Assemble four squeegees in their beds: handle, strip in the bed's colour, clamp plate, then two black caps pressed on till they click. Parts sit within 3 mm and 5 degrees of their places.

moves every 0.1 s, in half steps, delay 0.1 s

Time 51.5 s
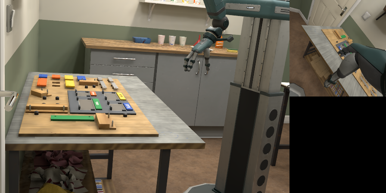C513 R567560654500600500415500447096t515488623i521606624m504606625e553429650

hold
B501500502
B504500508
B508500517
B513500527
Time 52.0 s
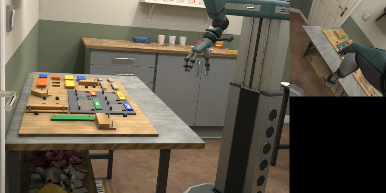C513 R567560653500600500416500446096t515488623i521606624m504606625e553429649

B517501536
B520501544
R501500498 B524501550
B527501556
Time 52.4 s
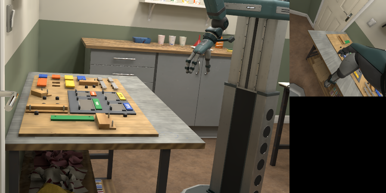C513 R567560641500600500422500437096t515488623i521606624m504606625e553429638

B531502565
B533502571
B536503575
B538503578
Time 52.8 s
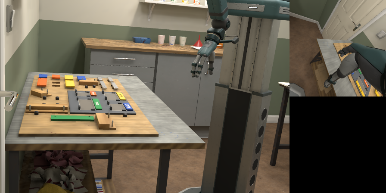C513 R569560622501600500435500424096t515488623i521606624m504606625e556429617

B540503583
B540503584
B541504587
B542504588
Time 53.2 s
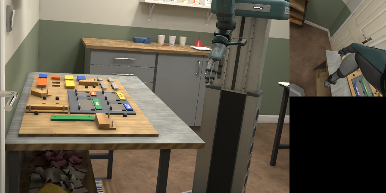C513 R579560595501600500458500409096t515488623i521606624m504606625e570429584

B542504586
B541503584
B540503583
B539503581
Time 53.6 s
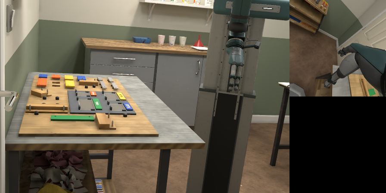C513 R591560576501600500479500402096t515488623i521606624m504606625e582429566

B537503579
B534503573
B532503567
B529502560
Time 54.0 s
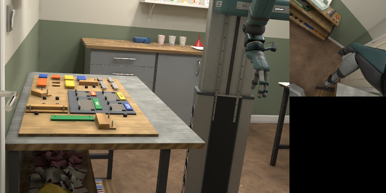C513 R608560560501600500501500400096t515488623i521606624m504606625e602429548

B526502553
B523502547
B519502540
B515501531
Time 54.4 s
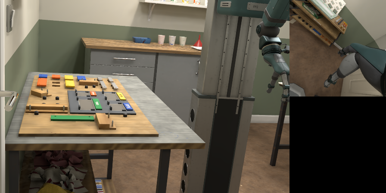C513 R623560551500600500517500402096t515488623i521606624m504606625e621429537

B511501522
B507501515
R498500499
hold
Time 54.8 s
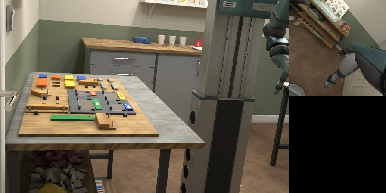C513 R627560548500600500521500402096t515488623i521606624m504606625e626429534

hold
hold
R500500500
hold
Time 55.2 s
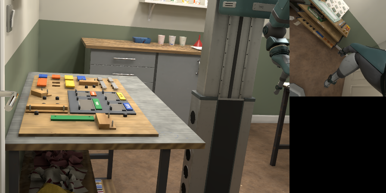C513 R627560549500600500521500402096t515488623i521606624m504606625e626429535

hold
R471498476500512500500t500506501i500494501m500493500 B500500500
R443496451500526500500t500512501i500488501m500488500
R420494434500534500500t500513501i500486501m500488500
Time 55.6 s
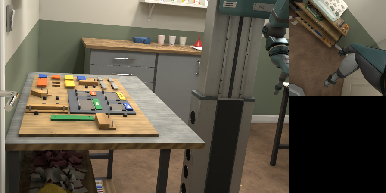C513 R622559544500600500513500401089t515494624i521598626m504600625e619427534

R410494432500534500500t500512500i500489500m500488500
R406492435500534500500t500512500i500489500m500488500
R402488440500534500500t500511500i500490500m500488500
R397486446500532500500t500509500i500495500m500497500
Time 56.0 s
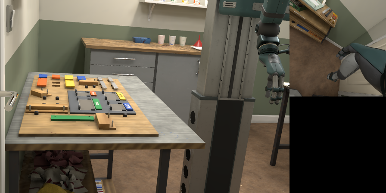C513 R604558531501600500489500401059t515510624i521583626m504584625e600420536

R392484453500532500500t500503500i500497500m500496500
R390482461499530502500t500509499i500493499m500496499
R387478468499530502500t501521497i500485498m500491499
R387478479499528502500t500498500i500501500m500499500
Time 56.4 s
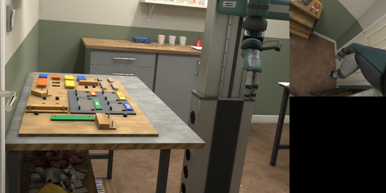C513 R585555523501600500471500404046t515518624i521577625m504580625e588415540

R385476484500528500500m500502501
R385474493500528500500
R384470500500528500500
R386470507499526502500
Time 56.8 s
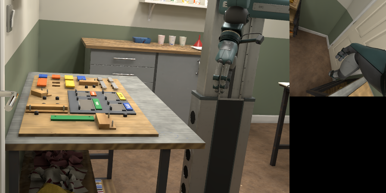C513 R562550519502600500452501412051t515514624i521580625m504580626e575410548

R387470514499526502500
R389468519499524502500
R390466526500524500500
R392464533500524500500
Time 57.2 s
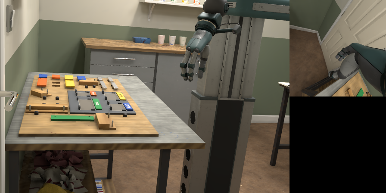C513 R540543522501600499437500422052t515513624i521580625m504580626e565405558

R394464539500524500500
R398462545500524500500
R400462550500524500500
R403462556500524500500
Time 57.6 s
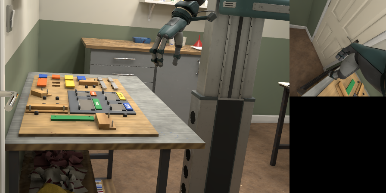C513 R519536529502600499424500435052t515513624i521580625m504580626e559400568

R406460559499522502500
R410458566499522502500
R414458572500522500500
R417458575500522500500
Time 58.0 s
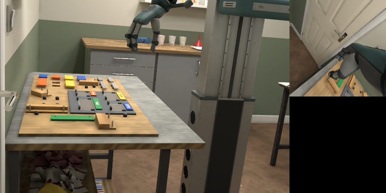C513 R500528541501600498415500448052t515513624i521580625m504580626e554396579

R421456577500522500500
R424456578500520500500
R427456582502520501500
R429456582500520500500
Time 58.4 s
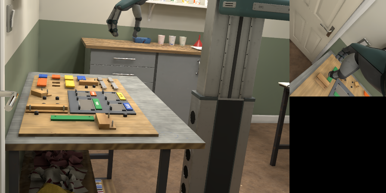C513 R485519556501600498408500462052t515513624i521580625m504580626e553392589

R432458581500520500500
R443464571500516500500
R457472553499512502500
R476484531
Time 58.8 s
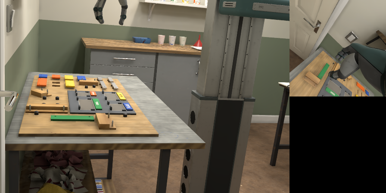C513 R472511570501600498403500474052t515513624i521580625m504580626e552390598

R492496514500502500500
R498500504
hold
hold
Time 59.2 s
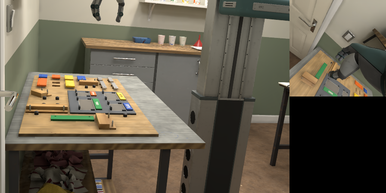C513 R470510573501600498403500476052t515513624i521580625m504580626e552390599

R500504500
R500510500e500510500
R500520500e502520501
R500528500e502528501
R500534500e502534501
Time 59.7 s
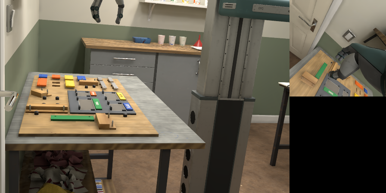C513 R470512573501600498403500476052t515513624i521580625m504580626e551392599

R500542500e500542500
R500550500e498546499
R500554500e495550498
R500552500e496548498
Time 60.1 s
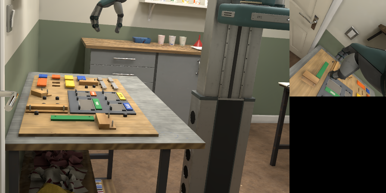C513 R470521573501600498403500476052t515513624i521580625m504580626e551400599

R500546500e500544500
R502542501e502542501
R502542501e502542501
R500544500e500544500
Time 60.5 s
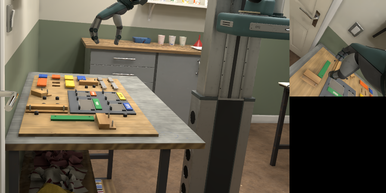C513 R470532573501600498403500476052t515513624i521580625m504580626e551412599

R500540500e502542501
R500542500e500544500
R500542500e502542501
R500544500e500544500
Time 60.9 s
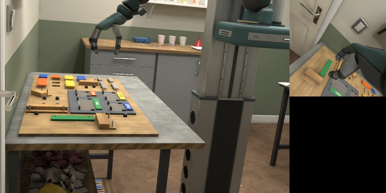C513 R470539573501600498403500476052t515513624i521580625m504580626e551419599

R500544500e500544500
R500546500e498544499
R500540500e500542500
R500542500e500542500
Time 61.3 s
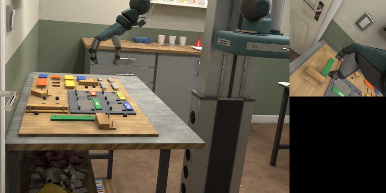C513 R470549573501600498403500476052t515513624i521580625m504580626e550428599

R500542500e500542500
R500542500e500542500
R500540500e502540501
R500540500e502540501
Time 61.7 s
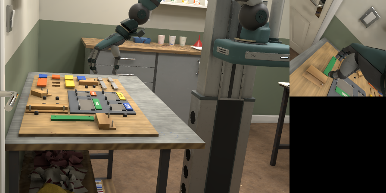C513 R470557573501600498403500476052t515513624i521580625m504580626e550436599

R502542501e500542500
R500540500e500542500
R500542500e500542500
R500542500e500542500
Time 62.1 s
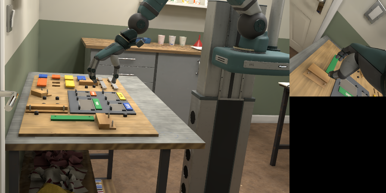C513 R470567573501600498403500476052t515513624i521580625m504580626e551447599

R500544500e500544500
R500544500e500544500
R500542500e502542501
R500542500e500542500
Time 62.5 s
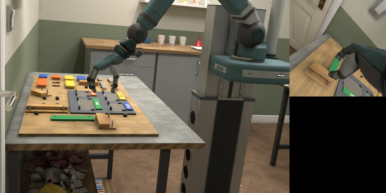C513 R470576573501600498403500476052t515513624i521580625m504580626e551456599

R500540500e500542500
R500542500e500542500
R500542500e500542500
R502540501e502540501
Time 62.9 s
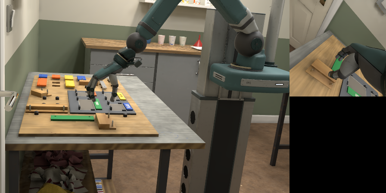C513 R470583573501600498403500476052t515513624i521580625m504580626e551462599

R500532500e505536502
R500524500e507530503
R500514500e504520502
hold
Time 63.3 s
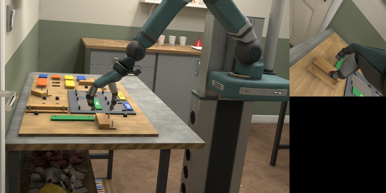C513 R470590573501600498403500476052t515513624i521580625m504580626e551470599

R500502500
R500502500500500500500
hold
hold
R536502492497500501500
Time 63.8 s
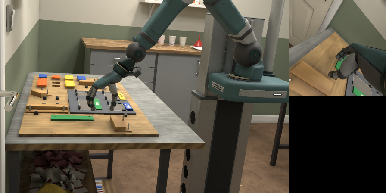C513 R470591573501600498403500476052t515513624i521580625m504580626e552471599

R570506485496500500500
R573532484494500499500
R550560489
R522566494
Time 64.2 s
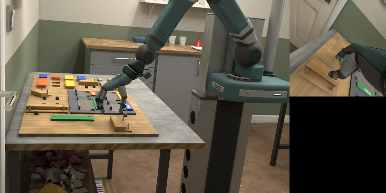C513 R481595570500600495403499476052t515513624i521580625m504580626e553470598

R508550497
R503524499
Rt500501500
R500510500
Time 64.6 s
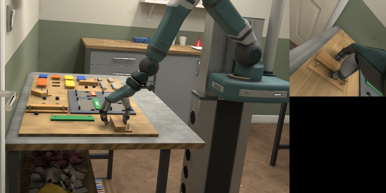C513 R483602570501600495403499476052t515513624i521580625m504580626e550473596

hold
R502504501
R502480501
R500452500t501500501
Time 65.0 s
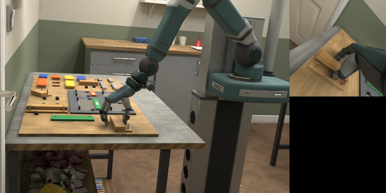C513 R483602570502600495403500476051t515513624i521580625m504580626e550473596

R500436500
R502446501
R500470500
hold
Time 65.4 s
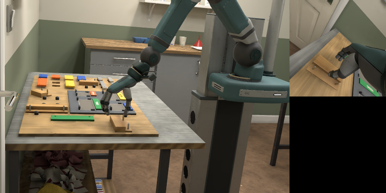C513 R483591570501600495403499476051t515513625i521580625m504580626e558466599

hold
hold
R496516514
R492534523503502499500
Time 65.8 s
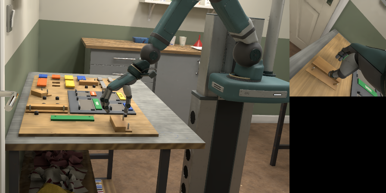C513 R483591570501600495403499476051t515513625i521580625m504580626e558466599

R494548519
R497552507
R501542503
R499530502
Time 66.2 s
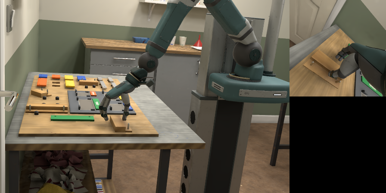C513 R482600573501600496403500477051t515513625i521580625m504580626e552471598

R499514502
hold
Rt499501499
hold
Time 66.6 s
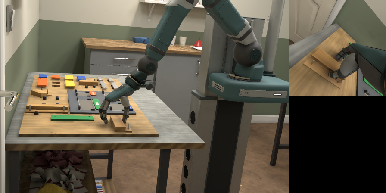C513 R482602573502600496403501477052t516513625i521580625m504580626e550473598

R502504501
R500478500
R500448500
R500436500
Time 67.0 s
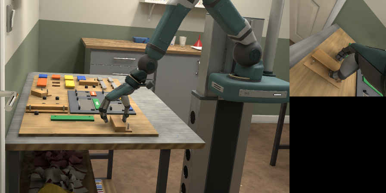C513 R482599573502600496403501477051t515513624i521580625m504580626e551472598

R502448501
R500472500
R500490500
R500498500
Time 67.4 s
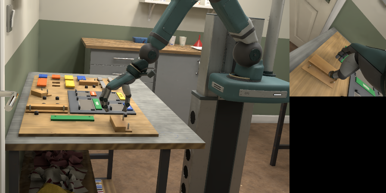C513 R482591573501600496403500477051t515514624i521580625m504580626e557466600

hold
R501500498
R510506487
R517514477497498501500
R513534480
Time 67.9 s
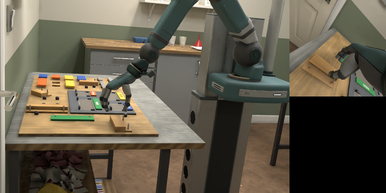C513 R483591572501600496403500477051t515514624i521580625m504580626e558466600

R507550490
R501548498
R500534500
R500516500
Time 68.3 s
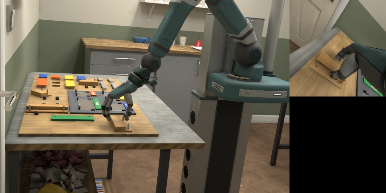C513 R485599570501600495403500476051t515514624i521580625m504580626e553470597

hold
hold
hold
Rt500505501i500495500m500494500
hold
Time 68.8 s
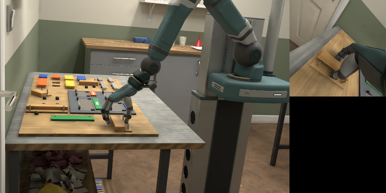C513 R485601570501600495403499476051t515514624i521580625m504580626e552472596

Rt500505500i500495500m500494500
Rt500505500i500495500m500494500
Rt500505500i500495500m500494500
Rt500504500i500495500m500494500
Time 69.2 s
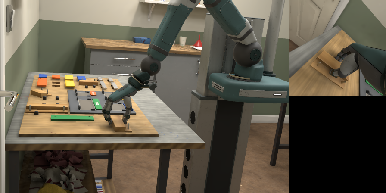C513 R485601570501600495403499476036t515520625i521572625m504571626e552472596

Rt500499500i500495500m500500499
Rt500504499i500498500m500498499
Rt501512498i500495499m500496499
Rt501519496i500492498m500494499
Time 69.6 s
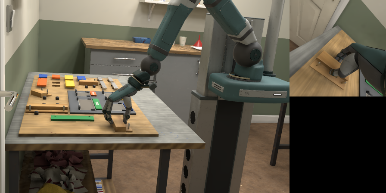C513 R485601570501600495403499476035t515520625i521570626m504570625e552472596

R500488500t502519496i500490497m500493498
R500464500t501519496i499489497m500492498
R502440501
R507428503
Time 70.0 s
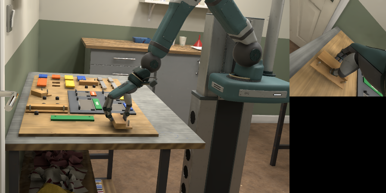C513 R485597570501600495403499476033t515522625i521569625m504570626e554470597

R514438508
R521464516
R520486515
hold
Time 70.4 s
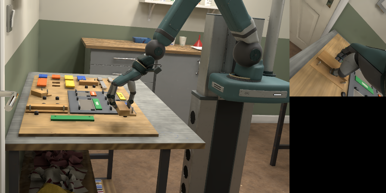C513 R488586572501600495403499476033t515522625i520570625m504569626e562462600

hold
R500500500
hold
B498500500
B491500500
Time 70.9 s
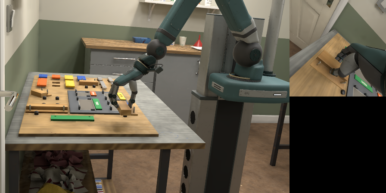C513 R488586572501600495403499476033t515522625i520570625m504569626e563462601

B481500501
B469500501
B459500502
B451500502
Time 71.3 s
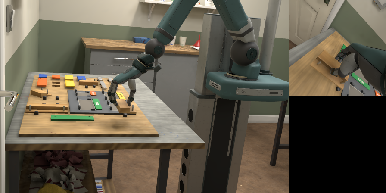C513 R486586583501600495403499476033t515522625i520570625m504569626e561462612

B444500502
B437500502
B432500503
B429500503
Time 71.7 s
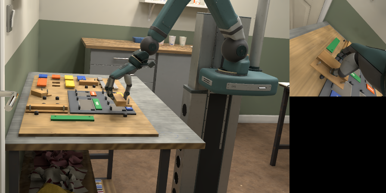C513 R482586603501600495403499476033t515522625i520570625m504569626e557462629

B428500503
B428500503
B429500503
B432500502
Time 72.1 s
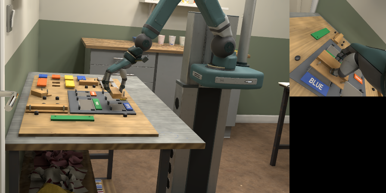C513 R476586631501600495403499475033t515522625i520570625m504569626e551462657

B438500502
B444500502
B452500502
Rt500519495 B460500502
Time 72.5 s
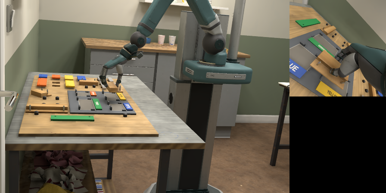C513 R470586655501600495403499474033t515522625i520570625m504569626e545462682

B470500501
B481500501
B492500500
hold
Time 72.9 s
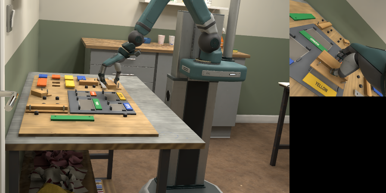C513 R468586666501600495403499474032t514522624i520570625m504570626e542462695

hold
hold
hold
R501524512500502500500 B500500500
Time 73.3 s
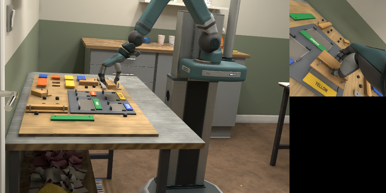C513 R468586665501600495403499474032t514522624i520570625m504570626e542462695

R502546520
R502554520501502498500
R499542513500502500500
R500524504
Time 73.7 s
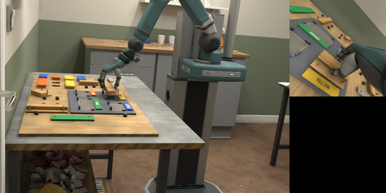C513 R468596669501600496403500476032t514522624i520570625m504570626e536466695

hold
hold
hold
R497502501
R494508499
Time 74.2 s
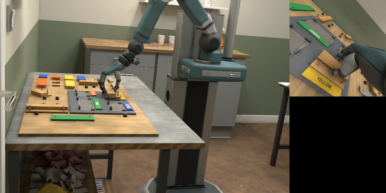C513 R468597669501600495403499476032t514522624i520570625m504570626e535467694

R496512498
R500512500
R500508500
hold
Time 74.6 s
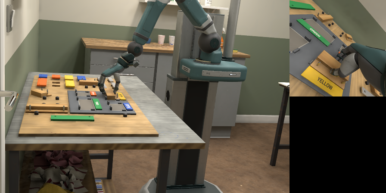C513 R468599669501600495403500476032t515522624i520569625m504569626e534468694

hold
Rt500514497i500492498m500494498
Rt500505499i500497499m500498499
Rt500499500i500501500m500501500
Rt500497500i500503500m500503500
Rt500495500i500505500m500505500
Rt500491500i500510500m500511500
Rt500494500i500508500m500509500
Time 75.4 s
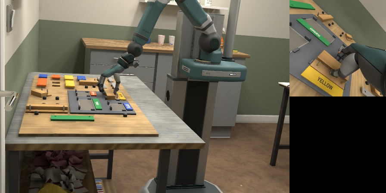C513 R468599669501600495403499476039t514518624i521573625m504573626e533469694

Rt501497500m500505499
Rt501500500
hold
R502496501t500501500
R502474501
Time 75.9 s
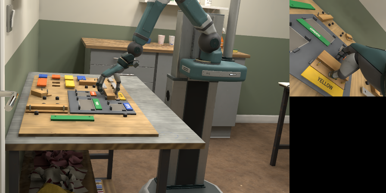C513 R468599669501600495403499476053t515513624i521580625m504581625e533469694

R500452500m501499500
R500446500
R500456500
R500474500501500498500
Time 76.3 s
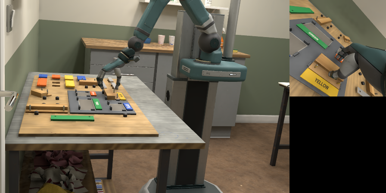C513 R468592669500600495403499476052t515513624i521580625m504580625e538464696

hold
hold
hold
R498500469503488503500i501499500
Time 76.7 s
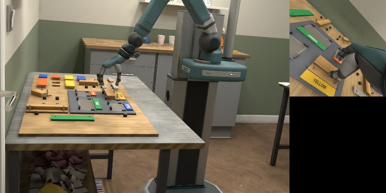C513 R468588669501600496403500476052t515513624i521580625m504580625e541462696

R496500439507476505500
R493502416510468507500
R494500408509464508500
R495498402509464508500
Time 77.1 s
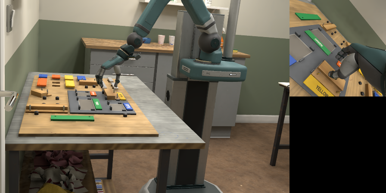C513 R467589659499600500407499463051t515513624i522580625m504580625e540464692

R496498400509464510500
R495500397509464510500
R497500396509464510500
R498500394510466511500
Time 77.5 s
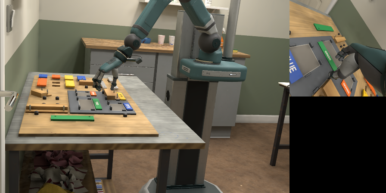C513 R465588640491599506420496440051t515513624i522580625m504580625e539468684

R496500394510466513500
R495500391510466513500
R496500389509466515500
R497500387509466515500
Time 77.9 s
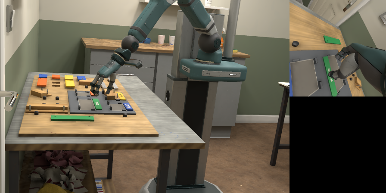C513 R464588618481598510438496422051t515513624i522580625m504580625e538473674

R497500387509468515500
R497502387509468515500
R497502387506468516500
R497500387506470516500
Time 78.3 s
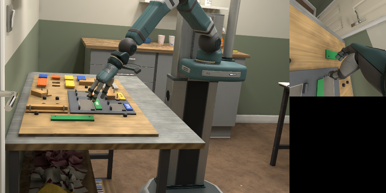C513 R462588596469595510458496409051t515513624i522580625m504580625e537482664

R496500389508470517500
R496502389508470517500
R496502394506472516500
R498500410505478513500
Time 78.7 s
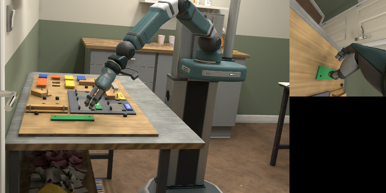C513 R461588573457590508479498402051t515513624i522580625m504580625e536494654

R498500434502484510500
R501500463501490507500
hold
hold
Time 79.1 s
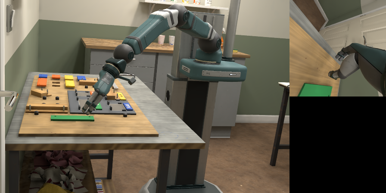C513 R460589559450586505492501400051t515513624i522580625m504580625e536504648

hold
B499500500
B491500500
B479500500
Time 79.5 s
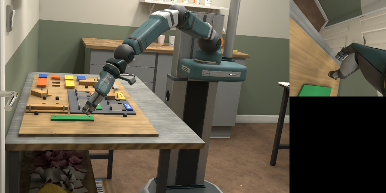C513 R460589559449586504492500400051t515513624i522580625m504580625e536504648

B471500500
B475500500
B488500499
B498500491
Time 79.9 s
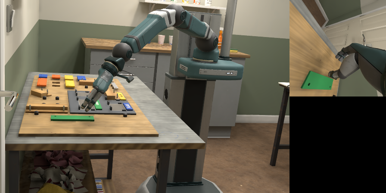C513 R457588569449586504492500400051t515513624i522580625m504580625e534504658

B501500477
R497500503 B500500460
B500500446
R497500501 B500500435
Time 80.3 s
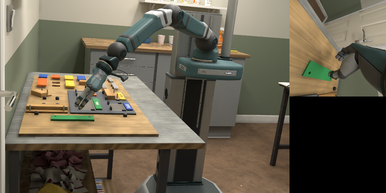C513 R445588579449586508484500401051t515513624i522580625m504580625e526504663

B500500428
B500500424
R499500502 B500500423
B500500425
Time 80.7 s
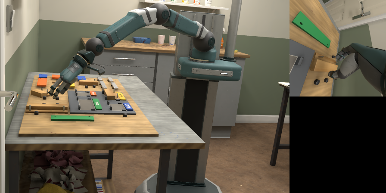C513 R419588605452586517467500406051t515513624i522580625m504580625e516504672

B500500431
B500500440
B500500452
R503498499 B500500466
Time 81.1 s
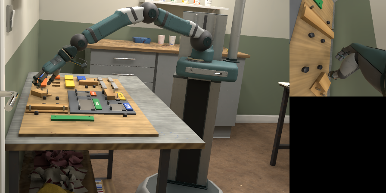C513 R397589640456586526449500414051t515513624i522580625m504580625e504504686

B500500481
R501500498
R502500496
hold
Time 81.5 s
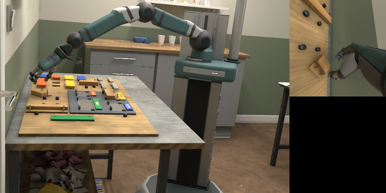C513 R391588652458586529443500418051t515513624i522580625m504580625e501504692

hold
hold
R498522504
R496542505500502500500
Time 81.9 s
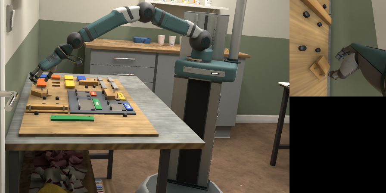C513 R391589651458586529444500417051t515513624i522580625m504580625e501505691

R496554505
R497550503
R502542501
R500528500
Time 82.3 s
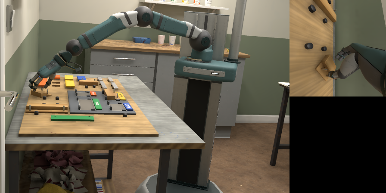C513 R391598652458586529443500418051t515513624i522580625m504580625e500510691

R500512500
R500506500
hold
hold
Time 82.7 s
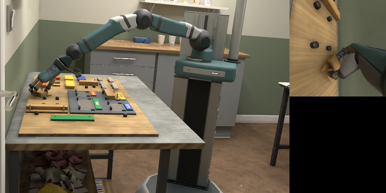C513 R391602652458586529443500418051t515513624i522580625m504580625e499513691

Rt500506500i500494500m500494500
Rt500502500i500499500m499500500
Rt500506500i499497500m500499500
Rt501510499i499494500m500497500
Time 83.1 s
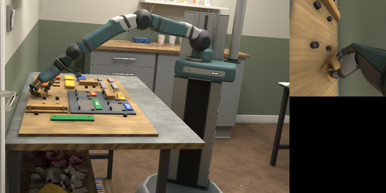C513 R391602652458586529443500418046t515516625i522577625m504578625e499513691

Rt501511498i500493499
Rt501509498i500493499m500495499
Rt500506499m500496499
Rt500503500m500498500
R500498500498502499500t500504499
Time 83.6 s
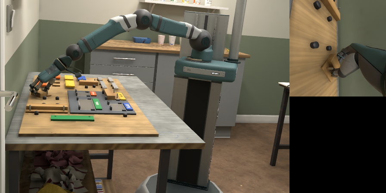C513 R391602652458586529443500418034t516523624i521573625m504573625e499513691

R500498500494508493500t500506499m500498500
R497496501489516486500i500495499
R495496502484524482500
R495496502482526481500i500494499
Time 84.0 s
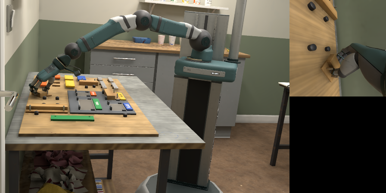C513 R391602652466590527437500422034t515523624i521572625m504572625e499514691

R495498502482528481500t500507499
R495498502481528483500t501507499
R495500502481530483500
R495498502480530485500
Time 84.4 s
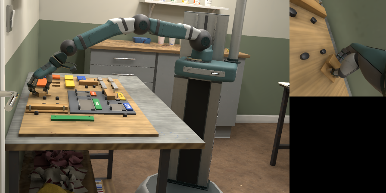C513 R390601652483596520423499437034t515523624i521572625m504573625e497519691

R497498503480530487500
R497498503481530489500
R498500504480530491500
R497500503480530491500
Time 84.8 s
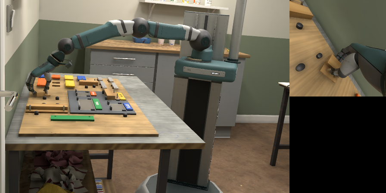C513 R390601652496600507410500457034t515523624i521572625m504573625e496523693

R498498504479532493500t502506500i499496500
R498498504479532493500
R498498505478532495500
R498500505478530495500
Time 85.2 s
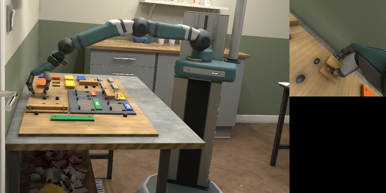C513 R390601652501600492402500478034t516523625i521572626m504573625e496522694

R500500504482524496500
R501498503486518498500
R501500503492510499500
hold
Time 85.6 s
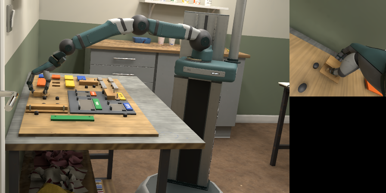C513 R390601653501598482400500492034t516523625i521572626m504573625e496520694

R500500500500500500500
hold
Rt500505499i500496499
Rt500502500i500499500m500499500
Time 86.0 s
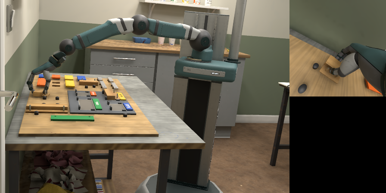C513 R390601653501598482400500492034t516523625i520572626m504573625e496520694

Rt500499500i500501500m500501500
Rt500497500i500503500m500503500
R500500500t500495500i500505500m500506500
Rt500491500i500508500m500508500
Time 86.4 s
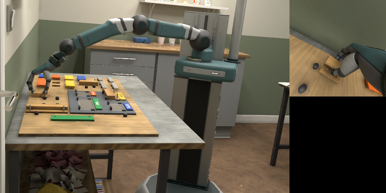C513 R390601653501598482400500492039t516520625i521574626m504575625e496520694

Rt500493500i500506500m500504500
Rm500502500
Rt499499499i500500499
hold
hold
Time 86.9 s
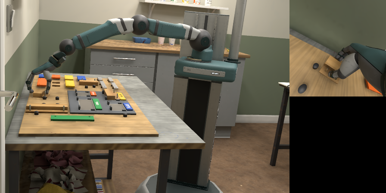C513 R390601653501598482400500492052t515513624i521580625m504580625e496520694

R498500499498502499500
R496500500496504500500
R495500502496506500500
hold
R499500502498502499500
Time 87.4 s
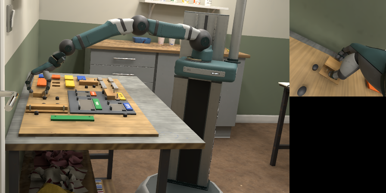C513 R389601653501598480400500495052t515513624i521580625m504580625e496520694

R500500500
hold
hold
Rt500505500i500495500m500495500
hold
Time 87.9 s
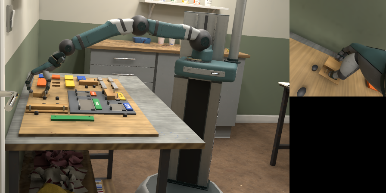C513 R389601653501598479400500496052t515513624i521580625m504580625e496520695

Rt500505500m500495500
Rt500504500i501496500m500495500
Rm500495500
Rt500498500i500496500m500495500
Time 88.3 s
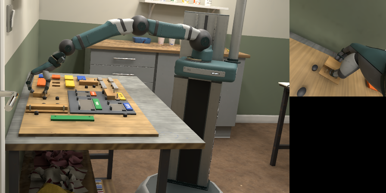C513 R389601653501598479400500496039t515519624i521573625m504572625e496520695

Ri500497500m500495500
Ri500497500m500495500
Ri500497500m500501500
Ri500497500
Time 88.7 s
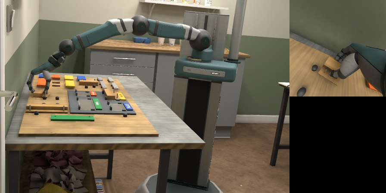C513 R389601653501598479400500496038t515516624i521570625m504568625e496520695

Ri500497501
Ri500497500
Ri500496500
Rt500505500i500498500m500499500
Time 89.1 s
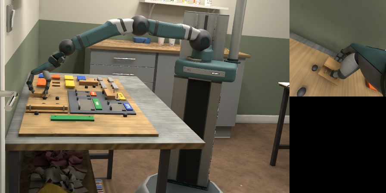C513 R389601653501598479400500496038t515516624i521567625m504571625e496520695

Rt501512499i500495499m500497499
Rt501518497i499491497m500495498
R500482500t501518497i499489497m500495499
R500448500t502517497i499487496m500494499
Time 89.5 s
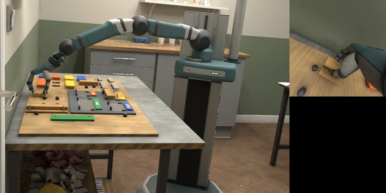C513 R389601653501598479400500496033t515519624i521567625m504569625e496520695

R506424516500502500500
R517426542500506500500
R526448570500510500500
R531474588500512500500
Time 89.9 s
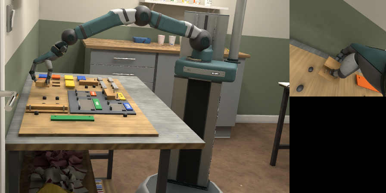C513 R391588658500598479400500498033t515519624i521567625m504568625e498509697

R536494598500512500500
R537500601501514498500
R537500601501514498500
R538500602501514498500
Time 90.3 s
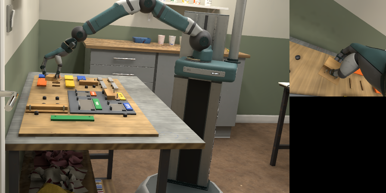C513 R398586678498598478400500508033t515519624i521567625m504568625e503493705

R538500604501514498500
R536500603500516500500
R536500603500516500500
R537500601501516498500
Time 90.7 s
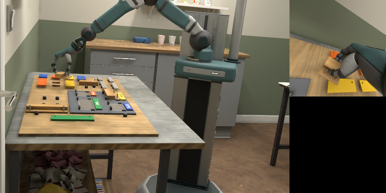C513 R406586701495598479402500520033t515519624i521567625m504568625e508483715

R532500591501514498500
R527500573501512498500
R516500548
R507500525500504500500
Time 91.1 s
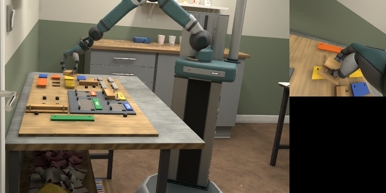C513 R411586716494598480404500528033t515519624i521567625m504568625e511479721

hold
hold
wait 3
Rt501518497 B500500507
B500500520
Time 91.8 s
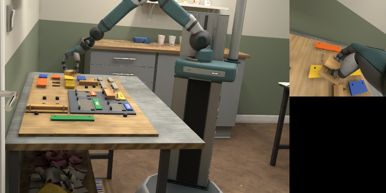C513 R411586717494598480404500529033t515519624i521567625m504568625e511479721

R501498498 B500500537
R502498496 B500500551
B500500563
R501500498 B500500571
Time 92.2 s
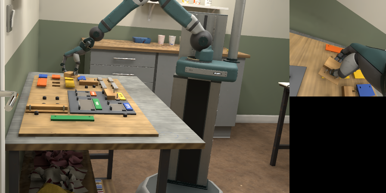C513 R414586701496598479402500520033t515519625i521567625m504568625e512479715

B500500576
B500500577
B500500575
B500500570
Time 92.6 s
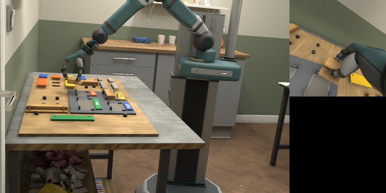C513 R424586667500598479400500499033t515519625i521567625m504568625e518479701

B500500562
B500500551
B500500538
R499498502 B500500522
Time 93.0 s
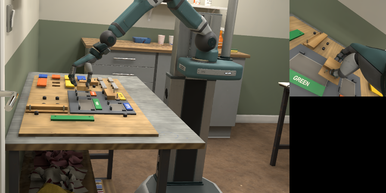C513 R439586640504598479402500481033t515519625i521567625m504568625e525479691

B497500508
R499500502 B487500500
R499500502 B472500499
B456500500
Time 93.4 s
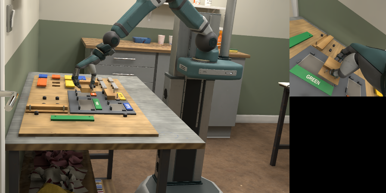C513 R443586636505598479403500477033t515519625i521567625m504568625e526479690

B446500500
B443500500
B447500500
B457500500
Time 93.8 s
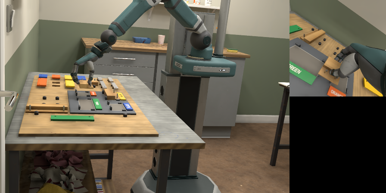C513 R437586659505598479403500477033t515519625i521567625m504568625e520479715

B472500500
hold
hold
hold
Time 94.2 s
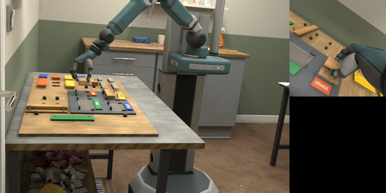C513 R435586669505598479403500477033t515519625i521567625m504568625e518479722

hold
hold
hold
hold
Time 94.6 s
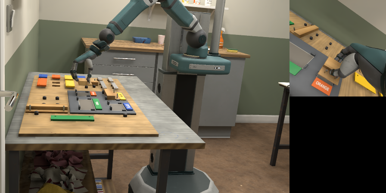C513 R435586668505598479403500477033t515519625i521567625m504568625e518479722

hold
R498524504
R498548505500502500500
R497554503
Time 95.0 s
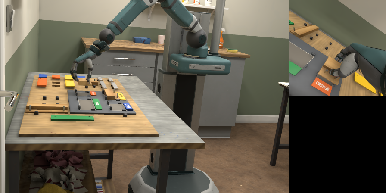C513 R435588668505598479403500477033t515519625i521567625m504568625e518479722

R497540501
R500522500
hold
hold
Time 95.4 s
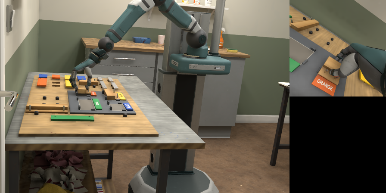C513 R434597669505598479402500478033t515519625i521567625m504568625e515484720

hold
hold
R497504501
R494508499
R496512498501500498500
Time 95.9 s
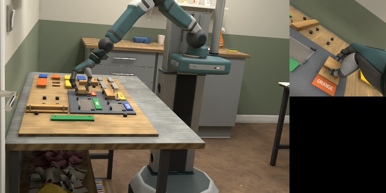C513 R434597669505598479402500478033t515519625i521567625m504568625e514485720

R500512500
Rt500518496i500489497m500496499
R500504500
hold
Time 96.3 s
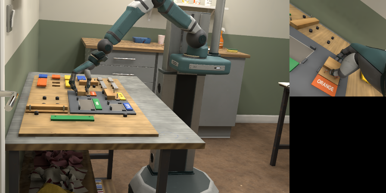C513 R434599669506598479402501478033t515519625i521566625m504567625e513486720

R500502500
Rt500514497i500491498m500497499
Rt500505500i500497500m500499500
Rt500499500i500501500m500501500
Rt500497500i500503500m500503500
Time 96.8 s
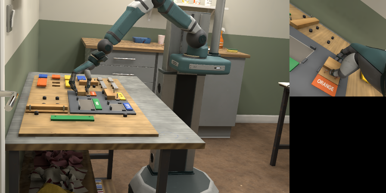C513 R434599669505598479402501478034t515518625i522567626m504568625e513486720

Rt500495500i500505500m500505500
Rt500492499i500514499m500514500
Rt500496500i500511500m500515500
Rt501500500m500510500
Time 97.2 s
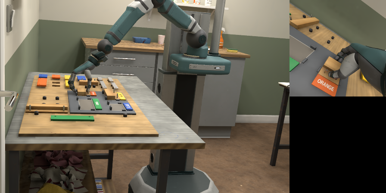C513 R434599669506598480402501478051t515511624i522577625m504577625e513486720

R500494500m500501500
R500472500t500502500
R500450500t500501500m500497500
R502444501
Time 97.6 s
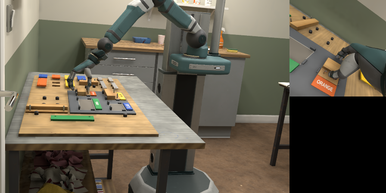C513 R434596669506598479402501478053t515513624i522581626m504582625e514485720

R500454500
R500474500
hold
hold
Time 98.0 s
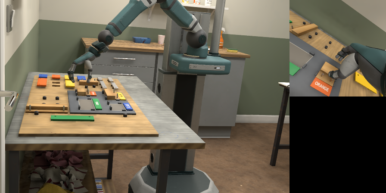C513 R434588669506598479402501478052t515513624i522581626m504580625e517480722

hold
R477500523493512501500i499499500
R453500547488524501500
R436500566484532502500
R429500572484534502500
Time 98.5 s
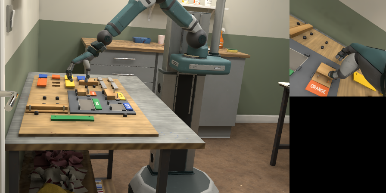C513 R428588675503596474401500489052t515513624i521580626m504580625e514481725

R428500575481534503500
R425498576481534505500
R426500579481534505500
R424500580481534505500
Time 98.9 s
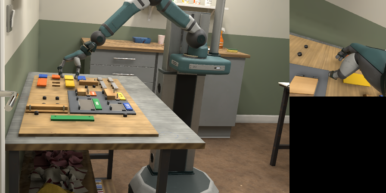C513 R412588689493592462401498513052t515513624i521580626m504580625e509486731

R423502582481534505500
R423500582480532506500
R422500584479532508500
R425500581479530508500
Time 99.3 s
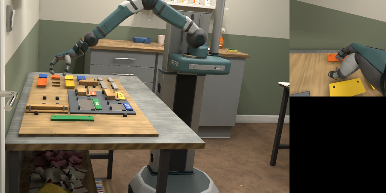C513 R398588702482587453406499534052t515513624i521580626m504580625e504491736

R436502570484526506500t500501500
R453502554487518505500
R474500530492510503500
R490498513
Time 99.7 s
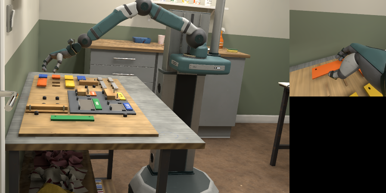C513 R384588716469579447414500551051t515514624i521580626m504580625e499499742

hold
hold
hold
B504500500
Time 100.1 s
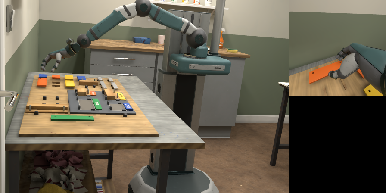C513 R383588717468579447414500552051t515514624i521580626m504580625e499499743

B511500500
B520500500
B528500500
B536500500
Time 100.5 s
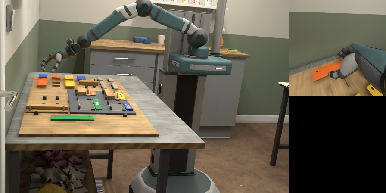C513 R385588710468579447414500552051t515514624i521580626m504580625e500499736

R500500500500500500500 B543500500
B549500500
B555500500
B561500500
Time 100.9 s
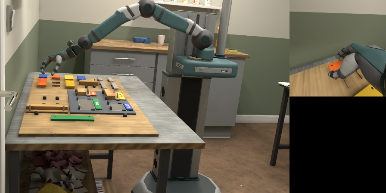C513 R389588694468579447414500552051t515514624i521580626m504580625e503499722

B566500500
B570500500
B573500500
B575500500
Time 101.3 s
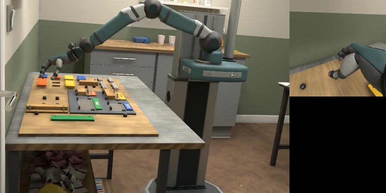C513 R395588668468579447414500552051t515514624i521580626m504580625e510499697

B576500500
B576500500
B575500500
B574500500
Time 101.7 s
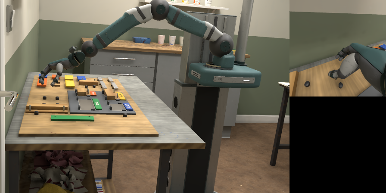C513 R402588637468579447414500552051t515514624i521580626m504580625e517499667

B571500499
B568500499
B563500500
B558500500
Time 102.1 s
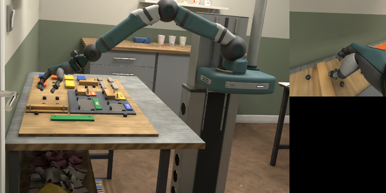C513 R409588610468579447415500552051t515514624i521580626m504580625e524499638

B552500500
B546500500
B539500500
B531500500
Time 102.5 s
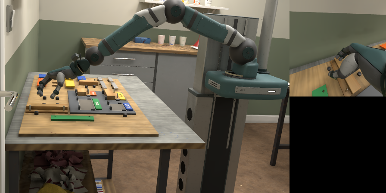C513 R414588589468579447415500552051t515514624i521580626m504580625e529499617

B523500500
B515500500
hold
B502500495
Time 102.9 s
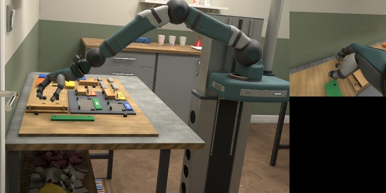C513 R416588581468579447415500552051t515514624i521580626m504580625e531499607

B500500485
B500500472
R500500500 B499500460
B500500449
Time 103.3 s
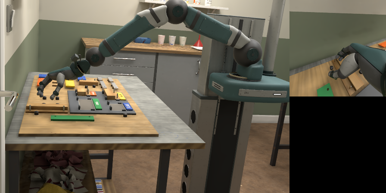C513 R414588591465579449417500556051t515514624i521580626m504580625e531499609

R501500503 B500500440
B500500432
R499500502 B500500426
B500500420
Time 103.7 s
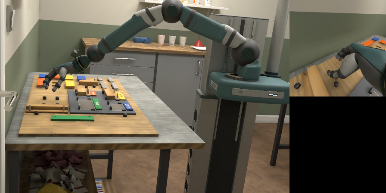C513 R409588631456579457431500572051t515514624i521580626m504580625e527499626

B500500418
R502498501 B500500417
B500500418
B500500420
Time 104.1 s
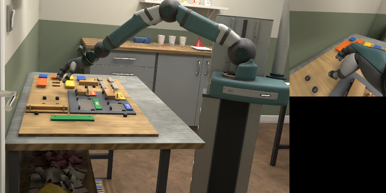C513 R413588671448579467447500585051t515514624i521580626m504580625e528499640

R500500500 B500500425
B500500432
R501500498 B500500440
B500500449
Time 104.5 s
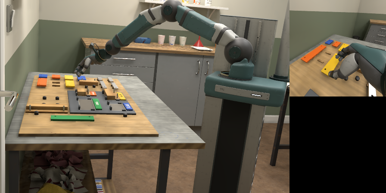C513 R426588710442579479465500594051t515514624i521580626m504580625e531499657

B500500460
R498500499 B500500472
B500500484
R499500497
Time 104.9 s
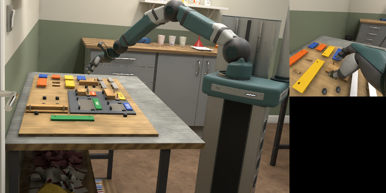C513 R435588728440579485475500597051t515514624i521580626m504580625e535499665

hold
hold
hold
R503514503499504506500
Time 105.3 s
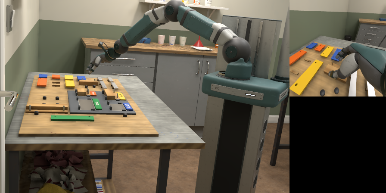C513 R435588729440579485476500597051t515514624i521580626m504580625e535499666

R505530504498508510500
R503548503499506508500
R501554503
R500548500
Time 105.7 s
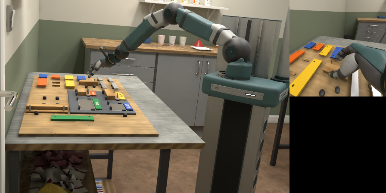C513 R435594730436576486479500598051t515514624i521580626m504580625e534502667

R500532500
R500514500
hold
R501500503
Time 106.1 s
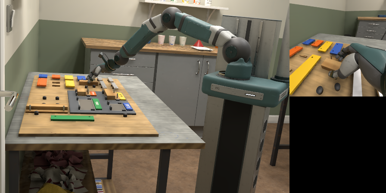C513 R435600730436575486479500598051t515514624i521580626m504580625e533507668

hold
Rt500506500i500494500m500494500
Rt500501500i500499500m500499500
Rt500506499i500496499m500499500
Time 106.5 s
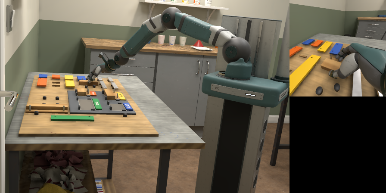C513 R435600730436575487479500598046t515516624i521577626m504577625e533508668

Rt500504500i500494500m500495500
Ri500495500m500495500
Rt500503500i500495500m500495500
Rt500504500i500497500m500495500
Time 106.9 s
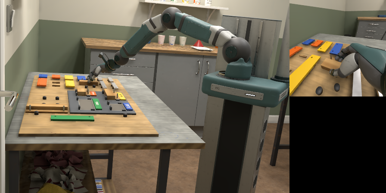C513 R435600730436575487479500598037t516520624i521572626m504573625e533508668

R499500497
Rt500501500m500501500
Rt500505499i500496499m500500499
Rt500509498i500494498m500498499
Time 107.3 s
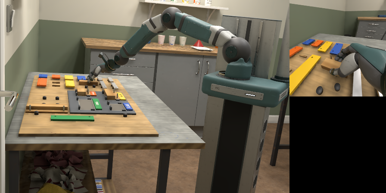C513 R435600730436575486479500598034t516522625i521570626m504572625e533507668

Rt500509498m500497499
Rt500506499i500498500m500496499
R498500499502494490500m500495499
R497498497505486478500
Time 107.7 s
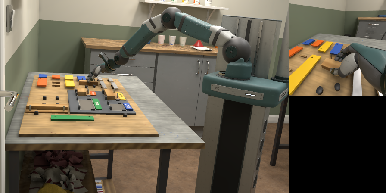C513 R435600730437577486478500598030t516524624i521567625m504572625e533507668

R495498496508480473500
R496500494508476471500t499505499i500497499
R494500493510474472500t498506499i500495499m500495499
R494502493510474472500t499504499i500495499m500497499
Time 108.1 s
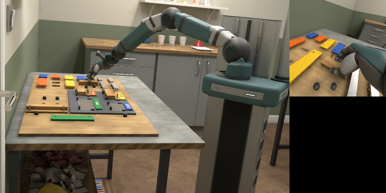C513 R435600729454587483465499594028t517526624i521568625m504571625e532508668

R494504493511472474500t499505499m500497499
R494504493513472475500
R494506493513470475500t498501500i500497499m500499500
R495506491514470478500
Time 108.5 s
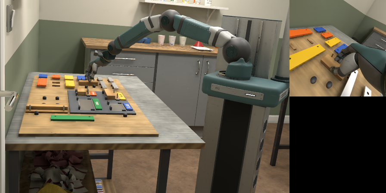C513 R435599729475596485446499584026t518528624i521568625m504569625e531512668

R495508491514468478500
R496510489515468480500
R496512489515468480500t498504499i500494499m500499500
R496512489516468483500t498505499
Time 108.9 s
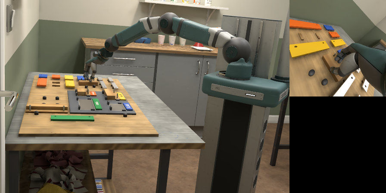C513 R435599728489599491431499572026t517527624i521567624m504569625e530514667

R496512489516468483500i500495500m500498500
R498512490518468484500i500497500
R500512491518468484500t497503499i500499500m501498499
R500514491520468485500t496501499i500501500m501498499
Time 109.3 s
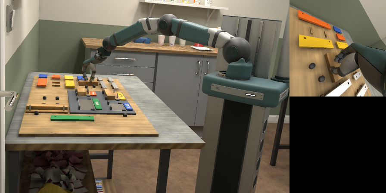C513 R435599727499600502416498555025t520527624i521564624m503571626e529515667

R500514489519466486500t495500500i501502501m501498499
R500516489521466487500i501501501
R500516489521468487500t495506499i501498500m500497499
R502518490522468490500t496507498
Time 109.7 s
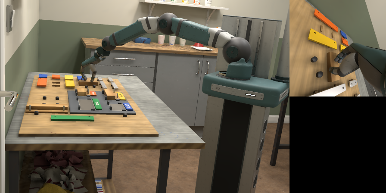C513 R435598726505598520405498532027t520525624i520564624m504569625e529514665

R503520493524468491500t495506499m500499500
R504520491526470492500t498504499i500499500m500498500
R506522492525470493500t498502500i500500501
R505522493527472494500t498500500i501501501
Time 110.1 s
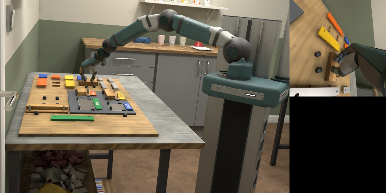C513 R435598726503593536401498514020t517530623i520564624m504567625e529511664

R504524495528472495500t498498501i501502501
R507524494528474497500t499494502i501505502m500502501
R507524494524480495500t499495501i502507502
R505524493515486496500t499496501i502508502
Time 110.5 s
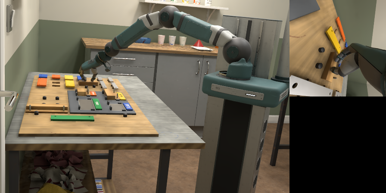C513 R435598725495583555400498494025t515526624i519564624m504568625e529506662

Rt500498500i502508502
Ri502508502
R497502501500500500500i503508502
Ri503508502
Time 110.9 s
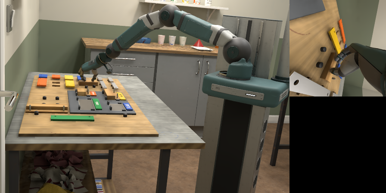C513 R435598725493581558400498491028t515525624i519567625m504568625e529505662

Ri503507502
Ri502505501
hold
R498502499500500500500i502503500
Ri501503500
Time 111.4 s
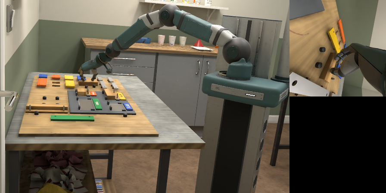C513 R434597725492581558400497491030t515525624i522570626m504568625e529505661

R500502500
Ri500501500
hold
R500500500i500499500
Ri499499500
hold
Ri499498500
Rt500490500i500508500m500510500
Rt500489500i500510500m500512500
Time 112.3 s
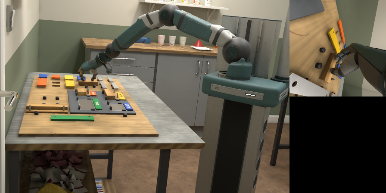C513 R434597725492581558400497491034t515523624i521572626m504571626e529504661

hold
hold
Rt500498500
hold
R500492500
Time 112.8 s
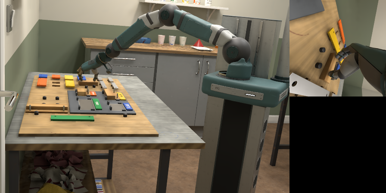C513 R434597725492581558400497491051t515514624i521580626m504580626e529504661

R501476503
R503462503499500497500
R501460503
R499468502500500500500
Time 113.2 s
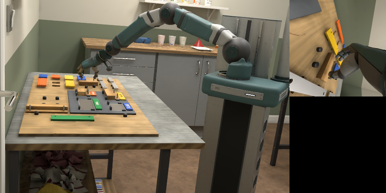C513 R435593725493581558400498491052t515513624i521580626m504580626e530502661

R500482500
hold
hold
hold
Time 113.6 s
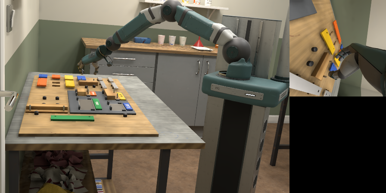C513 R435589725493581558400498491052t515513624i521580626m504580626e531499660

Rt502501500i500502500
Rt524513500i500511499m500509501
Rt547536489i502534492m500525502
Rt550557472i504550481m500556489
Rt526567457i504544476m501558479
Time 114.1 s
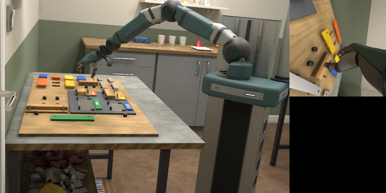C513 R435589725493581558400498491052t552535620i523605622m504599628e531499660

Rt493559459i503527480m501542476
Rt487533475
Rt492512491i500503497m500505495
Rt498496504i495484514m499485511
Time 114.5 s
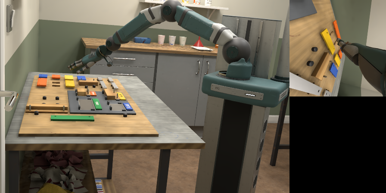C513 R435589725493581558400498491031t562601575i526641599m504652604e531499660

Rt494482512i491451528m499440522
Rt483468513i493423525m501404495
Rt471459504i497425509m502416459
Rt469461494i500454498m501456455
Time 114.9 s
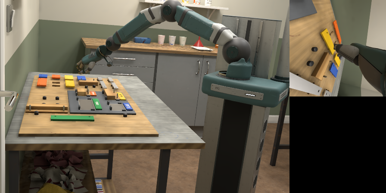C513 R435589725493581558400498491000t544571588i517567629m505555603e531499660

Ri500486497
Rt490489496i500496499m501498493
Rt495497497m501499494
R505498493496502500500t498499499i500498499
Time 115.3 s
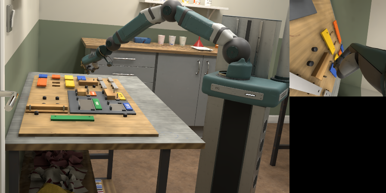C513 R435589725493581558400498491000t524545583i517550625m506544578e531499660

R518496473488508503500t498498499m500500497
R532494453479514504500t498499497
R539492441473520506500
R543496436472522505500
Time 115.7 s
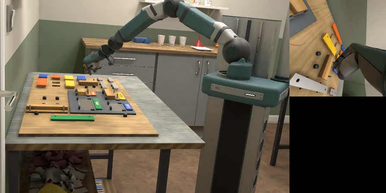C513 R439588718495586550400495498000t522544581i517548624m506544574e533495659

R544498434472522505500
R546498435470522504500
R546498435471524502500
R544500434471524502500
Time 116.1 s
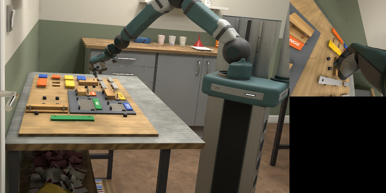C513 R449588704498595532401493515000t521544580i517548624m506544574e537484654

R545502432472524503500
R545502432472524503500
R547502433473524501500
R542502438474522500500
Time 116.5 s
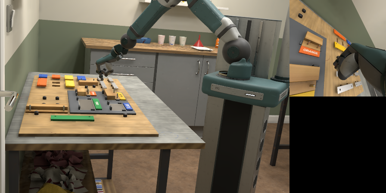C513 R459589688499599511406496535000t521544580i517548624m506544574e543474648

R533502449478518499500
R522502464485514500500
hold
R502500495
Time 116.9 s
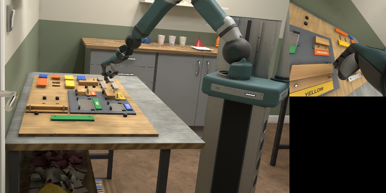C513 R464589680500600500411500545000t521544580i517548624m506544574e545471645

hold
hold
B500500502
B500500509
B500500520
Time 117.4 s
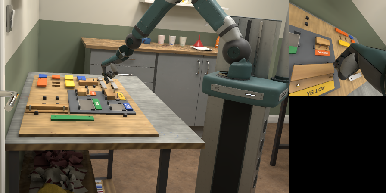C513 R464589680500600500410500544000t521544580i517548624m506544574e545471645

R501500498 B500500533
B500500545
R501500498 B500500555
R499500497 B500500564
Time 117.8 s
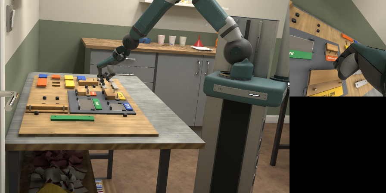C513 R460589662500600499406500533000t521544580i517548624m506544574e544471637

B500500571
B500500577
B500500581
B500500583
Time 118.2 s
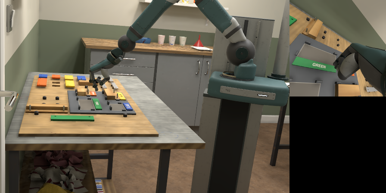C513 R456589635500600499401500515000t521544580i517548624m506544574e544471628

B500500583
R501500498 B500500581
B500500578
B500500572
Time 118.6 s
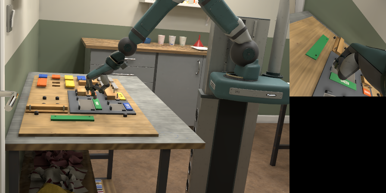C513 R460589600500600499400500492000t521544580i517548624m506544574e547471613

B500500565
B500500556
R499500502 B500500546
B500500534
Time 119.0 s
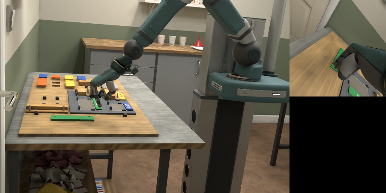C513 R469589572500600500404500473000t521544580i517548624m506544574e552471601

B500500522
R500500500 B500500510
R499500502 B497500502
B491500499
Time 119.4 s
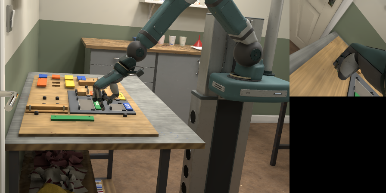C513 R471589567500600500405500469000t521544580i517548624m506544574e554471599

B483500499
B475500500
B468500500
B461500500
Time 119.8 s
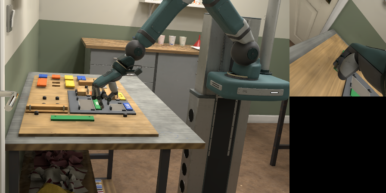C513 R469589577500600500405500469000t521544580i517548624m506544574e551471608

B454500500
B448500500
B443500500
B438500500
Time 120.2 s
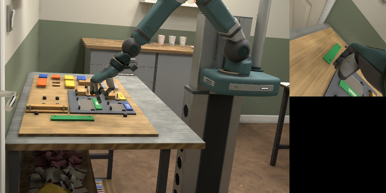C513 R465589594500600500405500469000t521544580i517548624m506544574e548471622

B434500500
B430500500
B427500500
B425500500
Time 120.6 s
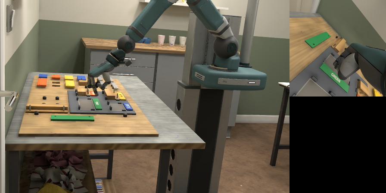C513 R458589620500600500405500469000t521544580i517548624m506544574e542471648

B424500500
B423500500
B423500500
B424500500
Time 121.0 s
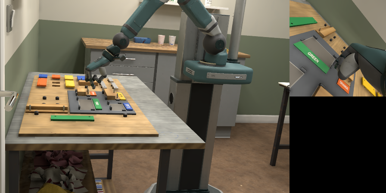C513 R451589651500600500405500469000t521544580i517548624m506544574e534471678

B426500500
B429500500
B432500500
B436500500
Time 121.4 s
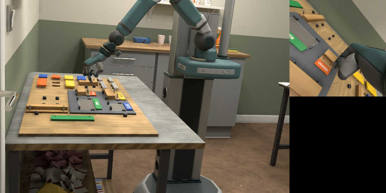C513 R444589680500600500405500469000t521544580i517548624m506544574e527471708

B440500500
B445500500
B451500500
B457500500
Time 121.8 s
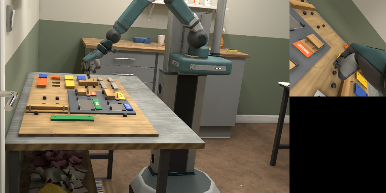C513 R439589703500600500405500469000t521544580i517548624m506544574e522471732

B464500500
B471500501
B479500501
B487500500
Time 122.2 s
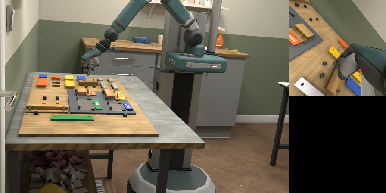C513 R435589717500600500405500469000t521544580i517548624m506544574e518471747

B494500500
hold
hold
hold
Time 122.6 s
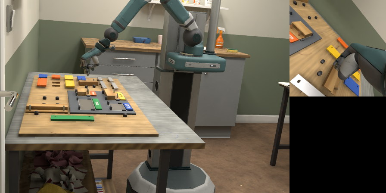C513 R435589719500600500405500469000t521544580i517548624m506544574e517471751

hold
Rt500500502m500500501
Rt499499515i499513504m499500510
Rt497483537i500534505m498512533
Rt495456540i501545501m498541546
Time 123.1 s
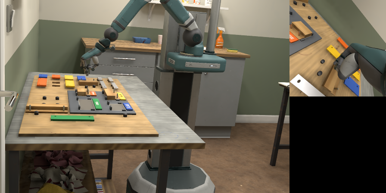C513 R435589719500600500405500469000t520542598i516563628m505544589e517471751

Rt496450526i504541497m499554537
Rt497461507i504527495m500547517
Rt499481498i503515496m500526502
Rm500512499
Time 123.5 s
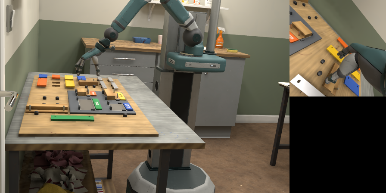C513 R435589719500600500405500469092t515492624i520600626m504599626e517471751

Rt500497499
hold
R503498499503496499500t500515501i500491500m500488500
R505494498511486496500t500517501i500490500
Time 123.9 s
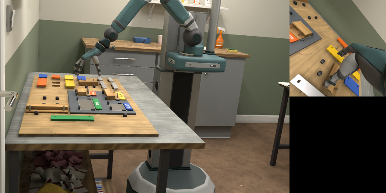C513 R435589719500600500405501468095t515492624i521601626m504603625e517471751

R508492497518476493500t500515500i500490499m500488500
R510494498523470493500t500512500i500491499m500488500
R512494499524468491500i500488500m500488500
R512496497522466490500t500506500i500494500m500494500
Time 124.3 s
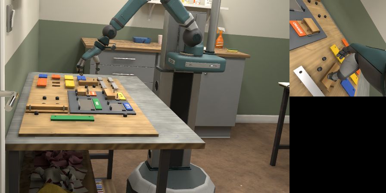C513 R437588719504599513412509453064t515509624i521587625m504588625e518471750

R512494497522466490500i500495500m500495500
R513496499520466489500t500503500i500499500m500499500
R512496499519466491500t500501500i500498500m500497500
R512496497519466491500t500503500i500498500m500499500
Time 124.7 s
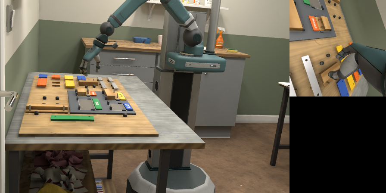C513 R440587720505595531429525435053t515514624i521581625m504582625e518471749

R512496497517466490500t499500500i500499500m500498500
R513496499518466488500t500499500
R513496499516464488500t500499500
R513496499516464489500
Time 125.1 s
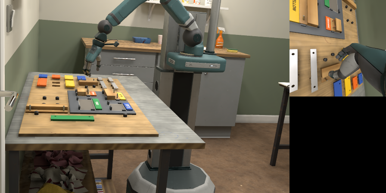C513 R442586720503591542446537424051t515514624i521580625m504580625e517472747

R513498499516464489500
R513498499514464489500
R513498499514464489500
R513498499512464488500
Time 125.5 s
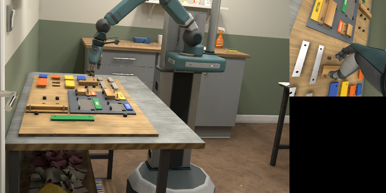C513 R444585720497586551470549418051t515514624i521580625m504580625e517473746

R513498499512464488500
R513498499510462487500
R514500502510462487500
R514500502508464486500
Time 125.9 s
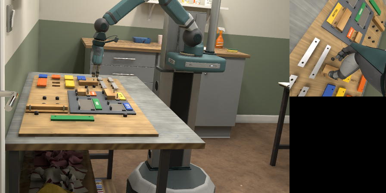C513 R447585720490582557497557418051t515514624i521580625m504580625e516475744

R514500502509464484500
R513498499509464484500
R513498501506462485500
R514500502506462485500
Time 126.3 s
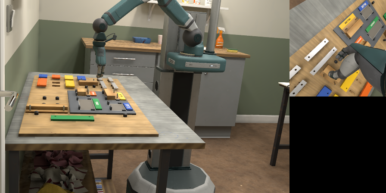C513 R450584721482580558528560425051t515514624i521580625m504580625e515477742

R514500504505464485500
R514500502505464485500
R514500502503464484500
R514500502504464482500
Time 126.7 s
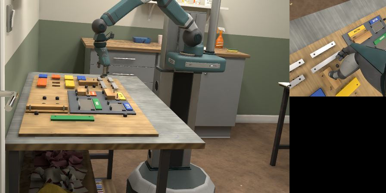C513 R453584721476580555553558438051t515514624i521580625m504580625e514478741

R512500503502464481500
R512502503501464483500
R514502504499464482500
R514502502500464480500
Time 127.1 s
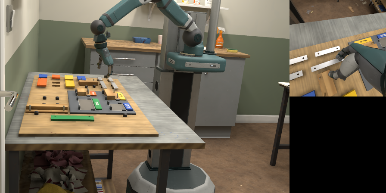C513 R455585721473583549571551452051t515514624i521580625m504580625e513480740

R514502502498464480500
R512504503498466480500
R512502503496466479500
R512502503494466478500
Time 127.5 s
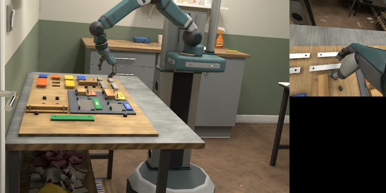C513 R457585722474587541588539472051t515514624i521580625m504580625e512482739

R512504503494466480500
R514506504492468479500
R511504505493468477500
R511504505491468476500
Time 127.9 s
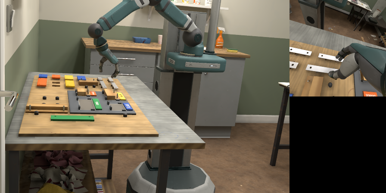C513 R460586722479593531597524493051t515514624i521580625m504580625e510484738

R512506503491468476500
R512508503491470476500
R510506502491472476500
R507506503491478481500
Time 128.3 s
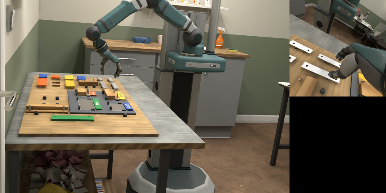C513 R463588723490597521599507514051t515514624i521580625m504580625e508487738

R504502500493484486500
R504500500
hold
R500500500
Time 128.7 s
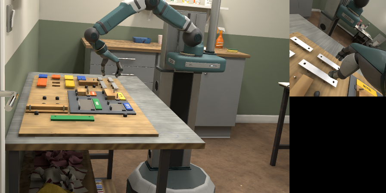C513 R464588723496599517597500523051t515514624i521580625m504580625e507490737

hold
R496500500502504505500
R487498499506514511500
R478496499510522517500
R474494500510528522500
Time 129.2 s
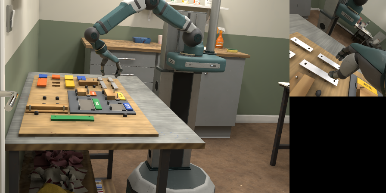C513 R463588723493598519598503519051t515514624i521580625m504580625e507490737

R472494499509530524500
R472494499509532524500
R470494498510532522500
R470494498508534521500
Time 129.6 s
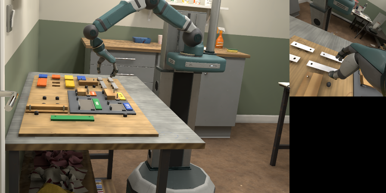C513 R457587723483595528598518499051t515514624i521580625m504580625e507489738

R472496499508534521500
R472496499506534520500
R471496501506534520500
R470496500504534521500
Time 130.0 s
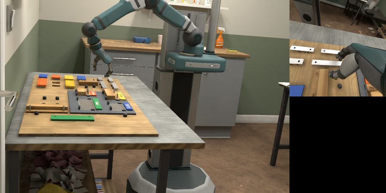C513 R451586723477590538592533477051t515514624i521580625m504580625e506489739

R470496498504534521500
R470496498503534519500
R470498498503534519500
R470500500503536519500
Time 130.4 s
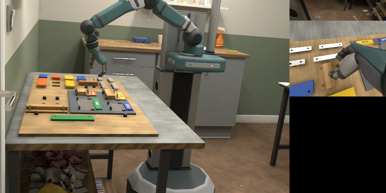C513 R444585723475585547578546458051t515514624i521580625m504580625e506489740

R470500500501536518500
R470498500501536518500
R470498500499536517500
R470498500499536517500
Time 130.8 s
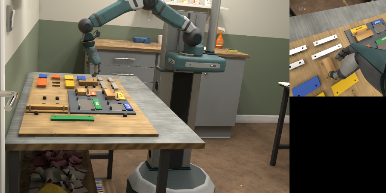C513 R438585723478581554558555441051t515514624i521580625m504580625e505490741

R470500500497536516500
R470500500497536516500
R470500500497536516500
R471500502495536515500
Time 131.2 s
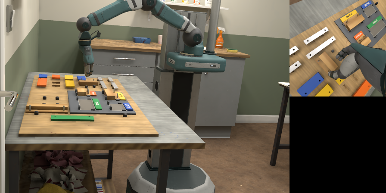C513 R432585723484580558534560428051t515514624i521580625m504580625e503491742

R471500502495536515500
R470500500494536515500
R470500500494536515500
R469500502494536515500
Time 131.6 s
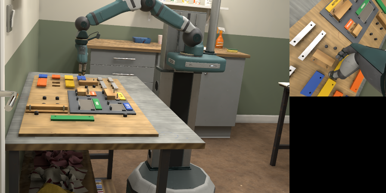C513 R426585723491580559508560420051t515514624i521580625m504580625e502492744

R469500502492536514500
R469500502492536514500
R471502502490536513500
R471502502489536515500
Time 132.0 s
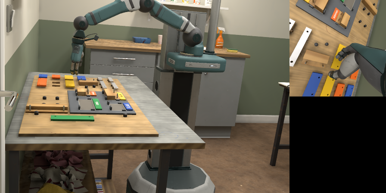C513 R419585723499583555478554419051t515514624i521580625m504580625e501494745

R471502502489536515500
R471500502488536512500
R471502502488534512500
R471502502486534511500
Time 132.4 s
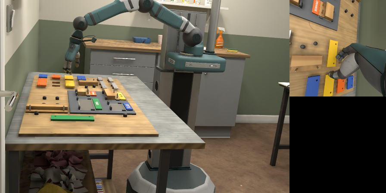C513 R414585723504587549455545423051t515514624i521580625m504580625e500494747

R471502502485534513500
R470502504485536513500
R470504504484534512500
R470504504484534512500
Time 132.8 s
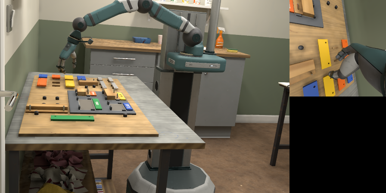C513 R408586724507592538434533433051t515514624i521580625m504580625e499495748

R471504502482534512500
R472504503482534512500
R472504505482532512500
R472504505479532513500
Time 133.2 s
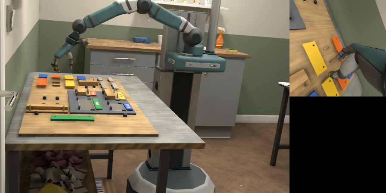C513 R402587724508597525417520448051t515514624i521580625m504580625e499496750

R472504505479532513500
R472504505477532512500
R474504504480528511500
R479504504483522508500
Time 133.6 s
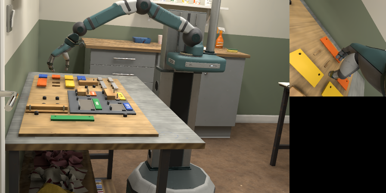C513 R395588724503600507405505469051t515514624i521580625m504580625e498497752

R486502503489516506500
hold
hold
R500500500500500500500
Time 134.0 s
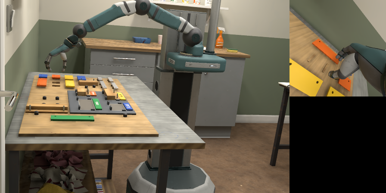C513 R392589724500600500402500478051t515514624i521580625m504580625e497497752

hold
B496500500
B485500500
B469500500
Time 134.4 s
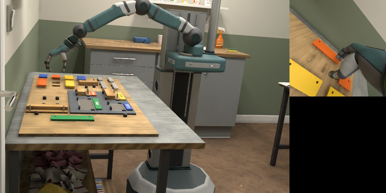C513 R392589725500600500402500478051t515514624i521580625m504580625e497497752

B455500500
B448500500
B451500500
B461500500
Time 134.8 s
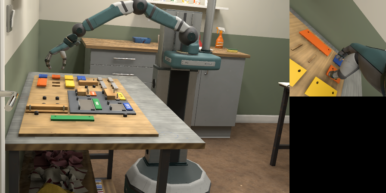C513 R388589743500600500402500478051t515514624i521580625m504580625e493497768

B478500500
hold
hold
hold
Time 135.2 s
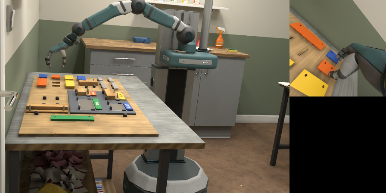C513 R386589750500600500402500478051t515514624i521580625m504580625e491497778

hold
hold
hold
hold
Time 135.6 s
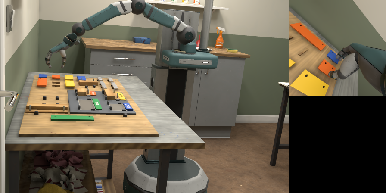C513 R386589750500600500402500478051t515514624i521580625m504580625e491497778

hold
R500524500
R501546498
R501558498500498500500
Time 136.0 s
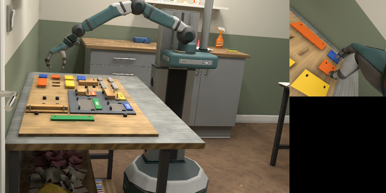C513 R386592750500600500402500478051t515514624i521580625m504580625e490498778

R500550500
R500538500
R500528500500500500500
hold
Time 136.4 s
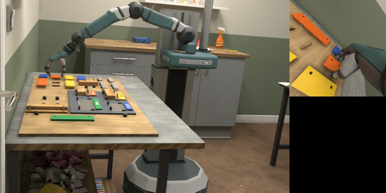C513 R386601750500600500403500477051t515514624i521580625m504580625e488504777

R500504500
hold
R500500500
Rt500505500i501495500m500495500
hold
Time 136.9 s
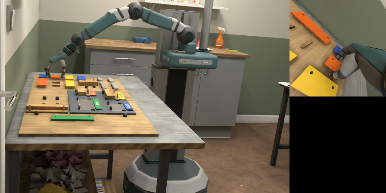C513 R386602750500600500403500477051t515514624i521580625m504580625e488505777

Ri500495500m500495500
Rt500504500i500495500m500495500
Rt500499500i499500500m499500500
Rt500505500i500498500m500499500
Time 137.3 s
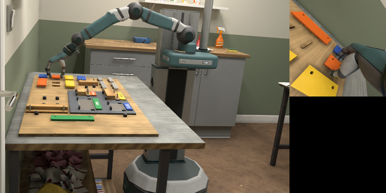C513 R386602750500600500403500477042t515517624i521574625m504574625e488505777

Rt500510498i500495499m500498499
Rt501514498i500492499m500496499
R500494500t501512498
R502464501t501513498i500491499m500494499
R510432502
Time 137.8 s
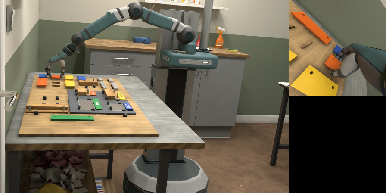C513 R386602750500600500403500477041t515519624i521574625m504575625e488505777

R541428507
R575450513
R597474518
R607490520
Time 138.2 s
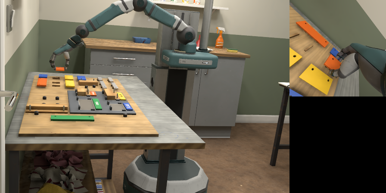C513 R393590751499600500403500477040t515519624i521574626m504574625e494491779

R611500520
R608502519501498498500
R589500515
R567500512
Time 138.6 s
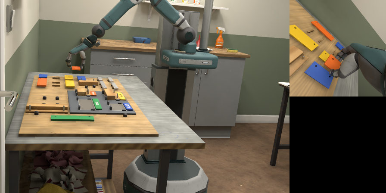C513 R415589756499600500403499477040t515519624i521574626m504574625e505476781

R536502507
hold
hold
R500500500
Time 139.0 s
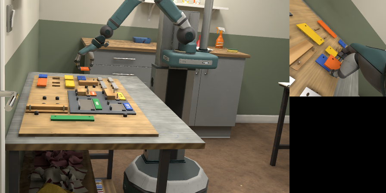C513 R424589758500600500403500476040t515519624i521574626m504574625e509471782

hold
B505500500
B515500500
B527500500
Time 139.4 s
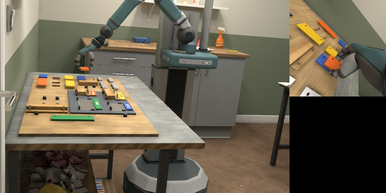C513 R424589757500600500403500476040t515519624i521574626m504574625e510471781

B538500500
B547500500
B555500500
B562500500
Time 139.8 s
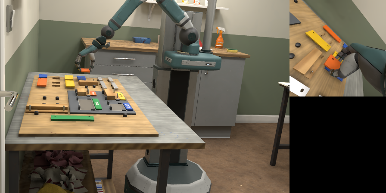C513 R427589743500600500403500476040t515519624i521574626m504574625e513471768

B567500500
B570500500
B571500500
B571500500
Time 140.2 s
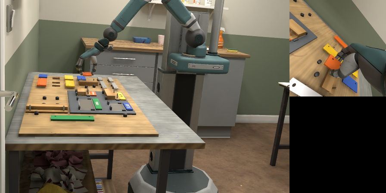C513 R434589717500600500403500476040t515519624i521574626m504574625e519471742

B569500500
B564500500
B558500500
B550500500
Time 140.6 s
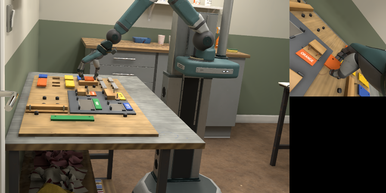C513 R441589687500600500403500476040t515519624i521574626m504574625e527471709

B542500500
B531500500
B521500500
hold
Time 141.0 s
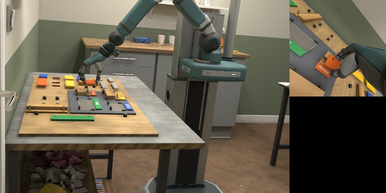C513 R445589672500600501403500476040t515519624i521574626m504574625e530471697

hold
hold
hold
hold
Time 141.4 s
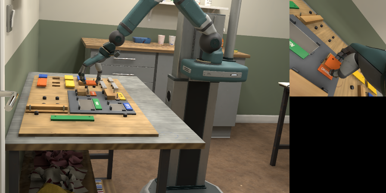C513 R445589671500600500403500476040t515519624i521574626m504574625e530471695

hold
hold
R501516503
R500532504
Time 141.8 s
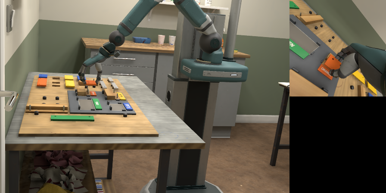C513 R445589671500600500403500476040t515519624i521574626m504574625e530471695

R500534504
R499524502
R500518500
R500514500
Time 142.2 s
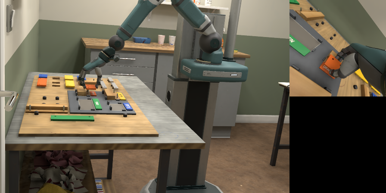C513 R445595671500600501403500476040t515519624i521574626m504574625e527475694

R500510500500500500500
hold
hold
R500500500500500500500
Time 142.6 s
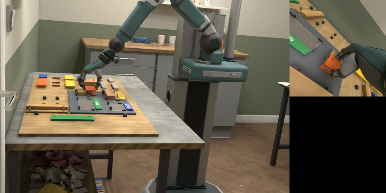C513 R445596671499600500403499477040t515518624i521573626m504574625e526475694

hold
hold
hold
Rt500508499i499495499m501497499
Rt500501500i500499500m500499500
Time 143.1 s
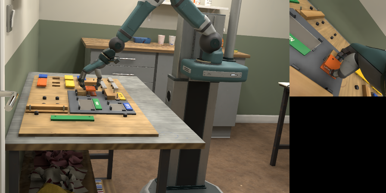C513 R445596671499600500403499477040t515518624i521574626m504574625e526475694

Rt500498500i500502500m500502500
Rt500497500i500504500m500504500
Rt500496500i500505500m500505500
hold
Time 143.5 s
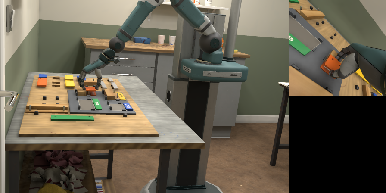C513 R445596671499600500403499477047t515515624i521577626m504578626e526475694

Rt500498500i500503500
Rm500502500
R500494500
R500478500
R502466501
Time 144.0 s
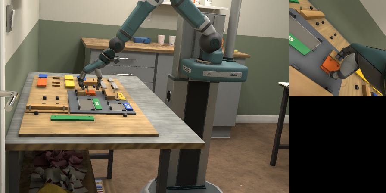C513 R445596671499600500403499477052t515513624i521580626m504580625e527475694

R502464501501500498500t500501500
R502472501m500499500
hold
R500496500
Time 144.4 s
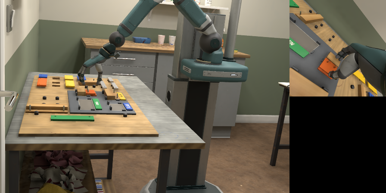C513 R445589671500600501403500476052t515514624i521580626m504580625e530471695

hold
hold
R471500492
R441500485
R417500479
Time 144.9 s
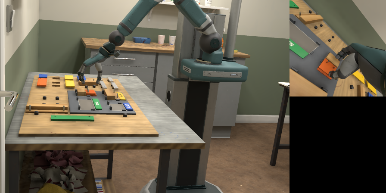C513 R442589670500600501403500476051t515514624i521580626m504580625e527474694

R416500478499502502500
R429498482
R448498488
R472498494499500502500
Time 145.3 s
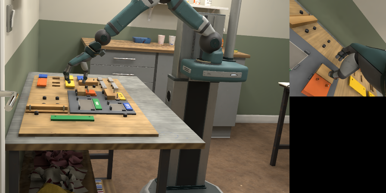C513 R426589666500600500403500477051t515514624i521580626m504580625e521482693

R490500498
hold
hold
B499500500
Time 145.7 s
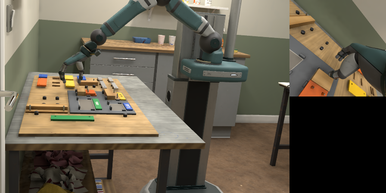C513 R424589666500600500403500477051t515514624i521580626m504580625e520483693

B492500500
B480500500
B464500500
B451500500
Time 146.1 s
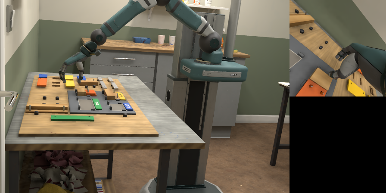C513 R423589668499600500403500477051t515514624i521580626m504580625e519483696

B442500500
B438500500
B437500500
B441500500
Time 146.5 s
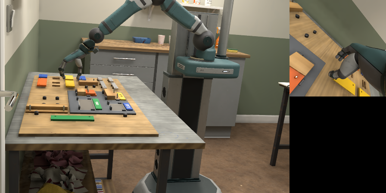C513 R418589691500600500403499477051t515514624i521580626m504580625e514483717

B448500500
B460500500
B475500500
B490500500
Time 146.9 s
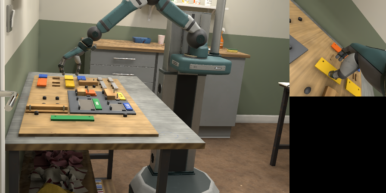C513 R412589713500600500403499477051t515514624i521580626m504580625e508483740

hold
hold
hold
hold
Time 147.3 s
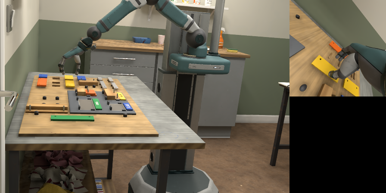C513 R412589714500600500403500477051t515514624i521580626m504580625e508483741

hold
R500506500
R501534498
R501564498
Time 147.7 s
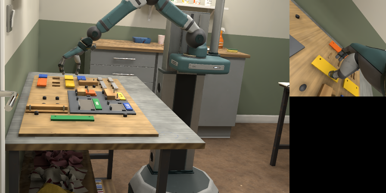C513 R412589714500600500403499477051t515514624i521580626m504580625e508484741

R501566498
R500550500
R500524500
hold
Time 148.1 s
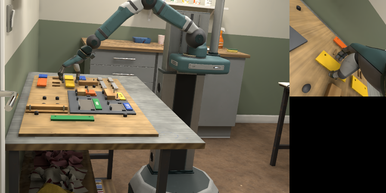C513 R412601714500600500403500477051t515514624i521580626m504580625e504490740

hold
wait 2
R500500500t500505500i500495500m500495500
hold
Rt500505500i500495500m500495500
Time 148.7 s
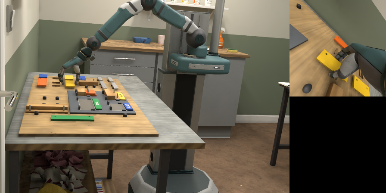C513 R412602714500600500403500477049t515515624i521579626m504578625e504491740

Rt500504500i500494500m500495500
Rt500501500i500499500m500499500
Rt500506499i500497499m500498499
Rt501512498i500494499m500497499
Rt501514497i499492498m500496498
R500496500t501513498
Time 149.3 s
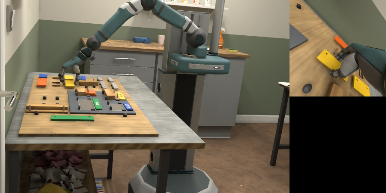C513 R412602714500600500403500477041t515518624i521574625m504575625e504491740

R500482500t501513498i500490499m500494499
R502466501i500490499
R514444504
R530434507
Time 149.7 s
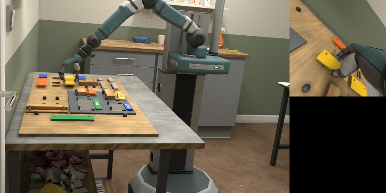C513 R412598714500600500403499477040t515518624i521574626m504574625e505489740

R560448513
R590474520
R605494524
R609500526
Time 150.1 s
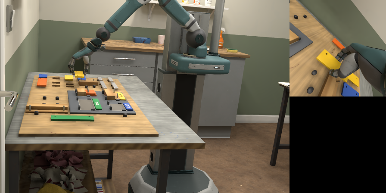C513 R426589717499600500403499477040t515518624i521573626m504574626e514476742

R607500525
R607500525
R607502525
R604502526
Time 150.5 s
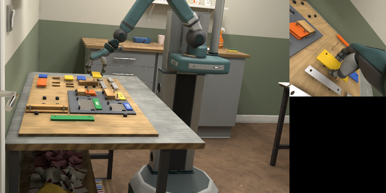C513 R448589722499600500403499477040t515518624i521573626m504574626e525466745

R587500521
R565500515t500514497i500491498
R534500508
R512500503
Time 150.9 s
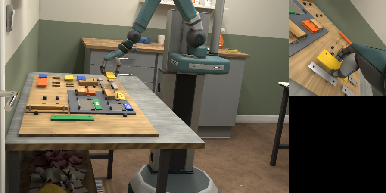C513 R464589726499600500403499477040t515518624i521573626m504574626e533460747

hold
hold
B501500500
B507500500
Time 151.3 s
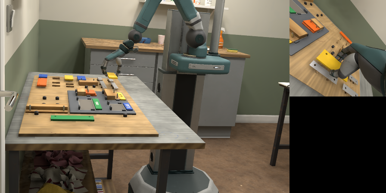C513 R465589726499600500403499477040t515518624i521573625m504574626e534459747

B519500500
B534500500
B547500500
B557500500
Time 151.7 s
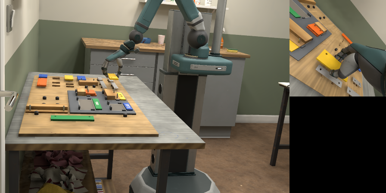C513 R467589717500600500403500477040t515518624i521573625m504574626e536459740

R500500500 B563500500
B565500500
B564500500
B559500500
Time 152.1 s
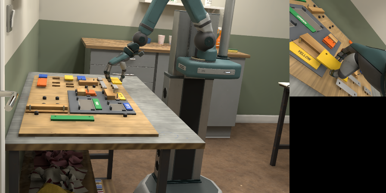C513 R473589692500600500403499477040t515518624i521573625m504574626e542459716

B550500500
B539500500
B526500500
hold
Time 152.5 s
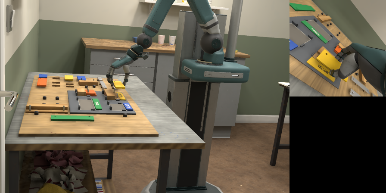C513 R478589674499600500403499477040t515518624i521573625m504574626e547459695

hold
hold
Rt502514498
hold
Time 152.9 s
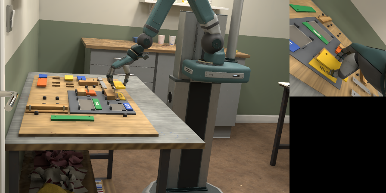C513 R478589673500600500403499477040t515518624i521573625m504574626e547459693

hold
hold
R502516496
R501530492500498500500
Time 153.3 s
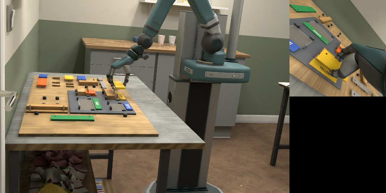C513 R478589672499600500403499477040t515518624i521573625m504573626e547459693

R501532494
R500522496
R501516498
R500514500
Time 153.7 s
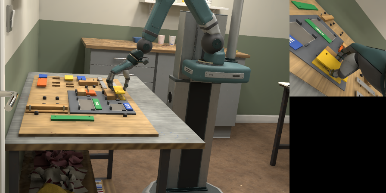C513 R478595671500600500403500476040t515518624i521573625m504573626e543462691

hold
R500502500
hold
hold
Rt500507499i500496499m500498499
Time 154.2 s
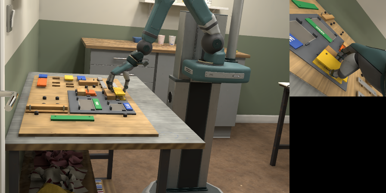C513 R478596671499600500403499476040t515518624i522573625m504573625e541463691

Rt500501500i500499500m500499500
Rt500498500i500502500m500502500
Rt500496500i500504500m500504500
Rt500496500i500505500m500505500
Rt500498500
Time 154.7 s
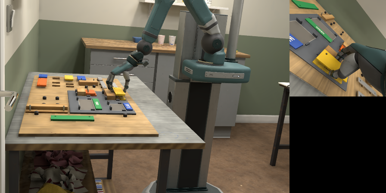C513 R478596671499600500403499476045t515515624i522575625m504575625e541463691

Ri500503500m500503500
hold
R500492500m500502500
R500474500
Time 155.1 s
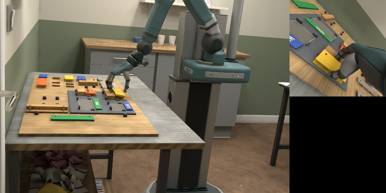C513 R478596671500600500403499476051t515513624i522579625m504579625e541463691

R500462500i500501500
R500464500
R500476500
Rt500501500
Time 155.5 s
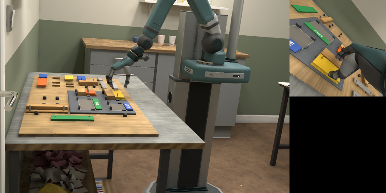C513 R478589671499600500403499476052t515513624i522580625m504580625e546460692

hold
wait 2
Rt500497501i499504501m500495498
Rt500490501i497512501m500482489
Rt500481500i495519500m501469471
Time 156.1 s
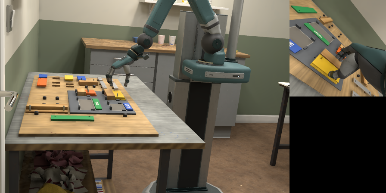C513 R478589671500600500403499476053t515512625i521583626m504576624e547459692

Rt500479498i495517498m502471459
Rt500484497i497513497m501485466
Rt500492498m501495480
Rm501499491
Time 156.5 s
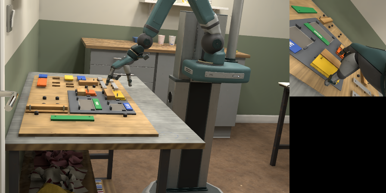C513 R478589671500600500403499476069t515490623i516604624m506544580e547459692

hold
hold
R500500496508490497500t500512502i499488502
R498500490516478494500t500516500i499482498
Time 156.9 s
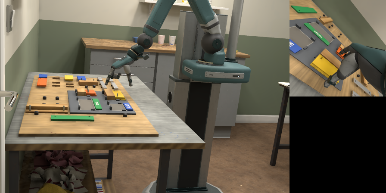C513 R478589671500600500403500476071t515488623i516605624m506544574e547459692

R497502488519472491500t500515497i500484495
R497502486520470489500t500511492i500487485
R497502486520468489500t501513484i501489485
R497502486520466489500t501511486i501490490
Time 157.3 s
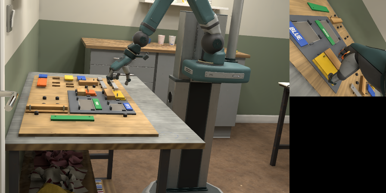C513 R478589669505599514410510458039t515508619i515581614m506544574e547460691

R499502487520466489500t501511490i502491496
R499500487518466488500t499502498i500499499
R499500487517466490500t500505499i501496499m500500498
R497500486517466490500i500498500m499500500
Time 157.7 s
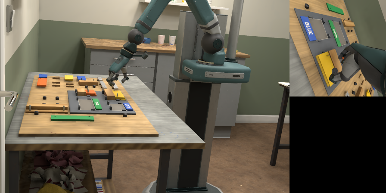C513 R477589667507595529424524440025t516519607i517573607m506544574e545461689

R499500487516466489500m500500501
R499500487516466489500t501502500m500500501
R499500487516466489500t500500499i500497500
R499500487514466489500t500502499i501495499m500500497
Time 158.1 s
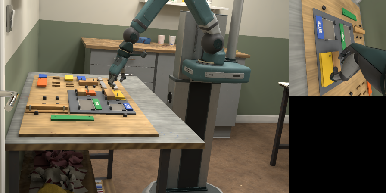C513 R477589665505591542443537427019t517523606i517570607m506544574e543463687

R499500488514464489500t500501500i500499500m500500499
R500500489514464489500i499502501m500500501
R500498489512464488500i499503501
R501498487512464488500
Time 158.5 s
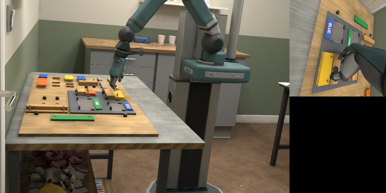C513 R477589663500586551466548419017t517524606i517569608m506544574e540465684

R499498488512464488500
R499498488510464487500
R500498489510464487500
R500498489507464488500
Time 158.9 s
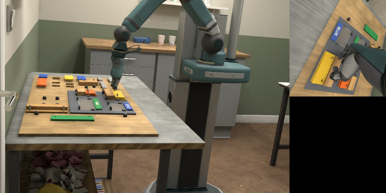C513 R476588661493582557492556418018t517524606i517570608m506544574e538468681

R500498489507464488500
R500498489508464486500
R500500491506464485500
R500498491506464485500
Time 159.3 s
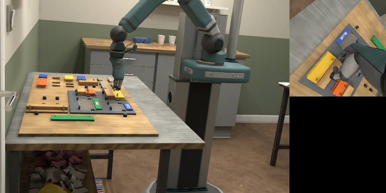C513 R476588659486580558519560422018t517524606i517570608m506544574e536471679

R500500491505464485500
R500500491505464485500
R500502491505464485500
R500500491503466484500
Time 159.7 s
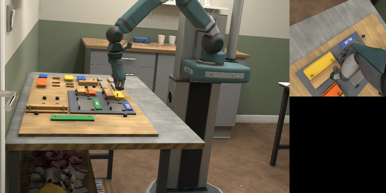C513 R476588657479580557544559433018t517524606i517570608m506544574e534474676

R500500491503466484500
R500500491501464483500
R500502491501464483500
R500502491499464482500
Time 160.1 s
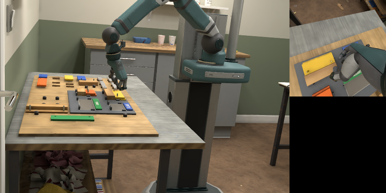C513 R476588655475582552566554448018t517524606i517570608m506544574e531477674

R500502491500466480500
R500502491500466480500
R498504490497466481500
R498504490495466481500
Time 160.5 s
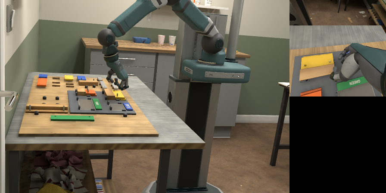C513 R475589653474585545584543466018t517524606i517570608m506544574e528482671

R500506491496466479500
R498504490496468479500
R498506490494468478500
R497506492494468478500
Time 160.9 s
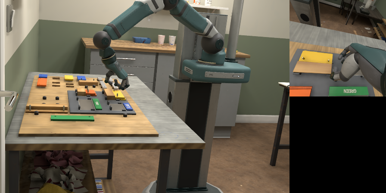C513 R475590651478590537595529486018t517524606i517570608m506544574e525487669

R497506492493468477500
R497506492493470477500
R496506489491470476500
R496506489491472476500
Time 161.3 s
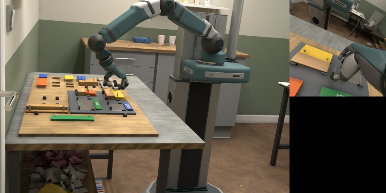C513 R475591649486595527599513507018t517524606i517570608m506544574e522494667

R497506492491476481500
R498506495493482486500
R499502497497490492500
hold
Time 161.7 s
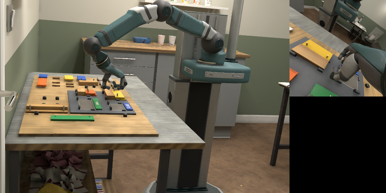C513 R474592647495598520597500523018t517524606i517570608m506544574e519501665

R500500500500500500500
hold
hold
B496500500
B488500500
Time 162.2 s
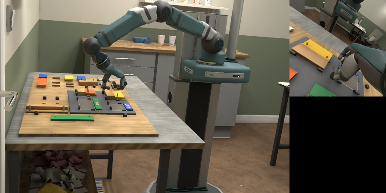C513 R474592647495598520597500523018t517524606i517570608m506544574e519501665

B478500500
B469500500
B460500500
B453500500
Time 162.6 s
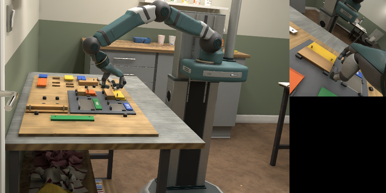C513 R472592657495598520597500523018t517524606i517570608m506544574e516501676

B446500500
B440500500
B435500500
B431500500
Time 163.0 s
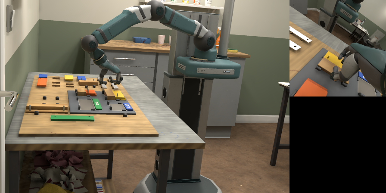C513 R467592676495598520597500523018t517524606i517570608m506544574e512501693

B428500500
B426500500
B425500500
B426500500
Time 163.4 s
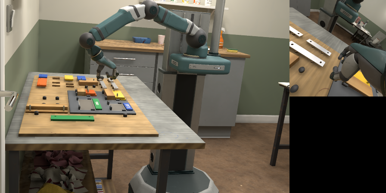C513 R461592704495598520597500523018t517524606i517570608m506544574e506501721

B428500500
B431500500
B435500500
B440500500
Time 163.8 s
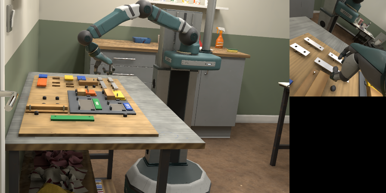C513 R454592733495598520597500523018t517524606i517570608m506544574e499501750

B446500500
B452500500
B460500500
B469500500
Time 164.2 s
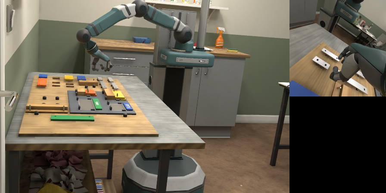C513 R448592755495598520597500523018t517524606i517570608m506544574e493501772

B478500500
B487500500
hold
hold
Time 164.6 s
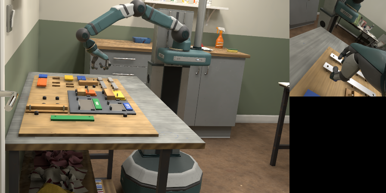C513 R446592765495598520597500523018t517524606i517570608m506544574e491501782

hold
hold
hold
R502524501
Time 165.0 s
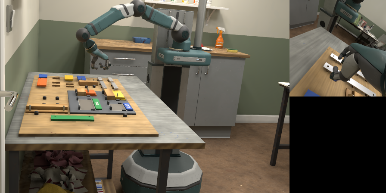C513 R446592765495598520597500523018t517524606i517570608m506544574e491501782

R502548501
R501558503
R499550502
R500540500
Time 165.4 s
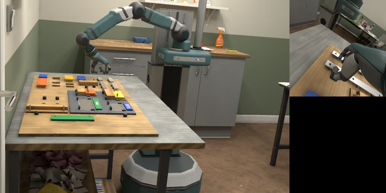C513 R446600765495598520597500523018t517524606i517570608m506544574e490505782

R500528500
hold
R502504501
hold
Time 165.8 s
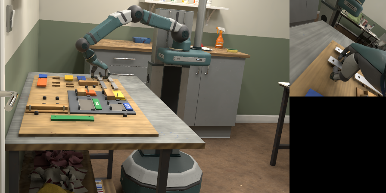C513 R446606765495598520597500523018t517524606i517570608m506544574e488509781

R500500500
Rt501505500i501495500
hold
Ri501495500
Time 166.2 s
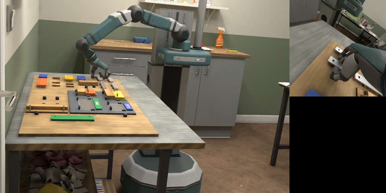C513 R446606765495598520597500523016t517525606i517569608m506544574e488509781

Ri500495500
Rt500501500i500495500
Rt500502500i501495500
Rt500500499i501498498
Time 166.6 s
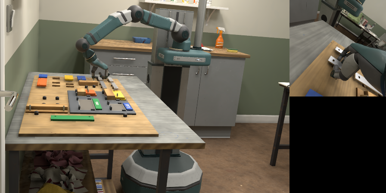C513 R446606765495598520597500523009t518529606i518563608m506544574e488509781

Rt500503498i501496497m500500497
Rt500507497i501493496
Rm500500497
Rt500508497i501490496m500500497
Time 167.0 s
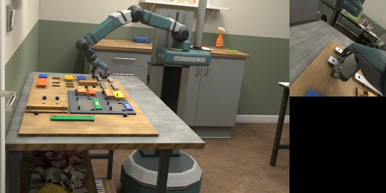C513 R446606765495598520597500523008t518530606i518562608m506544572e488509781

R500498500m500500497
R500490500m500500497
R500460500m500500497
R501430498501502503500
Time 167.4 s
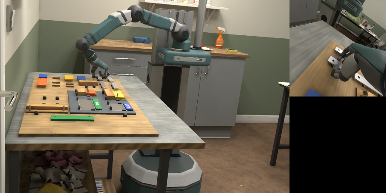C513 R446605765495598520597500523008t518530607i518562608m506544568e489509781

R498428495506512511500m500500497
R496446489511522520500
R494470484511528525500m500500497
R494484484511530525500
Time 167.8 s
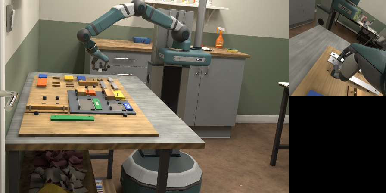C513 R445593764490596524599507515008t518530607i518562608m506544565e492500782

R496492485509530524500
R493494486509530524500m500501499
R493494486507532523500
R492494488507532523500
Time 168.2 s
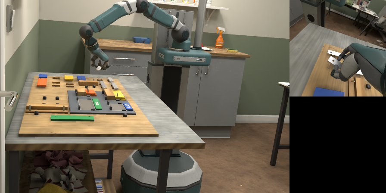C513 R444590761479592534597524495008t518530607i518562608m506544563e494495781

R492494488506532522500
R490494487503534523500
R491494485503534523500
R493496486502534520500
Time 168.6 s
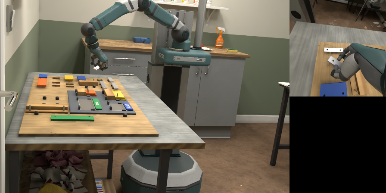C513 R442589759474586544588540474009t518530607i518562608m506545563e496493781

R492498488503534519500
R490496487500534520500
R490496487500536520500
R492498488498536519500
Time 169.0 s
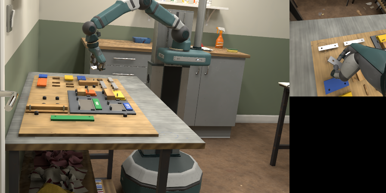C513 R440588756474582552573552455009t518530607i518562608m506545563e498490781

R491500490497536516500
R490498489497536516500
R490498489495536515500
R490500487495536517500
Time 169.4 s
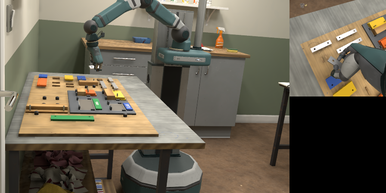C513 R439588754478579557552559438009t518530607i518562608m506545563e499488782

R490502487494536515500
R490500489494536515500
R490500489492538514500
R490500489492538514500
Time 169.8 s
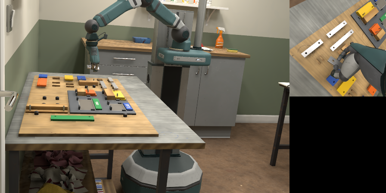C513 R437588751485579559527561426009t518530607i518562608m506545563e500487782

R490500489490536513500
R490502489490536513500
R491502490488536512500
R491502490488536512500
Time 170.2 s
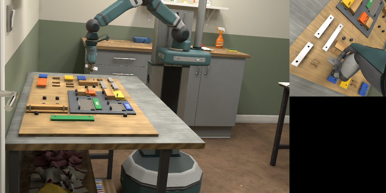C513 R435588749493582557501558418009t518530607i518562608m506545563e501485783

R491500490487536510500
R491500490487538510500
R491502490485536509500
R491502492485536509500
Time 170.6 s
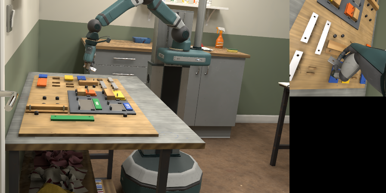C513 R434589746501586551474550417009t518530607i518562608m506545563e502483784

R491500492485536509500
R491500492483536510500
R491502490483534510500
R492504492482534507500
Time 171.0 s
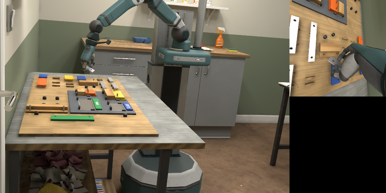C513 R432589744507592539448537423009t518530607i518562608m506545563e503480786

R492504492482536507500
R491502492480536506500
R492502492480534506500
R492502492480532506500
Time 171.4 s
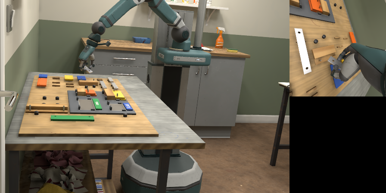C513 R430590742511596524428524435009t518530607i518562608m506545563e504479787

R492504492478532506500
R492504492478534506500
R492504492476532505500
R492504492476532505500
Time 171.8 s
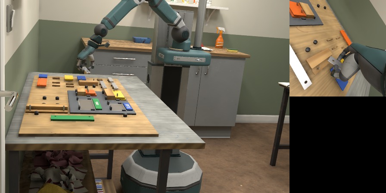C513 R429591740511599508415514448009t518530607i518562608m506545563e504478787

R492504492474532504500
R493504495475530502500
R495504496479524504500
R495504496483518504500
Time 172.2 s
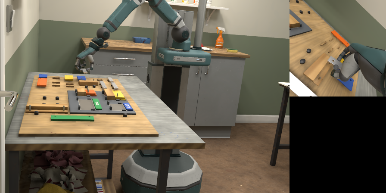C513 R427592737508599487405504469009t518530607i518562608m506545563e504478788

R499502497491510500500t501509495i502491496
hold
R500500500
hold
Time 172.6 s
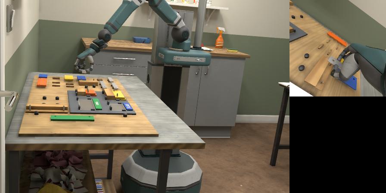C513 R426592736506598481403501475008t518530607i518562609m506545563e504478788

B501500500
B506500500
B517500500
B531500500
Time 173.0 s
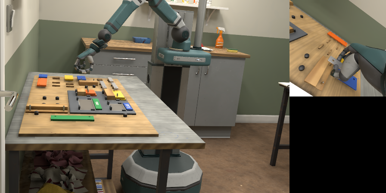C513 R426592736506598481403501475008t518530607i518562609m506545563e504478787

B544500500
B553500500
B561500500
B566500500
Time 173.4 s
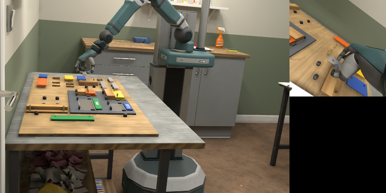C513 R430592720506598481403501475008t518530607i518562609m506545563e508478771

B569500500
B568500500
B565500500
B559500500
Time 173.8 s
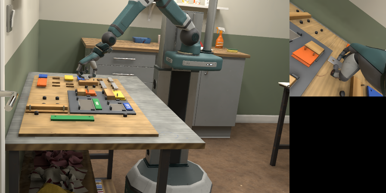C513 R437592693506598481403501475008t518530607i518562609m506545563e514478745

B551500500
B540500500
B528500500
B514500500
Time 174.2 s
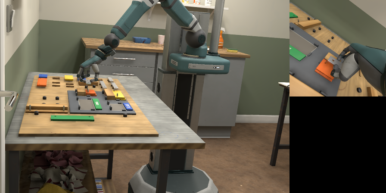C513 R442592672506598481403501475008t518530607i518562609m506545563e519478724

hold
hold
hold
hold
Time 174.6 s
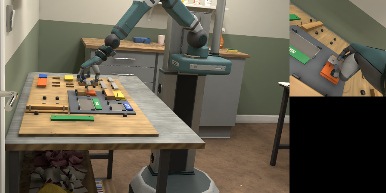C513 R442592669506598481403501475008t518530607i518562609m506545563e520478721

hold
hold
R498518504
R498534505
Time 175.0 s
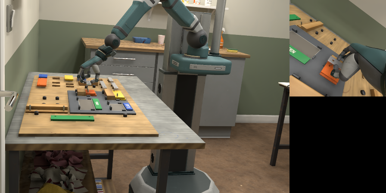C513 R443592669506598481403501475008t518530607i518562609m506545563e520478721

R498536505
R497524503
R499516502
R500514500500500500500
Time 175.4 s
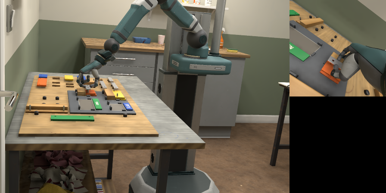C513 R442598670506598481403501475008t518530607i518562609m506545563e517482719

R500510500
hold
hold
hold
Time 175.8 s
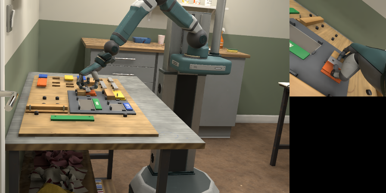C513 R442600670506598481403501475008t518530607i518562609m506545563e517483719

Rt500504498i501495498
Rt500501500i500499500
Rt500498500i500502500
R500500500t499495500i499505500
Rt499493499i499509499m500499503
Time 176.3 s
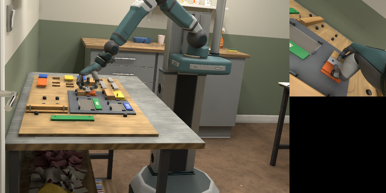C513 R442600670506598481403501475009t518529607i518563609m506545563e517483719

Rt499495500i499506499m500499507
Rt499498500m500499508
Rm500500506
R500492500m500500505
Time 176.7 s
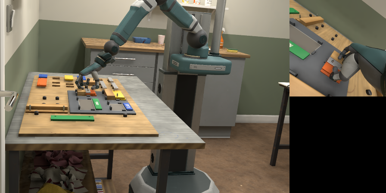C513 R442600670506598481403501475019t517523607i517570608m506543569e517483719

R500476500
R509462515502500501500
R521460542505498502500m500500501
R535470570507498503500
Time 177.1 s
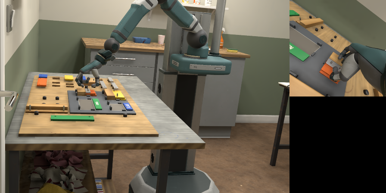C513 R443596671506598481403501475019t517523607i517570608m506543574e518480720

R545484592509498504500
R552496601511498505500
R552502606514498504500
R551502608514498504500
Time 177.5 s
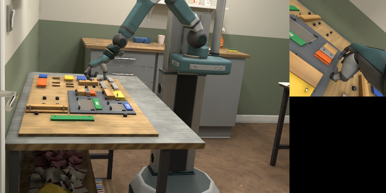C513 R451592688503599487403499474018t517523607i517570608m506543574e524470728

R551502608514500504500
R553502608513502501500
R553502608513504501500
R546502599513504501500
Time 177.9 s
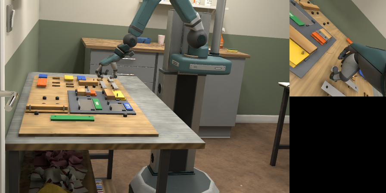C513 R462593710500600496404499474018t517523607i517570608m506543574e530464737

R536502581511504500500
R524502556
R510500528504502500500
R502500510502500501500
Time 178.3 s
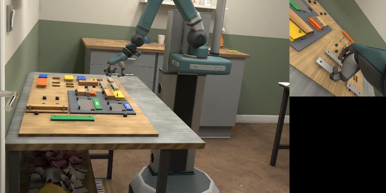C513 R469593726499600502403500476018t517523607i517570608m506543574e533460743

hold
hold
hold
R497534501
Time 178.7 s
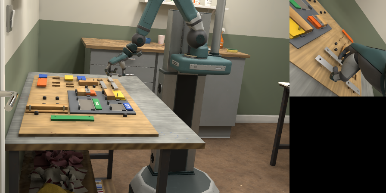C513 R470593727499600503403500476018t517523607i517570608m506543574e533460744

R497566501498502499500
R497570501
R500550500
R502524501500500500500
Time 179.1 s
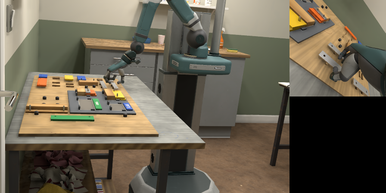C513 R469604727500600502403500477019t517523607i517570608m506543574e525467742

hold
R498500499
hold
Rt500505500i500495500
hold
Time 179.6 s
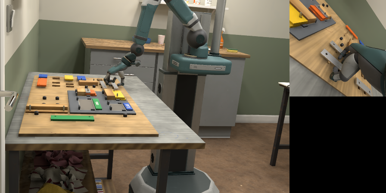C513 R469606727500600502403500477018t517523607i517570608m506543574e522469742

Ri500495500
Rt501502500i501495500
Ri501495500
Rt501502500i501495500
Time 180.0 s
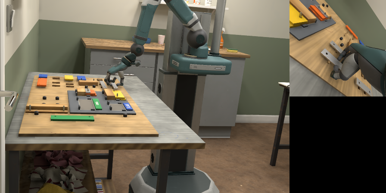C513 R469606727499600502403500477010t517528607i518564608m506543574e522469742

Rt500499499i500499499
Rt500503498i501496498m500500498
Rt500507497i501494496m500500497
Rt500508497i501493496m500500497
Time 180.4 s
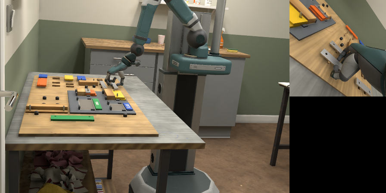C513 R469606727500600502403500477009t518529606i518562608m506543573e522469742

Rt500509497i501491496m500500497
R500498500m500500497
R500492500i502490496m500500497
R500472500m500500497
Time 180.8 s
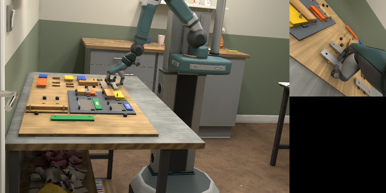C513 R469606727500600502403500477008t518530607i518562608m506543569e522469742

R498452499
R487440490498500499500m500500497
R476442481499500497500
R467462475499498497500t501508495m500500497
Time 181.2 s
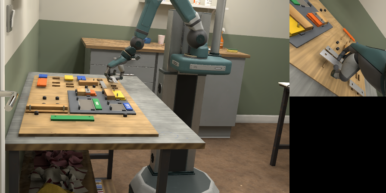C513 R467595726500600502403500477008t517530607i519562609m506544565e531462743

R469484476499498497500
R480498485
R492500494m500502499
hold
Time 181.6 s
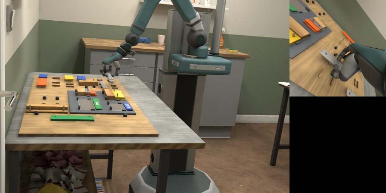C513 R463593722501600501403502476008t518530607i519562609m506544563e530462742

hold
B501500500
B508500500
B521500500
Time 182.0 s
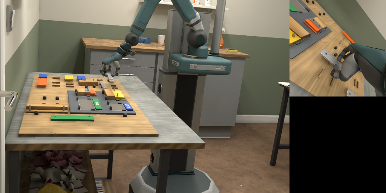C513 R463593722501600501403501476009t518530607i519562609m506545563e531462741

R502500496 B537500500
B550500500
B559500500
B562500500
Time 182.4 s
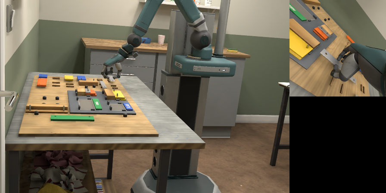C513 R466593706501600501403501476009t518530607i519562609m506545563e533462729

B561500500
B554500499
B543500499
B529500500
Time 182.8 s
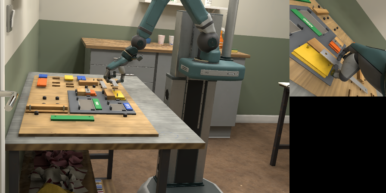C513 R472593683501600501403501476009t518530607i519562609m506545563e539462705

B514500500
hold
hold
hold
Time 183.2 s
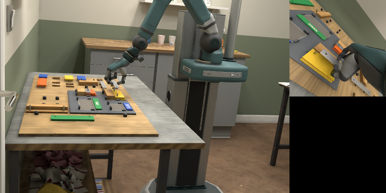C513 R473593678501600501403501476009t518530607i519562609m506545563e541462698

hold
hold
hold
R506510476498496499500
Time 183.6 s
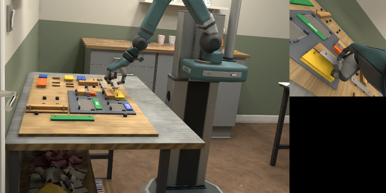C513 R473593678501600501403501476009t518530607i519562609m506545563e541462698

R511522455498492499500
R511528459
R506526476498496499500
R502522490
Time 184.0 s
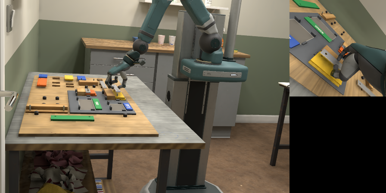C513 R475597672502600500404502473009t518530607i519562609m506545563e539464695

R500518496
R501512498
hold
hold
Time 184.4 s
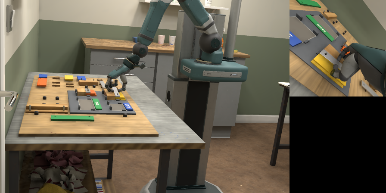C513 R475600671502600500404502472009t519530607i519562609m506545563e536467693

hold
Rt499504498i500495497
Rt501500500i500499500
Rt500498500i500502500
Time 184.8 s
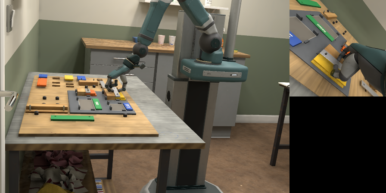C513 R475600671502600500404502472009t519530607i518562609m506545563e536467693

Rt500495500i500504500
Rt499493500i499509500m500499503
Rt499496500i499507499m500499506
Rt499498499i499504499
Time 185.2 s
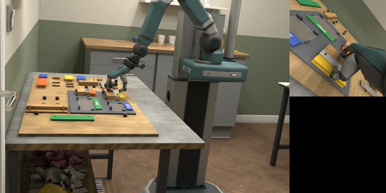C513 R475600671502600500404502472017t518524607i518568609m506545564e536467693

Rt499500499m500500506
R500490500m500500505
R500472500m500499505
R500462500
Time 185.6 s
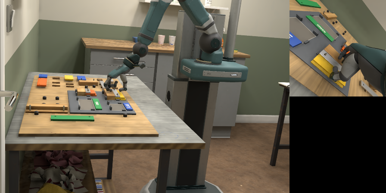C513 R475598671502600500404502472019t517523606i517570608m506544573e538465694

R502466501
R500476500
hold
hold
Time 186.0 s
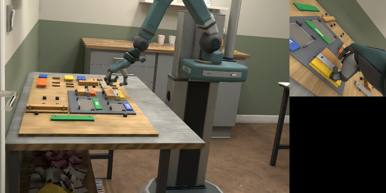C513 R475593671502600500404502472018t517523606i517570608m506543574e542462695

hold
R492500464500492500500t500501500i500499500
R482500427500484500500t500504499i500496499m500500499
R476500400500480500500t500501500i500499500m500501500
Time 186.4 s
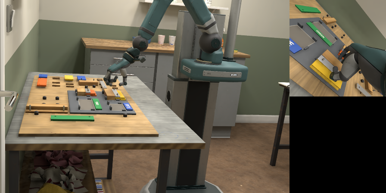C513 R474593664502600500406502467016t517525606i517569607m506543574e541464692

R475500393499480502500t500504499i501496499m500500499
R476500389499480502500t499499500i500499500m500500501
R475500387499480502500t500503500i501496499m500500499
R473500386499482502500t500500501i500499500m500500501
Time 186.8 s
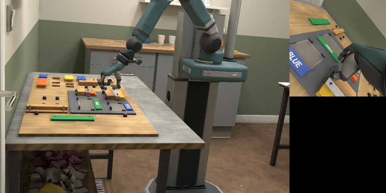C513 R468593643501600501411501454013t517526606i518566607m506544574e538469683

R475500388499484502500t500503499i500496499m500500498
R475500388497484501500t501500500i500499500m500500501
R475500387499486502500t500500501i499501501
R475500387499486502500
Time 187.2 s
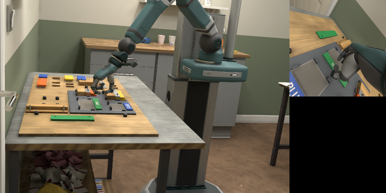C513 R463593623501600500416501445010t518528606i518564607m506543573e535474676

R475498388499486502500i500502501
R475498388499488502500
R477500394497488501500
R480500411497492501500
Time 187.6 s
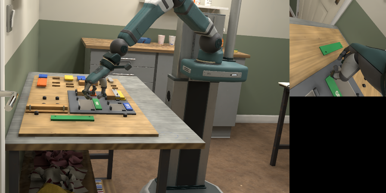C513 R457593598501600501423501437012t517528607i518566608m506544574e532487663

R486500433499494502500
R493500462499496502500
hold
hold
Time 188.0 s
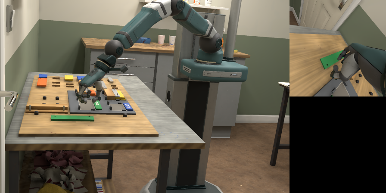C513 R455593588500600500425500434012t517528607i518566608m506544574e531493659

hold
hold
hold
R500498500 B507500500
B520500500
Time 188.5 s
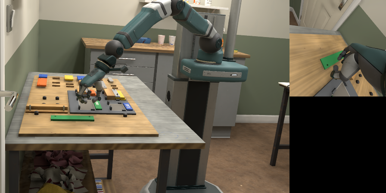C513 R455593589500600500425500434012t517528607i518566608m506544574e531493659

B535500500
B547500500
B556500500
B562500500
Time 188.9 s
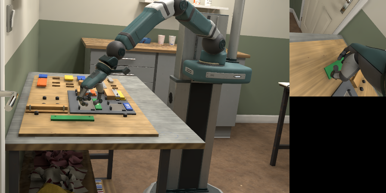C513 R458593577500600500425500434012t517528607i518566608m506544574e534493647

B565500500
B564500500
B558500500
B550500500
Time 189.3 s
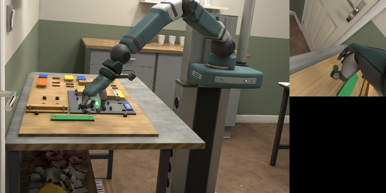C513 R464593551500600500425500434012t517528607i518566608m506544574e540493622

B539500500
B526500500
hold
B502500493
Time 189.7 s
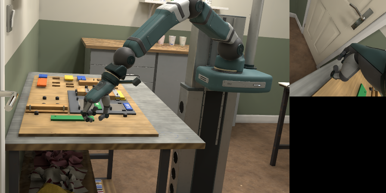C513 R468593535500600500425500434012t517528607i518566608m506544574e543493606

B499500480
R500500500 B500500463
R498502499 B500500449
B500500437
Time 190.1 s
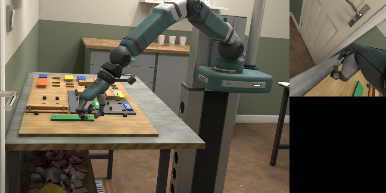C513 R459593544500600500420500439012t517528607i518566608m506544574e538493610

B500500429
R500500500 B500500424
B500500423
B500500424
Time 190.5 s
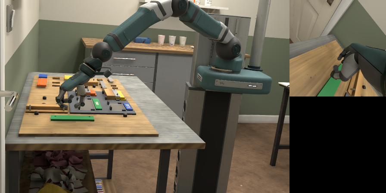C513 R439593570500600500411500454012t517528607i518566608m506544574e530493620

B500500429
B500500437
B500500448
B500500461
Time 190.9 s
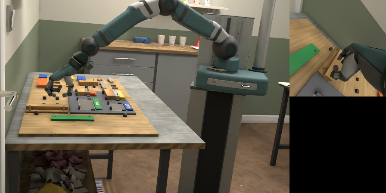C513 R422593604500600500404500473012t517528607i518566608m506544574e521493635

R501500498 B500500476
hold
R502500496
hold
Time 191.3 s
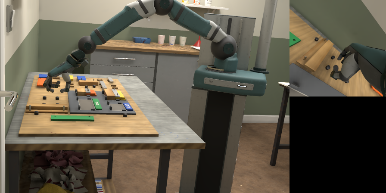C513 R418593618500600500402500481012t517528607i518566608m506544574e518493641

hold
hold
R501524498
R503548499
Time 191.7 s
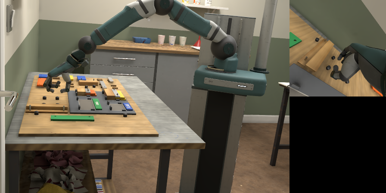C513 R418593617500600500402500481012t517528607i518566608m506544574e519493641

R503560499
R500554500
R500542500
R500528500
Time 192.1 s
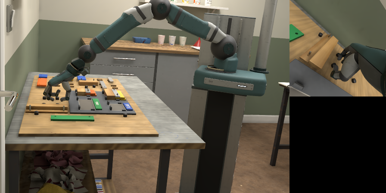C513 R418604617500600500402500481012t517528607i518566608m506544574e516499640

R500514500
R500504500
hold
hold
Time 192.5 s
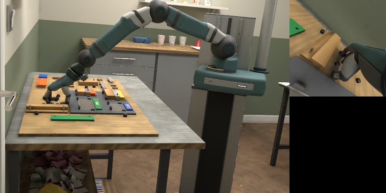C513 R418607617500600500402500481012t517528607i518566608m506544574e515501640

Rt500505500i500495500
hold
Ri500495500
Ri501495500
Ri500495500
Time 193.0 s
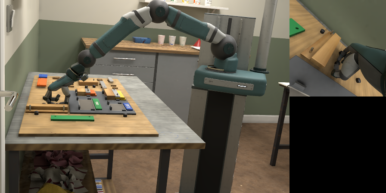C513 R418607617500600500402500481005t517532607i518561608m506544574e515501640

Rt500498499i500499499
Rt500500498i500499498m500500497
Rt501501498
R502478501t501504499i501497499m500500497
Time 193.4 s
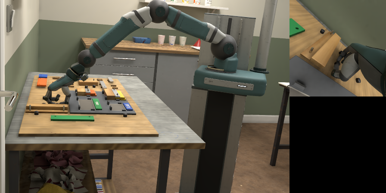C513 R418607617500600500402500481006t517531606i518560608m506544574e515501640

R502440501m500500497
R511420520500502500500m500500497
R527430553500508500500t500502499i500497499m500500497
R540458583500512500500m500500497
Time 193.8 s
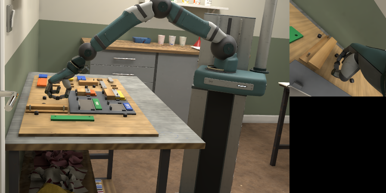C513 R419598618500600500402500481004t518532606i519559608m506544569e518494641

R549480598500516500500
R553496604501516498500
R555500609501518498500
R554500611501518498500
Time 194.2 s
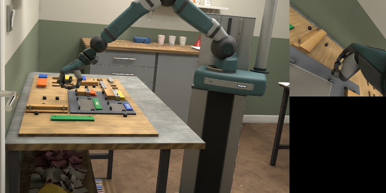C513 R428592636499600500400499491004t518533606i518559608m507544566e524483649

R554500611500520500500
R549504602500518500500
R541510586501516498500
R530516561501512498500
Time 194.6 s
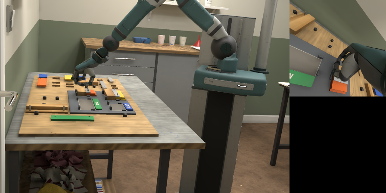C513 R440593660499600500400499506004t518533606i518559608m507544566e530476659

R515522535
R506520516
hold
R499502502
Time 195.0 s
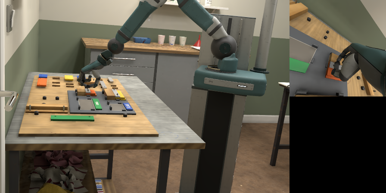C513 R443596666500600500401500510004t518533606i518559608m507544566e529476661

hold
hold
R500506500
R500512500
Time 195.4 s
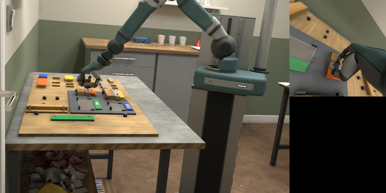C513 R443597666500600500401500510004t518533606i518559608m507544566e529477661

R500514500
R500512500
R500508500
hold
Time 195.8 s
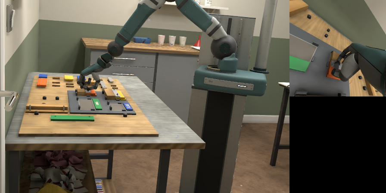C513 R443599666500600500401500510004t518533606i518559608m507544566e528478662

hold
hold
Rt500501500i500498499
Rt499500500i500499500
Rt500498500i500502500
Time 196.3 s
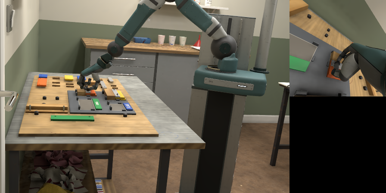C513 R443600666500600500401500510004t518533606i518559608m507544566e527478662

Rt500495500i500505500
Rt500495500i499505500
Rt500497500i499504500m500500502
Rm500500504
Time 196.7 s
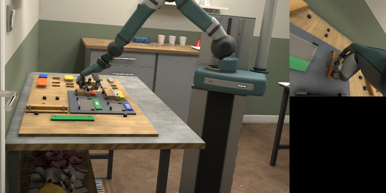C513 R443600666500600500401500510012t518527606i517565608m507544567e527478662

Rm500500506
R500490500m500500505
R500476500
R489466484500498500500m500500502
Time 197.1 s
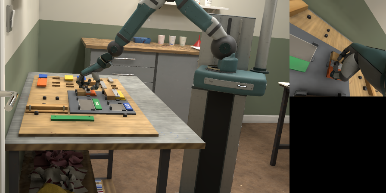C513 R443598666500600500401500510012t518527606i517566608m507543573e528478662

R468470458500492500500
R449480432500488500500
R435492413500484500500
R431498404500484500500
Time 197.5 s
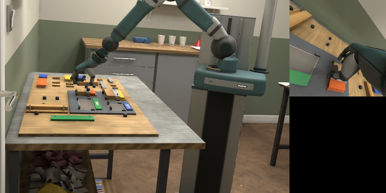C513 R436593657500600500400500504012t518527606i517566608m507543574e528477658

R430500402500484500500
R430500402500484500500
R430500402499484502500
R430500402499486502500
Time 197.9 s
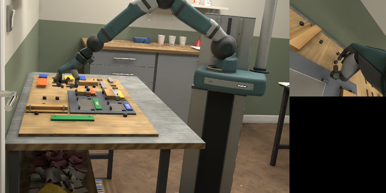C513 R420593635501600500400501491012t518527606i517566608m507543574e519489648

R428498399499486502500
R437498409499488502500
R449500427499490502500
R466500452499494502500
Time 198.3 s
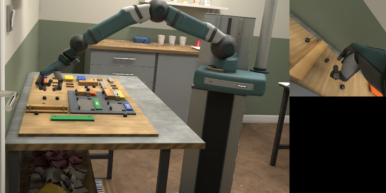C513 R408593618501600500401501483012t518527606i517566608m507543574e515500642

R484500476
hold
hold
R501524498
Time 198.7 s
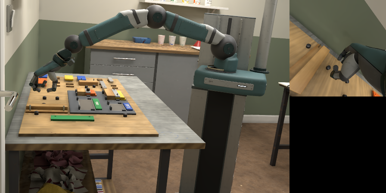C513 R405593614500600500402500481012t518527606i517566608m507543574e513507639

R501550498
R501562498
R502554501
R502540501
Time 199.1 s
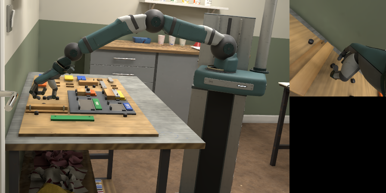C513 R405602614500600500402500481012t518527606i517566608m507543574e511512639

R500528500
R498514499
R500506500
hold
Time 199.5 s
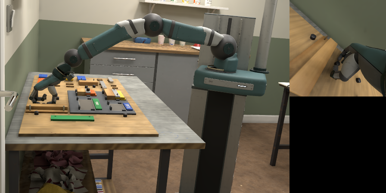C513 R405607614500600500402500481012t518527606i517566608m507543574e510516639

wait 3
Rt500505500i501494500
hold
Ri501494500
Rt500502500i501494500
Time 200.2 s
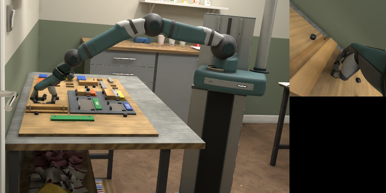C513 R405607614500600500402500481006t518531607i518561608m507543574e510516639

Rt500498500i500499499
Rt500500499i500498498m500500499
R500480500t500501498m500500497
R502446501t500503498i500497499
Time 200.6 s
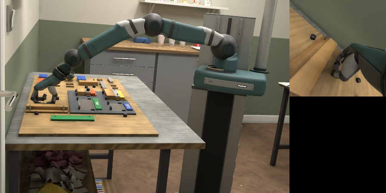C513 R405607614500600500402500481005t518531606i518559608m507543574e510516639

R511424516m500500497
R525430542500504500500t500502500m500500497
R539452570500508500500m500500497
R550476585500512500500m500500497
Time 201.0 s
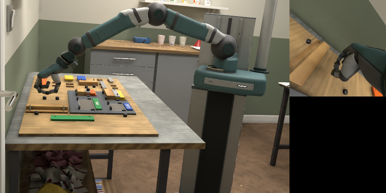C513 R408594619499600500401499483004t518532606i518559608m507544569e513504641

R555494594501514498500
R554502596501514498500
R553502598501514498500
R555500598501516498500
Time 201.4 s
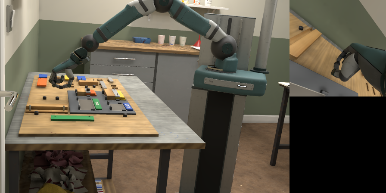C513 R419593638499600500400499492004t518532606i518559608m507544567e519490648

R556498597500516500500
R556500597500516500500
R555500598501518498500
R555500598501518498500
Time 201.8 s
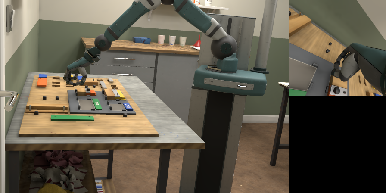C513 R430593657499600500400499504004t518532606i518559608m507544567e524482656

R550504590501516498500
R540510572501514498500
R527516549500510500500
R514520528
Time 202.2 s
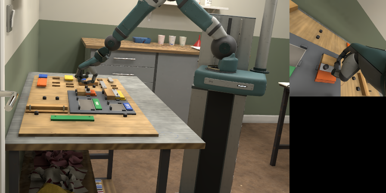C513 R439594673500600500401500515004t518532606i518559608m507544567e529477664

R505518513
R500510504501500498500
hold
hold
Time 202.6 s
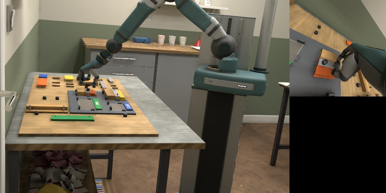C513 R440597676500600500401500516004t518532606i518559608m507544567e528478665

R502506501
R503512499
R503514499
R501514498
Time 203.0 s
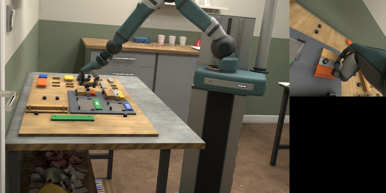C513 R441598676500600500401500516004t518532606i518559608m507544567e527479666

hold
R500504500
hold
hold
Ri500498499
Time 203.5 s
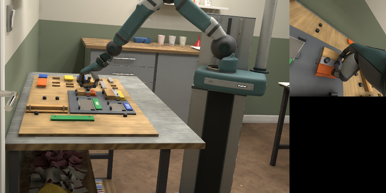C513 R441600676500600500401500516004t518532606i518559608m507544567e526480666

Rt499500500i500499500
Rt500497500i500502500
Rt500495502i500504500
Rt500494501i499507499m500500502
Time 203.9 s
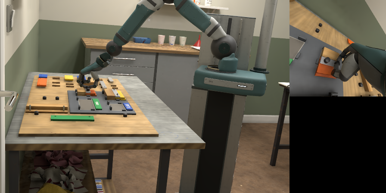C513 R441600676500600500401500516006t518531606i518560609m507544567e527480666

Rt500498499m500500504
Rt500500499m500500505
Ri500501500m500500504
R500490500m500500503
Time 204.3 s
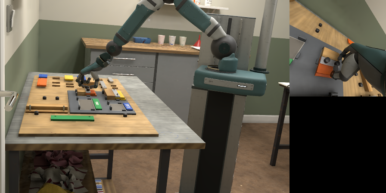C513 R441600676500600500401500516012t518527607i517567608m507543572e527480666

R500474500i500499500
R497466516500502500500
R493470545500508500500
R487480575500514500500
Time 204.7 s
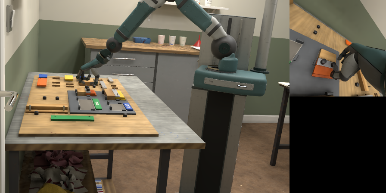C513 R440595678500600500401500517012t518528607i517566608m507543574e528478666

R484490596500516500500
R483498604500516500500
R481500608500518500500
R484500598500516500500
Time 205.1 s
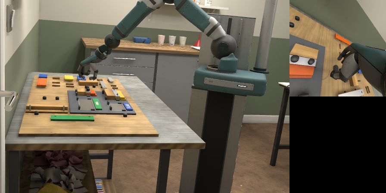C513 R436593699500600500405500530012t518528607i517566608m507543574e528481675

R490500578502512501500
R495500552502506501500
R500500526
hold
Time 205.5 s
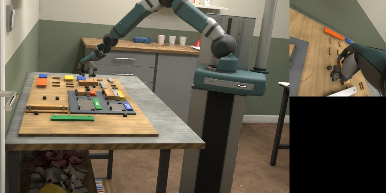C513 R434593711500600500406500535012t518528607i517566608m507543574e527485680

hold
R500500500
R500514500
R500538500499502502500
R501556498
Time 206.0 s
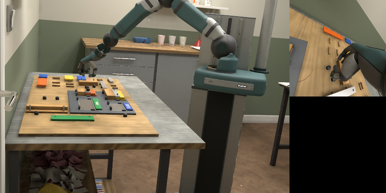C513 R434595711500600500406500535012t518528607i517566608m507543574e526486680

R498558499
R498548499
R500534500
R501520498
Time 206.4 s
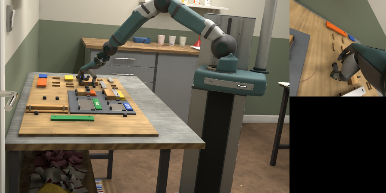C513 R434605711499600500407499536012t518528607i517566608m507543574e523491681

hold
R500502500
hold
hold
hold
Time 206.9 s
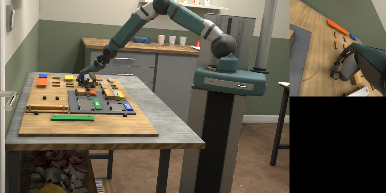C513 R434607711499600500407499536012t518528607i517566608m507543574e522493682

Rt500505500i501495500
hold
Ri501495500
Ri500495500
Rt500502500i500495500
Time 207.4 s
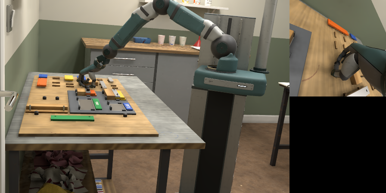C513 R434607711499600500407499536005t518532607i518560608m507543574e522493682

Rt500499499i500499499
R500494500m500500498
R500466500t500503498i500497498m500500497
R506434496i500497499m500500497
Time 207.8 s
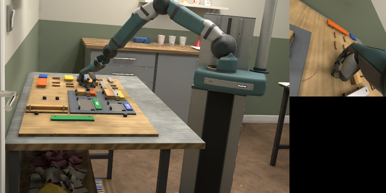C513 R434607711499600500407499536005t517531606i518559607m507543573e522493682

R526426481500498500500m500500497
R551438463
R570464450500496500500m500500498
R580486441501494498500i501496499
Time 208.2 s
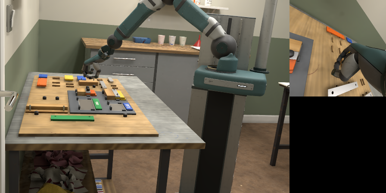C513 R441593706499600500406499535004t517533606i518559608m507543569e529481678

R584500437499494497500m500501498
R585502435499494497500
R587502435498494499500
R584502438500494500500
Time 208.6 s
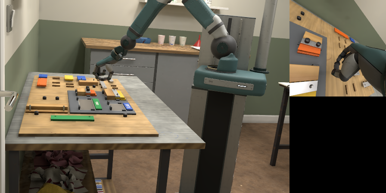C513 R459593693499600500405499531004t517533606i519559608m507544567e537471673

R568506449500494500500
R550512461499494497500
R528518475
R512520488
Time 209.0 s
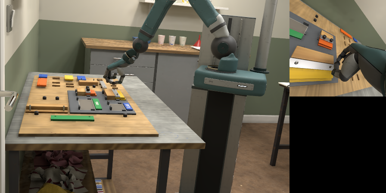C513 R472594684499600500404499527004t517533606i519559608m507544567e543465669

R504516495
R501508498500500500500
hold
hold
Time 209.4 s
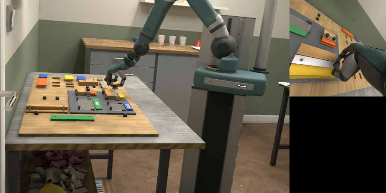C513 R473597683499600500404500527004t517533606i519559608m507544567e541466669

R498504499
R498510499501498498500
R498514499
R500514500
hold
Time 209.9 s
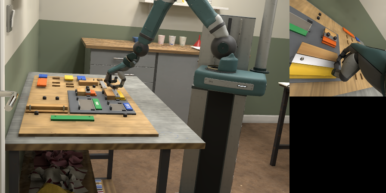C513 R472598683500600500403500526004t517533606i519559608m507544567e540467669

R500504500
hold
hold
Rt500501499i500497498
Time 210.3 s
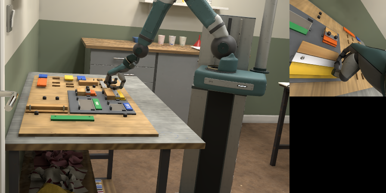C513 R472600683500600500403500526004t518533606i519559608m507544567e539468669

Rt500501500i500499500
Rt500499500i500501500
Rt500496501i500503500
Rt500494501i500505500
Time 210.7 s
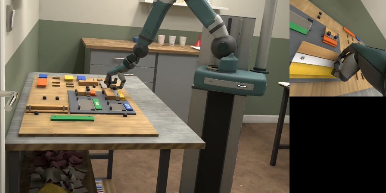C513 R472600683500600500403500526005t518532607i518560609m507544567e539468669

Rt499494499i499507499m500499503
Rt500499499i499504499m500499505
Rm500500505
R500496500m499500504
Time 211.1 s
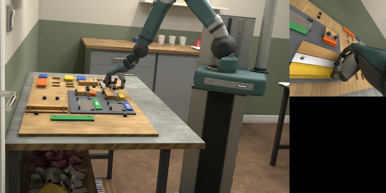C513 R472600683500600500403500526013t517526606i518566608m507543570e539468669

R500484500
R496470498
R474466484500496500500m500500501
R445472465500490500500
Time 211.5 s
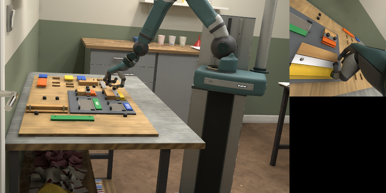C513 R472597683500600500403500526012t518528606i517566608m506543574e541466669

R421486450500486500500
R410496441500484500500
R407498438500484500500
R405500437499484502500
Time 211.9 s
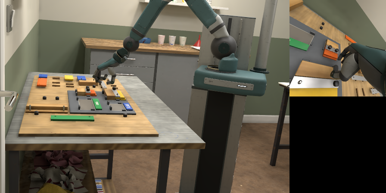C513 R456593673501600500401501516012t518528606i517566608m506543574e535470663

R405500437499486502500
R405500437499486502500
R405498437499488502500
R405498437499488502500
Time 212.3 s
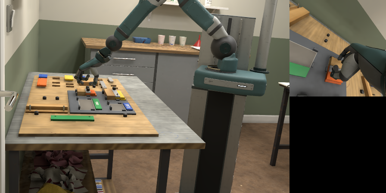C513 R439593662501600500400501507012t518528606i517566608m506543574e529477659

R405500437499488502500
R409500438499490502500
R422500449499492502500
R442500462499494502500
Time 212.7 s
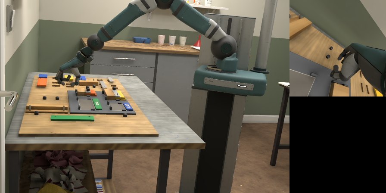C513 R420593649500600500400500499012t518528606i517566608m506543574e520488654

R470500478
R491498492
hold
hold
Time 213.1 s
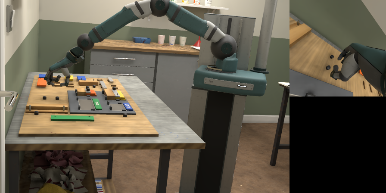C513 R412593644500600500400500496012t518528606i517566608m506543574e516494652

R500526500
R500550500
R501564498
R501556498
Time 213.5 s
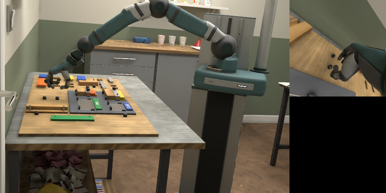C513 R412599644500600500400500496012t518528606i517566608m506543574e514499652

R501542498
R500528500
R500514500
hold
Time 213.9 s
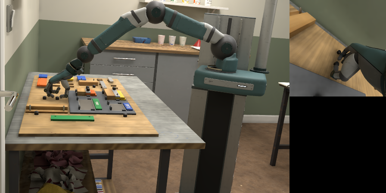C513 R412607644500600500400500496012t518528606i517566608m506543574e513503652

hold
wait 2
Rt500505500i501495500
hold
Ri500495500
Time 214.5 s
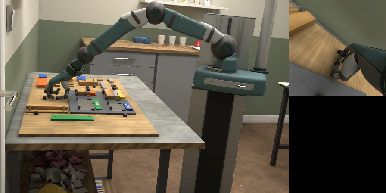C513 R412607644500600500400500496007t518531606i518563608m506543574e513503652

Ri500495500
Rt500501500i500495500
Rt500498499i500499499
Rt500500498i500499498m500500497
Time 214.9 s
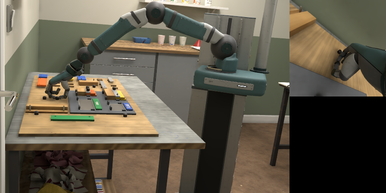C513 R412607644500600500400500496005t517532607i518560608m506543574e513503652

hold
R502480501t500503499i500497499m500500497
R502442501i500498500m500500497
R522420505m500500497
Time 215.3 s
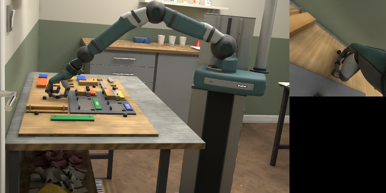C513 R412605644500600500400500496004t517532605i518559607m506543571e513502652

R557430514i500497499m500500497
R591458522501502498500m500500497
R609482526501504498500m500501498
R615496526501504498500
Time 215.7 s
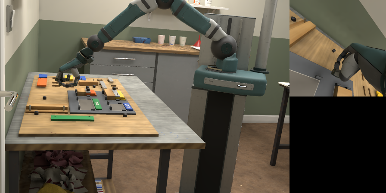C513 R428592648499600500400499498003t517533606i518560608m506544567e524482653

R617500527500506500500
R617502527
R618502530501506498500
R616502529499506497500
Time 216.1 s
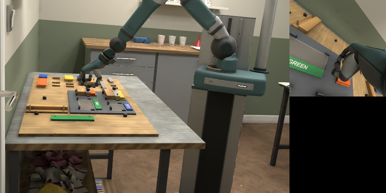C513 R449592652499600500400499501004t517533606i518560608m506544566e532473655

R617502527499508497500
R607504525501506498500
R593508523501506498500
R564516517
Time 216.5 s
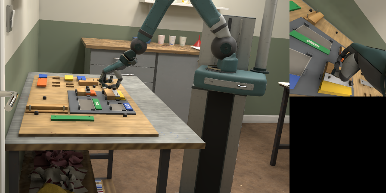C513 R473593658499600500400499506004t517533606i518560608m506544566e544463658

R535522511
R513520506501502498500
hold
R500502500
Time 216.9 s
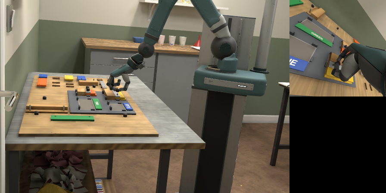C513 R478597660500600500400500507004t517533606i518560608m506544566e543463659

hold
hold
R499506497500500500500
R497512497
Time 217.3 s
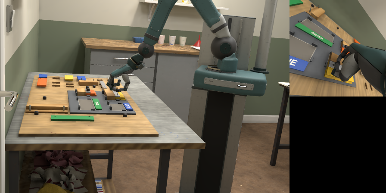C513 R478597660500600500400500507004t517533606i518560608m506544566e543464659

R497516497
R499514497
R500508500
R500504500
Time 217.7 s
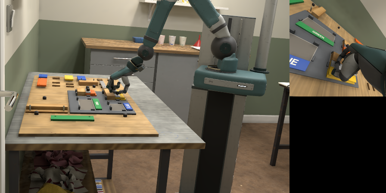C513 R478600659500600500400500507004t518533606i518559608m506544566e541466659

hold
hold
Rt500501500i500498499
Rt500499500i500499500
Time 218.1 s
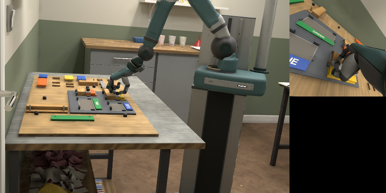C513 R478600659500600500400500507004t518533606i518559607m506544566e540466659

Rt500497501i500502500
Rt500496500i500505500
Rt499495501i499505500
Rt499498499i499504500m500500502
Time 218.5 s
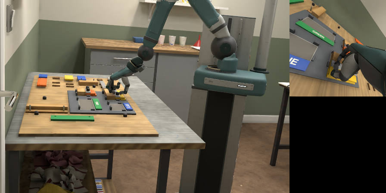C513 R478600659500600500400500507009t518529606i518562608m506544566e540466659

Rm500499505
Ri500502500m500499505
R500492500t500500501i500501500m500500505
R500480500t500500501
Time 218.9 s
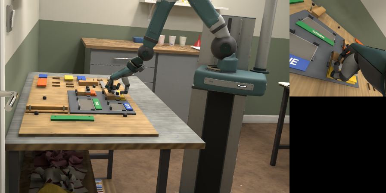C513 R478600659500600500400500507011t517528606i517566608m506543571e540466659

R500476500m500500502
hold
R500496500m500500501
hold
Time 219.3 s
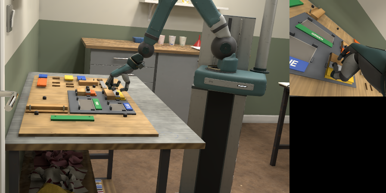C513 R478596659500600500400500507012t517528607i517566608m506543574e543463658

hold
Rt500505500i500495500
hold
Ri501495500
Ri501495500
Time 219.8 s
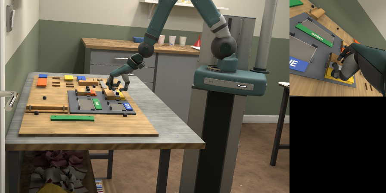C513 R478596659500600500400500507007t517531607i518563608m506544574e543463658

Rt501501500i501495500
Rt500502500i500495500
Rt500503500i500495500
Rt500503500i500495500
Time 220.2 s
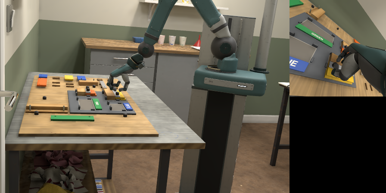C513 R478596659500600500400500507001t518534607i519557608m506544574e543463658

Rt500503500i501495500
Rt500503499
Rt500503499
Rt500504500
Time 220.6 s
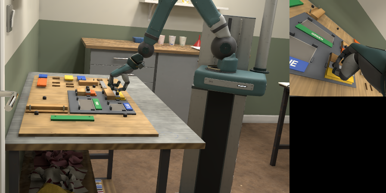C513 R478596659500600500400500507000t518537607i519551608m506544574e543463658

R499500502t500504500
R498502504t500505500
R498506504t500502498i500497498m500500499
R499512502m500500497
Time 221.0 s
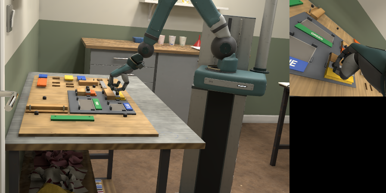C513 R478597660500600500400500507000t517541607i519552609m506544574e543464659

R499516502
R502518501t501502499m500500497
R502522501t501505498i501496498m500500497
R502526501499500497500t501508497i501493497m500500497
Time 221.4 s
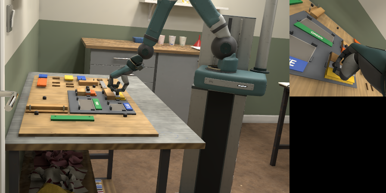C513 R477598660499600500400499507000t517540605i520550606m506544571e542465659

R502526501t501509497i501493497m500500497
Rt501509497m500500497
R502518501m500500497
R502510501m500500497
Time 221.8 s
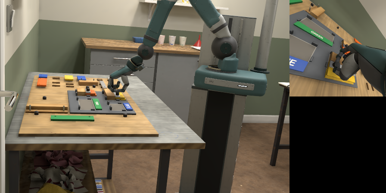C513 R477598660499600500400499508000t517540604i522549605m506544567e541465659

R502496501m500500497
R502482501m500501498
R502476501
Rm500501499
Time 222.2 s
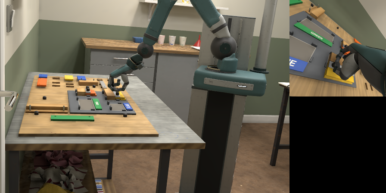C513 R478596660500600500400500508000t517541606i522550607m506545563e544463659

R500494500
hold
hold
R492494534500508500500
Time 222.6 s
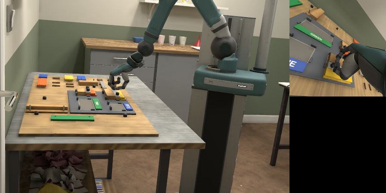C513 R478595660500600500400500508000t517541606i522550607m506545563e545463659

R485490570500516500500t501506497i499495497m500500499
R479492598500522500500t500501500i498500500m500501498
R479500602500524500500t500500499m500500501
R483514584500518500500i499500500m500499504
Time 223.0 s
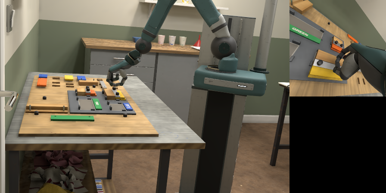C513 R474593674500600500402500519000t517540606i520551607m506546561e545463663

R488524558502512501500m500499505
R495524531m500499504
R501520513
R501518503
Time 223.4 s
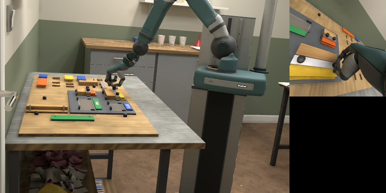C513 R472598684500600500403500526000t517539605i520551607m506544567e541467669

R502520501t501503499i500498499m500500501
R502524501t501506498i501495498
R502526501t502508497i501493497m500500498
R503524499m500500497
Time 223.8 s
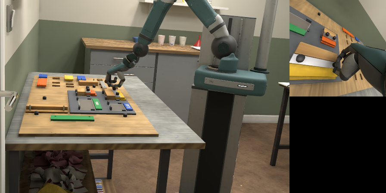C513 R472598684499600500404499526000t517539604i521550605m506544568e539468669

Rt501509498
R503514499i501493498m500501498
R503504499m500501498
R503490499
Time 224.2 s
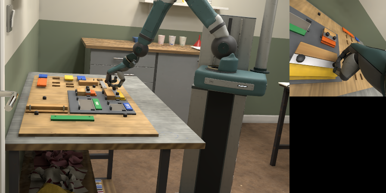C513 R472598684500600500403500526000t517540604i520550606m506545564e540468669

R502478501
R500478500
hold
hold
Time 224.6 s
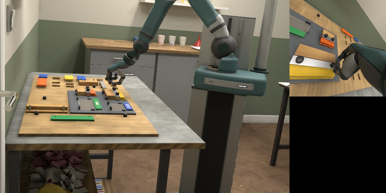C513 R472595684500600500403500526000t517540606i519550607m506545563e542466669

hold
R471494492500498500500
R439488484500494500500
R413492479500492500500t502506497i501494497m500501498
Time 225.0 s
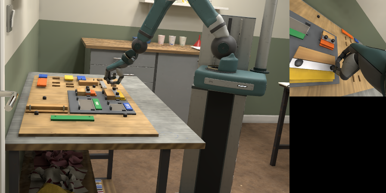C513 R468594683500600500403500525000t517540606i519550607m506545563e542466668

R403496477500492500500t501501499i500499499
R399498476500492500500m500500501
R404502475499492502500t501501499i501500499m500499504
R428512480499494502500t501501499m500498504
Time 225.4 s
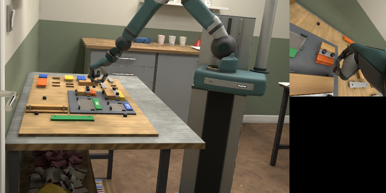C513 R449593678500600500402501519000t517540606i519551607m506545563e534472667

R455524487m500499504
R481524494i500499500
R495520498
R500516500m500500501
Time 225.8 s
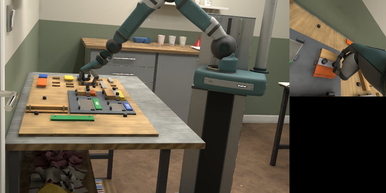C513 R441597676500600499401500517000t517540605i520551607m506544567e528479666

R502518501t501503499i500498499
R502524501t501506498i501495498
R503526499t501508497i501493497m500500498
R503526499501498498500m500500497
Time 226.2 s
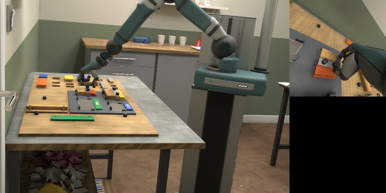C513 R440598676499600499402499517000t517540604i521551606m506544568e527480666

R503522499t501509497i500492497
R502514501m500500497
R504504502m500501498
R504490502m500501498
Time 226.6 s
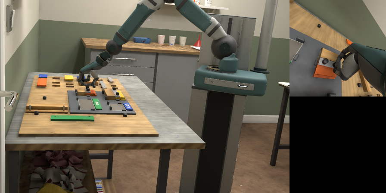C513 R440598676499600500401499517000t517540605i520550606m506544564e527480666

R504478502
R502478501
R500488500t502508496
hold
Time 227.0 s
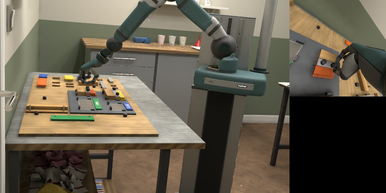C513 R441595676500600500401500517000t517540606i520550607m506545563e529478666

hold
R507494475500496500500
R513492451500492500500
R512504448500492500500t501506497i500494497m500500499
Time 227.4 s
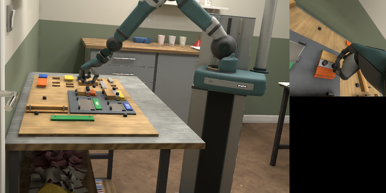C513 R441594673500600500401500515000t517540606i520550607m506545563e529477665

R506520466500494500500t501501499i500499499m500501498
R503526484t501500499i500500499m500500501
R501522492m500499504
R502518496m500499505
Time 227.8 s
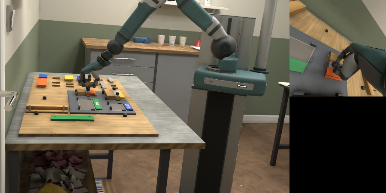C513 R443598667500600500401500511000t517539606i520551607m506545562e528477662

R501520498t501503499i500498499m500499504
R500522500t502506498i501495498
R501524498t502508497i501493497m500500499
R501524498m500500497
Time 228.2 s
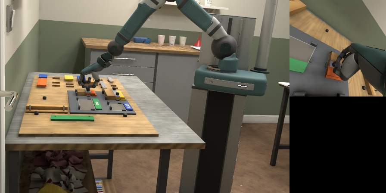C513 R442598667499600500401499511000t517539604i521550605m506544567e527478662

Rt502509498i500493498
R502514501m500501498
R502504501
R502490501
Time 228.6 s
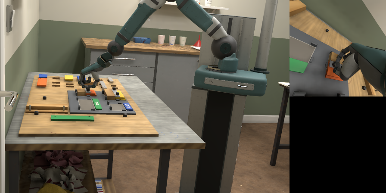C513 R442598667499600499401499511000t516540605i521549606m506545564e528478662

R502478501
R500478500m500500499
hold
hold
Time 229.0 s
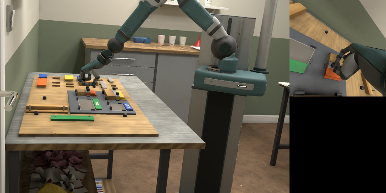C513 R443595667500600500401500511000t517541606i521550607m506545563e529476662

R499500502
hold
hold
R492490468500494500500t502506497i500495497m500501499
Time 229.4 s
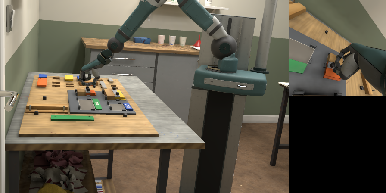C513 R443595667500600500401500511000t517541606i521550607m507545563e530476662

R484482432500486500500t501501499i499500499m500501498
R477482403500480500500t501500499m500500501
R473490392500480500500i498501500m500499504
R471494387500480500500m500498505
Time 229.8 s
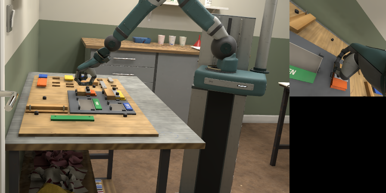C513 R439592650500600500400500500000t517540606i520551607m506545563e529476655

R472496385500480500500
R473496386500480500500i500499499m500499502
R472494385500480500500
R472494385499482502500m500500501
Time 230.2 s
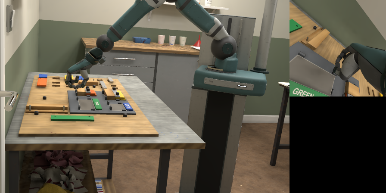C513 R433591631500600500401500487000t517540606i520551607m506544567e527479648

R474494384499482502500
R474496384500482500500
R472494385500482500500
R472494385500484500500
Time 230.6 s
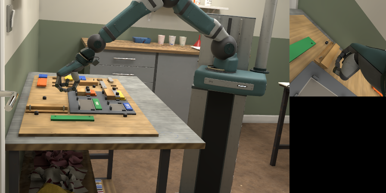C513 R427590605500600501404500472000t517540606i520551607m506544567e523487636

R475494388499486502500
R480496406499488502500
R485496430499490502500
R491498461
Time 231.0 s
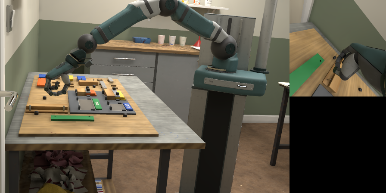C513 R423589587500600500407500464000t517540606i520551607m506544568e522493629

hold
R502500496
hold
Ri500499500
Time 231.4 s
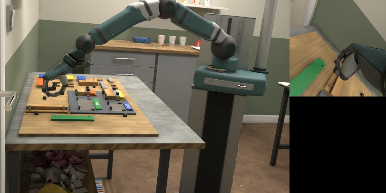C513 R422589584500600500407500463000t517540606i520551607m506544568e521496627

Rt510505501i499507504m500500506
Rt531518499i497535515m498506533
Rt542533490i501573504m497546556
Rt534543478i506575488m496600532
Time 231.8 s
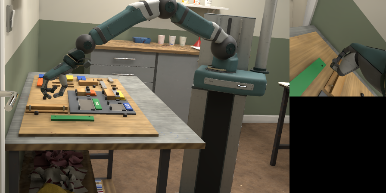C513 R422589584500600500407500463000t538549607i517574620m507544591e521496627

Rt512545469i508548480m500600499
Rt496534476i506519486m504557482
Rt490520485i503507493m502514490
Rt493504498i498494506m501497502
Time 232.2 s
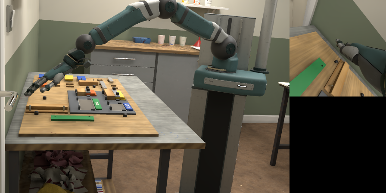C513 R422589584500600500407500463028t561600576i525638603m504647608e521496627

Rt496487508i492464523m499457518
Rt491471513i491431526m500412501
Rt481459509i495427514m502409464
Rt472457498i499446501m503445453
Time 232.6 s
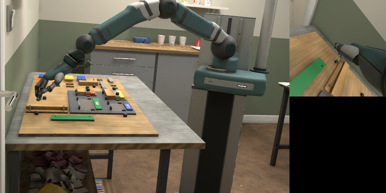C513 R422589584500600500407500463000t545576587i516576629m504559609e521496627

Rt477469496m502484470
Rt486483496i501490498m501497491
Rt494493499m500499494
R500504500t498497499i501496499m500500495
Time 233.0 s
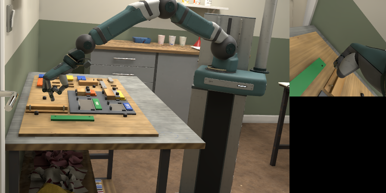C513 R422589584500600500407500463000t523546582i517550625m506543578e521496627

R498528499t498498499i500498499
R497554501t499499498i500498499
R497564501501500498500t499500499
R500552500
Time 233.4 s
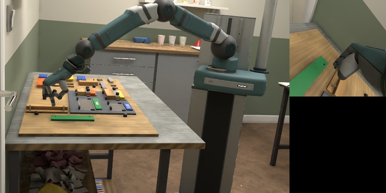C513 R422597584500600500407500463000t522544581i518545624m506543575e519501626

R500538500
R502526496
R505514485
R508506471500496500500
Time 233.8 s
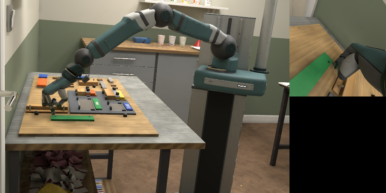C513 R422603583500600500407500463000t521544581i518545624m506543575e518505625

R510500463500494500500
R511500461500494500500
R513500460500494500500
R517500462500494500500
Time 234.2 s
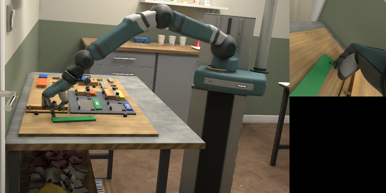C513 R424604576500600500409500460000t521544581i518545624m506543575e518506623

R520500463500494500500i499503501
R522500466500494500500
R522500466500494500500i499503501
R523500467500494500500i499503501
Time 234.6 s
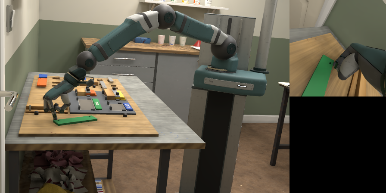C513 R428604569501600500410501456000t521544581i517547624m506543575e520506619

R527500468500494500500i499503501
R528498471500494500500
R530500472500494500500
R532500472500494500500
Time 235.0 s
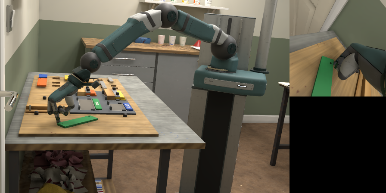C513 R433603563500600500412500452000t521544581i517550625m506543575e522504617

R533500475500494500500i500498499
R535498476500494500500
R536500478500494500500
R537500481500496500500i500499500
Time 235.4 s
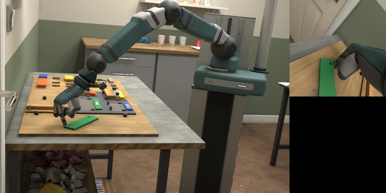C513 R440603558500600500415500448000t521544581i517549625m506543575e524501614

R538500484500496500500i500503501
R539500486500494500500i500501500
R540500489i500497499
R539500491500496500500i500499500
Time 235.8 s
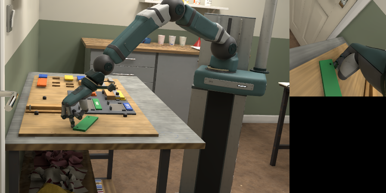C513 R448603555500600500417500445000t521544581i517548625m506543575e527497613

R541500492500496500500
R540500493500496500500
R540500498500496500500
R538500499500496500500
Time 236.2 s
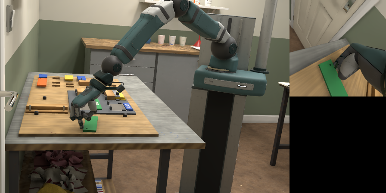C513 R457603554500600500418499442000t521544581i517548625m506543575e531492612

R524500500
R509494500
R498466499501500498500
R494436499
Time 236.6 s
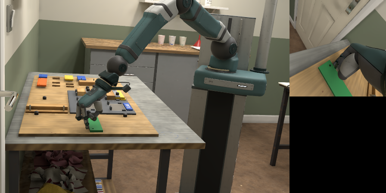C513 R460603554500600500419500441000t521544581i517548625m506543575e533490612

R496426500
R497440501
R500466500
hold
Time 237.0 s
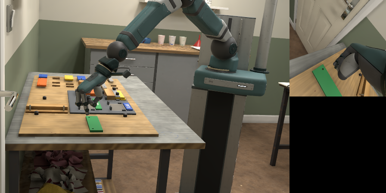C513 R459589554500600500419500442000t521544581i517548625m506543575e536483614

hold
hold
R479498528499506502500
R459498559496512505500
R445498581495516507500
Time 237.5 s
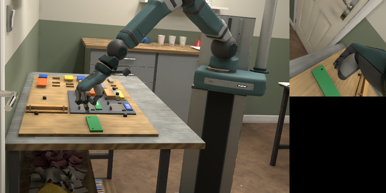C513 R458589555500600500418500442000t521544581i517548625m506543575e536482616

R440498587495518507500
R437498588497518507500
R437500590497518507500
R436500592497518507500
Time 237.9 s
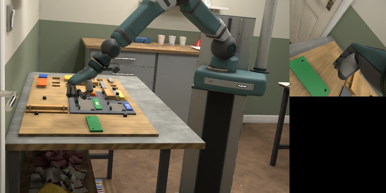C513 R444588574494600497411493454000t521544581i517548625m506543575e531482625

R439498589497518507500
R450498574497514507500
R463498556499510506500
R479500532
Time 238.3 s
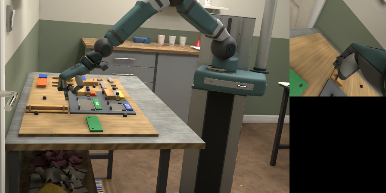C513 R433588590489599495407488465000t521544581i517548625m506543575e527483631

hold
R498500504
hold
hold
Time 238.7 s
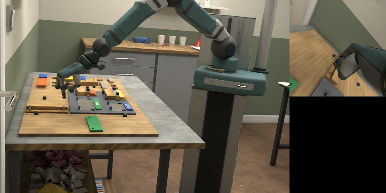C513 R431588592488599496407487466000t521544581i517548625m506543575e527484631

hold
R500530500
R500560500
R500568500
R500554500498502499500
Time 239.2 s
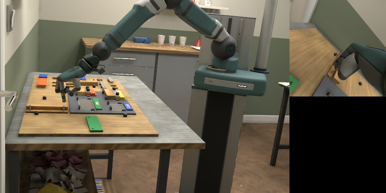C513 R431594592488599496407488466000t521544581i517548625m506543575e525487631

R502538501
R501528503
R500514515500502500500
R502506531500504500500
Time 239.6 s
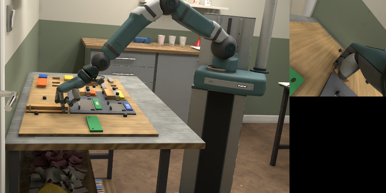C513 R431603593489599495406488467000t521544581i517548625m506543575e522492630

R502500540500506500500
R501500542500506500500
R497500542500506500500
R493500541500506500500
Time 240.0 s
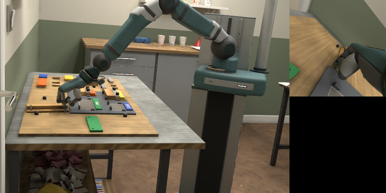C513 R431604600489599496405488471000t521544581i517548625m506543575e522491632

R491500540500506500500
R489500541500506500500
R487500540500506500500
R483500538500508500500
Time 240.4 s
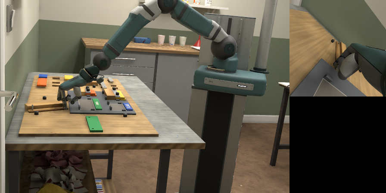C513 R429604608488599497404488475000t521544581i517548624m506543575e521491636

R481500538500508500500
R480500537500506500500
R478500536500506500500
R476500535500506500500
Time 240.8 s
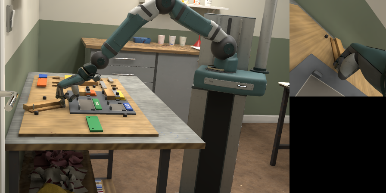C513 R426604615488599497403488480000t521544581i517547624m506543575e519492639

R475500533500506500500
R473500532500506500500
R470500528
R468500528500504500500
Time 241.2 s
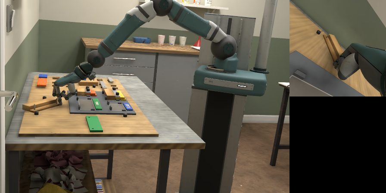C513 R421604622488599497402488484000t521544581i517547624m506543575e518494642

R466500527500504500500
R467500525500504500500
R467500521500504500500i500502501
R468500519
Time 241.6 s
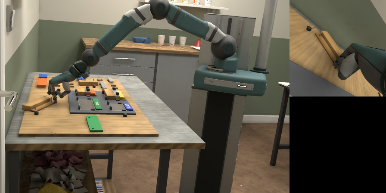C513 R414604627489599498402488487000t521544581i518546624m506543575e515498644

R477502512499502502500
R491494505i499502501
R503462499
R505430498
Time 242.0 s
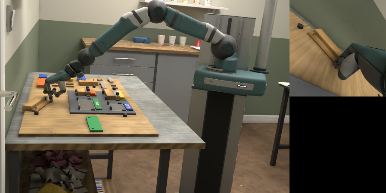C513 R410604629488599498401488489000t521544581i517548624m506543575e514501646

R505422498i500499500
R503436499i500499500
R500464500
hold
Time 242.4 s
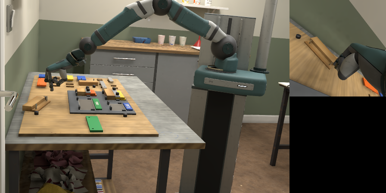C513 R410590629488599498401487489000t521544581i517548625m506543575e518493646

hold
R500500500
hold
Rt500500507i499509502m500500504
Rt498491529i499527505m499504521
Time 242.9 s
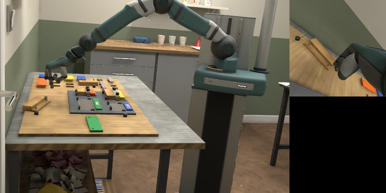C513 R410588629488599498401488489000t521544581i517548625m506543575e518492646

Rt496467542i501540503m498527542
Rt495449533i503543498m498552544
Rt496456514i505528496m499551526
Rt498473500m500533507
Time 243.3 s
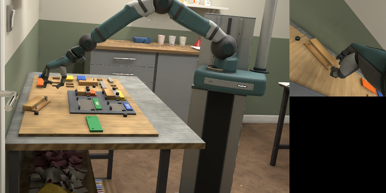C513 R410588629488599498401488489065t516505626i518591628m504580624e518492646

Rt499489498i502511497m500516500
Rm500509500
hold
R499500497t500510501i500493500m500491499
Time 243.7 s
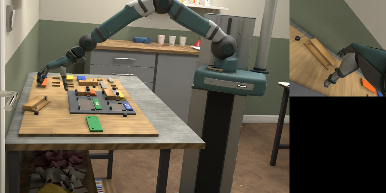C513 R410588629488599498401488489096t515488623i521603625m504604626e518492646

R491500490497502497500t500515502i500488501m500489500
R486500483495504496500t500514501i500487500m500488500
R480500480493506495500t500511500i500489500m500488500
R480500480493506497500t500509500i500489500m500488500
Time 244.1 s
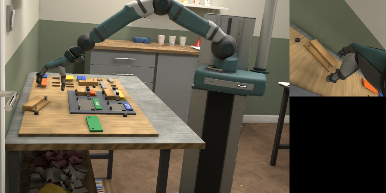C513 R408588626490599496401490490073t515503625i521591625m504593625e517495645

R482500481493506497500t500500499i500499500m500499500
R483500479493506497500t500505500i500497500m500499500
R483500479493506495500t500503500i500496500m500495500
R481500479493506495500t500504500i500496500m500495500
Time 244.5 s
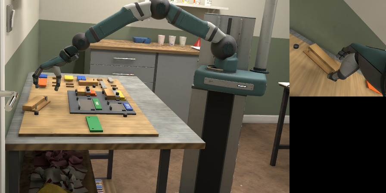C513 R405588623492599492400492495063t515508624i521585626m504587625e515498644

R480500480493506495500t501500500i500499500m500499500
R480500480493506497500t500507500i500496500m500499500
R482500481493506497500t500501500i500499500
R483500479493506497500t500506499i500496499m500496499
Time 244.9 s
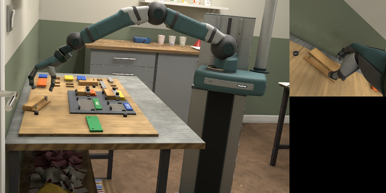C513 R401588619495599487400495499054t515512625i521581626m504583625e513504642

R483500479493506495500t500499500i500501500m500499500
R480500480495506496500
R480500480495506496500
R484500482495506498500
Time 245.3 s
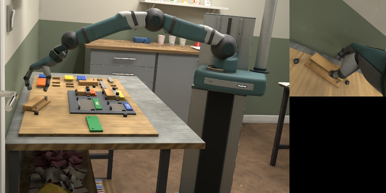C513 R398588614498599483400499504050t515515624i521580625m504580625e511512641

R492500488
hold
R500498500500500500500
hold
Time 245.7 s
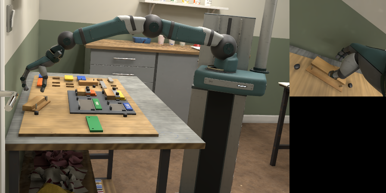C513 R396588612499598481400500506051t515514625i521580626m504581625e510517640

hold
hold
R502534501
R502566501
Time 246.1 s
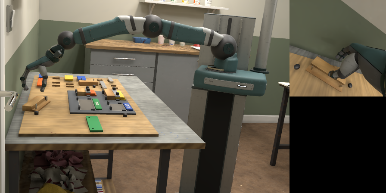C513 R396588612499598481400500506051t515514625i521580626m504581625e510517640

R502572501
R500548500
R500522500
hold
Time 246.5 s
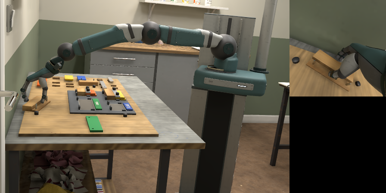C513 R396601612499598481400500506051t515514625i521580626m504581625e509525639

R500502500
hold
Rt500505500i500495500m500495500
hold
Rt500505500i500495500m500495500
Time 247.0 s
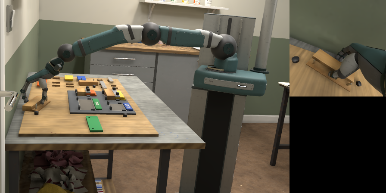C513 R396601612499598481400500506050t515515625i521579626m504579625e509525639

Rt500504500i500494500m500495500
Rt500504500i500494500m500495500
Rt500504500i500494500m500495500
Rt500505500i500499500m500495500
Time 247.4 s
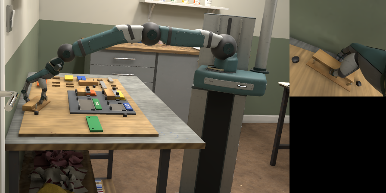C513 R396601612499598481400500506037t515520625i521572626m504573625e509525639

Rt500502500i500498500m500499500
Rt500508498i500494498m500498499
Rt501514496i500489497m500496498
R500494500t501518496i500488497m500495498
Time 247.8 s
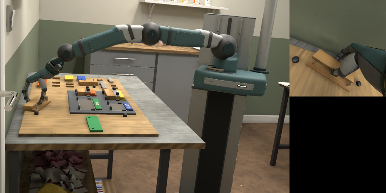C513 R396601612499598481400500506033t515521624i521570625m504570625e509525639

R500464500t501518496
R502434505m500495498
R516422524499504502500i499488497
R535434546500506500500
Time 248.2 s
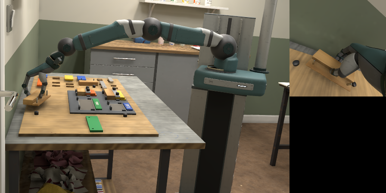C513 R396593613499598481400500507033t515522624i521570625m504570625e509520640

R550458565500508500500
R558482578501510498500
R561498586501512498500
R563500586501512498500
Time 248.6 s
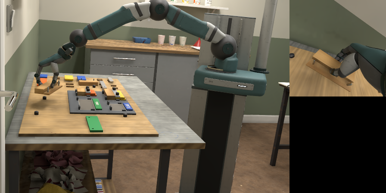C513 R406586626497598481401500513033t515522624i521569625m504570625e515499645

R565500587501512498500
R563500586501514498500
R561500586501514498500
R560500583501514498500
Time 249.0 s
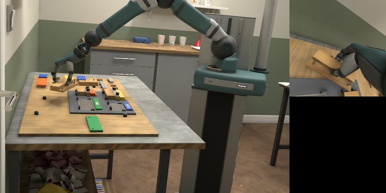C513 R419586644495598481403500522033t515522624i521569625m504570625e521486652

R550500570501510498500
R537500551500508500500
R518500528
R508500512
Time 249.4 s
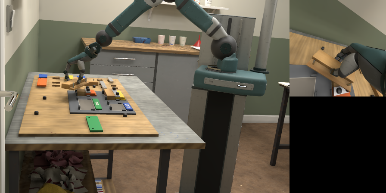C513 R428586656494598481404500529033t515522624i521569625m504570625e527479658

R501498503501500498500
R499498502
hold
hold
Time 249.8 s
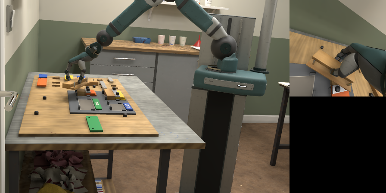C513 R428586657495598482404500529033t515522624i521569625m504570625e527478658

hold
B500500503
B500500513
B500500528
R502498496 B500500544
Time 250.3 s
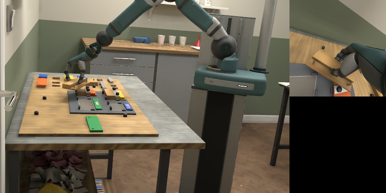C513 R428586654495598482404500527033t515522624i521569625m504570625e527478658

B500500557
R501498498 B500500567
R501500498t503518496 B500500573
B500500577
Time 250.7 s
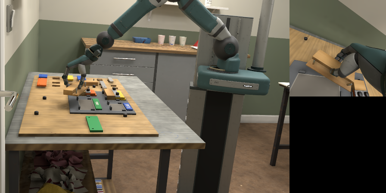C513 R435586621499598481400500508033t515522624i521569625m504570625e531478644

B500500577
R500498500 B500500574
B500500567
B500500558
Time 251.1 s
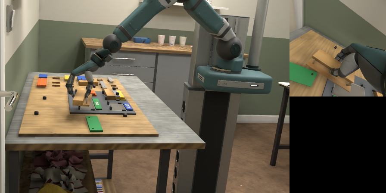C513 R448586588503598481401500487033t516522624i521569625m504570625e538478630

B500500546
R499498502 B500500531
B500500516
R498500504 B495500504
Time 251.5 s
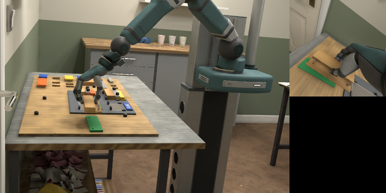C513 R457586574505598482403500478033t516522624i521569625m504570625e542478625

R499500502 B485500499
B471500498
B457500499
B446500500
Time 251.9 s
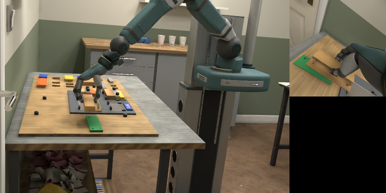C513 R455586582505598482403500478033t516522624i521569625m504570625e541478630

Rt501518496m500495499 B438500500
B435500500
B435500500
B439500500
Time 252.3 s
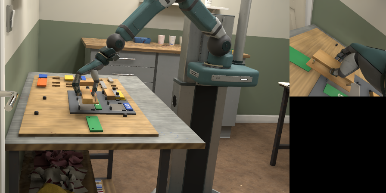C513 R448586610505598482403500478033t515522624i521569625m504570625e533478660

B445500500
B455500499
B468500499
B482500500
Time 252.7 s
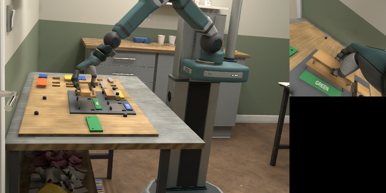C513 R444586628505598481403500478033t515522624i521569625m504570625e530478676

hold
hold
hold
hold
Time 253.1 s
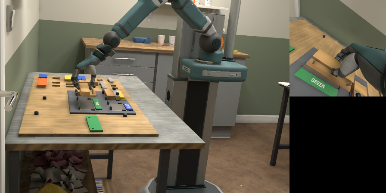C513 R444586630505598482403500478033t515522624i521569625m504570625e529478680

hold
R505522489499498502500
R508546477497498501500
R507554479
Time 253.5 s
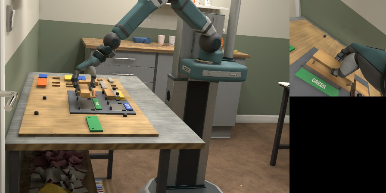C513 R444589629504598481403500477033t515522624i521569625m504570625e528479680

R503542488
R503524497499500502500
hold
hold
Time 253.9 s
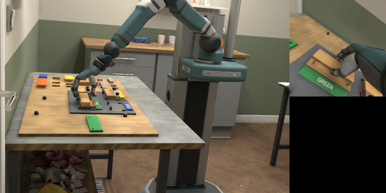C513 R445597626504598480403499477033t515522624i521569625m504570625e525484677

hold
R496502498
R495508498
R496512498
R500512500
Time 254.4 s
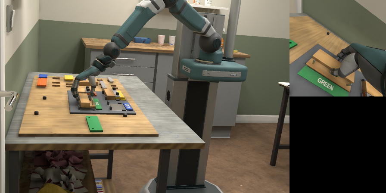C513 R444598626504598480403499477033t515522624i521569625m504570625e525485677

R500508500
hold
hold
R499504502
R498504504t500518496
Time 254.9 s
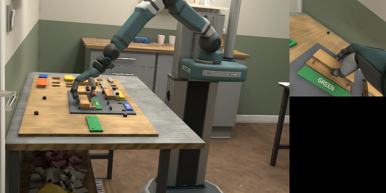C513 R444599626504598480403499477033t515522624i521569625m504570625e524486676

hold
hold
R500500500502498501500
hold
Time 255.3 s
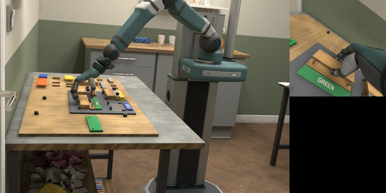C513 R444599626504598481403499476033t515522624i521569625m504570625e524486676

R500500500500500500500
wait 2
Rt500513497i500491498m501496499
Rt500505499i500497499m500499499
Rt500499500i500501500m500501500
Rt500497500i500503500m500503500
Rt500495500i500505500m500505500
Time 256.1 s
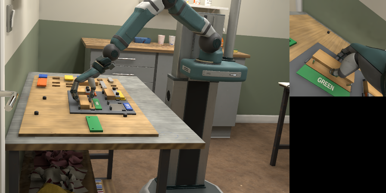C513 R444599626504598481403499476035t515521624i521570625m504571625e524486676

Rt500491500i500510500m500509500
Rt500494500i500508500
Rt500497500i500504500
hold
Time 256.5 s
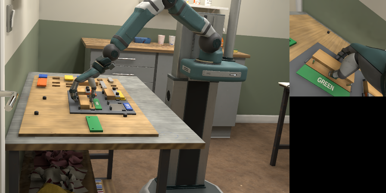C513 R444599626504598481403499476051t515513624i521579625m504579625e524486676

hold
R500496500t500501500
R500474500
R500450500
R502442501
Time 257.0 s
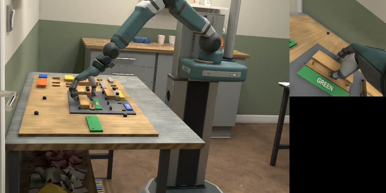C513 R444596626504598481403499476052t515513624i521580625m504580625e525485677

R502452501
R500474500
hold
hold
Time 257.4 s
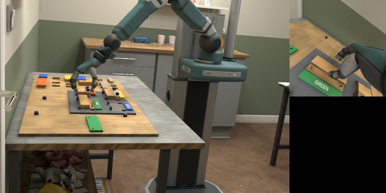C513 R444588626504598481403499476052t515513624i521580625m504580625e528480679

hold
Rt500497501i500504501m500495498
Rt500489501i498512501m500482489
Rt500481500i496517500m501469472
Rt500479498i495520497m502470459
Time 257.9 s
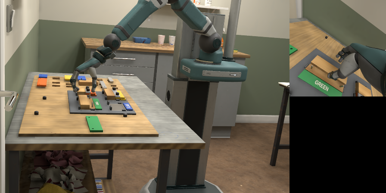C513 R444588626504598481403499476056t515506625i520589627m504567617e528480679

Rm501485465
Rt500493498i498507498m501495480
Rm501499492
Rm501499496
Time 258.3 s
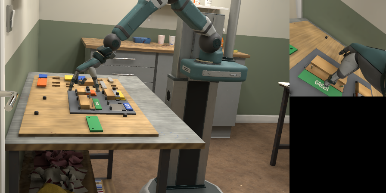C513 R444588626504598481403499476071t515488623i516606624m506544576e528480679

Rm500500498
R499500506t500512502i500488502m500500499
R497504536505500502500t500516500i500482498
R495508567510498502500t500515497i500484495
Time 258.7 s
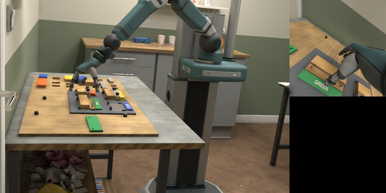C513 R444589629503598482403499476055t515498624i515593625m506544574e528479680

R492510588512498503500t500511492i500486485
R492514599513500501500t500511486i499495493
R490514603514500502500t500506491i500497492
R490512598514500502500t500503494i500501499
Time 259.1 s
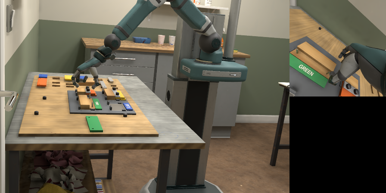C513 R442591648502600491403499476034t515513612i515581613m506544574e527477687

R493510582510500502500t500502500i501495496m500500499
R495508561508500501500t500501497i500499498m499500500
R496506533t500503499i500497500m500500499
Rt500506498i500495500m500500497
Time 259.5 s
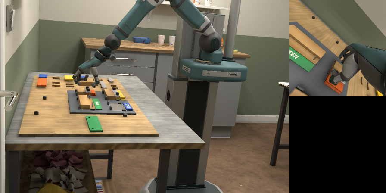C513 R441593661501600496403500475031t515515610i516579610m506544574e526477691

R499500502t500499499i500501499m500500501
Ri500503499
Rm500500502 B501500500
B506500500
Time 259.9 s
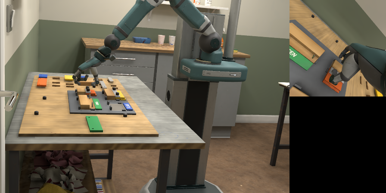C513 R441593661501600497403500475031t515515609i516579609m506544574e526477692

R500500500 B515500500
B526500500
B537500500
B546500501
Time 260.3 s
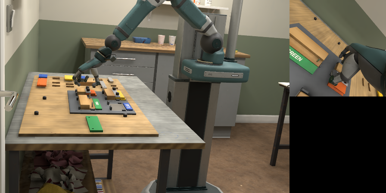C513 R443593652501600496403500475032t516514609i516579610m506544574e528477682

B554500501
B561500501
B567500500
B570500500
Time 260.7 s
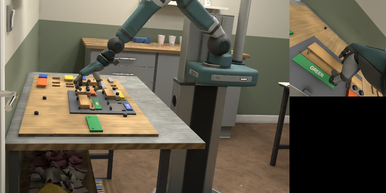C513 R449593628501600497403500475032t516514609i516579610m506544574e534477659

B572500500
B572500500
B571500500
B568500501
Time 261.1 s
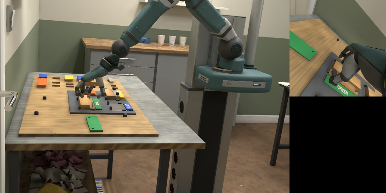C513 R455593603501600497403500475032t516514609i516579610m506544574e539477637

B564500501
B557500501
B549500500
B541500500
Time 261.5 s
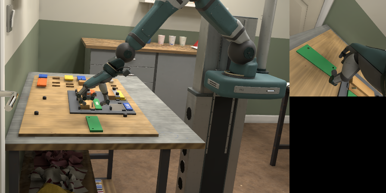C513 R461593576501600497403500475032t516514609i516579610m506544574e546477607

B531500500
B521500500
B510500500
hold
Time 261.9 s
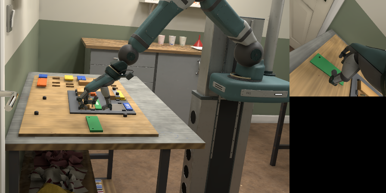C513 R463593567501600497403500475032t516514609i516579610m506544574e548477598

hold
hold
hold
R498526504
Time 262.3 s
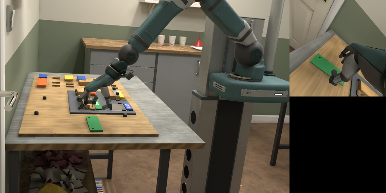C513 R463593567501600497403500475032t516514609i516579610m506544574e548477598

R499552508
R499564508500502500500
R498558505
R500544504
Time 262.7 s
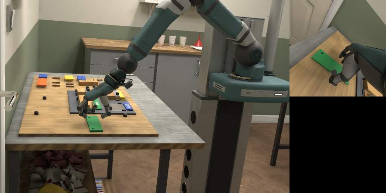C513 R463603568501600497403500476032t516514609i516579610m506544574e545481597

R501530503
R500514500
R500506500
hold
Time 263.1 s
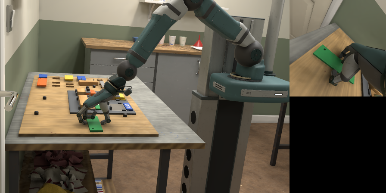C513 R463608569500600497403500476032t515514608i516579609m506544574e542485596

hold
Rt501505498i501495498
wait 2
Rt499498500i500497500
Rt500503499i500497499m500500499
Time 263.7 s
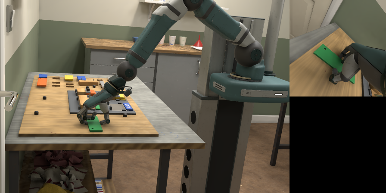C513 R463608569501600497403500476027t516518607i516575608m506544574e541486596

Rt501507499i501494498m500500497
Rt501511498i501492497
Rt500509498m500500497
R500498500t500509498i501491498m500500497
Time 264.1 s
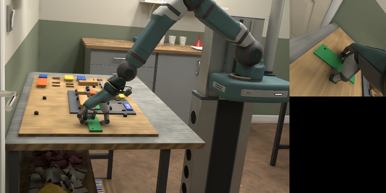C513 R463608569501600497403500476025t516519607i516574607m506544572e541486596

R500496500m500500497
R500482500t501509498m500500497
R500460500m500500497
R505440502
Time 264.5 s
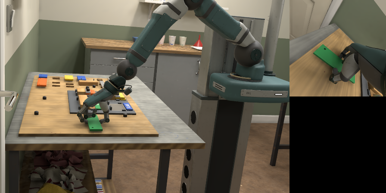C513 R463606568501600497403500476025t516519607i516574608m506544568e542485596

R512428507m500500497
R520440513501502498500
R528466516m500500497
R524488515499502497500
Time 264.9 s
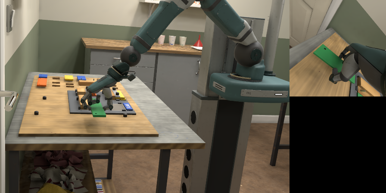C513 R466594570501600497403500477025t516519607i516574608m506544565e548476599

Rm500501498
hold
R500500500500500500500
hold
hold
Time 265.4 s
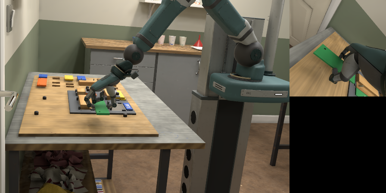C513 R468593572501600497403501478025t516519607i516574608m506545562e551474600

B497500500
B488500500
B474500500
B460500500
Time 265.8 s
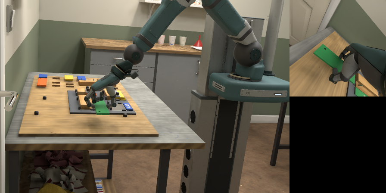C513 R468593574501600497403501477025t516519607i516574608m506545562e550474601

B449500500
B441500500
B436500500
B434500500
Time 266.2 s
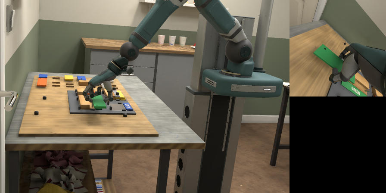C513 R463593595501600497403501477025t516519607i516574608m506545562e546474620

B435500500
B440500501
B449500501
B460500500
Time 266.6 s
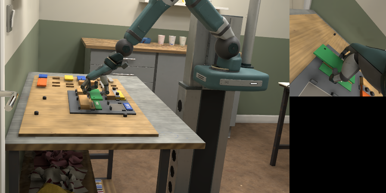C513 R457593620501600496403501477025t516519607i516574608m506545562e539474645

B473500500
B487500500
hold
hold
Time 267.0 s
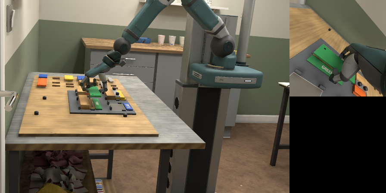C513 R454593629501600496403501477025t516519607i516574608m506545562e537474657

hold
hold
hold
hold
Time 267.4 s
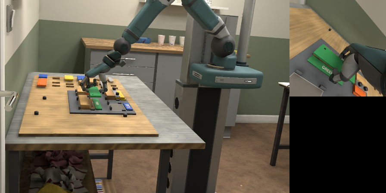C513 R454593629501600496403501477025t516519607i516574608m506545562e537474657

R502516496501498498500
R503530497
R503530497501498498500
R503522499
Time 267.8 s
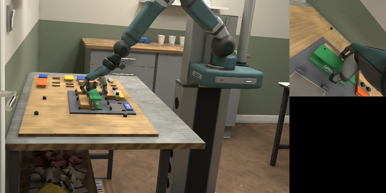C513 R455597629502600497403502477025t516519607i516574608m506545562e535475657

R501516498
R501514498
R500508500
hold
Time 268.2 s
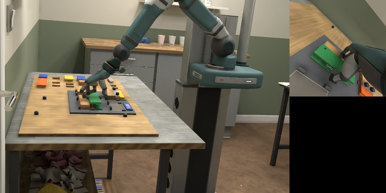C513 R455600629503600497403502476025t517519607i516574608m506545562e533478656

hold
R500500500
Rt500507498i501493498
Rt500502499i500498499
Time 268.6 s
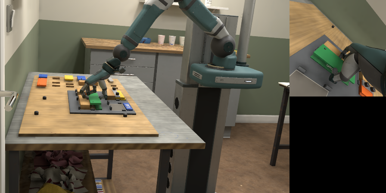C513 R455600629503600497403502476025t517519607i516574608m506545562e533478656

Rt500499500i500501500
Rt499497501i500503500
Rt499495503i499504501
Ri499504502m500500501
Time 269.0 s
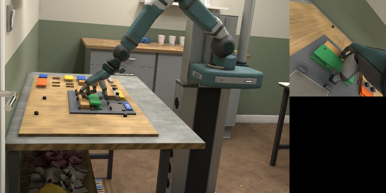C513 R455600629502600497403502476029t516517607i516577608m506545562e533478656

Rm500499505
Rt500499500m500498507
R500498500m500499505
R500484500m500500503
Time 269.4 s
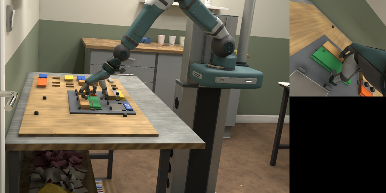C513 R455600629502600497403502476032t516514609i515579609m506543568e533478656

R500468500
R502462501m500500503
R502468501m500500503
R500482500m500500503
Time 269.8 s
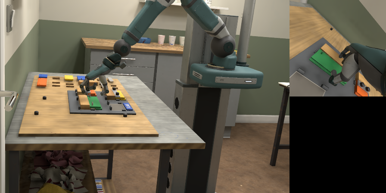C513 R455594629502600497403502476033t516513609i515580610m506543571e536475657

Rm500500502
Rm500500502
hold
R504500502502498501500t500505497i501495498
R528500510504496502500
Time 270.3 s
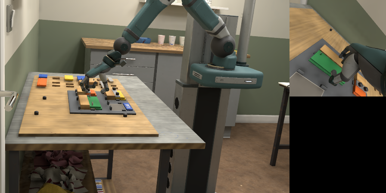C513 R455593629502600497403502476033t516514609i515580610m506543574e537474657

R557500519505494502500
R580500526507490503500t501505499i501494499
R584500528507490503500
R572502525505492502500
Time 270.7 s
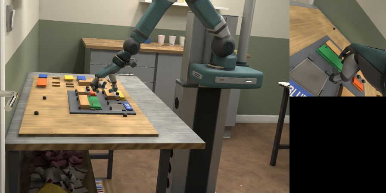C513 R469593634500600502405500470021t517521606i517571607m506543574e544467659

R554502517504494502500t500502500
R529500508
Rt500501500
Rt500499500i500498500
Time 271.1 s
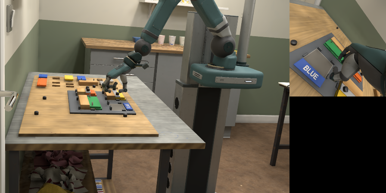C513 R476593636499600503405500468019t517523606i517570607m506543574e547465660

Rt500502499i500496499m500500498
Rt500501500i500500501m500501500
Ri500502501m500500501 B495500500
Rm500500501 B486500500
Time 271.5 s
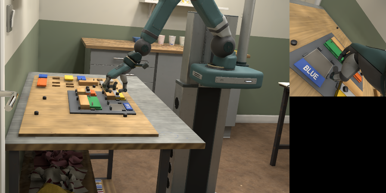C513 R476593636499600503405500468017t517524606i517569608m506544574e547465660

Ri500501500 B474500500
B463500500
R499500502 B454500500
B446500500
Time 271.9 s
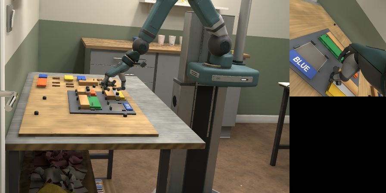C513 R473593647499600504405500468018t517524606i517570608m506543574e545465669

B440500500
B434500500
B430500500
B428500500
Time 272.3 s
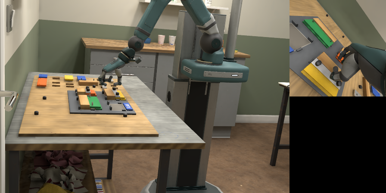C513 R467593672499600504405500468018t517524606i517570608m506543574e539465692

B428500501
B429500501
B432500500
B437500500
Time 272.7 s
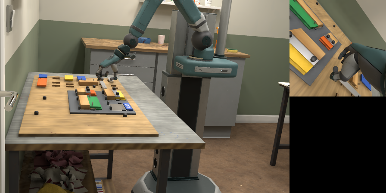C513 R461593700499600503405500467018t517524606i517570608m506543574e532465721

B444500500
B452500500
B461500500
B470500500
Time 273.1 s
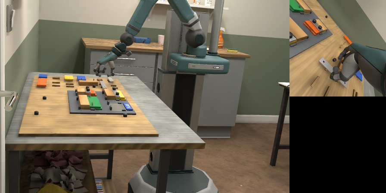C513 R455593722499600503405500468018t517524606i517570608m506543574e526465743

B481500500
hold
hold
hold
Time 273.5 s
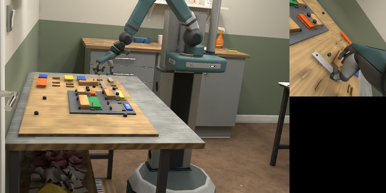C513 R454593728499600503405500468018t517524606i517570608m506543574e524465752

R501534498 B499500500
R502566496
R502572495
R502552496
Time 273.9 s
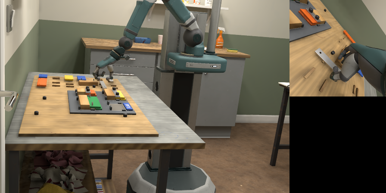C513 R454601728499600503405501467018t517524606i517570608m506543574e520468751

R503526499
hold
hold
hold
Rt501505500i501495500
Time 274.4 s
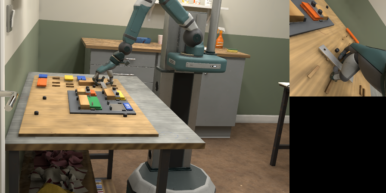C513 R454606727499600503406500467018t517524606i517570608m506543574e515473749

hold
Ri500495500
Ri500495500
Rt500501500i500495500
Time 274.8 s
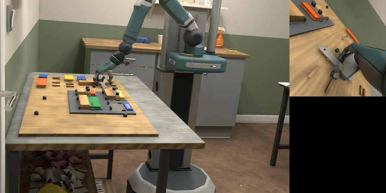C513 R454606727499600503406500467010t518529606i518565608m506543574e515473749

Rt500502500i500497500
Rt500500499i501498499
Rt500503498i501496497m500500497
Rt500506497i501493496
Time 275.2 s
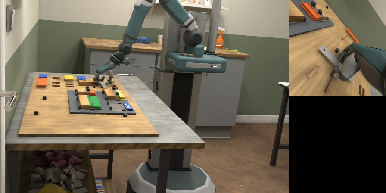C513 R454606727499600503406500467009t517528606i518563608m506543574e515473749

Rt501507497i501493496m500500497
R500498500t501508497i502491496m500500497
R500496500m500500497
R497478501m500500497
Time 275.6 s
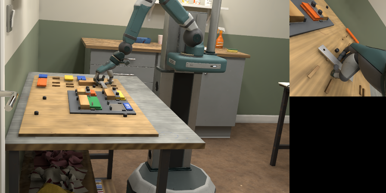C513 R454606727499600503406500467008t518530607i519562608m506543569e515473749

R496446500i501491496m500500497
R476430505500502500500
R442440512500506500500m500500497
R409464519501510498500
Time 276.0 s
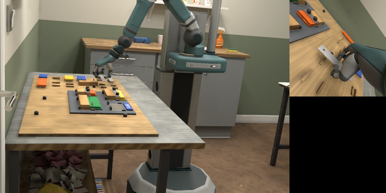C513 R451596728499600503405500468008t518530607i518562608m506543566e520468751

R392486523499512497500
R401496522499510497500i501491496m500501498
R420500518500508500500
R449498513
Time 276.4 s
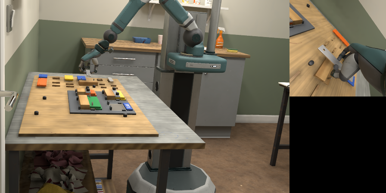C513 R431593732502600503403502475008t518530607i518562608m506544563e515472753

R477500507
R495498502
hold
hold
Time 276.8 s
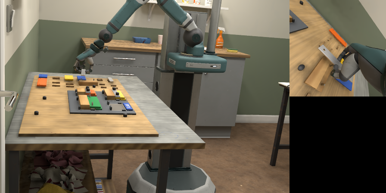C513 R426593733501600503403502476009t518530607i518562608m506544563e512475754

B503500500
B510500500
B521500500
B532500500
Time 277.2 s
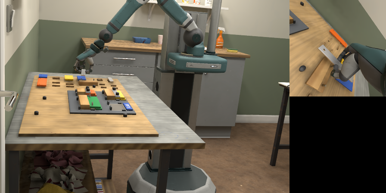C513 R427593729501600503403501476009t518530607i518562608m506544563e513475750

B543500500
B551500500
B559500500
B565500501
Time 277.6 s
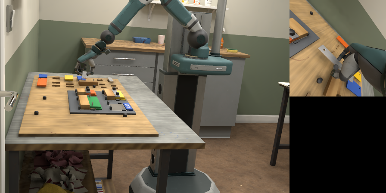C513 R431593713501600503403501476009t518530607i518562608m506544563e516475737

R500500500 B569500501
B571500501
B572500500
B571500500
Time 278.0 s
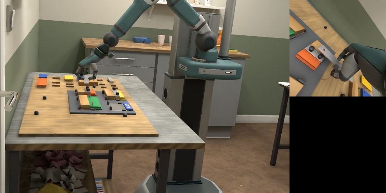C513 R438593685501600503403501476009t518530607i518562608m506544563e523475710

B566500500
B561500500
B554500500
B546500500
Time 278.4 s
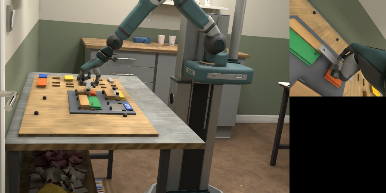C513 R444593659501600503403501476009t518530607i518562608m506544563e529475683

B535500501
B525500501
Rt500508495i501491497m500501500 B514500500
hold
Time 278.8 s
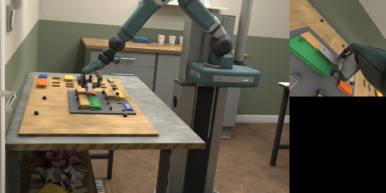C513 R448593646501600503403501476009t518530607i518562608m506545563e533475668

hold
hold
hold
hold
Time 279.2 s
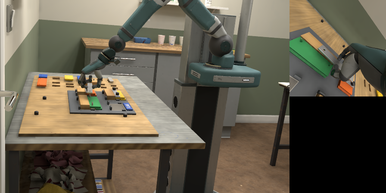C513 R448593646501600503403501476009t518530607i518563609m506545563e533475667

R507506470498496499500
R514512438498492499500
R520516419498488499500
R518516423496490498500
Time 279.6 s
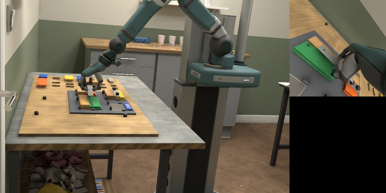C513 R449594638501600502404502472009t518530607i518563609m506545563e533476664

R513518445496494498500
R507520468498496499500
R504520486
R502518495
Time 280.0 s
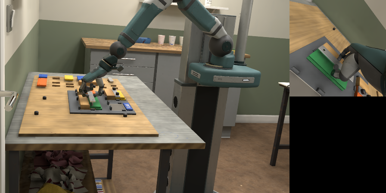C513 R452598628502600501405502468009t518530607i518563609m506545563e532478659

hold
hold
R500500500
hold
Rt500506497i501493496
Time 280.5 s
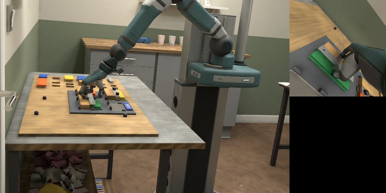C513 R452600628502600501405502468009t518530607i518563609m506545563e531480658

Rt500502499i500497499
Rt500499500i500501500
Rt500496501i500503500
Rt499494501i499506500
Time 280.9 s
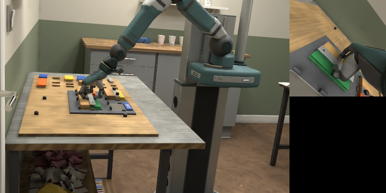C513 R452600628502600501405502468010t518529607i518563609m506545563e531480658

Rt499495499i499508499m500499505
Ri499505499m500498507
Rm500498508
R500496500m500500506
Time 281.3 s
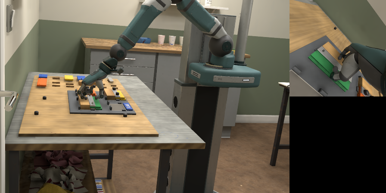C513 R452600628502600501405502468018t517524606i517570608m506544567e531480658

R500482500m500500504
R500466500
R500462500
R502470501m500500501
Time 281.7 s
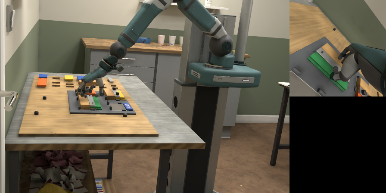C513 R452597628502600501405502468018t517524606i517571608m506543573e533478659

R500484500
hold
R500498500
hold
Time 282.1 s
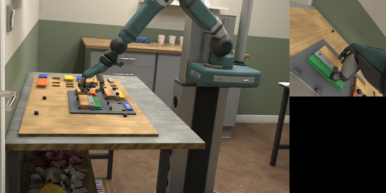C513 R452593628502600501405502468018t517524606i517571608m506543574e535476659

R504500495500498500500t500504500i500495500
R518500469500492500500t500502500i500497499m500500499
R536500437500486500500t500503500i500496500m500501500
R551498413500482500500i500498499m500500499
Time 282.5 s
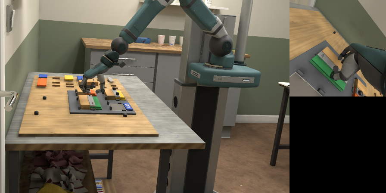C513 R454593624502600501406502465014t517526606i517567607m506543574e535475659

R557500405499480502500i500499500m500500501
R558500401499478502500i500497499m500500499
R561500400500478500500t500499500i500500501m500500501
R561500400500478500500t500502499i500497499m500500499
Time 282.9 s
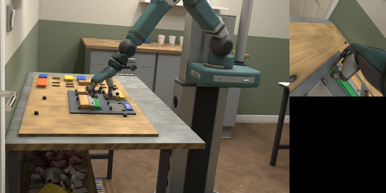C513 R465593605500600501413501451012t517527606i518565607m506543573e540474651

R562500398498478499500t501501500i500501500m500500501
R560500397497480501500i500501500
R560500397497480501500t500499501
R561500400499478502500
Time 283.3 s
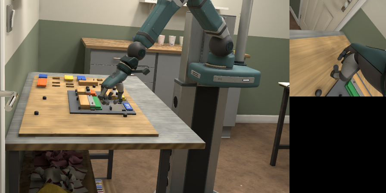C513 R479593583500600500422500437011t518528606i518566607m506543574e546475641

R561500400500478500500
R561500400498480499500
R562498398498480499500
R561500400497480501500
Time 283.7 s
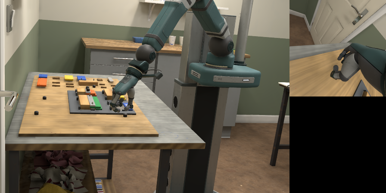C513 R490593566500600500431500428012t517528607i518566607m506543574e549477634

R563500401497480501500
R561500400497482501500
R561500400498482499500
R560500402500482500500
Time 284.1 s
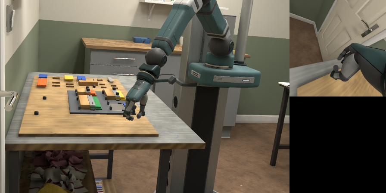C513 R502593546499600499441499419012t517528607i518566607m506543574e554481626

R560498402497482501500
R562500403497484501500
R562500403498484499500
R560500402498484499500
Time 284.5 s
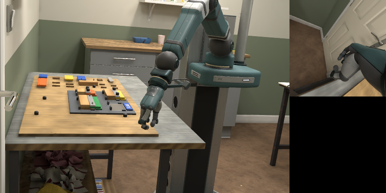C513 R514593526499600499452498412012t517528607i518566607m506543574e559487617

R560500402497484501500
R560500402497486501500
R560498402497486501500
R560500402497486501500
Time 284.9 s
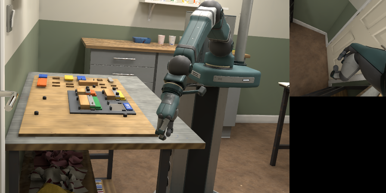C513 R526593506499600498462498408012t517528607i518566607m506543574e563498608

R559500406497488501500
R548500420498490499500
R537498440497492501500
R522498466
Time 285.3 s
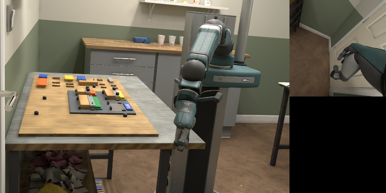C513 R536593489499600498469498405012t517528607i518566607m506543574e568515600

hold
hold
hold
hold
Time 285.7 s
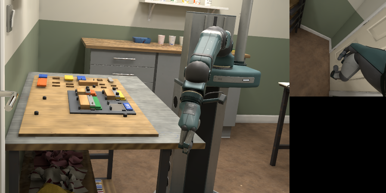C513 R538593486499600497471496404012t517528607i518566607m506543574e569522599

B500500494
B500500484
B500500471
R497500501 B500500459
R497500501 B500500448
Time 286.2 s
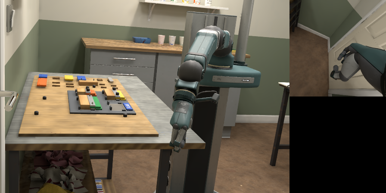C513 R530593488499600497467496406012t517528607i518566607m506543574e565521600

B500500439
R498500499 B500500431
B500500425
R497500501 B500500420
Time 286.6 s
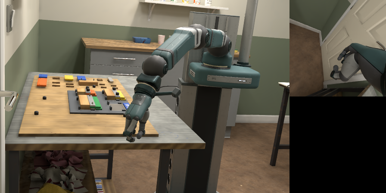C513 R491593504498600497449496414012t517528607i518566607m506543574e545522608

B500500418
B500500417
B500500418
B500500420
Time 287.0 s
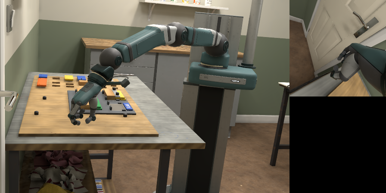C513 R454593528497600498433496426012t517528607i518566607m506543574e531522617

B500500424
B500500431
B500500439
B500500449
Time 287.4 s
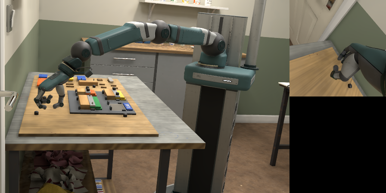C513 R422593561497600498418496442012t517528607i518566607m506543574e515522632

R503500499 B500500460
B500500471
R501498498 B500500482
R501498498
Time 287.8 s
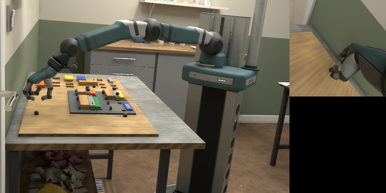C513 R407593583497600498412496453012t517528607i518566607m506543574e508521641

hold
R501500498
hold
R500500500
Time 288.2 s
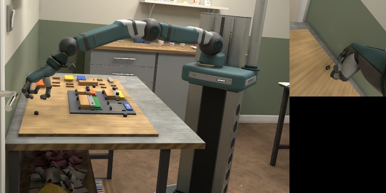C513 R406593585497600498411496454012t517528607i518566607m506543574e508521642

hold
hold
hold
R500526500
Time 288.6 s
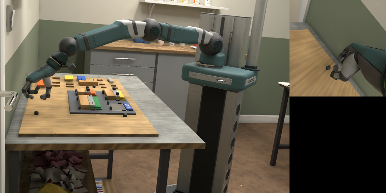C513 R406593585497600498411496454012t517528607i518566607m506543574e508521642

R499550497
R499564497
R499556497
R500542500
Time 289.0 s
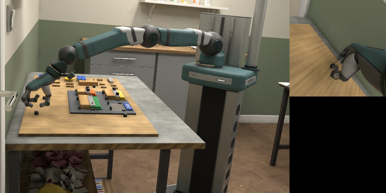C513 R406602584497600498411496454012t517528607i518566607m506543574e507528642

R500528500
R500514500
hold
hold
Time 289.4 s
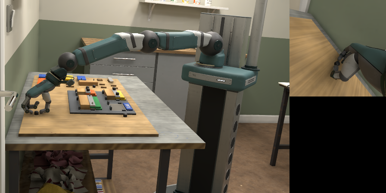C513 R406607584497600498411496454012t517528607i518566607m506543574e507534642

hold
Rt500505500i500495500
hold
Ri500495500
Ri500495500
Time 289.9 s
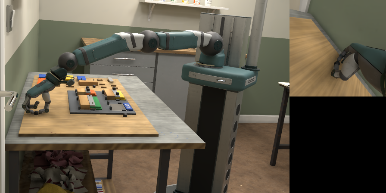C513 R406607584497600498411496454006t517532607i518562608m506543574e507534642

Rt500501500i500495500
Rt500498499i500499499
R500496500t500500498i500499498m500500497
R500466500
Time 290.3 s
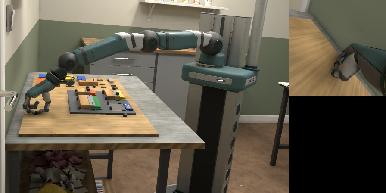C513 R406607584497600498411496454006t517531606i518560607m506543574e507534642

R504436502t501504499i501497499m500500497
R523426512t501503500i500498500m500500497
R544438524m500500497
R565460537i500497499m500500497
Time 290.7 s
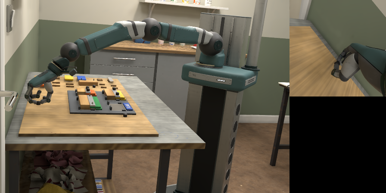C513 R408596586496600498411496454004t518532606i518559608m506544570e508521642

R582484547m500500497
R593498552t500502499
R597502553501502498500
R595502552
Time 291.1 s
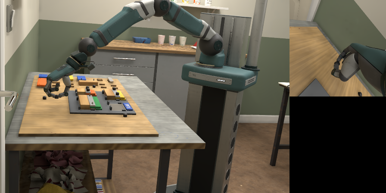C513 R425592595496600498411495454004t518533606i518559608m506544567e515495646

R594504554
R592504553
R592504553
R580508546
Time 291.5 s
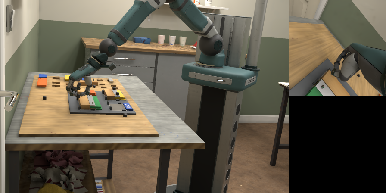C513 R444592606495600498411495455003t518533606i518559608m506544566e524479651

R562514534
R537520520
R518524510501502498500
R505520504
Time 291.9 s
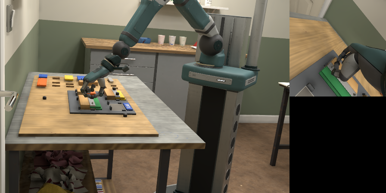C513 R455595612496600498411496455003t518533606i518559608m506544566e529473654

hold
hold
hold
R500504500
R500510500
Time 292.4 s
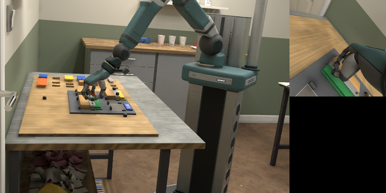C513 R455597613497600498411496455003t518533606i518559608m506544566e528474654

R502514501
R502512501
R500508500
R500502500500500500500
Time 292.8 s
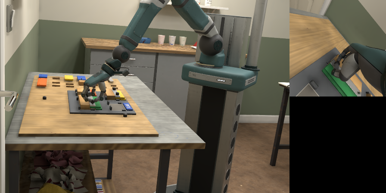C513 R455599613497600498411496455003t518533606i518559608m506544566e527476653

hold
hold
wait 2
Rt500501500i500499500
Rt500499500i500501500
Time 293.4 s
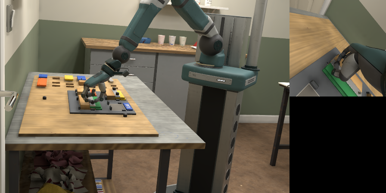C513 R455599613497600498411496455003t518533606i518559608m506544566e527476653

Rt500496500i500503500
Rt500495500i500505500
hold
Ri499503500m500500503
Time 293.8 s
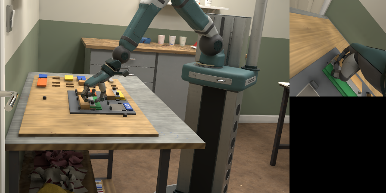C513 R455599613497600498411496455010t518528606i518563608m506544566e527476653

Rm500500505
R500498500m500500506
R500484500i500501500
R498470504m500500503
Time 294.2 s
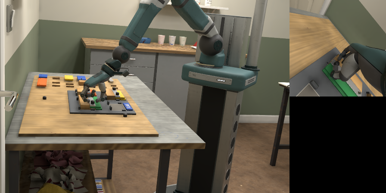C513 R455599613497600498411496455012t518527607i517565608m506543571e527476653

R497466531500506500500
R494474563501512498500
R491486590501518498500
R488494606500520500500
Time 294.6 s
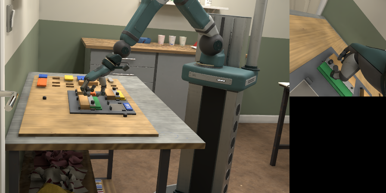C513 R455593619497600499409496459012t518527607i517566608m506543574e529471657

R488500613500522500500
R487500614500522500500
R487500614500524500500
R486500616500524500500
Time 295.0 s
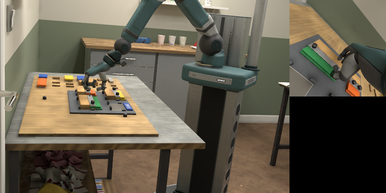C513 R452593640497600499404497473012t518527607i517566608m506543574e529469666

R488500617500524500500
R488500617502524501500
R488500617502522501500
R488500617503524499500
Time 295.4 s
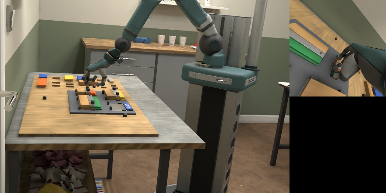C513 R450593663496600499401496490012t518527607i517566608m506543574e529468675

R486500616501524498500
R489500615500524500500
R489500615502522501500
R489500615502522501500
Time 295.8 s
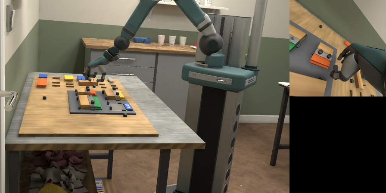C513 R447593686497600500400497507012t518527607i517566608m506543574e528468685

R488500617500522500500
R490500613500522500500
R493498595500518500500
R495498572502512501500
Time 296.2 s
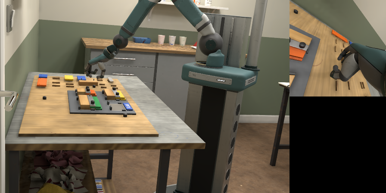C513 R444593708497600500403497522012t518527607i517566608m506543574e527470694

R498500540502506501500
R499500517
hold
R501500503
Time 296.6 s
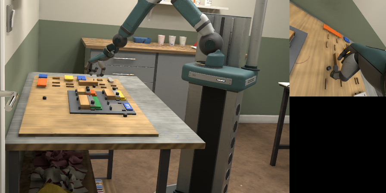C513 R444593718497600501404497528012t518527607i517566608m506543574e526472698

hold
hold
R500524500499500497500
R502550501498500495500
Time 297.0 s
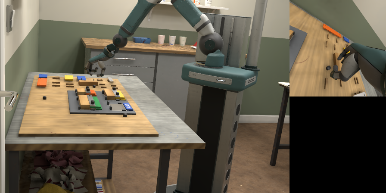C513 R444593718497600501404496528012t518527607i517566608m506543574e525472698

R502562501498500495500
R500556500
R500542500498500499500
R500530500
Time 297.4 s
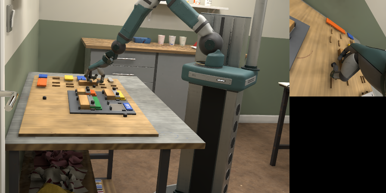C513 R444603718500600500404500528012t518527607i517566608m506543574e521478699

R500516500500500500500
hold
hold
R500470500
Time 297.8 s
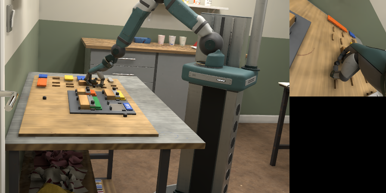C513 R444607718499600500404499528012t518527607i517566608m506543574e519480700

R501438498
R501424498
R503438499
R500466500
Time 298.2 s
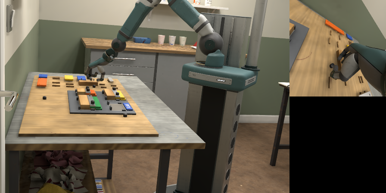C513 R444597718500600500404500528012t518527607i517566608m506543574e524474699

R499488502
hold
hold
R498500499505492498500
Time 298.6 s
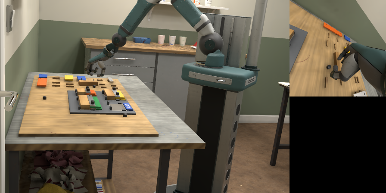C513 R444593718500600500404500528012t518527607i517566608m506543574e526472698

R496500498510484498500
R497500497512482497500
R498498499510486498500
R498498499505492498500
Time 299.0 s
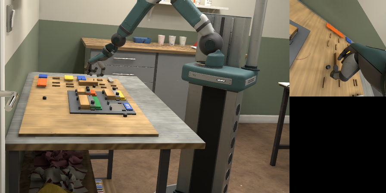C513 R444593718501600506402500520012t518527607i517566608m506543574e526472698

hold
hold
hold
R503526499
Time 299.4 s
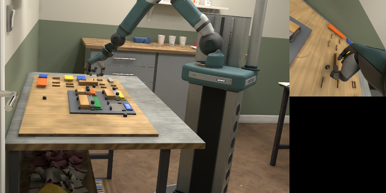C513 R443593718502600508401500517012t518527607i517566608m506543574e526472697

R503550499501500503500
R500562500
R500556500
R500542500
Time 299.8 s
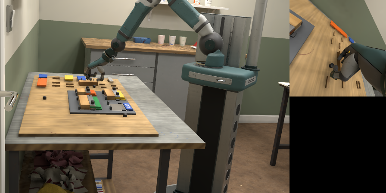C513 R443601718501600508401499516012t518527607i517566608m506543574e522476699

R500528500
R500514500
hold
hold
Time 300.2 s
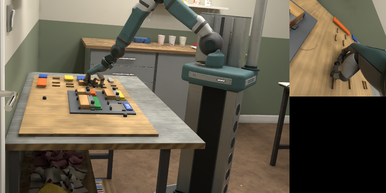C513 R443607718501600508401499517012t518527607i517566608m506543574e518481700

hold
Rt500505500i501495500
hold
Ri501495500
Ri500495500
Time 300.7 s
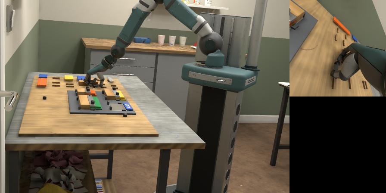C513 R444607718501600508401499517006t518531607i518562608m506543574e518481700

Rt499502500i500495500
Rt500498499i500499499
Rt500500498i500498498m500500498
Rm500500497
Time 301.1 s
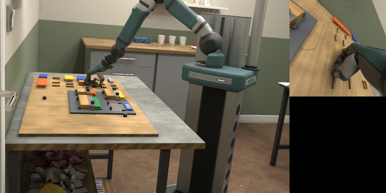C513 R444607718501600508401499517005t518531606i518559608m506543574e518481700

R500480500t500503499i500498499m500500497
R501444498m500500497
R503424479500496500500m500500497
R504430447500490500500i500497499m500500497
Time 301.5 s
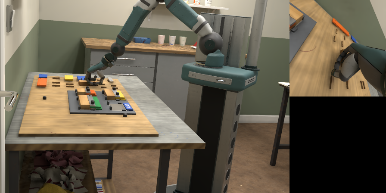C513 R443603718501600509401499517003t518533606i518559608m506543571e521478699

R504454417501484498500
R505480398501480498500m500501498
R506496387500478500500
R505500384500476500500
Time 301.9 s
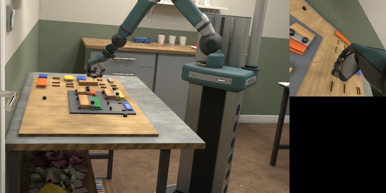C513 R445592704500600509400500506003t518533606i518559608m507544567e527470691

R506502382500476500500
R507502383500476500500
R507500383498476499500
R506500382498476499500
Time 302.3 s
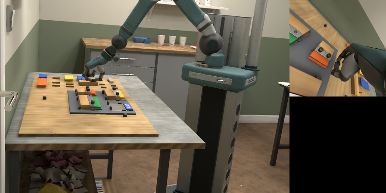C513 R446593681498600509401499489004t518533606i518559608m506544567e527469682

R506500381498476499500
R507500383498476499500
R507502394500480500500
R504508410500482500500
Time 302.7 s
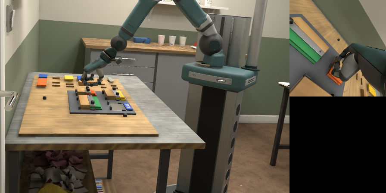C513 R448593655497600509404500471004t518533606i518559608m506544567e527469671

R504516436500488500500
R503522464
R502518486
hold
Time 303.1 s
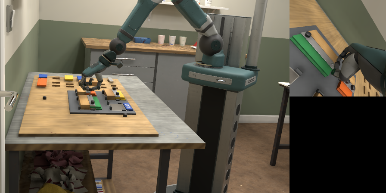C513 R448596644497600508407500464004t518533606i518559608m506544567e525472667

R501502498499500502500
hold
hold
hold
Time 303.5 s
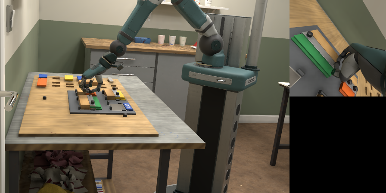C513 R448597644496600508407499464004t518533606i518559608m506544567e525472666

R498504499501500498500
R498510499
R498514499
R500514500
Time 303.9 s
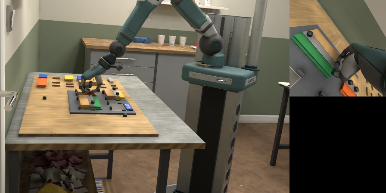C513 R448599644497600508407500464004t518533606i518559608m506544567e524473666

R500508500
hold
hold
Rt500501500
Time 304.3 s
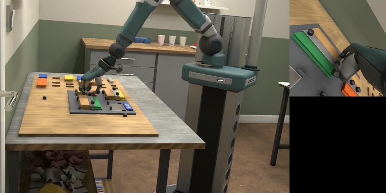C513 R448600644497600508407500464004t518533606i518559608m506544567e523474666

Rt500501500i500499500
Rt500499500i500501500
Rt500497500i500503500
Rt499494500i499505500
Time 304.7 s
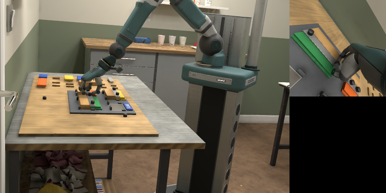C513 R448600644497600508407500464006t518532606i518560608m506544567e523474666

hold
Rt500499500i500504500m500499503
Rm500499505
R500498500t500501500m500500505
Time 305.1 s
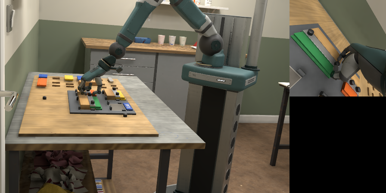C513 R448600644497600508407500464012t518528606i518565608m506544568e523474666

R500486500m500500504
R500476500
R500480500m500500502
R500492500
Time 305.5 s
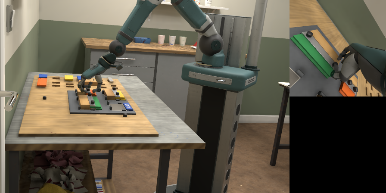C513 R448596644497600508407500464011t518528606i518566608m506543573e525472666

hold
hold
Rt500505500i500495500
hold
Ri500494500
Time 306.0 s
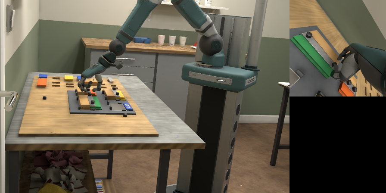C513 R448596644497600508407500464008t517531606i518564608m506544574e525472666

Ri501494500
Rt500501500i501494500
Rt500502500i501494500
Rt500503500i500494499
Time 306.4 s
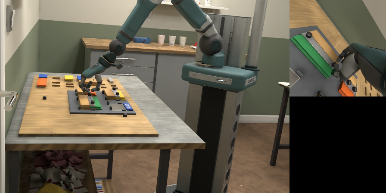C513 R448596644497600508407500464002t518534606i519557608m507544574e525472666

Rt500503500i500495499
Rt500503500
Rt500503500i500499500
R500500500498502499500t500504500
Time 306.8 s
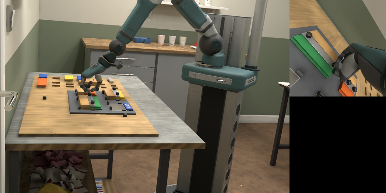C513 R448596644497600508407500464000t518537607i519551608m507544574e525472666

R499500502495510498500t500505500
R498502504488518497500t500505500
R498504504488518497500t501502498i501497498m500500499
R498504504490516498500m500500497
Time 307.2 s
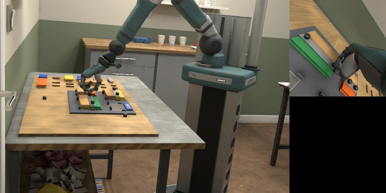C513 R448596644499600504405500470000t517540607i519552608m507544574e525472667

R499508502
R499514502498504499500t500502499m500500497
R500518500m500500497
R500520500t500504499i500497499
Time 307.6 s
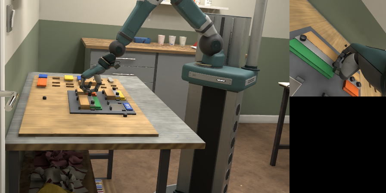C513 R447598644500600499403500477000t518540606i520551607m507544571e524473667

R500524500t501507497i501494497m500500498
R502526501t501509496i501492496m500500497
R502526501m500500497
Rm500500497
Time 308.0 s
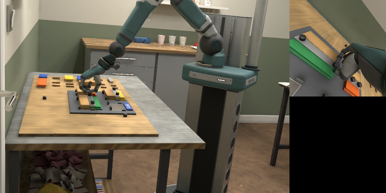C513 R447598644499600499403499477000t518540604i521550605m507544568e523474667

R502514501i500493498m500500497
R502504501m500501498
R502490501m500501498
R501478503i501493497
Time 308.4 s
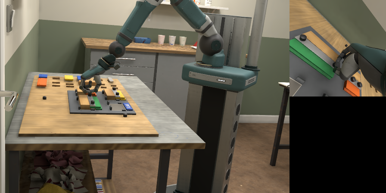C513 R447598644500600499403500477000t517540605i520550606m507544564e524473667

R500478500
R500488500
hold
hold
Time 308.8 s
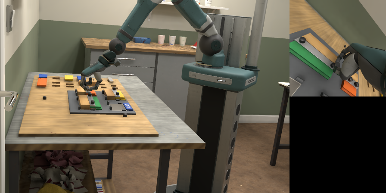C513 R448595644500600500403500477000t517540606i520550607m507545563e526471667

R507494470500494500500
R514490438500486500500
R519492412500482500500
R523498403500480500500t501504498i500497498m500501498
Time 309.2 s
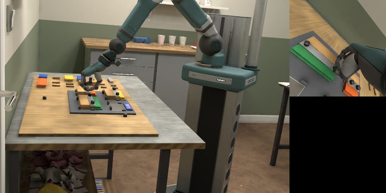C513 R449594637500600500404500471000t517540606i520550607m507545563e527471663

R523500397500478500500t501501499i500500499m500500499
R522502400500480500500t501500499m500499502
R518512425500484500500t500500499m500499504
R512524453i500499500m500499504
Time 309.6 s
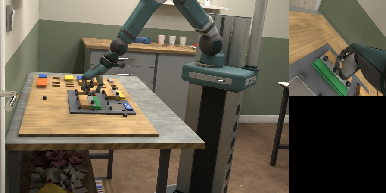C513 R453594619500600500409500459000t518540606i520551607m507545562e528472657

R506526476500496500500m500500503
R502520490m500500502
R502518496
R502520501t501503499i500498499m500500501
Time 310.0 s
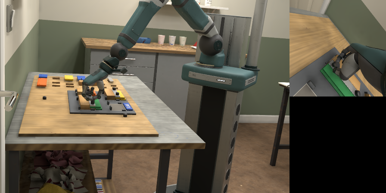C513 R454598613500600500411500455000t517539605i520551607m507544567e527475653

R502524501t501506498i500495498
R501526503t502508497i501493497m500500498
R501526503m500500497
R503524503t502509498
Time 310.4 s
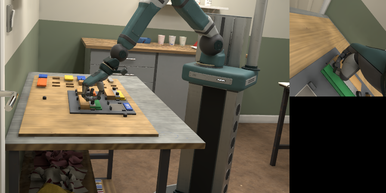C513 R454598613499600500411499455000t517540604i520551605m507544567e526476653

R503516503m500501498
R503504503m500501498
R501490503
R501478503500500500500
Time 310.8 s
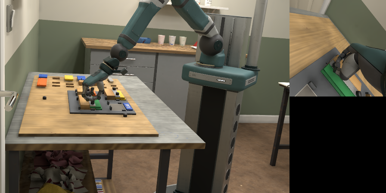C513 R455598613500600500411500455000t517541605i519551607m507545563e527475653

R499478502t502508496
Ri501492496
hold
hold
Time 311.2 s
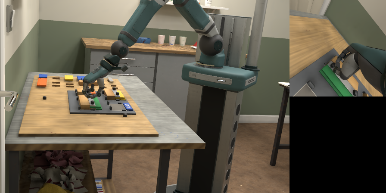C513 R455595613500600500411500455000t517541606i520550607m507545563e528474654

R498490534499506502500
R494482569499514502500i499494496
R490484598499520502500t501506497i498496497m500500499
R490492609499522502500t501501499i499500499m500501498
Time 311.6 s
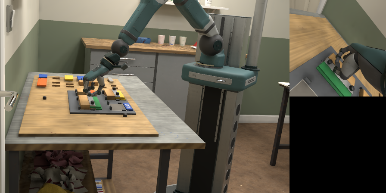C513 R454593619499600500409499459000t517541606i521549607m507545563e529472657

R489496615499522502500t502500499i501500499m500500501
R488496617500524504500m500499503
R487496619500524504500m500499504
R487496619501524503500m500499504
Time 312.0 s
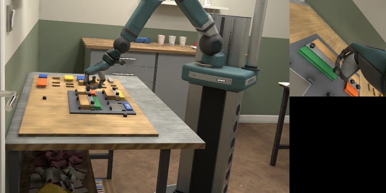C513 R452592641497600499403497474000t517540606i520551607m507545564e530468667

R487496619501524503500
R487496619501524503500
R487496619501524503500
R490496618501524503500
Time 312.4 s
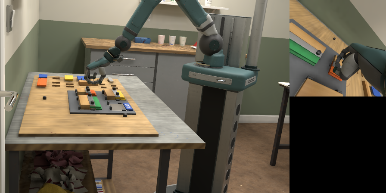C513 R449591665495600499401495491000t517540606i520551607m507544567e529467676

R489496620501524503500
R489496620501524503500
R489496620501524503500
R490496618500524504500m500500501
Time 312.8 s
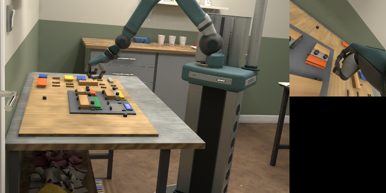C513 R446590688493600500401493508000t517540606i520551607m507544567e529467685

R490496618500522504500
R490496618501522503500
R489496620501522503500
R489496620503520503500
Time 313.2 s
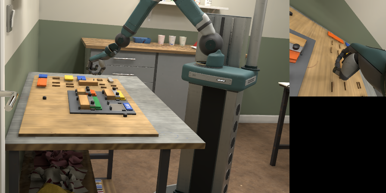C513 R444589711491600502403491524000t517540606i520551607m507544568e529469694

R491496616503520503500
R490494613503518503500
R493496597501516503500
R496498575501512503500
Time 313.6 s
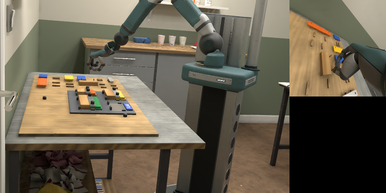C513 R441588734489599504408489538000t517540606i520551607m507544568e528472704

R499500541
hold
R501498503
R501498503500500500500
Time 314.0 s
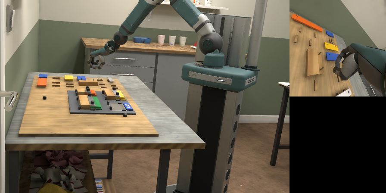C513 R440588744489599505410488543000t517540606i520551607m507544568e527474707

hold
R500500500i500499500
Rt511506501i499511508m499499505
Rt531519499i497542514m498505531
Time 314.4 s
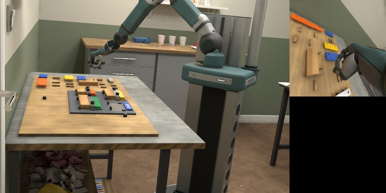C513 R440588744489599505410488543000t517540606i520551607m507544568e527474707

Rt541533489i501571503m497544556
Rt533543477i507575482m499599534
Rt511545469i505545481m501601500
Rt497533475i505518487m499563477
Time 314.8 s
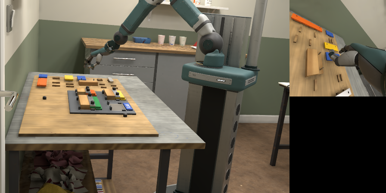C513 R440588744489599505410488543030t564578593i523632609m505614626e527474707

Rt490519486i503504496m500511492
Rt495505498i499492507m499495504
Rt498487509i492463523m499455519
Rt491471514i490431526m500413499
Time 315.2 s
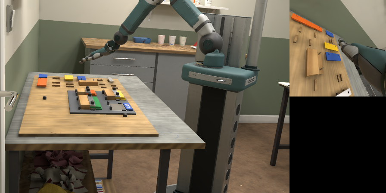C513 R440588744489599505410488543023t557603574i525638603m505644611e527474707

Rt479458509i495423513m501413466
Rt470456497i499449501m502446452
Ri501479497m501483469
Ri500496499m501497489
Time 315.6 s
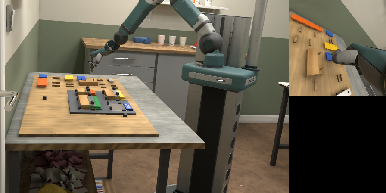C513 R440588744489599505410488543000t536562586i517556627m505547589e527474707

Ri500498499m500499494
R500504500t498498499i501496499
R497530501t497498499m500500497
R496558500i500499500
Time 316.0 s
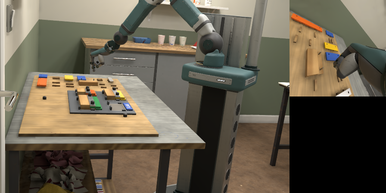C513 R440588744489599505410488543000t524546582i517549625m506543575e527474707

R497566501t498499499
R500556500
R503540499
R502528496
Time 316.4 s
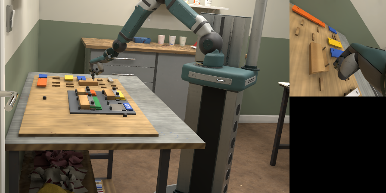C513 R440601744489599505410488543000t521544580i517548625m506544574e521482710

R507514488500498500500
R518506475500496500500
R523500467500496500500
R520500463500494500500
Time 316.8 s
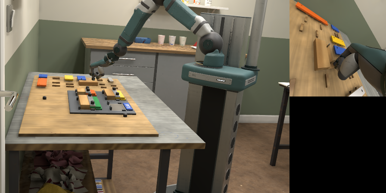C513 R442604741489599505410488541000t521544580i517549625m506544574e521482709

R517500462500494500500i500499500
R513500460500494500500
R511500459500494500500
R507498459500492500500
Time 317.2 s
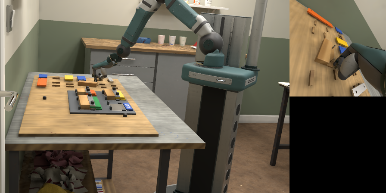C513 R445604734488599505408487538000t521544580i517548625m506544574e522480707

R503500458500492500500i500499500
R499500458498492499500
R495500456498492499500
R492500457500492500500
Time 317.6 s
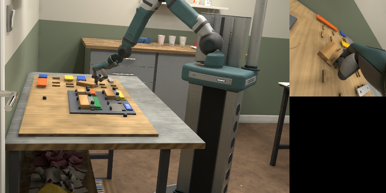C513 R446604726488599504407487533000t521544580i517547624m506544574e522478703

R490500458500492500500i500501500
R486500461500492500500i500502501
R482500462500492500500
R482500466500492500500
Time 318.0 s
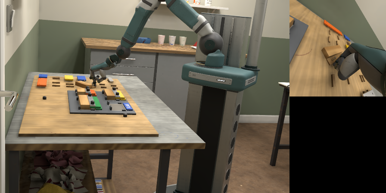C513 R444604718488599504405488528000t521544580i518546624m506544574e521478700

R488500477
R495494491i499502501
R500464500
R503432503
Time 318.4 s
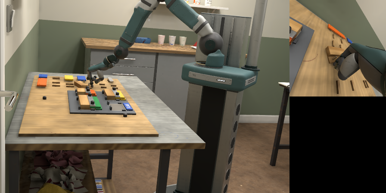C513 R442603713488599503404488524000t521544580i517547624m506544574e520478697

R503422503i500499500
R502436501i500499500
R500464500
R500486500
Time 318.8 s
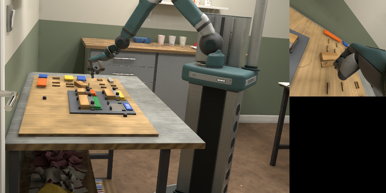C513 R442590714488599503404487525000t521544580i517548625m506544574e528470696

hold
hold
Ri500501500
Rt500501507i499509502m500500504
Rt498494527i499528505m499504522
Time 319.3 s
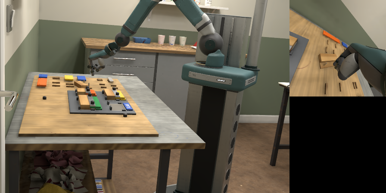C513 R442588714488599503404488525000t521544580i517547624m506544574e529469695

Rt496470542i500540503m498526543
Rt495447534i503545498m498552544
Ri502527497m499551526
Rt499475501i502513497
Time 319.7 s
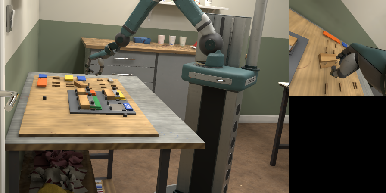C513 R442588714488599503404488525066t516506626i518595627m504580624e529469695

Rt499489497i503507498m500517499
Rm500509499
hold
R497500507t500510501i500491501m500492500
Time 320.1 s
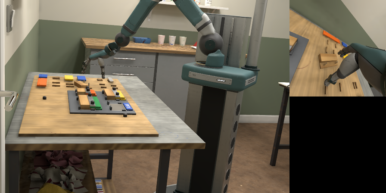C513 R442588714488599503404488525096t515490623i521605625m504604625e529469695

R488500532502502495500t500517501i500489501m500487500
R477502558503502488500t500516501i500487500m500488500
R469502576505500485500t500513500i500489500m500488500
R468502582505500485500t500507500i500489500m500488500
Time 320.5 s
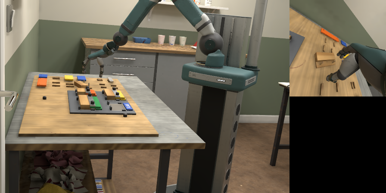C513 R440588720492600505404491525075t515504624i521593626m504594625e527471698

R474502569506500487500t500502500i501500500m500494500
R482502551504500491500t500507500i500498500m500501500
R491500526t500504500i500496500m500497500
Rt500505500i500495500m500497500
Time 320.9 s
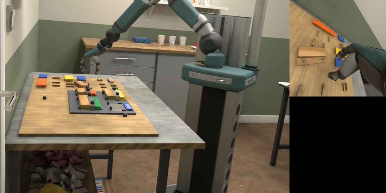C513 R435589733502600508403500525060t515511624i521587626m504585625e524476703

R501500503t499500500i500496500m500496500
R502500501500500500500t500505500m500499500
Rt500499500m500499500
Rm500499500
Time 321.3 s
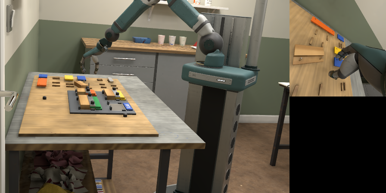C513 R435589735502600508403500525050t515516624i521581626m504581625e523477704

B500500501
B500500507
B500500517
B500500530
R499500497 B500500542
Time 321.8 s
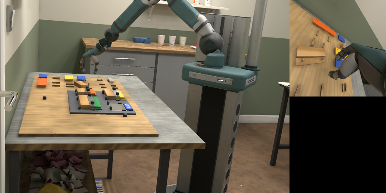C513 R434589732502600508403500523052t515514624i521580626m504581625e523477703

B500500553
B500500562
R501500498 B500500570
B500500576
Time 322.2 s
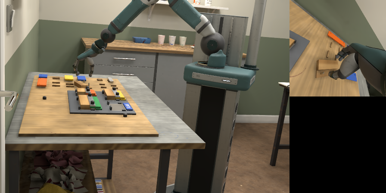C513 R430589709501600508400500509052t515514624i521580626m504581625e523477693

B500500581
B500500583
B500500583
B500500581
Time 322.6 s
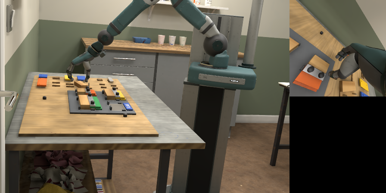C513 R431589672499600508401500487052t515514624i521580626m504581625e525477678

B500500578
B500500574
B500500567
B500500559
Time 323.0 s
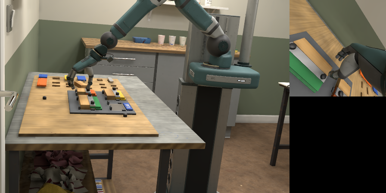C513 R441589634497600508407500463052t515514624i521580626m504581625e531477660

B500500549
R500500500 B500500538
B500500526
R499500502 B500500513
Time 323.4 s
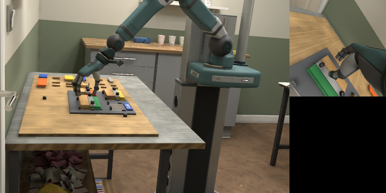C513 R450589616496600507412500452052t515514624i521580626m504581625e535477655

B497500504
R499498502 B491500499
B481500499
B470500499
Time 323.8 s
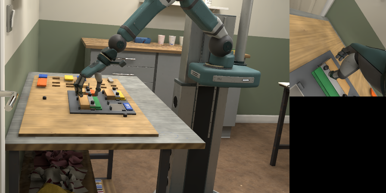C513 R451589615496600507414500450052t515514624i521580626m504581625e535476657

R499500502 B460500500
B452500500
B445500500
B438500500
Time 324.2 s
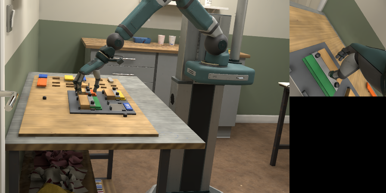C513 R447589629496600507414500450052t515514624i521580626m504581625e532477670

B433500500
B429500500
B428500500
B427500500
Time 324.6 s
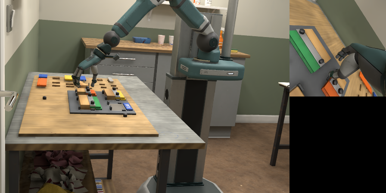C513 R441589655496600507414500450052t515514624i521580626m504581625e526477696

B428500500
B429500500
B433500500
B439500500
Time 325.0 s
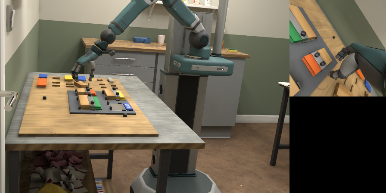C513 R434589684496600507414500450052t515514624i521580626m504581625e519477724

B446500500
B453500500
B461500500
B470500500
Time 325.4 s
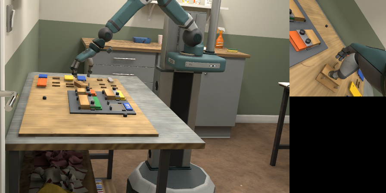C513 R429589706496600507414500450052t515514624i521580626m504581625e514477747

B481500500
B491500500
hold
hold
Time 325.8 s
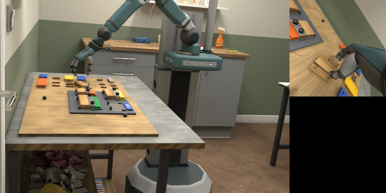C513 R427589715496600507414500450052t515514624i521580626m504581625e512477755

hold
hold
R501532494
R499562487500498500500
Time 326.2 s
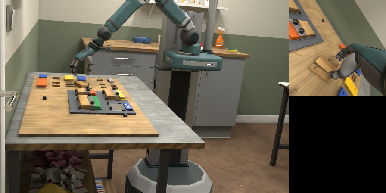C513 R427589715496600507414500450052t515514624i521580626m504581625e512477755

R499568488
R500546496
R503522499
hold
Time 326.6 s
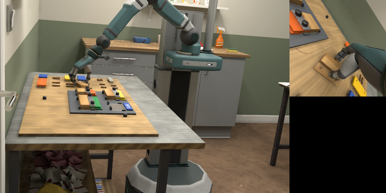C513 R427601713496600507414500449052t515514624i521580626m504581625e507484752

hold
hold
R499500502t500505500i500495500m500495500
hold
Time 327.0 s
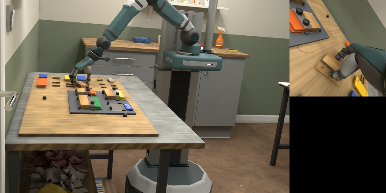C513 R427601713496600507414500449051t515514624i521580626m504580625e507484752

R500500500i500495500m500495500
Rt500504500i500494500m500495500
Rt500504500i500494500m500495500
Rt500504500i500494500m500495500
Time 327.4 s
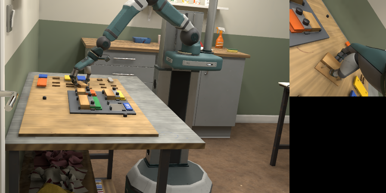C513 R427601713496600507414500449038t515519624i521573626m504573625e507484752

Rt500504500i500499500m500495500
Rt500503499i500497499m500499499
Rt501510498i500493498m500498499
Rt501516496i500489497m500496498
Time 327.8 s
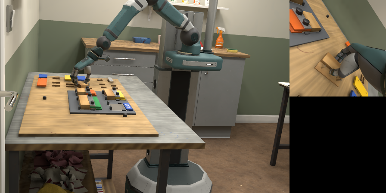C513 R427601713496600507414500449035t515520624i521570625m504571625e507484752

R500492500t501517496i499489497
R499460502t501517496i499488497m500494498
R503426508
R514422537500504500500
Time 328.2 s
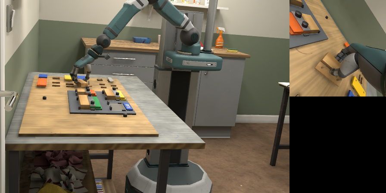C513 R427596713496600507414500449033t515522624i521570625m504570625e508482753

R528442571500510500500
R536470597500514500500
R540488609500518500500
R543498612501520498500
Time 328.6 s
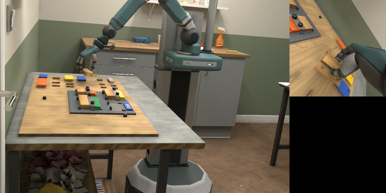C513 R434586731496600507410499457033t515522624i521570625m504570625e517469763

R540502613501520498500
R540502613501520498500
R540500613501520498500
R535500596500518500500
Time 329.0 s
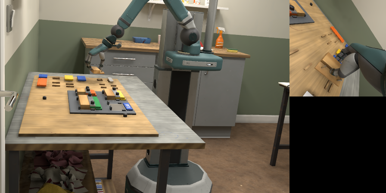C513 R441586750497600507405500469033t515522624i521570625m504570625e521465770

R526500575500514500500
R514500543501508498500
hold
R499500506
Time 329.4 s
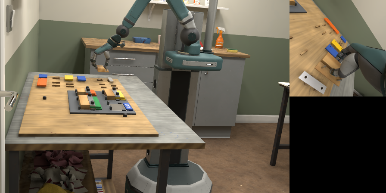C513 R446586763498600508403500477033t515522624i521569625m504570625e525461775

hold
R499500502500500500500
hold
B502500500
B507500500
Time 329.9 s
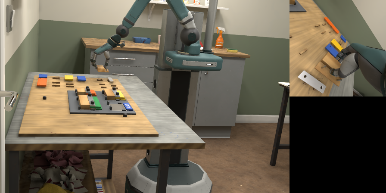C513 R446586763498600508403500477033t515522624i521569625m504570625e524462775

B515500500
B524500500
B532500500
B539500500
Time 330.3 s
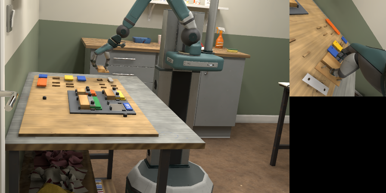C513 R447586758499600508403500477033t515522624i521569625m504570625e526462770

B546500500
B553500500
B559500501
B564500501
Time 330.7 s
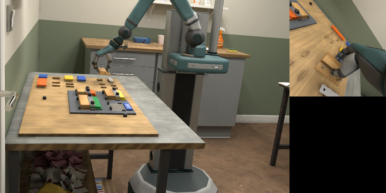C513 R451586740499600508403500477033t515522624i521569625m504570625e530462753

B568500500
B571500500
B574500500
B575500501
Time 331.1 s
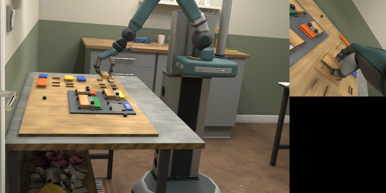C513 R457586713498600508403500477033t515522624i521569625m504570625e536462726

B576500500
B576500500
B575500500
B572500501
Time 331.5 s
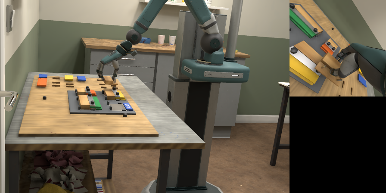C513 R465586679498600508403500477033t515522624i521569625m504570625e545462688

B569500501
B565500500
B561500500
B555500500
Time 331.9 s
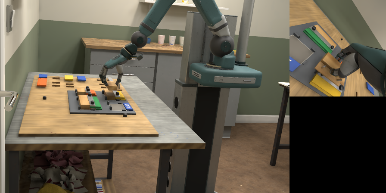C513 R471586655498600508403500477033t515522624i521569625m504570625e550462668

B548500500
B541500500
B534500500
B527500500
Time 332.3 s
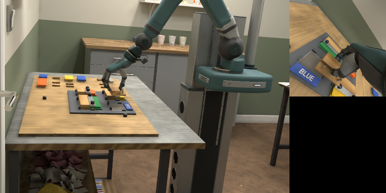C513 R476586633498600508403500477033t515522624i521569625m504570625e555462645

B519500500
B510500500
hold
hold
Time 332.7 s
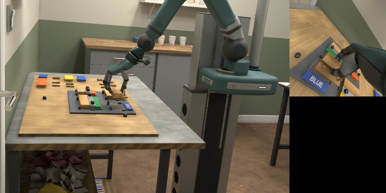C513 R478586627498600508403500477033t515522624i521569625m504570625e557462640

hold
hold
R502524495
R503548493498500499500
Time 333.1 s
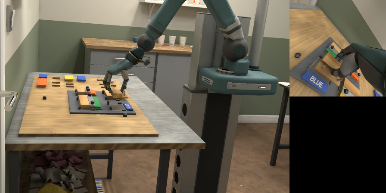C513 R478586627498600508403500477033t515522624i521569625m504570625e557462640

R501556492
R500544496
R501524498499500502500
hold
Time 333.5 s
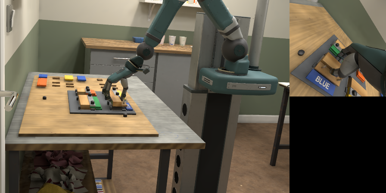C513 R478597626499600507403501477033t515522624i521569625m504570625e549467638

hold
hold
R497502501
R496508500
R497512501
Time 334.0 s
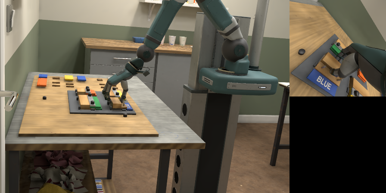C513 R478597626498600507403500477033t515522624i521569625m504570625e549467638

R500512500
hold
R500502500
hold
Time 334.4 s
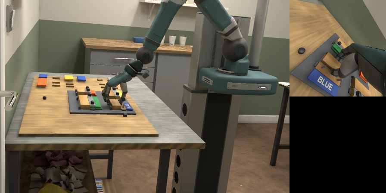C513 R478599626498600507403500477033t515522624i521570625m504570625e547469638

hold
Rt500513497i500491498m500496499
Rt500504500i500497500m500499500
Rt500499500i500501500m500501500
Rt500497500i500503500m500503500
Rt500495500i500505500m500505500
Rt500492500i500509500m500508500
Rt500495500i500507500
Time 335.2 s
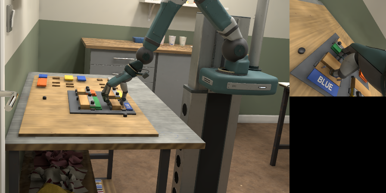C513 R478599626498600507403500477042t515517624i521574625m504575625e547469638

hold
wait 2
R500498500
R500484500
R499466497
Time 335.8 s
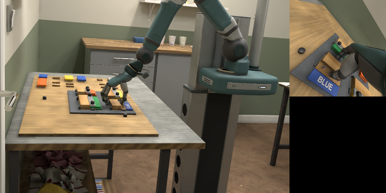C513 R478599626498600507403500477051t515514624i521580625m504580625e547469638

R491450492498500499500
R476448481
R452462464496500498500
R434482447494500499500
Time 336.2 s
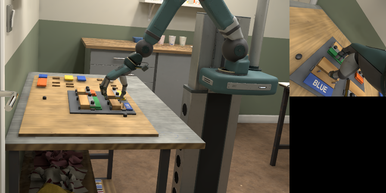C513 R476591624499600506403500477051t515514624i521580625m504580625e552465638

R426496439492500499500
R428502440494500499500
R441500450494500499500
R458500462
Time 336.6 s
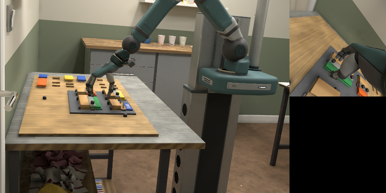C513 R462589613500600502403500477051t515514624i521580625m504580625e546470634

R478500480
R492500492
hold
hold
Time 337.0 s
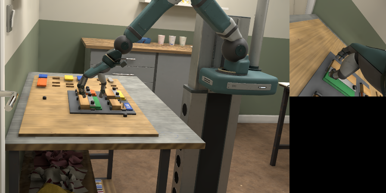C513 R456589607500600500403500477051t515514624i521580625m504580625e543473632

B498500500
B493500500
B486500500
R499500502498502499500 B478500500
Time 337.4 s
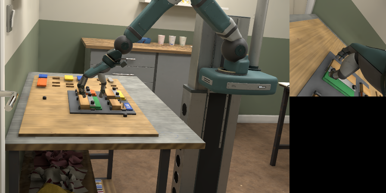C513 R455589610500600500403500477051t515514624i521580625m504580625e543473634

B470500500
R499500502500500500500 B463500500
B457500500
B450500500
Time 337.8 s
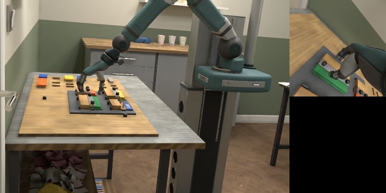C513 R452589621500600500403500478051t515514624i521580625m504580625e541473644

B444500500
B439500500
B435500500
B431500500
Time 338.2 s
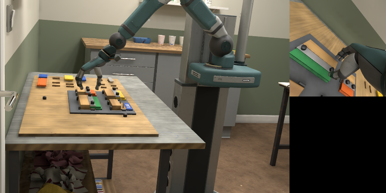C513 R447589644500600500403500478051t515514624i521580625m504580625e535473665

B428500500
B425500499
B424500499
B423500500
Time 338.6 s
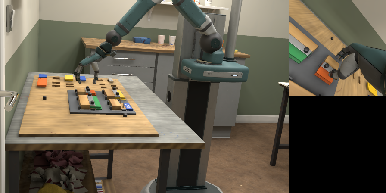C513 R440589673500600500403500478051t515514624i521580625m504580625e529473694

B424500500
B424500500
B426500500
B429500500
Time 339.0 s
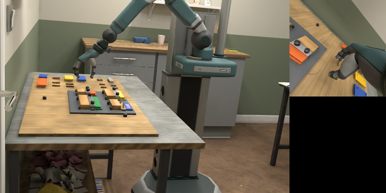C513 R432589707500600500403500478051t515514624i521580625m504580625e520473732

B433500500
B436500500
B441500500
B446500500
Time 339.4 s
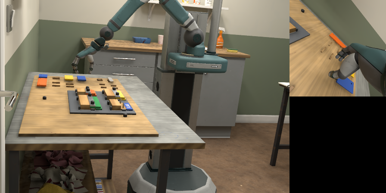C513 R426589733500600500403500478051t515514624i521580625m504580625e513473757

B452500500
B459500500
B466500500
B473500500
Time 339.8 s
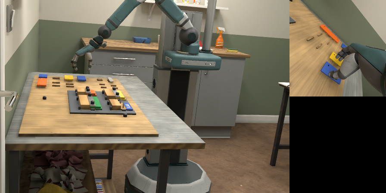C513 R422589750500600500403500478051t515514624i521580625m504580625e509473774

B480500500
B488500500
hold
hold
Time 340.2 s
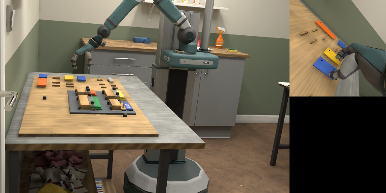C513 R420589756500600500403500478051t515514624i521580625m504580625e508473780

hold
hold
hold
hold
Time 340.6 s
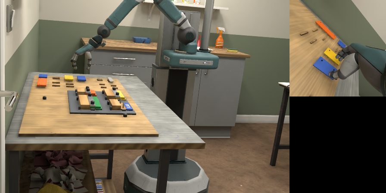C513 R420589756500600500403500478051t515514624i521580625m504580625e508473780

R502524496
R501546492
R501556492
R501550494500500500500
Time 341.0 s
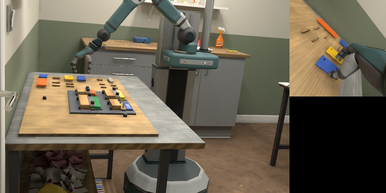C513 R421595755500600500403500477051t515514624i521580625m504580625e506476779

R502538496
R501526498
R500514500
hold
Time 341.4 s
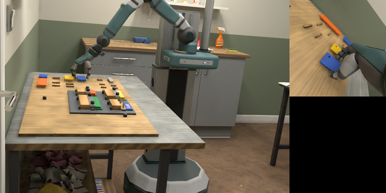C513 R421602754500600499403500477051t515514624i521580625m504580625e502480778

hold
hold
Rt500506500i500495500m501496500
hold
Rt500506500i500495500m500496500
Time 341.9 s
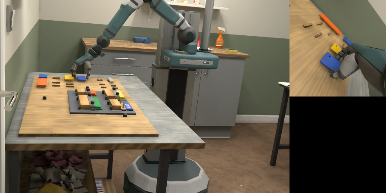C513 R421602754500600499403500477046t515516624i521577625m504578625e502481778

Rt501500500i500495500m500496500
Ri500499500m500501500
Rt501505499i500497499m500499500
Rt500512499i500495499m500498500
Rt500515498i500492499m500496499
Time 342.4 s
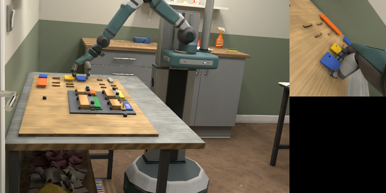C513 R421602754500600499403500477043t515517624i521575625m504576625e502481778

R502482501t500513498
R503448499t501513498i500490499m500495499
R520430504
R552436512i499490498
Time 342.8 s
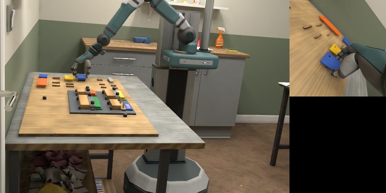C513 R421598754500600499403500477040t515519624i521575626m504575625e504478778

R582460518
R596482520
R601496522
R603502523
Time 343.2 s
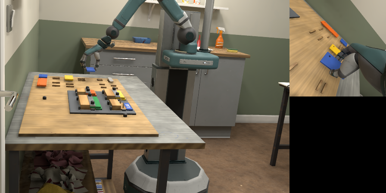C513 R435589758500600499403499477040t515519624i521574625m504575625e515467781

R593502521
R573500517
R546500509501500498500
R520500504
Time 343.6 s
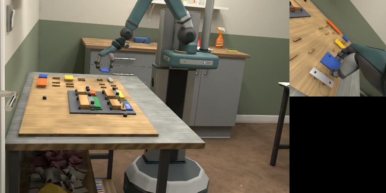C513 R454589762499600499403499477040t515519624i521574625m504575625e524460783

hold
hold
R500500500
B502500500
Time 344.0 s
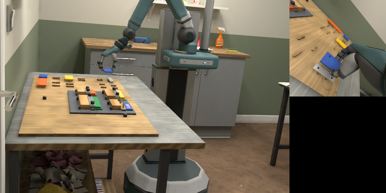C513 R456589763500600499403500477040t515519624i521574625m504575625e526459784

B507500500
B515500500
B524500500
B532500500
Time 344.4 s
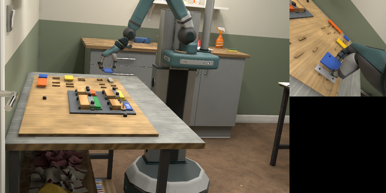C513 R457589759500600499403500477040t515519624i521574625m504575625e527459778

B539500500
B546500500
B553500500
B559500500
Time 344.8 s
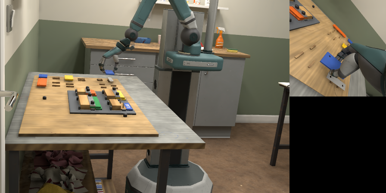C513 R460589745500600499403500477040t515519624i521574625m504575625e530459766

B564500500
B568500500
B571500500
B573500501
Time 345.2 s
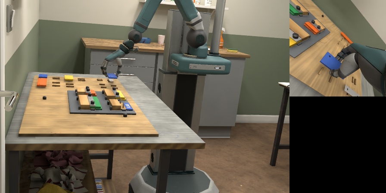C513 R466589720500600499403500477040t515519624i521574625m504575625e536459741

B575500501
B576500500
B576500500
B574500500
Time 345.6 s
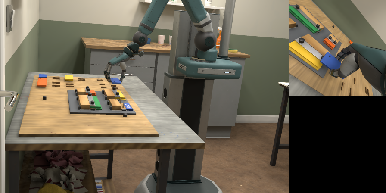C513 R473589690500600499403500477040t515519624i521574625m504575625e543459711

B572500500
B569500500
B565500500
B559500500
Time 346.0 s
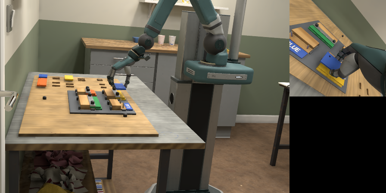C513 R480589661500600499403500477040t515519624i521574625m504575625e550459682

B554500500
B548500500
B541500500
B533500500
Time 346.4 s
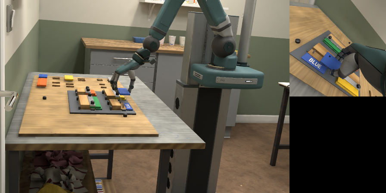C513 R486589639500600499403500477040t515519624i521574625m504575625e555459660

B525500500
B518500500
B509500500
hold
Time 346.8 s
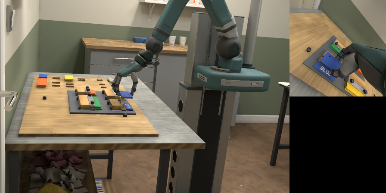C513 R488589628500600500403500477040t515519624i521574625m504575625e558459649

hold
hold
hold
R501516503498502499500
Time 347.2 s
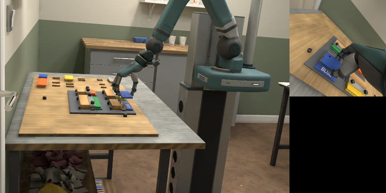C513 R488589628500600499403500477040t515519624i521574625m504575625e558459649

R500530504498504499500
R500532504
R500522500
R500516500
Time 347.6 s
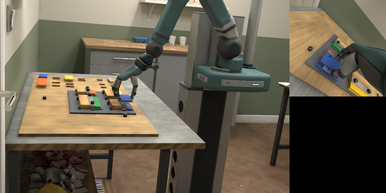C513 R488593628501600499402500479040t515519624i521574625m504575625e554462648

R500514500
hold
hold
hold
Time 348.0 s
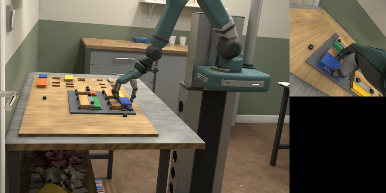C513 R488596628500600499402500479040t515519624i521574625m504575625e552463648

hold
Rt500507499i500496500m500498500
Rt500501500i500500501m500500501
R500502500t500498500i500502500m500502500
Rt500496500i500504500m500504500
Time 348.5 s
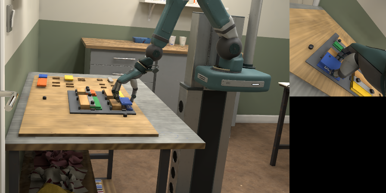C513 R488596628500600499402500479042t514518625i521575626m504575626e552463648

Rt500496500i500504500m500505500
Ri500504500m500504500
Ri500504500m500503500
Rm500502500
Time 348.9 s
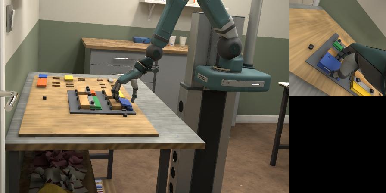C513 R488596628500600499402500479049t514514625i521578626m504579625e552463648

R500492500i500503500m500502500
R500474500m500502500
R500462500m500499500
R500464500i500499500m500499500
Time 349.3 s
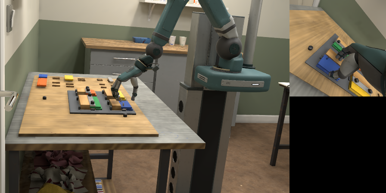C513 R488593628500600499402500479052t514513625i521581626m504581625e553462648

R500476500t501500500
hold
hold
hold
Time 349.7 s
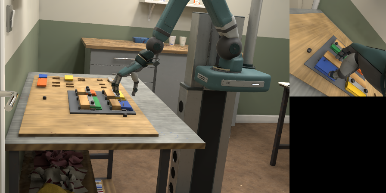C513 R488589628501600499402500479051t515513625i521580626m504580625e558459649

Ri500501500m500499500
Rt500494501i499508501m500490497
Rt500485501i497517501m501471479
Rt500479499i495522498m502466460
Rt500481498i495516497m501479461
Ri497509497m501492475
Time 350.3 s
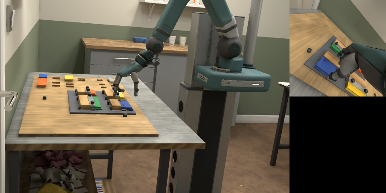C513 R488589628501600499402500479060t515499625i518597626m505551603e558459649

Ri499503499m501499489
Rm500499494
Rm500500496
Rt500502501i500499501
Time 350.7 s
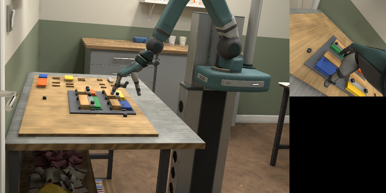C513 R488589628501600499402500479071t515488623i515605624m506544577e558459649

R504506511502500501500t500515501i500489502
R512516527505498502500t500511501i500488501
R517520536505498502500t500512501i500486496
R516520533506498501500i500489491
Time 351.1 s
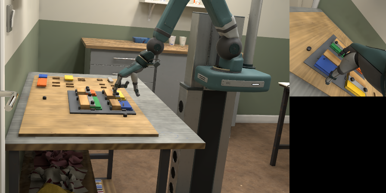C513 R489590631500600500402500478056t515498625i515595626m506544574e557460650

R509514524t500503497i501487483
R503506512502500501500t500505493i501489487
R500500504t500509486i501490492
Rt501510484i501495498
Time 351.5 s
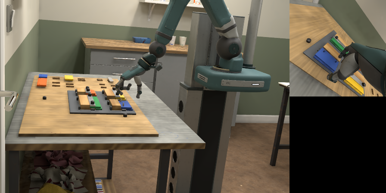C513 R492593636499600503403500478039t515506623i516577610m506544574e556460651

Rt501511488i501495499
Rt501510494i500497500
Rt499500501i500497500 B497500500
Rt500498500i500499500 B490500500
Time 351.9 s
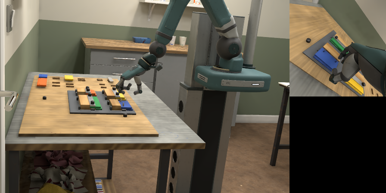C513 R492593636499600503403500478022t516520607i517571607m506544574e556460651

Rt501503499 B482500500
B473500500
Rt500501499i500499500 B465500500
Rt500502499i501497499m500500498 B457500500
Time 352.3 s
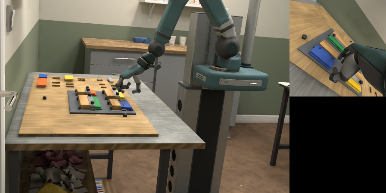C513 R490593642499600503402500478020t517522607i517570607m506544574e554460657

Rt500501500i500501500m501500500 B450500500
Rm500500501 B444500500
Rm500500501 B438500501
B434500501
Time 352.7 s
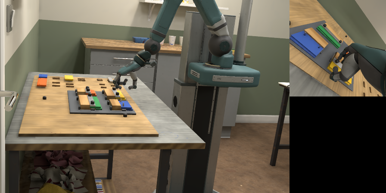C513 R485593661499600503402500478018t517523606i517570607m506544574e550460676

B430500501
B428500500
B425500500
B424500500
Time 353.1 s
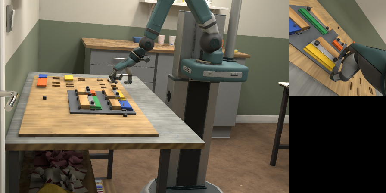C513 R478593692499600503403500478018t517523606i517570607m506544574e541460711

B424500500
B426500500
B428500501
B431500501
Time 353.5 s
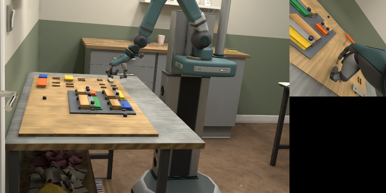C513 R472593718499600503403500478018t517523606i517570607m506544574e536460734

B436500500
B441500500
B446500500
B453500500
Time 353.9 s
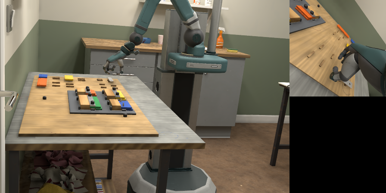C513 R465593744499600503403500478018t517523606i517570607m506544574e530460760

B460500500
B468500500
B476500501
B485500500
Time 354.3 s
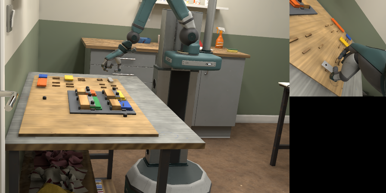C513 R461593761499600503403500477018t517523606i517570607m506544574e526460776

B493500500
hold
hold
hold
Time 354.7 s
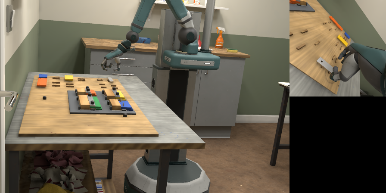C513 R461593765499600503403500477018t517523606i517570607m506544574e525460780

hold
R502534496
R502568495
R502572495
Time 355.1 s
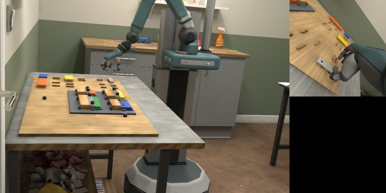C513 R461597764499600503403500477018t517523606i517570607m506544574e519464779

R501550498
R503524499
hold
R500502500
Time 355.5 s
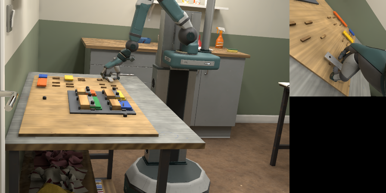C513 R461606764499600503403500477018t517523606i517570607m506544574e513469778

hold
Rt500505500i500495500
hold
Ri501495500
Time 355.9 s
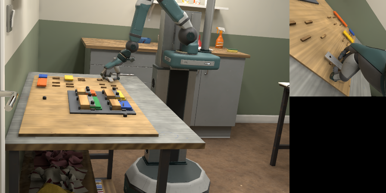C513 R461606764499600503403500477017t517524606i517569607m506544574e513469778

Ri501495500
Rt501501500i501495500
Rt500502500i500495500
Rt500500499i500499499
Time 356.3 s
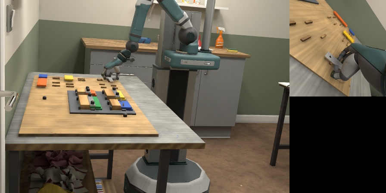C513 R461606764499600503403500477010t517528606i518563608m506544574e513469778

Rt500503498i500497498m500500498
Rt500507497i501494496m500500497
Ri501493497m500500497
R500498500t501508497i502491496m500500497
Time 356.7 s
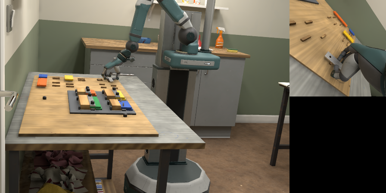C513 R461606764499600503403500477009t517529606i518562607m506544572e513469778

R500498500m500500497
R500492500m500500497
R500468500m500500497
R497446497500500500500
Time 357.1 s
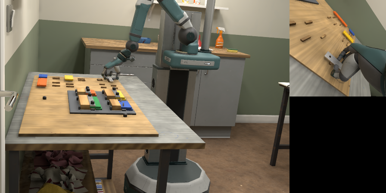C513 R461605764499600503403500477008t518530607i519562608m506544568e515467778

R486436481498500499500m500500497
R471444466497500497500
R465466461497498497500m500500497
R470486465497498497500
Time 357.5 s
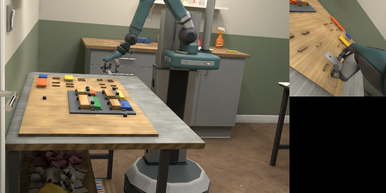C513 R458594761500600501403500477008t518530607i519562608m506544565e522462778

R481498479
R493500490m500501499
hold
hold
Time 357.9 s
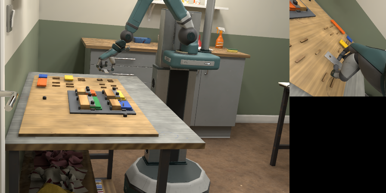C513 R454593756502600500403502476008t518530607i519562608m506544563e522463777

hold
B504500500
B512500500
B521500500
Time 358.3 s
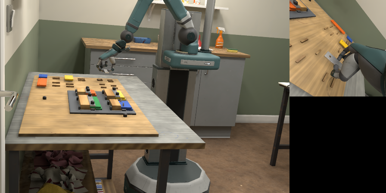C513 R454593755501600500403501476008t518530607i519562608m506545563e522463775

B530500500
B538500500
B546500501
B553500501
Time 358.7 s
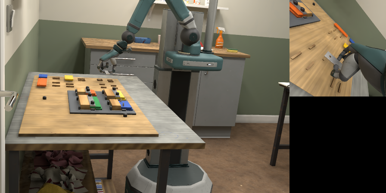C513 R457593745501600500403501476008t518530607i519562608m506545563e525463765

B559500501
B564500500
B569500500
B572500501
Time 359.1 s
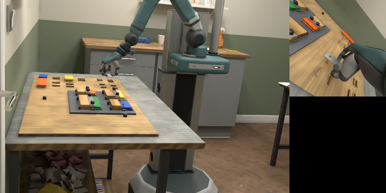C513 R463593722501600500403501476008t518530607i519562608m506545563e530463743

B574500501
B575500501
B575500500
B574500501
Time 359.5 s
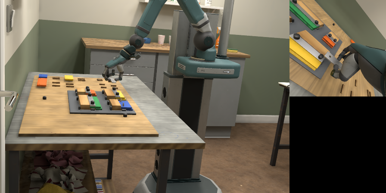C513 R470593692501600500403501476008t518530607i519562608m506545563e537463713

B572500501
B568500501
B564500500
B558500500
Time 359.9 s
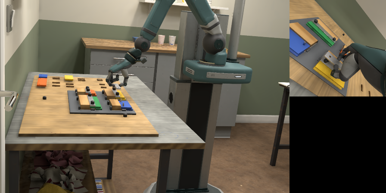C513 R477593663501600500403501476008t518530607i519562608m506545563e545463685

B552500500
B545500501
B538500501
B530500500
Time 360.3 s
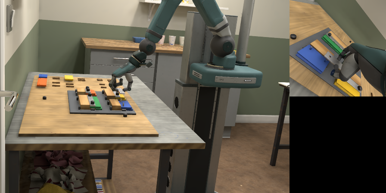C513 R482593642501600500403501476008t518530607i519562608m506545563e550463663

B521500500
B512500500
hold
hold
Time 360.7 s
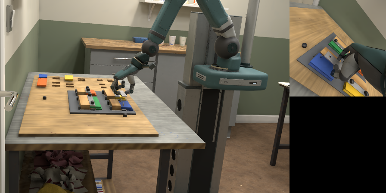C513 R485593632501600500403501475008t518530607i519562608m506545563e552463654

hold
hold
Rt499508496
hold
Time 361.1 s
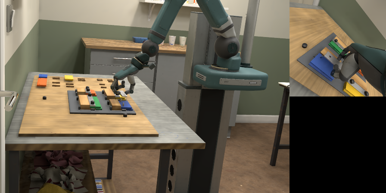C513 R485593633501600500403501475008t518530607i519562608m506545563e552463654

hold
R502514486499500497500
R503526473498498495500
R502530475498498495500
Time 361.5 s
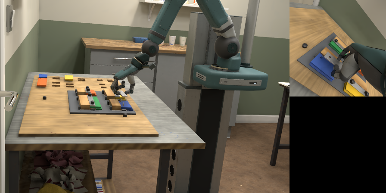C513 R485594632502600500403502475008t517530607i519563608m506545563e552463653

R502524486
R502518496
R501516498
hold
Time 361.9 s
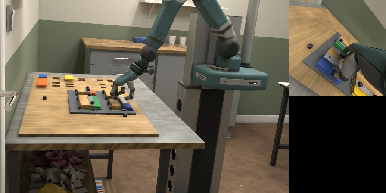C513 R485599628504600499403504475008t517530607i519563608m506545563e548466651

hold
hold
hold
Rt500504498i500495498
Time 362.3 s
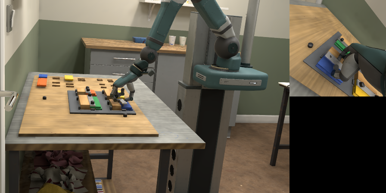C513 R485600628504600499403504475008t517530607i518563608m506545563e547467651

Rt501500500i500499500
Rt500498500i500502500
Rt499497501i500503500
Rt499498500
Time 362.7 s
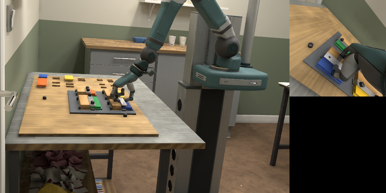C513 R485600628504600499403504475010t517529607i518564608m506545563e547467651

Rm500499503
R500492500m500499507
R500476500t501500499m500498507
R503464484500496500500m500500506
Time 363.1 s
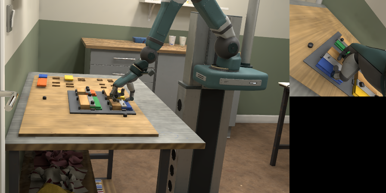C513 R485600628504600499403504475012t517528607i518566608m506544566e547467651

R509464454501488503500m500500505
R515474421501478503500i499500499
R519488397500472504500
R519498397500474504500
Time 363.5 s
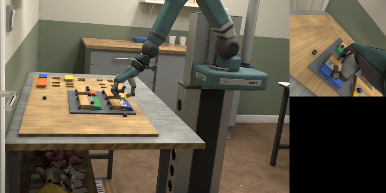C513 R487593620503600500406503467012t518528606i518566608m506543573e552463649

R517502411500478504500
R514502438498486504500
R507500468499494502500
hold
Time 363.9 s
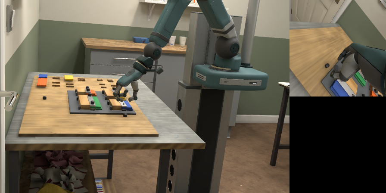C513 R490593603500600500412500453012t518528606i517566607m506543574e554465642

R502500496500500500500
R501500498
hold
R500504500
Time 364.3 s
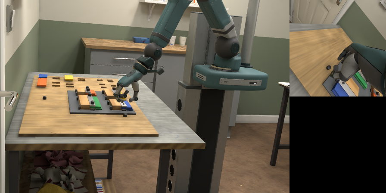C513 R490593602500600500412500452012t518528606i517566607m506543574e554465641

R500524500
R501546498
R501558498
R500554500
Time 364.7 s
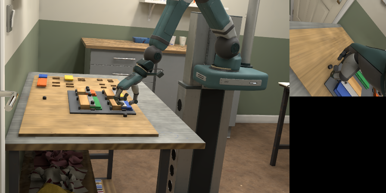C513 R490598602500600500412500452012t518528606i517566607m506543574e551468639

R500542500
R500528500
R500514500
hold
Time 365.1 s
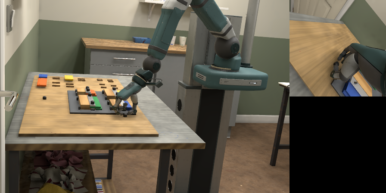C513 R490607601500600500412500452012t518528606i517566607m506543574e545473636

hold
hold
Rt500505500i500495500
hold
Ri501495500
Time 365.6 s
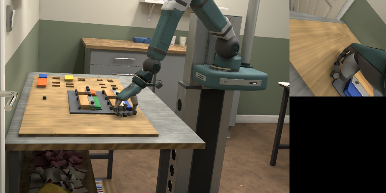C513 R490607602500600500412500452008t518530606i518563608m506543574e545474636

Ri501495500
Rt500502500i501495500
Rt500498499i500499499
Rt500500499i500499499m500500498
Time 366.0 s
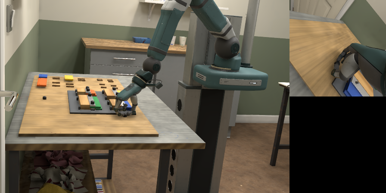C513 R490607602500600500412500452004t517532606i519559608m506543574e545474636

Rm500500497
R500482500t501504499i500498499m500500497
R502448501m500500497
R499428517500504500500i500497499m500500497
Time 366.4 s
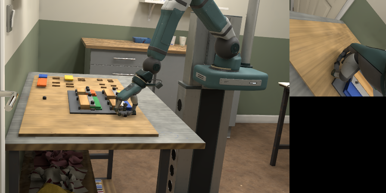C513 R490606602500600500412500452004t518532606i518559607m506543571e545473637

R492428544500510500500m500500497
R486450572500516500500t500501500
R482476592500520500500m500501498
R480496605500524500500
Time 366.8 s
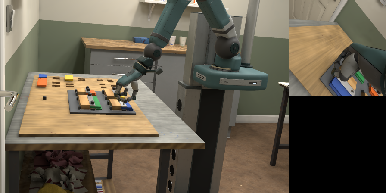C513 R488592612500600499409499459003t518533606i518559608m506543567e554463647

R477500608500526500500
R479504598500522500500
R485510579502518501500
R490518552502512501500
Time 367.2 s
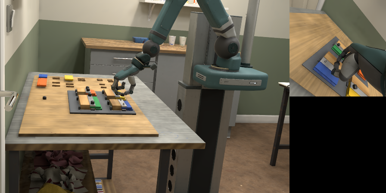C513 R485592629500600499404499473004t518533606i518559608m506544566e553463653

R493522530
R496520514
hold
hold
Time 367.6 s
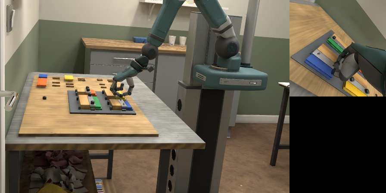C513 R483596636499600500402499478004t518533606i518559608m506544566e549465655

hold
R500504500501500498500
R500510500
R498512499
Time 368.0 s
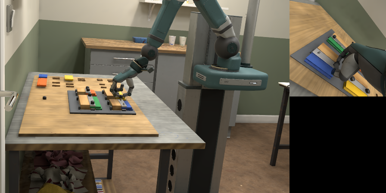C513 R483598637500600500402500478004t518533606i518559608m506544566e548465655

R498512499
R500508500
hold
hold
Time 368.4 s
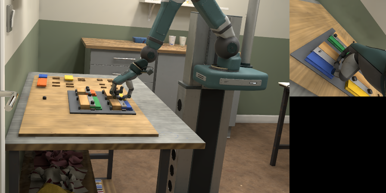C513 R483599637500600500402500478004t518533606i518559608m506544566e547466654

Rt499501499
Ri500499500
Rt500499500i500501500
Rt500496502i499503500
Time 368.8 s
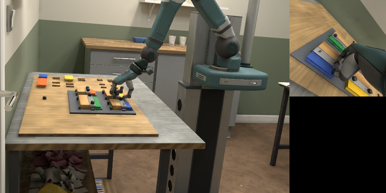C513 R483599637500600500402500478004t518533606i518560608m506544566e547466654

Rt500494501i499505499
Rt499494501i499506499m500499504
Rt500498499m500499505
Rt500501499i500502500m500500506
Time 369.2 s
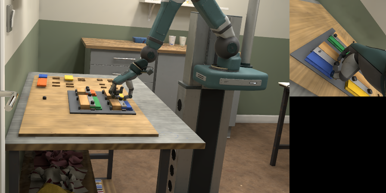C513 R483599637500600500402500478013t518527607i517565607m506543569e547466654

R500498500
R500484500m500500503
R496470500
R469466502500502500500
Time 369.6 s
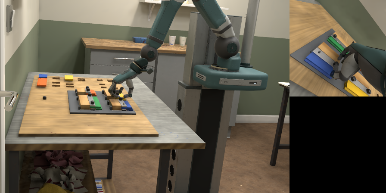C513 R483597637500600500402500478012t518528606i518566607m506543574e547466655

R435474504500504500500
R405488507500506500500
R392496507499506502500
R388500508499506502500
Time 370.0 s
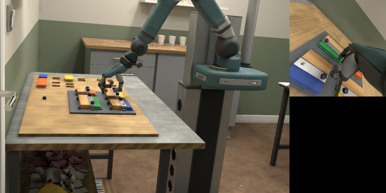C513 R469593637500600500402500481012t518528606i518566607m506543574e547466656

R386500507499506502500
R386500507
R387500509500504504500
R387500509500504504500
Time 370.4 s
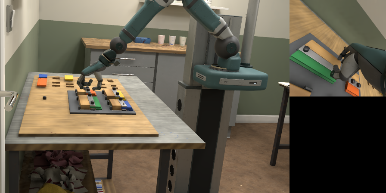C513 R446593638500600500401500485012t518528606i518566607m506543574e536476656

R388500508498504504500
R386500507499504502500
R386500507499504502500
R385500509
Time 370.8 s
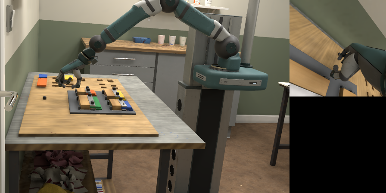C513 R422593639499600500401499488012t518528606i518566607m506543574e526490656

R389500508500502504500
R407500507500502504500
R430500505
R462500503
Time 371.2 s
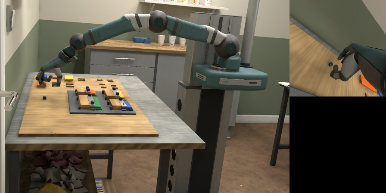C513 R402593641498600500401498489012t518528606i518566607m506543574e516512657

hold
hold
hold
R499526497499500502500
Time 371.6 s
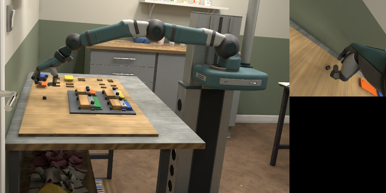C513 R399593641497600500401497489012t518528606i518566607m506543574e514522657

R500550496
R500562496499500502500
R499554497
R500542500
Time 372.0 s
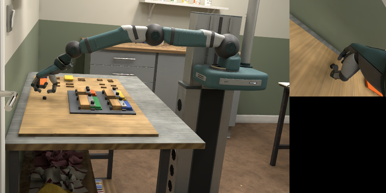C513 R398602640496600499401496490012t518528606i518566607m506543574e514527657

R500528500
R500514500
hold
hold
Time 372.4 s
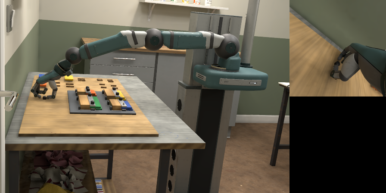C513 R399607640496600499401496490012t518528606i518566607m506543574e514532657

hold
Rt499504500i500495500
hold
Rt500504500i501495500
Ri500495500
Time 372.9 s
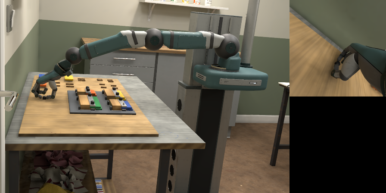C513 R399607640496600499401496490006t517531606i518562608m506543574e514532657

Ri500495500
Rt500498500i500500499
Rt500500499i500499499m500500498
Rm500500497
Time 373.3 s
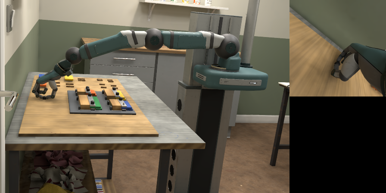C513 R399607640496600499401496490005t518531607i518560607m506543574e514532657

R500478500t500502499i500497500m500500497
R502442501t500502499m500500497
R517422496m500500497
R549434489500498500500t500502499i500497498m500500497
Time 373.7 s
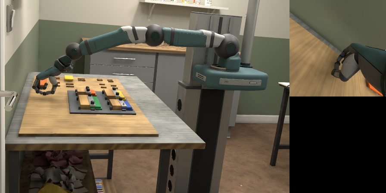C513 R399600640496600499401496490004t518532606i518559608m507543570e514528657

R573456482500496500500i501496498
R595478476500494500500m500501498
R610494474501494498500
R617502472501494498500
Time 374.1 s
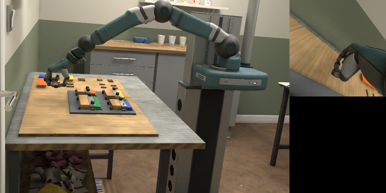C513 R417592636495600499401495486004t518533606i518559608m507544567e523495655

R617502472501492498500
R618504471501492498500
R617504472499492497500
R616504470499492497500
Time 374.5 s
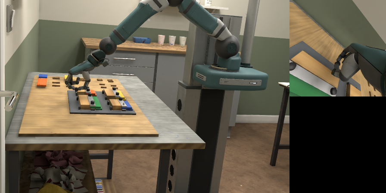C513 R441592631494600499402494481004t518533606i518559608m507544567e533480653

R616504470501490498500
R616504470501490498500
R616502470502490496500
R616502470501488498500
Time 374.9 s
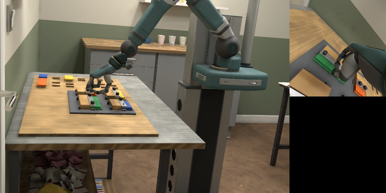C513 R462593626495600498403494475004t518533606i518559608m507544567e541472651

R611504470501488498500
R596508474501488498500
R575512478501490498500
R546520485
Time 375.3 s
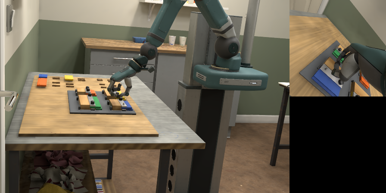C513 R484594621495600499406495466004t518533606i518559608m507544567e551464649

R521522492499498497500
R506516496
hold
hold
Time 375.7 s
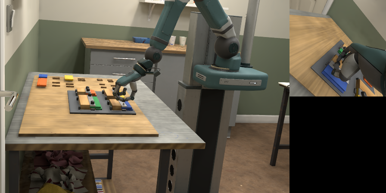C513 R487597620496600498406496465004t518533606i518559608m507544567e550466648

hold
R501506498
R501510498501498498500
R501514498
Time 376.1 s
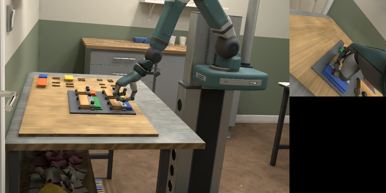C513 R487598620496600498406496465004t518533606i518559608m507544567e550466647

R498512499
R498508499
hold
R500500500
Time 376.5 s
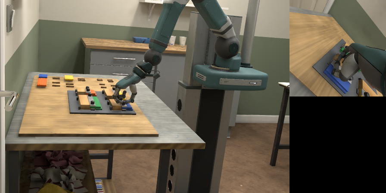C513 R487600620497600499407497465004t518533606i518559608m507544567e548467647

hold
Rt500501500i500497498
Ri500499499
Rt500499500i500501500
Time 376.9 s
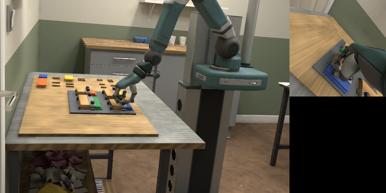C513 R487600620497600499407496465004t518533607i518559608m507544567e548467647

Rt500497500i500503500
Rt500494500i500505500
Rt499494501i499506500m500499503
Rt500498500i499504500m500499505
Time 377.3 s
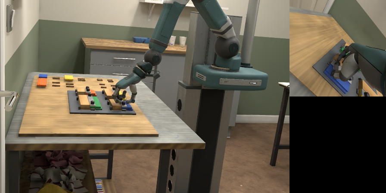C513 R487600620497600499407496465010t518528607i518563608m507544567e548467647

Rm500500506
R500498500
R500486500
R500476500m500500501
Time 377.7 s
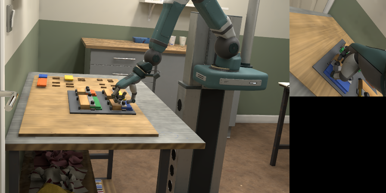C513 R487599620497600499407497465013t517527607i517566608m507544573e548467647

R500480500
R502492501
R500498500500500500500
hold
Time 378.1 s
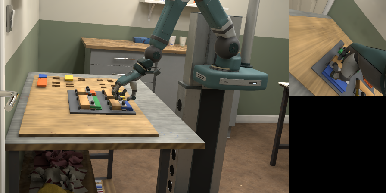C513 R487596620497600499407496465012t518527607i517566608m507544574e550465648

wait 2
Rt500505500i501495500
hold
Ri501495500
Rt500502500i500495500
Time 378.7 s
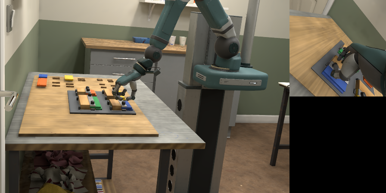C513 R487596620497600499407496465007t518531607i518563608m507544574e550465648

Ri500495500
Rt500502500i500495500
Rt500503500i501495500
Rt500504500i501495500
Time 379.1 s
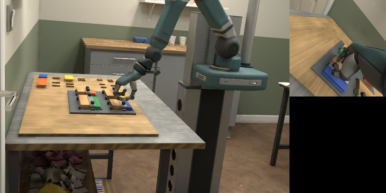C513 R487596620497600499407496465001t517534607i518556608m507544574e550465648

Ri501495500
Rt500503500
Rt500503500
Rt500504499
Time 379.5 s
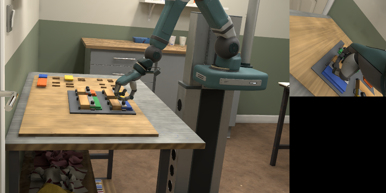C513 R487596620497600499407496465000t518537607i520551608m507544574e550465648

R499502502501500498500t500505499
R496504505502502495500t500501499i500499499
R495508507502502495500t500502499i500497498m500500498
R497512503m500500497
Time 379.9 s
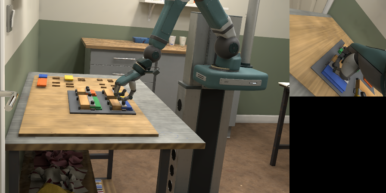C513 R487597620499600500406499465000t517539607i519551608m507544573e550466648

R499516502m500500497
R502518501t501503498i501497498m500500497
R502524501501500498500t501506497i501494497m500500497
R502526501t501508496i501493496m500500497
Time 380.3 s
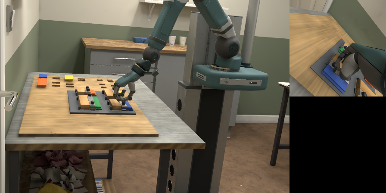C513 R486598620499600500406499465000t517540604i520550606m507544569e548467647

R502528501i501493497m500500497
Rm500500497
R502518501m500500497
R502510501m500500497
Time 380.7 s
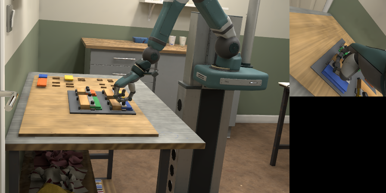C513 R486599620499600500406499465000t517540603i521550605m507544566e548467647

R502496501m500501498
R502482501
R501476503m500501499
hold
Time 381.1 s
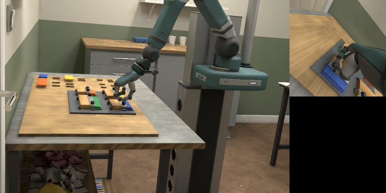C513 R487596620500600500406500465000t517540605i521549606m507545563e551465648

hold
hold
hold
R496494524500506500500
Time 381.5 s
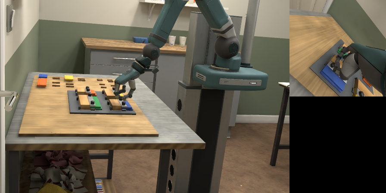C513 R487595621500600500406500465000t517540605i521549606m507545563e551464648

R490488548500512500500
R485490570500516500500t501503499i499498499m500501498
R482498575500518500500t501500500i499500500m500500499
R487512560500514500500i499501500m500499502
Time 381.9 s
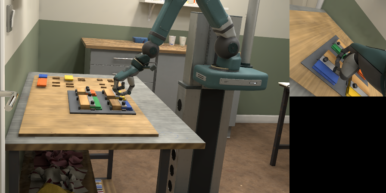C513 R484593631500600500404500474000t517540606i521550607m507546562e552463652

R493524536500508500500t500500499m500498504
R495524515m500499505
R497520507
R498518504
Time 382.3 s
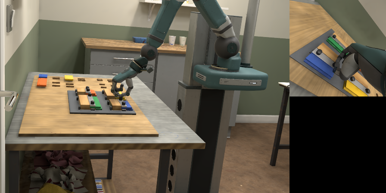C513 R483597637500600500402500479000t517539605i520551607m507544566e548465655

R501518503500500500500i500499500m500500501
R502522501t501504499i501496499
R502526501t501508498i501493498m500500499
Rm500500497
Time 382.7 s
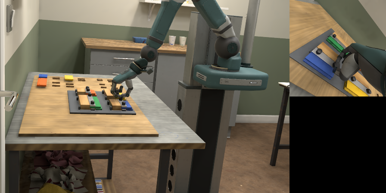C513 R483598637499600500402499479000t518539604i521550605m507544567e547466655

Rt501508498
R503514499t501508499m500501497
R503504499
R502488501
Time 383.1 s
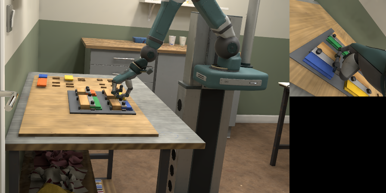C513 R483598637499600500402499479000t518540604i523548605m507545564e547466655

R502476501
R502478501t501507496
hold
hold
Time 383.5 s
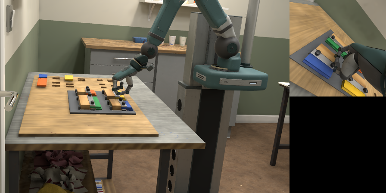C513 R483595637500600500402500479000t517541606i524549606m507545563e550464655

R498500499t502507496
R502496501
R512478503t501501499i496501499m500499502
R522458505t499489502i495514502m500500506
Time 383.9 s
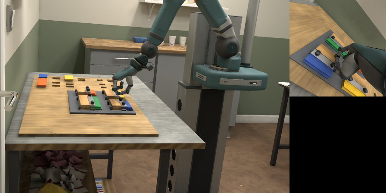C513 R483594637500600500402500479000t517541606i523549606m507545563e550464655

R534446506t498480502i495524502m500498508
R542444508t499481502i497523501m499499508
R536454507i497513499
R526468505t500494499m500500503
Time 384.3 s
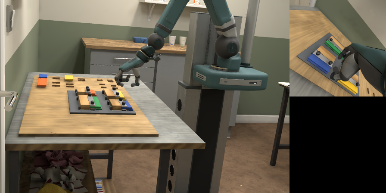C513 R490584639500600500402500479021t516522608i518573608m506543572e561457658

R514484504
Rt500499499
hold
hold
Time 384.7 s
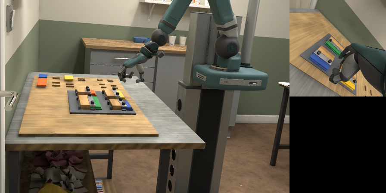C513 R493581639500600500402500479025t516519607i516575607m506543574e567454659

hold
hold
hold
hold
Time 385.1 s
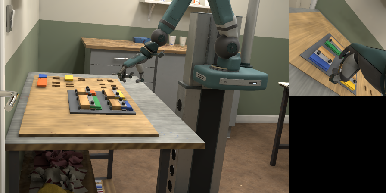C513 R493581639500600500402500479025t516519607i516575607m507543574e567454659

hold
hold
hold
hold
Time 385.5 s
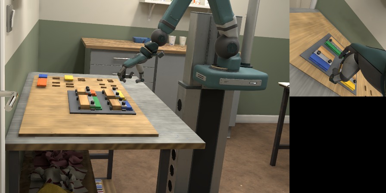C513 R493581639500600500402500479025t516519607i516575607m507543574e567454659

done
